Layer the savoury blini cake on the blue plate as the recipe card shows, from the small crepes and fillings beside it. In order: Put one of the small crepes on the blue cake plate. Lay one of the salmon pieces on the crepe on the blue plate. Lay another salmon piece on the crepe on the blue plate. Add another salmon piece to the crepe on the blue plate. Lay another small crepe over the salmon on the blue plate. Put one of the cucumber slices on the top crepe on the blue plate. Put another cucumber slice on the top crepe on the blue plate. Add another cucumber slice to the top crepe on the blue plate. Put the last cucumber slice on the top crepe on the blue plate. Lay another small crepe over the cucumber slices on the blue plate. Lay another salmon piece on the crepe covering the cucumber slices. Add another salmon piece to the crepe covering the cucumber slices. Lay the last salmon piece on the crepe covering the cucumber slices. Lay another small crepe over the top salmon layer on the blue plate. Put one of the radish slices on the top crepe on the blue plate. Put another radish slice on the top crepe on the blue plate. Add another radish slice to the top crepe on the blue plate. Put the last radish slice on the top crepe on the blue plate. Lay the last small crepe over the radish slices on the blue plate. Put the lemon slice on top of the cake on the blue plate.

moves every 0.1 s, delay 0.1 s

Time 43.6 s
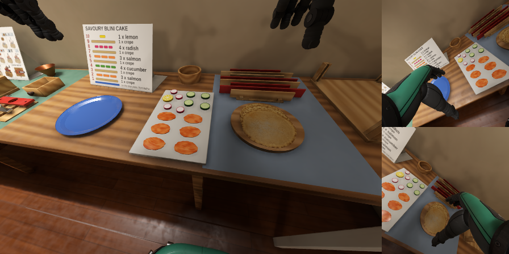C547 R536510310500600499514500599096t515488623i521606624m504606625r487607622l472604602e604494249 L439507304500600500486500401096t515512623i521394624m504394625r487393622l472396602e376514251 E509528

hold
E492500
E472502
E442503
E409505
E380507
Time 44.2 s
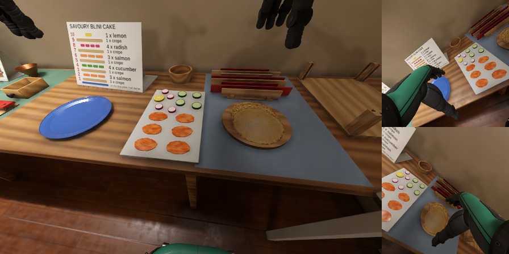C547 R529510312500600499505501600096t515488623i521606624m504606625r487607622l472604602e601494258 L432507298500600500494501400096t515512623i521394624m504394625r487393622l472396602e375513240 E503528

E358508
E345509
E342509
E350508
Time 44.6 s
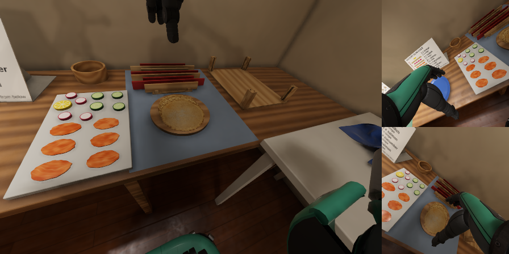C546 R482510316501600500455501589096t515488623i521606624m504606625r487607622l472604602e572494305 L405507255500600501545501411096t515512623i521394624m504394625r487393622l472396602e385514176 E472530

E368507
E394506
E427504
hold
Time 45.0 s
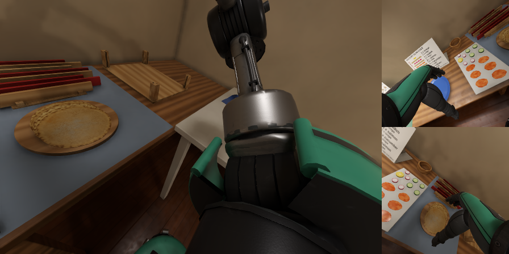C539 R436512292501600500413501549096t515488623i521606624m504606625r487607622l472604602e517496333 L406510199500600500587501451096t515512623i521394624m504394625r487393622l472396602e434516121 E438532

hold
hold
hold
hold
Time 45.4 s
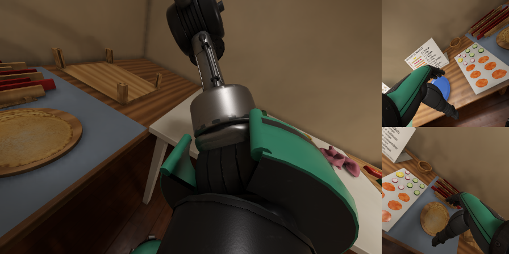C537 R428513282501600500407501536096t515488623i521606624m504606625r487607622l472604602e502497334 L412510186500600500593501464096t515512623i521394624m504394625r487393622l472396602e450517113 E430532

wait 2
R501497500 L501497500
R502490499e495499500 L502490499500500501500e497495501
R503481499500500501500e494494499 L503482499e497488502
R503474499e496487497 L503475499e498481502
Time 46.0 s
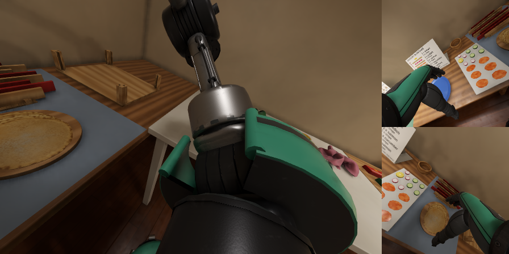C536 R427513282500600500406500535096t515488623i521606624m504606625r487607622l472604602e500500335 L411510186499600501593501464096t515512623i521394624m504394625r487393622l472396602e449519114 E430532

R503472500e496485496 L503472499e496480505
R501473500501500500500e498482495 L501473500500500500500e496480504
R499478500e501481496 L499477500e500480502
R499481500500500500500e503482497 L499481500e502481501
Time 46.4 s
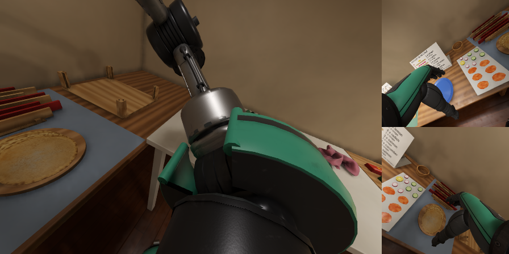C536 R422513284500600501406499535096t515488623i521606624m504606625r487607622l472604602e492505335 L406511187499600501594502465096t515512623i521394624m504394625r487393622l472396602e442523118 E430532

R499483500e502485497 L500483500e501484501
R499484501e501487497 L500484501e499486502
R499486501e501487498 L499486501e499487502
R499487500e502485498 L498486501e500486502
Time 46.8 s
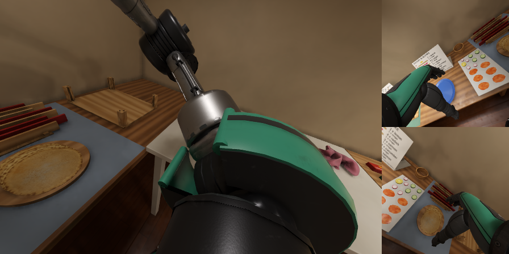C535 R417515285500600500406500535096t515488623i521606624m504606625r487607622l472604602e488508336 L402513189499600501594501465096t515512623i521394624m504394625r487393622l472396602e438524120 E430532

R499490500500500499500e502486498 L498489501e501488501
R498496501e499495499 L498495501500500499500e497497502
R498501501 Le495504504
L498501500
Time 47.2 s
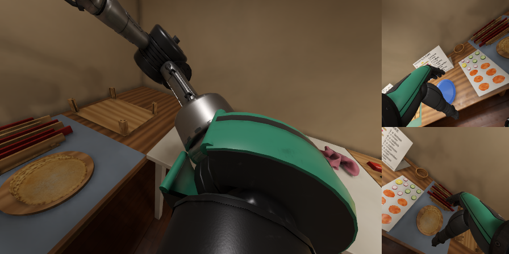C535 R412521287501600500406501534096t515488623i521606624m504606625r487607622l472604602e484511337 L397518190500600501594501465096t515512623i521394624m504394625r487393622l472396602e434529122 E430532

hold
hold
hold
Rr500499500
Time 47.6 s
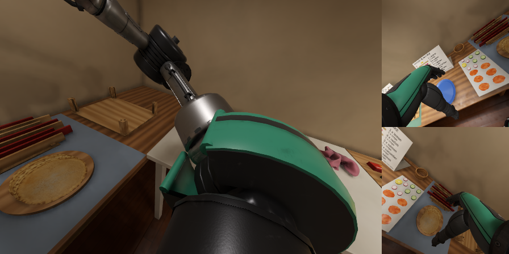C535 R412520286501600500406501534096t515488623i521606624m504606625r487607622l472604602e485512336 L398518190500600501594500465096t515512623i521394624m504394625r487393622l472396602e434529122 E430532

Ri501500500m501500500r500482501l500495503
Ri502500500r501452490l503467506
Ri502500500m502500500r502439461l507440489
Rr502458450l507444459
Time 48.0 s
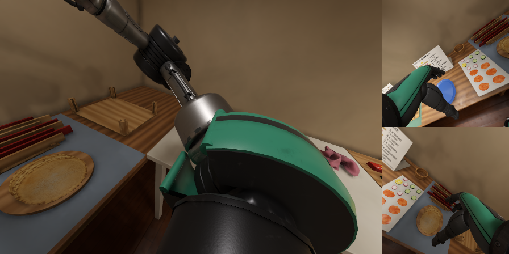C535 R412520286501600500406501534096t515488623i523605624m505606625r488569617l474581609e485511336 L398518190500600501594500465096t515512623i521394624m504394625r487393622l472396602e434529122 E430532

Rl502473455
Rr501498482l501496474
hold
Rr500500498l501500498
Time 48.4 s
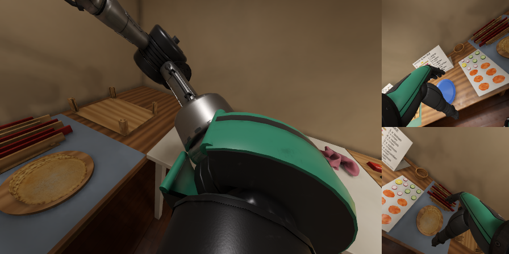C535 R412520286501600500406500534096t515488623i523606624m506606625r490540569l479539564e485511336 L398518190500600501594500465096t515512623i521394624m504394625r487393622l472396602e434529122 E430532

Rr500500498 Li499500500m500505500r500501500
Rl500500498 Li497500500m500529496r500518501l500505503
Rl500500498 Li496500500m501553477r500547490l503533506
Rl500500498 Li495500500m502551460r502562461l507560489
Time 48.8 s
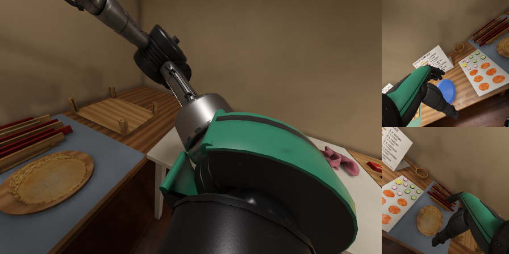C535 R412520286501600500406501534096t515488623i523606624m506606625r490540567l479539562e485511336 L398518190500600501594500465092t515512623i519394624m504415623r487406623l472400605e434529122 E430532

Lm502529456r503542450l507556459
Lr501516459l502527455
Lm500501490r501502482
Lm500501497r500500494l500499493
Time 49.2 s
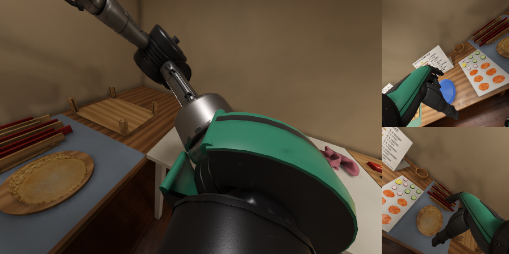C535 R412520286501600500406501534096t515488623i523606624m506606625r490540567l479539560e485511336 L398517190500600501594500465072t515512623i515395624m506456576r490460570l478462566e434529122 E430532

Ll501500498
Lr500500499l501500498
Lr500500499
Ll500500498 E502500
E515501
E538502
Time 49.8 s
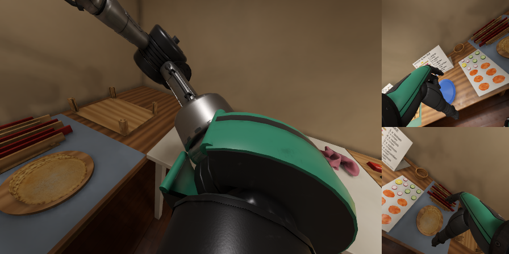C535 R412520287501600500406501534096t515488623i523606624m506606625r490540567l479539560e485511336 L398517190500600501594500465072t515512623i515395624m506457574r490460566l479461561e434529123 E430532

E568503
E599504
E626505
E647506
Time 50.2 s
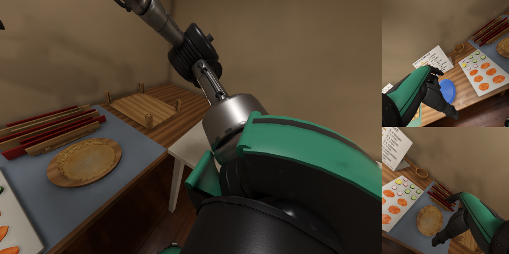C538 R428519305501600500417501555096t515488623i523606624m506606625r490540567l479539560e510510337 L391516215500600501583500445072t515512623i515395624m506457574r490460566l478461560e411528141 E443533

E661507
E668507
E667507
E658506
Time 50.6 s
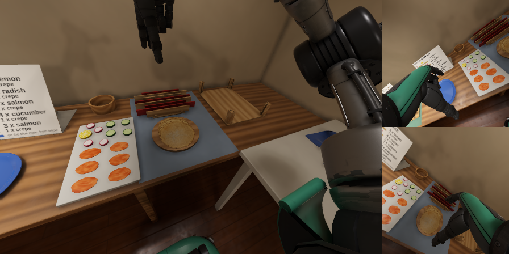C544 R489517333501600500467500594096t515488623i523606624m506606625r490540567l479539560e573508309 L405514284500600501533500406072t515512623i515395624m506457574r490460566l478461560e376526213 E480534

E642506
E619505
E590504
E557502
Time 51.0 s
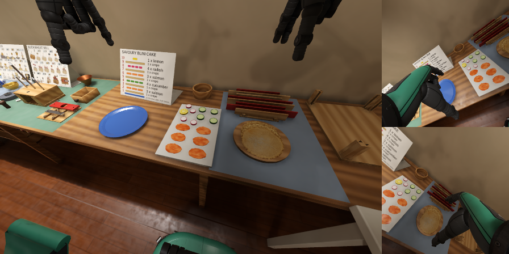C545 R552517321500600499528500596096t515488623i523606624m506606625r490540567l479539560e607508252 L455514329501600500472500404072t515512623i515395624m506457574r490460566l478461560e390526288 E517536

hold
hold
hold
hold
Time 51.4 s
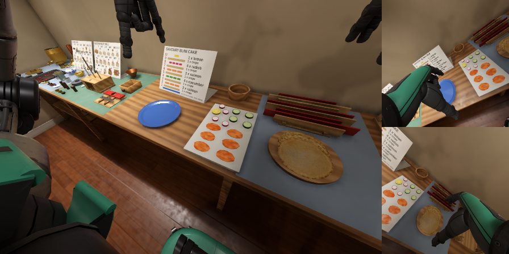C545 R569517309500600499546500589096t515488623i523606624m506606625r490540567l479539560e609508231 L475514336501600500454500411072t515512623i515395624m506457574r490460566l478461560e403526308 E528536

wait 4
R499500500
R497501500500499502500
R494504501500498505500
R490507501501497508500e503504497
R485509501501495511500e504506496
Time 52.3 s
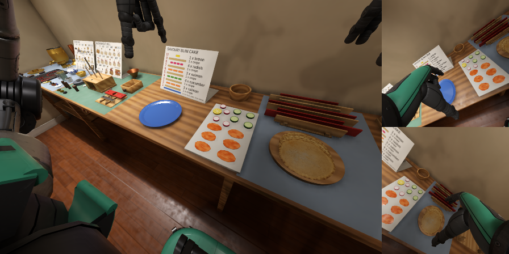C545 R567518309497600499545502589096t515488623i523606624m506606625r490540567l479539560e609509231 L475514336501600500454500411072t515512623i515395624m506457574r490460566l478461560e404526309 E528536

R479509500501494514500e505506494
R475510500501494518500e506510494
R470509498501493522500e507511492
R466508496500493526500e508513491
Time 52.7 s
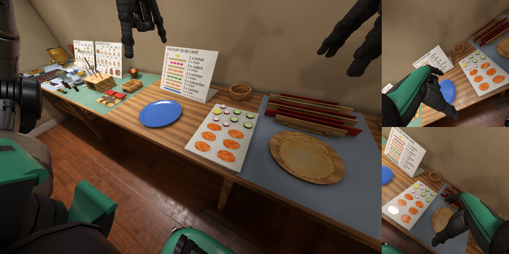C545 R558521309477597500537509593096t515488623i523606624m506606625r490540567l479539560e611511229 L475514336501600500454501411072t515512623i515395624m506457574r490460566l478461560e404526309 E528536

R463503494500494529500e508512489
R462499491499496533500e508514488
R462492489498497537500e509517486
R464484488496498541500e508517486
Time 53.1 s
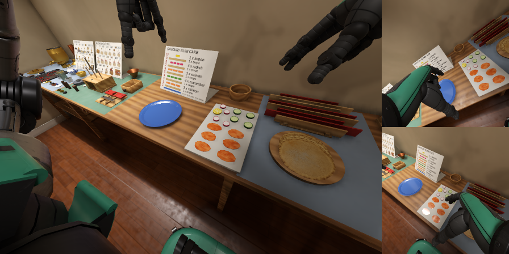C545 R542523307440580496523521595096t515488623i523606624m506606625r490540567l479539560e614517225 L475514336501600500454500411072t515512623i515395624m506457574r490460566l478461560e403526309 E528536

R468476488494501545500e508518484
R475466490491504548500e507517484
R484458495486508552500e506515484
R496451502479511557500e505513485
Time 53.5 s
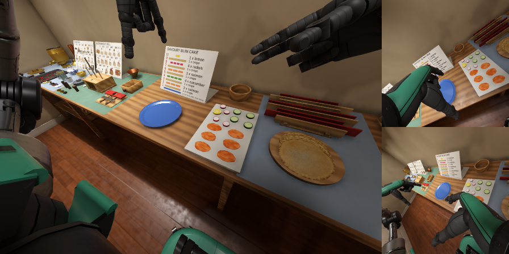C545 R527511302405529493505538592096t515488623i523606624m506606625r490540567l479539560e617524218 L475514336501600500454500411072t515512623i515395624m506457574r490460566l478461560e403526309 E528536

R510447509472513561500
R523449516466512564500
R534456521464509565500
R544467524463507565500
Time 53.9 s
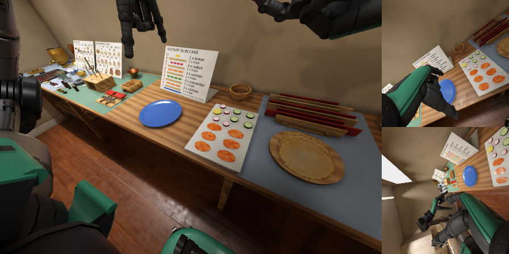C545 R530487306416448516475563573096t515488623i523606624m506606625r490540567l479539560e619528213 L475514336501600500454500411072t515512623i515395624m506457574r490460566l478461560e403526309 E528536

R551481526463505566500
R554495525464504566500
R556509524465503567500e501508494
R555521521468504566500e501506494
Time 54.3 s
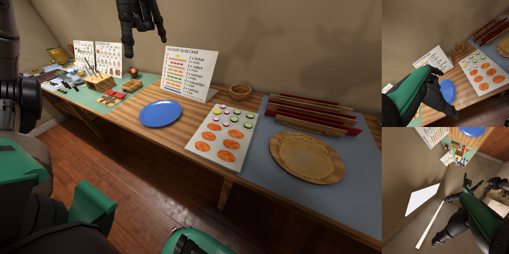C545 R553477318488421560423546545096t515488623i523606624m506606625r490540567l479539560e620532211 L475514336501600500454500411072t515512623i515395624m506457574r490460566l478461560e404526309 E528536

R551533516471505565500e501506494
R546543511474506563500e501507494
R540548506476508561500e501506494
R534552500478510558500e500505495
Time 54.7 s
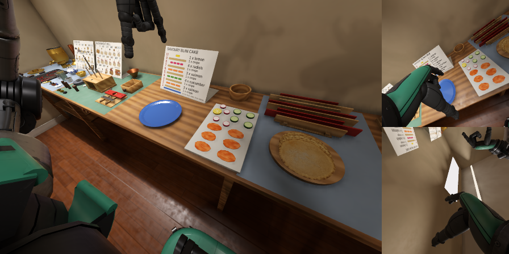C545 R577492327548474584412481544096t515488623i523606624m506606625r490540567l479539560e620534208 L475514336501600500454500411072t515512623i515395624m506457574r490460566l478461560e404526309 E528536

R528553494481513555500e500504495
R522553490483515551500e500504496
R516550486484516546500e500503497
R512547483485517541500e500503497
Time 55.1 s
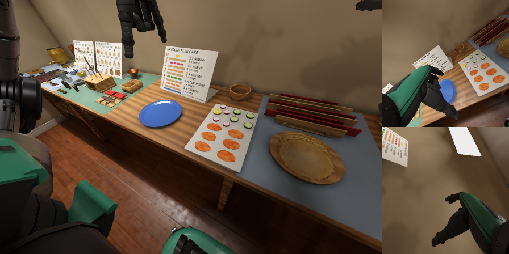C545 R590517325555542572456441568096t515488623i523606624m506606625r490540567l479539560e620536206 L475514336501600500454500411072t515512623i515395624m506457574r490460566l478461560e403526309 E528536

R508543481487518537500e500503498
R505538481488518532500e500501499
R504533481489517527500
R503527481491515522500
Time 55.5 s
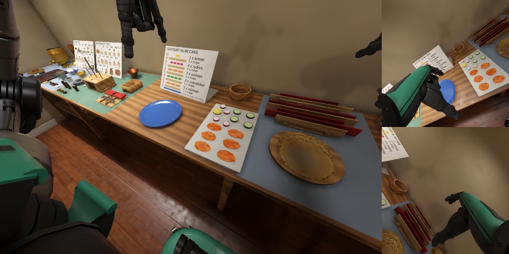C545 R593538316536580548508446584096t515488623i523606624m506606625r490540567l479539560e620537204 L475514336501600500454500411072t515512623i515395624m506457574r490460566l478461560e403526309 E528536

R501524483492514518500
R500518485493512514500
R500513489495509510500 L500500500
R500509492496506507500
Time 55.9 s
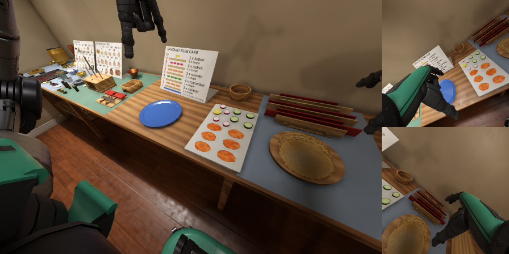C545 R593549308520593532539462584096t515488623i523606624m506606625r490540567l479539560e620539203 L475514336501600500454500411072t515512623i515395624m506457574r490460566l478461560e403526309 E528536

R500505495498503504500
hold
hold
hold
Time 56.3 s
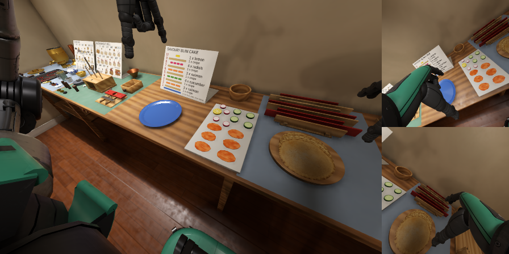C545 R593551305515595528546468583096t515488623i523606624m506606625r490540567l479539560e620539202 L475514336501600500454500411072t515512623i515395624m506457574r490460566l478461560e403526309 E528536

hold
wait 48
R500510500500501500500t500504501i500493501m500496500
R500522500t500510501i500487501m500490500
R499535500501500499500t500511501i500486501m500488500
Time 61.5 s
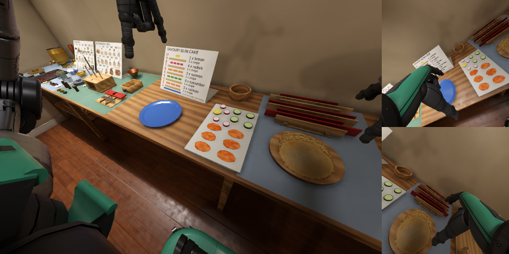C545 R593554306516595528546468583096t515490624i523600625m506604625r490540567l479539560e620539202 L475514336501600500454500411072t515512623i515395624m506457574r490460566l478461560e403526309 E528536

R500543500t500513500i501489500m500488500
R500548499501501499500t500512500i501489500m500488500e499511490
R500548499502501499500t500512500i500489500m500488500e498511492
R499548500t500513500i500489500m500488500e497513495
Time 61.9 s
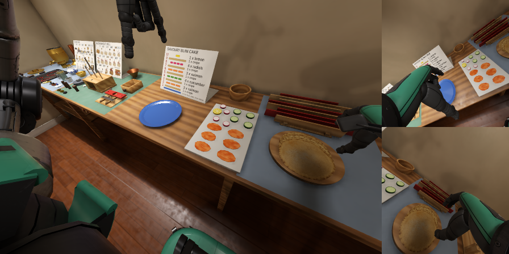C545 R593572305517594529547466582064t515507624i524584626m506587625r490540567l479539560e619544199 L475514336501600500454500411072t515512623i515395624m506457574r490460566l478461560e403526309 E528536

R500548500501501499500t500511500i500488500m500488500
R500547499502501499500t500510500i500487500m500488500
R500544499t500509500i500492500m500488500
R500534500t500509500i500494500m500495500
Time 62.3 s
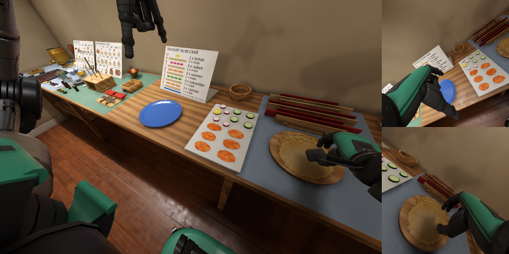C545 R593592305518593531547464580035t515520624i524569626m506572625r490540567l479539560e618550197 L475514336501600500454500411072t515512623i515395624m506457574r490460566l478461560e403526309 E528536

R499523500t500508500i500496500m500495500
R500511500t500504500m500496500
Rt500503499i500497499m500497499
Rt501513496i499493498m500493497r500500498l500501498
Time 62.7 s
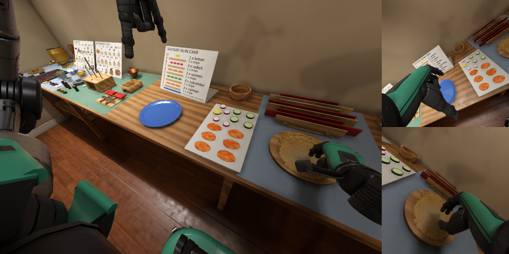C545 R593601306519593532547463580021t515528624i524564626m506565625r490540567l479539560e617554197 L475514336501600500454500411072t515512623i515395624m506457574r490460566l478461560e403526309 E528536

Rt500501500i500501500m500499500r500500499l500500499
Rm500501501
Rr500500501l500500501
Ri500501500
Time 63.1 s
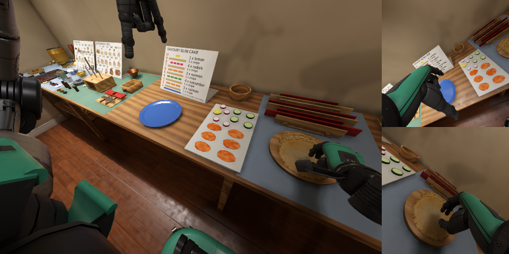C545 R593601306519593532547463580017t515531624i524563625m506563625r490540565l478539559e617554197 L475514336501600500454500411072t515512623i515395624m506457574r490460566l478461560e403526309 E528536

hold
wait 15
R499510500
R499520500
R500521500
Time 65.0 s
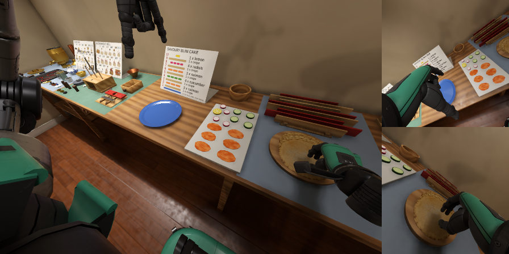C545 R593604306519593532547463580019t515530624i524564625m506564625r490540566l478539560e617555197 L475514336501600500454500411072t515512623i515395624m506457574r490460566l478461560e404526309 E528536

R500516500e499504502
R500513500e499502502
R500513500e499503502
R500508499
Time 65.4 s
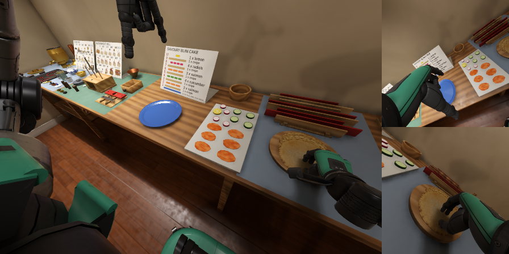C545 R593611306519593532547463580019t515530624i524564625m506564625r490540566l478539560e616557198 L475514336501600500454500411072t515512623i515395624m506457574r490460566l478461560e403526309 E528536

hold
Rt500497501
Rt500496501
Rt500495501
hold
R500503500t499494501
R500504500
Rt499493502
Rt500492502
hold
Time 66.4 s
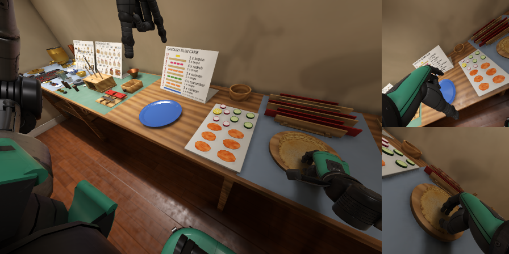C545 R592612306519593532547463580016t515533624i524564625m506564625r490540566l478539560e616558198 L475514336501600500454501411072t515512623i515395624m506457574r490460566l478461560e404526309 E528536

R501504500t500491502
hold
Rt500490502
Rt500490502
R501503499t500489502
R499503496
R497503493t500489502
R495504490t500489502
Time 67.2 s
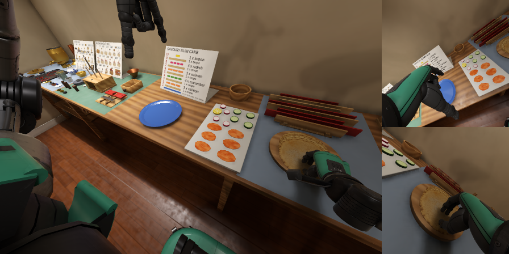C545 R592611305519593532547463580018t515531624i524564625m506564625r490540566l478539560e616558198 L475514336501600500454500411072t515512623i515395624m506457574r490460566l478461560e404526309 E528536

R494504489
R495504489
R495504490500500500500t500489502
R496499492
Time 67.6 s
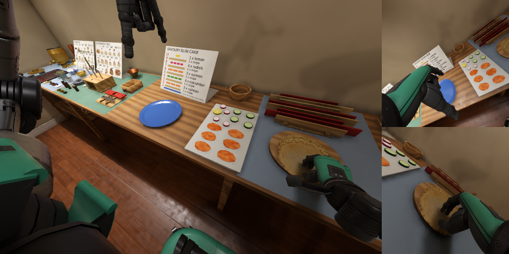C545 R590611301519593532547463580018t515530624i524564625m506564625r490540566l478539560e616557195 L475514336501600500454501411072t515512623i515395624m506457574r490460566l478461560e404526309 E528536

R499494495
R508492493502501498500
R517493488507501496500t500504499
R526497480511500494500t500508498
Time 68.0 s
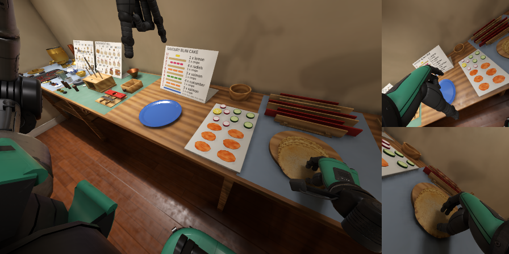C545 R591609298521592534547460579028t515520626i524564625m506564625r490540566l478539560e616556192 L475514336501600500454500411072t515512623i515395624m506457574r490460566l478461560e403526309 E528536

R533501475513499492500t500508498
R531505477511499493500
R524506483509500495500
R514504491506500497500t500501500
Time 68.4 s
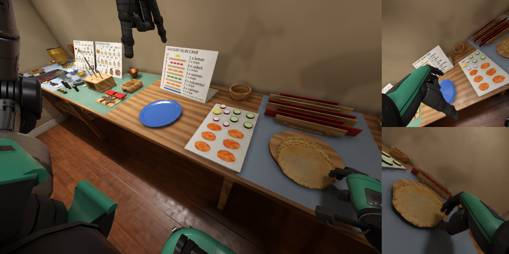C545 R604609290529582549542443571020t515529624i524564625m506564625r490540566l478539560e616548180 L475514336501600500454501411072t515512623i515395624m506457574r490460566l478461560e403526309 E528536

R505502496
hold
hold
hold
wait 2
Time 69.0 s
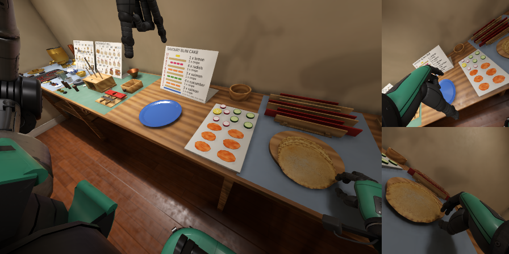C545 R607610288530580552541440569019t515529624i524564625m506564625r490540566l478539560e615547177 L475514336501600500454500411072t515512623i515395624m506457574r490460566l478461560e403526309 E528536

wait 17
R506506503500501500500
R511513506500502500500
R506514507
R497510506
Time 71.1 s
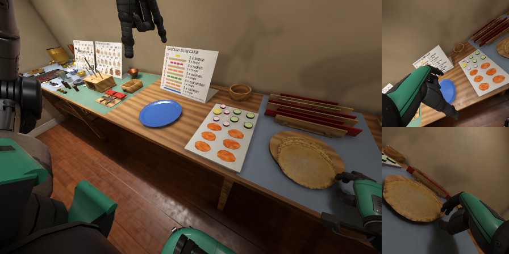C545 R609613289531580551542440568019t515529624i524564625m506564625r490540566l478539560e615549179 L475514336501600500454500411072t515512623i515395624m506457574r490460566l478461560e404526309 E528536

R490505503
R486502500
R484499499
R482497499t501496501
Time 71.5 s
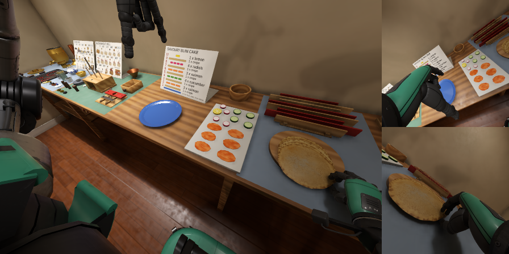C545 R606615291531580551542440568016t515533624i524564625m506564625r490540566l478539560e615552181 L475514336501600500454500411072t515512623i515395624m506457574r490460566l478461560e404526309 E528536

R481497498e500504506
R480498497
R480499499t500499500
R479499501
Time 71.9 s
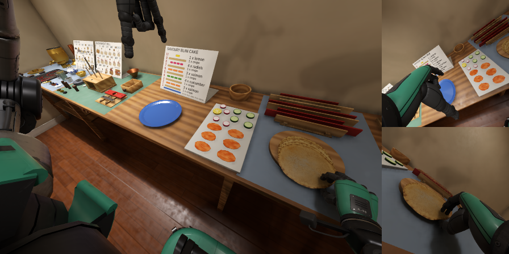C545 R598614290531580551542440568020t515529624i524564625m506564625r490540566l478539560e615554183 L475514336501600500454500411072t515512623i515395624m506457574r490460566l478461560e404526309 E528536

R480499503t500501500
R480499505
R481500506
R484499506t500503500i500498500m500498500
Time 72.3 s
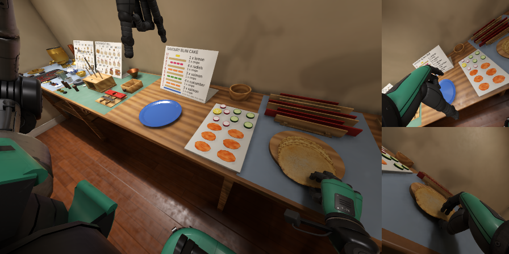C545 R590614291531580551542440568019t515530624i524564625m506564625r490540566l478539560e614559186 L475514336501600500454500411072t515512623i515395624m506457574r490460566l478461560e404526309 E528536

R490498504t499505500i500496500m500495500
R496497502i500496500
R500497501t500505500i500495500m500495500
R501497501t500504500i500495500m500495500
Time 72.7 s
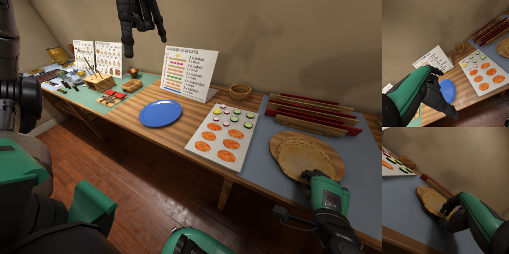C545 R585613293531580551542440568011t515534624i524560625m506560625r490540566l478539560e613562189 L475514336501600500454500411072t515512623i515395624m506457574r490460566l478461560e404526309 E528536

R501497501t500505500i500495500m500495500
R502497502t500505500i500495500m500495500
R502498502t500505500i500495500m500495500
R501499501t500505500i500495500m500495500
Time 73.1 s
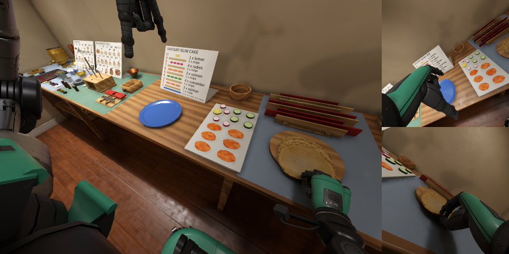C545 R585612294531580551542440568000t515539625i524554626m506554625r490540566l478539560e613562189 L475514336501600500454500411072t515512623i515395624m506457574r490460566l478461560e404526309 E528536

R500499501t500507500i500494499m500494500
R500498501499500500500i499494498
R501497502497501502500t500507498m500496498
R502495502493501504500t501514496i497493498m499492496r500501498l501500498
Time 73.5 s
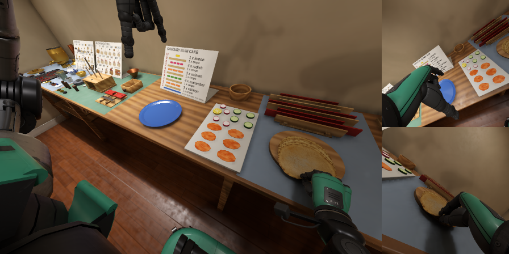C545 R586612294531580551542440568000t515539626i525551626m506551628r490540566l478539560e613562189 L475514336501600500454500411072t515512623i515395624m506457574r490460566l478461560e404526309 E528536

R503494504489500506500t501519494i497491497m499490495r500500497
R503492505486500508500r500500497l501500497e506487507
R503491505485500510500r500500497e506486509
R503490506484500510500r500500497l501500497e506487510
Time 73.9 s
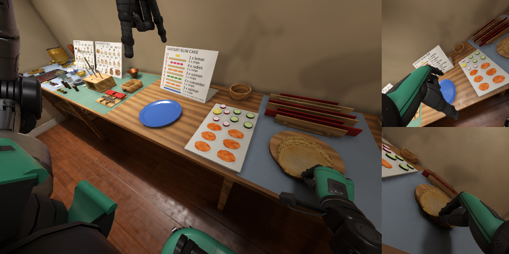C545 R586610295524589538547454576000t515540626i525550626m507550627r490540564l479539557e615559191 L475514336501600500454500411072t515512623i515395624m506457574r490460566l478461560e404526309 E528536

R503492505484500510500t501518494r500500497
R504492506484500510500r500500497l500500498
R504492505484500510500r500500497l500500498
R504492506484500510500l500500498
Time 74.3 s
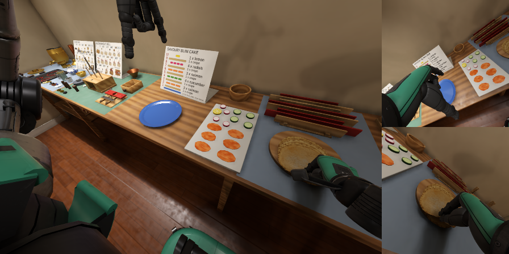C545 R588607297511598517551480583000t515541626i525550626m507550627r490540560l479539554e617554196 L475514336501600500454500411072t515512623i515395624m506457574r490460566l478461560e403526309 E528536

R503493506484500510500r500501498l500501498
R504492507485500509500
R506486510487500508500l500501499
R508480514490500506500r499501499l500501499
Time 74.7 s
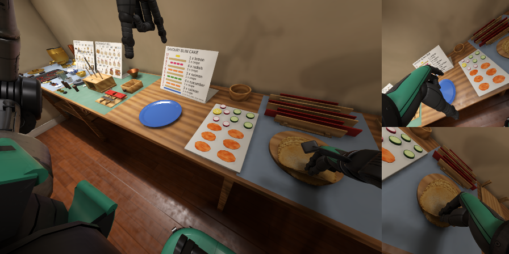C545 R589604299497600494552506585000t515541626i525550626m507550627r491540557l479540552e617553203 L475514336501600500454500411072t515512623i515395624m506457574r490460566l478461560e403526309 E528536

R509478516494500504500
R508479514r500501499l500501499
R506486509r500502499
hold
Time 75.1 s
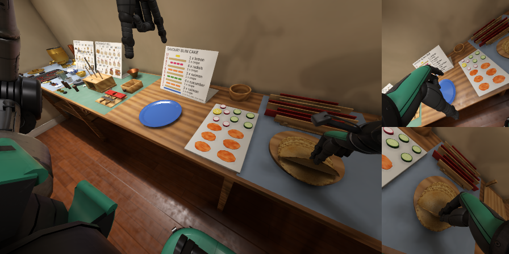C545 R592595304491598484551518584000t515541626i525550626m507550627r490541556l478541551e617551211 L475514336501600500454500411072t515512623i515395624m506457574r490460566l478461560e403526309 E528536

hold
hold
hold
hold
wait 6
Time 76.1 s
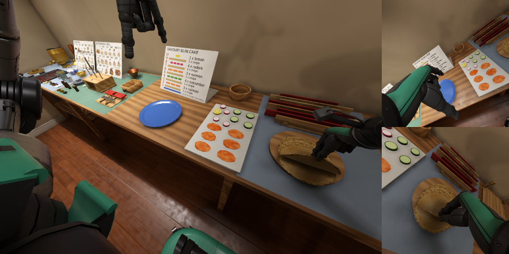C545 R593594305491598485551518584000t515541626i525550626m507550627r490543556l478542551e617551212 L475514336501600500454500411072t515512623i515395624m506457574r490460566l478461560e403526309 E528536

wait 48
R500498501
R504490506
R508480513
R511469519501501499500e499489517
R513460522503500498500e499485519
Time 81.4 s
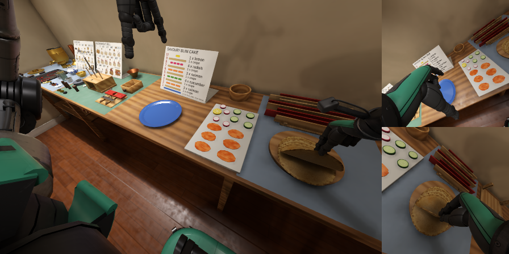C545 R595589309491598485551518584000t515541626i525550626m507550627r490543556l478542551e617550215 L475514336501600500454500411072t515512623i515395624m506457574r490460566l478461560e403526309 E528536

R513456522504500497500e498486518
R512458519505500497500e498486515
R509466515504500498500
R507475511503500498500
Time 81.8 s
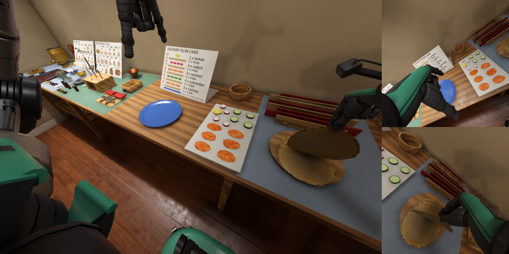C545 R600571318495599490552511585000t515541626i525550626m507550627r490543556l478542551e616544222 L475514336501600500454500411072t515512623i515395624m506457574r490460566l478461560e404526309 E528536

R504486506
hold
hold
hold
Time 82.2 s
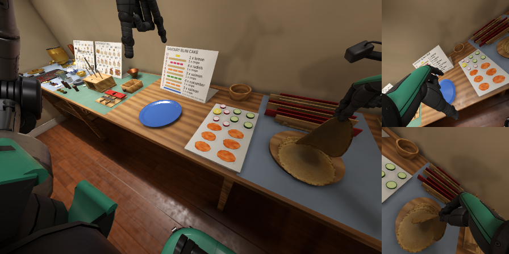C545 R602566320496600492552509585000t515541626i525550626m507550627r490543556l478542551e615542225 L475514336501600500454500411072t515512623i515395624m506457574r490460566l478461560e403526309 E528536

hold
B501502502
B504508507
B508518515
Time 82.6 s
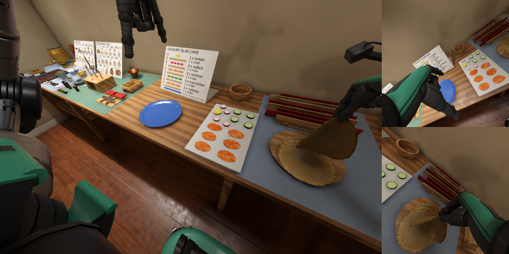C545 R602566320496600492552509585000t515541626i525550626m507550627r490543556l478542551e615542224 L475514336501600500454501411072t515512623i515395624m506457574r490460566l478461560e404526309 E528536

L498501503500500500500 B512529524
B516539533
B519547540
B521553546
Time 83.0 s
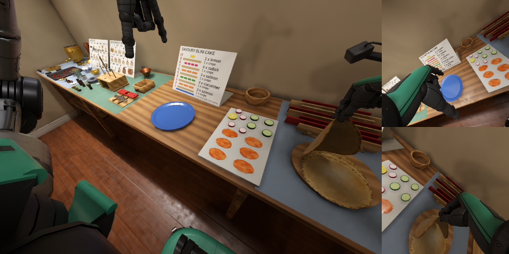C545 R602567320496600492552509585000t515541626i525550626m507550627r490543556l478542551e617542221 L475514336500600501454501411072t515512623i515395624m506457574r490460566l478461560e406526308 E528536

L498500500 B522558550
B524562553
B525564554
B525564554
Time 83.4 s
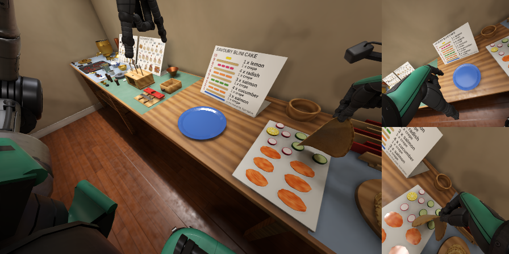C545 R602567320496600492552509585000t515541626i525550626m507550627r490543556l478542551e618542219 L475514336500600500454501411072t515512623i515395624m506457574r490460566l478461560e408526308 E528536

B524562553
B522558550
B520552545
B518545539
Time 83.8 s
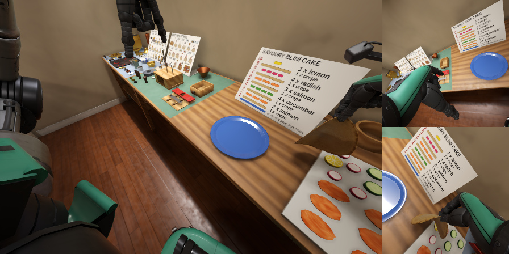C545 R602567320496600492552509585000t515541626i525550626m507550627r490543556l478542551e618542219 L475514336501600500454500411072t515512623i515395624m506457574r490460566l478461560e407526307 E528536

B515537532
B512528524
B508517515
R502499497501500501500i497492497
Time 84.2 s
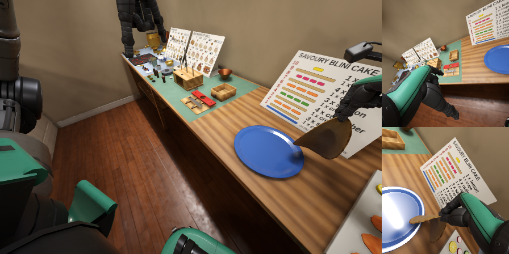C545 R602566320496600492552509585000t515541626i525549625m507550627r490543556l478542551e617542222 L475514336501600500454500411072t515512623i515395624m506457574r490460566l478461560e405526308 E528536

hold
hold
hold
hold
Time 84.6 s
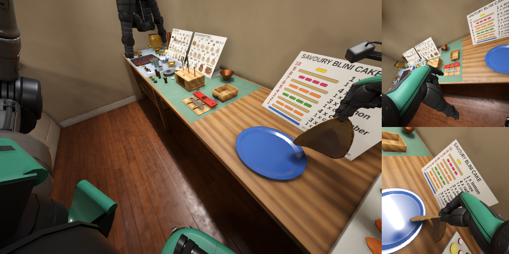C545 R602566320495600493552509585000t515541626i525549625m507550627r490543556l478542551e615542225 L475514336500600501453501411072t515512623i515395624m506457574r490460566l478461560e403526310 E528536

R498500502
hold
hold
hold
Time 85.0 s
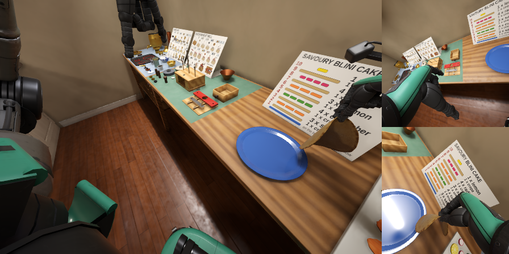C545 R602567320495600492552509585000t515541626i525549625m507550627r490543556l478542551e616542224 L475514336501600500454501411072t515512623i515395624m506457574r490460566l478461560e404526309 E528536

hold
hold
hold
hold
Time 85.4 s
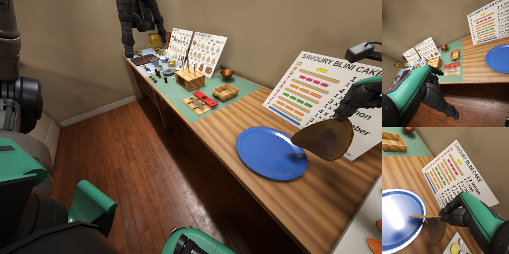C545 R602567320495600492552509585000t515541626i525549625m507550627r490543556l478542551e616542224 L475514336501600500454501411072t515512623i515395624m506457574r490460566l478461560e404526309 E528536

hold
hold
hold
hold
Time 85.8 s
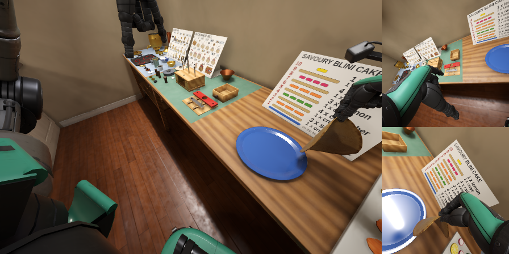C545 R602567320495600492552509585000t515541626i525549625m507550627r490543556l478542551e615542224 L475514336501600500454501411072t515512623i515395624m506457574r490460566l478461560e404526309 E528536

hold
hold
hold
hold
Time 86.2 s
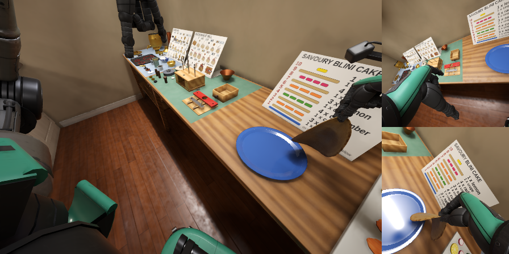C545 R602567320495600492552509585000t515541626i525549625m507550627r490543556l478542551e615542224 L475514336501600500454501411072t515512623i515395624m506457574r490460566l478461560e404526309 E528536

hold
hold
hold
hold
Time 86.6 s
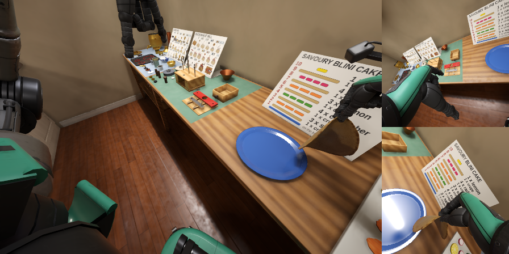C545 R602567320495600492552509585000t515541626i525549625m507550627r490543556l478542551e615542224 L475514336501600500454501411072t515512623i515395624m506457574r490460566l478461560e404526309 E528536

hold
hold
hold
hold
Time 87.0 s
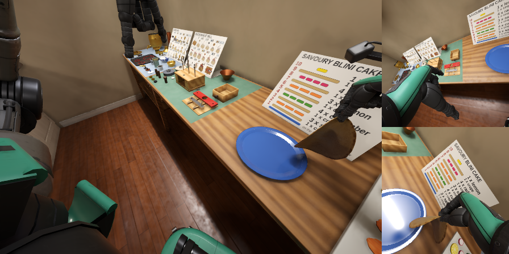C545 R602567320495600492552509585000t515541626i525549625m507550627r490543556l478542551e615542224 L475514336501600500454501411072t515512623i515395624m506457574r490460566l478461560e404526309 E528536

hold
hold
R500500495500496500500
R499501490500492500500
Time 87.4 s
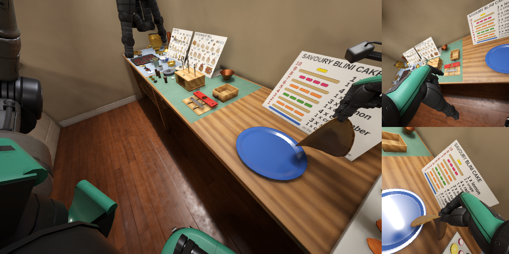C545 R601567320495600492552509585000t515541626i525549625m507550627r490543556l478542551e615542224 L475514336501600500454501411072t515512623i515395624m506457574r490460566l478461560e404526309 E528536

R499502484500487500500
R499502480500483500500
R499502478500481500500
R499503477500481500500
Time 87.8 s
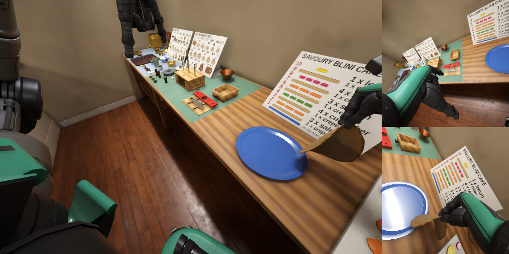C545 R601568313497600492533509594000t515541626i525549625m507550627r490543556l478542551e618542217 L475514336501600500454501411072t515512623i515395624m506457574r490460566l478461560e404526309 E528536

R499502477500481500500
R499503477500480500500
R499503477499480501500
R499503477499481501500
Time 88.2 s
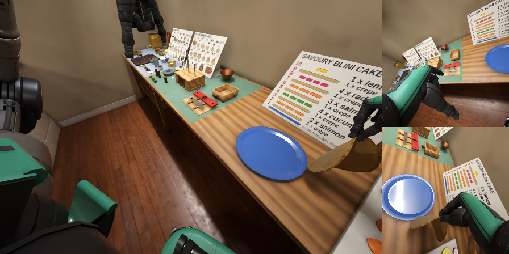C545 R601569303500600492505508600000t514541626i525549625m507550627r490543556l478542551e619542205 L475514336501600500454501411072t515512623i515395624m506457574r490460566l478461560e404526309 E528536

R499502477500481500500
R498503477500481500500
R499503477499481500500
R499503478499480500500
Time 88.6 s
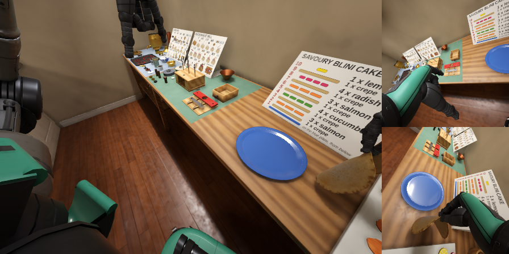C545 R600570294502600492478508597000t514541626i525548625m507550627r490543556l478542551e620541195 L475514336501600500454501411072t515512623i515395624m506457574r490460566l478461560e404526309 E528536

R499502481500480500500
R499503485500481501500
R497507488499485500500
R493511494499490500500
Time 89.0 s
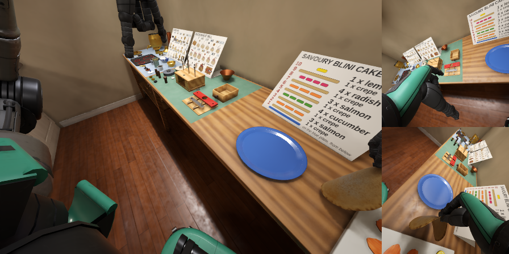C545 R600572286504600493452508587000t514541626i525548625m507550627r490543556l478542551e619540189 L475514336501600500454501411072t515512623i515395624m506457574r490460566l478461560e404526309 E528536

R485515512
R478517530e502512531
R474517540e500515542
R473515542
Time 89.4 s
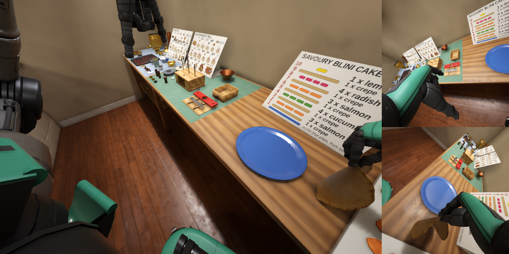C545 R593578293505600492446509584000t514541626i525548625m507551627r490543556l478542551e619543195 L475514336500600500454501411072t515512623i515395624m506457574r490460566l478461560e404526309 E528536

R473516542500500500500
R474519541499500499500
R475522539498500498500
R476525538
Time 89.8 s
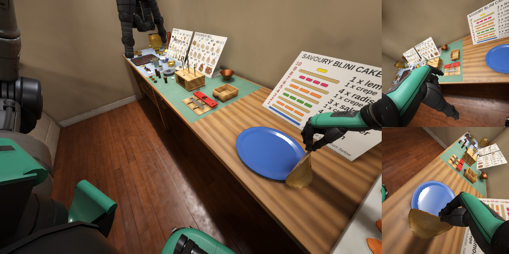C545 R582586311505599490446511583000t514541626i525548625m507551627r490543556l478542551e617550214 L475514336500600500454501411072t515512623i515395624m506457574r490460566l478461560e404526309 E528536

R476528537499500498500
R477531536499500498500
R478532535499500498500e479508535
R479533533498501498500
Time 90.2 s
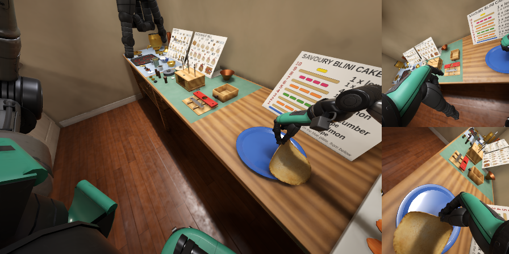C545 R572598326508599487446515583000t514542626i525548625m507551627r490543556l478542551e609555231 L475514336500600500454501411072t515512623i515395624m506457574r490460566l478461560e404526309 E528536

R481532531498501498500
R482529528498500498500
R485524524499500498500
R488518520499500498500
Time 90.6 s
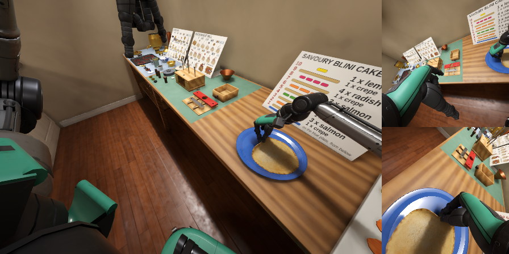C545 R564611338510598483446520582000t514542626i525548625m507551627r490543556l478542551e598558245 L475514336500600500454501411072t515512623i515395624m506457574r490460566l478461560e404526309 E528536

R494510511
R498503504
hold
hold
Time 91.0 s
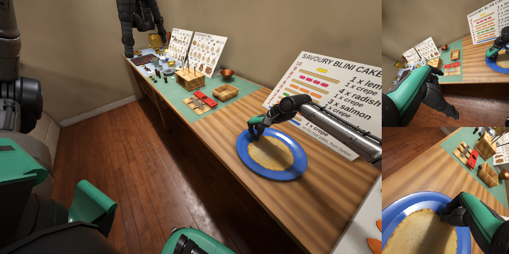C545 R562614342512598482447521582000t514542626i525548625m507551628r490543556l478542551e593559251 L475514336501600500454501411072t515512623i515395624m506457574r490460566l478461560e404526309 E528536

hold
hold
hold
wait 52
R500501501 L506507499t500498501i500506502e497500498
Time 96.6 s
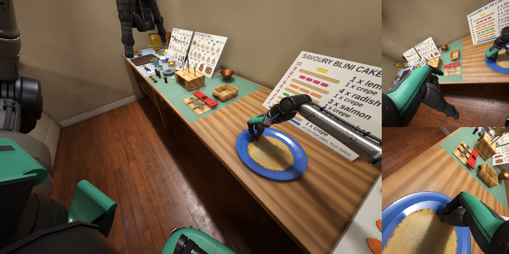C545 R562614342512598483447521582000t514542626i525548625m507551628r490543556l478542551e592559251 L475514336501600500454501411072t515512623i515395624m506457574r490460566l478461560e404526309 E528536

R499502503t502512496i498497499m499494496r500500502l500499501 L512515497t500493502i500513502e495499496
R498502504t502500498i500507501m499504497r500497503l501498505 L520526495t500488501i500516498e497503498
R497500504t501490499i500510500m499512498r500498505l501497506 L527534494t500487500i500511495e502505502
R496492506t502487499i500515500m499511498r500498508l501499506 L532540493t500491500i500509488e506509506
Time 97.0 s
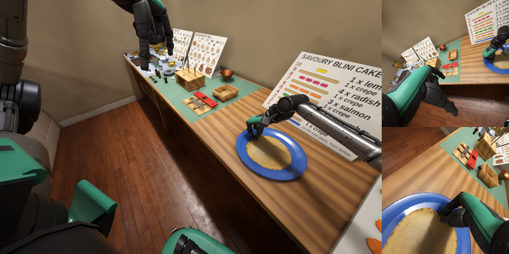C545 R561615344512598482447521582000t514541625i524551626m507555626r490541558l478540554e591559252 L482522334500600500454501411055t515504624i515411624m506457574r490460566l478461560e403526308 E528536

R496481507i499512499m500509500 L533541492i500504492
R500470500t500495500m500503500r500500504l500500503 L532541491i500504493
R507466490501501500500t500499500i500501500 L532541491500501499500t500500497i500504494
R512475483503506501500 L533540491t500495493
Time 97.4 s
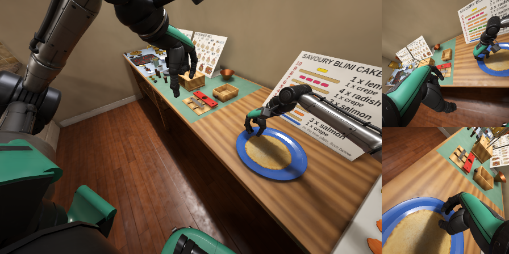C545 R560606344512598483447521582020t515529624i523565625m506565625r490540565l479539559e591556254 L495539331500600500453500412044t515496625i515418613m506457574r490460566l478461560e407530311 E528536

R516489479504511501500 L533540492t500490485
R521498471506514501500e532503462 L533541492501500500500t501489492i500503499
R526500464507516501500 L532541492t501487501i502511497m500500498r500500498l501500498
R529500460507517502500 L532541491t500503501i500499500m500499500r501500500l501500500
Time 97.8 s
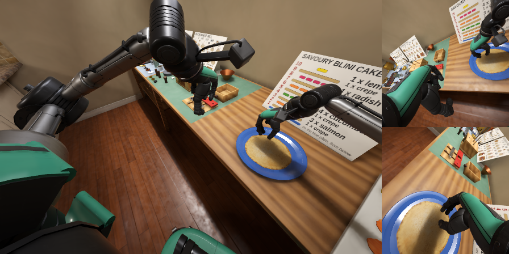C545 R568601334509599489461514591020t515529624i524564625m506564625r490540566l479539560e602556242 L509557327500600501453501412030t516485614i516423609m506457574r490460566l478461560e415536317 E528536

R529500460507517502500 L533541492t500500494i500498500r500500501e527516510
R528501460507516501500 L533541492t500504492i499493501m500500501r500500501l500500501
R528501460507516501500 L532540492
R528501460507517501500 L532540492501501499500
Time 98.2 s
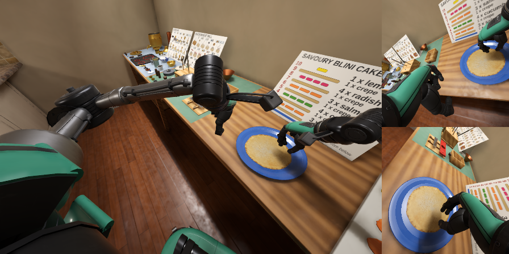C545 R580601318505600498485502599020t515529624i524564625m506564625r490540566l479539560e613556219 L523574324500600501453501412031t516485610i516422609m506456574r490460566l479461560e427543321 E528536

R528501460507517501500 L532541492
R528501460507517501500 L532541492
R528500460507516501500 L532541492e530517499
R527501461507516501500 L530538493
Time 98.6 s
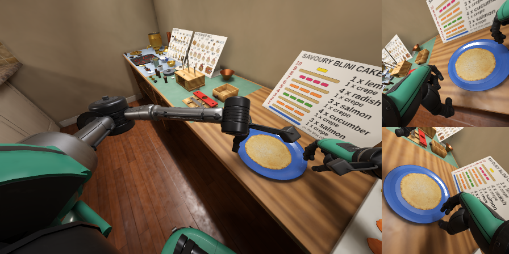C545 R592602301504600508510491599020t515529624i524564625m506564625r490540566l479539560e618552196 L537592321501600501452501412032t516486609i516420609m506456574r490460566l479461560e440552322 E528536

R525501464506515501500 L526533494
R519501473504511501500 L519523496
R512500483503507501500 L511514498
R506500492502504500500 L505506500
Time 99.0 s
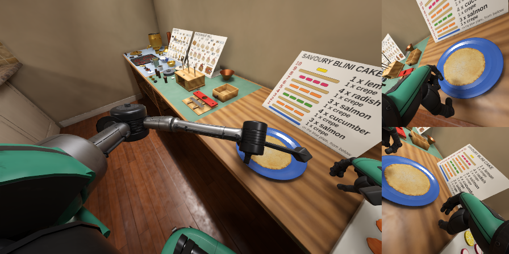C545 R601602289505599516528483594020t515529624i524563625m506564625r490540566l479539560e616541178 L547604318501600502452502412032t516486609i516420609m506456574r490460566l479461560e451558320 E528536

L501502500
hold
hold
B499498498
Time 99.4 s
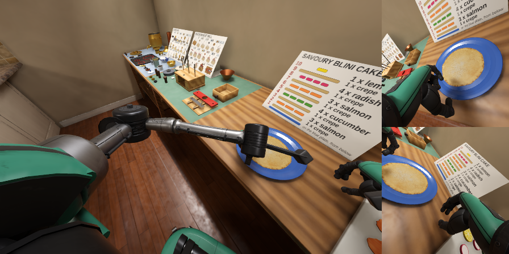C545 R602602287505598517531482593020t515529624i524563625m506564625r490540566l479539560e616539176 L547605318501600502452502412032t516486609i516420609m506456574r490460566l479461560e452559320 E528536

B496494491
B491487482
B485480472
B480474464
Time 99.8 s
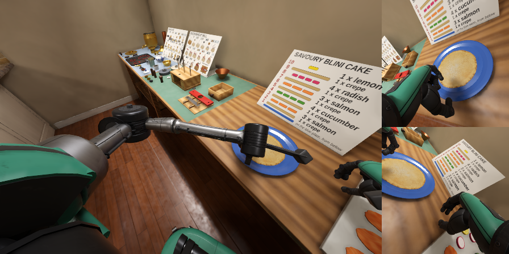C545 R603602287506598516531483594020t515529624i524563625m506564625r490540566l479539560e616539177 L548606318501600501452502412032t516486609i516420609m506456574r490460566l479461560e451559320 E528536

B476469456
B473464450
B471461446
B469460443
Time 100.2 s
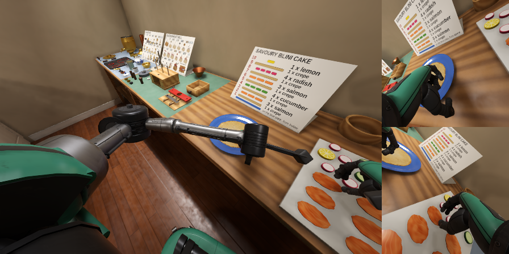C545 R602602287506598517531482594020t515529624i524563625m506564625r490540566l479539560e615539180 L547605318501600501452502412032t516486609i516420609m506456574r490460566l479461560e449559321 E528536

R500499499 B468460441
B468460441
B470461444
B472463448
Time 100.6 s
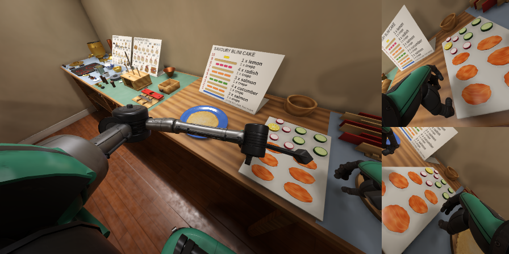C545 R602602287505598517531482594020t515529624i524563625m506564625r490540566l479539560e615539181 L547605318501600502452502412032t516486609i516420609m506456574r490460566l479461560e448559322 E528536

B476467454
B479472461
B484478469
B488485478
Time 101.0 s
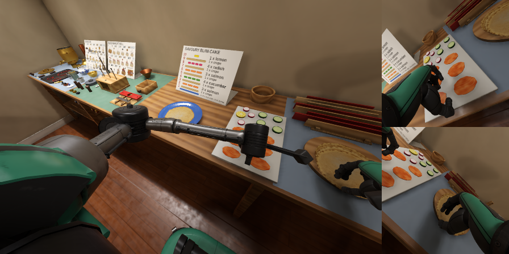C545 R602602287505598517531482593020t515529624i524563625m506564625r490540566l479539560e615539179 L547605318501600502452502412032t516486609i516420609m506456574r490460566l479461560e450559321 E528536

B494491487
R499500502499500500500
hold
hold
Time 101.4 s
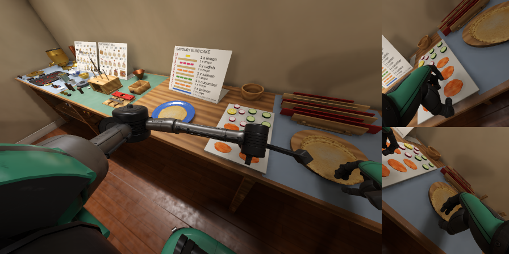C545 R602602287505598517531483594020t515529624i524563625m506564625r490540566l479539560e616539176 L547605318501600502452502412032t516486609i516420609m506456574r490460566l479461560e452559320 E528536

hold
L500499499500501500500
hold
hold
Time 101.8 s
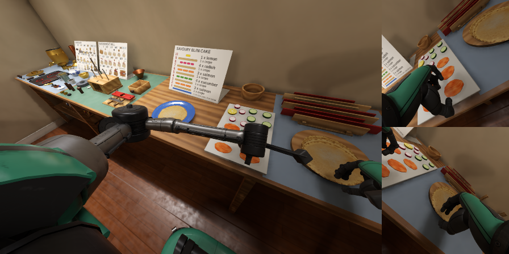C545 R602602287505598516531483594020t515529624i524563625m506564625r490540566l479539560e616539176 L547605318501600502451502413032t516486609i516420609m506456574r490460566l479461560e452559320 E528536

hold
L502509505
L504518510
L504521509500499500500
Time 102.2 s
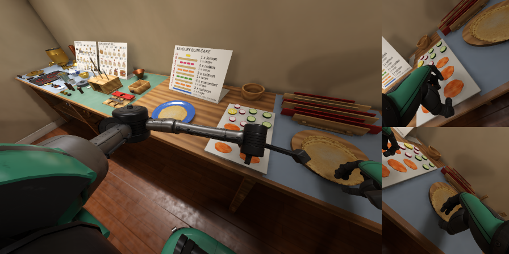C545 R602602287505599516531483594020t515529624i524563625m506564625r490540566l479539560e616539176 L548608320501600501451502413032t516486609i516420609m506456574r490460566l479461560e452560320 E528536

L503517506
L502514503
L501512501
L500511500
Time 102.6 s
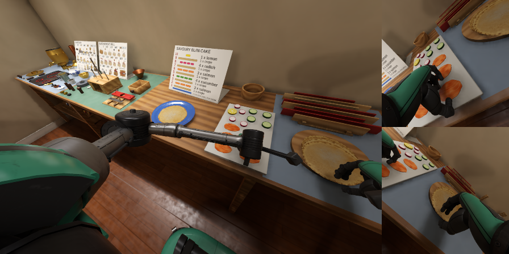C545 R602602287505599516531483594020t515529624i524563625m506564625r490540566l479539560e616539176 L549615322501600501452502412032t516486609i516420609m506456574r490460566l479461560e452563318 E528536

L500511500
L499508500
Lt500501501
hold
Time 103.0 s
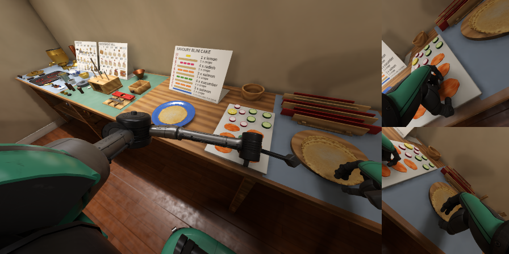C545 R603602287505598516531483594020t515529624i524563625m506564625r490540566l479539560e616539176 L550617322501600501452502412031t516484607i516420609m506456574r490460566l479461560e453564318 E528536

hold
L498504500t500502502
L498502500t501499500i501503499
L499503500t501496499i501506499
L499504500
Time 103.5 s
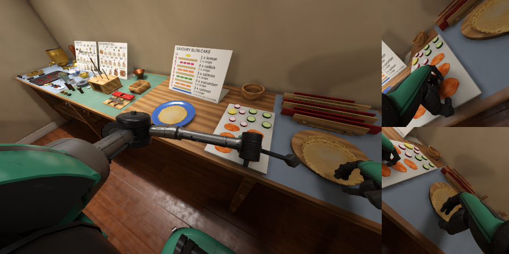C545 R602602287505599516531483594020t515529624i524563625m506564625r490540566l479539560e616539176 L549617322501600501452502412030t516484607i516422608m506456574r490460566l479461560e452564318 E528536

Lt501494500i501505500
L499503501i501505500
L500503501i500505500
Li500505500
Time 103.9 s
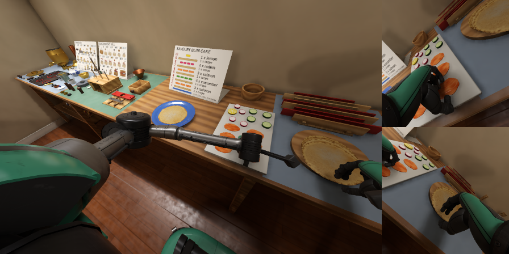C545 R602602287505598516531483594020t515529624i524563625m506564625r490540566l479539560e616539176 L549617322501600501452502412022t516479606i517429607m506456574r490460566l479461560e453564318 E528536

Lt500498500i500505500
Lt501498500i501504500
L499502501t501496500i501504500
Lt501496501i500504501
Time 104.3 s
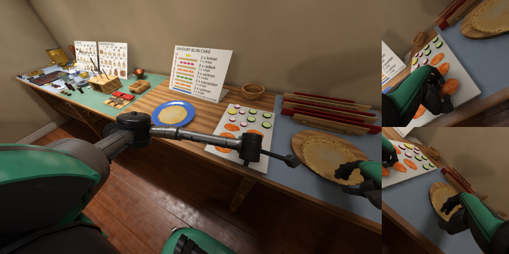C545 R602602287505599516531483594020t515529624i524563625m506564625r490540566l479539560e616539176 L549618322501600501452502412017t517477606i518434607m506457574r490460566l479461560e453564318 E528536

L499501500t501496501i500504501
Lt500496501i500504501
Lt501496500i501505500
Lt500496500i500505500
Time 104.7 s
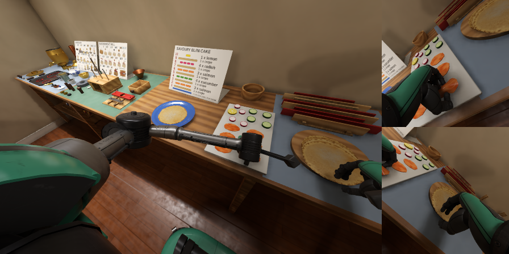C545 R602602287505599516531483594020t515529624i524563625m506564625r490540566l479539560e616539176 L549617322501600501452502412010t517473607i518439608m506457574r490460566l479461560e453564318 E528536

Lt500496500i500505500
Lt500496500i500505500
Lt500496500i500505500
Lt500496500i500504500
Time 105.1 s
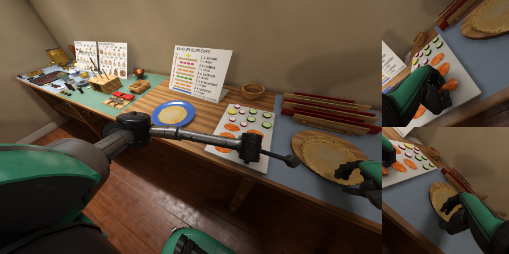C545 R602602287505599516531483594020t515529624i524563625m506564625r490540566l479539560e616539176 L549617322501600502452502412002t517468606i519445608m506457574r490460566l479461560e452564318 E528536

Lt500496500i500504500
Lt500496500i500504500
Lt500496500
Lt501495500i501505499
L499501500t501498499i501502499
L499497500t501495497i501506497m500500498r500500498l500500498e501495502
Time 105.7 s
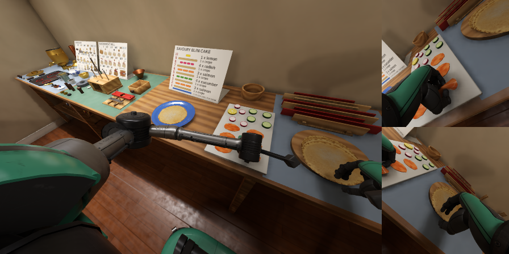C545 R602602287505599516531483594020t515529624i524563625m506564625r490540566l479539560e616539176 L549617322501600502452502412000t517464607i519448608m506457574r490460566l479461560e453564318 E528536

L499492500t501491495i501508495m500500497r500500497l501500497
L500485500i502509495m500500497r500500497
L500481500m500500497r500500497l501499497
L500480500m500500497r500500497
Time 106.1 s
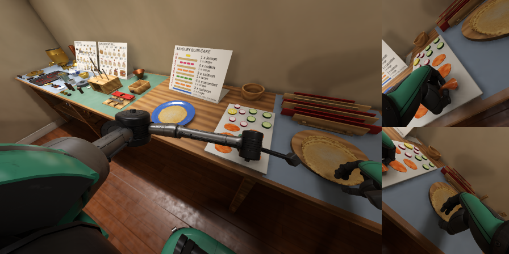C545 R602602287505599516531483594020t515529624i524563625m506564625r490540566l479539560e616539176 L549614322501600502452502412000t517464607i519449608m506456571r490460563l479461557e452562319 E528536

L500483500i502508495m500500497r500500497l500500498
L500489500m500500497r500500497l500500498
Lm500500497l500500498
Lm500500497r500499497l500499498
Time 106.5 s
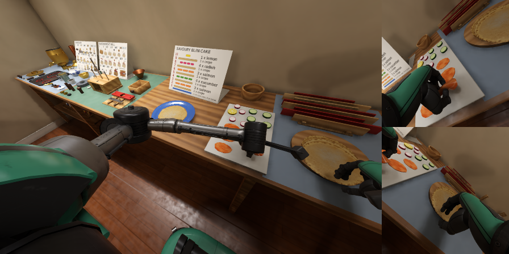C545 R602602287505599516531483594020t515529624i524563625m506564625r490540566l479539560e616539176 L549607322501600502452502412000t517464607i519449608m506456567r490460560l479460554e453560320 E528536

Lm500500497l500499498
L499500501m500499498
L493500507m500499498r499499499l500499499
L486500515m500499499l500499499
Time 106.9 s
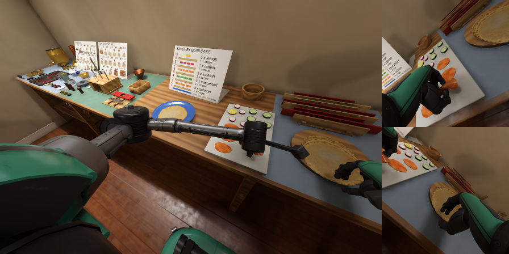C545 R602602287505599516531483594020t515529624i524563625m506564625r490540566l479539560e616539176 L549607322501600502452502412000t517464607i519449608m507456564r491459557l479459552e452560320 E528536

L475501526r500499499e472492503
L467501534r500498499e463489502
L463500540e460489499
L462500541e461489496
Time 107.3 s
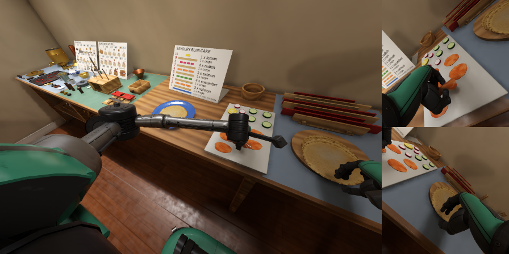C545 R602602287505599516531483594020t515529624i524563625m506564625r490540566l479539560e616539176 L540607332501600502452502412000t517464607i519449608m507455563r490458556l478458551e441557320 E528536

L462500541
L462500541
L461501541500499500500
L461501541
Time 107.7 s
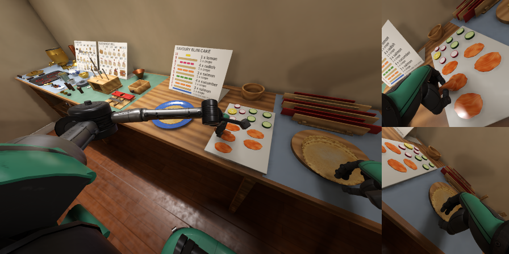C545 R602602287505599516531483594020t515529624i524563625m506564625r490540566l479539560e616539176 L524608350501600502452502412000t517464607i519449608m507455563r490457556l478458551e426553318 E528536

L462501541
L462500541e481488493
L462500541
L462500542
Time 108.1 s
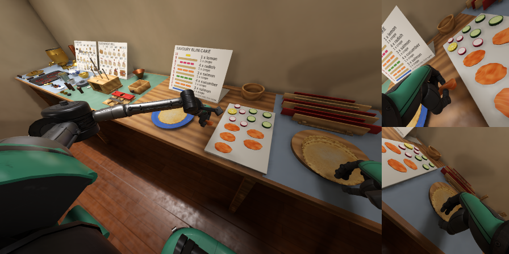C545 R602602287505599516531483594020t515529624i524563625m506564625r490540566l479539560e616539176 L507608367501600501452502412000t517464607i519449608m507455563r490457556l478458551e416549315 E528536

L462502541
L462500541
L462500541
L462500541500499500500
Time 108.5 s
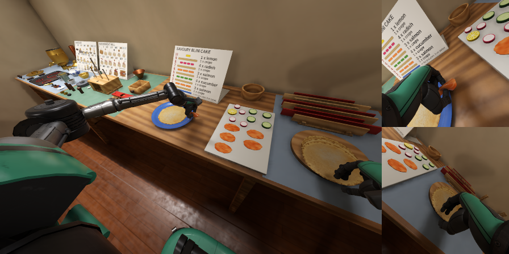C545 R602602287505599516531483594020t515529624i524563625m506564625r490540566l479539560e616539176 L491609385501600501452502412000t517464607i519449608m507455563r490457556l478458551e411547313 E528536

L462500541
L463502540e507499505
L468511535e511502506
L475519527501500500500
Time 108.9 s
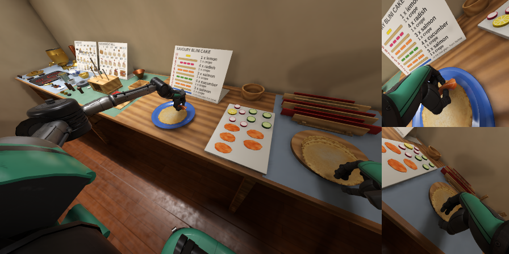C545 R602602287505599516531483594020t515529624i524563625m506564625r490540566l479539560e616539176 L475609402501600501453501412000t517464607i519449608m507455563r490457556l478458551e413547314 E528536

L486522515
L495520505
L500511500t501496497i501501497m500500502r500501502l500501501
Lt500507500i499488500m500501504r500501504l500501503
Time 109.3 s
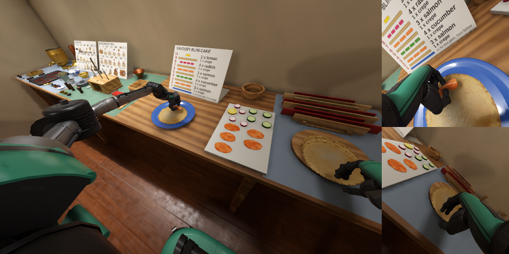C545 R602602287505599516531483594020t515529624i524563625m506564625r490540566l479539560e616539176 L468617410501600501453501412000t517464607i519449608m507455563r490457556l478458551e418550316 E528536

Lt499511500i497480500m500500508r500503507l501503506
L500499500t499512500i497481500m500500506r500502507l501502507
Lt499509501i498490500m500500506r500501505
L500499500t500505500m500501504
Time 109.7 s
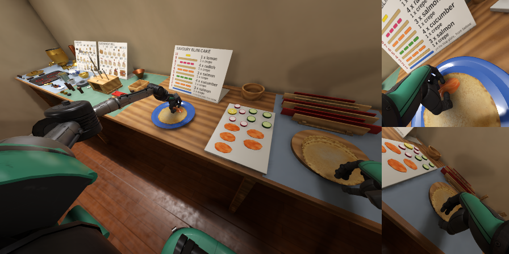C545 R602602287505599516531483594020t515529624i524563625m506564625r490540566l479539560e616539176 L468618410501600502453502412016t517474606i517431608m507456570r490460563l479461557e418550316 E528536

Lr500500502
Lr500500501
L500497499
L500486499
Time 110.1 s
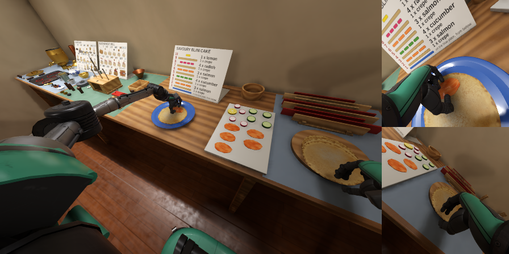C545 R602602287505599516531483594020t515529624i524563625m506564625r490540566l479539560e616539176 L468618410501600502453502412022t517479606i517428608m507457574r490460566l479461559e418550316 E528536

L503474496t500503501i500497500
L512473484t499507502i499493501
L522479470
L529488461
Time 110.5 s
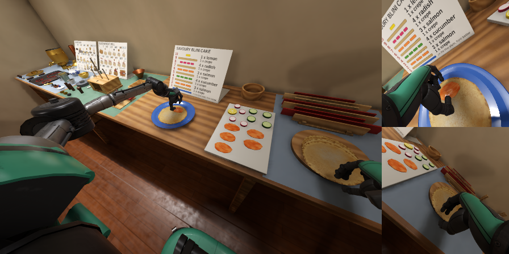C545 R602602287505599516531483594020t515529624i524563625m506564625r490540566l479539560e616539176 L472609405501600502453502412029t516483608i516423609m507457574r490460566l479461559e414547314 E528536

L532494458
L534498456e493496496
L534498456
L534497456
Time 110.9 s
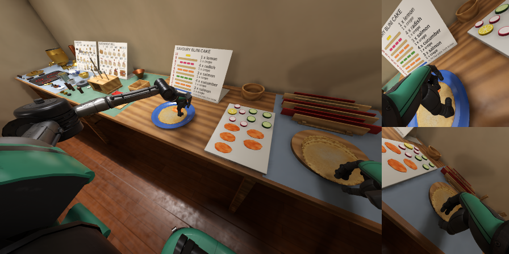C545 R602602287505599516531483594020t515529624i524563625m506564625r490540566l479539560e616539176 L486607388501600502453502412032t516485608i516421609m507457574r490460566l479461559e409545312 E528536

L534498456
L534498457
L533498457
L533498456e512504507
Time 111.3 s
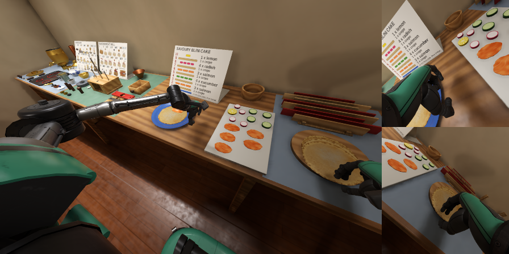C545 R602602287505599516531483594020t515529624i524563625m506564625r490540566l479539560e616539176 L500606369501600502453502412032t516485608i516421609m507457574r490460566l479461559e409546312 E528536

L534497456e516504509
L534497457
L534497457
L532498458
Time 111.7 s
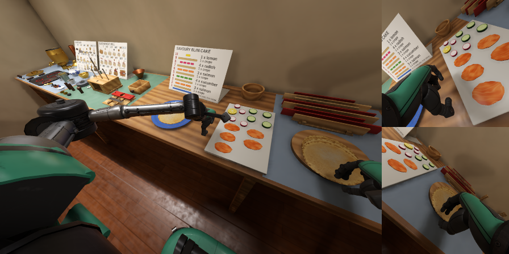C545 R602602287505599516531483594020t515529624i524563625m506564625r490540566l479539560e616539176 L514604351501600502453502412032t516485608i516421609m507457574r490460566l479461559e416548315 E528536

L529498462
L522499471
L514499482
L506499492e508499503
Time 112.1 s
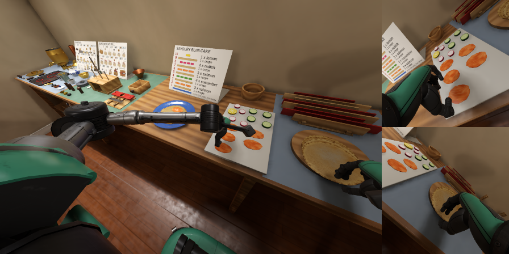C545 R602602287505599516531483594020t515529624i524563625m506564625r490540566l479539560e616539176 L525604336501600502453502412032t516485608i516421609m507457574r490460566l479461559e426553318 E528536

hold
L500500500
hold
L499502500
L498511499
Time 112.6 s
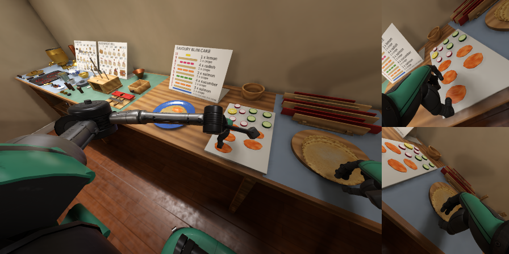C545 R602602287505599516531483594020t515529624i524563625m506564625r490540566l479539560e616539176 L526604335501600502453502412032t516485608i516421609m507457574r490460566l479461559e428553319 E528536

L498521497
L498524497
L499521499
L499518499
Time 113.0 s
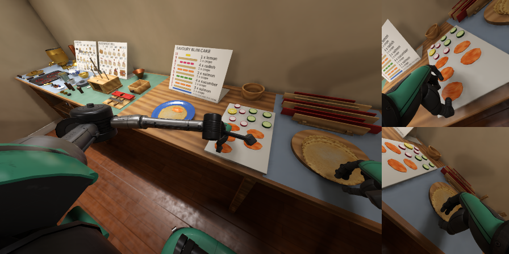C545 R602602287505599516531483594020t515529624i524563625m506564625r490540566l479539560e616539176 L525611334501600501453502412032t516485608i516421609m507457574r490460566l479461559e427555318 E528536

L500515499t500497499i500503499
L500511500t501495498i501505499
L500506500
L500504500t501495500i501504500
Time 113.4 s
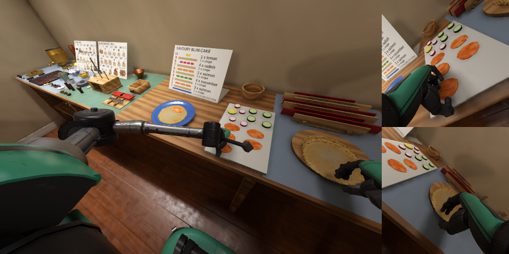C545 R602602287505599516531483594020t515529624i524563625m506564625r490540566l479539560e616539176 L525617334501600502453502412028t516483607i516423608m507457574r490460566l479461559e427558317 E528536

Li501505500
Li500505500
Lt501497500i500505500
Li501505500
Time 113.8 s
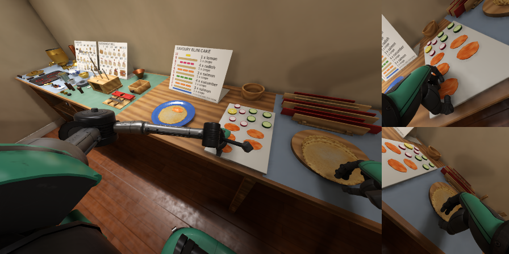C545 R602602287505598516531483594020t515529624i524563625m506564625r490540566l479539560e616539176 L525617334501600502453502412022t516480606i517429607m507457574r490460566l479461559e428558317 E528536

Lt501497500i501505500
L499502500t500502501i500504501
Li500504501
L499501500i500504501
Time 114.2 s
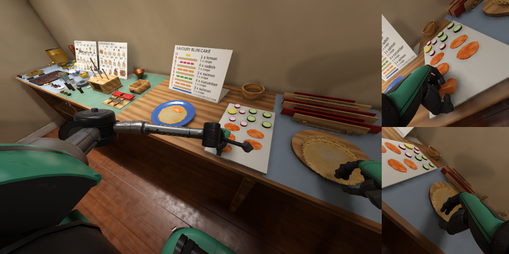C545 R602602287505599516531483594020t515529624i524563625m506564625r490540566l479539560e616539176 L525617334501600502453502412017t517478606i518434607m507457574r490460566l479461559e427558317 E528536

Li501505500
Lt500502500i501505500
Li501505500
Li500505500
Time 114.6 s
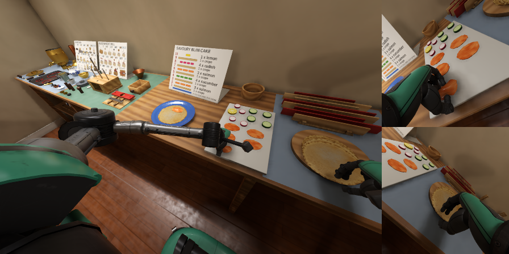C545 R602602287505599516531483594020t515529624i524563625m506564625r490540566l479539560e616539176 L525617334501600502453502412016t516479606i518440608m507457574r490460566l479461559e427558317 E528536

Li500504500
Li500504500
Li501504500
Li501504500
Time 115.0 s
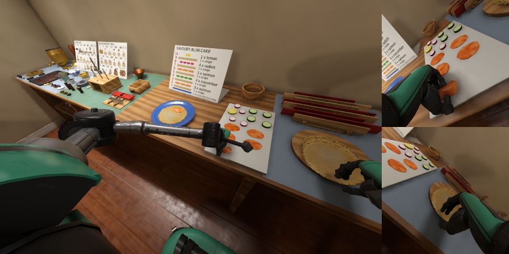C545 R602602287505599516531483594020t515529624i524563625m506564625r490540566l479539560e616539176 L525617334501600502453502412014t516480606i519445607m507457574r490460566l479461559e427558317 E528536

L499500500i501504500
Li500504500
L500499500i500501500
Lt500496500i500502499r500500499
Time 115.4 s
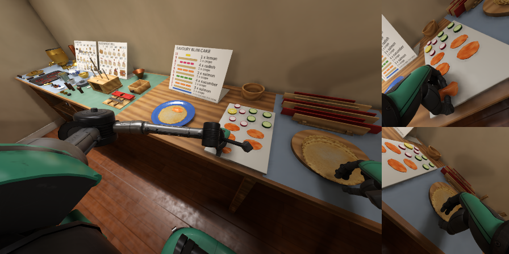C545 R602602287505599516531483594020t515529624i524563625m506564625r490540566l479539560e616539176 L525617334501600501453502412012t516481606i520450607m507457574r490460566l479461559e427558317 E528536

Lt501493499i501504497m500500497r500500497l500499498
L500498500t500491498i501507496l501500497
L500495500t501492498i501507496m500500497r500500497l501500497
L500492500t501493498m500500497r500500497l501499498
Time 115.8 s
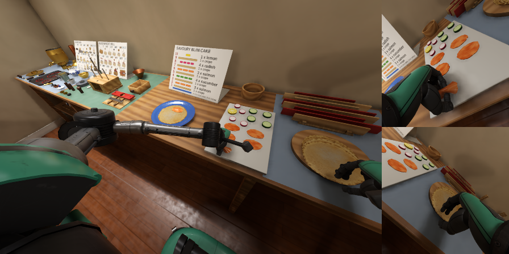C545 R602602287505599516531483594020t515529624i524563625m506564625r490540566l479539560e616539176 L525617334501600501453502412004t517474605i521455605m507457572r490460563l479461557e427558317 E528536

L500486500t501494499m500500497r500500497l500500498e500492502
L500482499m500500497r500500497l500500498e500490503
L500481500t501495498m500500497r500500497l500500498
L499484500t501495497i501506496m500500497l500499498
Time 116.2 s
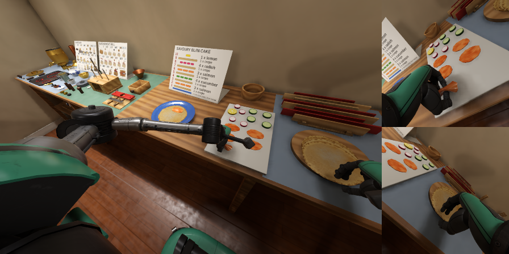C545 R603602287505598516531483594020t515529624i524563625m506564625r490540566l479539560e616539176 L525612334501600502453502412000t517469606i520454606m507456568r490460560l479461554e427556318 E528536

L500489500m500500497r500499498l500499498
Lt501495497m500500497
L500499500m500499498l500499499
Lr499499499l500499499
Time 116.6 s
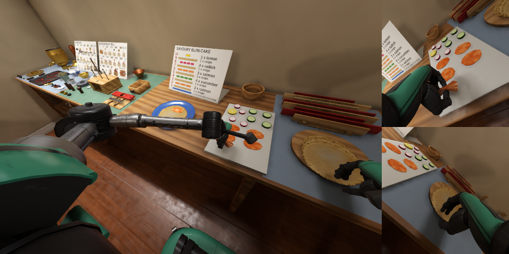C545 R602602287505599516531483594020t515529624i524563625m506564625r490540566l479539560e616539176 L525607334501600501453502412000t517467607i520452607m507456564r490459557l479460552e427554318 E528536

Lt501496496m500499499
L499500501r500499499
L493500507r500498499
L485500516
L475500526
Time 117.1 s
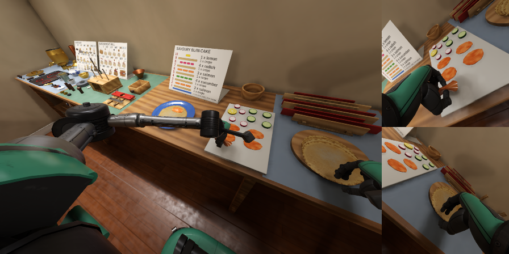C545 R602602287505599516531483594020t515529624i524563625m506564625r490540566l479539560e616539176 L523607336501600502453502412000t517467607i520452607m507455562r490457556l478458551e426554318 E528536

L468501534
L464501538
L463501539e476485490
L464501539
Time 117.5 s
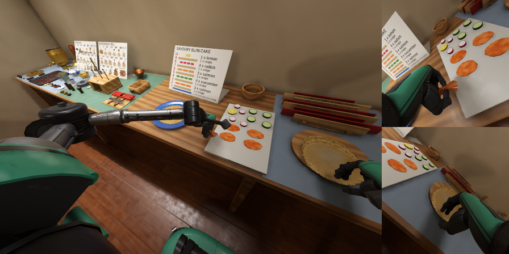C545 R602602287505599516531483594020t515529624i524563625m506564625r490540566l479539560e616539176 L510608351501600501453502412000t517467607i520452607m507455562r490457556l478458551e415550314 E528536

L464500540500499500500
L463501540
L463500540
L463500539
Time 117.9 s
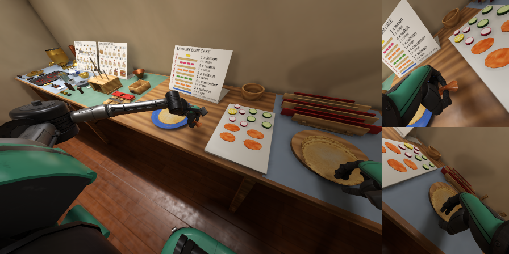C545 R602602287505599516531483594020t515529624i524563625m506564625r490540566l479539560e616539176 L494608368501600501454501411000t517467607i520452607m507455562r490457556l478458551e407545310 E528536

L464501539
L463501540
L464500540
L463500539
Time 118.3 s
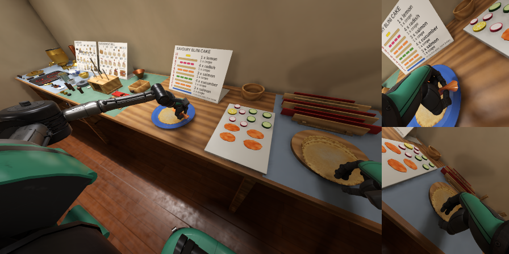C545 R602602287505599516531483594020t515529624i524563625m506564625r490540566l479539560e616539176 L479609385501600501454501411000t517467607i520452607m507455562r490457556l478458551e404544308 E528536

L465503538e505498504
L471511532501499500500
L478519524
L487524512
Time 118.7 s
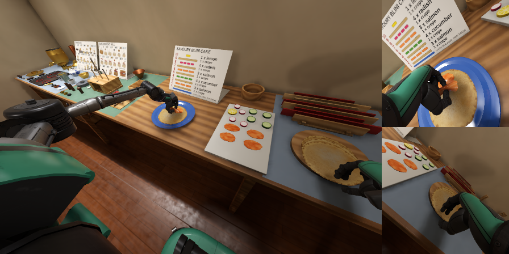C545 R603602287505599516531483594020t515529624i524563625m506564625r490540566l479539560e616539176 L466612399501600501454502411000t517467607i520452607m507455562r490457556l478458551e406544310 E528536

L496519505500500500500t501496497
L500510500t500500498i500500498m500501503r500501502l500501501
Lt500507499i498486500m500501506r500501504l500501503
Lt499511500i497479501m500501510r500503507l501502507
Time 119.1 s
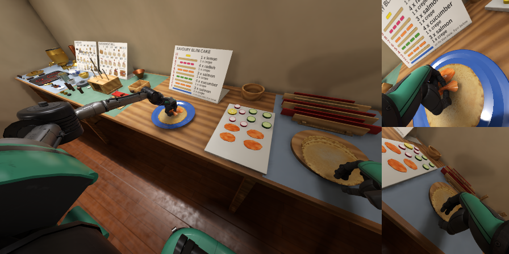C545 R602602287505599516531483594020t515529624i524563625m506564625r490540566l479539560e616539176 L464618402501600501454501411000t517467606i520450606m507456564r490458557l478459552e408547311 E528536

Lt499510501i497479502r500502507
Lm499500505r500501505
Lt500502500i500496500l500500502
Lr500500502
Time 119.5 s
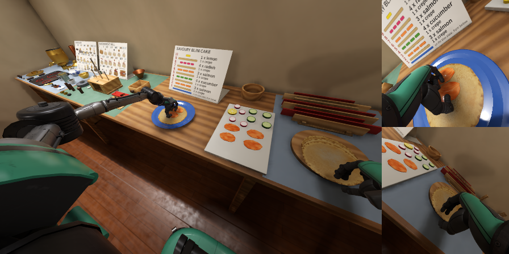C545 R602602287505599516531483594020t515529624i524563625m506564625r490540566l479539560e616539176 L463619402501600501454501411021t516478607i516428608m506457573r490460565l479461558e408547311 E528536

Ll500500501
L500497500
L500486500
L504474498t499503500i499498500
L516472489t499507502i499493501
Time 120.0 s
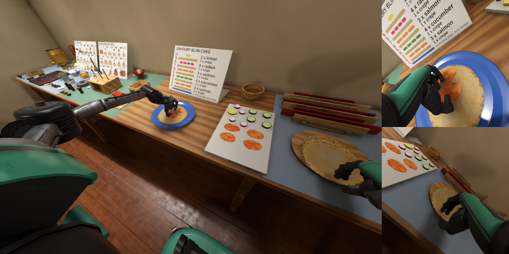C545 R602602287505599516531483594020t515529624i524563625m506564625r490540566l479539560e616539176 L464615401501600501454501411022t517479607i517428608m506457574r490460566l478461559e408546311 E528536

L530479479
L540489472i499496501
L544494470
L545497469
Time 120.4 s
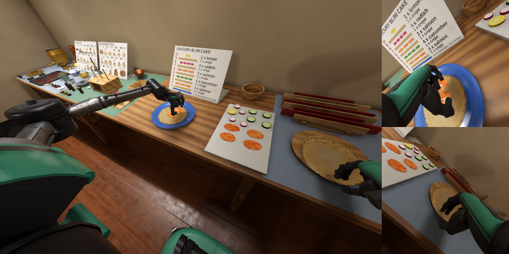C545 R603602287505599516531483594020t515529624i524563625m506564625r490540566l479539560e616539176 L477607392501600502455502411032t516485608i516421609m506457574r490460566l478461559e406544310 E528536

L545498469e511501508
L545499468500501500500
L545498469
L545498469
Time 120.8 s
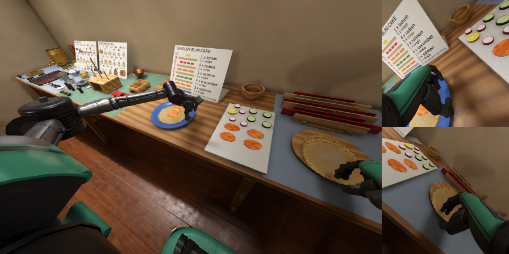C545 R602602287505599516531483594020t515529624i524563625m506564625r490540566l479539560e616539176 L496606379501600502454502411032t516485609i515421609m506457574r490460566l478461559e410545313 E528536

L545498469
L545498469
L545498469e529505511
L545498469e532504511
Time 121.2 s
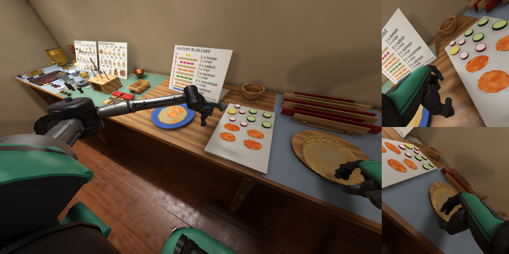C545 R602602287505599516531483594020t515529624i524563625m506564625r490540566l479539560e616539176 L515605366501600502454502411032t516485609i515421609m506457574r490460566l478461559e420549317 E528536

L545497469
L545499468
L545498469500501500500
L545498469e541505505
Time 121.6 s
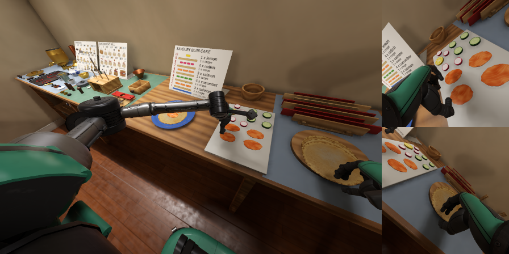C545 R602602287505599516531483594020t515529624i524563625m506564625r490540566l479539560e616539176 L534605353501600502454502411032t516485609i515421609m506457574r490460566l478461559e434552321 E528536

L544498469e543503503
L542497471e542503500
L537497474e538503497
L527498481
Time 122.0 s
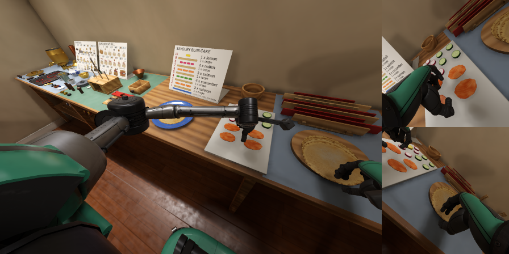C545 R602602287505599516531483594020t515529624i524563625m506564625r490540566l479539560e616539176 L552604340501600502453502412032t516485609i515421609m506457574r490460566l478461559e452554322 E528536

L516499489
L507500495
hold
hold
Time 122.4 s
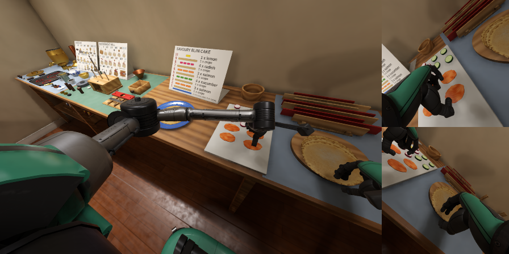C545 R603602287505599516531483594020t515529624i524563625m506564625r490540566l479539560e616539176 L559604336501600502453502412032t516485609i515421609m506457574r490460566l478461559e460555321 E528536

hold
L498512500500498500500
L497523500500495500500
L497525500500495500500
L498520500500497500500
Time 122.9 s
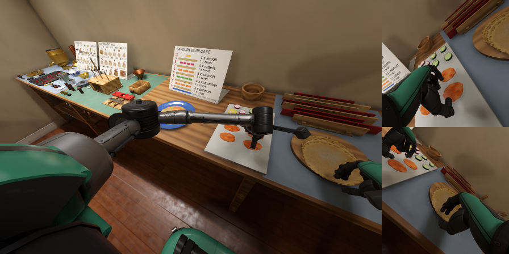C545 R603602287505599516531483594020t515529624i524563625m506564625r490540566l479539560e616539176 L558609336501600502456502410032t516485609i515421609m506457574r490460566l478461559e460557320 E528536

L499518500
L499516500t500498498i500502498
L500510500t501496498i501505498e501501500
L500506500t501496498
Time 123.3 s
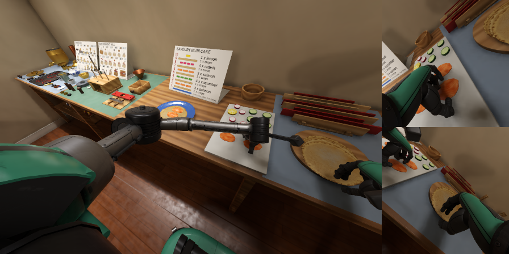C545 R602602287505599516531483594020t515529624i524563625m506564625r490540566l479539560e616539176 L557617336501600501458502409031t516485608i516421609m506457574r490460566l478461559e461561319 E528536

Lt501495500i501505500
Lt501495500i501505500
hold
L499503501i500505500
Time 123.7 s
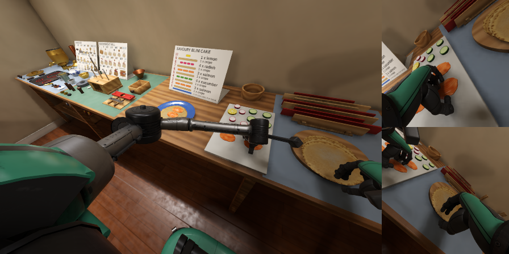C545 R602602287505598516531483594020t515529624i524563625m506564625r490540566l479539560e616539176 L558618336501600502458502409023t516480606i517428607m506457574r490460566l478461559e461560319 E528536

hold
Lt500498500i500504500
L499502501t501496501i501504501
Li501504501
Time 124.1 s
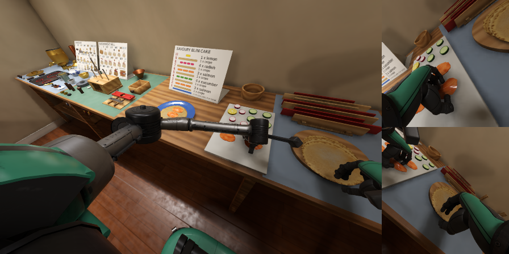C545 R602602287505599516531483594020t515529624i524563625m506564625r490540566l479539560e616539176 L558618336501600501458502409019t516478606i517432607m506457574r490460566l478461559e461560319 E528536

L499501500t501496501i501504501
Lt501496500i500505500
Lt501496500i500505500
Lt500496500i500505500
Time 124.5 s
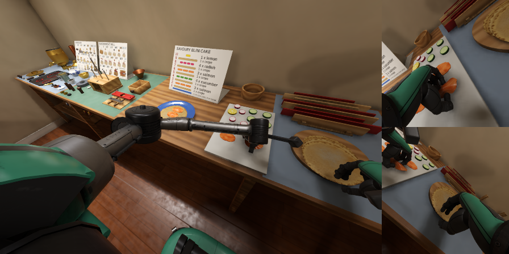C545 R602602287505599516531483594020t515529624i524563625m506564625r490540566l479539560e616539176 L557617336501600502458502409012t517474607i518437608m506457574r490460566l478461559e461560319 E528536

Lt500496500i500505500
Lt500496500i500505500
Lt500496500i500505500
Lt500496500i500505500
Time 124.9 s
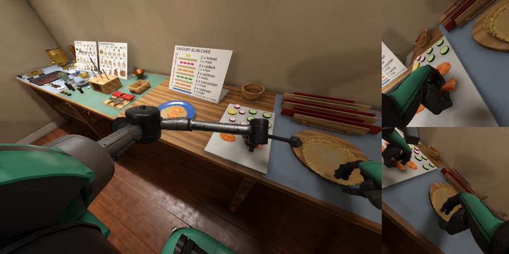C545 R602602287505599516531483594020t515529624i524563625m506564625r490540566l479539560e616539176 L557617336501600502458502409004t517469606i518443608m506457574r490460566l478461559e461560319 E528536

Lt500496500i500504500
Lt500496500i500504500
Lt500496500i501504500
L499499500t500496500
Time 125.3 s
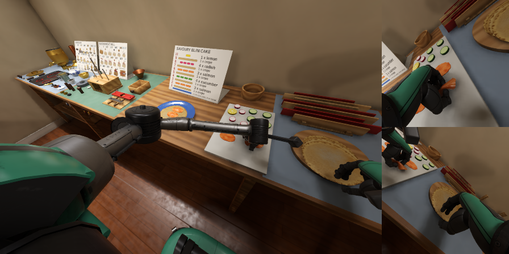C545 R602602287505599516531483594020t515529624i524563625m506564625r490540566l479539560e616539176 L557617336501600502458502409000t517465607i519447608m506457574r490460566l478461559e461560319 E528536

L499495500t500498499i500502499
L500488500t500496498i500504498r500500499
L500482500t501493496i501507496m500500497r500500497l501500498
L500480500t501491495i502509495
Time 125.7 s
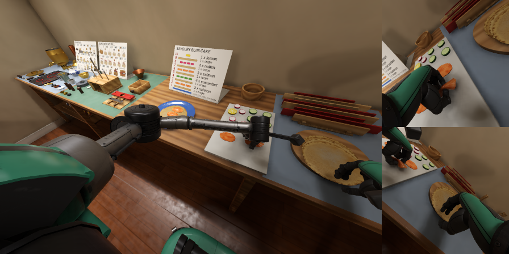C545 R602602287505599516531483594020t515529624i524563625m506564625r490540566l479539560e616539176 L557614336501600502458502409000t517464607i519447609m506457574r490460566l478461559e461559319 E528536

L500481500m500500497r500500497l501500497
L500486500i502508495m500500497r500500497
L500493500m500500497r500500497l501500498
Lm500500497r500500497l500500498
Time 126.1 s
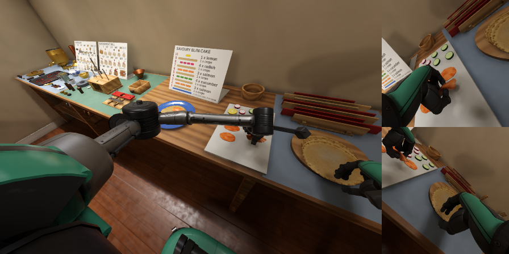C545 R602602287505599516531483594020t515529624i524563625m506564625r490540566l479539560e616539176 L557608336501600502459502409000t517464606i519448608m506456569r490460562l479461556e460557320 E528536

Lm500500497r500500497l500500498
Lm500500497l500500498
Lm500500497r500499498l500499498
L496499502r500499498l500499498
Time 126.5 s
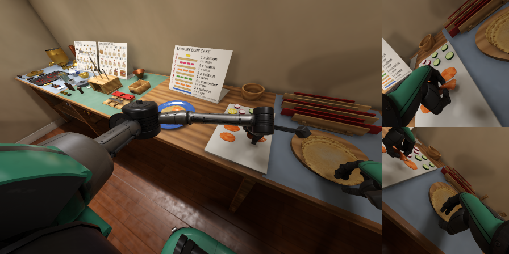C545 R602602287505599516531483594020t515529624i524563625m506564625r490540566l479539560e616539176 L557607336501600502458502409000t517464606i519448608m506456565r490460559l479461553e461557320 E528536

L488500506m500499498
L477500512r499499499l500499499e477496504
L465501518500501500500e465494504
L457500523r500499499l500499499e456493503
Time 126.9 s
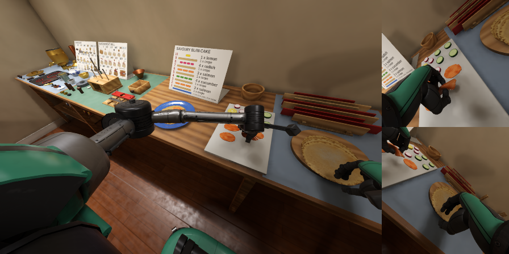C545 R602602287505599516531483594020t515529624i524563625m506564625r490540566l479539560e616539176 L551607340501600502458502409000t517464606i519448608m506455563r490459557l478459552e455556321 E528536

L453501525499501500500r500498499e453493499
L452500526e453493496
L452500526500501500500e455491493
L453501525e457491491
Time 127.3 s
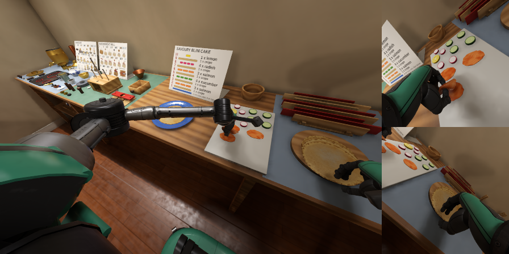C545 R603602287505599516531483594020t515529624i524563625m506564625r490540566l479539560e616539176 L531608350501600501457502410000t517464606i519448608m506455563r490457556l478458551e437553321 E528536

L453500525500501500500e460490489
L452501525e462490488
L452501526500501500500e465489486
L453501526500501500500
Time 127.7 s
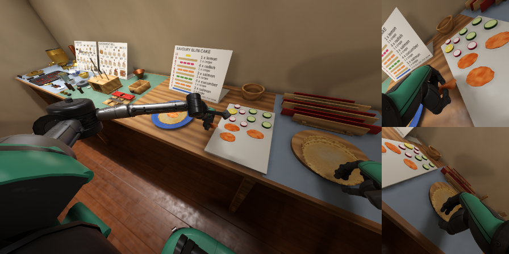C545 R602602287505599516531483594020t515529624i524563625m506564625r490540566l479539560e616539176 L511608361501600502456502410000t517464606i519448608m506455563r490457556l478458551e419549316 E528536

L453500526500501500500
L452501525
L453500526500501500500
L453500526
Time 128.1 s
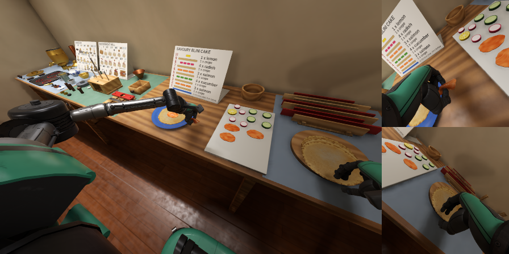C545 R603602287505599516531483594020t515529624i524563625m506564625r490540566l479539560e616539176 L491609372501600501455502411000t517464606i519448608m506455563r490457556l478458551e407545310 E528536

L452501525500501500500
L452501525500501500500
L453501525500501500500
L457505524500501500500
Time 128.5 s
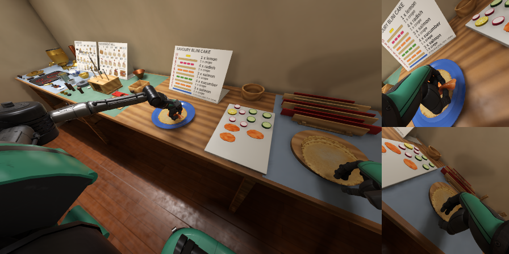C545 R603602287505599516531483594020t515529624i524563625m506564625r490540566l479539560e616539176 L471609383501600501453501412000t517464606i519448608m506455563r490457556l478458551e399542305 E528536

L465515519
L476522513
L489522506
L497516501t501493497i501506496
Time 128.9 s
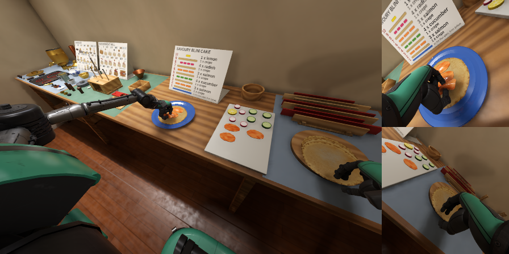C545 R603602287505599516531483594020t515529624i524563625m506564625r490540566l479539560e616539176 L458616390501600501452501412000t517464606i519448608m506455563r490457556l478458551e398542303 E528536

Lt501501500i500496498m500499503r500500503l500501501
L500500499t500510501i498484500m500501505r500502508l501502506
Lt500513499i498481500m500501509r500502506l501503506
Lt499512500i498485501r500501503l501501506
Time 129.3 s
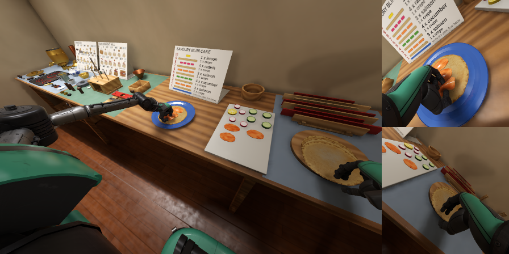C545 R603602287505599516531483594020t515529624i524563625m506564625r490540566l479539560e616539176 L458619390501600501452501412007t517469607i518438608m506456567r490459561l479460555e398543304 E528536

Lt499507500i499493500m500500506r500500502
Lr500500502l500500502
Lr500500502
Lr500500502l500500501
R503500505501501499500 L500494500
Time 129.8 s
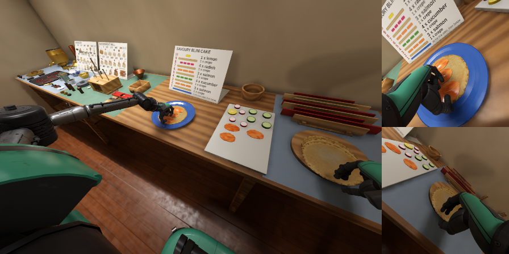C545 R603602287505599516531483594020t515529624i524563625m506564625r490540566l479539560e616539176 L458619390501600501452501412022t516479607i517427608m506456574r490459564l479461559e398543303 E528536

R508500515504504498500 L501482500r500501501
R514500526508507497500 L507471499500502500500t500505500i500496500
R521500536511509496500 L520465498500505500500t499507502i499493502e501491503
R521500538511510495500 L533467496500508500500t499506502
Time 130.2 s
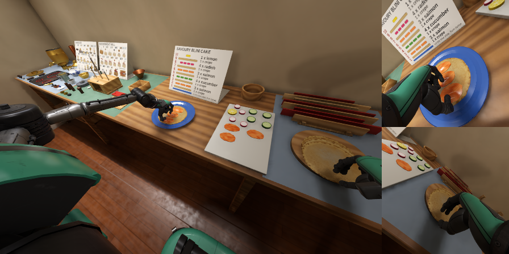C545 R606602293509597521535477591020t515529624i524563625m506564625r490540566l479539560e617544180 L459612390501600501452502412024t516480607i516426608m506456574r490460566l479461560e397542303 E528536

R517500532509508496500 L542471495500509500500
R512500521507506497500 L541478494500509500500
R506499509 L532483495500507500500
L520489496500505500500
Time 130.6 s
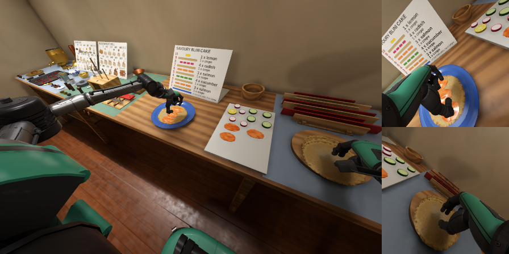C545 R613602307517593532543464582020t515529624i524563625m506564625r490540566l479539560e616553188 L474600388501600501441502419032t515486609i516420610m506456574r490460566l479461560e401540307 E528536

L509495498
hold
L500500500
hold
R501503496
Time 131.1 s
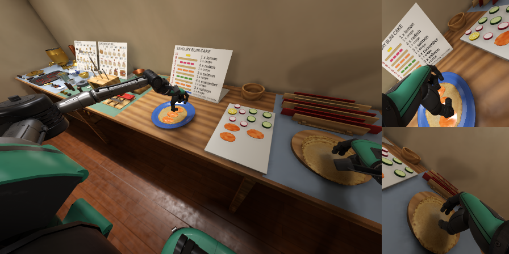C545 R614602307518593533544463582020t515529624i524563625m506564625r490540566l479539560e616553189 L479597387501600501438502422032t515486609i516420610m506456574r490460566l479461560e404540308 E528536

R504510487
R505515482
R505516484
R503515491
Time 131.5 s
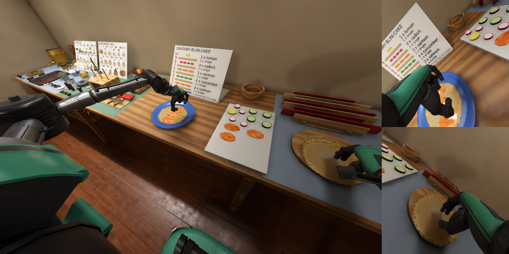C545 R615606303518593533544463582020t515529624i524563625m506564625r490540566l479539560e616552185 L479597387501600501438502422032t515486609i516420610m506456574r490460566l479461560e404540308 E528536

R501515496
R499513498
R498507496
R498500494
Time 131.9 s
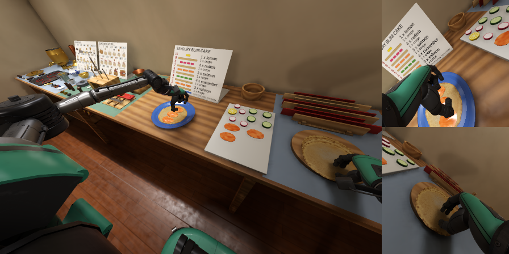C545 R616611300518593533544462582018t515531624i524563625m506564625r490540566l479539560e616552183 L479597387501600501438502422032t515486609i516420610m506456574r490460566l479461560e404540308 E528536

R499494496
R504490496501500499500t500496501
R512490492505500497500
R521495485509500495500t500499500
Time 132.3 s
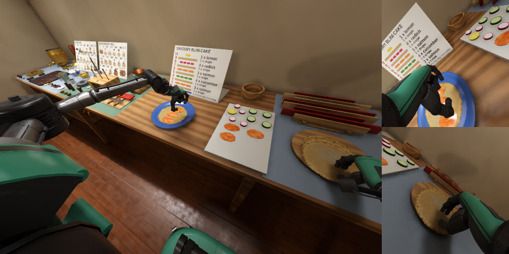C545 R616609299518592534544462581019t515530624i524563625m506564625r490540566l479539560e616550182 L479597387501600501438502422032t515486609i516420610m506456574r490460566l479461560e403540308 E528536

R528500479513500493500t500501500
R529504477513500493500t500501500
R524506481510499495500
R516505488507499496500
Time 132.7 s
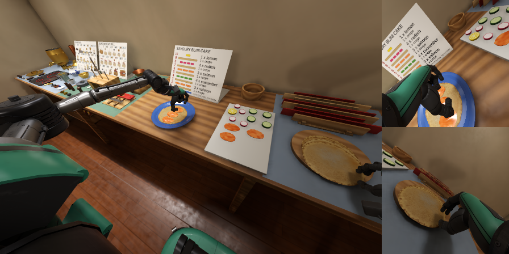C545 R626609291526584548540446574019t515530624i524563625m506564625r490540566l479539560e615543174 L479597387501600501438502422032t515486609i516420610m506456574r490460566l479461560e403540309 E528536

hold
hold
R500499500
hold
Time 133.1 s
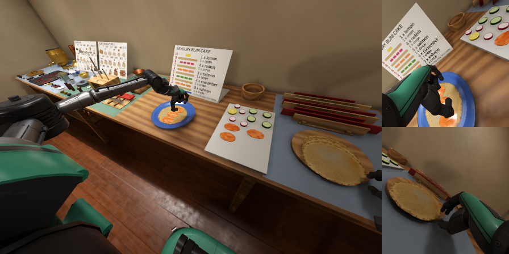C545 R631610288528580553537440571019t515530624i524563625m506564625r490540566l479539560e614542173 L479597387501600501438502422032t515486609i516420610m506456574r490460566l479461560e403540308 E528536

hold
R501508503
R501515506500501500500
R496515506
R490509505
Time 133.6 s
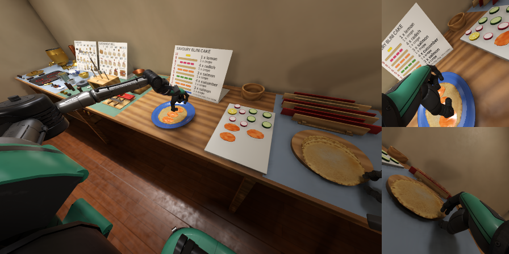C545 R631614290529580553538440570019t515530624i524563625m506564625r490540566l479539560e614545174 L479597387501600501438502422032t515486609i516420610m506456574r490460566l479461560e403540309 E528536

R487503502
R484502501
R484501501t501496501
R483500501
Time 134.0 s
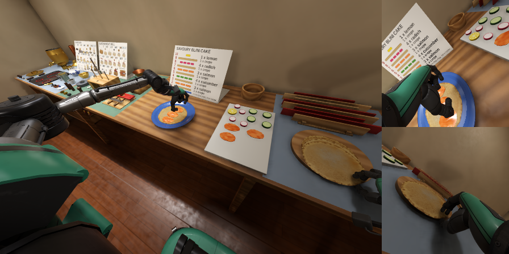C545 R625615291529580553538440570016t515533624i524563625m506564625r490540566l479539560e614549175 L479597387501600501438502422032t515486609i516420610m506456574r490460566l479461560e404540309 E528536

R483498502t501495501
R482497503t501495501
R482497504t500495501
R481498505e500506506
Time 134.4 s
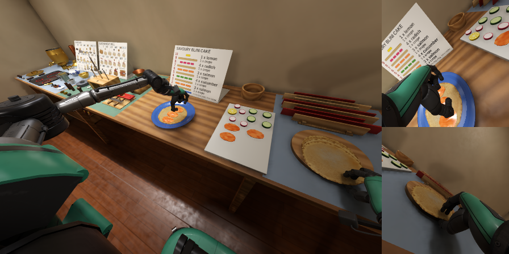C545 R618614292529580553538440570020t515529625i524563625m506564625r490540566l479539560e614550176 L479597387501600501438502422032t515486609i516420610m506456574r490460566l479461560e403540309 E528536

R482498506
R484498506t500503500i500497500m500497500
R490498504t500507500i500495500m500495500
Rt500508499i500494500m500495500
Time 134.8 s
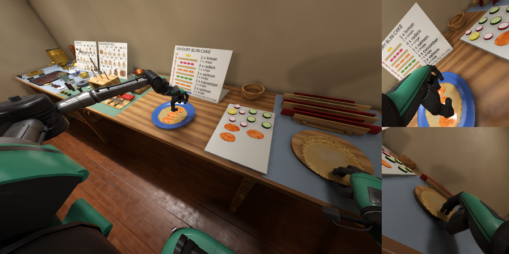C545 R611614294529580552538440570018t515529625i524562626m506563625r490540566l479539560e614553178 L479597387501600501438502422032t515486609i516420610m506456574r490460566l479461560e404540309 E528536

R500497501t500507500i500494500m500495500
R500496501t500506500i500494500m500495500
R501496501t500505500i500494500m500495500
R501497502t500506500i500494500m500495500
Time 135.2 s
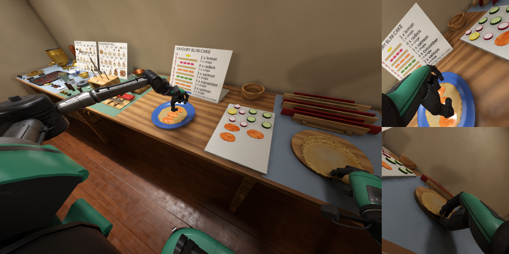C545 R611613295529580552538440570003t515538625i524554626m506556626r490540566l479539560e614554178 L479597387501600501438502422032t515486609i516420610m506456574r490460566l479461560e404540309 E528536

R501498502t500507500i499494499m500495500
R501499501t500507499i499494498m500494499
R501499501t500507499m500493499
R501498501t501508498m499496498
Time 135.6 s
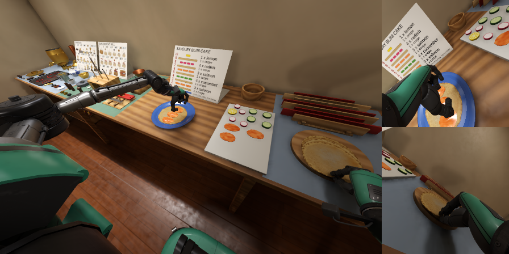C545 R611612295529580553538440570000t515540626i525551626m507553627r490540566l479539560e614554178 L479597387501600501438502422032t515486609i516420610m506456574r490460566l479461560e404540309 E528536

R501497502497500502500t501514496i498493498m499493497r500500498l500501498
R502495502493500504500t501519494i497491497m499491495r500500497l501500497
R503493504489500506500r500500497l501501497
R503492505486500508500t502519494r500500497l501501497
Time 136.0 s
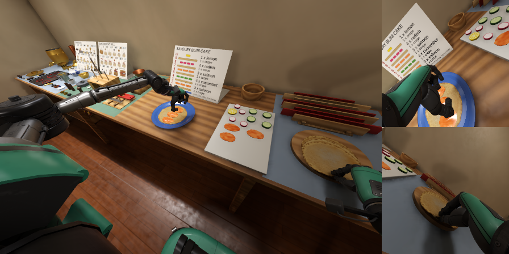C545 R612611296526584547540446574000t514540626i525549625m507552627r490540563l479539557e614552179 L479597387501600501438502422032t515486609i516420610m506456574r490460566l479461560e404540309 E528536

R503491505484500509500m499490495r500500497
R503491505484501509500r500500497l500500498
R503492505484501509500r500500497l500500498
R503492506483500509500l500500498
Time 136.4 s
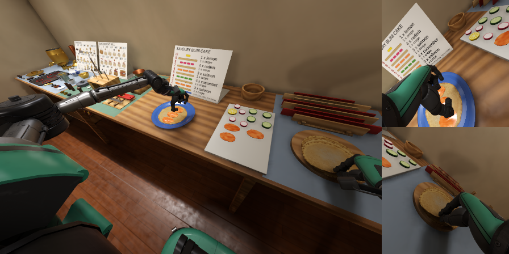C545 R613608298515595527546469583000t515541626i525549625m508552627r490540560l479540554e616550182 L479597387501600501438502422032t515486609i516420610m506456574r490460566l479461560e404540309 E528536

R503492506483500509500r500501498l500501498
R503492506483500509500r500501498l500501498
R503493506484500509500
R503492507484500509500r499501499l500501499e502501528
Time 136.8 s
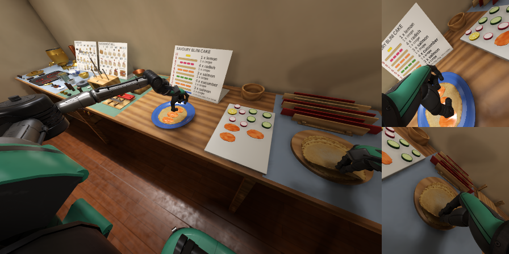C545 R614605300502600503548497588000t515541626i525549625m508552627r490541557l478541552e617551191 L479597387501600501438502422032t515486609i516420610m506456574r490460566l479461560e404540309 E528536

R505486510487500507500
R507480514490500505500r499501499
R508478516494500503500r500502499
R508479516
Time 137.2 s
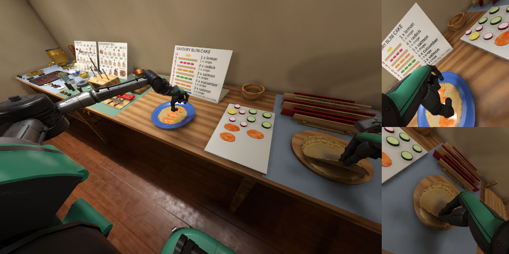C545 R616598304492599485547517587000t515541626i525549625m508552627r490542556l478542551e618552203 L479597387501600501438502422032t515486609i516420610m506456574r490460566l479461560e404540309 E528536

R505487510
R502495503
hold
hold
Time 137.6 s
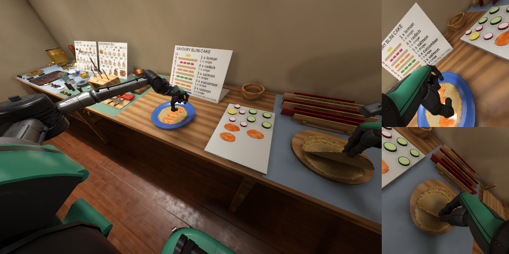C545 R617594307492598484547518587000t515541626i525549625m508552627r490543556l478542551e617551208 L479597387501600501438502422032t515486609i516420610m506456574r490460566l479461560e404540309 E528536

hold
hold
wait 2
R504490507
R508479514
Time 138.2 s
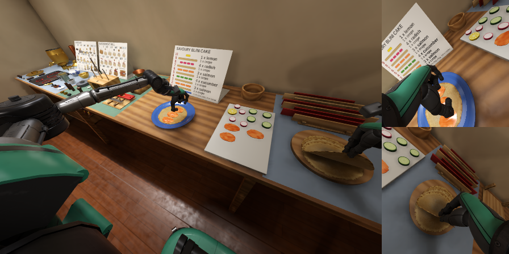C545 R618594307492598484547518586000t515541626i525549625m508552627r490543556l478542551e617551208 L479597387501600501438502422032t515486609i516420610m506456574r490460566l479461560e404540309 E528536

R510467520501500500500
R511461522502500499500
R512457522504500498500
R511458520505500497500
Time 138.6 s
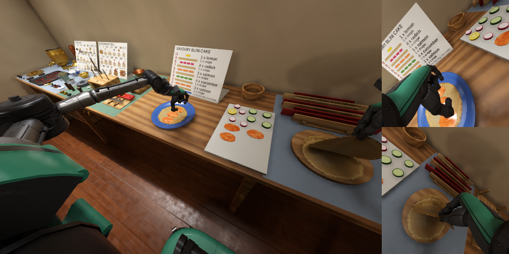C545 R622580316493599486547516587000t515541626i525549625m508552627r490543556l478542551e616549217 L479597387501600501438502422032t515486609i516420610m506456574r490460566l479461560e404540308 E528536

R509465516505500497500
R506475511
R503487506502500499500
R501495502
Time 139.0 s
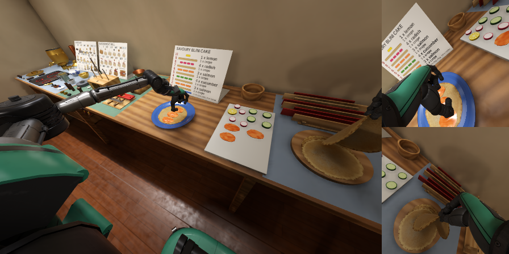C545 R626567322496600492547509588000t515541626i525549625m508552627r490543556l478542551e615544224 L479597387501600501438502422032t515486609i516420610m506456574r490460566l479461560e404540309 E528536

hold
hold
hold
hold
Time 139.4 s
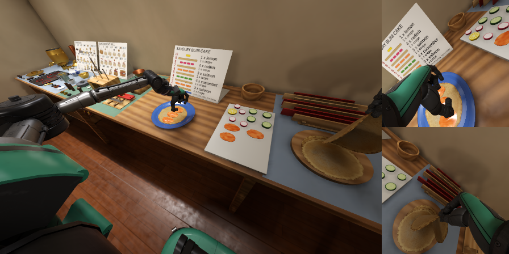C545 R626566323496600493547508588000t515541626i525549625m508552627r490543556l478542551e615544224 L479597387501600501438502422032t515486609i516420610m506456574r490460566l479461560e404540309 E528536

B503505502
B508513505
B514524510
R497500504 B520534514
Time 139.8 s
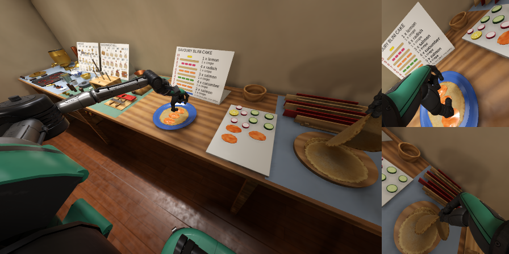C545 R626567323496600493547508588000t515541626i525549625m508552627r490543556l478542551e615544223 L479596387500600502438502422032t515486609i516420610m506456574r490460566l479461560e404540309 E528536

B525544517
B528550520
B530555522
B532557523
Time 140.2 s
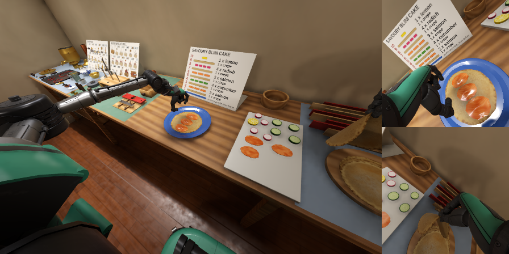C545 R626567323496600493547509588000t515541626i525549625m508552627r490543556l478542551e617544220 L479597387501600501438501422032t515486609i516420610m506456574r490460566l479461560e406540306 E528536

B533558523
B532557523
B530554522
B527548519
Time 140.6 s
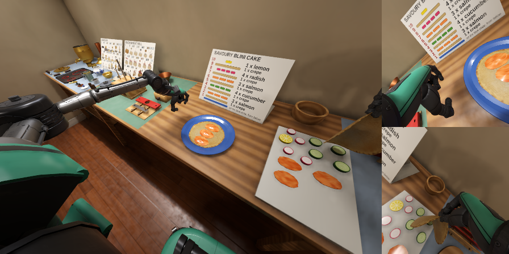C545 R626567322496600492547509588000t515541626i525549625m508552627r490543556l478542551e617544219 L479597387501600501438501422032t515486609i516420610m506456574r490460566l479461560e406540306 E528536

B523540517
B519532513
B513522509
B507511504
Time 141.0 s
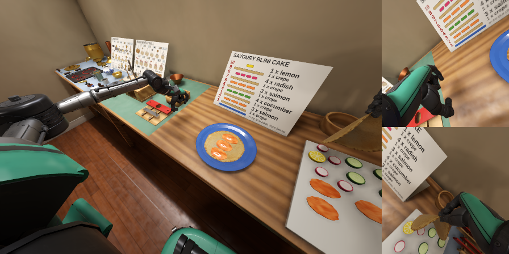C545 R626566323496600492547509588000t515541626i525549625m508552627r490543556l478542551e617544222 L480597387501600501438502422032t515486609i516420610m506456574r490460566l479461560e405540307 E528536

hold
hold
hold
hold
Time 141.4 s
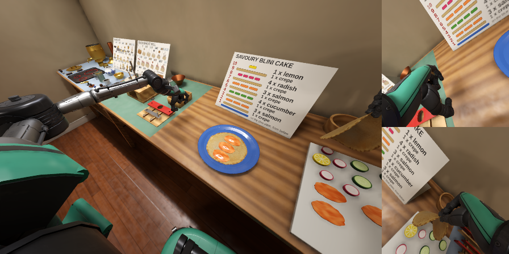C545 R626566323496600493547508588000t515541626i525548625m508552627r490543556l478542551e615544224 L479597387501600502438502422032t515486609i516420610m506456574r490460566l479461560e403540309 E528536

hold
hold
hold
hold
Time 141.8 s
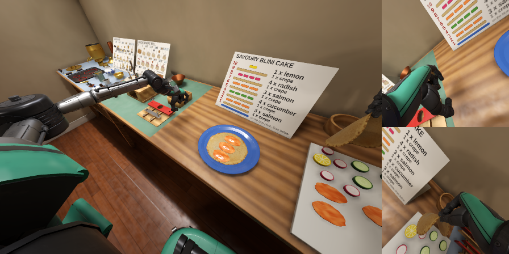C545 R626567323496600492547509588000t515541626i525548625m508552627r490543556l478542551e615544224 L479597387501600501438502422032t515486609i516420610m506456574r490460566l479461560e404540308 E528536

hold
hold
hold
hold
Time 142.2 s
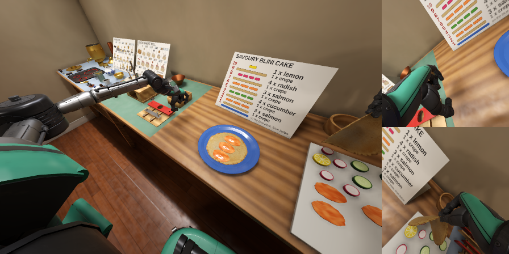C545 R626566323496600493547508588000t515541626i525548625m508552627r490543556l478542551e615544224 L479597387501600501438502422032t515486609i516420610m506456574r490460566l479461560e404540309 E528536

hold
hold
hold
hold
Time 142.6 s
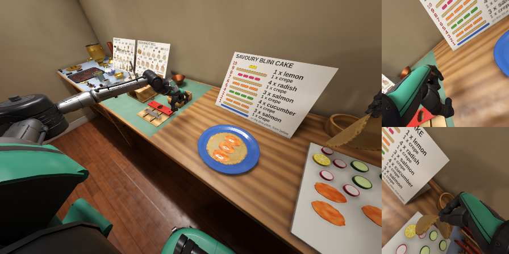C545 R626567323496600493547508588000t515541626i525548625m508552627r490543556l478542551e615544224 L479597387501600501438502422032t515486609i516420610m506456574r490460566l479461560e404540309 E528536

hold
hold
hold
hold
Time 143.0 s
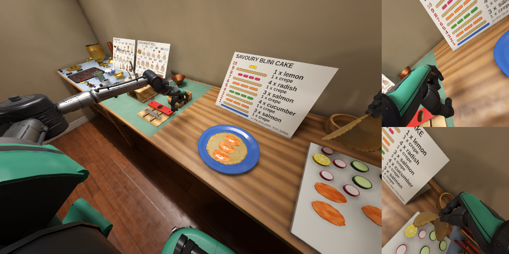C545 R626567323496600493547508588000t515541626i525548625m508552627r490543556l478542551e615544224 L479597387501600501438502422032t515486609i516420610m506456574r490460566l479461560e404540309 E528536

hold
hold
hold
hold
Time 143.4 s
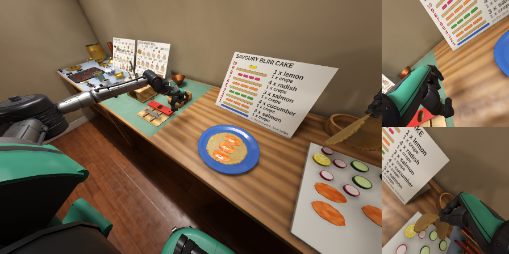C545 R626567323496600493547508588000t515541626i525548625m508552627r490543556l478542551e615544224 L479597387501600501438502422032t515486609i516420610m506456574r490460566l479461560e404540309 E528536

hold
hold
hold
hold
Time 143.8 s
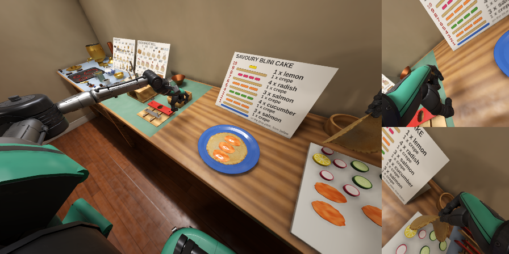C545 R626567323496600493547508588000t515541626i525548625m508552627r490543556l478542551e615544224 L479597387501600501438502422032t515486609i516420610m506456574r490460566l479461560e404540309 E528536

R489500496500497500500
R477502493500493500500
R463503489500488500500
R453503485500485500500
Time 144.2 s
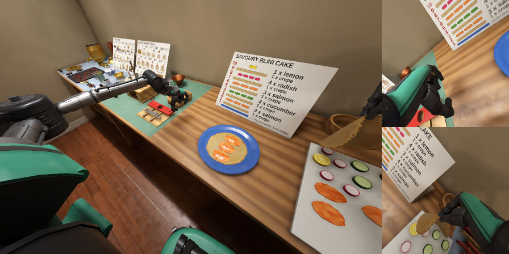C545 R619567321497600492541508591000t514541626i525548625m508552627r490543556l478542551e616545222 L479597387501600501438502422032t515486609i516420610m506456574r490460566l479461560e403540309 E528536

R448504484499483500500
R447505483499483500500
R446505484499483501500
R446504484500483501500
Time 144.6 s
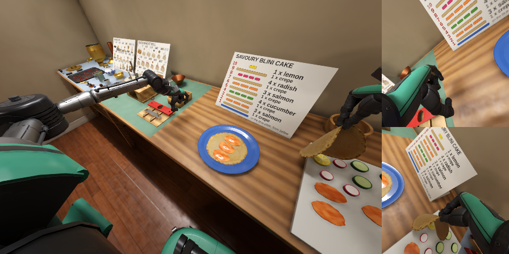C545 R598569314499600492519508598000t514541626i525548625m508552627r490543556l478542551e617548217 L479597387501600501438502422032t515486609i516420610m506456574r490460566l479461560e404540309 E528536

R446504484500483501500e500502499
R446505483499483500500
R446505483499483500500
R446504484500482501500
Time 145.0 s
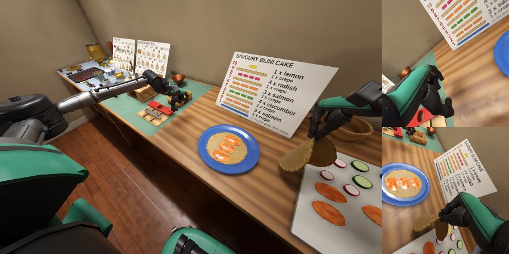C545 R575571307501600491494509599000t514541626i525548625m508552627r490543556l478542551e616549217 L479597387501600501438502422032t515486609i516420610m506456574r490460566l479461560e403540309 E528536

R447504484500482501500
R448505484499483501500
R455506488499486500500
R464507495500489500500
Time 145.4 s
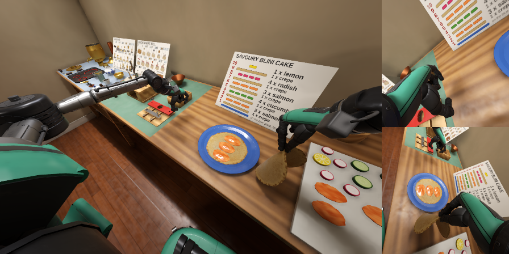C545 R553573300503600492469509595000t514541626i525548625m508552627r490543556l478542551e614552222 L479597387501600501438502422032t515486609i516420610m506456574r490460566l479461560e403540309 E528536

R474513512500494501500
R480520529
R482521540499500500500
R482519543499500499500
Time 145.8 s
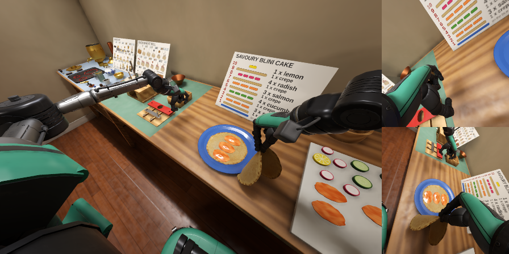C545 R542579307503600491462509592000t514541626i524547625m508552627r490543556l478542551e609556231 L479597387501600501438502422032t515486609i516420610m506456574r490460566l479461560e403540309 E528536

R483520543499500499500
R484522542499500499500e475501530
R484526540499500499500
R485528539499500499500
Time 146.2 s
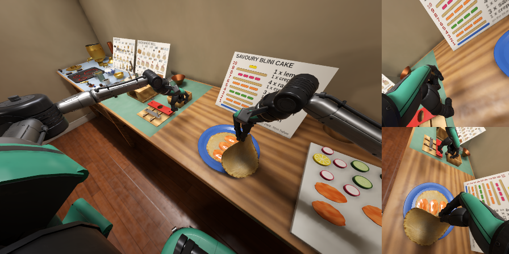C545 R535588325505599488462513592000t514541626i524547625m508552627r490543556l478542551e599558245 L479597387501600501438502422032t515486609i516420610m506456574r490460566l479461560e404540309 E528536

R486532537499501499500
R487533536499501499500
R488533533498500499500
R489533530497500498500
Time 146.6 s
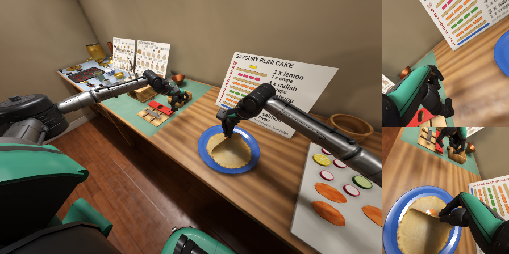C545 R529602340506599485462516591000t514541626i524547625m508552627r490543556l478542551e586560255 L479597387501600501438502422032t515486609i516420610m506456574r490460566l479461560e404540309 E528536

R492529524497501498500
R494523517
R498513509500500500500
R500505503
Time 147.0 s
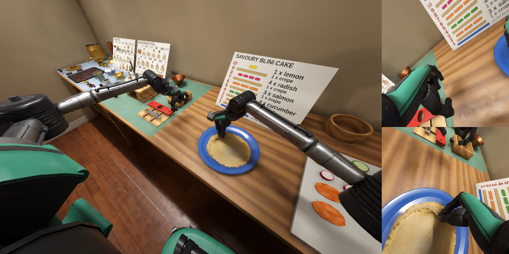C545 R525613349508598480463521590000t514541626i524547625m508552627r490543556l478542551e573560262 L479597387501600501438502422032t515486609i516420610m506456574r490460566l479461560e404540308 E528536

hold
hold
R499499502m497490495
R498499503t502512496i499499499m498495496r500499502l500499501
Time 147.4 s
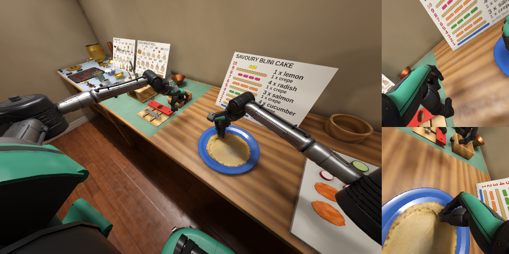C545 R525613349508598481462521590000t514541626i524547625m508552627r490543556l478542551e572561263 L479597387501600501438502422032t515486609i516420610m506456574r490460566l479461560e404540309 E528536

R498499504t502499498i501511502m499505498r500499504l501499503
R499498505t502490498i500514501m500511498r500496507l501498507
R497491507t502488498i501516500m499511499r500498507l501498506e495487507
R497482509i499513499r500499505e497479509 L502500499
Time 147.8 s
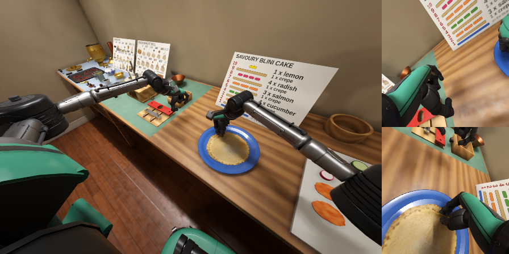C545 R524613351508598481462521590008t515536624i524557627m507560625r490540562l479540556e570560264 L479597387501600501438502422032t515486609i516420610m506456574r490460566l479461560e404540309 E528536

R502471503t500496500i499506499m500502500r500501503l500500502e508475506 L511501496500501500500
R509467495501501500500i499500500r500500502l500500502e520479500 L523503491500502500500
R517475489504504501500t500501501l500500501e531490490 L538503486500503500500
R524488485507507501500e538501481 L548505482500504500500
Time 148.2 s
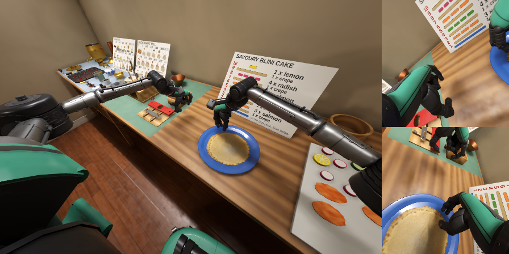C545 R526601352508598482463519591021t515529624i524565625m506564625r490540566l479539560e574551266 L486598385501600501437501423032t515486609i516420610m506456574r490460566l479461560e406541310 E528536

R535497481510510501500 L553505481500505500500
R543501476512511502500 L553506481500505500500
R547502474513511502500 L552506481500505500500
R548502473514511502500 L552506481500505500500
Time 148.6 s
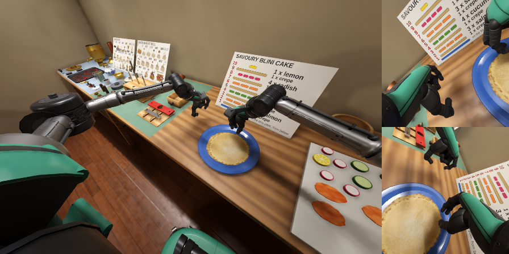C545 R541600344504600497477504597019t515530625i524564626m507564625r490540566l479539560e592553254 L508601377501600501431501427032t515486609i516420610m506456574r490460566l479461560e415544316 E528536

R547502474513512502500e537507450 L551505481501504500500e533506512
R547502474513512502500e531505449 L548505482501504499500e533504510
R547502474513512501500e525504448 L537504486500503499500
R546502474513512501500 L525503490500502500500
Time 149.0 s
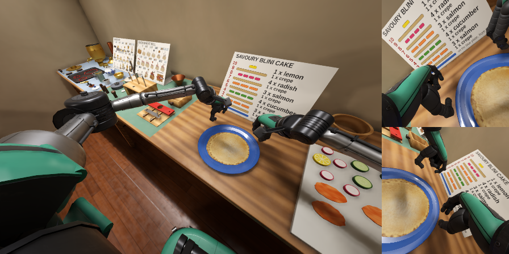C545 R561601333503599517495483598019t515530625i524564626m507564625r490540566l479539560e608557232 L529603369501600501427502432032t515486609i516420610m506456574r490460566l479461560e429547321 E528536

R545502475512511501500 L512501495500501500500
R542503477512510501500 L504500499
R532502483509508501500
R521501488506506501500
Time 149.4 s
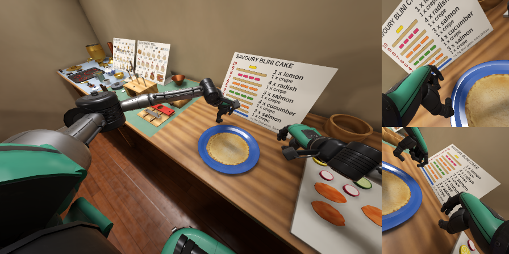C545 R580602324505594534511466593019t515530625i524564626m507564625r490540566l479539560e615558211 L534604367501600501426501433032t515486609i516420610m506456574r490460566l479461560e435548322 E528536

R510500495 L499500500
hold
R500500500
hold
B500499499
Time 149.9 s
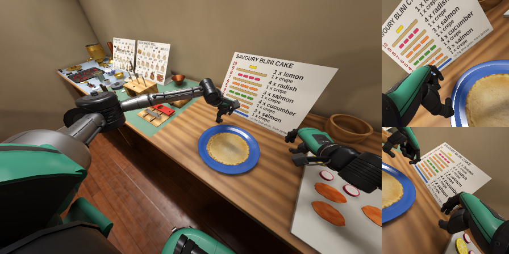C545 R584602322506593537514463592019t515530625i524564626m507564625r490540566l479539560e615558205 L534604367501600501426502433032t515486609i516420610m506456574r490460566l479461560e435548322 E528536

B499494493
R500500500 B498485481
B497474466
B495463453
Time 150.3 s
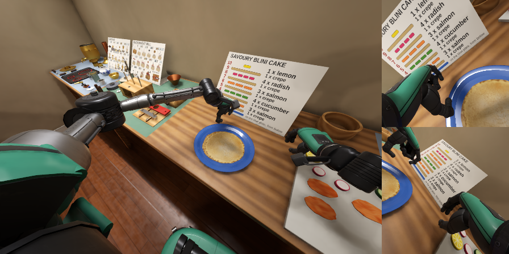C545 R584602322506593536514463592019t515530625i524564626m507564625r490540566l479539560e616558206 L534604367502600501426502433032t515486609i516420610m506456574r490460566l479461560e433548321 E528536

B493454443
B491448435
B490445429
B490443426
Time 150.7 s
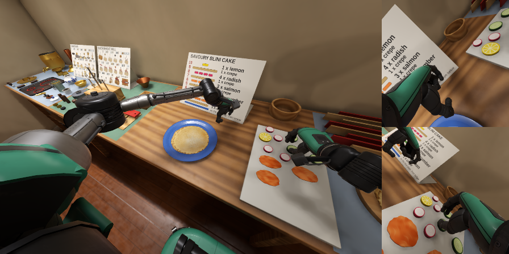C545 R584602322506593537514463592019t515530625i524564626m507564625r490540566l479539560e613558209 L533604367501600501426501433032t515486609i516420610m506456574r490460566l479461560e429548322 E528536

B490443427
B491446431
B492451438
B494459447
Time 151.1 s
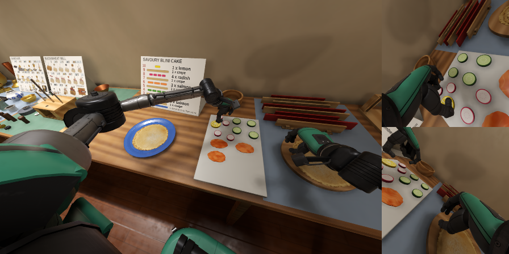C545 R584602322505593537514463592019t515530625i524564626m507564625r490540566l479539560e612558209 L533604367501600501426501433032t515486609i516420610m506456574r490460566l479461560e429548322 E528536

B495468458
B497478471
B499489485
hold
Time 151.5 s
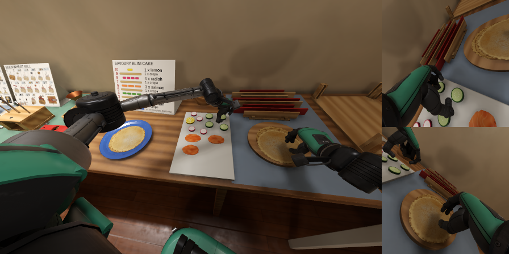C545 R584602322505593537514463592019t515530625i524564626m507564625r490540566l479539560e614558206 L533604368501600501426501433032t515486609i516420610m506456574r490460566l479461560e433548323 E528536

hold
hold
hold
hold
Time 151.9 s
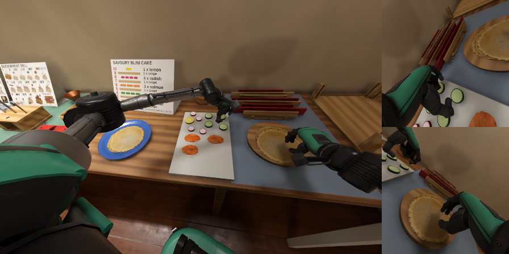C545 R584602322506593537514463592019t515530625i524564626m507564625r490540566l479539560e616558204 L534604367501600501426502433032t515486609i516420610m506456574r490460566l479461560e435548321 E528536

hold
hold
hold
hold
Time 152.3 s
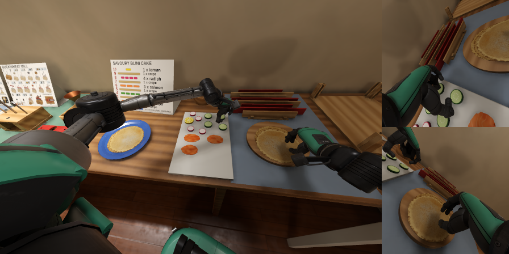C545 R584602322506593537514463592019t515530625i524564626m507564625r490540566l479539560e615558205 L533604367501600501426502433032t515486609i516420610m506456574r490460566l479461560e435548322 E528536

hold
L497510496
L494520493500499500500
L494522493
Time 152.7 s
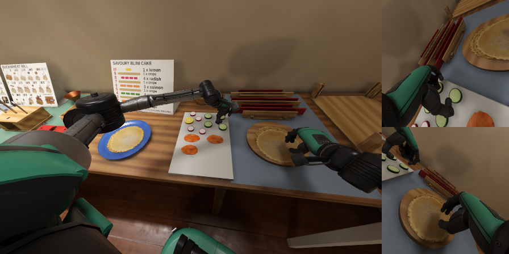C545 R584602322506593537514463592019t515530625i524564626m507564625r490540566l479539560e615558205 L533607366501600501426501433032t515486609i516420610m506456574r490460566l479461560e434549322 E528536

L496517496
L498514498
L499513499
L500512499
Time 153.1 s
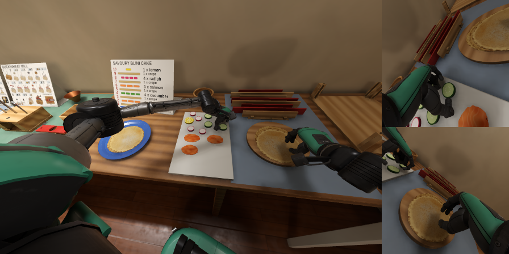C545 R584602322506593537514463592019t515530625i524564626m507564625r490540566l479539560e615558205 L531614365501600501427502432032t515486609i516420610m506456574r490460566l479461560e433552320 E528536

L500511500
L500507500
hold
hold
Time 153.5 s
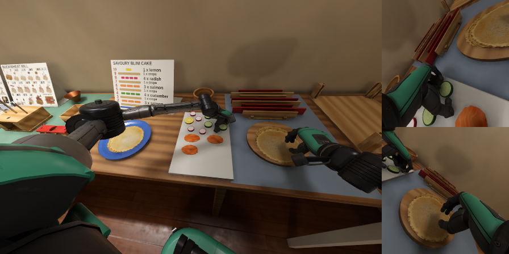C545 R584602322506593537514463592019t515530625i524564626m507564625r490540566l479539560e615558205 L531617365501600501427502432032t515486608i516421610m506456574r490460566l479461560e433554320 E528536

Lt500501501
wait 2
L499502500t501498499i500502498
L499503500t501495498i501504498
L500505500i501504498
Lt501496499i501504499
L500504499i500502500m500500499l500500499
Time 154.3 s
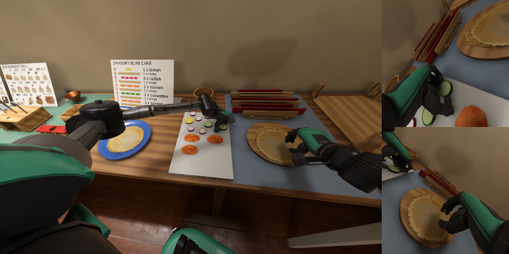C545 R584602322506593537514463592019t515530625i524564626m507564625r490540566l479539560e615558205 L531618365501600501427502432027t516482606i516424607m506456574r490460566l479461560e433554320 E528536

Lt501496500i500503500m500500497r500500497l501500497
Lt501496500
Li501503500m500500497r500500497l501499497
Lt501496500m500500497r500500497l500500497
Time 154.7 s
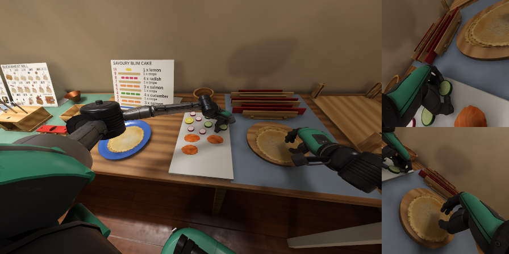C545 R584602322506593537514463592019t515530625i524564626m507564625r490540566l479539560e615558205 L531618365501600501427502432024t516480606i517427607m506456572r490460564l479461557e434554320 E528536

Lm500500497r500500497l500500498
L499502500i500503500m500500497r500500497l500500498
L499498500m500500497r500499498l500499498
L499493500i500502500l500499499
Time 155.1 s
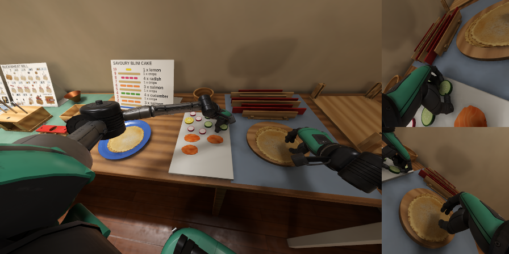C545 R584602322506593537514463592019t515530625i524564626m507564625r490540566l479539560e615558205 L531618365502600501427502432022t516479606i517427607m506456568r490460560l479461554e434554320 E528536

L500485500t500498500r500498500l500499500
L500480500t500499500i499500500m500500502r500499502l500500502
L500480499m500500504r500500503l500501503e498490502
L500483500m500500505r500501504l501501503
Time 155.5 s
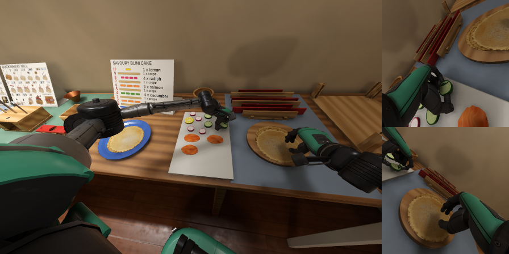C545 R584602322506593537514463592019t515530625i524564626m507564625r490540566l479539560e615558205 L531613365501600501427502432021t517478606i517427607m506456567r490459560l478460554e433552320 E528536

L500489500i500501500l501501503
Lm500500502
Lr500500501l500500501
Lm500500501
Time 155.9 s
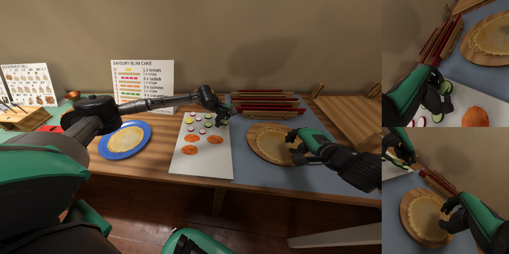C545 R584602322506593537514463592019t515530625i524564626m507564625r490540566l479539560e615558205 L531608365501600501427502432022t517478606i516427608m506456572r490460564l479461558e432550321 E528536

L498499500
L490499500
L480500500
L465500499
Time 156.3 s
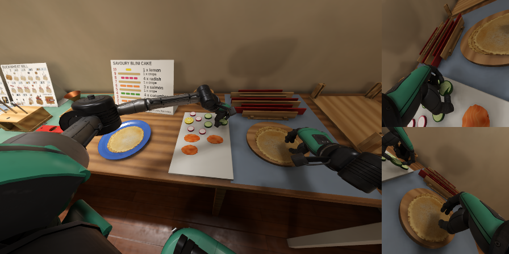C545 R584602322506593537514463592019t515530625i524564626m507564625r490540566l479539560e615558205 L529608365501600501427502432022t517478606i516427608m506456573r491460564l479461558e430550320 E528536

L453500500
L446500500
L445500500
L444500499
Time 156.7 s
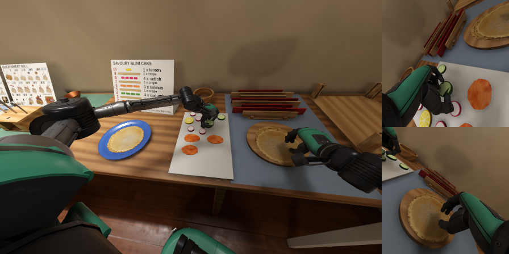C545 R584602322506593537514463592019t515530625i524564626m507564625r490540566l479539560e615558205 L512608365501600501427502432022t517478606i516427608m506456573r491460564l479461558e415548315 E528536

L444499500
L445500500
L445500500
L445500500
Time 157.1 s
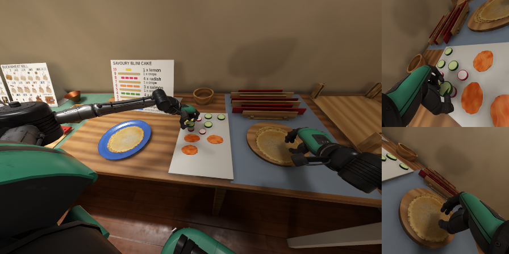C545 R584602322506593537514463592019t515530625i524564626m507564625r490540566l479539560e615558205 L488608365501600501427502432022t517478606i516427608m506456573r491460564l479461558e399542304 E528536

L444499500500501500500
L445500500
L445500500
L445500500
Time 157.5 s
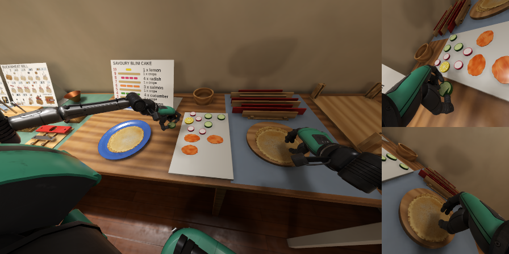C545 R584602322506593537514463592019t515530625i524564626m507564625r490540566l479539560e615558205 L465608365502600502426502433022t517478606i516427608m506456573r491460564l479461558e388535292 E528536

L444500500e487490477
L445500500
L445499500
L445499500
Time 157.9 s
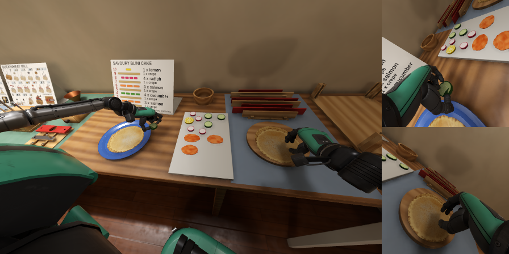C545 R584602322506593537514463592019t515530625i524564626m507564625r490540566l479539560e615558205 L441608365501600502426502433022t517478606i516427608m506456573r491460564l479461558e383530282 E528536

L446501500
L454510500
L465519501
L481522501
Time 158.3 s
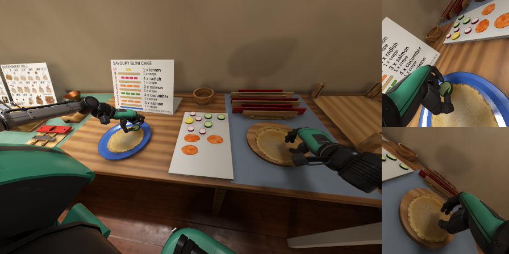C545 R584602322506593537514463592019t515530625i524564626m507564625r490540566l479539560e615558205 L419610365501600501426502433022t517478606i516427608m506456573r491460564l479461558e380528276 E528536

L493520500
L499511500t500501500i500499500r500500501l500500501
L500502500500500500500t500504501i500497500m500500501
Lt499506501i499495500m500500502r500500502l500500501
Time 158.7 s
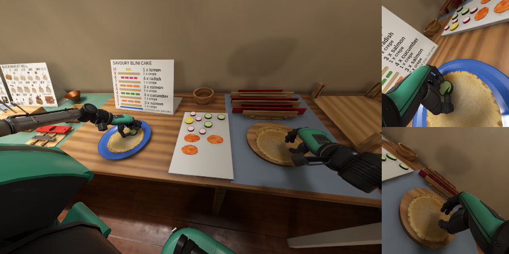C545 R584602322506593537514463592019t515530625i524564626m507564625r490540566l479539560e615558205 L414617366501600501426501433022t517479607i516426608m506456573r491460565l479461558e381530278 E528536

Lt499505500
hold
hold
hold
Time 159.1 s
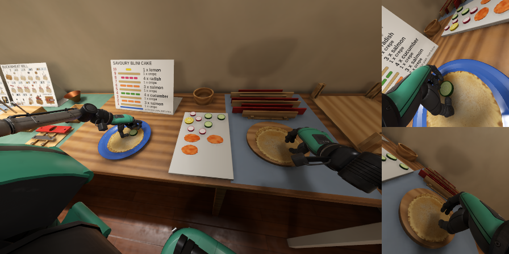C545 R584602322506593537514463592019t515530625i524564626m507564625r490540566l479539560e615558205 L414617366501600501426502433030t516484607i516422608m506456574r491460566l479461559e381530278 E528536

hold
L502485500
L506472500t500502502i500499502
L521472503
L538481506
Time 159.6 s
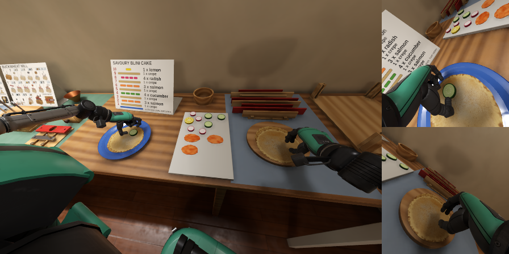C545 R584602322506593537514463592019t515530625i524564626m507564625r490540566l479539560e615558205 L415611366501600501426502433031t516485607i516421609m506456575r491460566l479461559e380528276 E528536

L551490508
L555496509
L556498509
L556498508
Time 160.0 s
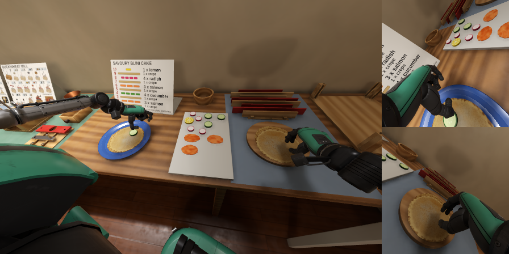C545 R584602322506593537514463592019t515530625i524564626m507564625r490540566l479539560e615558205 L434606369501600501426502433033t516486609i516420610m506456575r491460566l479461559e382529282 E528536

L556498509
L557499509
L556499509500500500500
L556498509
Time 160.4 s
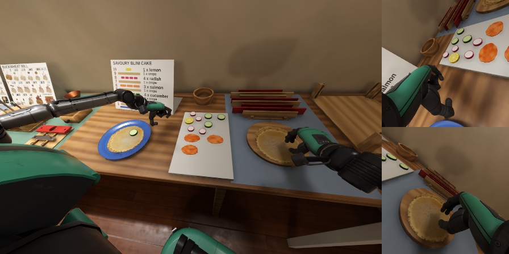C545 R584602322506593537514463592019t515530625i524564626m507564625r490540566l479539560e615558205 L458606373501600501426502433033t516486609i516420610m506456575r491460566l479461559e389535293 E528536

L556498509e527511530
L556498509e531510530
L555497509
L556499508
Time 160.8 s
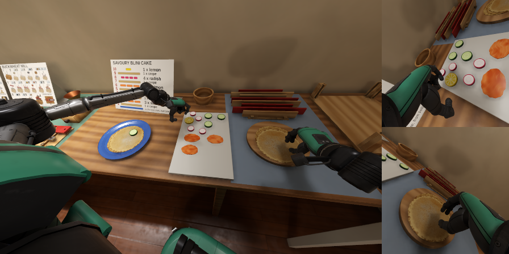C545 R584602322506593537514463592019t515530625i524564626m507564625r490540566l479539560e615558205 L482605376501600501426501433033t516486609i516420610m506456575r491460566l479461559e400540306 E528536

L556499509
L556498509501500500500
L556497509
L556498508e547504518
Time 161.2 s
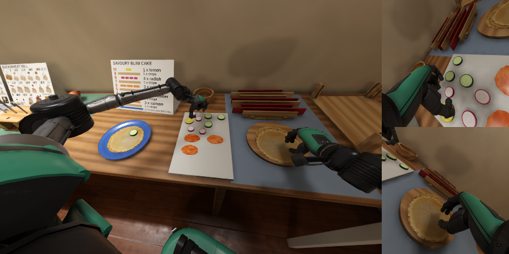C545 R584602322506593537514463592019t515530625i524564626m507564625r490540566l479539560e615558205 L505605380501600501426501433033t516486609i516420610m506456575r491460566l479461559e417546316 E528536

L553498508e547501515
L547498508
L533499506
L520499503
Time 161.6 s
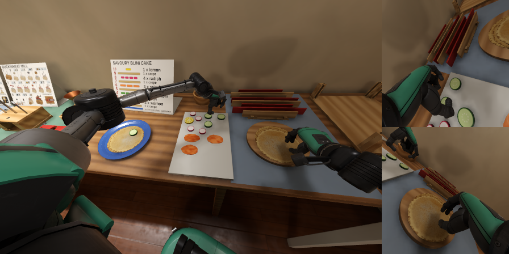C545 R584602322506593537514463592019t515530625i524564626m507564625r490540566l479539560e615558205 L528604383501600501426501433033t516486609i516420610m506456575r491460566l479461559e437547323 E528536

L508499502
hold
L500499500
hold
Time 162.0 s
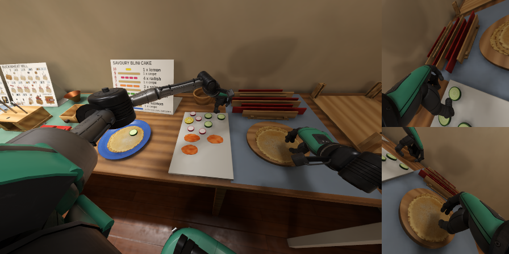C545 R584602322506593537514463592019t515530625i524564626m507564625r490540566l479539560e615558205 L533604384501600501426502433033t516486609i516420610m506456575r491460566l479461559e443547323 E528536

hold
hold
L498512499
L497523499
L497526499
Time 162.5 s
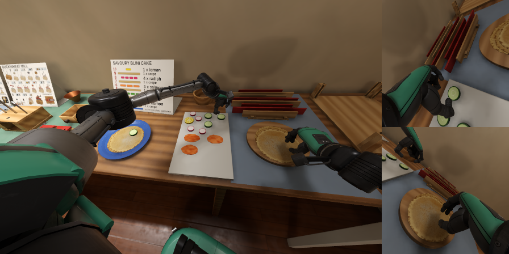C545 R584602322506593537514463592019t515530625i524564626m507564625r490540566l479539560e615558205 L533607384501600501426502433033t516486609i516420610m506456575r491460566l479461559e442548323 E528536

L498520500
L499518499
L500515500t500497498i500502498
L500511500t501495498i501505498
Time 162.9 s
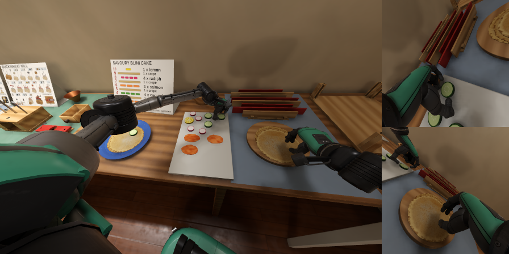C545 R584602322506593537514463592019t515530625i524564626m507564625r490540566l479539560e615558205 L532616384501600501426502433033t516486609i516421610m506456575r491460566l479461559e443552322 E528536

L500506500t501495498
L500504500t501496499
L500504500i500502499m500500499r500500499
Lt500496500i500504499m500500497r500500497l500500498
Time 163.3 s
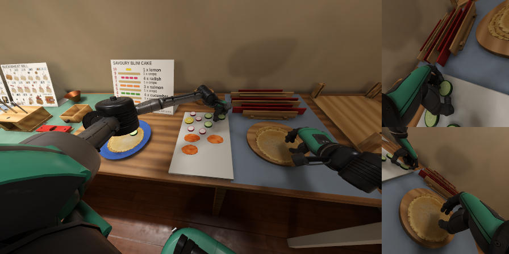C545 R584602322506593537514463592019t515530625i524564626m507564625r490540566l479539560e615558205 L532618384502600501426502433026t516481606i517425608m506456575r491460566l479461559e444553322 E528536

Lt500497500i500504499l501500497
Lt500496500m500500497r499500497
Li501503500m500500497r499500497l501499498
Lm500500497r500500497l500500498
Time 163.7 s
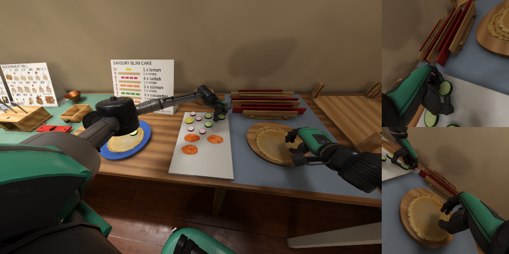C545 R584602322506593537514463592019t515530625i524564626m507564625r490540566l479539560e615558205 L532618384501600501426502433023t516480606i517428607m506456571r490460563l479461556e444553322 E528536

L499502500t501497500m500500497r500500497l500500498
L499498500t501496500i500503500m500500497r500500497l500500498
L500493500t501497500m500500497r500499498l500499499
L500485500i500502500m500500499
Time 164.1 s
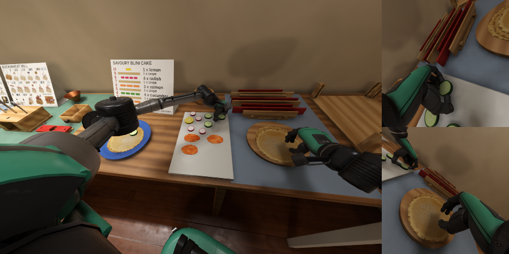C545 R584602322506593537514463592019t515530625i524564626m507564625r490540566l479539560e615558205 L532617384501600501426502433021t516479606i517428607m506456567r490460559l479460554e444553322 E528536

L500480500t500499500i500501500m500500502r500499502l500500502e497489502
L499479500m500500504r500500504l501501503
L500482499m500500505l501501503
L500490499r500501503l500500502
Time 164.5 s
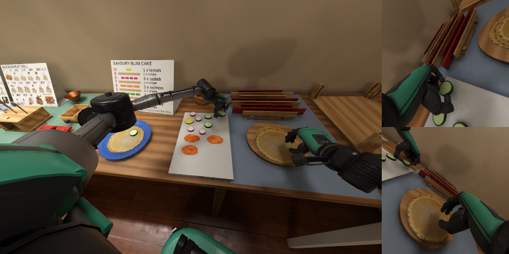C545 R584602322506593537514463592019t515530625i524564626m507564625r490540566l479539560e615558205 L532610384501600501426502433021t517478607i517428608m506456569r490459562l479461556e442550323 E528536

Lm500500502l500500502
Lm500500501
Lm500500501r500500501
L498499500
L491499499
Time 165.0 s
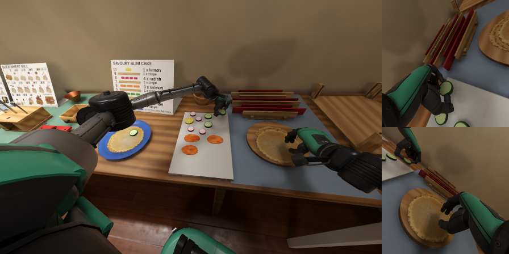C545 R584602322506593537514463592019t515530625i524564626m507564625r490540566l479539560e615558205 L532608384501600501426502433021t517478607i517428608m506456572r490460564l479461558e442549323 E528536

L480500497
L464500495
L451500493
L444500492
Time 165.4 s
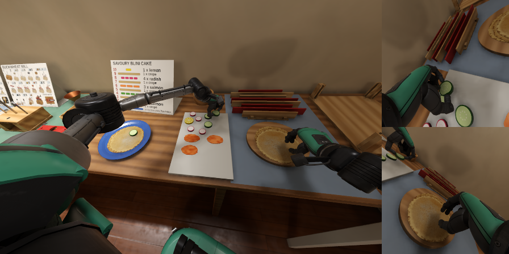C545 R584602322506593537514463592019t515530625i524564626m507564625r490540566l479539560e615558205 L521608383501600502426502433021t517478607i517428608m506456572r490460565l479461558e434549322 E528536

L443500491
L443499492e455488481
L443499492
L443500492
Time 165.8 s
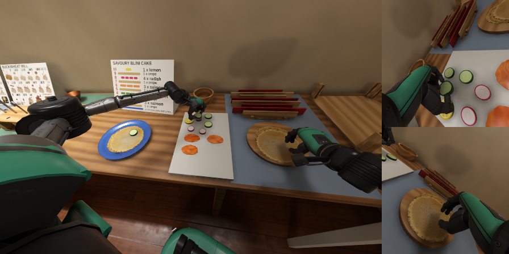C545 R584602322506593537514463592019t515530625i524564626m507564625r490540566l479539560e615558205 L497608380501600502426502433021t517478607i517428608m506456572r490460565l479461558e413545314 E528536

L443500492
L443500492
L443500492
L443500492
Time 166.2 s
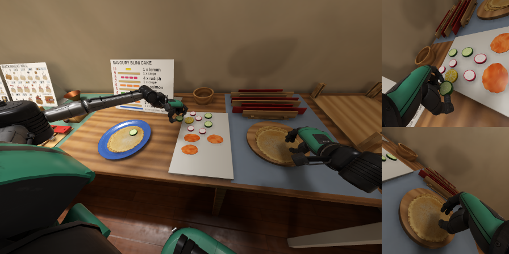C545 R584602322506593537514463592019t515530625i524564626m507564625r490540566l479539560e615558205 L473608376501600502426502433021t517478607i517428608m506456572r490460565l479461558e398540303 E528536

L443500492
L443499492
L443499492
L443500492
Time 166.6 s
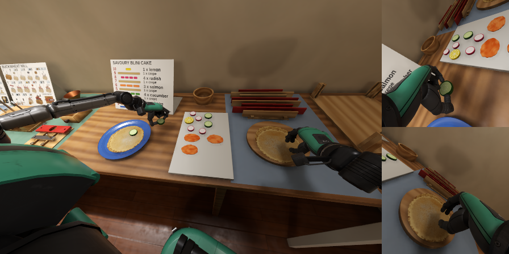C545 R584602322506593537514463592019t515530625i524564626m507564625r490540566l479539560e615558205 L449608373501600502426502433021t517478607i517428608m506456572r490460565l479461558e388534291 E528536

L443500492
L443500493
L443499493
L443500492
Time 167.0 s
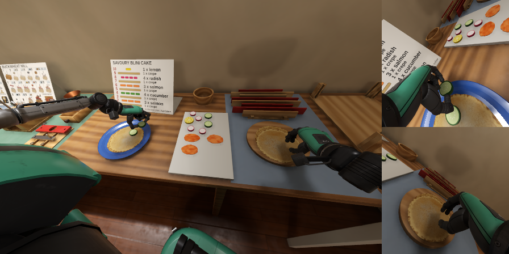C545 R584602322506593537514463592019t515530625i524564626m507564625r490540566l479539560e615558205 L424608370501600502426502433021t517478607i517428608m506456572r490460565l479461558e382528282 E528536

L445501492e494501485
L452510493
L462518495
L478523497
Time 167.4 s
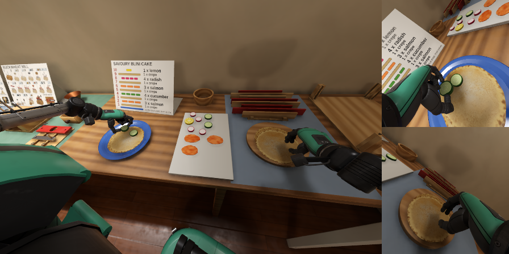C545 R584603323506593537514463592019t515530625i524564626m507564625r490540566l479539560e615559205 L403611367501600501426502433021t517478607i517428608m506456572r490460565l479461558e380529276 E528536

L492520500500500500500
L500512500t500501500i500499500m500500501
L500503500t499504500i499496499r500500501l500500501
Lt499505500i499494499m500500502
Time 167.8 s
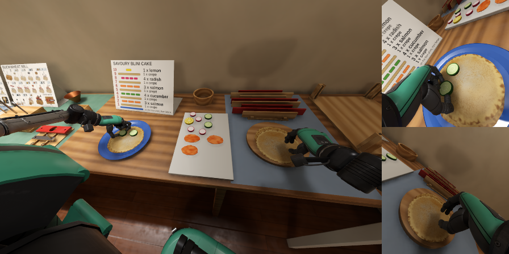C545 R584603322506593537514463592019t515530625i524564626m507564625r490540566l479539560e615559205 L399618367501600501426502433023t517479607i517427608m506456573r490460565l479461558e381531278 E528536

Lt499505500m500500501r500500501
Li500497500
Lt500501500
hold
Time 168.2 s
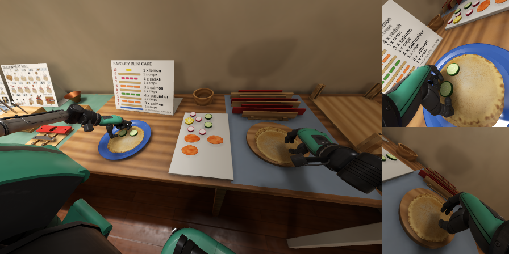C545 R584603322506593537514463592019t515530625i524564626m507564625r490540566l479539560e615559205 L399618367501600501426502433031t516485607i516422607m506456574r490460566l478461559e381531278 E528536

L501498499
L501488499
L502476500t500502502i499499503
L514473501500502500500
L529478501500504500500
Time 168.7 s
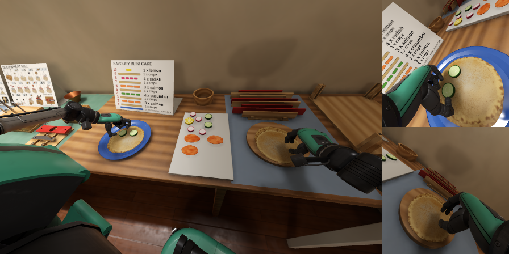C545 R584603322506593537514463592019t515530625i524564626m507564625r490540566l479539560e615559205 L399613367501600501426502433031t516485607i516421608m506456574r490460566l478461559e380530276 E528536

L543487502500506500500
L550494503500507500500
L555498503500507500500
L555498503500507500500
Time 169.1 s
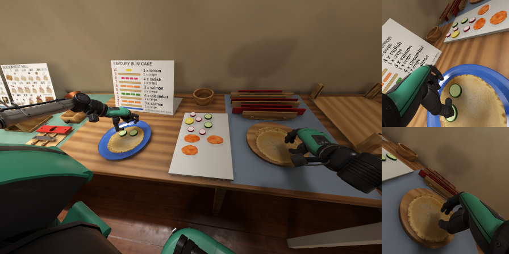C545 R584603322506593537514463592019t515530625i524564626m507564625r490540566l479539560e615559205 L415607367501600501421502439033t516486609i515420610m506456574r490460566l478461559e381529278 E528536

L555498502500507500500
L555498502500507499500
L555499502500508499500
L554499503500508500500
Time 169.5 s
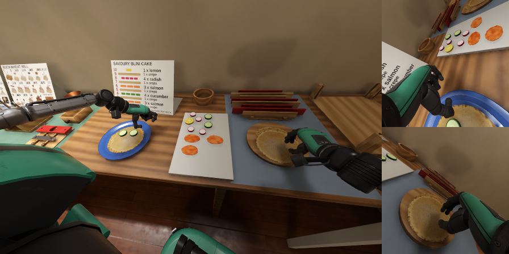C545 R584603322506593537514463592019t515530625i524564626m507564625r490540566l479539560e615559205 L439606368501600501415502447033t516486609i515420610m506456574r490460566l478461559e384531285 E528536

L555498503500507500500
L555498503500507500500
L555498503500507500500
L554498503500507500500
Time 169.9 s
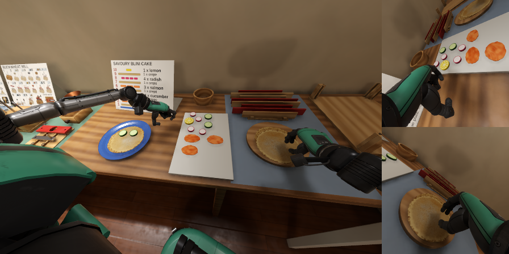C545 R584603322506593537514463592019t515530625i524564626m507564625r490540566l479539560e615559205 L462606370501600501410502457033t516486609i515420610m506456574r490460566l478461559e391536296 E528536

L555498503501507500500
L554498502501507500500
L555498502500507499500e532508526
L554498503500507499500
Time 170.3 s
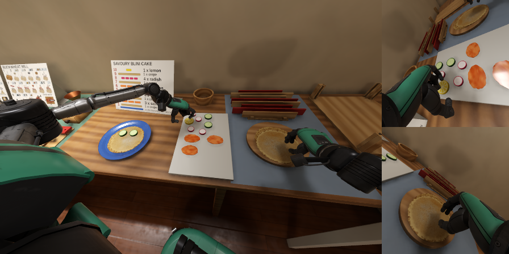C545 R584603322506593537514463592019t515530625i524564626m507564625r490540566l479539560e615559205 L486605371501600501406501467033t516486609i515420610m506456574r490460566l478461559e402542307 E528536

L552498503501507500500
L547498502501506500500
L536498501500505500500
L522499501
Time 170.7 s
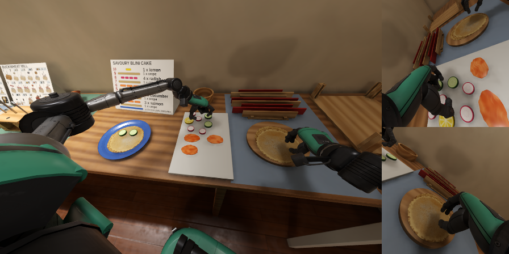C545 R584602322506593537514463592019t515530625i524564626m507564625r490540566l479539560e615558205 L507604371501600500403501476033t516486609i515420610m506456574r490460566l478461559e417544317 E528536

L510499501
L503500500
hold
hold
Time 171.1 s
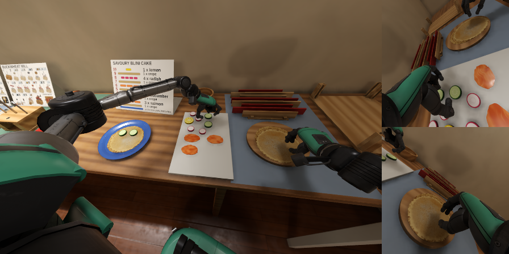C545 R584602322506593537514463592019t515530625i524564626m507564625r490540566l479539560e615558205 L514604372501600500402501478033t516486609i515420610m506456574r490460566l478461559e423545319 E528536

L500511499500501500500
L500522499
L501525499
L500521500
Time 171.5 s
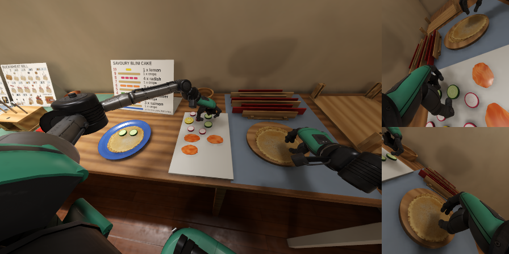C545 R584602322506593537514463592019t515530625i524564626m507564625r490540566l479539560e615558205 L514608372501600500402501479033t516486609i515420610m506456574r490460566l478461559e423547319 E528536

L500518499
L500516499t501497498i501502498e502503500
L500511500t501495497i501504497
L500505501i501504498
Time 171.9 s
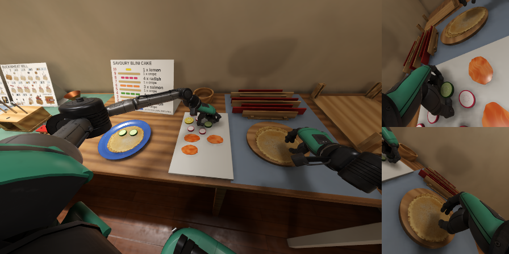C545 R584602322506593537514463592019t515530625i524564626m507564625r490540566l479539560e615558205 L514617371501600500402501479032t516486608i516421610m506456574r490460566l478461559e425550319 E528536

L500504500t500496499i500503499
Lt500498500
Lt500496500i500504499m500500497r500500498l500500498
Lr500500497l501500497
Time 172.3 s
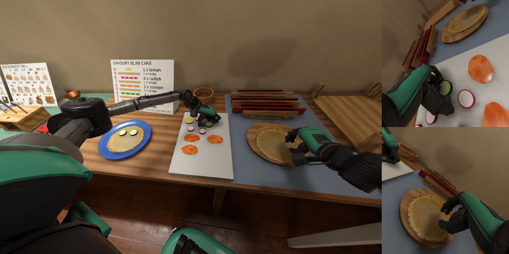C545 R584602322506593537514463592019t515530625i524564626m507564625r490540566l479539560e615558205 L514618372501600500402502479025t516481606i516425607m506456574r490460566l478461559e425550319 E528536

Lt500496500m500500497
Li500502500m500500497r500500497l501499498
Lm500500497r500500497l500500498
Li500503500m500500497l500500498
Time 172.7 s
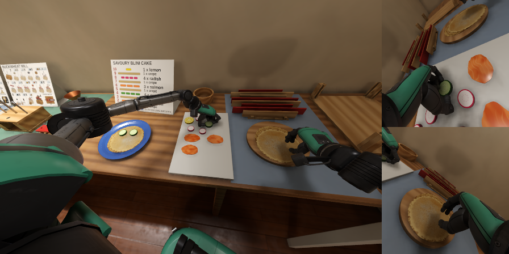C545 R584602322506593537514463592019t515530625i524564626m507564625r490540566l479539560e615558205 L514618372501600500402501479023t516479606i517427607m506456570r490460562l479460556e425550319 E528536

L500498499t501496500m500500497r500500497l500500498
L499492499t500497500m500500497r499499498l500499498
L499485500i500502500m500500499l500499499
L500480500t501500500i500500501m500500502r500499501l500500501
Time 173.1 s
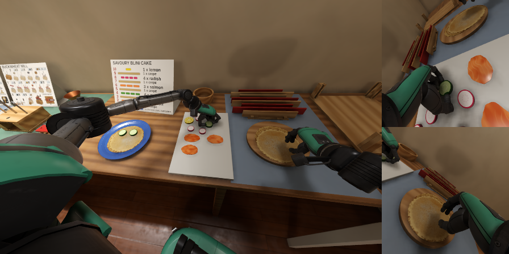C545 R584602322506593537514463592019t515530625i524564626m507564625r490540566l479539560e615558205 L514617371501600500402501479021t516478606i517428607m506456566r490460559l479460553e425550319 E528536

L500480500m500500504r500500503l501501503
L500482500i500501500m500500505r500500504l501501504
L500489500r500500504
Lt499499500m500500503l500500502
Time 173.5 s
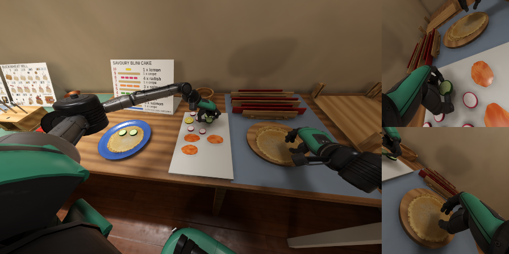C545 R584602322506593537514463592019t515530625i524564626m507564625r490540566l479539560e615558205 L514609371501600500402501479022t517479606i516427608m506456570r490459562l479460556e423547319 E528536

hold
hold
L490500498500498500500r500500501
L479500495500497500500
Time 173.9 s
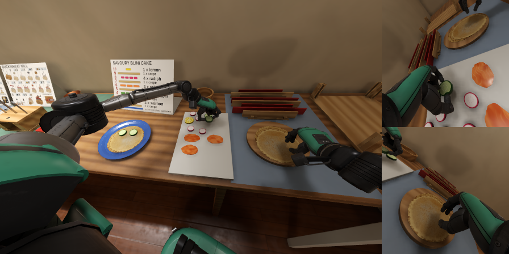C545 R584602322506593537514463592019t515530625i524564626m507564625r490540566l479539560e615558205 L514608371501600500402501479022t516479607i516427608m506456573r490459564l479460558e423547319 E528536

L464500492500495500500
L453499490500493499500
L447499489500492500500
L446500488500492500500
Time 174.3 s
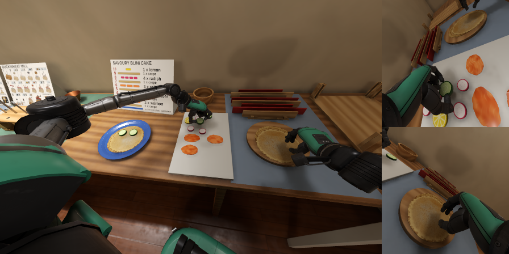C545 R584602322506593537514463592019t515530625i524564626m507564625r490540566l479539560e615558205 L500608369502600501404502472022t516479607i516427608m506456573r490459565l479460558e411545313 E528536

L447500488499492500500
L447500488499492500500
L446499489500492500500
L446500489500492500500
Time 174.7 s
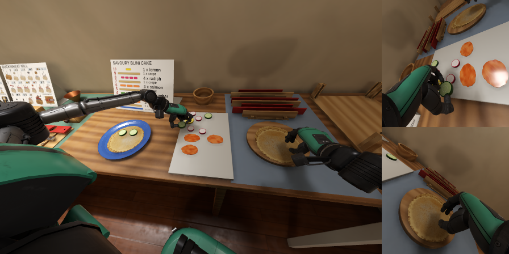C545 R584602322506593537514463592019t515530625i524564626m507564625r490540566l479539560e615558205 L477608364502600501408502461022t516479607i516427608m506456573r490459565l479460558e395539300 E528536

L446500488499492500500
L447500488499492500500
L446500489500492500500e483485466
L446500489500492501500
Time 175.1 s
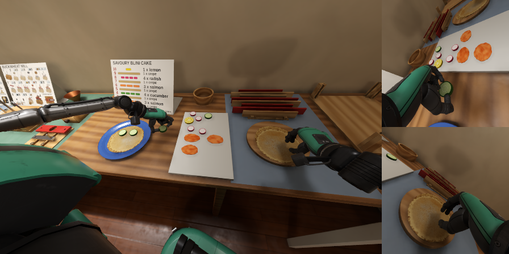C545 R584602322506593537514463592019t515530625i524564626m507564625r490540566l479539560e615558205 L454608359502600501413502450022t516479607i516427608m506456573r490459565l479460558e384531286 E528536

L447499489499492500500
L447500489499492500500
L449500490500491500500
L453501490500491500500
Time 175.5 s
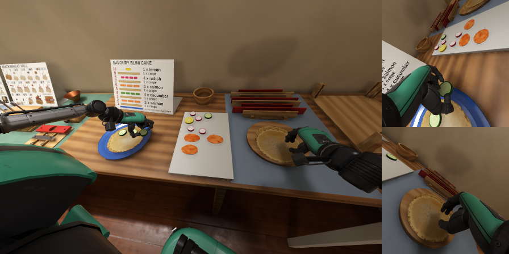C545 R584602322506593537514463592019t515530625i524564626m507564625r490540566l479539560e615558205 L432608354502600501420502440022t516479607i516427608m506456573r490459565l479460558e379525272 E528536

L461510491499494500500
L470519494
L482523497500499501500
L494520499l500500501
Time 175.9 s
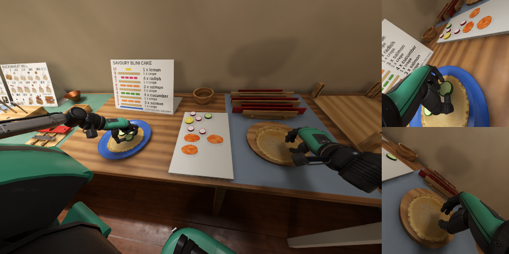C545 R584602322506593537514463592019t515530625i524564626m507564625r490540566l479539560e615558205 L415612351502600501425502433022t516479607i516427608m506456573r490459565l479460558e378525265 E528536

L499511500t500501500i500500499
L501502500t500503500i500497499m500500501r500500501
Lt500505500i500495499m500500502
Ll500500501
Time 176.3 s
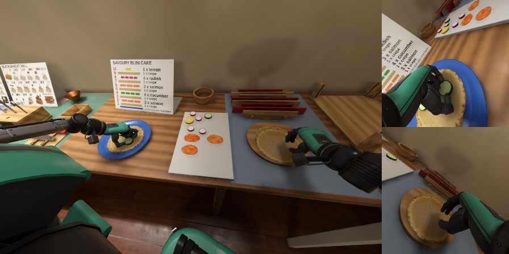C545 R584602322506593537514463592019t515530625i524564626m507564625r490540566l479539560e615558205 L413617351501600501426502433024t516480607i516426607m506456573r490459565l478460559e378526266 E528536

hold
hold
hold
L501485500
L505472501t499502502i499498503
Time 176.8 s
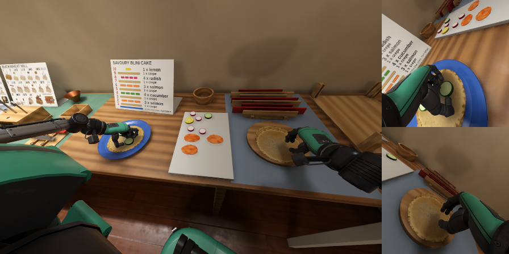C545 R584602322506593537514463592019t515530625i524564626m507564625r490540566l479539560e615558205 L413617351501600501426502433030t516484607i516422607m506456575r490459566l478461560e378526266 E528536

L520472507500499500500
L536481513500498500500
L548490518499498500500
L552496520500498500500
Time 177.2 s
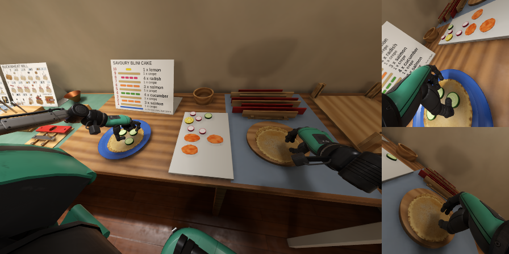C545 R584602322506593537514463592019t515530625i524564626m507564625r490540566l479539560e615558205 L421607354501600502427502432033t515486609i515420610m506456575r490459566l478461560e378523267 E528536

L554498520500497500500
L554498519500497500500
L553498519500497500500
L553498520501497500500
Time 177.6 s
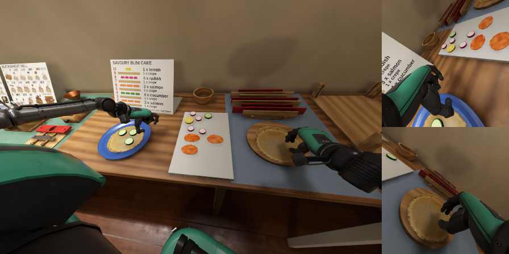C545 R584602322506593537514463592019t515530625i524564626m507564625r490540566l479539560e615558205 L443606362501600501429501430033t515486609i515420610m506456575r490459566l478461560e382526280 E528536

L553498519501497500500
L553498519501497500500
L553498520500497500500e527523534
L553498520500497500500e531518534
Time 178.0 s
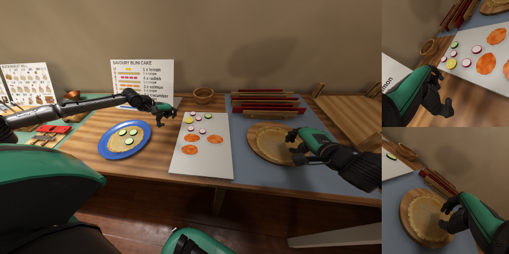C545 R584602322506593537514463592019t515530625i524564626m507564625r490540566l479539560e615558205 L466605370501600501432501427033t515486609i515420610m506456575r490459566l478461560e390536295 E528536

L553497520501497500500e535517533
L553498519
L553498519501498500500
L553498520501497500500
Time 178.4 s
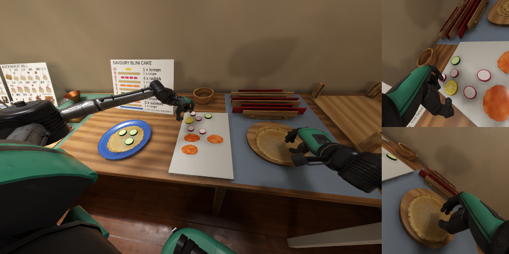C545 R584602322506593537514463592019t515530625i524564626m507564625r490540566l479539560e615558205 L489604378501600501435501424033t515486609i515420610m506456575r490459566l478461560e405544309 E528536

L550498518501497500500
L546498516501498500500
L534499512
L520500508500499499500
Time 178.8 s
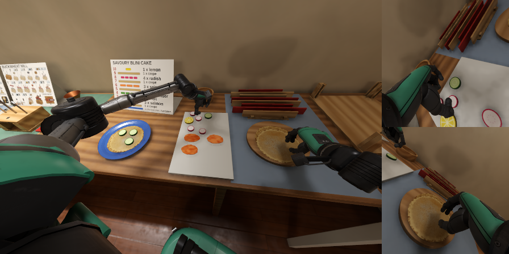C545 R584602322506593537514463592019t515530625i524564626m507564625r490540566l479539560e615558205 L510604386501600501438501422033t515486609i515420610m506456575r490459566l478460560e424549318 E528536

L508499504
L502499501
L499500500501500500500
hold
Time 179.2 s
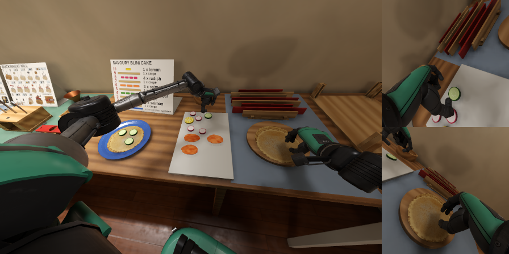C545 R584602322506593537514463592019t515530625i524564626m507564625r490540566l479539560e615558205 L516603388501600501438501421033t515486609i515420610m506456575r490459566l478460560e430550320 E528536

hold
L498511499
L497522499
L497525499e501505499
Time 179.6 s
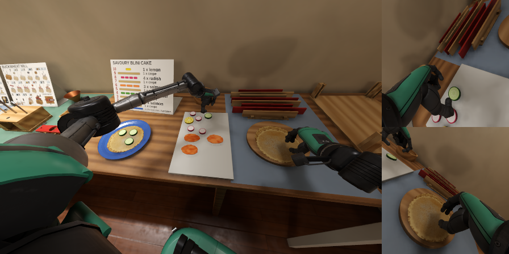C545 R584602322506593537514463592019t515530625i524564626m507564625r490540566l479539560e615558205 L515605388501600502438502421033t515486609i515420610m506456575r490459566l478460560e430551320 E528536

L498521500
L499517500
L500516499t501497498i501503498
L501511500t501495498i501505498
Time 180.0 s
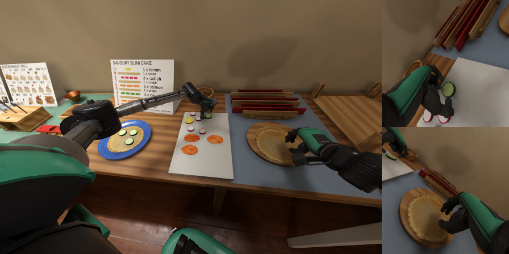C545 R584602322506593537514463592019t515530625i524564626m507564625r490540566l479539560e615558205 L514615388501600501438502421033t515486609i515420610m506456575r490459566l478460560e430553319 E528536

L500507500
Lt500496499i500503499
L499504500m500500499
Lt500496499i500504499m500500497r500500497l501500498
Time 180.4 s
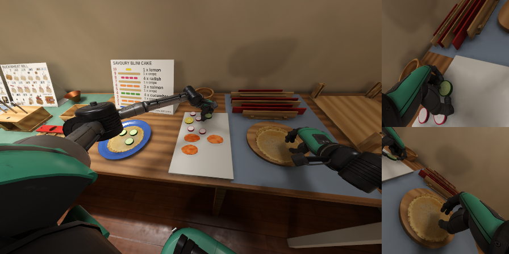C545 R584602322506593537514463592019t515530625i524564626m507564625r490540566l479539560e615558205 L515618388501600502438502421026t516482606i516425608m506456575r490459566l478460560e431555319 E528536

hold
Lm500500497r500500497l501500497
Lt501497500m500500497r500500497
Li500503500m500500497l500500498
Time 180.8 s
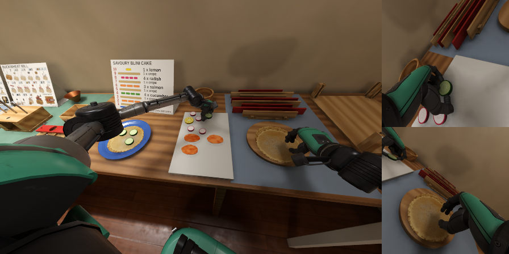C545 R584602322506593537514463592019t515530625i524564626m507564625r490540566l479539560e615558205 L515618388501600502438502421023t516480606i517427607m506456571r490459563l479460557e431555319 E528536

L499502500t501497500m500500497r500500497l500500498
L499498499t501497500m500500497l500500498
L499492499m500500497r500499498l500499498
L500485500t500500501i500500501m500500499r499499500l500499499
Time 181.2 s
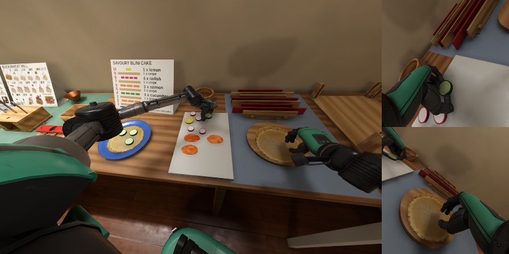C545 R584602322506593537514463592019t515530625i524564626m507564625r490540566l479539560e615558205 L515617388501600501438502421022t517478606i517428607m506456567r490459559l479460554e431555319 E528536

L500480500m500500503r499500502l500500502
L500480500i500501500m500500505r500500504l500501503
L500483500l501501503
L500489500t500499499m500500503r500500503
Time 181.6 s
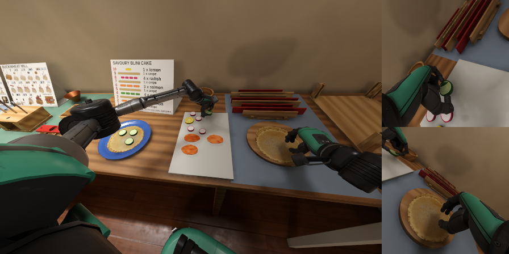C545 R584602322506593537514463592019t515530625i524564626m507564625r490540566l479539560e615558205 L515610388501600502438502421022t517479607i516427608m506456570r490459562l478460556e430552320 E528536

Ll500500502
Ll500500501
Lt500499500m500500501
L499500499
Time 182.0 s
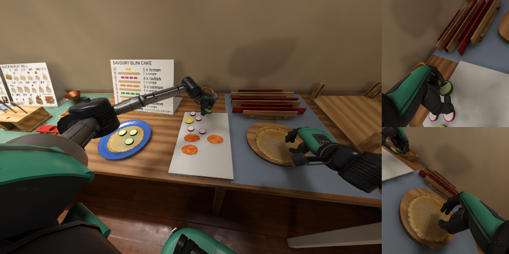C545 R584602322506593537514463592019t515530625i524564626m507564625r490540566l479539560e615558205 L515608388501600502438502421022t517479606i516427608m506456572r490459564l478461558e429552320 E528536

L491500497
L479499493
L464499489500501500500
L453499485500502500500
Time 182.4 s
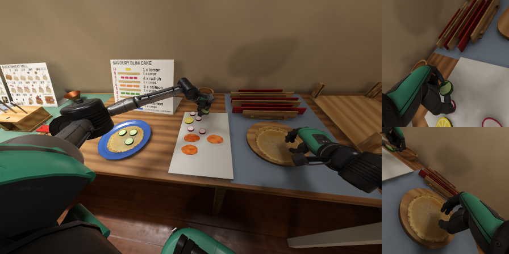C545 R584602322506593537514463592019t515530625i524564626m507564625r490540566l479539560e615558205 L509608386501600502438502421022t517479606i516427608m506456573r490459564l479461558e425551318 E528536

L447500483499503500500
L446500482499503500500
L445500482499503500500
L445500482
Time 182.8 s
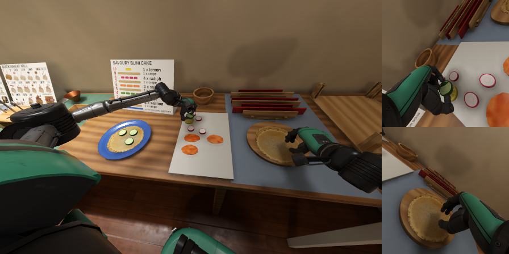C545 R584602322506593537514463592019t515530625i524564626m507564625r490540566l479539560e615558205 L487608379501600502435502424022t517479606i516427608m506456573r490459564l479461558e407547310 E528536

L445500483500502500500
L445500483500503500500
L445499482499503500500
L445499482499502500500
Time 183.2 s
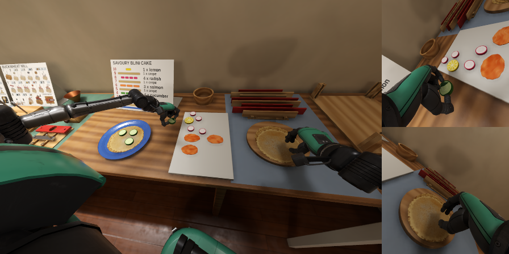C545 R584602322506593537514463592019t515530625i524564626m507564625r490540566l479539560e615558205 L463608372501600502433502426022t517479606i516427608m506456573r490459564l479461558e391538296 E528536

L445500483499502500500
L446500483499503500500e485481470
L446500483500503500500
L446499483500502500500
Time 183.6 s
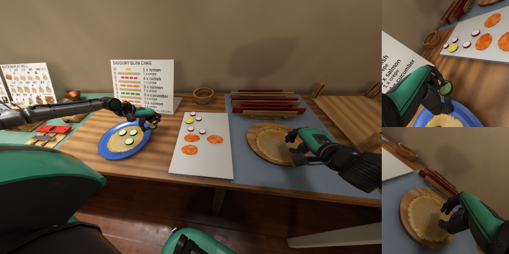C545 R584602322506593537514463592019t515530625i524564626m507564625r490540566l479539560e615558205 L440608365501600501430502429022t517479606i516427608m506456573r490459564l479461558e383528283 E528536

L445500482499502500500
L446500483500503500500
L445500483500503500500
L447501483500503500500
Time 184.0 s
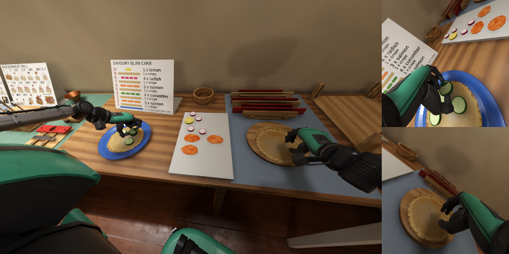C545 R584602322506593537514463592019t515530625i524564626m507564625r490540566l479539560e615558205 L417608357501600502428502431022t517479606i516427608m506456573r490459564l479461558e379523271 E528536

L454509485
L464519488499502500500
L479522494
L493520498r500500501
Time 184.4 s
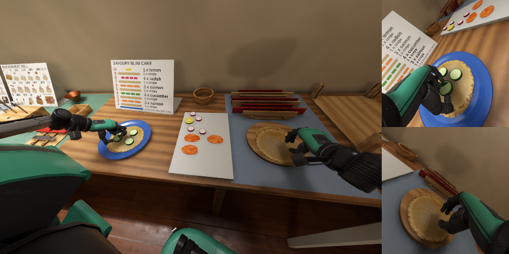C545 R584602322506593537514463592019t515530625i524564626m507564625r490540566l479539560e615558205 L399613352502600501426502433022t517479606i516427608m506456573r490459564l479461558e377525264 E528536

L500511500t500501500i500499499l500500501
Lt500503501i500497500m500500501
L500499500t499505501i499495500m500500502r500501501
Lt499504500
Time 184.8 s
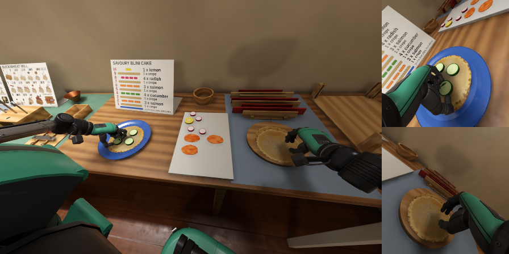C545 R584602322506593537514463592019t515530625i524564626m507564625r490540566l479539560e615558205 L398617352501600501426501433025t516481607i516425608m506456573r490459565l478461559e377527265 E528536

Lr500500501
hold
L500497500
L501485500
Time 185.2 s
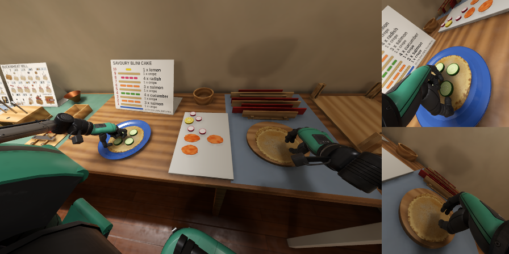C545 R584602322506593537514463592019t515530625i524564626m507564625r490540566l479539560e615558205 L398617352501600501426501433030t516484607i516422608m506456575r490460566l478461559e377527265 E528536

L505474499t500501501i500499501
L520474497500498500500
L537480496500496500500t500501501
L549489496500495500500
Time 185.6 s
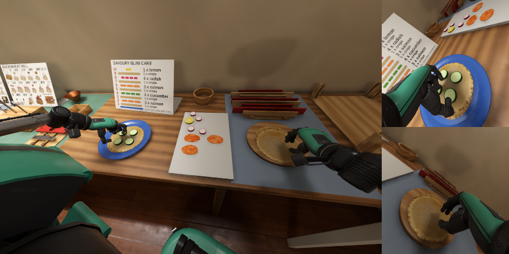C545 R584602322506593537514463592019t515530625i524564626m507564625r490540566l479539560e615558205 L404608351501600501427502431031t516485608i516421609m506456575r490460566l478461559e377523262 E528536

L554496496500495500500
L555499495500495500500
L555499495500494500500
L554499495500494500500e510483524
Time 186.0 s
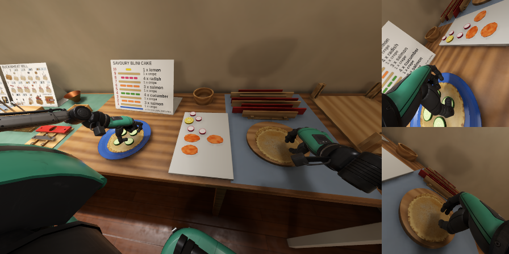C545 R584602322506593537514463592019t515530625i524564626m507564625r490540566l479539560e615558205 L426606349500600501432501426032t516485608i516421609m506456575r490460566l478461559e379516265 E528536

L553499494500495500500e509492524
L553499494500495499500e505507521
L555499495500494499500
L554499497500493500500
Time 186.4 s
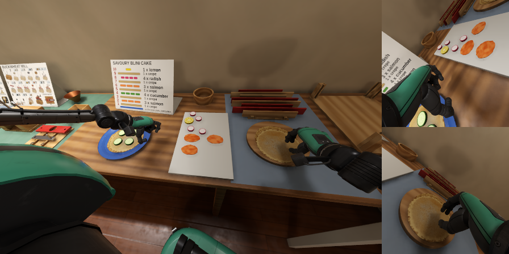C545 R584602322506593537514463592019t515530625i524564626m507564625r490540566l479539560e615558205 L449606346501600501438501422032t516485608i516421609m506456575r490460566l478461559e382513275 E528536

L552498498501494500500
L541498498501495500500
L528498498
L515499498
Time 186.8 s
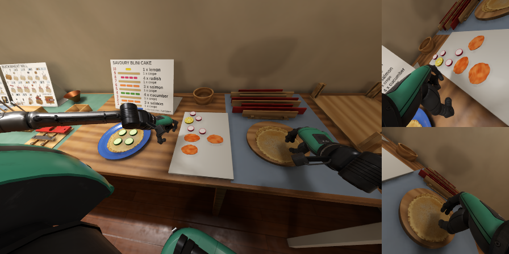C545 R584602322506593537514463592019t515530625i524564626m507564625r490540566l479539560e615558205 L469605345501600501444501417032t516485608i516421609m506456575r490460566l478461559e384526285 E528536

L505500499500499500500
hold
hold
R495508499
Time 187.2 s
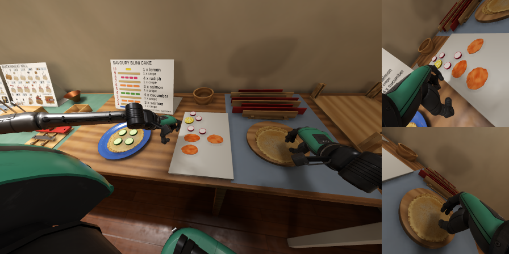C545 R584602322506593537514463592019t515530625i524564626m507564625r490540566l479539560e615558205 L471605345501600501445502416032t516485608i516421609m506456575r490460566l478461559e385529287 E528536

R491516497
R492518497
R495515499
R498514500
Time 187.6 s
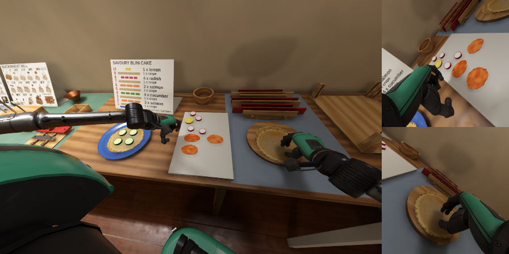C545 R581608321506593537514463592019t515530625i524564626m507564625r490540566l479539560e614561205 L471605345501600501445502416032t516485608i516421609m506456575r490460566l478461559e385529287 E528536

R499513499
R500508495
R499504492t500498500
R499503491t500495501
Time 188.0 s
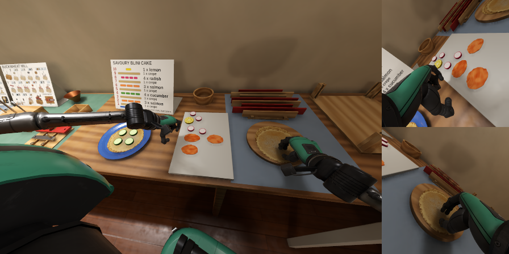C545 R581611320506593537514463592015t515534624i524564626m507564625r490540566l479539560e613563205 L471605345501600501445502416032t516485608i516421609m506456575r490460566l478461559e385529288 E528536

R499502490
R499502489t500492501
R499501490t500491502
R500496493t500491502
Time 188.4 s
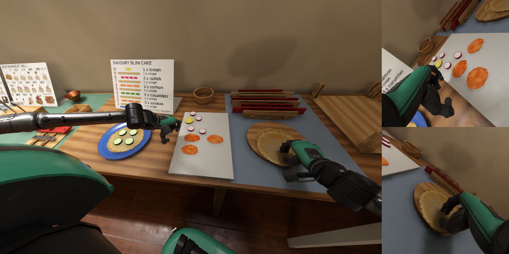C545 R580611317506593537514462592015t515534623i524564626m507564625r490540566l479539560e614563201 L471605345501600501445502416032t516485608i516421609m506456575r490460566l478461559e385529287 E528536

R503491496501500500500t499491502
R511491496504500499500t499493501
R522493494508500499500t499500500
R533498490513500498500t500504499
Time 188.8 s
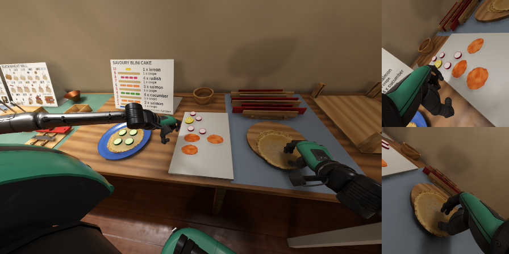C545 R583609314506591541514459590024t515525625i524564626m507564625r490540566l479539560e615561198 L471605345501600501445502416032t516485608i516421609m506456575r490460566l478461559e385529287 E528536

R539502488515500498500
R534505489513500498500e497496475
R525506492510500498500
R513504496t500501500
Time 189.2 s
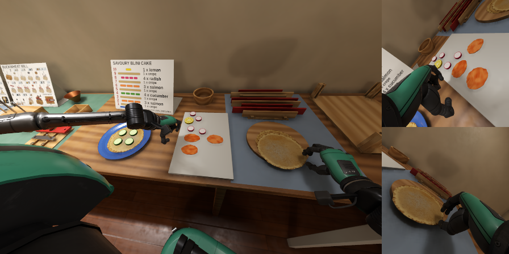C545 R598609311509582557513442581020t515529624i524564626m507564625r490540566l479539560e614559187 L471605345501600502445502416032t516485608i516421609m506456575r490460566l478461559e385529288 E528536

hold
hold
hold
R504506505500499500500
R508512509500498500500
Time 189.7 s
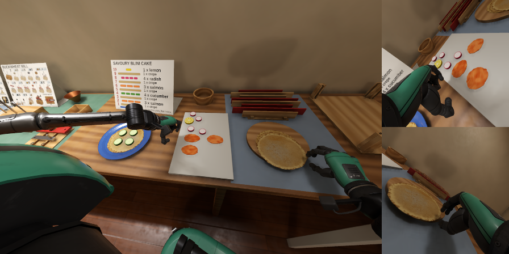C545 R600610310510580559513440579019t515530624i524564626m507564625r490540566l479539560e613559184 L471606345501600501445502416032t516485608i516421609m506456575r490460566l478461559e385529288 E528536

R505514509500498500500
R498511505
R491505500
R487502496
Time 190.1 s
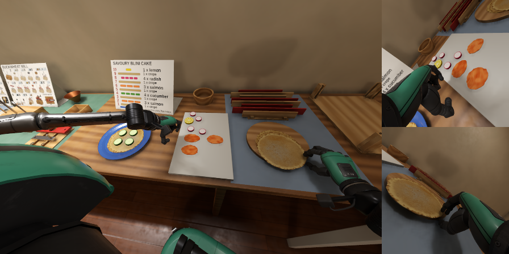C545 R601615314508580559511440579018t515531624i524564626m507564625r490540566l479539560e612563187 L471605345501600501445502416032t516485608i516421609m506456575r490460566l478461559e385529288 E528536

R484500494t501497501
R484499493t501496501
R484498493t501496501
R483497492t501496501
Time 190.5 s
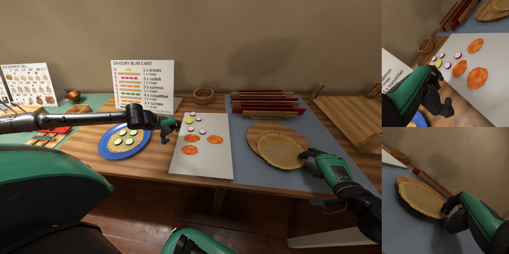C545 R596615311508580559511440579017t515532624i524564626m507564625r490540566l479539560e612564186 L471605345501600501445502416032t516485608i516421609m506456575r490460566l478461559e385529288 E528536

R482498492t501496501
R482499493t500499500
R481499495t500501500
R481499497
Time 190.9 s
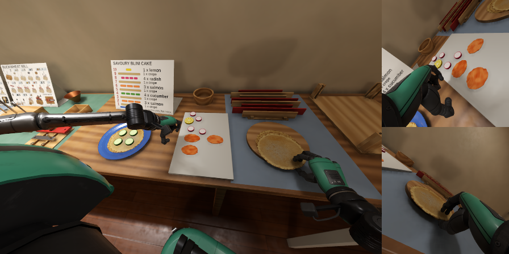C545 R588614308508580559511440579020t515529625i524564626m507564625r490540566l479539560e611564185 L471605345501600501445502416032t516485608i516421609m506456575r490460566l478461559e385529288 E528536

R481499498
R482499499t500504500i500497500m500498500
R489498500t500506500i500495500m500495500
R496498500i500494500
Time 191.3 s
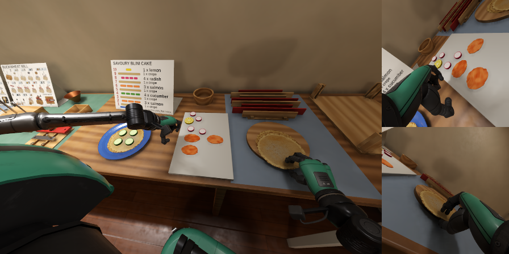C545 R580614307508580559511440579018t515530625i524563626m507564625r490540566l479539560e610567185 L471605345501600501445502416032t516485608i516421609m506456575r490460566l478461559e385529288 E528536

R500497500t499505500i500494500m500495500
R500497501t499505500i500494500m500495500
R501497502t500505500i500494500m500495500
R501497503t500506500i500494500m500495500e503497503
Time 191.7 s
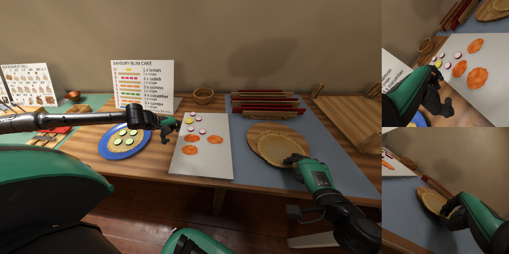C545 R579613308508580559511440579005t515537625i524556626m507557625r490540566l479539560e610567186 L471605345501600501445502416032t516485608i516421609m506456575r490460566l478461559e385529288 E528536

Rt500507500i500494499m500495500
R500499501t500507499i500494498m500495500
R500498501t500507499m500494500
R500497502t501505498i499497499m499497498
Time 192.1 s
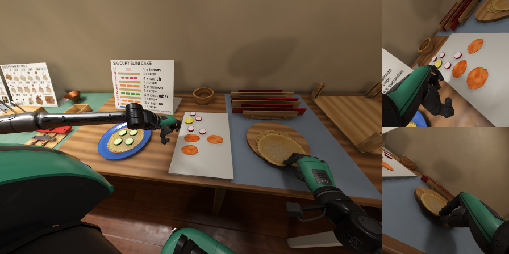C545 R580612308508580559511440579000t515540626i525551626m507553626r490540566l479539560e611566186 L471605345501600501445502416032t516485608i516421609m506456575r490460566l478461559e385529287 E528536

R500497503497500501500t501512496i498494498m499494497r500500499l500500499
R501496503492500501500t501517495i497492497m499492496r500500497l500500497
R501494504487500502500t502519494i497491497m499491496l501500497
R501492505484500502500r500500497
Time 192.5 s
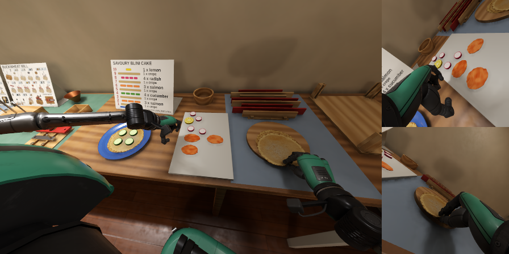C545 R580611309507583555511444582000t514540626i525549625m507552626r490540565l478539558e612565188 L471605345501600501445502416032t516485608i516421609m506456575r490460566l478461559e385529288 E528536

R501491506482500502500r500500497l501501498
R501491506481500502500r500500497l500500498
R501492506481500503500r500500497l500500498
R500492507482500503500r500500497l500500498
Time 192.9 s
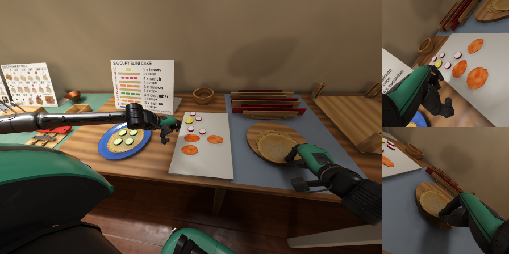C545 R580608311505594533513467593000t514540626i525548625m506552627r490540561l479540555e615559197 L471605345501600501445502416032t516485608i516421609m506456575r490460566l478461559e385529288 E528536

R500492507482500503500l500501498
R500492507481500503500r500501498l500501498e500491531
R501492507481500503500l500501498
R501491508482501502500r500501499
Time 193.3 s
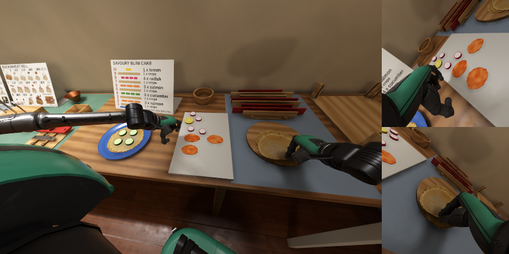C545 R580606313501600507513493599000t514541626i525548625m506552627r490540558l479541553e616556209 L471605345501600501445502416032t516485608i516421609m506456575r490460566l478461559e385529288 E528536

R501487511485500502500r499501499l500501499
R502480516489500502500
R502477518494500501500r500501499
R502479518r500502499
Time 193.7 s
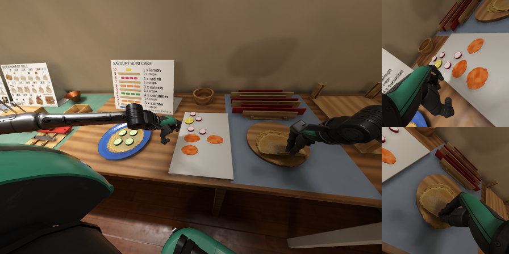C545 R581600317498599485513515598000t514541626i525548625m506552627r490541557l478542551e614554222 L471606345501600501445502416032t516485608i516421609m506456575r490460566l478461559e385529288 E528536

R501487511
hold
R500499500
hold
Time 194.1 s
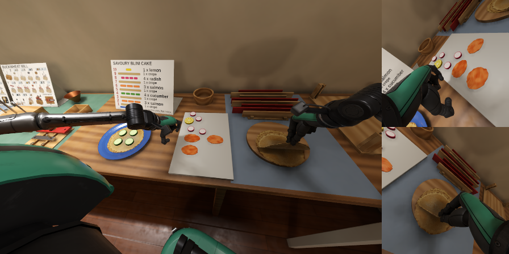C545 R581594322498598483513517598000t514541626i525548625m506552627r490543556l478542551e612552227 L471606345501600501445502416032t516485608i516421609m506456575r490460566l478461559e385529288 E528536

hold
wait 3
R501490507
R502479516
R503467523501500500500
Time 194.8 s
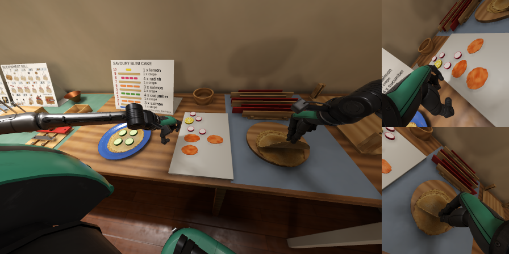C545 R581592324498599483513517598000t514541626i525548625m506552627r490543556l478542551e612552228 L471605345501600501445502416032t516485608i516421609m506456575r490460566l478461559e385529288 E528536

R503461525502500500500
R503457525504500499500e493481520
R503458523506500499500e494481517
R502465518505500499500
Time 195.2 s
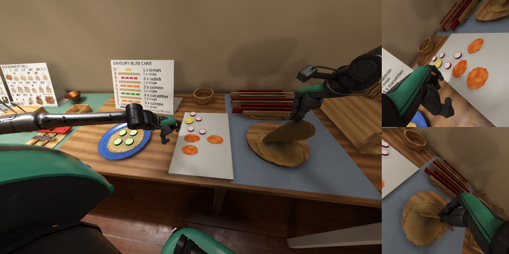C545 R583575334498599487513513598000t514541626i525548625m506552627r490543556l478542551e609546237 L471605345501600501445502416032t516485608i516421609m506456575r490460566l478461559e385529287 E528536

R502475512504500499500
R501487506
hold
hold
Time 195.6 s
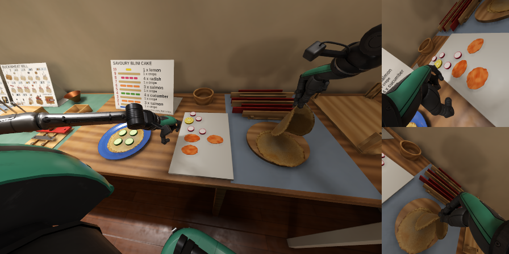C545 R584567339499600491513509599000t514541626i525548625m506552627r490543556l478542551e607541241 L471605345501600501445502416032t516485608i516421609m506456575r490460566l478461559e385529287 E528536

hold
hold
B500502503
B501509511
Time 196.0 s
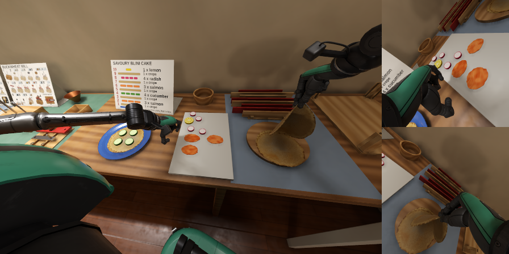C545 R584567339499600492513508599000t514541626i525548625m506552627r490543556l478542551e607541241 L471605345501600501445502416032t516485608i516421609m506456575r490460566l478461559e385529288 E528536

B501521525
B501533539
B501543551
B501551560
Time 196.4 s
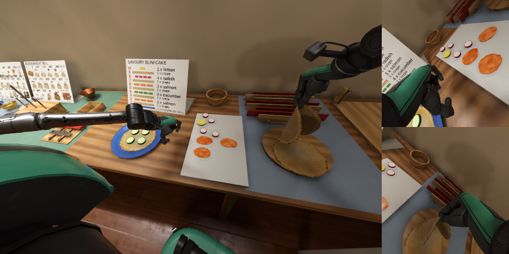C545 R583567339499600492513508599000t514541626i525548625m506552627r490543556l478542551e609541238 L471605345500600502445501417032t516485608i516421609m506456575r490460566l478461559e388529289 E528536

B501556567
B501559572
B501561574
B500560572
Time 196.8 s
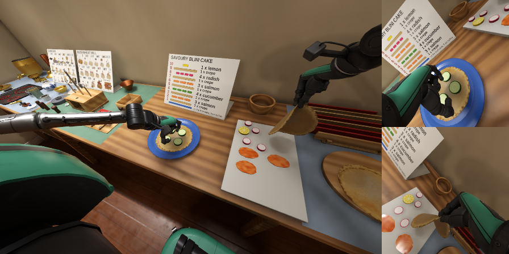C545 R583567339499600491513509599000t514541626i525548625m506552627r490543556l478542551e610541236 L471605345500600501445501416032t516485608i516421609m506456575r490460566l478461559e390529288 E528536

B500556568
B501550561
B501542551
B501532538
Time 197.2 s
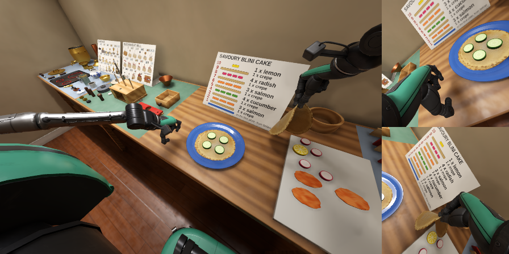C545 R584567339500600491513509599000t513541626i525547625m506552627r490543556l478542551e610541237 L471606345501600501445502416032t516485608i516421609m506456575r490460566l478461559e390529288 E528536

B501520525
B501509512
hold
hold
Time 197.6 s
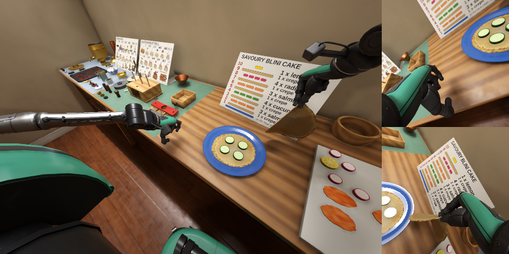C545 R584567339500600491513509599000t513541626i525547625m506552627r490543556l478542551e608541241 L471606345501600501445502416032t516485608i516421609m506456575r490460566l478461559e386529287 E528536

hold
hold
R498499501
hold
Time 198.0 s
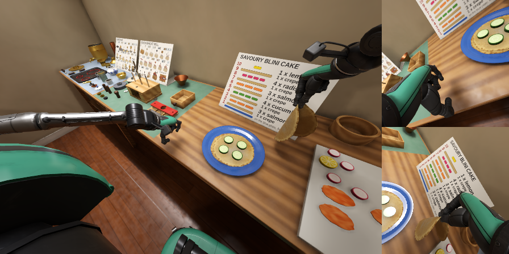C545 R584567339499600492513508599000t513541626i525547625m506552627r490543556l478542551e607541241 L471605345501600501445502416032t516485608i516421609m506456575r490460566l478461559e385529287 E528536

hold
hold
hold
hold
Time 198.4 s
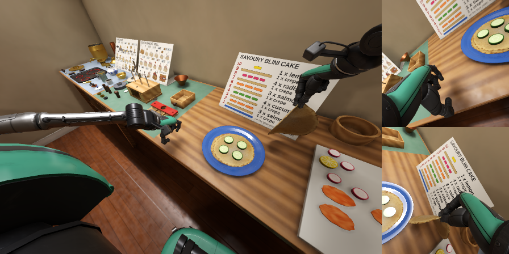C545 R584567339499600492513508599000t513541626i525547625m506552627r490543556l478542551e607541241 L471605345501600501445502416032t516485608i516421609m506456575r490460566l478461559e385529288 E528536

hold
hold
hold
hold
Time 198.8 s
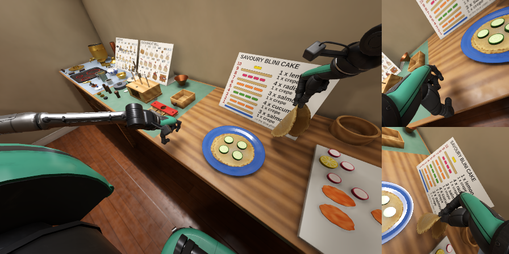C545 R584567339499600492513508599000t513541626i525547625m506552627r490543556l478542551e607541241 L471605345501600501445502416032t516485608i516421609m506456575r490460566l478461559e385529288 E528536

hold
hold
hold
hold
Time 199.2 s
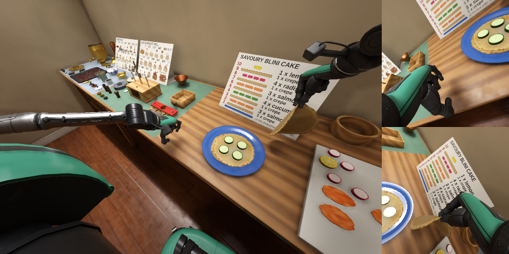C545 R584567339499600492513508599000t513541626i525547625m506552627r490543556l478542551e607541241 L471605345501600501445502416032t516485608i516421609m506456575r490460566l478461559e385529288 E528536

hold
hold
hold
hold
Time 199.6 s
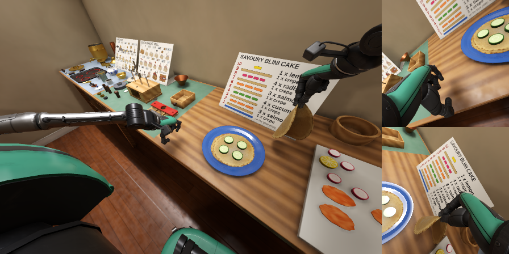C545 R584567339499600492513508599000t513541626i525547625m506552627r490543556l478542551e607541241 L471605345501600501445502416032t516485608i516421609m506456575r490460566l478461559e385529288 E528536

hold
hold
hold
hold
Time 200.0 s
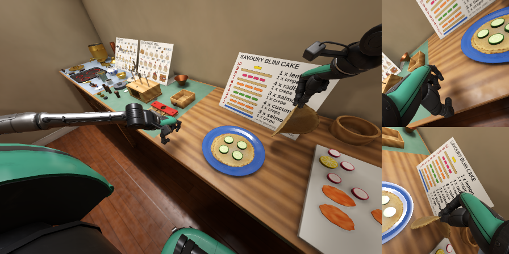C545 R584567339499600492513508599000t513541626i525547625m506552627r490543556l478542551e607541241 L471605345501600501445502416032t516485608i516421609m506456575r490460566l478461559e385529288 E528536

hold
hold
hold
hold
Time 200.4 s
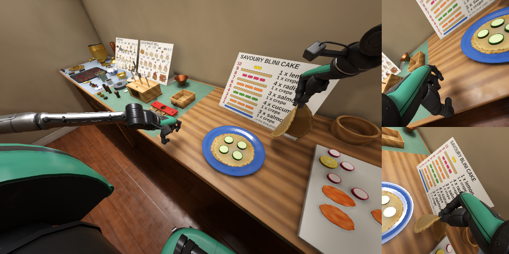C545 R584567339499600492513508599000t513541626i525547625m506552627r490543556l478542551e607541241 L471605345501600501445502416032t516485608i516421609m506456575r490460566l478461559e385529288 E528536

hold
hold
R492501490500497500500
R482502479500493500500
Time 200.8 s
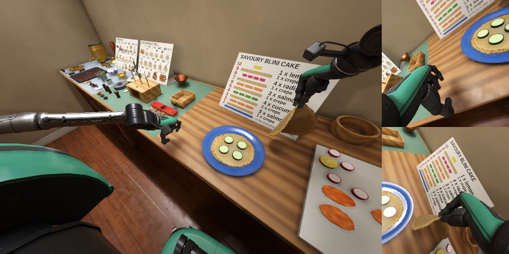C545 R583567339499600492512508599000t513541626i525547625m506552627r490543556l478542551e607541241 L471605345501600501445502416032t516485608i516421609m506456575r490460566l478461559e385529287 E528536

R473503467500489500500
R466504459500486500500
R463505456499485500500
R463505456499485500500e510504479
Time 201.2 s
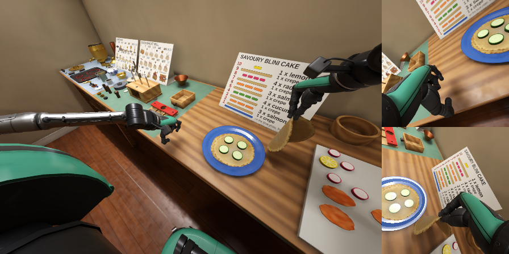C545 R571568324501600492496508600000t513541626i525547625m506552627r490543556l478542551e611544234 L471605345501600501445502417032t516485608i516421609m506456575r490460566l478461559e385529288 E528536

R462505456499485501500e508502481
R463506456499485501500
R467504460499485501500
R471506469499486500500
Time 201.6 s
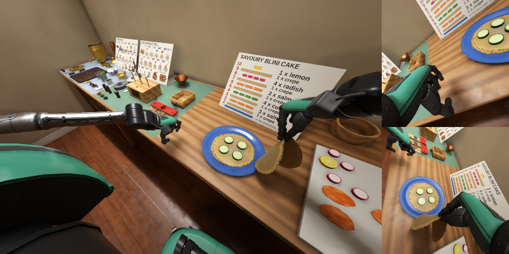C545 R556571306503600492475508596000t513541626i525547625m506552627r490543556l478542551e614546226 L471605345501600501445502417032t516485608i516421609m506456575r490460566l478461559e385529288 E528536

R475513490499491500500
R477521511
R480522530
R482519541499500500500
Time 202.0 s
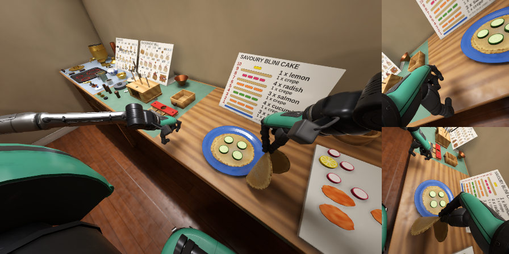C545 R546577304504600492464509593000t513541626i525547625m506552627r490543556l478542551e613549227 L471605345501600501445502416032t516485608i516421609m506456575r490460566l478461559e385529288 E528536

R483519545498500500500
R483521545498500499500e475503535
R484525543e474503532
R485528541499500499500
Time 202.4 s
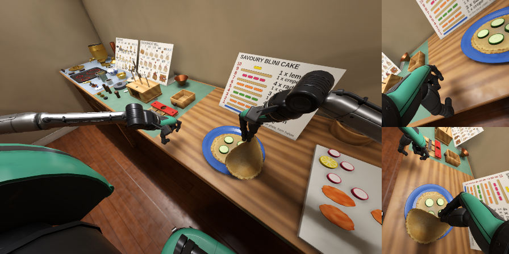C545 R538586323504599488464513593000t513541626i525547625m506552627r490543556l478542551e603552242 L471606345501600501445502416032t516485608i516421609m506456575r490460566l478461559e385529288 E528536

R486532539498501499500
R487533538
R488534536498500499500
R489534532497500498500
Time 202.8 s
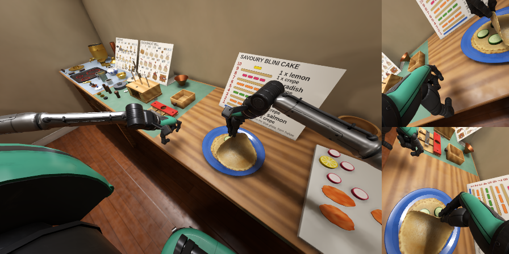C545 R532599339505599485465516592000t513541626i525547625m506552627r490543556l478542551e591555254 L471606345501600501445502416032t516485608i516421609m506456575r490460566l478461559e385529288 E528536

R491529525497500498500
R494524518
R497514510
hold
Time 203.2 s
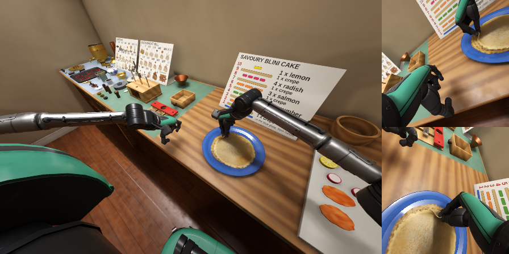C545 R529611348507598480465521591000t513541626i525547625m506552627r490543556l478542551e578557262 L471606345501600501445502416032t516485608i516421609m506456575r490460566l478461559e385529287 E528536

hold
hold
hold
R499500502
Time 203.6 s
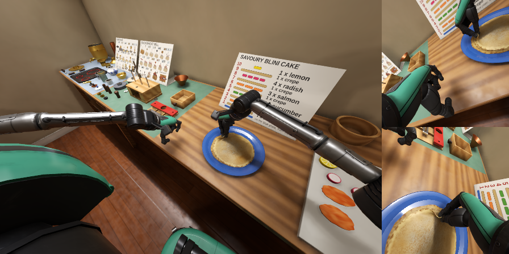C545 R529611348507598481465520591000t513541626i525547625m506552627r490543556l478542551e577558262 L471605345501600501445502416032t516485608i516421609m506456575r490460566l478461559e385529288 E528536

R499500504t503512496i498499499m500495496r500499502l500499501
R498499505t502499499i500509502m500504498r500497504l501497503
R498497505t502490499i500515501m500510498r500498505l501498507
R497491507t503488499i501516501m500511499r500499508l500499504
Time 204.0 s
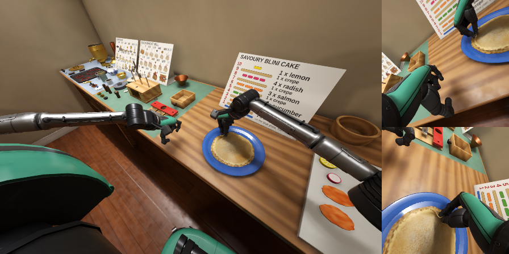C545 R528611350507598481465520591000t513540625i524550626m506555625r490541559l479540553e575557263 L471606345501600501445502416032t516485608i516421609m506456575r490460566l478461559e385529288 E528536

R497482508i500514500l500500503
R502472503i499506499m500503500l500500502
R508467495500501500500t500499500i499500499e514485499
R516475489502504500500t500501500m500499500l501500502
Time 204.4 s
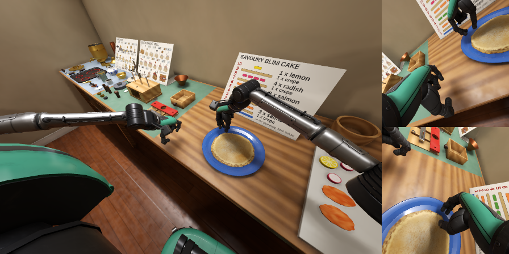C545 R528603352507598481465520592021t515529624i524565626m506565625r490540566l478539558e574554265 L471606345501600501445502416032t516485608i516421609m506456575r490460566l478461559e386529287 E528536

R524488485505508499500 L502499499
R534498479507511499500 L511499499500499500500
R542501475508513499500 L522499498500498500500
R547503473509514499500 L536499497500497500500
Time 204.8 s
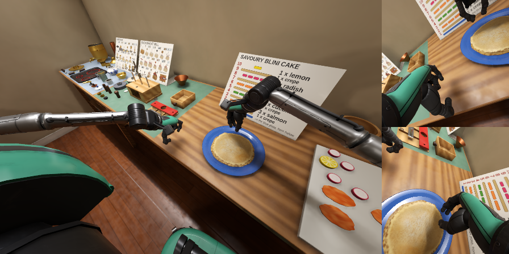C545 R540598345507599488477513597019t515530624i523564625m506564625r490540566l479539559e587553258 L474605345501600501446501416032t516485608i516421609m506456575r490460566l478461559e386530289 E528536

R547503473509514499500 L545499496500496500500
R547503472509514499500e535504457 L550499496500495500500
R547502472509514499500e531501456 L552499496501495500500
R547503473509514499500e526501455 L553498496501495500500
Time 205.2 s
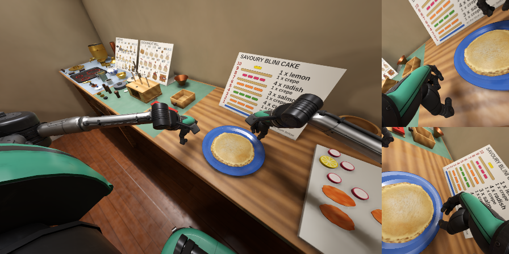C545 R560599334507600501498499600019t515530624i523564625m506564625r490540566l479539559e603556240 L493605343501600501451501413032t516485608i516421609m506456575r490460566l478461559e395545300 E528536

R547502473509514499500 L553498495500495500500
R546503472508514499500 L552499495500494500500e553528523
R546503473509514499500 L552499495501495500500
R546502474509514499500 L552498495501495500500
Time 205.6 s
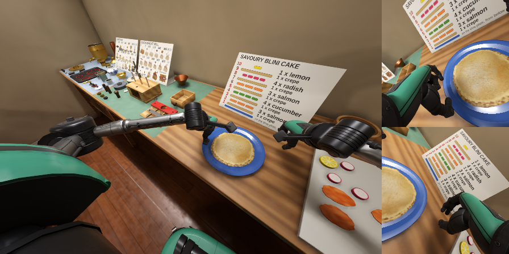C545 R580600323509599513519485597019t515530624i523564625m506564625r490540566l479539559e613557220 L515605341501600501458501409032t516485608i516421609m506456575r490460566l478461559e416560311 E528536

R547503473509514499500 L552499495500495500500
R547503473509514499500 L550499496500495500500
R546503473509514499500 L546499496501496500500
R543502475509514499500 L535499496501497499500e537502503
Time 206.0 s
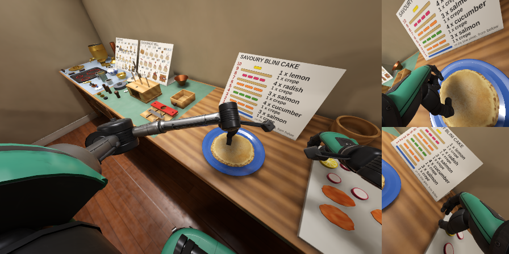C545 R600601312514596524538472588019t515530624i523564625m506564625r490540566l479539559e617555201 L537605340500600501465501406032t516485608i516421609m506456575r490460566l478461559e439567316 E528536

R539502477508512498500e502487472 L523499497501498499500e524499502
R528502483505509499500 L510500499
R518500490503506499500 L503499500
R508501495
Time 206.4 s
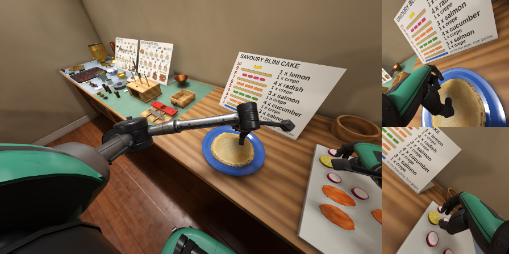C545 R614602304520593531551463578019t515530624i523564625m506564625r490540566l479539559e617550189 L545604339501600502467502405032t516485608i516421609m506456575r490460566l478461559e451568316 E528536

hold
R500500500500500500500
hold
B500500499
B496496493
B489489481
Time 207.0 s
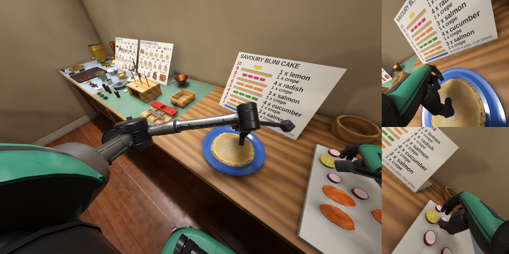C545 R616602303521593531552462577019t515530624i523564625m506564625r490540566l479539559e617549188 L545604338501600502467502406032t516485608i516421609m506456575r490460566l478461559e451568316 E528536

B480481467
B473475456
B467470447
B464467441
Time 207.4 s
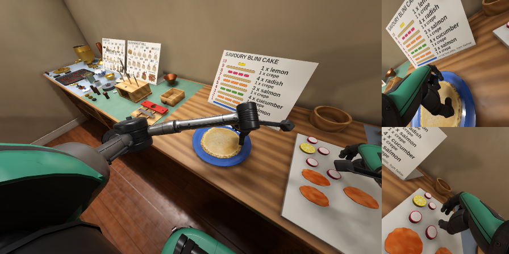C545 R616602303521593531552463577019t515530624i523564625m506564625r490540566l479539559e617549187 L545604338501600502467502406032t516485608i516421609m506456575r490460566l478461559e451567315 E528536

L499499500 B463466439
B465468441
B468471446
B473475455
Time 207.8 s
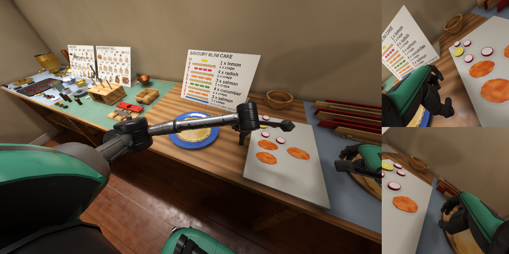C545 R616602303521593531552463577019t515530624i523564625m506564625r490540566l479539559e617549188 L545604339501600502467502406032t516485608i516421609m506456575r490460566l478461559e451568316 E528536

B480481466
L499501502499500500500 B488488479
hold
hold
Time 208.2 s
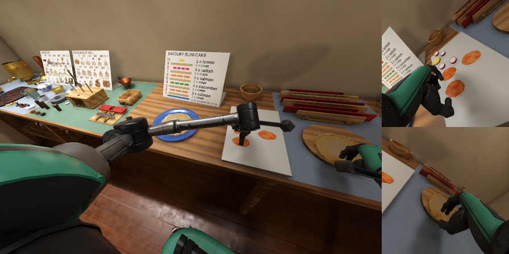C545 R616602304521593532552462577019t515530624i523564625m506564625r490540566l479539559e617549189 L545604339500600502467502406032t516485608i516421609m506456575r490460566l478461559e451568317 E528536

hold
hold
hold
hold
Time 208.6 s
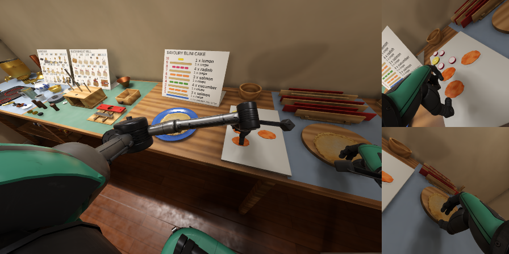C545 R616602303521593531551463577019t515530624i523564625m506564625r490540566l479539559e617549187 L545604338501600501467501405032t516485608i516421609m506456575r490460566l478461559e451567316 E528536

hold
hold
L501511505500502500500
L502521508500504500500
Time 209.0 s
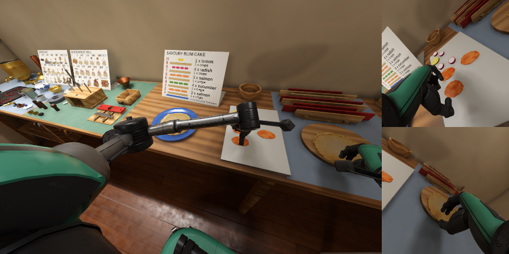C545 R616602303521593531551463577019t515530624i523564625m506564625r490540566l479539559e617549188 L545604339501600501467502406032t516485608i516421609m506456575r490460566l478461559e451568316 E528536

L501525508500504500500
L501521505
L500518502
L500515501t500498499i500503499
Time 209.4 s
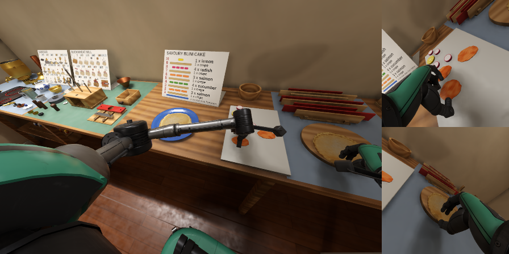C545 R616602303521593531552463577019t515530624i523564625m506564625r490540566l479539559e617549188 L546613342500600501463501407032t516485608i516421609m506456575r490460566l478461559e450570315 E528536

L500511500t501495499i501505499
L500506500t501496499
L500504500t501496500i501505500
Lt501495500i500505500
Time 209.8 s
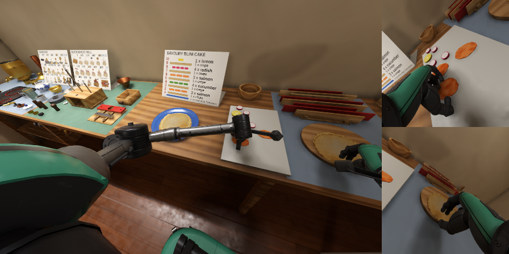C545 R616602303521593531551462577019t515530624i523564625m506564625r490540566l479539559e617549188 L546617342501600501463502407027t516482607i517425608m506456575r490460566l478461559e450572314 E528536

Li500505500
L499503500i500505500
Li501505500
Lt501498500i501505500
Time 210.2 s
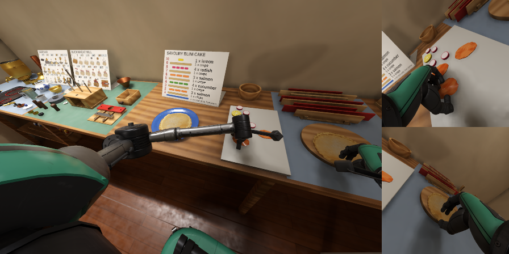C545 R616602303521593531552462577019t515530624i523564625m506564625r490540566l479539559e617549188 L546618342501600501463502407020t516479606i517431607m506456575r490460566l478461559e450572314 E528536

Lt501496500i501505500
L499502501t501495500i500504500
L499501500i500504501
Lt500496501i500504501
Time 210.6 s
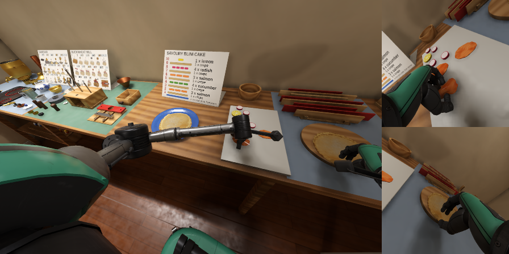C545 R616602303521593531551462577019t515530624i523564625m506564625r490540566l479539559e617549188 L546618342501600501463502407014t517475606i518437607m506456575r490460566l478461559e450572314 E528536

L500501500t500496501i500504501
Lt500496500i500505500
Lt501495500i501505500
Lt501496500i501505500
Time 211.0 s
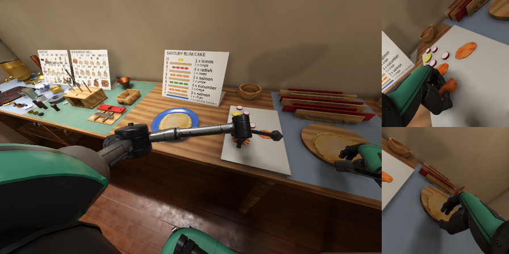C545 R616602303521593531551462577019t515530624i523564625m506564625r490540566l479539559e617549188 L546618342501600502463502407007t517471607i518441608m506456574r490460566l478461559e450572314 E528536

Lt500496500i500505500
Lt500496500i500504500
Lt500496500i501504500
Lt500496500i501504500
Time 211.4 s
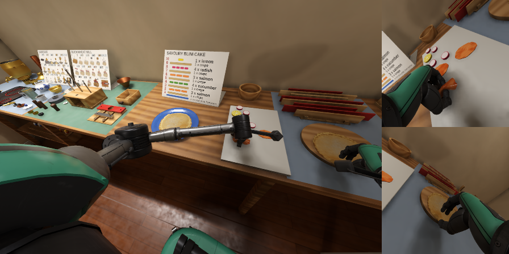C545 R616602303521593531552462577019t515530624i523564625m506564625r490540566l479539559e617549188 L546618342501600502463502407000t517466606i519447608m506457574r490460566l478461559e450572314 E528536

L499501500t500496500i501504499
L499497500t500498499i500502499
L499492500t500495497i500505497m500500498r500500498l501500499
L500485500t501491495i501508495m500500497r500500497l501500497
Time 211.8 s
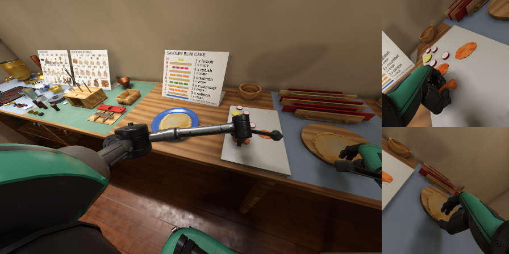C545 R616602303521593531552463577019t515530624i523564625m506564625r490540566l479539559e617549188 L546617342501600501463502407000t517465607i520448609m506456575r490460566l478461559e450572314 E528536

L500480500i502509495m500500497r500500497e500491505
L500480500m500500497r500500497l501500497e500490506
L500482500m500500497r500500497
L500490499m500500497r500500497l500500498
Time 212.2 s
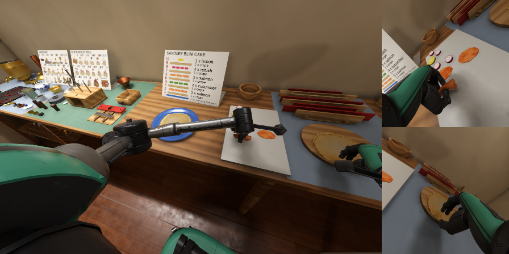C545 R616602303521593531551462577019t515530624i523564625m506564625r490540566l479539559e617549188 L546610342501600502463502407000t517464607i519449608m506456571r490460563l479461556e450569316 E528536

Lm500500497r500500497l500500498
L500499500t501491495m500500497l500500498
Lm500500497r500499497l500499498
Lm500500497l500499498
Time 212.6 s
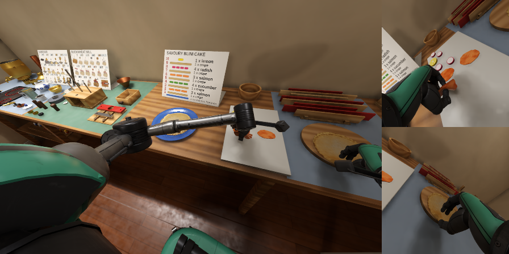C545 R616602303521593531552463577019t515530624i523564625m506564625r490540566l479539559e617549188 L546607342501600501463502407000t517464607i519449608m506456567r490460559l479460553e450568316 E528536

Lm500500497
Lm500499498r500499499l500499499
L495500503
L487500508m500499499r499499499
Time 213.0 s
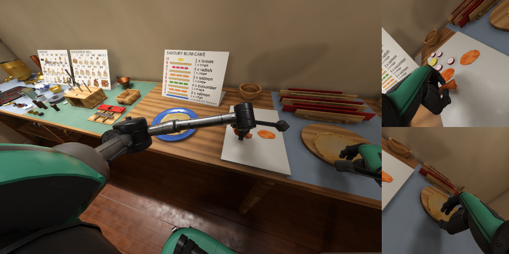C545 R616602303521593531552463577019t515530624i523564625m506564625r490540566l479539559e617549188 L546607342501600501463502407000t517464606i519449608m507456563r490459557l478459551e450568316 E528536

L476499515r499499499
L466499523500499500500
L459499528500498500500r500499499
L456499530500498500500e462489498
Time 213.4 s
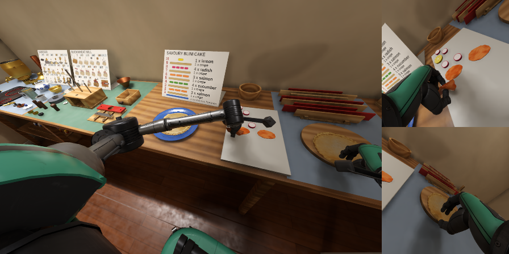C545 R616602303521593531552463577019t515530624i523564625m506564625r490540566l479539559e617549188 L537607348501600502464502407000t517464606i519449608m507455563r490458556l478459551e442567316 E528536

L456498530500498500500e462486497
L455498530500498500500
L455499529500498500500
L456499529
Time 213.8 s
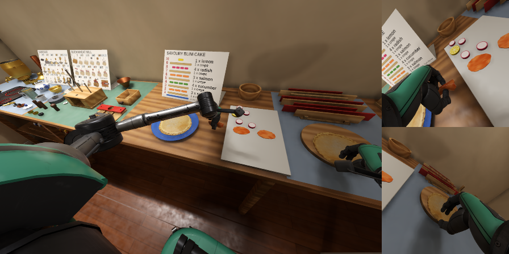C545 R616602303521593531551463577019t515530624i523564625m506564625r490540566l479539559e617549188 L518607361501600502466502406000t517464606i519449608m507455563r490457556l478459551e426562315 E528536

L456498530500498500500
L456498530500498500500
L456499530500498500500
L456498530500498500500e480485493
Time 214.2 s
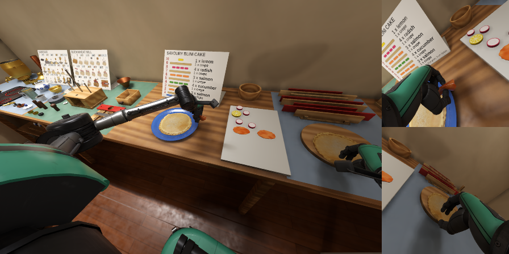C545 R616602303521593531551463577019t515530624i523564625m506564625r490540566l479539559e617549188 L500606373501600502469502405000t517464606i519449608m507455563r490457556l478459551e414557311 E528536

L456498530500498500500
L456498530500498500500
L461505526500498500500
L469515521
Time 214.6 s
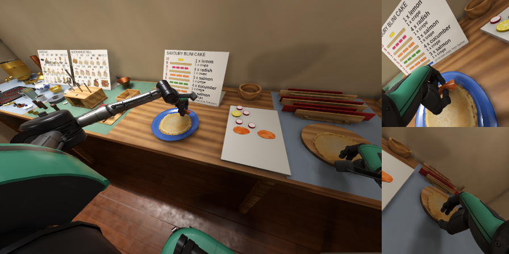C545 R616602303521593531551463577019t515530624i523564625m506564625r490540566l479539559e617549188 L481606386500600501471501404000t517464606i519449608m507455563r490457556l478459551e407552308 E528536

L480521514
L491521506
L498515501t501493496i501505496m500500501r500500501
L500506500t501501499i500495499m500502503r500501504l500501501
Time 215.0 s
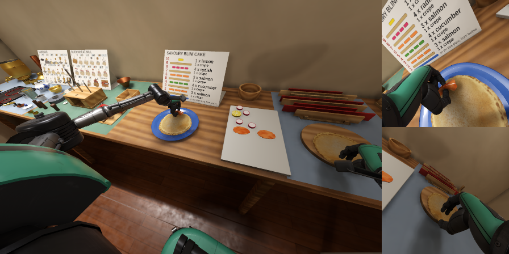C545 R616602303521593531551463577019t515530624i523564625m506564625r490540566l479539559e617549188 L472613393501600501472501404000t517464606i519449608m507455563r490457556l478459551e406553307 E528536

Lt500510501i498483500m500500506r500502508l501502505
Lt500513501i498480500m500501506r500501505l501502508
Lt500512501i498485500m500500506
Lt500506500m500500506r500500502
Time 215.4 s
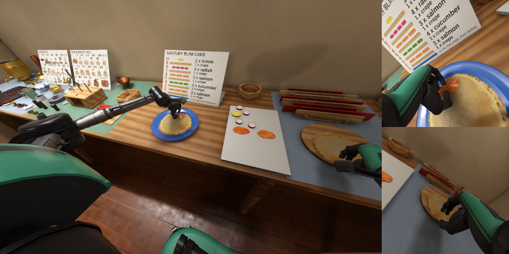C545 R616602303521593531552462577019t515530624i523564625m506564625r490540566l479539559e617549188 L472615393500600501472501404013t517473607i518434608m507456568r490459562l479461556e406553307 E528536

Lm500500504
Lr500500502
Lr500500502
L500492499
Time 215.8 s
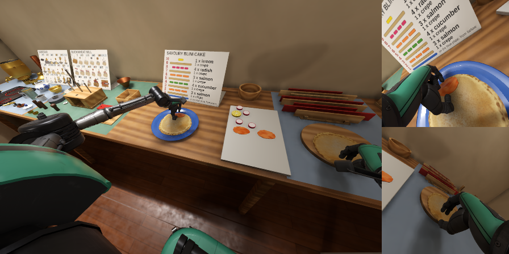C545 R616602303521593531552463577019t515530624i523564625m506564625r490540566l479539559e617549188 L472615393500600501472502404022t517478607i517427607m507456574r490459565l479461559e406553307 E528536

L501479499r500501501
L510472496t499506500i499495500
L526476489t499507502i499494502
L540485484t499506501
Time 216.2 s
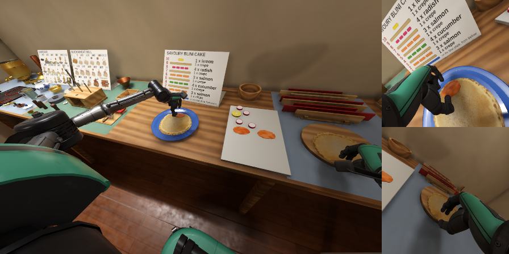C545 R616602303521593531551462577019t515530624i523564625m506564625r490540566l479539559e617549188 L474607392501600502472502404027t517482607i516424607m507456574r490460566l479461559e406552308 E528536

L548494481e520507511
L551498480500501500500i500499500e523508512
L550500479
L550500479
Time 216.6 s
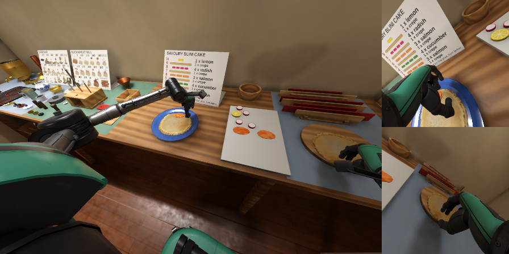C545 R616602303521593531552463577019t515530624i523564625m506564625r490540566l479539559e617549188 L494604383501600502472502404032t516486608i516421609m507456574r490460566l479461559e413554312 E528536

L551499480
L551500479500501500500
L550500479
L550499480e538506508
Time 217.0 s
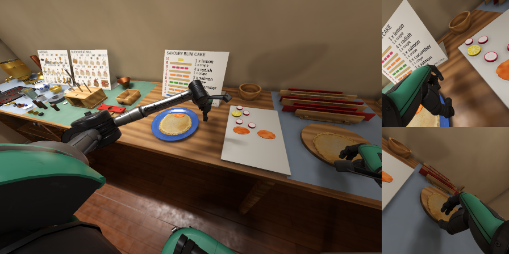C545 R616602303521593531552463577019t515530624i523564625m506564625r490540566l479539559e617549188 L516604375501600501471501404032t516486608i516421609m507456574r490460566l479461559e427560316 E528536

L550499480e540504507
L550500479e542504504
L550500479500501500500
L550499479
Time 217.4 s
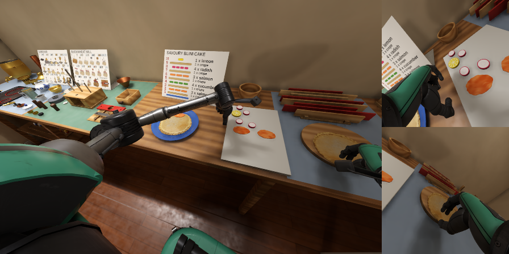C545 R616602303521593531552463577019t515530624i523564625m506564625r490540566l479539559e617549188 L537604366501600501471501404032t516486608i516421609m507456574r490460566l479461559e444562319 E528536

L550499479
L550499480
L551499480e547495491
L549500480e545493489
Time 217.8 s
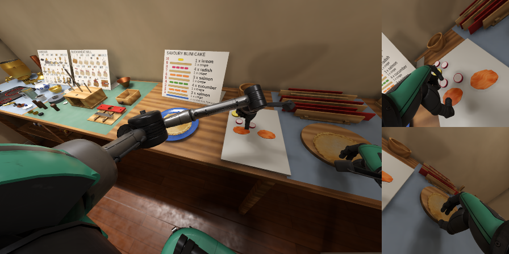C545 R616602303521593531552463577019t515530624i523564625m506564625r490540566l479539559e617549188 L558604357500600501470501405032t516486608i516421609m507456574r490460566l479461559e464563317 E528536

L545499481501501500500e542492487
L536500485
L524498490
L512500494
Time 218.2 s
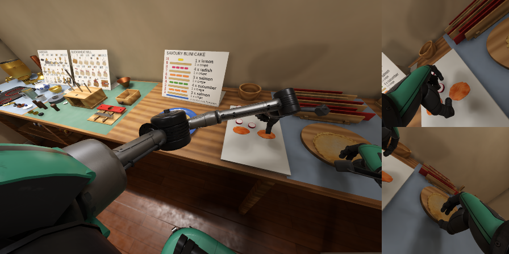C545 R616602303521593531552463577019t515530624i523564625m506564625r490540566l479539559e617549188 L576604350500600502469501405032t516486608i516421609m507456574r490460566l479461559e482560312 E528536

L504499498500500499500
hold
hold
L500500500
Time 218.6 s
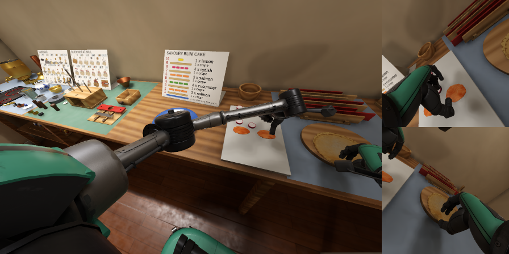C545 R616602303521593531551463577019t515530624i523564625m506564625r490540566l479539559e617549188 L578604349501600502469502405032t516486608i516421609m507456574r490460566l479461559e485559310 E528536

L500506500500501500500
L499516500500504500500
L498522500500505500500
L498520500500504500500
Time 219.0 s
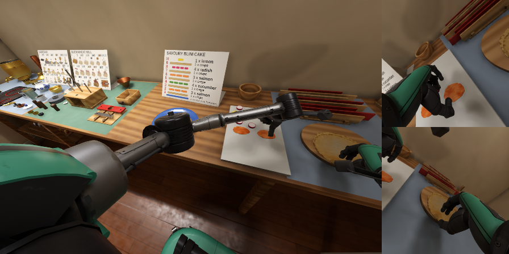C545 R616602303521593531552463577019t515530624i523564625m506564625r490540566l479539559e617549188 L577608349500600501466502406032t516486608i516421609m507456574r490460566l479461559e484561310 E528536

L499515500
L500513500
L500512500
L500512500
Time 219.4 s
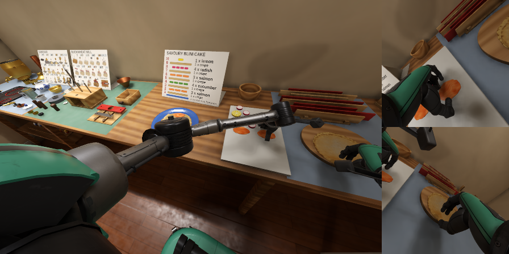C545 R616602303521593531552463577019t515530624i523564625m506564625r490540566l479539559e617549188 L577615349500600501464501407032t516486608i516421609m507456574r490460566l479461559e483564309 E528536

L500509500
hold
L499503500t500500501
hold
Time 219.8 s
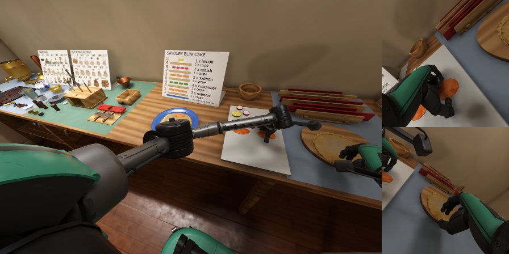C545 R616602303521593531552462577019t515530624i523564625m506564625r490540566l479539559e617549188 L577617349501600502463502407032t516486608i516421609m507456574r490460566l479461559e484565308 E528536

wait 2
L499502500t500497499i500503499
L499503500t501495499i501505499
L500505500
L500504500t501494500i501505500
Li501505500
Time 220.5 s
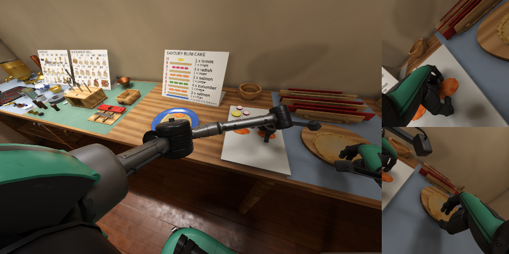C545 R616602303521593531551463577019t515530624i523564625m506564625r490540566l479539559e617549188 L577617349501600502463502407027t516482607i516425608m507456574r490460566l479461559e484565308 E528536

Li500505500
Li500505500
Li500505500
Lt501498500i501505500
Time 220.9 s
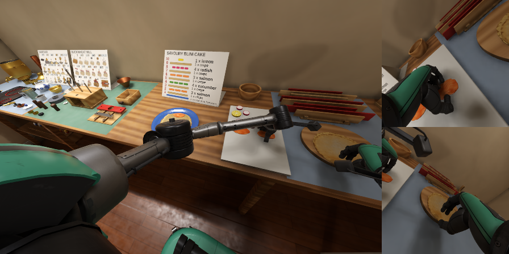C545 R616602303521593531551462577019t515530624i523564625m506564625r490540566l479539559e617549188 L578618349501600502463502407020t516478606i517430607m507456574r490460566l479461559e484565308 E528536

Lt501496500i501505500
L499502500t501495500i501505500
Li500504500
Lt501496500i500504500
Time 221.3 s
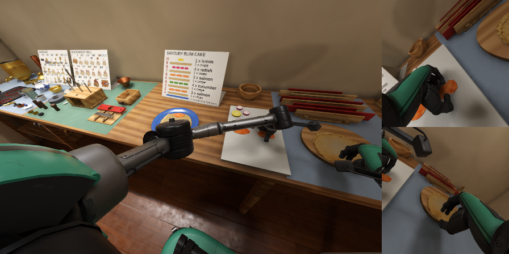C545 R616602303521593531551462577019t515530624i523564625m506564625r490540566l479539559e617549188 L577618349501600502463502407015t517476606i518436607m507456574r490460566l479461559e484565308 E528536

Lt500496500i500504500
Lt500496501i500504501
Lt500496501i500504501
Lt500496500i500504500
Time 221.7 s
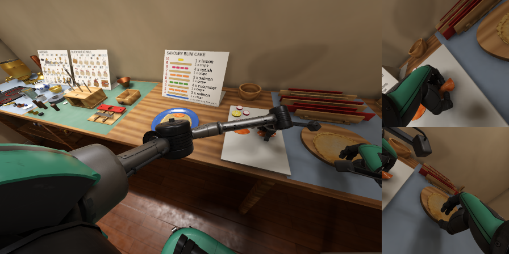C545 R616602303521593531551462577019t515530624i523564625m506564625r490540566l479539559e617549188 L577618349501600502463502407008t517471606i518440607m507456574r490460566l479461559e484565308 E528536

Lt501496500i501505500
Lt501496500i501505500
Lt500496500
L500502500t500496500i500504500
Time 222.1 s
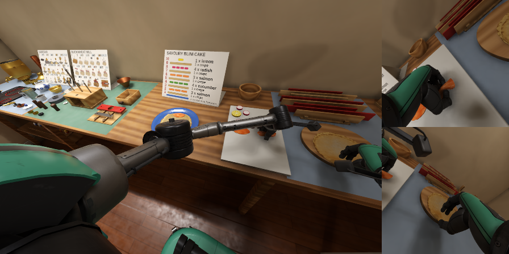C545 R616602303521593531552462577019t515530624i523564625m506564625r490540566l479539559e617549188 L577618349501600502463502407001t518467606i519446607m507456574r490460566l479461559e484565308 E528536

Lt500496500i500504500
L500499500t500496500
L499494500t500499499i500501499
L499488500t501495497i501505497m500500499r500500499l500500499
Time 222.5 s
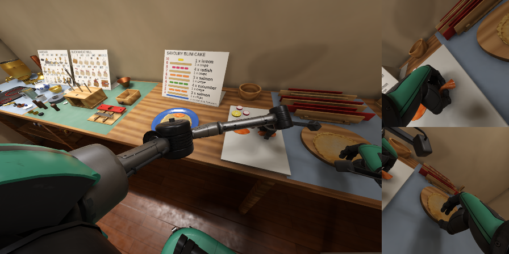C545 R616602303521593531552462577019t515530624i523564625m506564625r490540566l479539559e617549188 L577617349501600502463502407000t517465607i519448609m507456574r490460566l479461559e484565308 E528536

L500482500t501492495i502508495m500500497r500500497l500500497
L500480500t501491495i502509495e499490506
L500481500m500500497r500500497l501499497
L500486500m500500497r500500497
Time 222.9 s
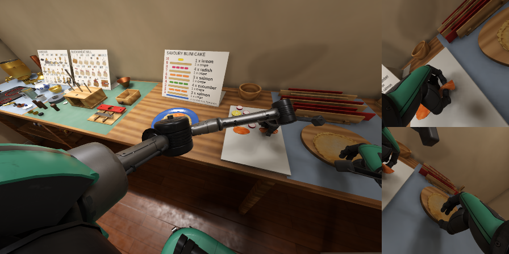C545 R616602303521593531551462577019t515530624i523564625m506564625r490540566l479539559e617549188 L577611349501600502464502407000t517464606i521449608m507456571r490460563l479461557e483563309 E528536

Lm500500497r500500497l501499498
Lm500500497r500500497l500500498
Lm500500497l500500498
Lm500500497r500499497l500500498
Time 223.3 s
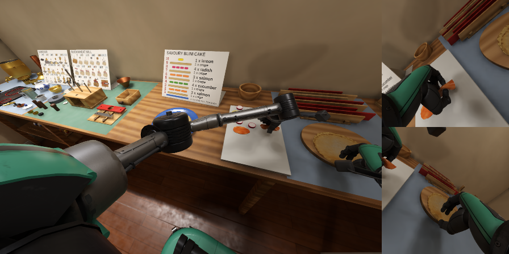C545 R616602303521593531552463577019t515530624i523564625m506564625r490540566l479539559e617549188 L577608349501600502464502407000t517464606i519449608m507456568r490460560l479460554e483561310 E528536

Lm500500497l500499498
hold
L499499500m500499498r500499499l500499499
L493499501
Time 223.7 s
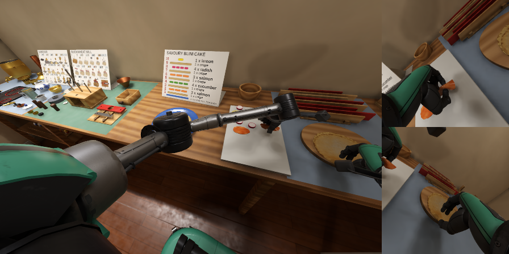C545 R616602303521593531552463577019t515530624i523564625m506564625r490540566l479539559e617549188 L577608349501600502464502407000t517464606i519449608m507456564r490459557l479459552e483561310 E528536

L484499504r499499499
L471500508r499499499
L459499512500499500500r499498499
L450499514500498500500
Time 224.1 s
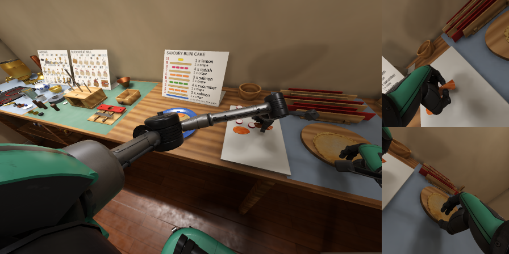C545 R616602303521593531552463577019t515530624i523564625m506564625r490540566l479539559e617549188 L569607352501600502464502407000t517464606i519449608m507455563r490458556l478458551e476563313 E528536

L448499515e450502511
L447500514499499500500
L448499514499499500500
L448499514500498501500
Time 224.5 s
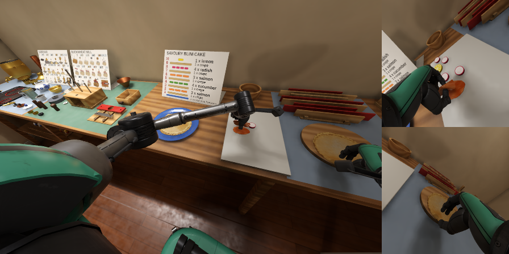C545 R616602303521593531551462577019t515530624i523564625m506564625r490540566l479539559e617549188 L547607358501600502466502406000t517464606i519449608m507455563r489457556l478458551e456564317 E528536

L448498515
L448499515499499500500e454492497
L448499515499499500500e455489495
L448499515500498500500e457488492
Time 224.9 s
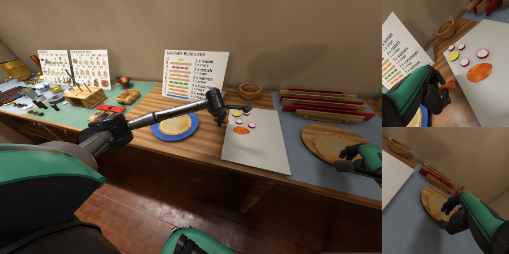C545 R616602303521593531551463577019t515530624i523564625m506564625r490540566l479539559e617549188 L525607364501600502468502405000t517464606i519449608m507455563r489457556l478458551e436563317 E528536

L448499514
L448499514499499500500
L448499515499498500500
L448499515
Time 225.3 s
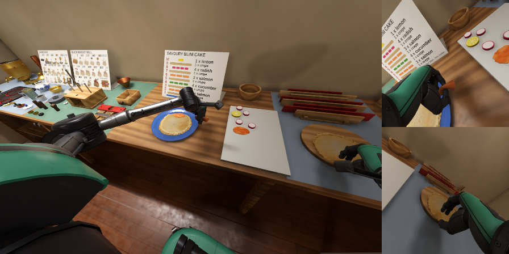C545 R616602303521593531551463577019t515530624i523564625m506564625r490540566l479539559e617549188 L503607371501600502470502405000t517464606i519449608m507455563r489457556l478458551e418558313 E528536

L448499514500499501500
L448498514500498501500
L449499514500498500500
L455507513
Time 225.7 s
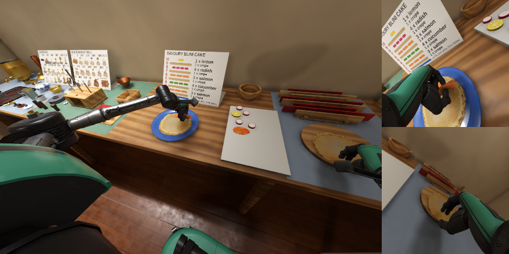C545 R616602303521593531551463577019t515530624i523564625m506564625r490540566l479539559e617549188 L481606377500600502472502404000t517464606i519449608m507455563r489457556l478458551e404551306 E528536

L464516511500499500500
L478522506
L491521502
L499513500t501494497i501504497m500500501r500501501l500500501
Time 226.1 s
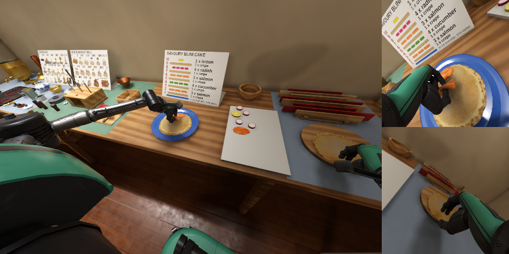C545 R616602303521593531551463577019t515530624i523564625m506564625r490540566l479539559e617549188 L468613381500600501473501404000t517464606i519449608m507455563r489457556l478458551e397547301 E528536

Lt500503500i499492500m500500502l501501504
L500499500t500512500i498482500m499500508r501503506l501502507
Lt500514500i498480500m499501510r500502506l500501504
Lt500511501i498487500r500501504
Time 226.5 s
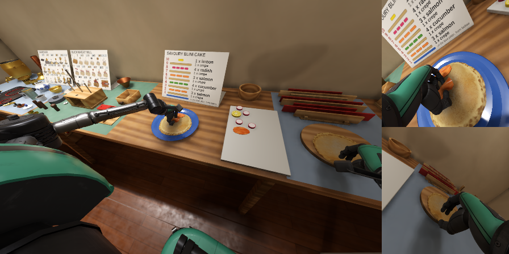C545 R616602303521593531552463577019t515530624i523564625m506564625r490540566l479539559e617549188 L468615381500600501473501404010t517471606i518436608m506456568r490459560l479460556e398548301 E528536

Lt500505500m500501504r500500502l500500502
Lr500500502
Lr500500502
L500499500r500500502
L501489500r500500502l501501501
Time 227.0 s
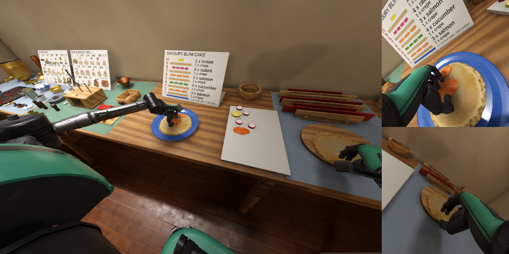C545 R616602303521593531552463577019t515530624i523564625m506564625r490540566l479539559e617549188 L468615381500600501473501404022t517479606i517427607m506457574r490460564l478460559e398548301 E528536

L503475499t500501500i500499500
L515472496500501500500t499507502i499493501
L532479491500504500500e510502510
L546489488500505500500e518509515
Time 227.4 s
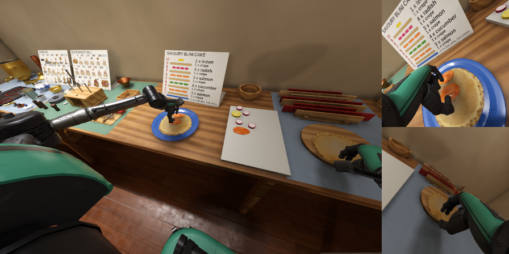C545 R616602303521593531551462577019t515530624i523564625m506564625r490540566l479539559e617549188 L472606380501600502472502404028t516483607i516423608m506457574r490460566l479461560e398547302 E528536

L552495486500506500500i500499501
L555499485500506500500
L555500484500506500500
L556499485500506500500
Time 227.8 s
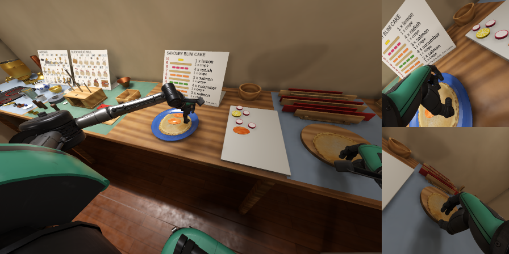C545 R616602303521593531552463577019t515530624i523564625m506564625r490540566l479539559e617549188 L494604373501600502464502407032t516485608i516421609m506457574r490460566l479461560e407552308 E528536

L555500485500506500500
L555500485500506500500e539512514
L555500485500505500500e541509513
L556499485501505500500
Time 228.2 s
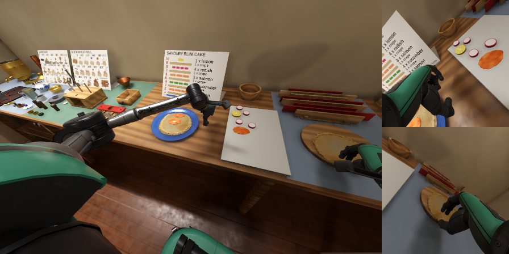C545 R616602303521593531552463577019t515530624i523564625m506564625r490540566l479539559e617549188 L518604367500600501456501410032t516485608i516421609m506457574r490460566l479461560e423559315 E528536

L556499485501506499500
L554499485500506499500
L551499486500506500500
L541500488500504500500
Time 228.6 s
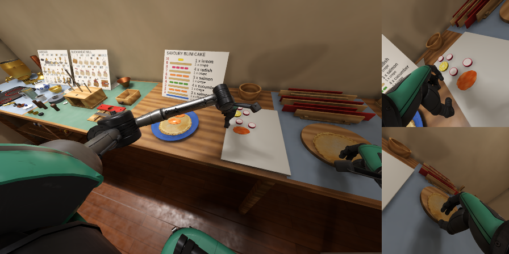C545 R616602303521593531552463577019t515530624i523564625m506564625r490540566l479539559e617549188 L541604361501600501449501414032t516485608i516421609m506457574r490460566l479461560e442563318 E528536

L528499492501503500500e523498501
L514499496
L505499499
L500500500500500499500
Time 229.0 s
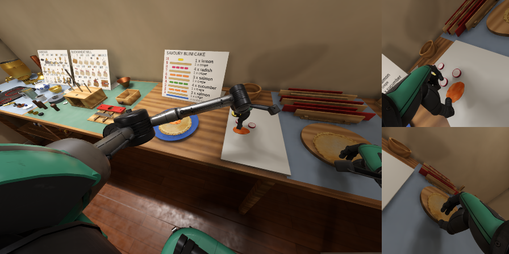C545 R616602303521593531552463577019t515530624i523564625m506564625r490540566l479539559e617549188 L551604358500600502446502416032t516485608i516421609m506457574r490460566l479461560e453562319 E528536

hold
hold
L500508500
L500519501
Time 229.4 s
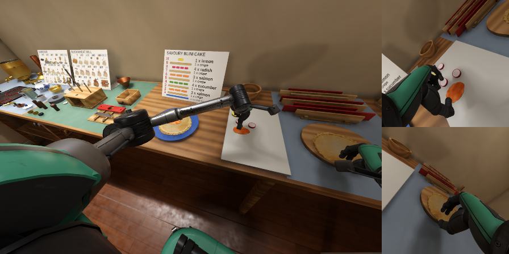C545 R616602303521593531551463577019t515530624i523564625m506564625r490540566l479539559e617549188 L551604358501600502446502416032t516485608i516421609m506457574r490460566l479461560e453563318 E528536

L500524501
L500522501
L500518500
L500516499t500499499i500501498
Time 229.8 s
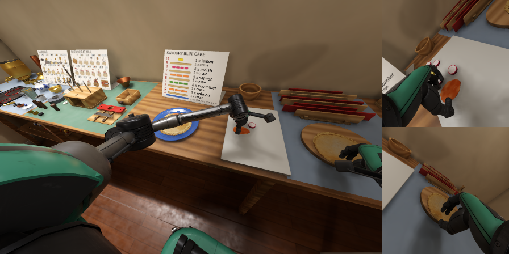C545 R616602303521593531552463577019t515530624i523564625m506564625r490540566l479539559e617549188 L551614358501600502446502416032t516485608i516421609m506457574r490460566l479461560e454566317 E528536

L500512500t500495498i500504498
L500508501i500504499
L499504500t501495500i501505500
Lt501496500i501505500
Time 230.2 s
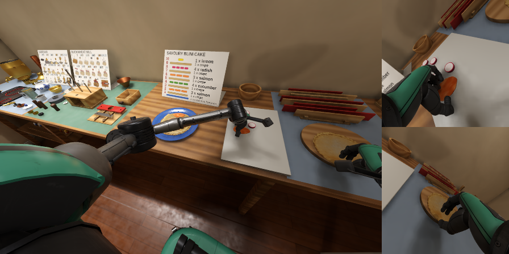C545 R616602303521593531551462577019t515530624i523564625m506564625r490540566l479539559e617549188 L552618358501600502446502416026t516482606i516425608m506457574r490460566l479461560e454568316 E528536

Lt501496500i501505500
Li500505500
Li500505500
Lt500498500i500505500
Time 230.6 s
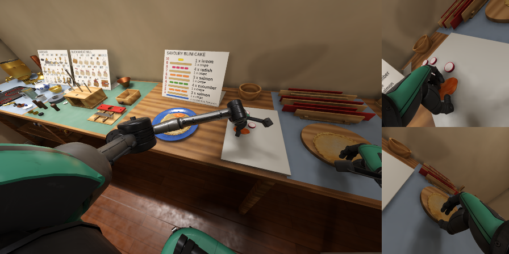C545 R616602303521593531552462577019t515530624i523564625m506564625r490540566l479539559e617549188 L552618358501600502446502416020t517478606i517431607m506457574r490460566l479461560e454568316 E528536

Lt501496500i501505500
Li501505500
L500501500t501496501i501504501
Lt500496501i500504501
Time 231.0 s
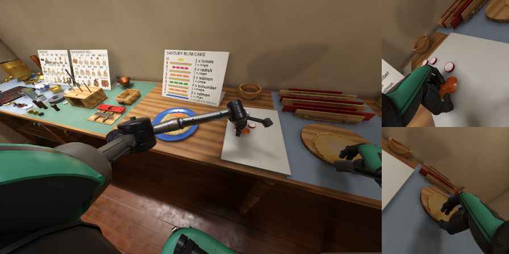C545 R616602303521593531551462577019t515530624i523564625m506564625r490540566l479539559e617549188 L552618358501600502446502416014t517475606i518436607m506457574r490460566l479461560e454568316 E528536

Lt500496500i500505500
Lt500496500i500505500
Lt500496500i500505500
Lt500496500i500505500
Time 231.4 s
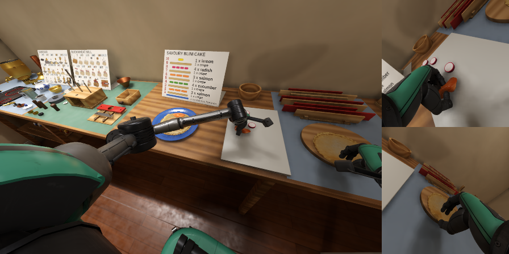C545 R616602303521593531552463577019t515530624i523564625m506564625r490540566l479539559e617549188 L552618358501600502446502416006t517471606i518442608m506457574r490460566l479461560e454568316 E528536

Lt501496500i501505500
Lt501496500i501505500
Lt500496500i500504500
Lt500496500i500504500
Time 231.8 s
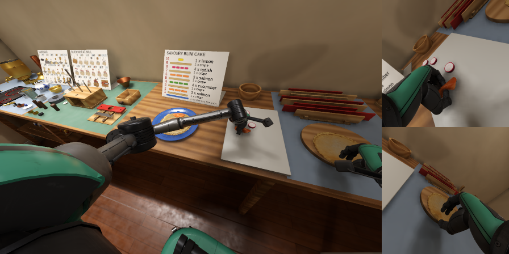C545 R616602303521593531551462577019t515530624i523564625m506564625r490540566l479539559e617549188 L552618358501600502446502416000t518466606i519447608m506457574r490460566l479461560e454568316 E528536

Lt500496500i501504499
L499500499t500495500i501505499
L499496499t500498498i500503498
L499490500t501494496i501506496m500500498r500499498l500500498
L499483500t501490495i502509494m500500497r500500497
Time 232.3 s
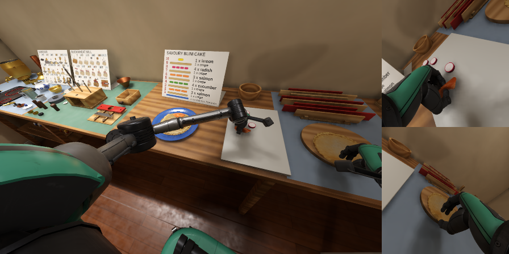C545 R616602303521593531552463577019t515530624i523564625m506564625r490540566l479539559e617549188 L551616358501600502446502416000t517465607i519448608m506457574r490460566l479461560e454567316 E528536

L499480500m500500497r500500497l501500497e499490505
L500480500m500500497r500500497
L500484500m500500497r500500497l501499497
L500491500m500500497r500500497
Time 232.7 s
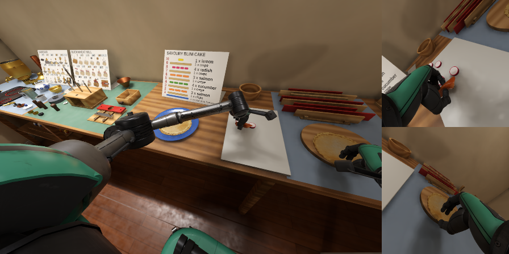C545 R616602303521593531551462577019t515530624i523564625m506564625r490540566l479539559e617549188 L551609358501600502446502416000t517464607i519448608m506457570r490460562l479461556e453564318 E528536

Lm500500497r500500497l500500498
Lm500500497r500499497l500500498
Lm500500497l500500498
L497500500m500500497r500499498l500499498
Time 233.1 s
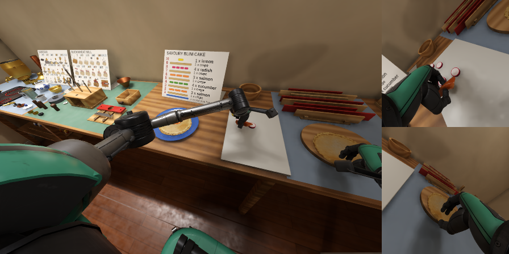C545 R616602303521593531552463577019t515530624i523564625m506564625r490540566l479539559e617549188 L551607358501600502446502416000t517464607i519448608m506457566r490459558l479460553e453564318 E528536

L488500501m500499498
L475500502m500499498r499499499l500499499
L461499504m500499499r499499499l500499499
L452498506m500499499
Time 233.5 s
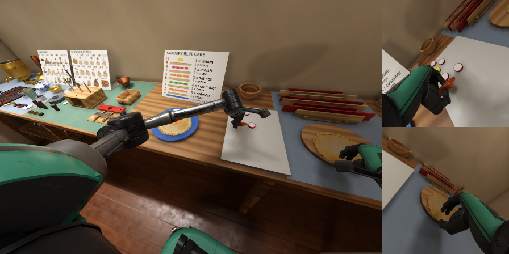C545 R616602303521593531552463577019t515530624i523564625m506564625r490540566l479539559e617549188 L544607359501600502446502416000t517464607i519448608m506456563r490458557l478459552e448564318 E528536

L449499506r500499499
L448499505e453489493
L448499506e454486491
L448499506499499500500e456485488
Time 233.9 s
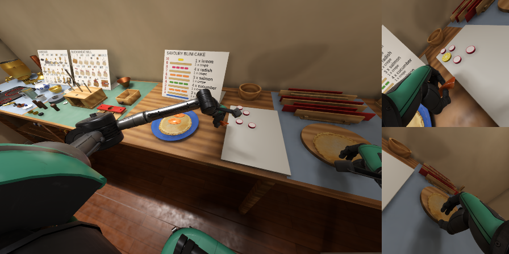C545 R616602303521593531551463577019t515530624i523564625m506564625r490540566l479539559e617549188 L523607361501600502446503416000t517464607i519448608m506455563r490457556l478459551e429562316 E528536

L448499506e458484485
L448498506e459481483
L448498506
L448499505
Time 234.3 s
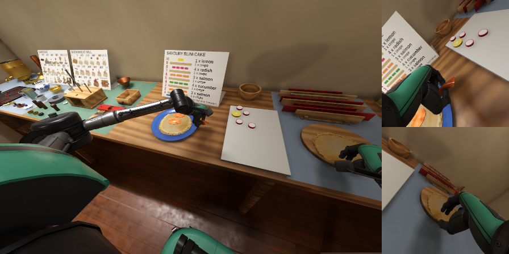C545 R616602303521593531551463577019t515530624i523564625m506564625r490540566l479539559e617549188 L501606364502600502446502416000t517464607i519448608m506455563r490457556l478459551e410555310 E528536

L448499506
L448498506
L448499506
L453503505
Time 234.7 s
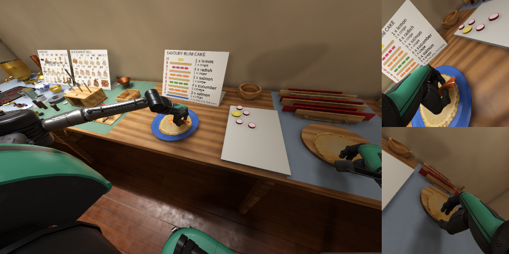C545 R616602303521593531551463577019t515530624i523564625m506564625r490540566l479539559e617549188 L479606367501600502446502416000t517464607i519448608m506455563r490457556l478459551e396544300 E528536

L462513504500499500500
L473521503
L487522502
L496516501t501492496i501507496
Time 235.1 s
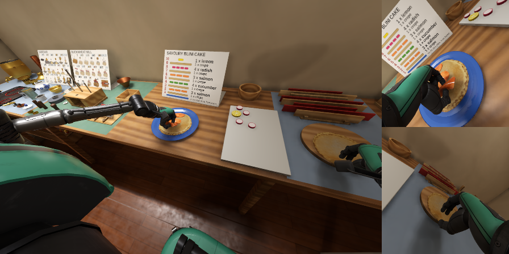C545 R616602303521593531551462577019t515530624i523564625m506564625r490540566l479539559e617549188 L464612368501600502447502415000t517464607i519448608m506455563r490457556l478459551e390537294 E528536

Lt501500498i500498498m500502503r500500503l500500502
Lt500510500i498485500m500501508r500501504l500501503
Lt500514501i498480500m500501507r500502508l501502507
Lr500501504l500501504
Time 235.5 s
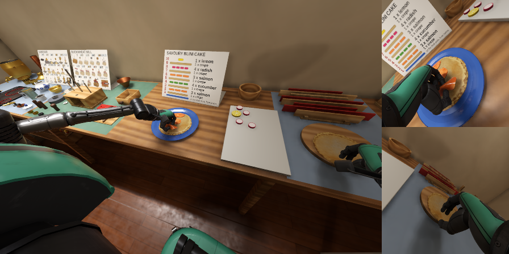C545 R616602303521593531552463577019t515530624i523564625m506564625r490540566l479539559e617549188 L464615368501600502447502415007t517469606i518439608m506456568r490458559l478459554e390538294 E528536

Lt500507501m500500505l500500502
Lt500502499r500500502l500500502
Lr500501503
hold
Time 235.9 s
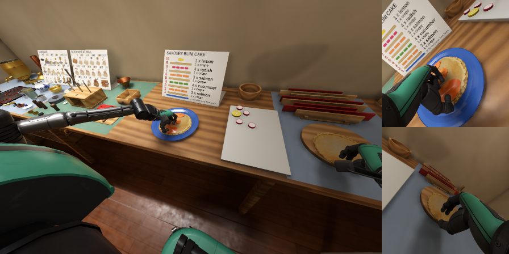C545 R616602303521593531551463577019t515530624i523564625m506564625r490540566l479539559e617549188 L464615368501600502447502415021t517478607i517428608m506456574r490459564l478460558e390538294 E528536

R502500504 L500496500
R506499514 L500486500l501501501
R511499526 L500478500t499504501i499496500
R516499536500499500500 L500475500
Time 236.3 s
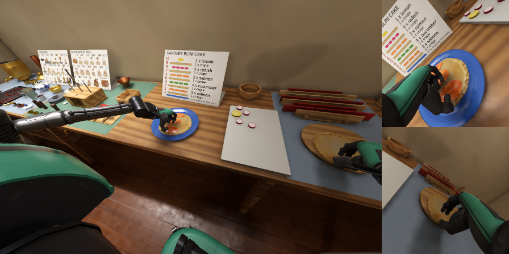C545 R617602307521593531552463577019t515530624i523564625m506564625r490540566l479539559e617550190 L464611369501600502447502415022t517478606i517427608m506456574r490460566l479461559e390538294 E528536

R518499539 L500479500t499503500
R515499532 L500488500
R509499521 L500496500
R504499510 Lt500501500
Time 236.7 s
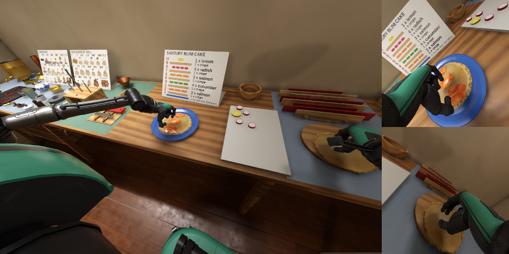C545 R624602321521593531551463578019t515530624i523564625m506564625r490540566l479539559e617555202 L464604368501600502447502415027t516482607i516424608m506456574r490460566l479461560e388535293 E528536

hold
hold
hold
R500500500500499500500
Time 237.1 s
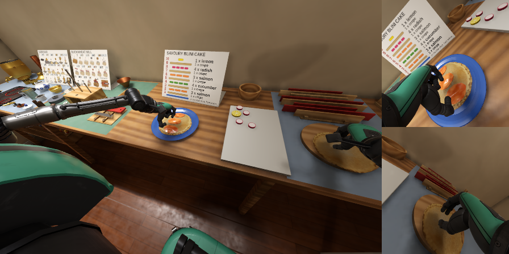C545 R625602323521593531551463578019t515530624i523564625m506564625r490540566l479539559e616556204 L464604369501600502447502415028t516483607i516424608m506456574r490460566l479461560e388535293 E528536

R501503498
R503511494
R504517491
R503517493e500501496
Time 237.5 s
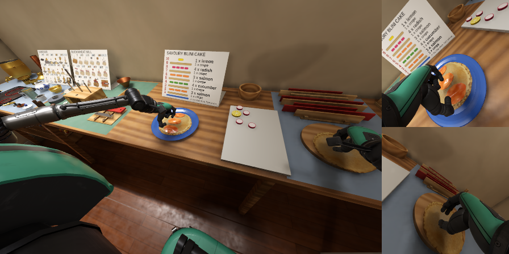C545 R625605321520593531550463578019t515530624i523564625m506564625r490540566l479539559e616556203 L464604368501600502447502415028t516483607i516424608m506456574r490460566l479461560e389535293 E528536

R502515496
R501513499
R498512499
R495506498
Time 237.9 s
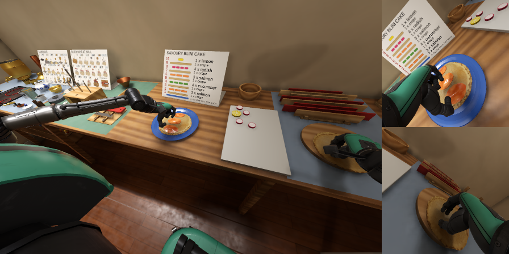C545 R626611320520593531550463578018t515531624i523564625m506564625r490540566l479539559e616557202 L464604368501600502447502415028t516483607i516424608m506456574r490460566l479461560e388535293 E528536

R493503497
R492502497t500496501
R493500498t500495501
R495494498t500494501
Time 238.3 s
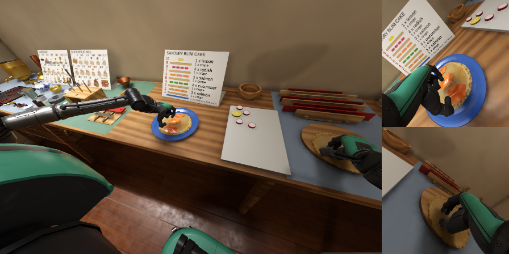C545 R623612319521593531550462578015t515533624i523564625m506564625r490540566l479539559e616558202 L464604368501600502447502415028t516483607i516424608m506456574r490460566l479461560e389535293 E528536

R501490496501500500500t501494501
R510490489503500498500
R519494481505500496500t500501500
R528496472508500495500
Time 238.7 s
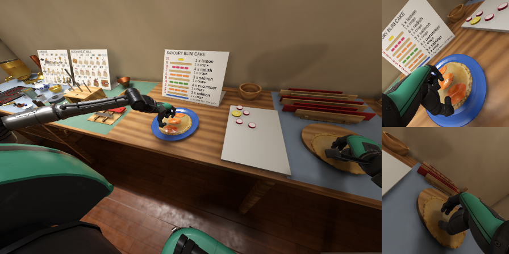C545 R625609316522591534549460577021t515528625i523564625m506564625r490540566l479539559e616557198 L464604368501600502447502415028t516483607i516424608m506456574r490460566l479461560e389535293 E528536

R533499467510500495500
R534503466510500494500
R530505470509500494500
R524506476507500495500
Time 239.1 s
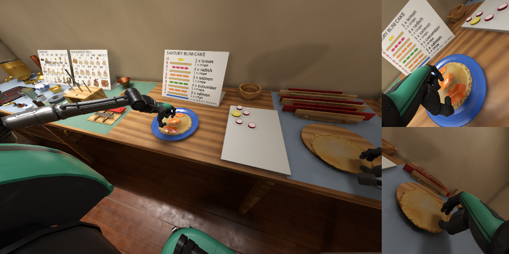C545 R639609303530584546546446570019t515529624i523564625m506564625r490540566l479539559e616552185 L464604368501600502447502415028t516483607i516424608m506456574r490460566l479461560e388535293 E528536

R517504484505500497500
R508502493
R502500498
hold
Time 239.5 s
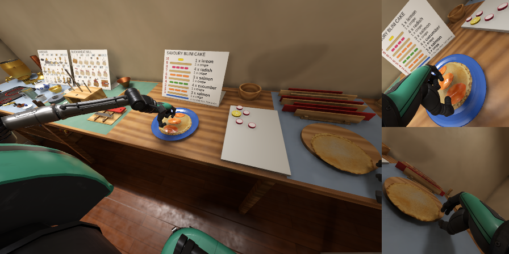C545 R645610297533580551544440567019t515529624i523564625m506564625r490540566l479539559e615550179 L464604368501600502447502415028t516483607i516424608m506456574r490460566l479461560e388535293 E528536

hold
R506506503500499500500
R510512505500498500500
R506514506e500508509
R499510506500499500500
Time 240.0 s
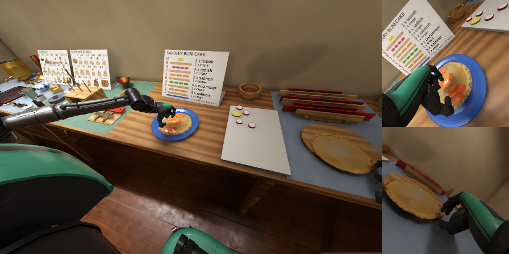C545 R647613299532580551542440568019t515529624i523564625m506564625r490540566l479539559e615552181 L464604368501600502447502415028t516483607i516424608m506456574r490460566l479461560e388535293 E528536

R492505504
R487503501
R484501501
R484499501
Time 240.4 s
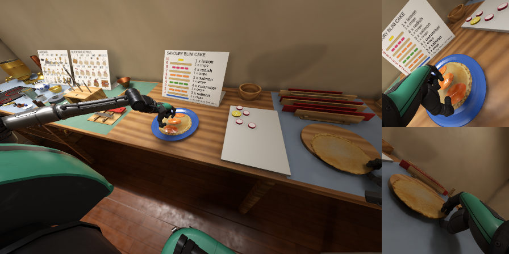C545 R644615300531580551542440568017t514532624i523564625m506564625r490540566l479539559e615553183 L464604369501600502447502415028t516483607i516424608m506456574r490460566l479461560e389535293 E528536

R483498501t501497501
R483497501t501496501
R482497501
R482498502t500499500
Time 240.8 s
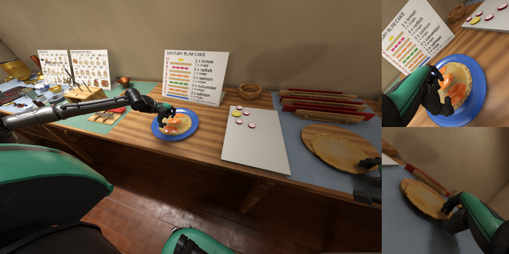C545 R637615301531580551542440568020t515529625i523564625m506564625r490540566l479539559e615553182 L464604369501600502447502415028t516483607i516424608m506456574r490460566l479461560e389535293 E528536

R481499504
R482499505t500501499
R483499506
R485498506t500503500i500498500m500498500
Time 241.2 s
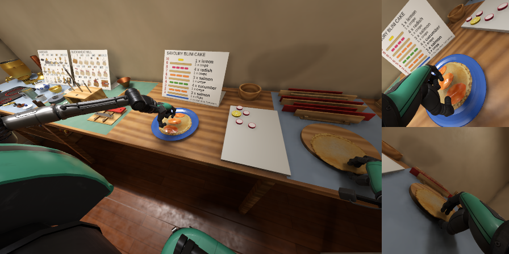C545 R629614302531580551542440568020t515529624i523564625m506564625r490540566l479539559e615555183 L464604369501600502447502415028t516483607i516424608m506456574r490460566l479461560e389535293 E528536

R490498504t500504500i500496500m500496500
R497497502i500496500m500496500
R500497501t500504500i500496500m500496500
R500496501i500496500m500496500
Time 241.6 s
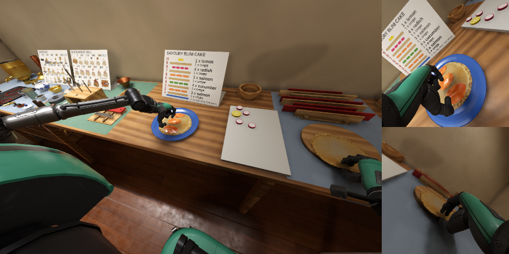C545 R626613304531580551542440568012t516533624i523560625m506560625r490540566l479539559e614557184 L464604369501600502447502415028t516483607i516424608m506456574r490460566l479461560e389535293 E528536

R501497501t499503500i500496500m500496500
R502497502t499504500i500495500m500496500
Rt500504500i500495500m500496500
R501499501t500504500i500495500m500495500
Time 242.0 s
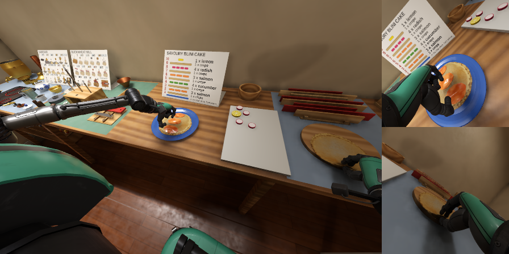C545 R626612305531580551542440568003t515537624i524554625m506555625r490540566l479539559e615556185 L464604369501600502447502415028t516483607i516424608m506456574r490460566l479461560e389535293 E528536

R501499501t500504500i500495499m500495500
R501498501499500500500t500504500i500495499m500495500
R501497501497500502500t500506500i500495499m500494500
R502495502493500504500i500497499m500497499
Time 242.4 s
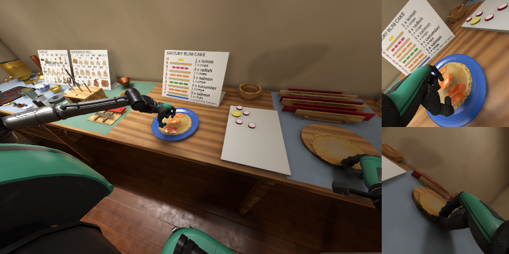C545 R626612305531581550542441569000t515538625i524550625m507551627r490540566l479539559e615556185 L464604369501600502447502415028t516483607i516424608m506456574r490460566l479461560e389535293 E528536

R503493504489500506500t501509497i499497499m499495497r500500499
R503492505486500508500t501515495i498495498m499492496r500500497l500500498
R503492505485500509500t501518494i497494498m499490496
R503491505484500510500m499491496r500500497l501500497
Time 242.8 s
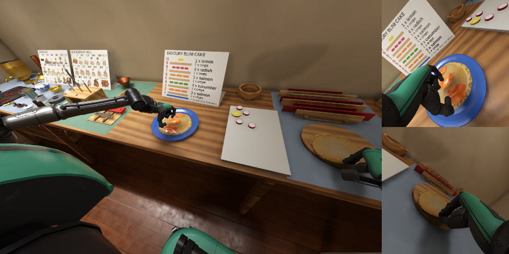C545 R627609306523590536547457577000t515538626i524548625m507550626r490540564l479539558e616553187 L464604369501600502447502415028t516483607i516424608m506456574r490460566l479461560e389535293 E528536

R504491505484501510500r500500497
R503492506484500510500r500500497l501501498e504492520
R503492506484500510500r500500497l500500498
R503492506484500510500r500500497l500500498
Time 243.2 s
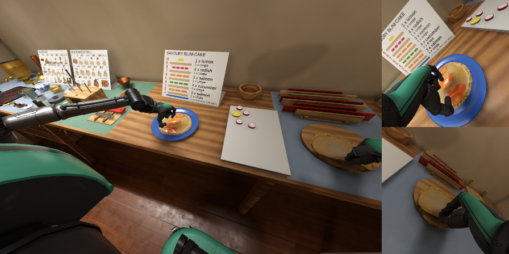C545 R628607308509599514551483584000t515539626i523549625m507550627r490540561l479540555e618550194 L464604369501600502447502415028t516483607i516424608m506456574r490460566l479461560e389535293 E528536

R503493506484500510500l500500498
R504491507485500510500r500501497l500501498
R506486510487500508500l500501498
R508481514490500506500
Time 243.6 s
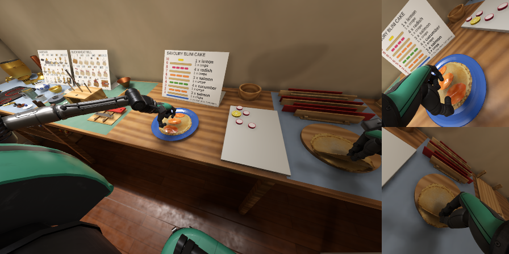C545 R629603310495600492552510585000t515539626i523549625m507550627r490541558l479540553e618549205 L464604369501600502447502415028t516483607i516424608m506456574r490460566l479461560e389535293 E528536

R509478516r499501499l500501499
R509479514498500501500
R506486508r500502499l500501499
R502494503
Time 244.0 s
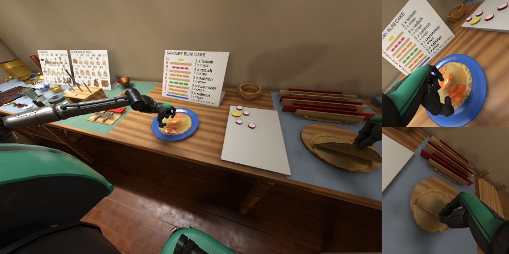C545 R633595316491598485551518584000t515539626i523549625m507550627r490542556l478541551e617547216 L464604369501600502447502415028t516483607i516424608m506456574r490460566l479461560e389535293 E528536

hold
hold
hold
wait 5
R504490506
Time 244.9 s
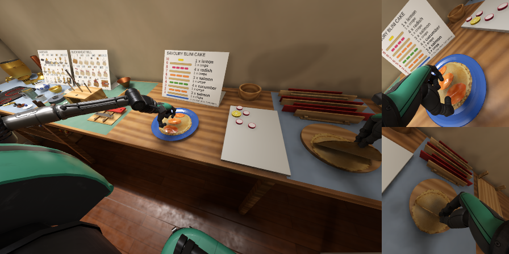C545 R633594316491598485551518584000t515539626i523549625m507550627r490543556l478542551e617547218 L464604369501600502447502415028t516483607i516424608m506456574r490460566l479461560e389535293 E528536

R509479513
R512467520501500499500
R513462522502500499500
R512457522504500498500e494481522
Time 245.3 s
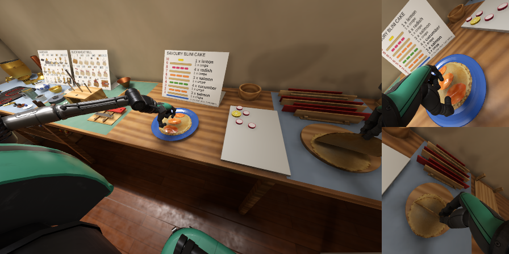C545 R636587321491599485551517584000t515539626i523549625m507550627r490543556l478542551e615545223 L464604369501600502447502415028t516483607i516424608m506456574r490460566l479461560e388535293 E528536

R511458519505500497500e495480518
R510465515504500497500
R507475511503500498500
R504487506
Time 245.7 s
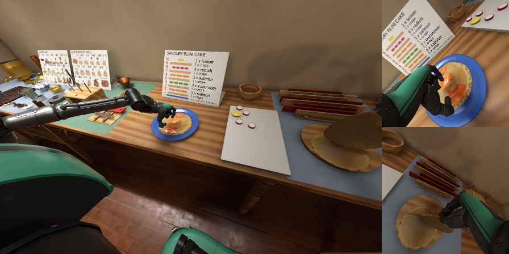C545 R641570329494599491552511585000t515539626i523549625m507550627r490543556l478542551e613537232 L464604369501600502447502415028t516483607i516424608m506456574r490460566l479461560e389535293 E528536

R501495502501501499500
hold
R500500499
hold
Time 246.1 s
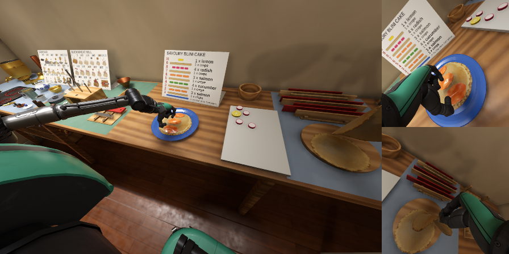C545 R642566331495600492552509585000t515539626i523549625m507550627r490543556l478542551e612536233 L464604369501600502447502415028t516483607i516424608m506456574r490460566l479461560e389535293 E528536

hold
hold
B501502501
B505510505
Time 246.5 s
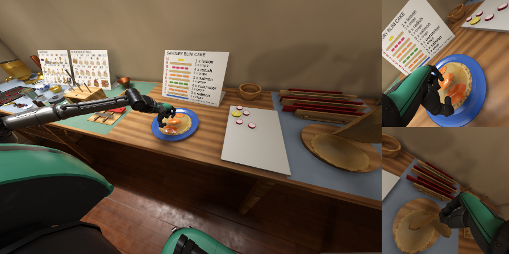C545 R642567331495600492552509585000t515539626i523549625m507550627r490543556l478542551e612536233 L464604369501600502447502415028t516483607i516424608m506456574r490460566l479461560e389535293 E528536

B511522512
B517535518
L496504504499500500500 B522545523
L497503503 B526553527
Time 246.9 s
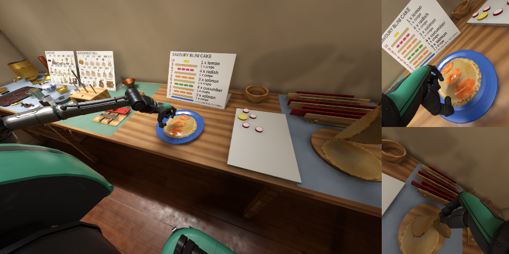C545 R642567331495600493552509585000t515539626i523549625m507550627r490543556l478542551e611536234 L464604369501600502447502415028t516483607i516424608m506456574r490460566l479461560e388535294 E528536

B527556530
B527557530
B526554529
B524549526
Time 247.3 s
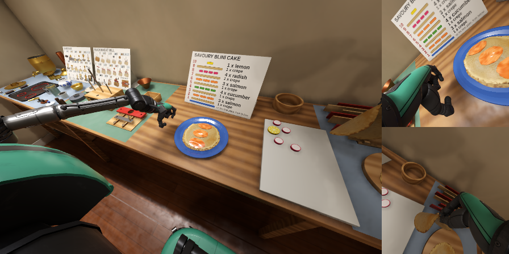C545 R642567331495600492552509585000t515539626i523549625m507550627r490543556l478542551e612536233 L464605368501600501447502415028t516483607i516424608m506456574r490460566l479461560e389535293 E528536

B520541522
B515531516
B509519510
hold
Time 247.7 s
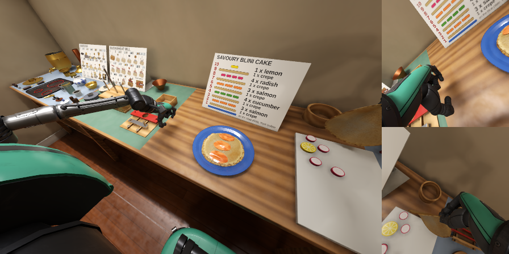C545 R642567331496600492552509585000t515539626i523549625m507550627r490543556l478542551e613536232 L464605368501600501447501415028t516483607i516424608m506456574r490460566l479461560e389535292 E528536

hold
hold
hold
hold
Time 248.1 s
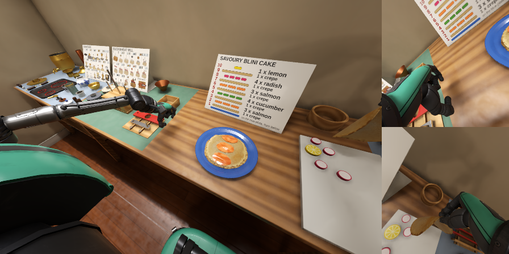C545 R642567331495600492552509585000t515539626i523549625m507550627r490543556l478542551e612536234 L464604369501600502447502415028t516483607i516424608m506456574r490460566l479461560e388535294 E528536

hold
hold
hold
hold
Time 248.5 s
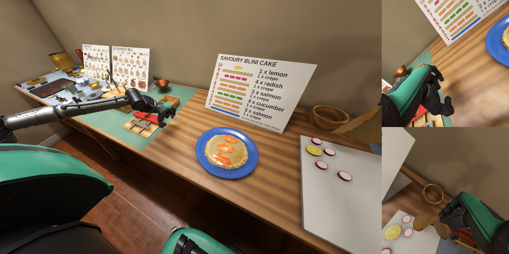C545 R642567331495600492552509585000t515539626i523549625m507550627r490543556l478542551e612536233 L464605368501600501447502415028t516483607i516424608m506456574r490460566l479461560e389535293 E528536

hold
hold
hold
hold
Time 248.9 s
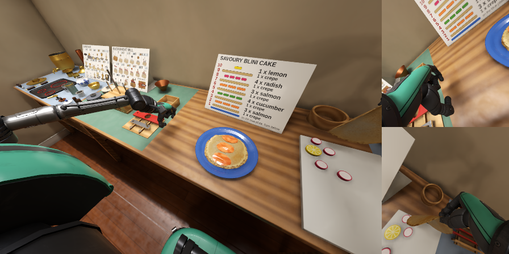C545 R642567331495600492552509585000t515539626i523549625m507550627r490543556l478542551e612536233 L464604368501600501447502415028t516483607i516424608m506456574r490460566l479461560e389535293 E528536

hold
hold
hold
hold
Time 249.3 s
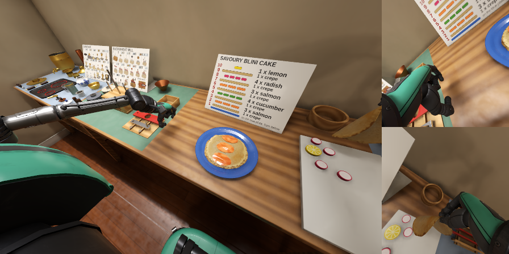C545 R642567331495600492552509585000t515539626i523549625m507550627r490543556l478542551e612536233 L464604368501600501447502415028t516483607i516424608m506456574r490460566l479461560e389535293 E528536

hold
hold
hold
hold
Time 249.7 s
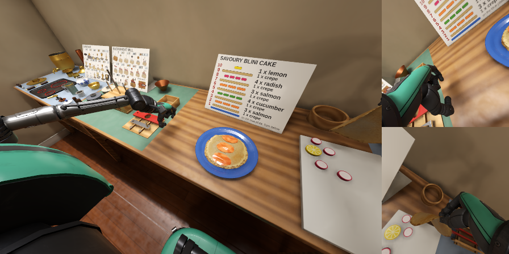C545 R642567331495600492552509585000t515539626i523549625m507550627r490543556l478542551e612536233 L464604368501600501447502415028t516483607i516424608m506456574r490460566l479461560e389535293 E528536

hold
hold
hold
hold
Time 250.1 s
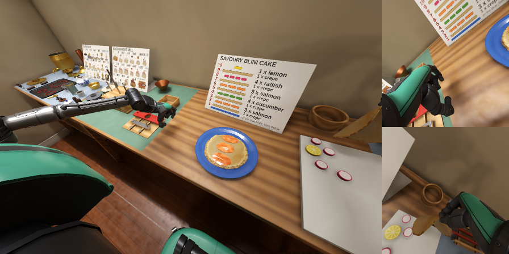C545 R642567331495600492552509585000t515539626i523549625m507550627r490543556l478542551e612536233 L464604368501600501447502415028t516483607i516424608m506456574r490460566l479461560e389535293 E528536

hold
hold
hold
hold
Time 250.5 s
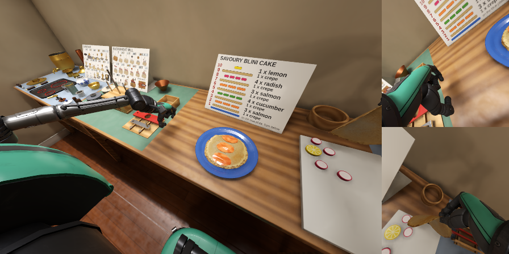C545 R642567331495600492552509585000t515539626i523549625m507550627r490543556l478542551e612536233 L464604368501600501447502415028t516483607i516424608m506456574r490460566l479461560e389535293 E528536

hold
hold
R489500496500497500500
R477500492500492500500
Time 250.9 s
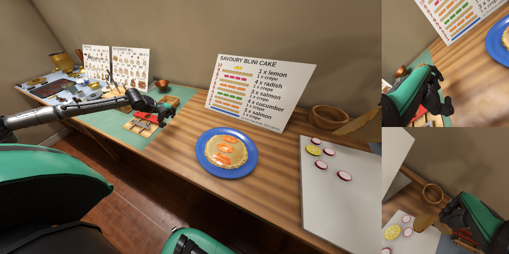C545 R642567331495600492552509585000t515539626i523549625m507550627r490543556l478542551e612536233 L464604368501600501447502415028t516483607i516424608m506456574r490460566l479461560e389535293 E528536

R464501487500487500500
R454501484500484500500
R447503482500483500500
R445502481499482500500
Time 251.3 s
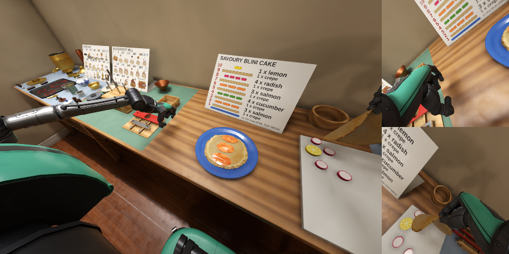C545 R628567326497600492538508592000t515539626i523549625m507550627r490543556l478542551e615539225 L464604369501600501447502415028t516483607i516424608m506456574r490460566l479461560e389535293 E528536

R445502481499481501500
R446502481499481501500e504501486
R446503481500481501500
R445502482500481501500
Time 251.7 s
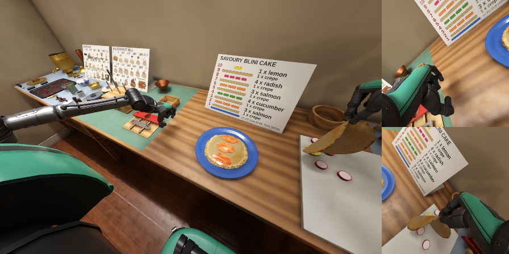C545 R606568318500600491512509599000t514539626i523549625m507550627r490543556l478542551e618541218 L464604368501600501447502415028t516483607i516424608m506456574r490460566l479461560e389535293 E528536

R445502482499481501500
R445502482499481500500
R445503481499482500500
R445502481500482501500
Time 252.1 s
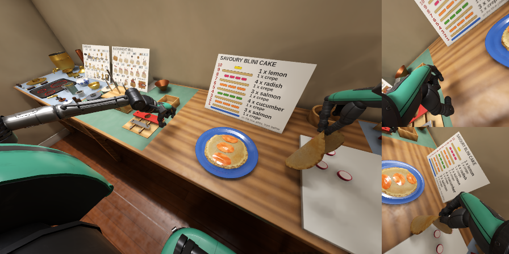C545 R583569311502600492485509599000t514539626i523549625m507550627r490543556l478542551e618542216 L464604368501600501447502415028t516483607i516424608m506456574r490460566l479461560e389535293 E528536

R446502482500481501500
R447502482499481501500e496501513
R454503484499483500500
R462504490500486500500
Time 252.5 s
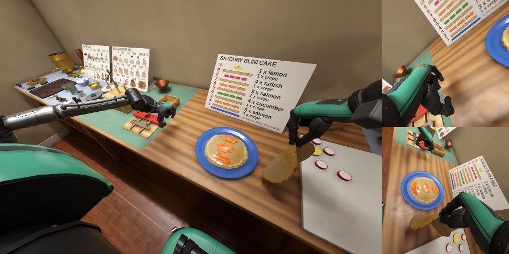C545 R560570303504600492459509591000t514539626i523549625m507550627r490543556l478542551e617544219 L464604368501600502447502415028t516483607i516424608m506456574r490460566l479461560e389535293 E528536

R467511505500491501500
R470519520
R472521532499500500500
R474520538
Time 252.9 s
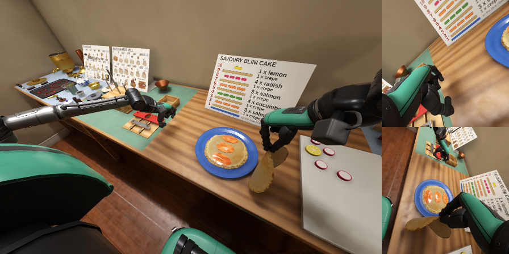C545 R545575304505600493447509584000t514539626i523548625m507550627r490543556l478542551e613547229 L464604369501600502447502415028t516483607i516424608m506456574r490460566l479461560e389535293 E528536

R475519540499500499500
R476522540499500499500e473504536
R477524539499500499500
R478527537499500499500
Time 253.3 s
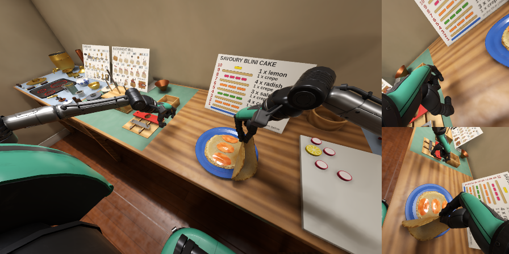C545 R534584320506599490447512584000t514539626i523549625m507550627r490543556l478542551e602550245 L464604368501600502447502415028t516483607i516424608m506456574r490460566l479461560e389535293 E528536

R479530536499501499500
R480532534499501498500
R482533532498500498500
R483533529497500498500
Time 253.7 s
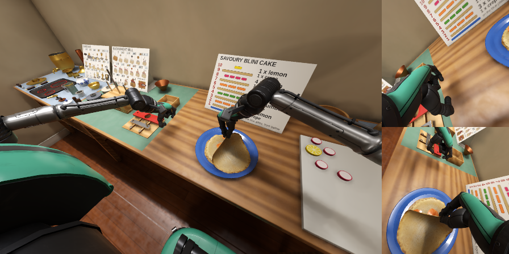C545 R525596335508599487448516584000t514539626i523549625m507550627r490543556l478542551e589553257 L464604368501600502447502415028t516483607i516424608m506456574r490460566l479461560e389535293 E528536

R487529523498501498500
R491524516499500498500
R496514509
hold
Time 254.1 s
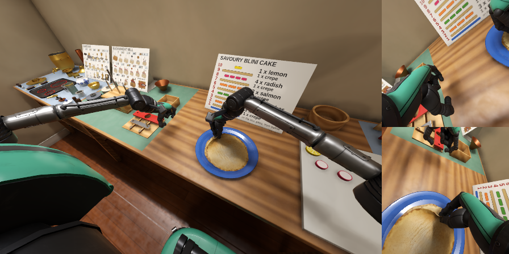C545 R519608344511598482448521583000t514539626i523549625m507550627r490543556l478542551e575555263 L464604368501600501447502415028t516483607i516424608m506456574r490460566l479461560e389535293 E528536

hold
hold
hold
R500500502
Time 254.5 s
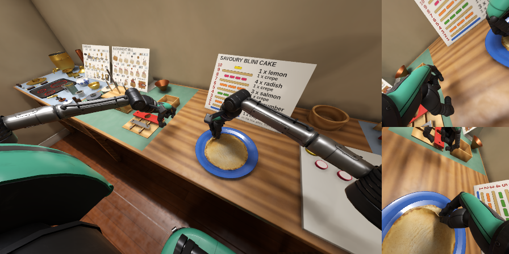C545 R519610345511598483448521583000t514539626i523549625m507550627r490543556l478542551e574556264 L464604368501600502447502415028t516483607i516424608m506456574r490460566l479461560e389535293 E528536

R499500503t501510496i500499499m499497497r500499502l500499501
R497499504t501499498i501511502m500507498r500499504l501498505
R497497504t501491499i501514501m500513499r500497507l500499505e495494504 L502500499
R495490506t500489500i500516501m500513500r500498507l501499507e494487506 L511499497500503500500
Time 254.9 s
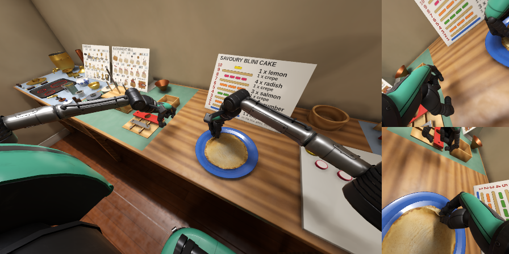C545 R518610346511598483448521583000t515540625i524552626m506552626r490542558l478541553e573556264 L464604368501600501447502415028t516483607i516424608m506456574r490460566l479461560e389535293 E528536

R496482508i499507499m500508500e494481508 L523499494500506500500
R503471503t500497500l501499503e504481504 L537500491500510500500
R513466495500501500500i500499499m500499500r500500502e517484498 L548500488500512500500
R528476489503503501500m500499500e534493487 L555499486500513500500
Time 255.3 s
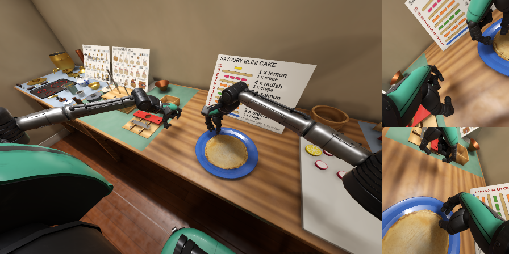C545 R518603349511598483448521583020t515529625i523565626m507565625r490540565l479539559e572549267 L473605366501600501440502420028t516483607i516424608m506456574r490460566l479461560e392539296 E528536

R540490486505505502500 L557500485500514500500
R549499484506505503500 L556500486500515500500
R552502483507505503500 L555500486500514500500
R554503482507505503500 L555499486500514500500
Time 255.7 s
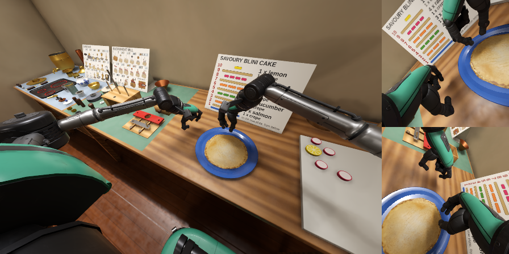C545 R532596344508599489452514587019t515530624i524564625m507564625r490540566l479539560e588549258 L496605360501600501425501434028t516483607i516424608m506456574r490460566l479461560e402550305 E528536

R554502483507505502500e537504460 L556500486500514500500
R554502483506505502500e533502460 L556500486501514499500
R554503482506505502500e529502459 L555500486501514499500e542511516
R554503482506505503500e525503458 L554500486500514500500
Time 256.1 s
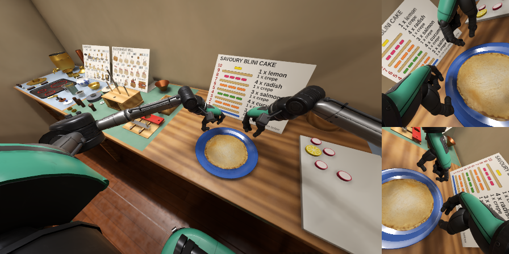C545 R555598337504600499459503591019t515530624i524564625m507564625r490540566l479539560e604551241 L520605354501600501413501450028t516483607i516424608m506456574r490460566l479461560e419559313 E528536

R554501483507505503500e521500458 L555498487500514499500
R554503483506505502500 L554500486500513499500
R554503483506506502500 L549500487501512500500
R553503483507506502500 L537499491500509500500
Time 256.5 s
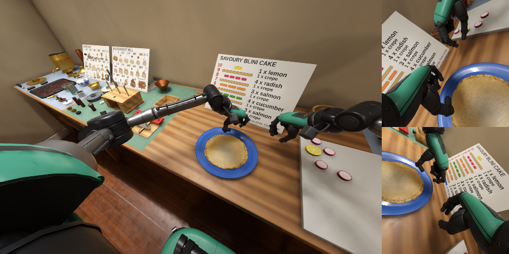C545 R578599330501600508466492594019t515530624i524564625m507564625r490540566l479539560e614552223 L543605349501600500405501469028t516483607i516424608m506456574r490460566l479461560e438562318 E528536

R553502482507505502500 L523499494500506499500
R553502482507505502500 L510499497
R554502483507505503500 L502500499
R553503483507505503500
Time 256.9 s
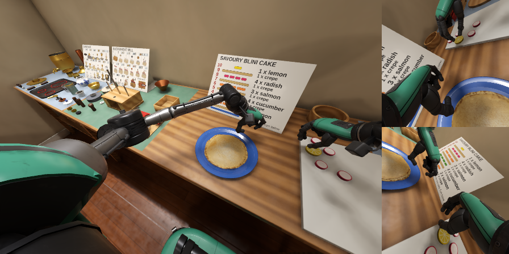C545 R600600323499598519474482595019t515530624i524564625m507564625r490540566l479539560e617551208 L554605346501600500402501478028t516483607i516424608m506456574r490460566l479461560e449563319 E528536

R554503483506505502500e502495478 L500500500500500500500
R554503483506506502500 L500500500
R553501483507506502500
R549503484507505502500
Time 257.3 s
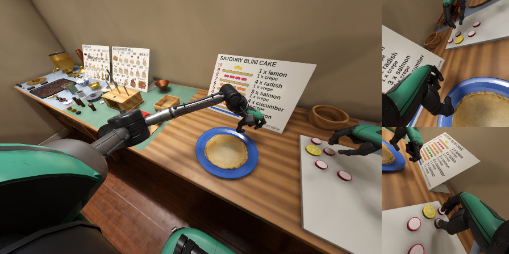C545 R623601316497596528482472594019t515530624i524564625m507564625r490540566l479539560e618550198 L555605346502600500402502478028t516483607i516424608m506456574r490460566l479461560e449563319 E528536

R544502486506504502500
R531502490504503501500
R518501494
R507500498
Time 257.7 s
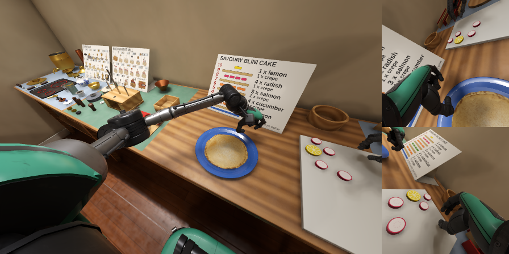C545 R641602311496593537489463592019t515530624i524564625m507564625r490540566l479539560e617552195 L554605346502600500402502478028t516483607i516424608m506456574r490460566l479461560e449563319 E528536

R501499500500500500500
R499499500
hold
B500499499
B500494491
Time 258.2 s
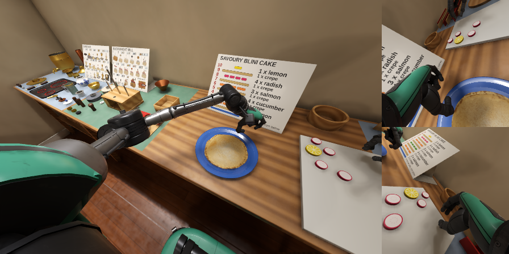C545 R643602310496593537489463592019t515530624i524564625m507564625r490540566l479539560e617552195 L555605346502600500402502478028t516483607i516424608m506456574r490460566l479461560e449563319 E528536

B501485475
B501474458
B500465444
B500459436
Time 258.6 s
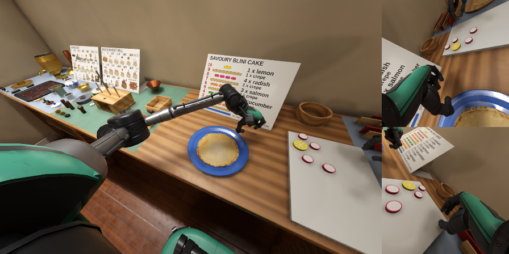C545 R644602310497593537489463592019t515530624i524564625m507564625r490540566l479539560e619552194 L555605345502600500402502478028t516483607i516424608m506456574r490460566l479461560e450563318 E528536

B500457432
B500459435
B500465443
B500473456
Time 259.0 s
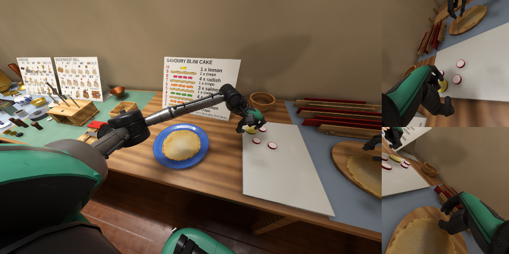C545 R643602310496593537489463592019t515530624i524564625m507564625r490540566l479539560e617552195 L554605346501600500402501478028t516483607i516424608m506456574r490460566l479461560e449563319 E528536

B500483472
hold
hold
hold
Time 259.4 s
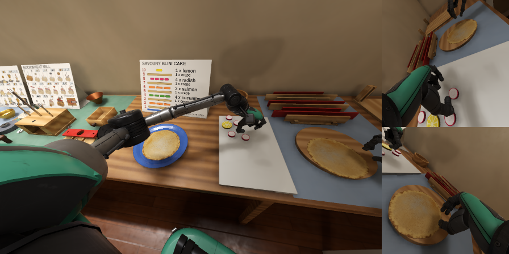C545 R643603310496593537490462592019t515530624i524564625m507564625r490540566l479539560e616553195 L554605346501600500402501478028t516483607i516424608m506456574r490460566l479461560e448563319 E528536

hold
hold
hold
hold
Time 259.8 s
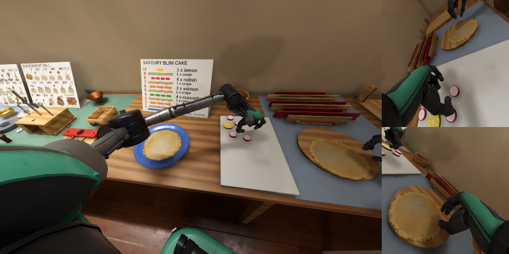C545 R643602310496593537489463592019t515530624i524564625m507564625r490540566l479539560e617552195 L554605346502600500402502478028t516483607i516424608m506456574r490460566l479461560e449563319 E528536

hold
hold
hold
L501510499
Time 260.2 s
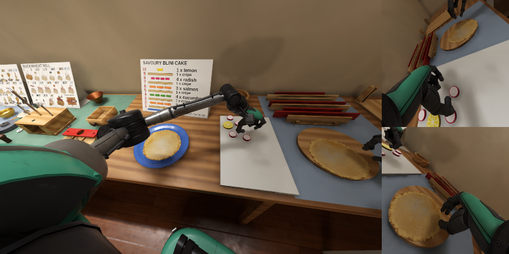C545 R643602310496593537489463592019t515530624i524564625m507564625r490540566l479539560e617552195 L555605346502600500402502478028t516483607i516424608m506456574r490460566l479461560e449563319 E528536

L501521499
L501523500
L501517501
L500513500
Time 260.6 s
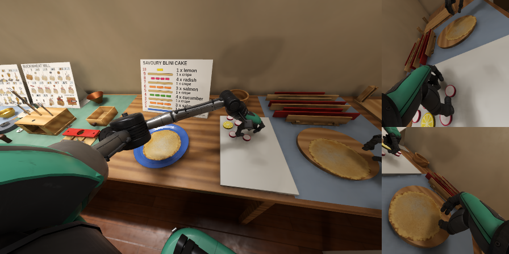C545 R643602310496593537489463592019t515530624i524564625m507564625r490540566l479539560e617552195 L555611345501600500402501478028t516483607i516424608m506456574r490460566l479461560e450565317 E528536

L500512500
L500512500
L500511499
L500506500
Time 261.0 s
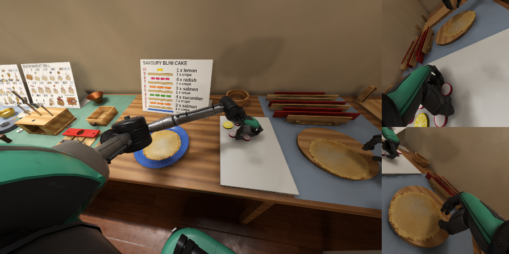C545 R643602310496593537489463592019t515530624i524564625m507564625r490540566l479539560e617552195 L555617346501600500402501478028t516483607i516424608m506456574r490460566l479461560e450567316 E528536

hold
hold
hold
L499503500
L499501500t501497500i501503500
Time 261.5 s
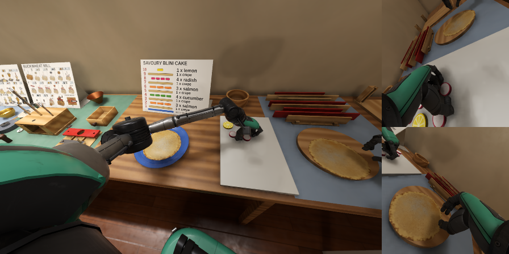C545 R643602310496593537489463592019t515530624i524564625m507564625r490540566l479539560e617553195 L555618346502600500402502478028t516483606i516424608m506456574r490460566l479461560e451568316 E528536

Lt501495500i501505500
L500502501
Li500504500
L500502499t500498500
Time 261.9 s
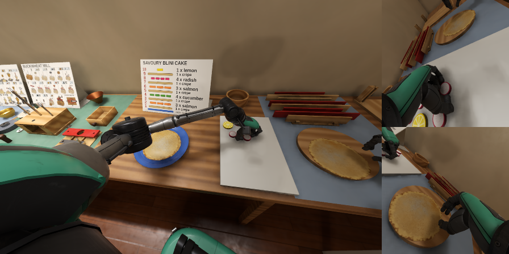C545 R643602310496593537489463592019t515530624i524564625m507564625r490540566l479539560e617552195 L555618346502600500402502478022t517479606i517428607m506456574r490460566l479461560e450568316 E528536

hold
Lt500501500i500501500
Lt500499500i500504500m500500498r500500499l500499499
Lt501498500i501505499m500500497r500500497l501500497
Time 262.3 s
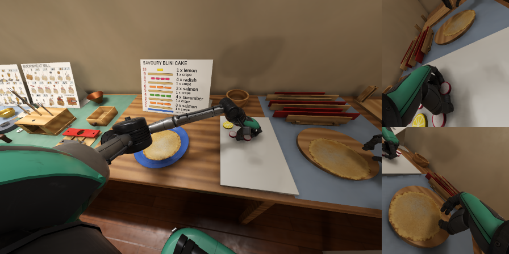C545 R643602310496593537489463592019t515530624i524564625m507564625r490540566l479539560e617552195 L555618346502600500402502478020t516478606i517430607m506456574r490460566l479461560e450568316 E528536

L499501500t501497500m500500497l501500497
Lt501497499i501504499m500500497r500500497l501500497
L500496500t500497500m500500497r500500497l500500497
L500491500t500498500i500502500m500500497r500500497
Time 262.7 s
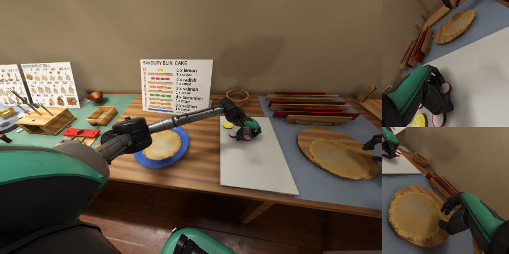C545 R643602310496593537489463592019t515530624i524564625m507564625r490540566l479539560e617552195 L555618346501600500402501478016t517476605i518433607m506456570r490460562l479461556e450568316 E528536

L500484500t500499500m500500497r500499498l500499499
L500480500m500500499r500498500
L499480500i500502500m500500501l500499501
L499483500m500500503r500500502l500500502
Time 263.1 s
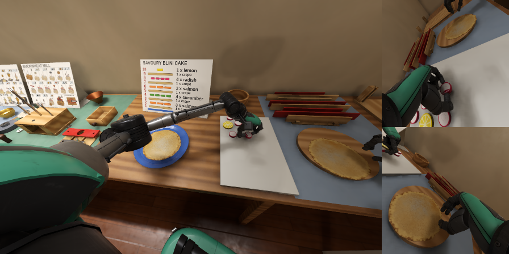C545 R643602310496593537489463592019t515530624i524564625m507564625r490540566l479539560e617552195 L555611346502600500402502478016t517475606i517433607m506456567r490459560l479460554e450566317 E528536

L500489500500501500500
L500496500m500500502r500501502l500501502
Lm500500502
Lr500500502
L498500500
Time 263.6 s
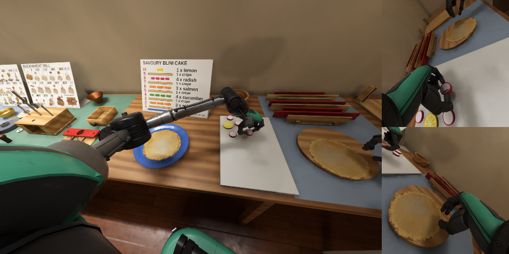C545 R643602310496593537489463592019t515530624i524564625m507564625r490540566l479539560e617552195 L555608346502600500402502479015t517475606i517433608m506456571r490460563l478461557e450564318 E528536

L490499500m500500501l501500501
L479499500500501500500
L464498499500502500500t500501500e465495499
L453497499500503500500
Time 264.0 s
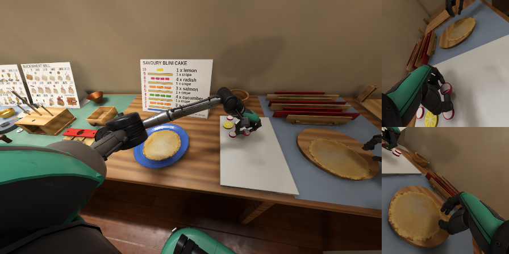C545 R643602310496593537489463592019t515530624i524564625m507564625r490540566l479539560e617552195 L551608346502600500402502480015t517475606i517433608m506456572r491460564l479461558e445564318 E528536

L447497500500503500500
L445498500499503500500t500499500
L445498499499503500500
L446498499499503500500
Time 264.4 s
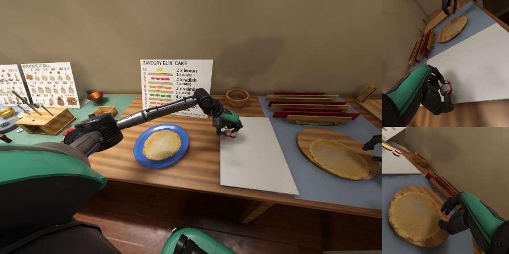C545 R643602310496593537489463592019t515530624i524564625m507564625r490540566l479539560e617553195 L530607346502600501401502483017t517476607i517434608m506456572r491460564l479461558e426561315 E528536

L446497500500503500500m500500501
L445497500500503501500
L445497500499504501500
L446498500499504500500
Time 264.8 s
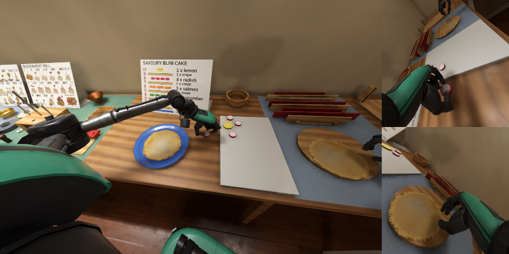C545 R643602310496593537489463592019t515530624i524564625m507564625r490540566l479539560e617553195 L507606346502600501401502487016t517476607i517434608m506456573r491460564l479461558e407554307 E528536

L446498500499503500500
L446498500499503500500
L446497500500503500500
L448499500500503500500
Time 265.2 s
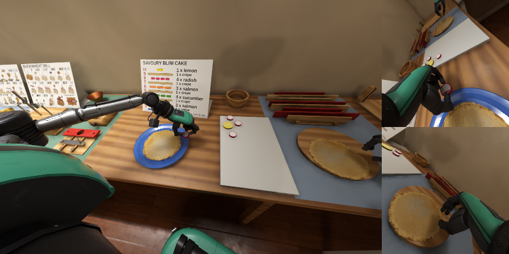C545 R643602310496593537489463592019t515530624i524564625m507564625r490540566l479539560e617553195 L484605346502600500400502492016t517476607i517434608m506456573r491460564l479461558e393542297 E528536

L456508500
L467518500499502501500
L482522500
L494519501i500501500
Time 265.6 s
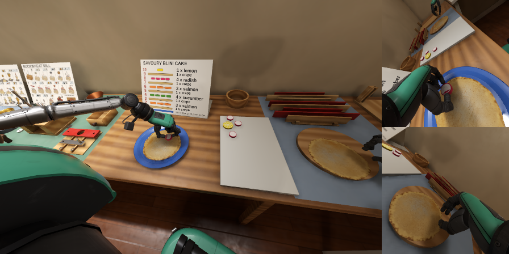C545 R643602310496593537489463592019t515530624i524564625m507564625r490540566l479539560e617553195 L465608346502600500400502496016t517476607i517434608m506456573r491460564l479461558e387531291 E528536

L500511499500500500500t500501500i500499500r500500501l500500501
L500502499t499503500i499495500m500500501
Lt499504499i499493499r500500502l500500501
Lt499504499i499494499l500500501
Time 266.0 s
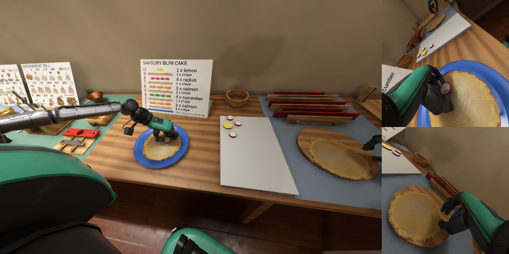C545 R643602310496593537489463592019t515530624i524564625m507564625r490540566l479539560e617552195 L464613346502600500400502496018t517477607i517431608m506456573r491460565l479461559e387533291 E528536

Lt500502500
Li500499500
L500498500
L501487500
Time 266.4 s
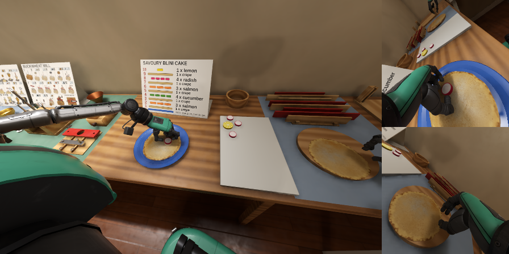C545 R643602310496593537489463592019t515530624i524564625m507564625r490540566l479539560e617552195 L464613346502600500400502496025t516481606i516426607m506456574r491460566l479461560e387533291 E528536

L504476500t500502500i500498500
L517474501
L532481502
L544490504
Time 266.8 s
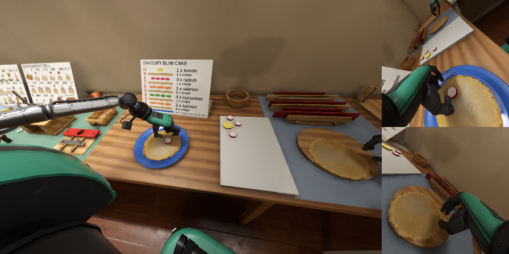C545 R643602310496593537489463592019t515530624i524564625m507564625r490540566l479539560e617553195 L467605346502600500400502496027t516482607i516424607m506456574r491460566l479461560e387532291 E528536

L549497505e520531524
L551501504e526532526
L552501504e529530525
L552501503
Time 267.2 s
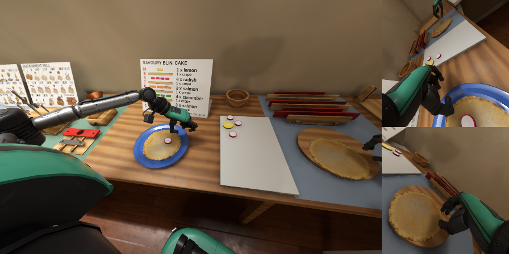C545 R643602310496593537489463592019t515530624i524564625m507564625r490540566l479539560e617552194 L486603348502600500400502496028t516483607i516424607m506456574r491460566l479461560e395544300 E528536

L552500504
L551501504
L551501504
L552501504
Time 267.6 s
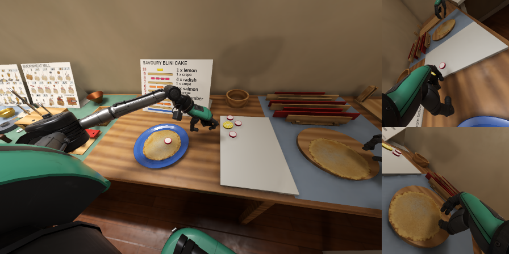C545 R643602310496593537489463592019t515530624i524564625m507564625r490540566l479539560e617552195 L509603349502600499400502496028t516483607i516424607m506456574r491460566l479461560e411555310 E528536

L551500504
L549500503
L545501503
L534501503
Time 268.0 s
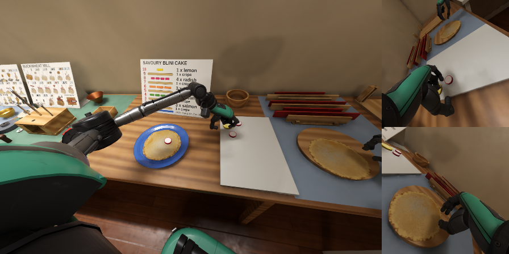C545 R643602310496593537489463592019t515530624i524564625m507564625r490540566l479539560e617552195 L530604351501600499400501496028t516483607i516424607m506456574r491460566l479461560e430561316 E528536

L522500502
L510500501
hold
hold
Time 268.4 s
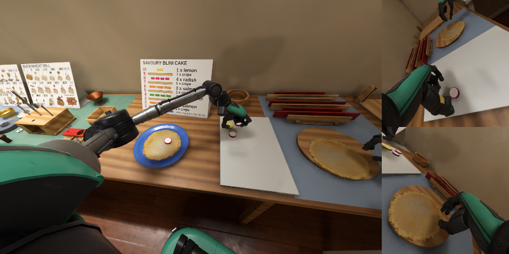C545 R643602310496593537489463592019t515530624i524564625m507564625r490540566l479539560e617552195 L541604351501600500400501496028t516483607i516424607m506456574r491460566l479461560e440562318 E528536

hold
hold
L500511499e499500500
L499522499
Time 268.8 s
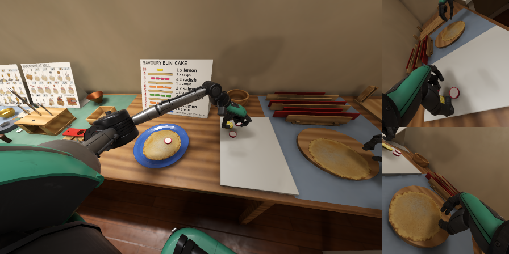C545 R643602310496593537489463592019t515530624i524564625m507564625r490540566l479539560e617552195 L541604352502600500400502496028t516483607i516424607m506456574r491460566l479461560e440562318 E528536

L499525500
L500521500
L500518500
L499516500t500497500i500503500
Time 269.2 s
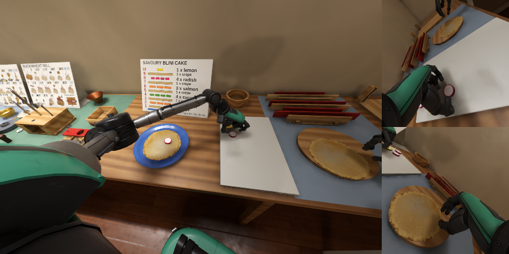C545 R643602310496593537489463592019t515530624i524564625m507564625r490540566l479539560e617552195 L541613351502600500400502496028t516483607i516424607m506456574r491460566l479461560e440564317 E528536

L500510501t500495500i500505500
L500505501
Lt501497500i501504500
L500502499
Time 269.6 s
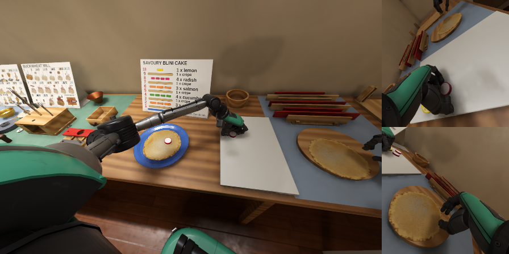C545 R643602310496593537489463592019t515530624i524564625m507564625r490540566l479539560e617552195 L541618352502600500400502496022t516479606i517428607m506456574r491460566l479461560e441566317 E528536

L500502498t500498500
Lt500502500
Lt500499500i500504499m500500499r499500498l500500499
Lt500498500m500500497r499500497l500500497
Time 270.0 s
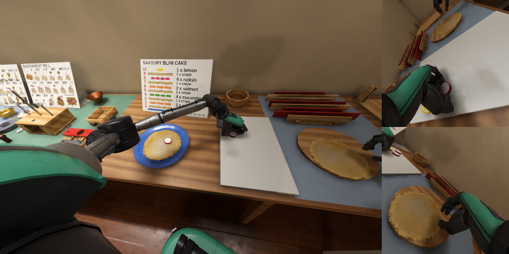C545 R643602310496593537489463592019t515530624i524564625m507564625r490540566l479539560e617552195 L541618352502600500400502496020t516478606i517430607m506456574r491460566l479461560e441566316 E528536

Li500504499r500500497l501500497
Lt501497500i501504500m500500497r500500497
L500497500t501497500m500500497r500500497l501499498
L500491500m500500497r500500497l500500498
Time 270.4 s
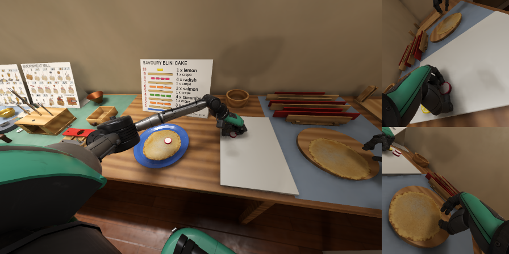C545 R643602310496593537489463592019t515530624i524564625m507564625r490540566l479539560e617552195 L541618352502600500400502496017t516476606i517433607m506456571r490460563l479461557e441566316 E528536

L500484500m500500497l500500498
L500480499r500499499l500499499
L499480500m500500501l500499500
L499483500i500502500m500500502r500499501l500500501
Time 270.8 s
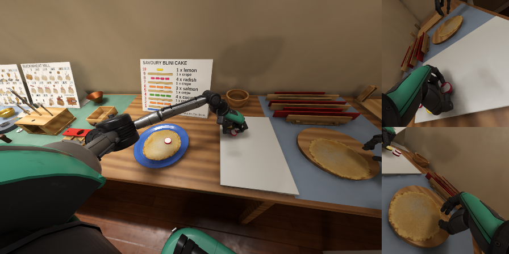C545 R643602310496593537489463592019t515530624i524564625m507564625r490540566l479539560e617552195 L541612351502600500400502496015t517475606i518434608m506456567r490460560l479460554e440564317 E528536

L500489500m500500503r500500502l500501502
Lt499500500r500500502
Lt499500500m500500502r500500502l501500502
Lt501500500m500500502
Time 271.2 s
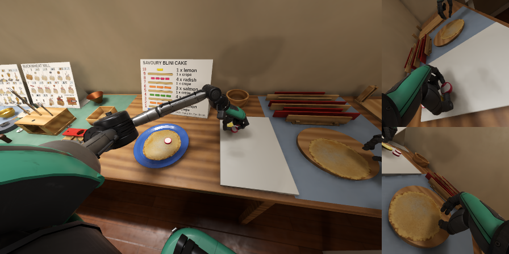C545 R643602310496593537489463592019t515530624i524564625m507564625r490540566l479539560e617552195 L541608352502600500400502496015t517475606i518433608m506456570r490459562l478461556e440563318 E528536

L498500500t501500500r500500501
L489499500r500501501l500500501
L476499500m500500501
L460498501
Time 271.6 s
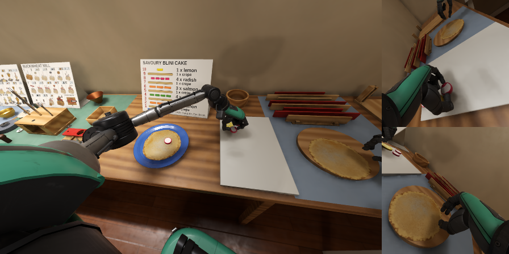C545 R643602310496593537489463592019t515530624i524564625m507564625r490540566l479539560e617552195 L539608352502600500400502496016t518476607i518434608m506456572r490459564l479460558e438563318 E528536

L449497501
L444497501r500500501e453487487
L443497501e454483485
L443497501
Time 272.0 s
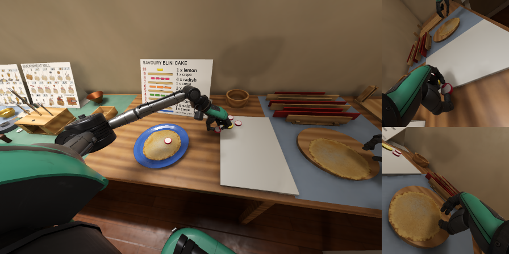C545 R643602310496593537489463592019t515530624i524564625m507564625r490540566l479539560e617552195 L520607352502600500400502496016t518476607i518434608m506456572r490460564l479460558e421560314 E528536

L443498501
L443497501
L443497501
L443497501
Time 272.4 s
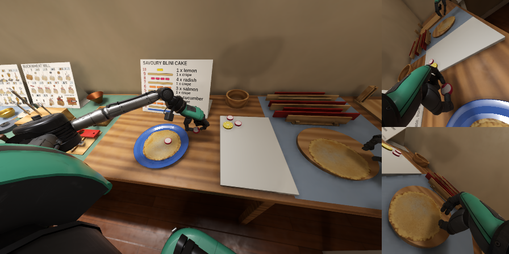C545 R643602310496593537489463592019t515530624i524564625m507564625r490540566l479539560e617553195 L495606353502600501400502496016t518476607i518434608m506456573r490460565l479460558e403552305 E528536

L443498502
L443497502
L445499501
L452507501
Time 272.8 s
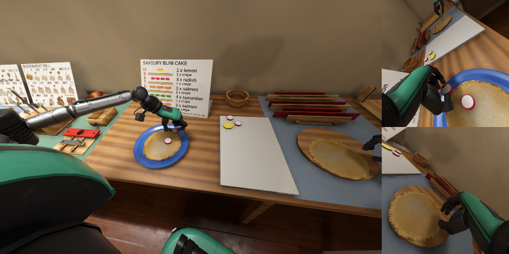C545 R643602310496593537489463592019t515530624i524564625m507564625r490540566l479539560e617553195 L471605353502600500400502496016t518476607i518434608m506456573r490460565l479460558e391539295 E528536

L462517501
L478522501
L492520501
L499512500t499501500i499499500m500500501l500500501
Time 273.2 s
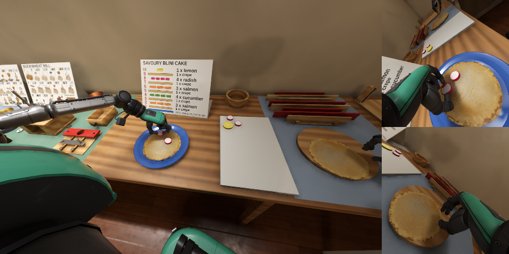C545 R643602310496593537489463592019t515530624i524564625m507564625r490540566l479539560e617553195 L455610354502600500400502496016t518476607i518434608m506456573r490460565l479460558e387533291 E528536

L500503499t499503500i499495500r500500501
Lt499505499i499492499m500500502
Li499493499m500500501
Lt500502500i500496500l500501501
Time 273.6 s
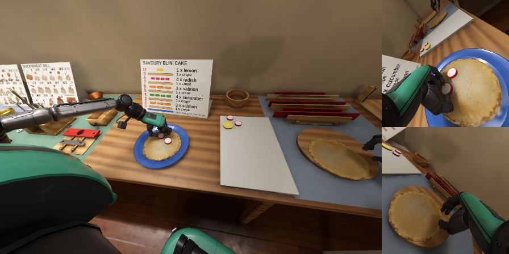C545 R643602310496593537489463592019t515530624i524564625m507564625r490540566l479539560e617552195 L455613354502600500400502496021t517479607i517429608m506457574r490460566l479460559e388534292 E528536

Li500499500
hold
L500497500
L501486500
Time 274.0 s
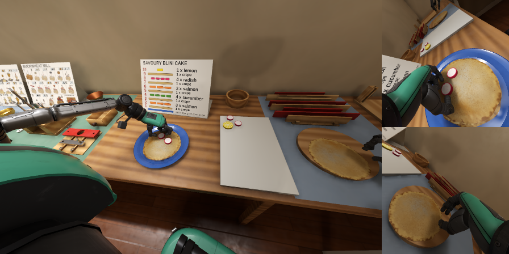C545 R643602310496593537489463592019t515530624i524564625m507564625r490540566l479539560e617552195 L455613354502600500400502496025t517481607i516425608m506457574r490460566l478461560e388534292 E528536

L503475500t500502500i500498500
L512474501500497500500
L522481503500494500500
L534491506500490500500
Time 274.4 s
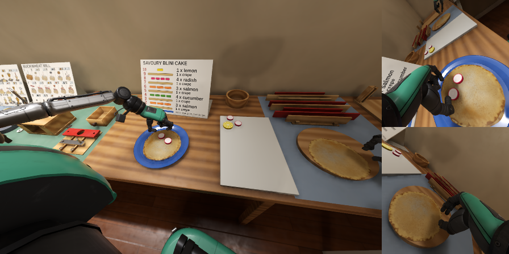C545 R643602310496593537489463592019t515530624i524564625m507564625r490540566l479539560e617553195 L458604354501600500400502493028t517483607i516424608m506457574r490460566l478461560e387532291 E528536

L543497508500486500500
L549500508500483500500
L552500508500483500500e518526519
L554501508501483500500
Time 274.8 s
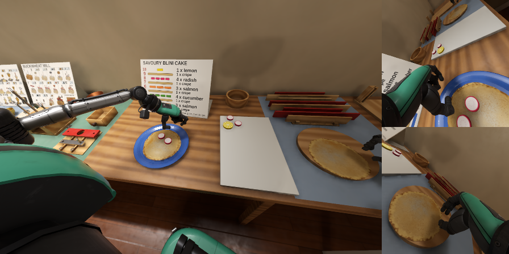C545 R643602310496593537489463592019t515530624i524564625m507564625r490540566l479539560e617552195 L477603357501600500404501473028t517483607i516423608m506457574r490460566l478461560e391540296 E528536

L554500509501483500500
L553501508500483500500
L553501509501483500500
L553502508501483500500
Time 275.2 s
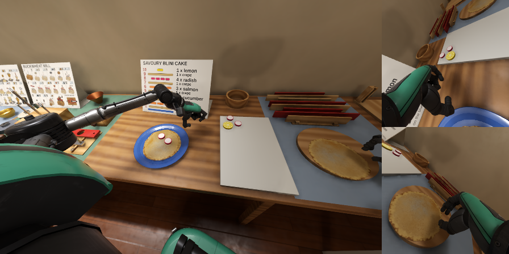C545 R643602310496593537489463592019t515530624i524564625m507564625r490540566l479539560e617553195 L499603361501600500413501451028t517483607i516423608m506457574r490460566l478461560e403552305 E528536

L553502508501483500500
L553501508501483500500
L553501508500483500500
L553501508500483500500
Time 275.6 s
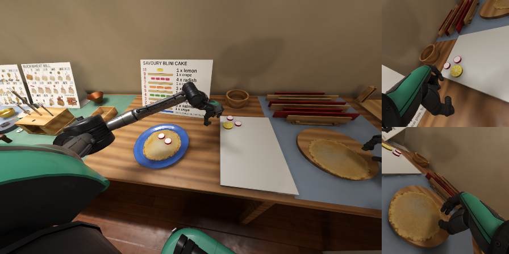C545 R643602310496593537489463592019t515530624i524564625m507564625r490540566l479539560e617553195 L522604365502600501428502431028t517483607i516423608m506457574r490460566l478461560e422561313 E528536

L552502508501483501500e558506511
L550502508501484501500e557501507
L546502508501485500500
L534501505500489500500
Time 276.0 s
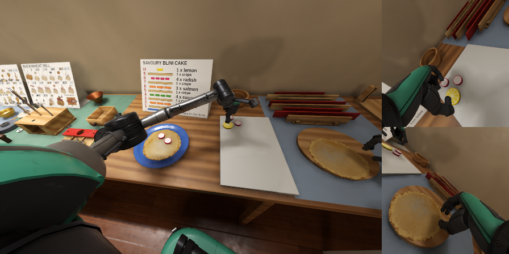C545 R643602310496593537489463592019t515530624i524564625m507564625r490540566l479539560e617553195 L543604368501600501446502416028t517483607i516423608m506457574r490460566l478461560e446564318 E528536

L520501503500493500500
L508501502
hold
hold
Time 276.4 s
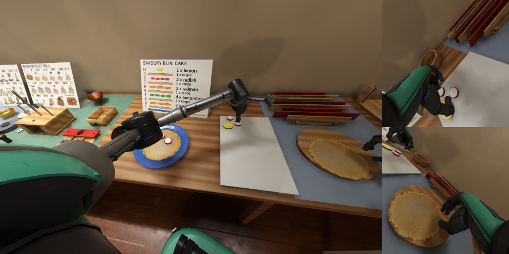C545 R643602310496593537489463592019t515530624i524564625m507564625r490540566l479539560e617552195 L551604369501600501453502412028t517483607i516423608m506457574r490460566l478461560e459564317 E528536

hold
hold
hold
L499512500
L498523500
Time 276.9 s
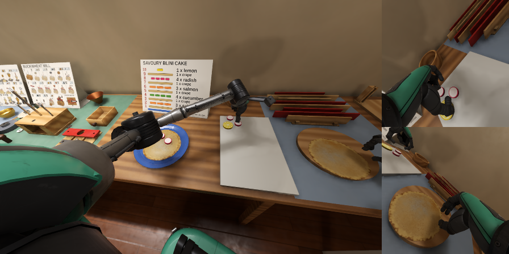C545 R643602310496593537489463592019t515530624i524564625m507564625r490540566l479539560e617553195 L551605369501600502453502412028t517483607i516423608m506457574r490460566l478461560e459564317 E528536

L498525500
L499520501
L500518500
L500516500t500497500i500503500
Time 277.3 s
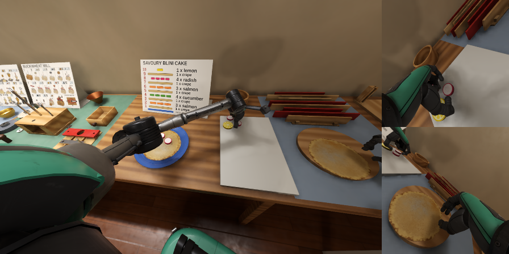C545 R643602310496593537489463592019t515530624i524564625m507564625r490540566l479539560e617553195 L551615370501600501453502412028t517483607i516423608m506457574r490460566l478461560e459567316 E528536

L500510500t500495500i500505500
L499504500i500505500
Li500504500
L500503500t500497500
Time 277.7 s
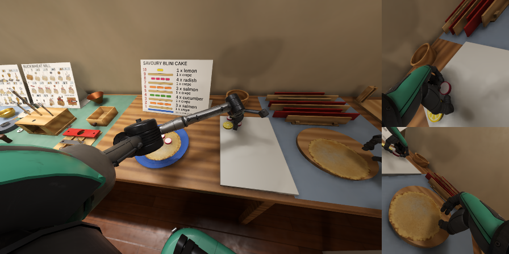C545 R643602310496593537489463592019t515530624i524564625m507564625r490540566l479539560e617553195 L551618370501600502453502412022t516479606i517428607m506457574r490460566l478461560e459569315 E528536

Li500502500
Lt500502500i500501500
Lt501499500i501504500m500500498r500500499l501499498
Lt501498500i501505499m500500497r500500497
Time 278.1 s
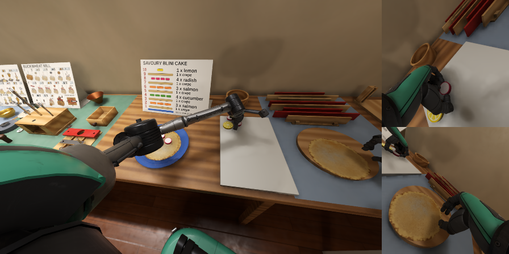C545 R643602310496593537489463592019t515530624i524564625m507564625r490540566l479539560e617553195 L551618370501600502453502412020t516478606i517430607m506456574r490460566l478461560e459569315 E528536

Lm500500497l501500497
Lt500497500i500504499m500500497r500500497l500500497
L500497500m500500497r500500497
L500492500i500503500m500500497r500500497l500500498
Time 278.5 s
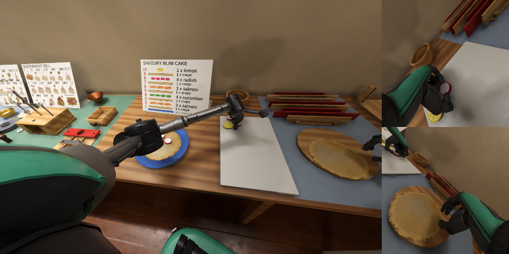C545 R643602310496593537489463592019t515530624i524564625m507564625r490540566l479539560e617553195 L551618370501600501453502412016t517476605i517433607m506456570r490460562l479461556e459569315 E528536

L500485500m500500497r500499498l500499498
L499480500m500500499l500499499
L500479500i500502500m500500501r499499500e499491506
L500483500m500500502r499500502l500500502e499491505
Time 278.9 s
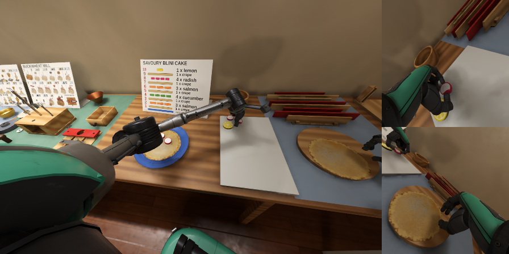C545 R643602310496593537489463592019t515530624i524564625m507564625r490540566l479539560e617552195 L551612370501600501453502412015t517475606i517434607m506456567r491459560l479460554e459567316 E528536

L500490500m500500502
Lm500500502r500500502l501501502
Lm500500502r500500502
L500499500m500500502l500501501
Ll500500501
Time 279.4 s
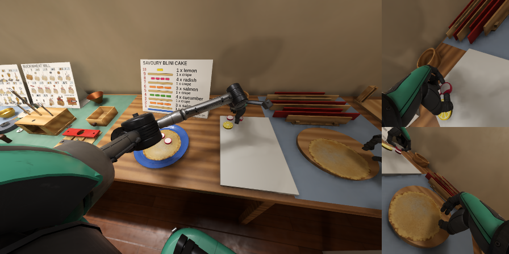C545 R643602310496593537489463592019t515530624i524564625m507564625r490540566l479539560e617552195 L551608370501600501453502412015t517475606i517433608m506456571r490459563l479461557e458565317 E528536

Lt501500500m500500501r500500501l500500501
L494499498500502500500m500500501
L485499495500505500500r500500501
L472499490500508500500
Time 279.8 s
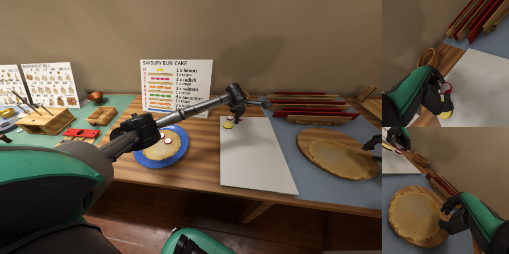C545 R643602310496593537489463592019t515530624i524564625m507564625r490540566l479539560e617552195 L549608369501600502452502413016t517475606i517434608m506457572r490460564l478461558e457565317 E528536

L459499485500512500500
L451498483500515500500
L448498482500517500500
L447498481499517500500
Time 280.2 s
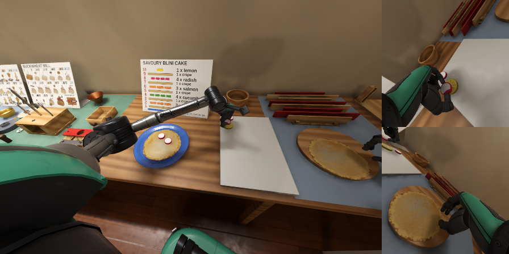C545 R643602310496593537489463592019t515530624i524564625m507564625r490540566l479539560e617552195 L532607363501600502437503423016t518476606i517434608m506457572r490460564l478461558e438566316 E528536

L447497481499517500500
L447497481499517500500
L447497482499517501500t499500500m500500501
L447498482499517500500
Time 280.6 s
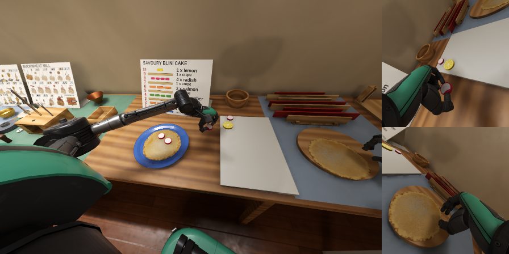C545 R643602310496593537489463592019t515530624i524564625m507564625r490540566l479539560e617552195 L510606355502600502420502440016t518476606i517434608m506457572r490460564l478461558e413560310 E528536

L447498482499517500500
L447497481499517500500
L447497482499517500500
L447498482499517500500
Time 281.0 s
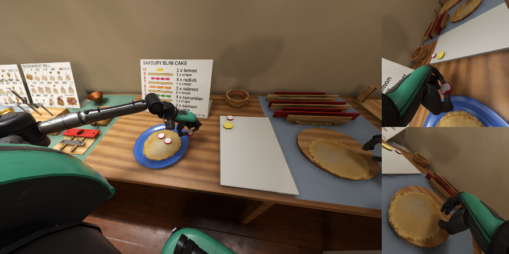C545 R643602310496593537489463592019t515530624i524564625m507564625r490540566l479539560e617553195 L488605348501600501408502462016t517476607i517434608m506457573r490460564l478461558e395545299 E528536

L447498482499517500500
L451497484499517500500
L459498487499518500500e490477480
L466504489499515499500
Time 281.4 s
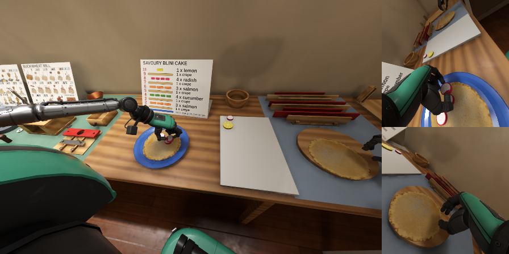C545 R643602310496593537489463592019t515530624i524564625m507564625r490540566l479539560e617552195 L467605341501600501401501485016t517476607i517434608m506457573r490460564l478461558e385527288 E528536

L470514490499508499500
L477520493500503500500
L488521496
L497515499i500500499l500500501
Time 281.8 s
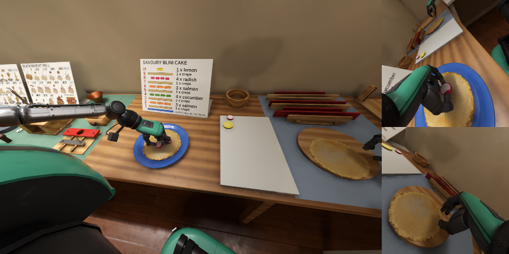C545 R643602310496593537489463592019t515530624i524564625m507564625r490540566l479539560e617552195 L456610337502600501400502496016t517476607i517434608m506457573r490460564l478461558e384522283 E528536

Lt500502500i500497500r500500501
Lt499504500i499493500m500500501r500500502
Lt499504500i499493500l501500501
Lt500503500
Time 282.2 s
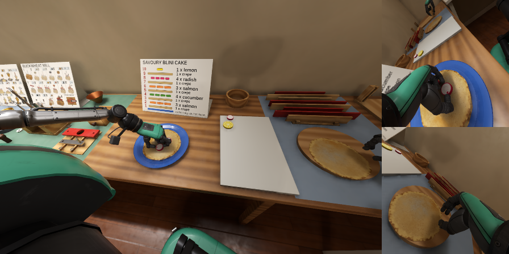C545 R643602310496593537489463592019t515530624i524564625m507564625r490540566l479539560e617552194 L455613337502600500400502496021t516479607i517429608m506457574r490460566l478461559e384524284 E528536

hold
hold
L501485501
L505471503t500502500i500498500
L519472509500498500500
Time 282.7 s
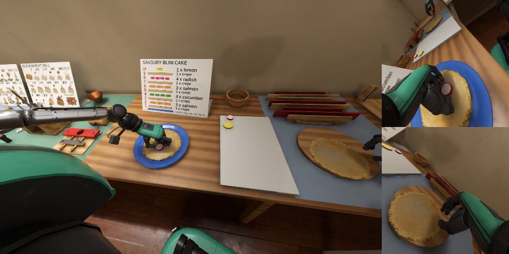C545 R643602310496593537489463592019t515530624i524564625m507564625r490540566l479539560e617552194 L456611337502600500400502496025t517481607i516425608m506457574r490460566l479461560e384523283 E528536

L533483517500496500500
L544493523500495500500
L550498526500494500500
L552501526500494500500
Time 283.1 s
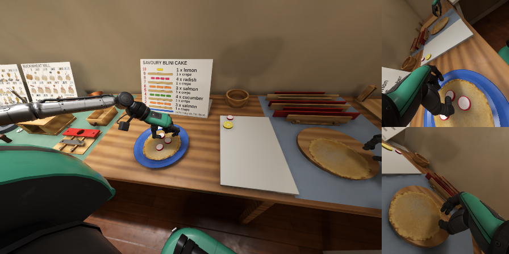C545 R643602310496593537489463592019t515530624i524564625m507564625r490540566l479539560e617552195 L468603343502600500400502492028t517483607i516424608m506457574r490460566l479461560e386529289 E528536

L552501526500494500500
L552500526501494500500e535536531
L552500526501494500500
L552500526501494500500
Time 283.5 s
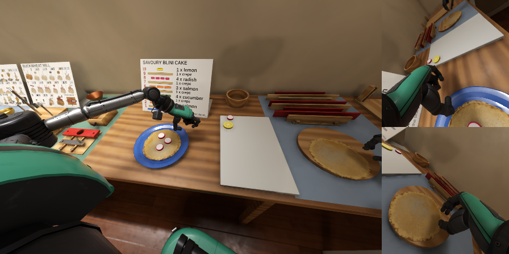C545 R643602310496593537489463592019t515530624i524564625m507564625r490540566l479539560e617552194 L490603354501600499401501483028t517483607i516424608m506457574r490460566l479461560e398548302 E528536

L552502525501494500500
L552501526501494500500
L552501526501494500500
L552501526501494500500
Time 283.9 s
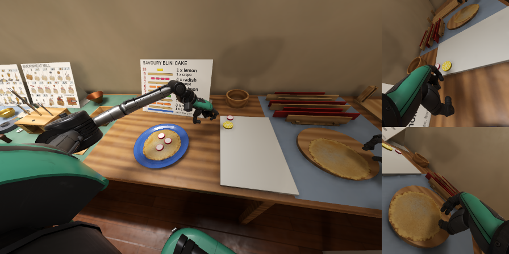C545 R643602310496593537489463592019t515530624i524564625m507564625r490540566l479539560e617552195 L512604365501600499403501474028t517483607i516424608m506457574r490460566l479461560e418557313 E528536

L551501526502494500500
L550501525502495500500e554497512
L546501523501495500500e553493508
L534500518501496500500
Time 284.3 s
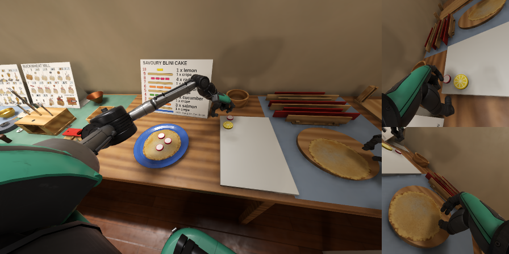C545 R643602310496593537489463592019t515530624i524564625m507564625r490540566l479539560e617552195 L533604376501600500406501466028t517483607i516424608m506457574r490460566l479461560e442559320 E528536

L521500512
L509500506502499499500
hold
L500500500
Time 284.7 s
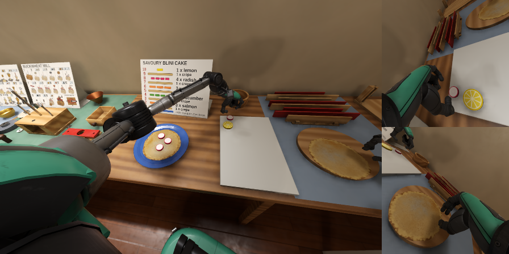C545 R643602310496593537489463592019t515530624i524564625m507564625r490540566l479539560e617552195 L544604381501600500407501463028t517483607i516424608m506457574r490460566l479461560e455557321 E528536

hold
L500502499
L500511500
L500521500
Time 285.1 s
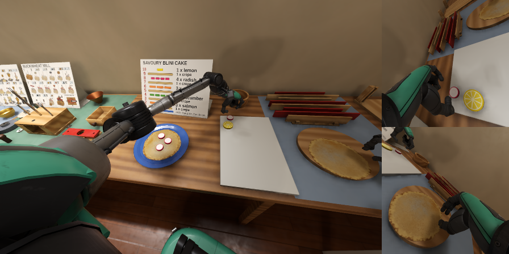C545 R643602310496593537489463592019t515530624i524564625m507564625r490540566l479539560e617552195 L544605381502600501407502462028t517483607i516424608m506457574r490460566l479461560e455557321 E528536

L500524500
L499521500
L499518500
L500515500t500497500i500503500
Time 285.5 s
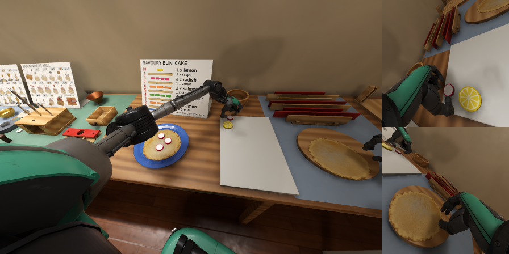C545 R643602310496593537489463592019t515530624i524564625m507564625r490540566l479539560e617552195 L544614381502600501407502462028t517483607i516424608m506457574r490460566l479461560e456561319 E528536

L500510501t500495500i500505500
Lt500495500i500505500
L499503500i500504500
Li500503500
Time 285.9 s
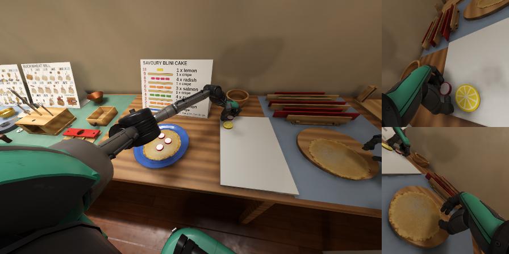C545 R643602310496593537489463592019t515530624i524564625m507564625r490540566l479539560e617552195 L544618381502600501407502463022t516479606i517428608m506457574r490460566l479461560e457562319 E528536

hold
Lt500502500
Lt501498500i501504499m500500499r500500498l500500499
Li501505499m500500497r500500497l500500497
L499502499t501497500r500500497
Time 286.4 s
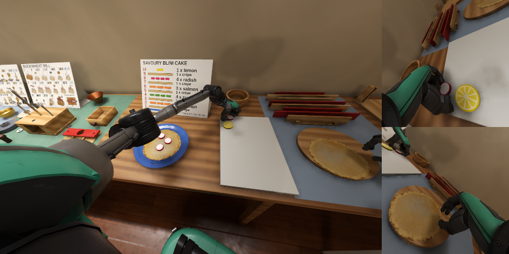C545 R643602310496593537489463592019t515530624i524564625m507564625r490540566l479539560e617552195 L544618381502600501407502463019t516478606i517432607m506457573r490460565l479461559e457562318 E528536

L500501499t500497500i500504499m500500497r500500497l501500497
L500497500m500500497r500500497
L500492500i500502500m500500497r500500497l500499498
L500485500r500499498
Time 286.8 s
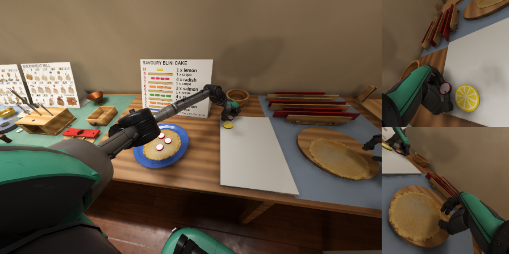C545 R643602310496593537489463592019t515530624i524564625m507564625r490540566l479539560e617552195 L544617381502600501407502463016t517476606i517434607m506456569r490460561l479461555e457562318 E528536

L500480499r500499500
L499480500m500500501l500500501
L500482500m500500502r500500502l500501502
L500489500m500500503
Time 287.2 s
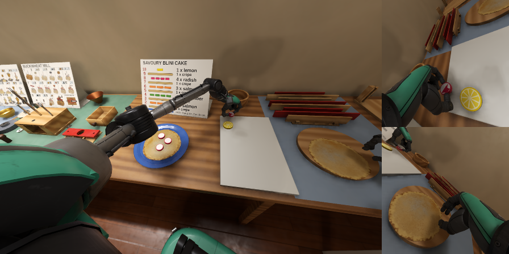C545 R643602310496593537489463592019t515530624i524564625m507564625r490540566l479539560e617552195 L544610381502600501407502462015t517475606i517434608m506457569r490459561l478460555e456560319 E528536

Lt501500500r500500502l501500502
Lm500500502
Lr500500502
L498500499t499500500
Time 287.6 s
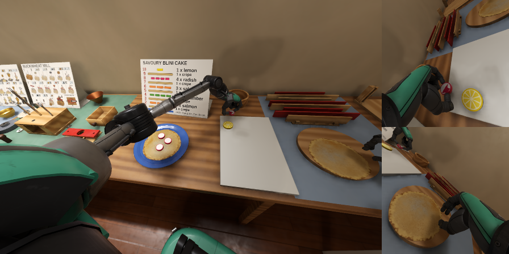C545 R643602310496593537489463592019t515530624i524564625m507564625r490540566l479539560e617552195 L544608381502600501407502462016t518476607i517434608m506457571r490459563l479460557e455559320 E528536

L490499496500501500500m500500501l500501501
L480499493500502500500i500501500e475500501
L467498488500503500500
L456498483499504500500
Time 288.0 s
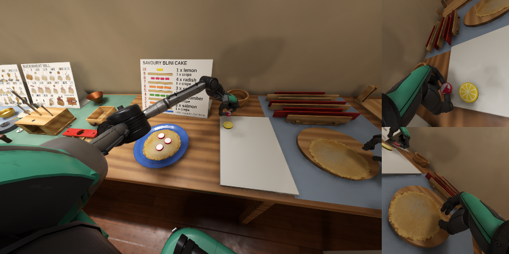C545 R643602310496593537489463592019t515530624i524564625m507564625r490540566l479539560e617552195 L538608379502600501407502464016t517476607i517434608m506457572r490459564l479461558e450559320 E528536

L449498480499505500500
L448497480499506500500
L448497480499506500500
L448498480499506500500
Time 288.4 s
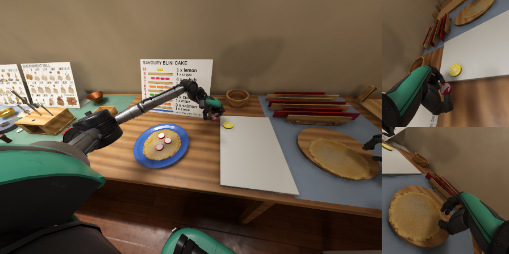C545 R643602310496593537489463592019t515530624i524564625m507564625r490540566l479539560e617552195 L517607371502600501404502471016t517476607i517433608m506457573r490459564l479461558e428560316 E528536

L448498481500506500500
L448497481499506500500
L448497480499505501500
L448498480499505500500
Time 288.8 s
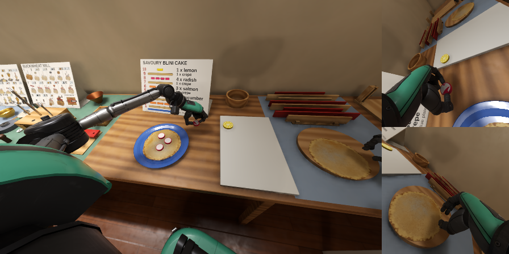C545 R643602310496593537489463592019t515530624i524564625m507564625r490540566l479539560e617552195 L495606363502600501402502479016t517476607i517433608m506457573r490459564l479461558e408555308 E528536

L448498481499506500500
L448498481499506500500
L448497481499506500500
L448497481500506500500
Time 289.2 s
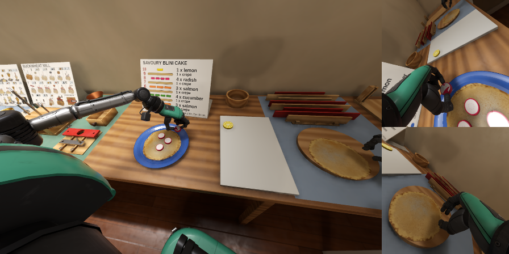C545 R643602310496593537489463592019t515530624i524564625m507564625r490540566l479539560e617552195 L474605355502600501401502486016t517476607i517433608m506457573r490459564l479461558e393542297 E528536

L449497482500506500500
L452499483499506500500e488468477
L460508486499504500500e492480482
L469518489
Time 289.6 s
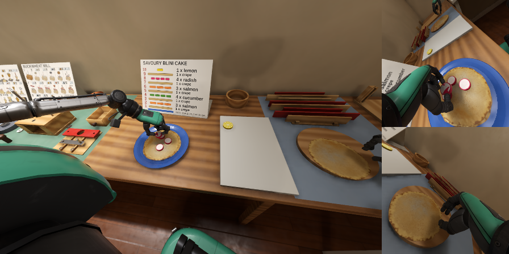C545 R643602310496593537489463592019t515530624i524564625m507564625r490540566l479539560e617553195 L453605348502600501400502495016t517476607i517433608m506457573r490459564l479461558e385526287 E528536

L482523493499501500500
L493519498
L499511500t500501500i500499500m500500501r500500501
Lt500503500i500495500l500500501
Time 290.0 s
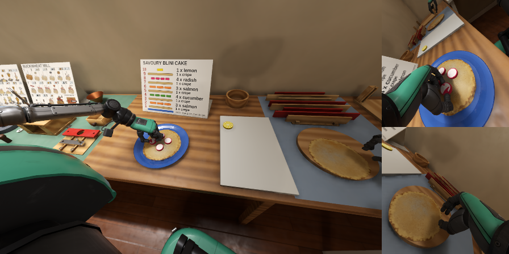C545 R643602310496593537489463592019t515530624i524564625m507564625r490540566l479539560e617552195 L447613345502600500400502496016t517476607i517433608m506457573r490459564l479461558e384524285 E528536

L500499500t500504500i499493500m500500501
Li499494499m500500501r500501501
hold
hold
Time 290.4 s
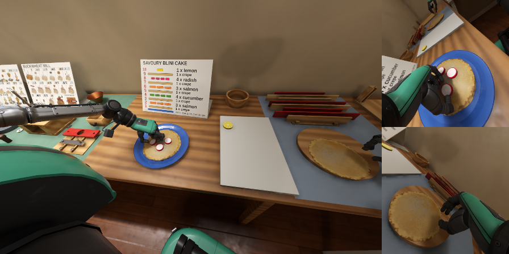C545 R643602310496593537489463592019t515530624i524564625m507564625r490540566l479539560e617552195 L447613345502600500400502496024t517480607i516426608m506457574r490460566l479461559e384525285 E528536

L500489500
L500478500t500503500i500498500
L501474500t499508505i499492506
L500477499t499508507i499492508
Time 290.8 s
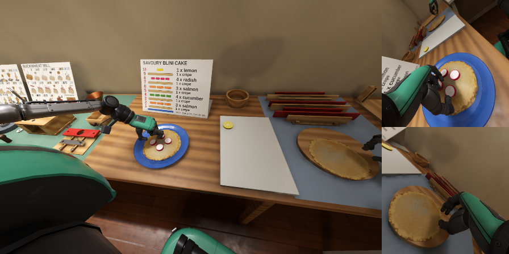C545 R643602310496593537489463592019t515530624i524564625m507564625r490540566l479539560e617552195 L447608345502600500400502496027t517482607i516424608m506457574r490460566l479461559e384523284 E528536

L500486500t498506506
hold
L500499500500500500500
L500500500
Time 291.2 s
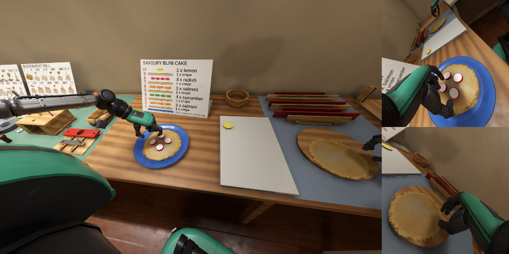C545 R643602310496593537489463592019t515530624i524564625m507564625r490540566l479539560e617552195 L447603345502600500400502496038t515490614i515417615m506457574r490460566l479461559e384520282 E528536

E498500
E482501
E452502
E417504
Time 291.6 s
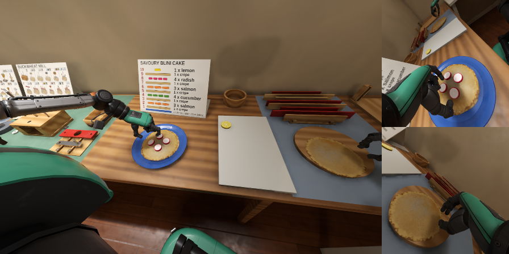C545 R640602315495593537486463592019t515530624i524564625m507564625r490540566l479539560e618552199 L443603343502600500400502493038t515490614i515417615m506457574r490460566l479461559e382520278 E526536

E389505
E376506
E381505
E404504
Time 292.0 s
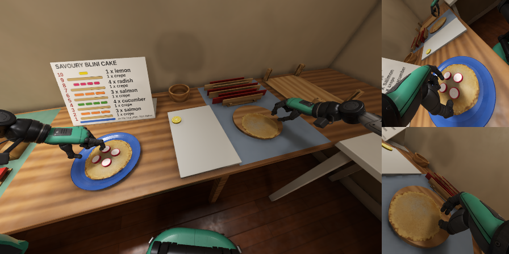C548 R590601367480593531448463577019t515530624i524564625m507564625r490540566l479539560e620552253 L399602308502600501413502451038t515490614i515417615m506457574r490460566l479461559e372519223 E501537

E440502
hold
hold
hold
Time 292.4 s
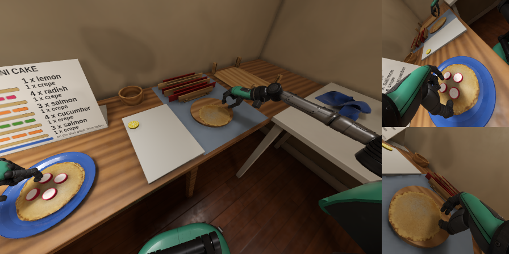C548 R551601386472593525430463561019t515530624i524564625m507564625r490540566l479539560e610552283 L382602280501600501429502430038t515490614i515417615m506457574r490460566l479461559e378519191 E485538

hold
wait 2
R497509497
R495518495
R495520495
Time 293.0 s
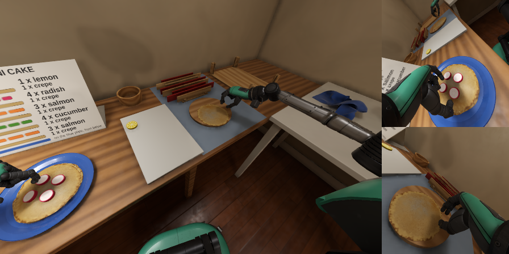C548 R550602386472593525430463561019t515530624i524564625m507564625r490540566l479539560e609552284 L382602279501600501429502429038t515490614i515417615m506457574r490460566l479461559e378519190 E485538

R497516498
R499514499
R501512500
R505508500
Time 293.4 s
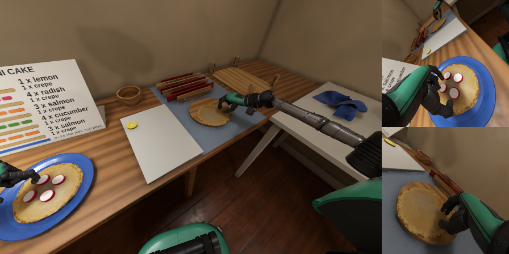C548 R548610385472593525430463561019t515530624i524564625m507564625r490540566l479539560e608555283 L382602279501600501429502429038t515490614i515417615m506457574r490460566l479461559e378519190 E485538

R509504500
R512503501t499497501
R513502501
R512502501t499495501
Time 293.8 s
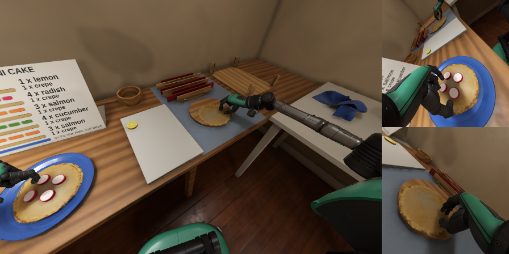C548 R551612385472593525430462561015t516533623i524564625m507564625r490540566l479539560e608556283 L382602279501600501429502429038t515490614i515417615m506457574r490460566l479461559e378519190 E485538

R512501501t498493501
R508495500t498492502
R504490500500500501500
R506490501503500504500
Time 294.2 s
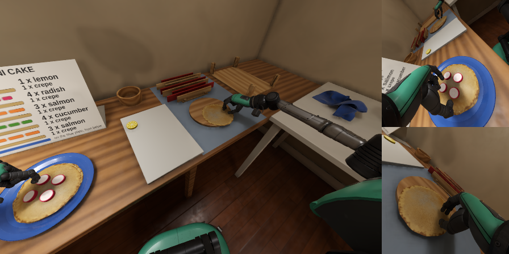C548 R556611385472593525430463561019t515530624i524564625m507564625r490540566l479539560e609556282 L382602279501600501429502429038t515490614i515417615m506457574r490460566l479461559e378519190 E485538

R513494502505500506500t501502499
R520498503508500509500t501503499
R523500504510500511500
R521504504509500510500t500501500
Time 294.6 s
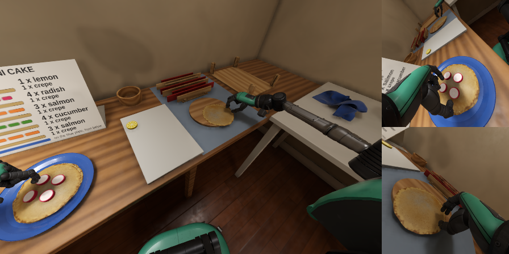C548 R560608386464588531433453558020t515529625i524564625m507564625r490540566l479539560e610558280 L382602279501600501429502429038t515490614i515417615m506457574r490460566l479461559e378519190 E485538

R516505503507500508500
R508503501
hold
hold
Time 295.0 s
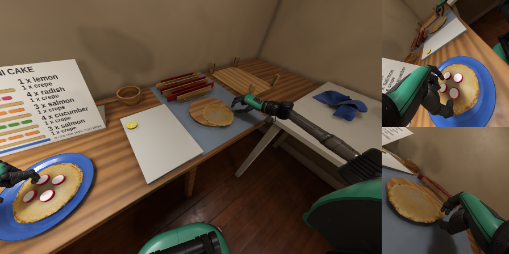C548 R567609388455580540440440553020t515529625i524564625m507564625r490540566l479539560e607564278 L382602279501600501429502429038t515490614i515417615m506457574r490460566l479461559e378519190 E485538

hold
R498507506e490509506
R496513510500499500500e481515511
R494514506
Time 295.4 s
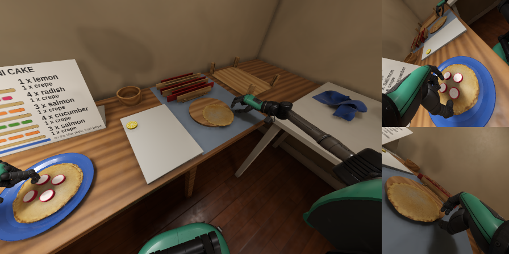C548 R566611389455580539440440552019t515529625i524564625m507564625r490540566l479539560e606565279 L382602279501600501429502429038t515490614i515417615m506457574r490460566l479461559e378519190 E485538

R495510498
R496506491
R496502487
R496500485e509504485
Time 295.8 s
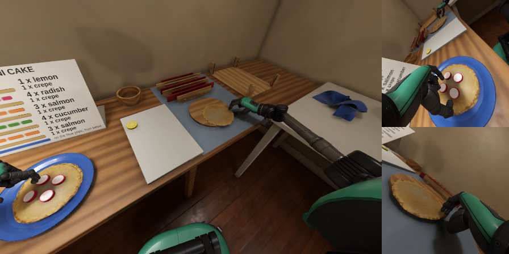C548 R564615388454580539439440552017t514532624i524564625m507564625r490540566l479539560e603569280 L382602279501600501429502429038t515490614i515417615m506457574r490460566l479461559e378519190 E485538

R496499485
R496498484t501497500
R495497483
R494497483
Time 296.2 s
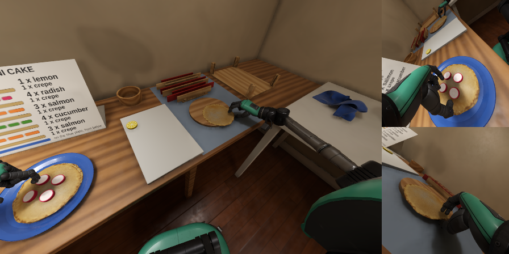C548 R563614381455580539439440552019t515530624i524564625m507564625r490540566l479539560e607569273 L382602279501600501429502429038t515490614i515417615m506457574r490460566l479461559e378519190 E485538

R493498483e507503484
R493498483t500501500
R492499482
R491498484
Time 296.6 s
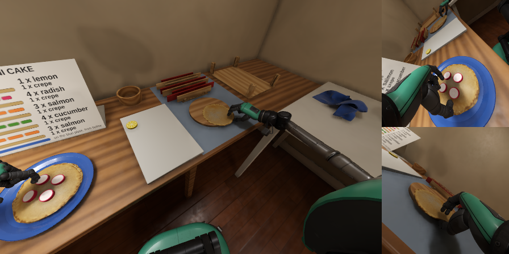C548 R560613374455580539439440552020t515529624i524564625m507564625r490540566l479539560e611569266 L382602279501600501429502429038t515490614i515417615m506457574r490460566l479461559e378519190 E485538

R491499486t500502500i500497500m500497500
R494499491t500504500i500495500m500495500
R498498497i500495500m500495500
R499497500t500504500i500495500m500495500
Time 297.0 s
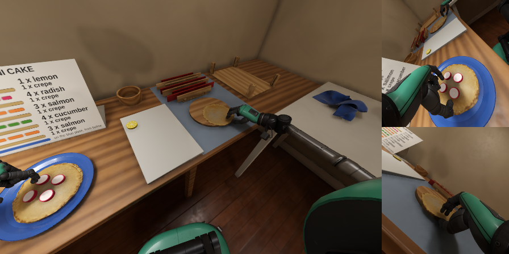C548 R557613369455580539440440552013t515532624i524560625m507560625r490540566l479539560e614568262 L382602279501600501429502429038t515490614i515417615m506457574r490460566l479461559e378519190 E485538

R499497501t500504500i500495500m500495500
R499497501500499500500i500495500m500495500
R498497502t500504500i500494500m500494500
Rt500504500i500494500m500494500
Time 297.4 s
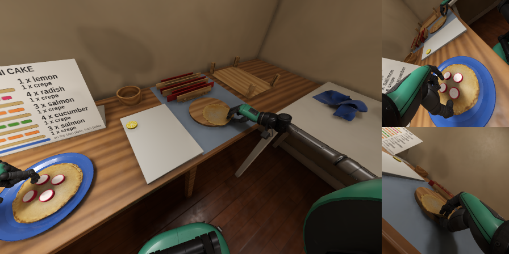C548 R557611370454580539439440552003t515536624i524555626m507554626r490540566l479539560e614567262 L382602279501600501429502429038t515490614i515417615m506457574r490460566l479461559e378519190 E485538

R499499501t500504500i500494499m500494500
Rt500505500i499494498
R499498501t500506500
R498496501498500498500t500505498i499497499m499496498
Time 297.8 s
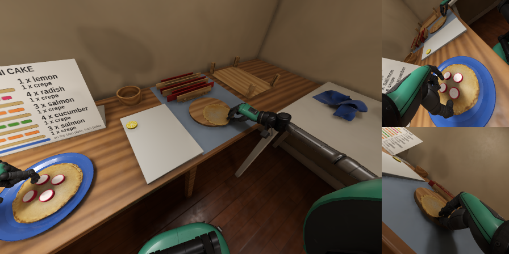C548 R556611370454580539439440552000t515537626i525550625m507550627r490540566l479539560e614567263 L382602279501600501429502429038t515490614i515417615m506457574r490460566l479461559e378519190 E485538

R497495502495500494500t501511496i498495498m499493496r500501498l500500499
R496493503492500490500t501515494i497493497m499491495r500500497l500500497
R496492503489500488500t501516495
R497491503488501486500m498492496r500500497l501500497
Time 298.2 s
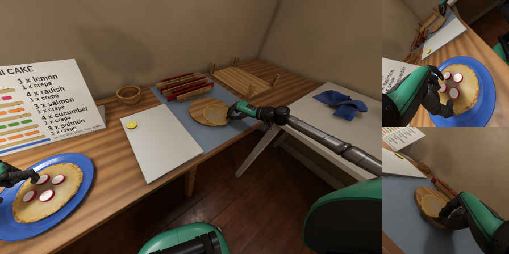C548 R555609371463587531433451556000t515537625i524549625m508549626r491540564l479539558e616560266 L382602279501600501429502429038t515490614i515417615m506457574r490460566l479461559e378519190 E485538

R497491504488501486500r500500497
R496491504488501486500l501501498
R496492504488500486500r499500497l500500498
R496492505488500486500l500500498
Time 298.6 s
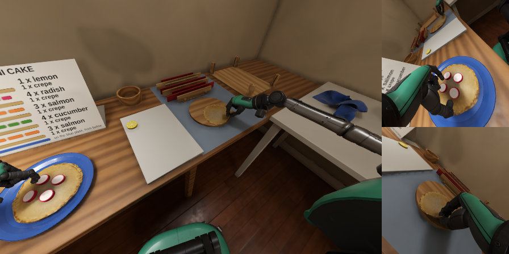C548 R554606372482597515426476563000t514538625i524549625m507549626r491540561l479540555e616551274 L382602279501600501429502429038t515490614i515417615m506457574r490460566l479461559e378519190 E485538

R495492505488501486500r500501497l500500498e484500523
R494492505488501486500l500501498
R493491505489500486500r500501498
R491487508490500488500r499501499l500501499
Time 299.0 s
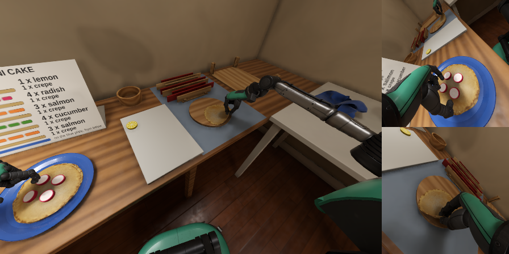C548 R552603373502600498424503565000t514538625i524549625m507549626r490541558l479540552e609552284 L382602279501600501429502429038t515490614i515417615m506457574r490460566l479461559e378519190 E485538

R488481511493500491500r499501499l500501499
R485477512496500495500r500501499
R486479511r500501499l500501499
R492486507r500502499
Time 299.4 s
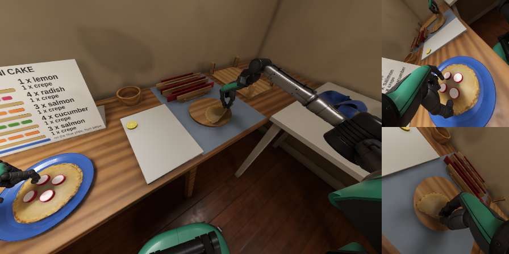C548 R547595378513598489425517564000t514538625i524549625m507549626r490542556l478541551e599552294 L382602279501600501429502429038t515490614i515417615m506457574r490460566l479461559e378519190 E485538

R497495502
hold
hold
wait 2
R494490505
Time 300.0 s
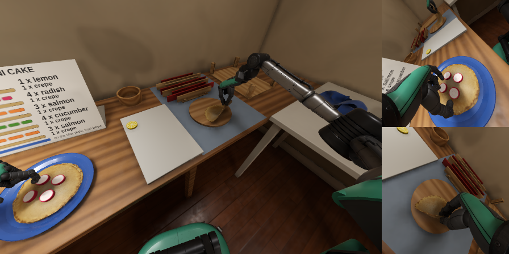C548 R546593379513599489425517564000t514538625i524549625m507549626r490543556l478542551e597551296 L382602279501600501429502429038t515490614i515417615m506457574r490460566l479461559e378519190 E485538

R488479510
R482467515501500501500
R480461516502500502500
R481457516503500503500
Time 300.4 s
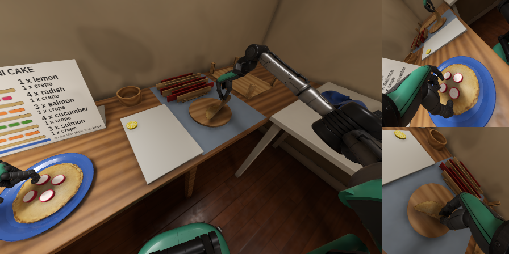C548 R542586383512599489425517564000t514538625i524549625m507549626r490543556l478542551e592549300 L382602279501600501429502429038t515490614i515417615m506457574r490460566l479461559e378519190 E485538

R483458515503500504500
R486465512503500503500
R490475508503500502500e492487506
R495487504
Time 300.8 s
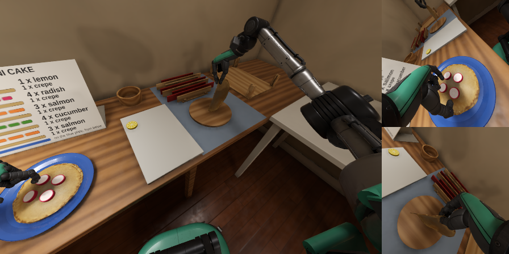C548 R534569389508599493424511565000t514538625i524549625m507549626r490543556l478542551e584543306 L382602279501600501429502429038t515490614i515417615m506457574r490460566l479461559e378519190 E485538

hold
R500500499500500501500
hold
hold
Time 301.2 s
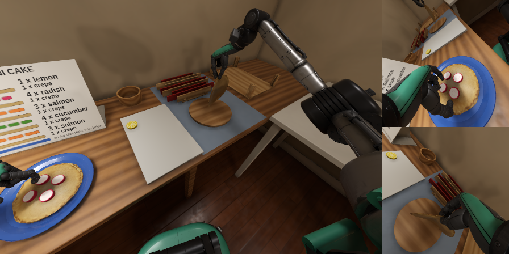C548 R533566390507600495424509565000t514538625i524549625m507549626r490543556l478542551e583541307 L382602279501600501429502429038t515490614i515417615m506457574r490460566l479461559e378519190 E485538

hold
B501503508
B504509523
R498499500 B507517540
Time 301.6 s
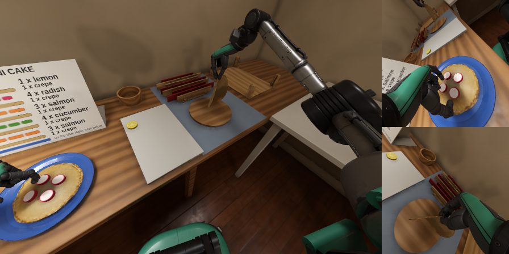C548 R533566390506600495424508565000t514538625i524549625m507549626r490543556l478542551e583541306 L382602279501600501429502429038t515490614i515417615m506457574r490460566l479461559e378519190 E485538

B510523554
B511527564
B511528568
B510527567
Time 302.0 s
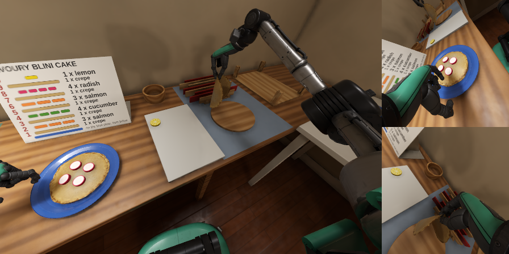C548 R533566390506600494424508565000t514538625i524549625m507549626r490543556l478542551e583541306 L382602279501600501429502429038t515490614i515417615m506457574r490460566l479461559e378519190 E485538

B510525560
B508520549
B506514534
B503506517
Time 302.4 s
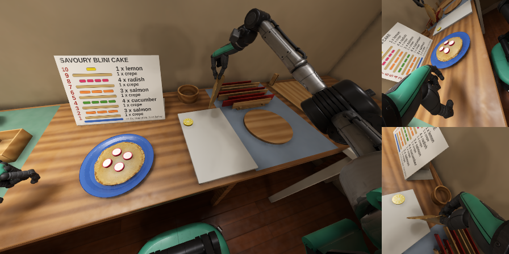C548 R533566390507600495424509565000t514538625i524549625m507549626r490543556l478542551e584541307 L382602279501600501429502429038t515490614i515417615m506457574r490460566l479461559e379519190 E485538

hold
hold
hold
hold
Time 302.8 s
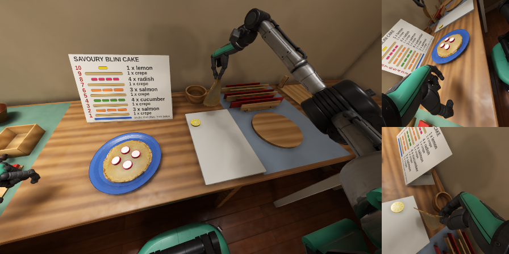C548 R533566390506600495424508565000t514538625i524549625m507549626r490543556l478542551e583541307 L382602279501600501429502429038t515490614i515417615m506457574r490460566l479461559e378519190 E485538

hold
hold
hold
hold
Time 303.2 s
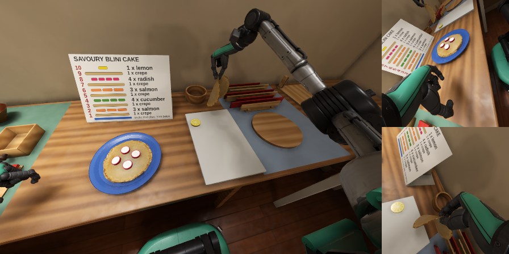C548 R533566390506600495424508565000t514538625i524549625m507549626r490543556l478542551e584541307 L382602279501600501429502429038t515490614i515417615m506457574r490460566l479461559e379519190 E485538

hold
hold
hold
hold
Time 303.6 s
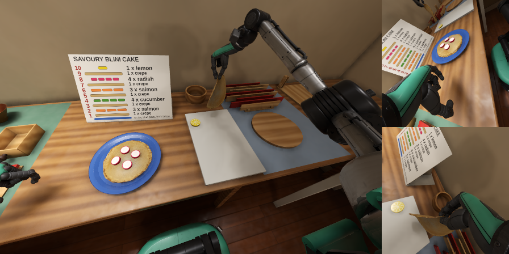C548 R533566390506600495424508565000t514538625i524549625m507549626r490543556l478542551e583541307 L382602279501600501429502429038t515490614i515417615m506457574r490460566l479461559e378519190 E485538

hold
hold
hold
hold
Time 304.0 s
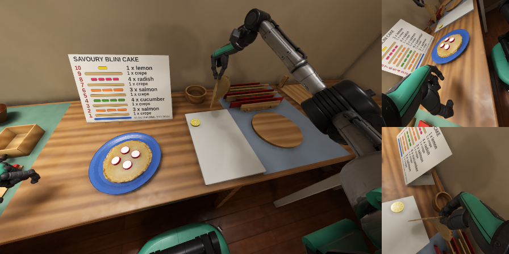C548 R533566390506600495424508565000t514538625i524549625m507549626r490543556l478542551e583541307 L382602279501600501429502429038t515490614i515417615m506457574r490460566l479461559e378519190 E485538

hold
hold
hold
hold
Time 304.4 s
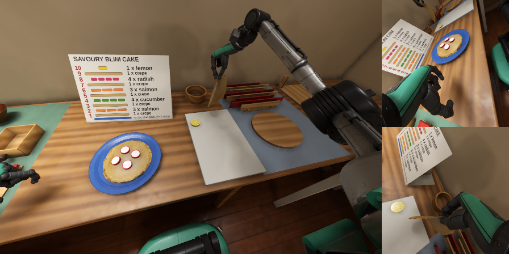C548 R533566390506600495424508565000t514538625i524549625m507549626r490543556l478542551e583541307 L382602279501600501429502429038t515490614i515417615m506457574r490460566l479461559e378519190 E485538

hold
hold
hold
hold
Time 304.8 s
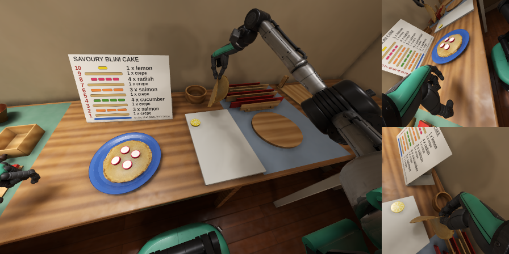C548 R533566390506600495424508565000t514538625i524549625m507549626r490543556l478542551e583541307 L382602279501600501429502429038t515490614i515417615m506457574r490460566l479461559e378519190 E485538

hold
hold
hold
hold
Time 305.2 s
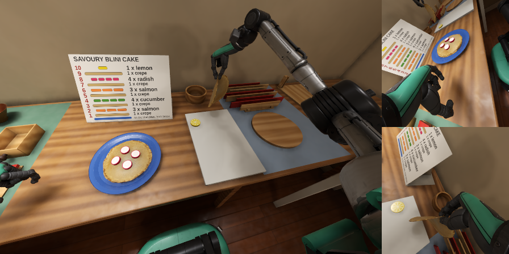C548 R533566390506600495424508565000t514538625i524549625m507549626r490543556l478542551e583541307 L382602279501600501429502429038t515490614i515417615m506457574r490460566l479461559e378519190 E485538

hold
hold
hold
hold
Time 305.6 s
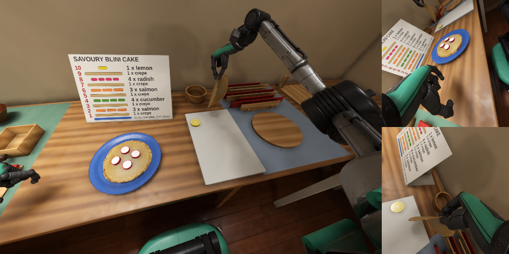C548 R533566390506600495424508565000t514538625i524549625m507549626r490543556l478542551e583541307 L382602279501600501429502429038t515490614i515417615m506457574r490460566l479461559e378519190 E485538

hold
hold
hold
R495500491500499500500
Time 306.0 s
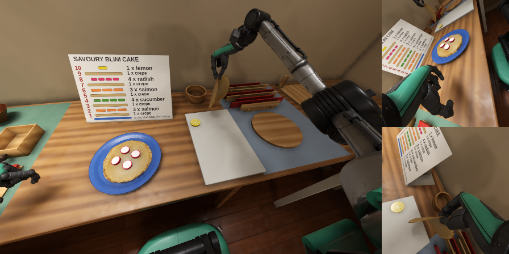C548 R533566390506600495424508565000t514538625i524549625m507549626r490543556l478542551e583541307 L382602279501600501429502429038t515490614i515417615m506457574r490460566l479461559e378519190 E485538

R489500481
R482501468500498500500
R476500459500497500500
R472501453500496500500
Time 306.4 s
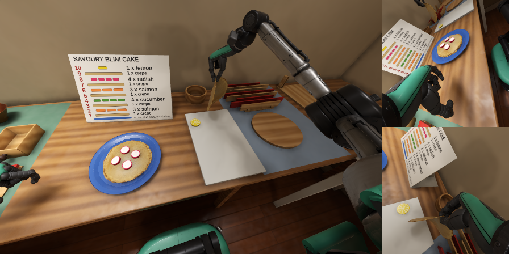C548 R529566383506600495423508564000t514538625i524549625m507549626r490543556l478542551e587543304 L382602279501600501429502429038t515490614i515417615m506457574r490460566l479461559e378519190 E485538

R471501452499496500500
R471502452499496500500
R471501452499496500500
R471501452499496500500e505501497
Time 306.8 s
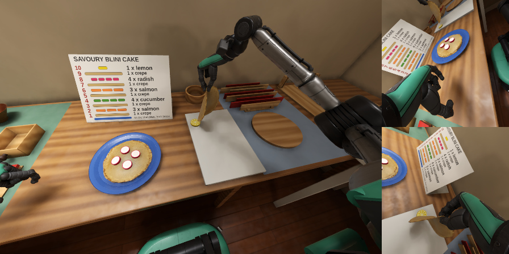C548 R517567363507600496420508559000t514538625i524549625m507549626r490543556l478542551e593546300 L382602279501600501429502429038t515490614i515417615m506457574r490460566l479461559e378519190 E485538

R472501452499496500500
R472501452499496500500
R471501452499496500500
R471501452499497500500
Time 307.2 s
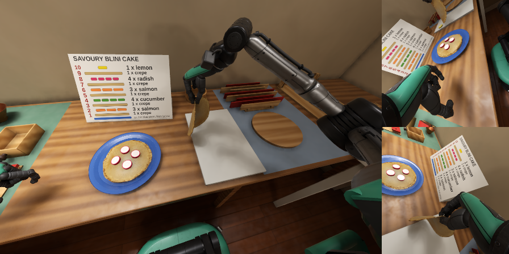C548 R505567343508600496417509555000t514538625i524549625m507549626r490543556l478542551e594547300 L382602279501600501429502429038t515490614i515417615m506457574r490460566l479461559e378519190 E485538

R471502452499497500500
R471501452500496501500
R472501452500496500500
R472501452499496500500
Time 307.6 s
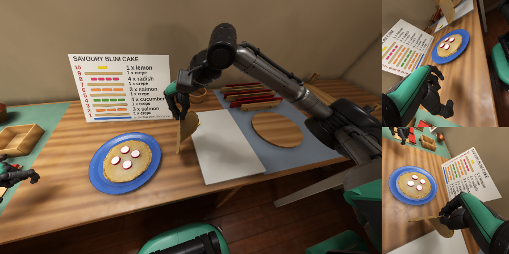C548 R493567322508600496414509550000t514538625i524549625m507549626r490543556l478542551e588549302 L382602279501600501429502429038t515490614i515417615m506457574r490460566l479461559e378519190 E485538

R472501453499496500500
R472502455500496500500
R472504460500497500500e467500510
R468512479
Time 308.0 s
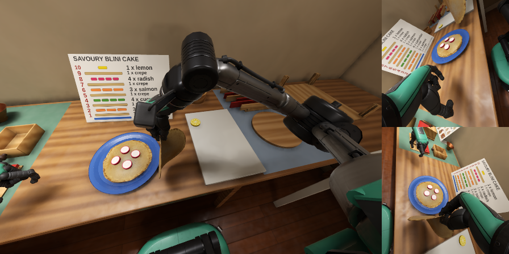C548 R481568302508600496411509545000t514538625i524549625m507549626r490543556l478542551e577551307 L382602279501600501429502429038t515490614i515417615m506457574r490460566l479461559e378519190 E485538

R464519500
R460521514499499500500
R459519520
R459520521499500499500
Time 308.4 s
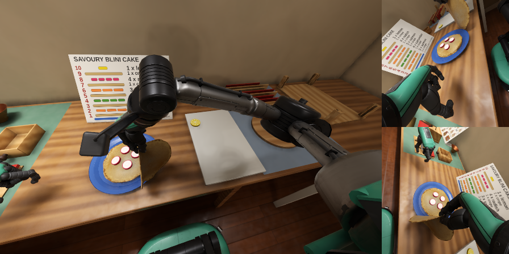C548 R466575299509600496411510544000t514538625i524549625m507549626r490543556l478542551e562553310 L382602279501600501429502429038t515490614i515417615m506457574r490460566l479461559e378519190 E485538

R459521521499500498500
R460524521
R462526521500500499500
R464529520500500499500
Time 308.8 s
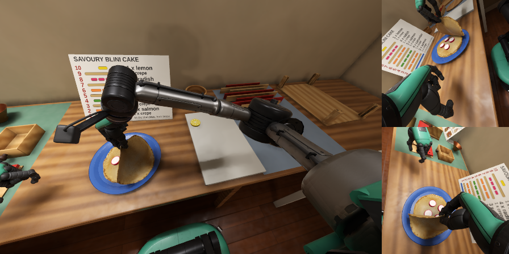C548 R449584307512599494411513543000t514538625i524549625m507549626r490543556l478542551e548554309 L382602279501600501429502429038t515490614i515417615m506457574r490460566l479461559e378519190 E485538

R465530519499500498500
R467532518499500497500
R471532516499501497500e467500489
R477529513499501498500e474495492
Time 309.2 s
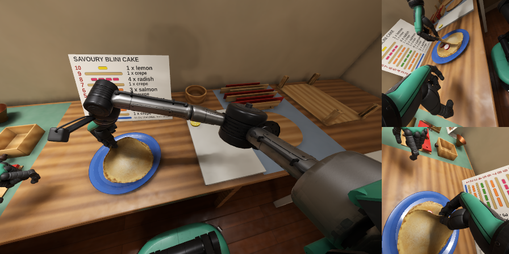C548 R434597315516598492411518543000t514538625i524549625m507549626r490543556l478542551e533556306 L382602279501600501429502429038t515490614i515417615m506457574r490460566l479461559e378519190 E485538

R484523510499500498500e481493494
R493513506e490496497
R498505503e498499499
hold
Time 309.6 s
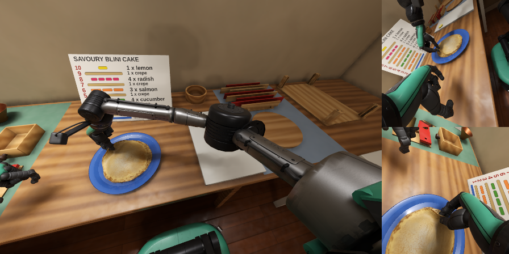C548 R427606318520598490412522542000t514538625i524549625m507549626r490543556l478542551e524554303 L382602279501600501429502429038t515490614i515417615m506457574r490460566l479461559e378519190 E485538

hold
hold
R499499501
R497499502t501509496i499498499m499497497r500499502l500499501e497494501 L501500501
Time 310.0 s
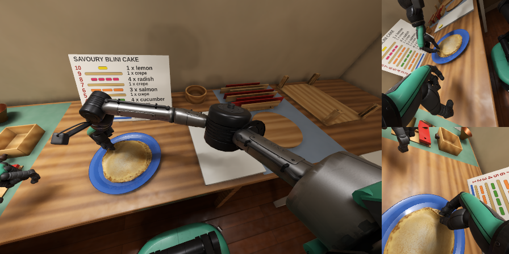C548 R427606319519598491412521543000t514538625i524549625m507549626r490543556l478542551e524554303 L382602279501600501429502429038t515490614i515417615m506457574r490460566l479461559e378519190 E485538

R495499502t501499499i500508501m500508499r500497506l501498505e496491501 L507500504
R495498502t501492499i501513500m500514499r500498508l500499506e495491500 L515499509
R493490503t500490500i500516501m500514500r500499507l501498507e493486500 L527499517500499500500
R492481505t500492500i500509500e492480500 L537499525500498500500
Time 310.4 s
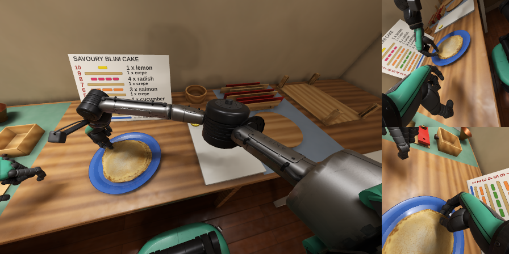C548 R425606320519598490412522543010t515534624i524559625m506559625r490541563l478540556e522551303 L386602282501600501429502429038t515490614i515417615m506457574r490460566l479461559e378520191 E485538

R500470504t500497500m500503500r500500502e502478505 L543500528
R513464504501501501500t500499500m500501500l500500501e516474513 L544499530500498500500
R529472508502504502500t500494501i500506500m500506500e533478519 L546500530
R540484512502506502500t500488500i500511500m500512500 L546499531500498500500
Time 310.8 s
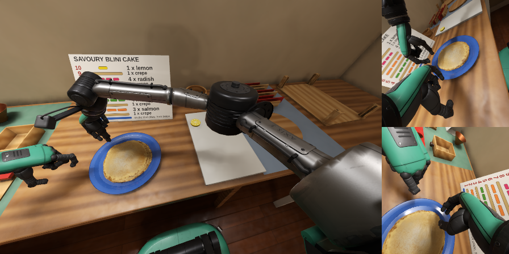C548 R427593322518598492412520544022t515528624i524565626m506565625r490541566l479539560e523542306 L404602294502600501431502428038t515490614i515417615m506457574r490460566l479461559e376528197 E485538

R549492515502507503500t500484500i500516500m500516500 L546499531
R553493517503508503500t500483500i500517500m500517500 L545499531501498501500
R555494518503508503500t500482500i500517500m500517500 L546499530501498501500
R555494518502508503500t500484500i500515500m500515500e555497503 L546499530501498500500
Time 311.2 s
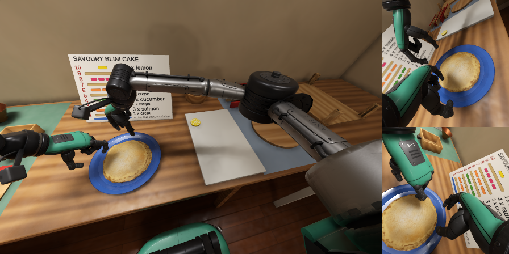C548 R447590328513599494417514554060t515510625i524585626m506585626r490541566l479539560e544539312 L424602307501600501433502426038t515490614i515417615m506457574r490460566l479461559e375545210 E485538

R555495518502508502500e554496498 L545499530500498500500e514529543
R554494518503507502500e553497494 L545499530500498500500e517525544
R554494518503507502500e552498490 L546499530e520522544
R554495518503508503500e550498487 L546500530501498500500
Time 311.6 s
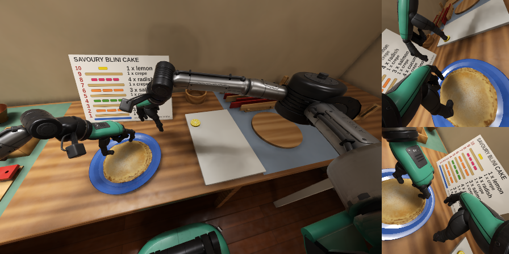C548 R469587336508600498423508563085t515497625i524597626m506597626r490541566l479539560e567538312 L443602320501600501435501424038t515490614i515417615m506457574r490460566l479461559e381559228 E485538

R554494518503508503500 L545499531
R554494517503508503500 L545500530501498500500
R554493518503507502500 L545499530
R554494518503507502500 L545499530501498500500
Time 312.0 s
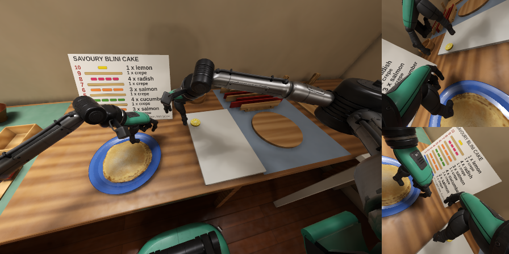C548 R492585344503600502431501572085t515496625i524597626m506597626r490541566l479539560e589537304 L463602332501600501437502423038t515490614i515417615m506457574r490460566l479461559e392566246 E485538

R554494518503508503500 L545499530
R553494517503508503500e534493471 L545500530500498500500
R553494517502508503500 L545500530500498500500
R554494518503507503500 L545500530501498500500
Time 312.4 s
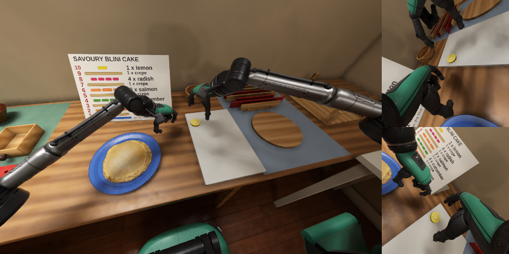C548 R515582352499600506439495579085t515496625i524597626m506597626r490541566l479539560e605536292 L482601345501600500439501421038t515490614i515417615m506457574r490460566l479461559e408568262 E485538

R554494518503507503500 L545499530
R554494517503508502500 L544499530501498500500
R553493518503508502500 L540500527
R552494517503508503500 L534500523e537486516
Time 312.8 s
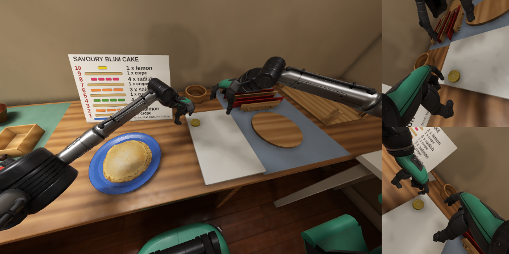C548 R537580359496599511449489585085t515496625i524597626m506597626r490541566l479539560e616534279 L501601358501600501440501420038t515490614i515417615m506457574r490460566l479461559e428565274 E485538

R549495516503507503500 L523500516501499499500e525486511
R543495514502506502500 L512500510e513490506
R530496510502504501500
R516498505501503501500 L500501501
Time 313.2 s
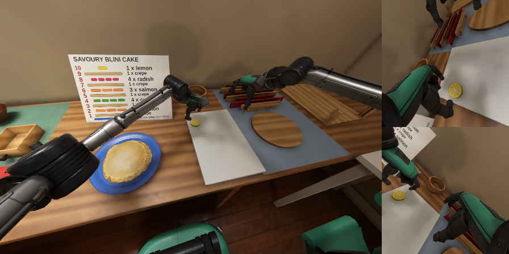C548 R557578366493599515458484589085t515496625i524597626m506597626r490541566l479539560e621532270 L510601364501600501441501419038t515490614i515417615m506457574r490460566l479461559e440559279 E485538

R506499502
R502499501
hold
hold
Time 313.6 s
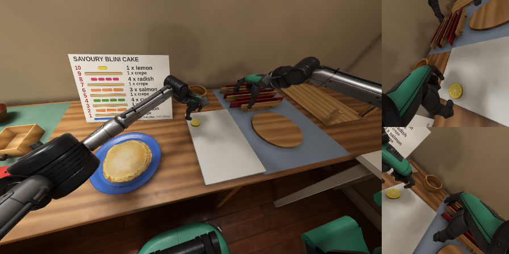C548 R560578367493599515459483590085t515496625i524597626m506597626r490541566l479539560e622532268 L510601364501600501441502419038t515490614i515417615m506457574r490460566l479461559e440559279 E485538

L502510501499500501500e504497502
L504520502498500502500e509494503
L504522502498500502500e509494503
L503517502e506494502
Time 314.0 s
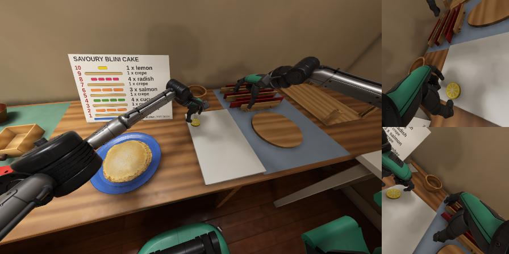C548 R560578367493599515459483590085t515496625i524597626m506597626r490541566l479539560e622532268 L511607364500600499441499419038t515490614i515417615m506457574r490460566l479461559e442558280 E485538

L501514501e503497501
L500512500e502499501
L499512499e500500501
L500511499e501500500
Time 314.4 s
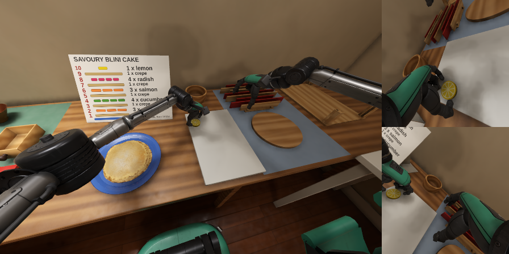C548 R559578367493599515459483590085t515496625i524597626m506597626r490541566l479539560e622532268 L511613365499600499441499419038t515490614i515417615m506457574r490460566l479461559e444557281 E485538

L500507500e502500500
Le502501500
Lt501500500
Li500499500
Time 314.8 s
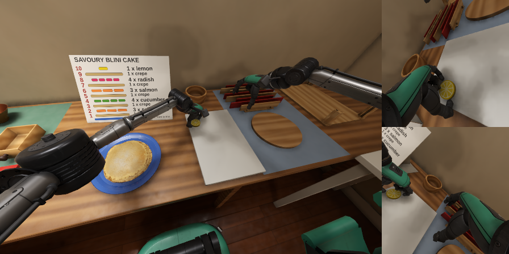C548 R559578367493599515459483590085t515496625i524597626m506597626r490541566l479539560e622532269 L511615365500600500441500419038t514490614i515418615m506457574r490460566l479461559e444557281 E485538

hold
L499502499i500498501
Lt501497496i500502496e499497502
L500503500t501495493i501505493
L500504500t501495494
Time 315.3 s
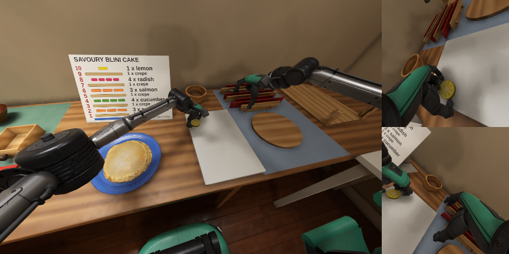C548 R559578367493599515459483590085t515496625i524597626m506597626r490541566l479539560e622532268 L511615365500600499441499419037t515489613i515417614m506457574r490460566l479461559e444556281 E485538

L500504499t500499500i500501500e501496502
L500504499t500496500i500504499m500500498r500499498l500500499e500494503
L499504500t500499499i500501499m500499500r500499500l501500500e501497501
L499506500t500496498i500503498m500500499r500500499l500500499e502502500
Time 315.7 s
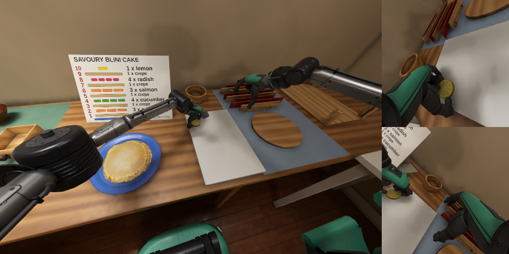C548 R559578367493599515459483590085t515496625i524597626m506597626r490541566l479539560e622532268 L511616365499600499441499419030t516485608i516422609m506457574r490460566l478461559e444554282 E485538

Lt501495499i501503499m500500497r500500497l501500497e502503500
hold
Li500504500m500500497r500500497
Lt500497499i500503500m500500497r500500497l500499498
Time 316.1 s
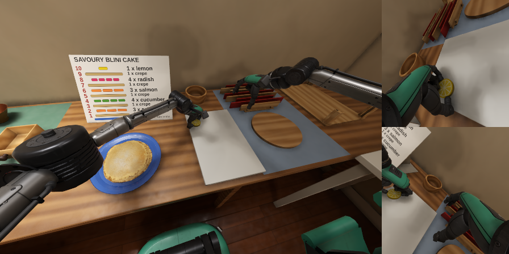C548 R559578367493599515459483590085t515496625i524597626m506597626r490541566l479539560e622532268 L511617365499600499441499419028t516483607i517424607m506456571r490460563l479461556e444555282 E485538

Lt500498500i500502501r499499498
Lm500500499l500499500
L499499499i500501501m500500501r500500501
L499493499t500499500m500500502r500500502l500500502
L500485500i500501500m500500503r500500502
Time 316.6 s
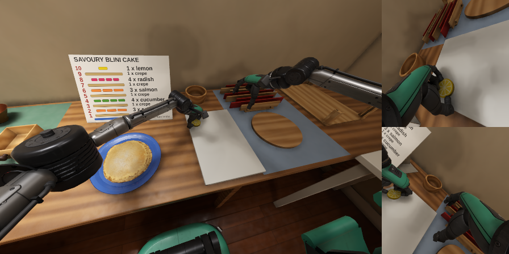C548 R559578367493599515459483590085t515496625i524597626m506597626r490541566l479539560e622532268 L511617365499600499441499419027t516482607i516424607m506456569r490459561l479460555e444555282 E485538

L500479500r500500502l500501502
L500477499m500500502r500500502
L500479500l501500502
L500488500499500500500m500500501
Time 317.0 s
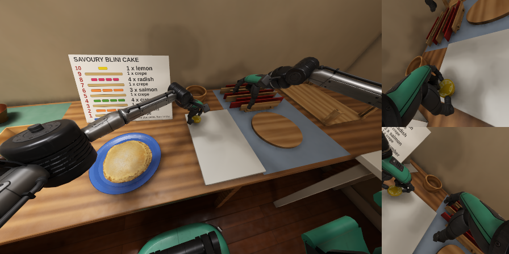C548 R559578367493599515459483590085t515496625i524597626m506597626r490541566l479539560e622532268 L511608365499600499441499419027t516482607i516424608m506456572r490459564l478461557e442552282 E485538

L500495500m500500501r500500501
hold
hold
hold
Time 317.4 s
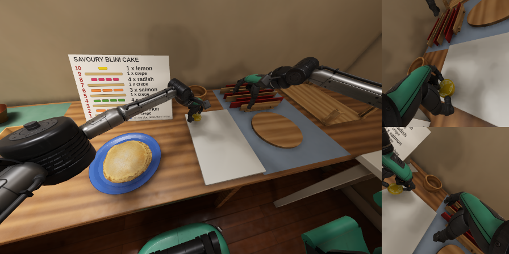C548 R559578367493599515459483590085t515496625i524597626m506597626r490541566l479539560e622532268 L511606365499600498441498419027t516482607i516424608m506456573r490459565l479460559e441551283 E485538

L491499494500502500500
L482499486500505500500
L470498478500508500500e455502491
L462497472500511499500t500502500i500498500m500500502r500500501l500501501e447501486
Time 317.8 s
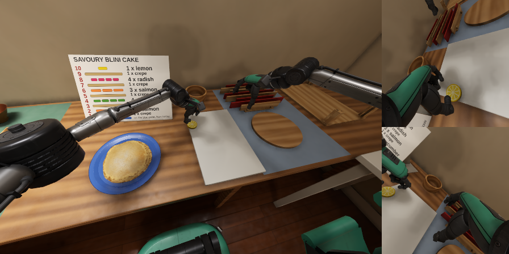C548 R559578367493599515459483590085t515496625i524597626m506597626r490541566l479539560e622532268 L506606361499600499437499422026t516481606i516425607m506456573r490459565l479460559e436551282 E485538

L457497469500512499500
L456496467500512499500
L456496467500513500500
L456497467499513500500
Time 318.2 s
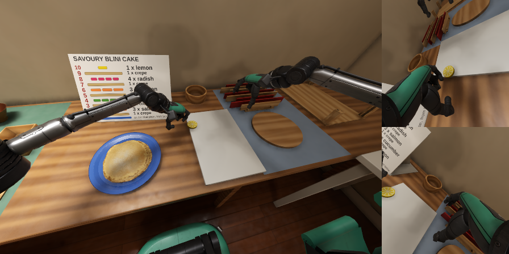C548 R560578367493599515459483590085t515496625i524597626m506597626r490541566l479539560e622532268 L489604348500600500425500434028t516483607i516423607m506457575r490459566l479461560e414552274 E485538

L456497468499513499500
L456497467499513499500e464497467
L456497467500513499500e467494467
L456496468500513499500
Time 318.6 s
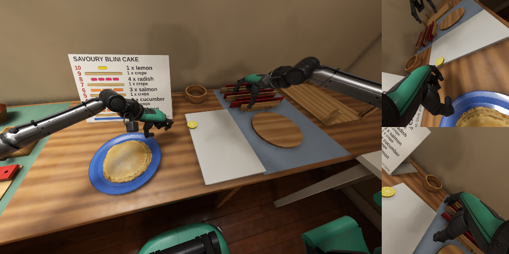C548 R559578367493599515459483590085t515496625i524597626m506597626r490541566l479539560e622532268 L470603335501600501414501449028t516483607i516423607m506456575r490459566l479461560e397552261 E485538

L456497468499513500500
L457497469499513500500
L461497471499513499500
L466499475500513499500
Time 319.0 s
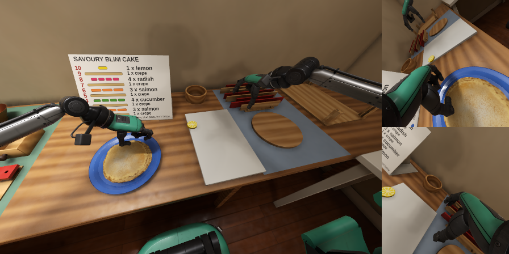C548 R559578367493599515459483590085t515496625i524597626m506597626r490541566l479539560e622532268 L452602321501600501406501465028t516483607i516423607m506456575r490459566l479461560e385550246 E485538

L472508479500509499500
L477518483499505500500
L486522490
L494518497t499503502i499497502
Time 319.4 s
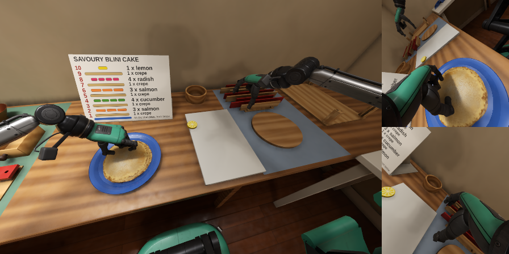C548 R560578367493599515459483590085t515496625i524597626m506597626r490541566l479539560e622532268 L441606313502600501403502476028t516483607i516423607m506456575r490459566l479461560e380550236 E485538

L499508500t499505505i499495506
L500498500
L501495500t500503503
L500497500
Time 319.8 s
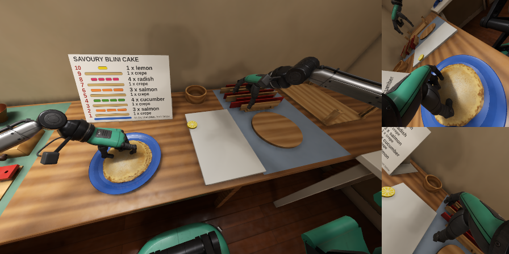C548 R559578367493599515459483590085t515496625i524597626m506597626r490541566l479539560e622532268 L440609313502600500403502476036t515488611i515418613m506456575r490459566l479461560e380551235 E485538

hold
hold
L501485501e498492501
L503472502500499500500t500501502i500499502e497488502
L509473506500496500500
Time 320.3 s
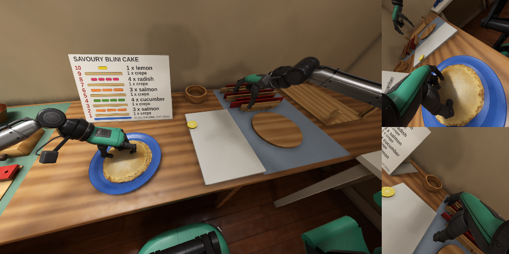C548 R560578367493599515459483590085t515496625i524597626m506597626r490541566l479539560e622532268 L440607313502600500403502476037t515489612i515418613m506456575r490459566l479461560e380550235 E485538

L517483510500493500500
L521492515500487500500
L522498516500483500500
L525501518500481500500
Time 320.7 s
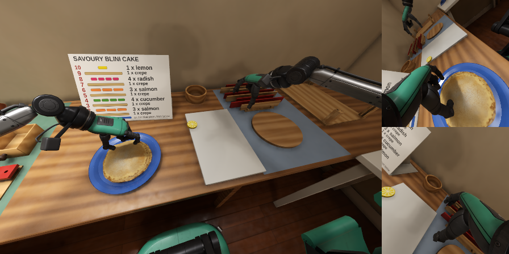C548 R560577367493599515459483590085t515496625i524597626m506597626r490541566l479539560e622532268 L446598317502600500406502465038t516490614i515417615m506456575r490459566l479461560e381548239 E485538

L528501520500481500500
L530501521500481500500
L530501521501481500500
L530501521501480500500
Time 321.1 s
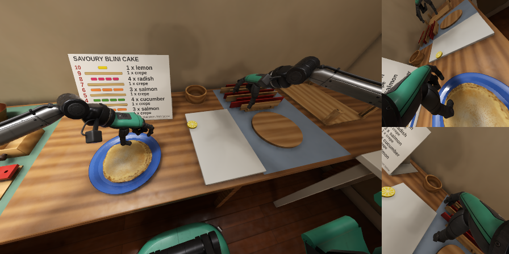C548 R560577367493599515459483590085t515496625i524597626m506597626r490541566l479539560e622532268 L458599325502600500419501441038t516490614i515417615m506456575r490459566l479461560e385549247 E485538

L530502521501480500500e518501526
L530501521501481501500
L530501521501481501500
L530502521500480500500
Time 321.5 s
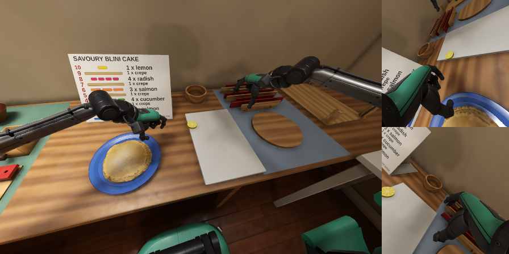C548 R560577367493599515459483590085t515496625i524597626m506597626r490541566l479539560e622532268 L470599334501600501438502421038t515490614i515417615m506456575r490459566l479461560e392550257 E485538

L530502522500480500500
L530502521500481500500
L530502521501481500500
L530502521501480501500
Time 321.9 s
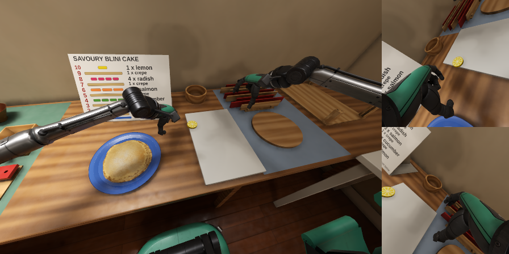C548 R560577367493599515459483590085t515496625i524597626m506597626r490541566l479539560e622532268 L483600343501600501463501407038t515490614i515417615m506456575r490459566l479461560e405553268 E485538

L530501521500480501500
L530501521500481500500e545498520
L530501521501481500500e547496517
L528501520501482501500e547496514
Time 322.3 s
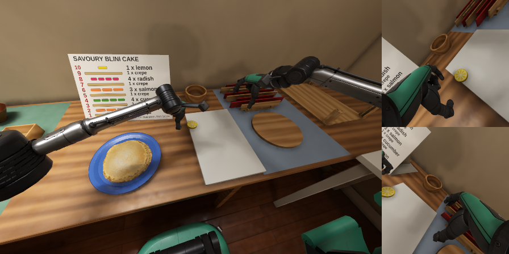C548 R559578367493599515459483590085t515496625i524597626m506597626r490541566l479539560e622532268 L496601352501600501490501400038t515490614i515417615m506456575r490459566l479461560e423554277 E485538

L525501517500484501500e544492512
L518501513500488500500e532490508
L510500508501493500500e519491504
L504500503501497500500e508495502
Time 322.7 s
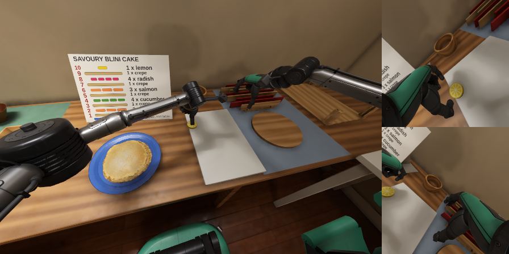C548 R559578367493599515459483590085t515496625i524597626m506597626r490541566l479539560e622532268 L506601360500600501513501401038t516490614i515417615m506456575r490459566l479461560e441551282 E485538

hold
hold
hold
L498510500499500500500
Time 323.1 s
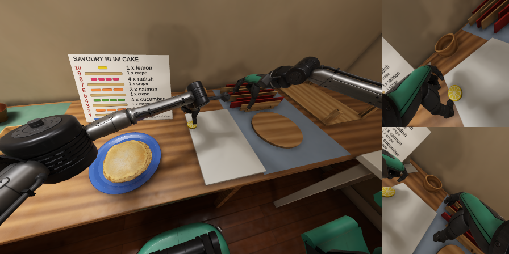C548 R559578367493599515459483590085t515496625i524597626m506597626r490541566l479539560e622532268 L508601361500600502516502401038t515490614i515417615m506456575r490459566l479461560e443550283 E485538

L497520500497500500500
L497523500
L498518500499500499500
L499514499
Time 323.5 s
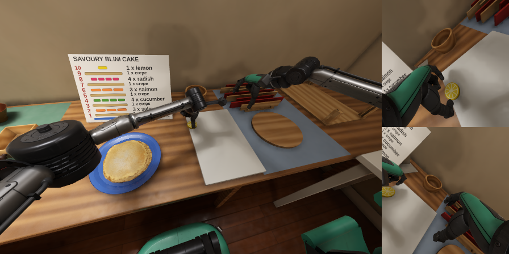C548 R560578367493599515459483590085t515496625i524597626m506597626r490541566l479539560e622532268 L507609361500600499516499401038t515490614i515417615m506456575r490459566l479461560e444552282 E485538

L499512499499500500500
L500512500
L500511500
L500507500
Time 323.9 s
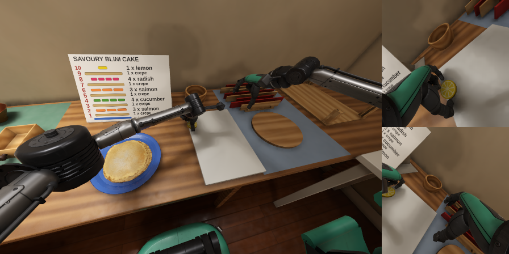C548 R560578367493599515459483590085t515496625i524597626m506597626r490541566l479539560e622532268 L506614361500600498516498401038t515490614i515417615m506456575r490459566l479461560e445555282 E485538

hold
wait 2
L501503499i500499501
L502502499t499497496i500502496
L502503500t501495493i501505493
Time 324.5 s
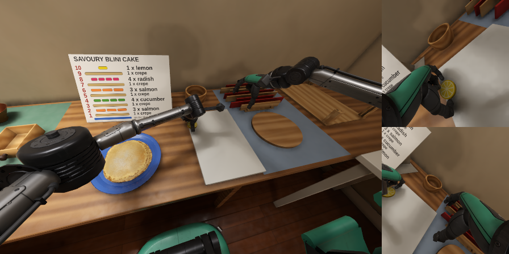C548 R560578367493599515459483590085t515496625i524597626m506597626r490541566l479539560e622532268 L507614361500600499516499401038t515490614i515417614m506456575r490459566l479461560e445555282 E485538

L501504500t501495494i501505494
L500503500t500499500i500501500
L500504499t500496500i501504499m500500498r500500498l500499498
L500504499t500496499m500500497r500500497l501500497
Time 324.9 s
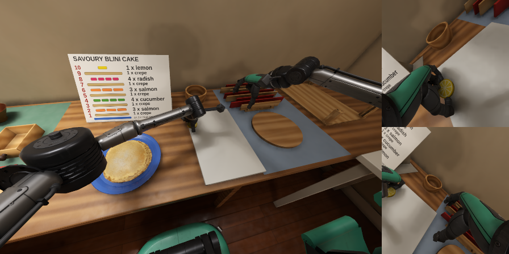C548 R559578367493599515459483590085t515496625i524597626m506597626r490541566l479539560e622532268 L507616360500600498516498401031t516485608i516422608m506456575r490459566l479461560e446556281 E485538

R500500500 L500506500500500500500m500500497r500500497l501500497
L499505500t501496499i500503500m500500497r500500497l501500497
Lt501496499i500504500m500500497r500500497
Li500503500m500500497r500500497l500499498
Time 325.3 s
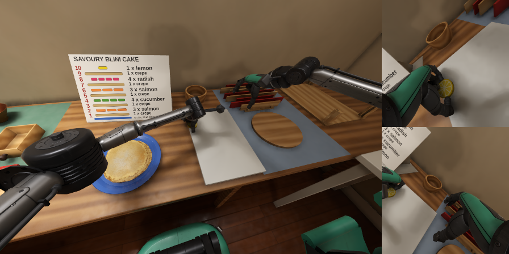C548 R559578367493599515459483590085t515496625i524597626m506597626r490541566l479539560e622532268 L507617361500600499516499401028t515483607i517424607m506456571r490460562l479461556e446556281 E485538

Lt500498500i500502501m500500497r500499498
Lt500499500m500500499r500499500l500499500
Li500501501m500500501r500500502l500500501
L499499500m500500502l500500502
L499494500m500500503r500500502l500501502
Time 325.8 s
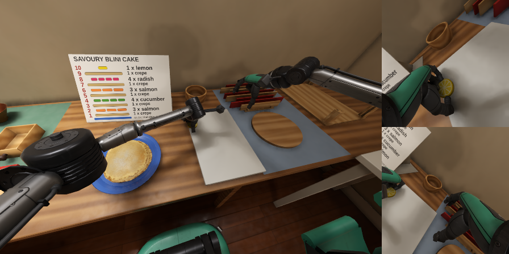C548 R559578367493599515459483590085t515496625i524597626m506597626r490541566l479539560e622532268 L507617361500600499516499401026t516482606i516425606m506456568r490459561l479460555e446556281 E485538

L499485500t500500499r500500502l500501502e497491503
L500478499i500501500m500500502e496488504
L500476499m500500502r500500502l500500502
L500480500
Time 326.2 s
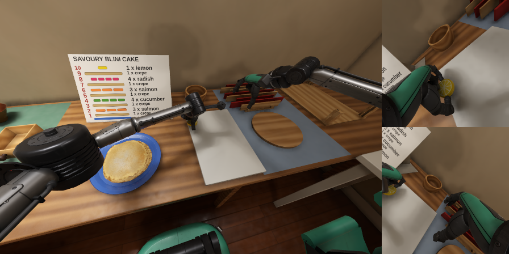C548 R560578367493599515459483590085t515496625i524597626m506597626r490541566l479539560e622532268 L507611360500600499516499401027t516482606i516424608m506456571r491459563l478461557e445554282 E485538

L500488500
L500496500
hold
hold
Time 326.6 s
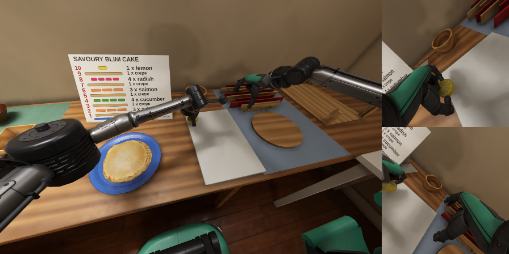C548 R559578367493599515459483590085t515496625i524597626m506597626r490541566l479539560e622532268 L507606360500600498516498401027t516482606i516423608m506456572r491459564l478461558e444552282 E485538

L491499493500502500500
L481498485500504500500
L468497477501507500500
L460497471501509500500e442500485
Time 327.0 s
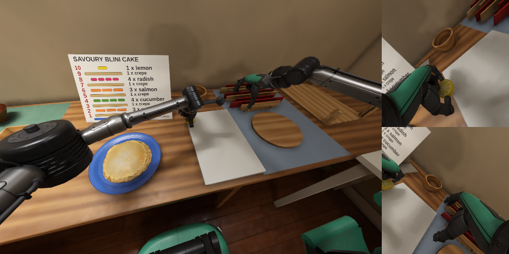C548 R559578367493599515459483590085t515496625i524597626m506597626r490541566l479539560e622532268 L503606358500600499513499401027t516482606i516423608m506456572r491459564l478461558e437552282 E485538

L456497467500510500500e439498479
L456496466499510500500e442497474
L455497465499510500500e445497469
L455497466500511500500e447495464
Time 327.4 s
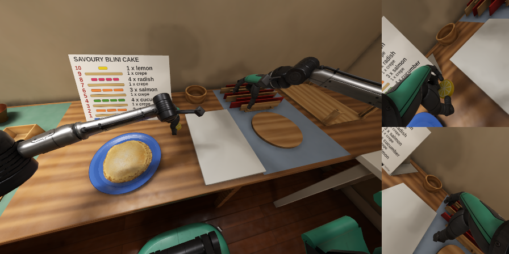C548 R559578367493599515459483590085t515496625i524597626m506597626r490541566l479539560e622532268 L486604345500600500500500400027t516482606i516423608m506456572r491459564l478461558e413552274 E485538

L455497466500511500500e451493460
L455497466500510500500e455491457
L455496466500510499500
L456496467500511500500
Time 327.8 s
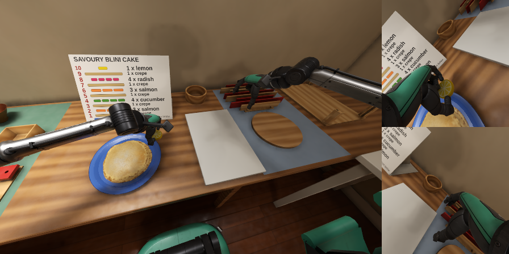C548 R559578367493599515459483590085t515496625i524597626m506597626r490541566l479539560e622532268 L467603331500600502485502401027t516482606i516423608m506456572r491459564l478461558e392549257 E485538

L458496469500511500500
L462499471500511500500
L468508476499508500500
L475517482499504500500
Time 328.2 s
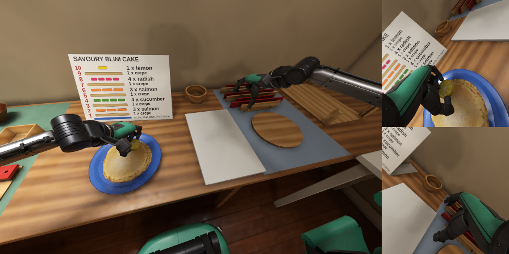C548 R560578367493599515459483590085t515496625i524597626m506597626r490541566l479539560e622532268 L449601318500600503469503405027t516482606i516423608m506456572r491459564l478461558e379545236 E485538

L486521490
L495519496t500500501
L500508500t500501502i500500501m500500501
L501498500t499504504i499497504r500501501l501500501
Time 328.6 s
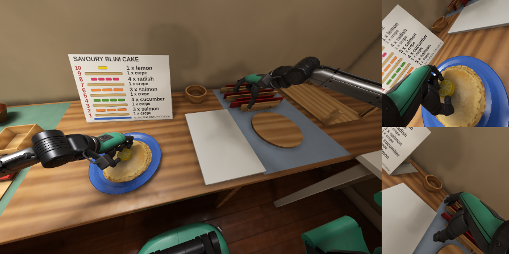C548 R560578367493599515459483590085t515496625i524597626m506597626r490541566l479539560e622532268 L442609313500600502466502406027t516482606i516423608m506456572r491459564l478461558e377545228 E485538

L500494500t499505504i499495505m500500502
Lt499505504i499496504m500500501
hold
hold
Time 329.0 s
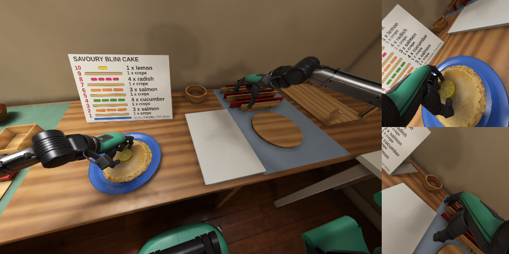C548 R559578367493599515459483590085t515496625i524597626m506597626r490541566l479539560e622532268 L442608313500600502466502406035t515488611i515418613m506457574r491460565l479461559e377545228 E485538

hold
L500487500
L497474499t500502504i500497504e497488496
L487466497501499499500t500506509i500492512e495482486
L475465495501498499500t500512511i501490511
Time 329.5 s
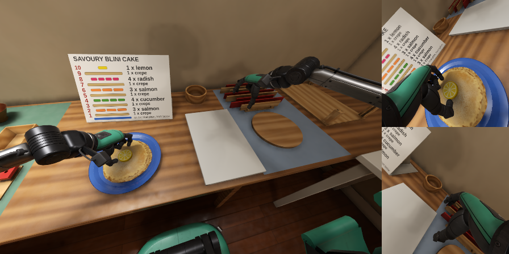C548 R559578367493599515459483590085t515496625i524597626m506597626r490541566l479539560e622532268 L442603313501600502466502406038t515489614i515417615m506457574r491460565l479461559e376542227 E485538

L465467493502497499500t500510507i501490505
L458472492502497499500t503507503
L456474491503497499500t502503501
L456474492503497500500t500502500
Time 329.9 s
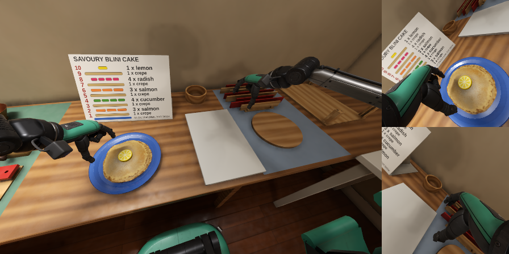C548 R559578367493599515459483590085t515496625i524597626m506597626r490541566l479539560e622532268 L429590311502600505470505405057t516502624i515404625m506457574r491460565l479461559e374536214 E485538

L457474492502497500500t498501499
L457474492502497499500
L457475492502496499500t499500500
L460477492502496499500
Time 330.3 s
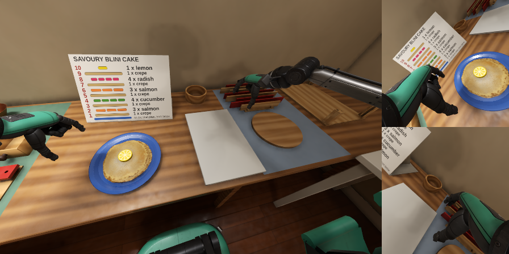C548 R559578367493599515459483590085t515496625i524597626m506597626r490541566l479539560e622532268 L410579307502600509474509404059t516503624i515403625m506457574r491460565l479461559e375531200 E485538

L469482494
L479488496501499500500
L490494498
L497498499
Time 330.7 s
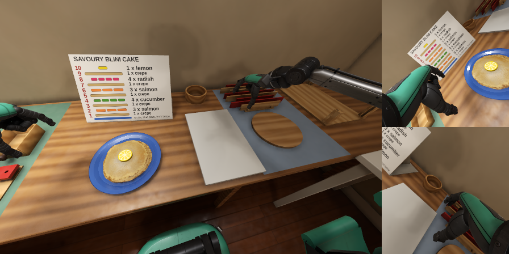C548 R560578367493599515459483590085t515496625i524597626m506597626r490541566l479539560e622532268 L397571305503599511478512403059t515503624i515403625m506457574r491460565l479461559e376529193 E485538

hold
hold
hold
hold
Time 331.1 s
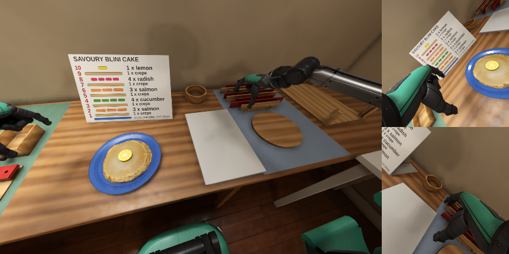C548 R559578367493599515459483590085t515496625i524597626m506597626r490541566l479539560e622532268 L396570304503599511478512403059t515503624i515403625m506457574r491460565l479461559e376529193 E485538

hold
hold
hold
hold
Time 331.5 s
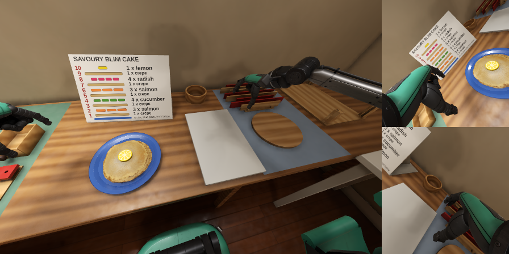C548 R559578367493599515459483590085t515496625i524597626m506597626r490541566l479539560e622532268 L396570305503599511478512403059t515503624i515403625m506457574r491460565l479461559e376529193 E485538

done
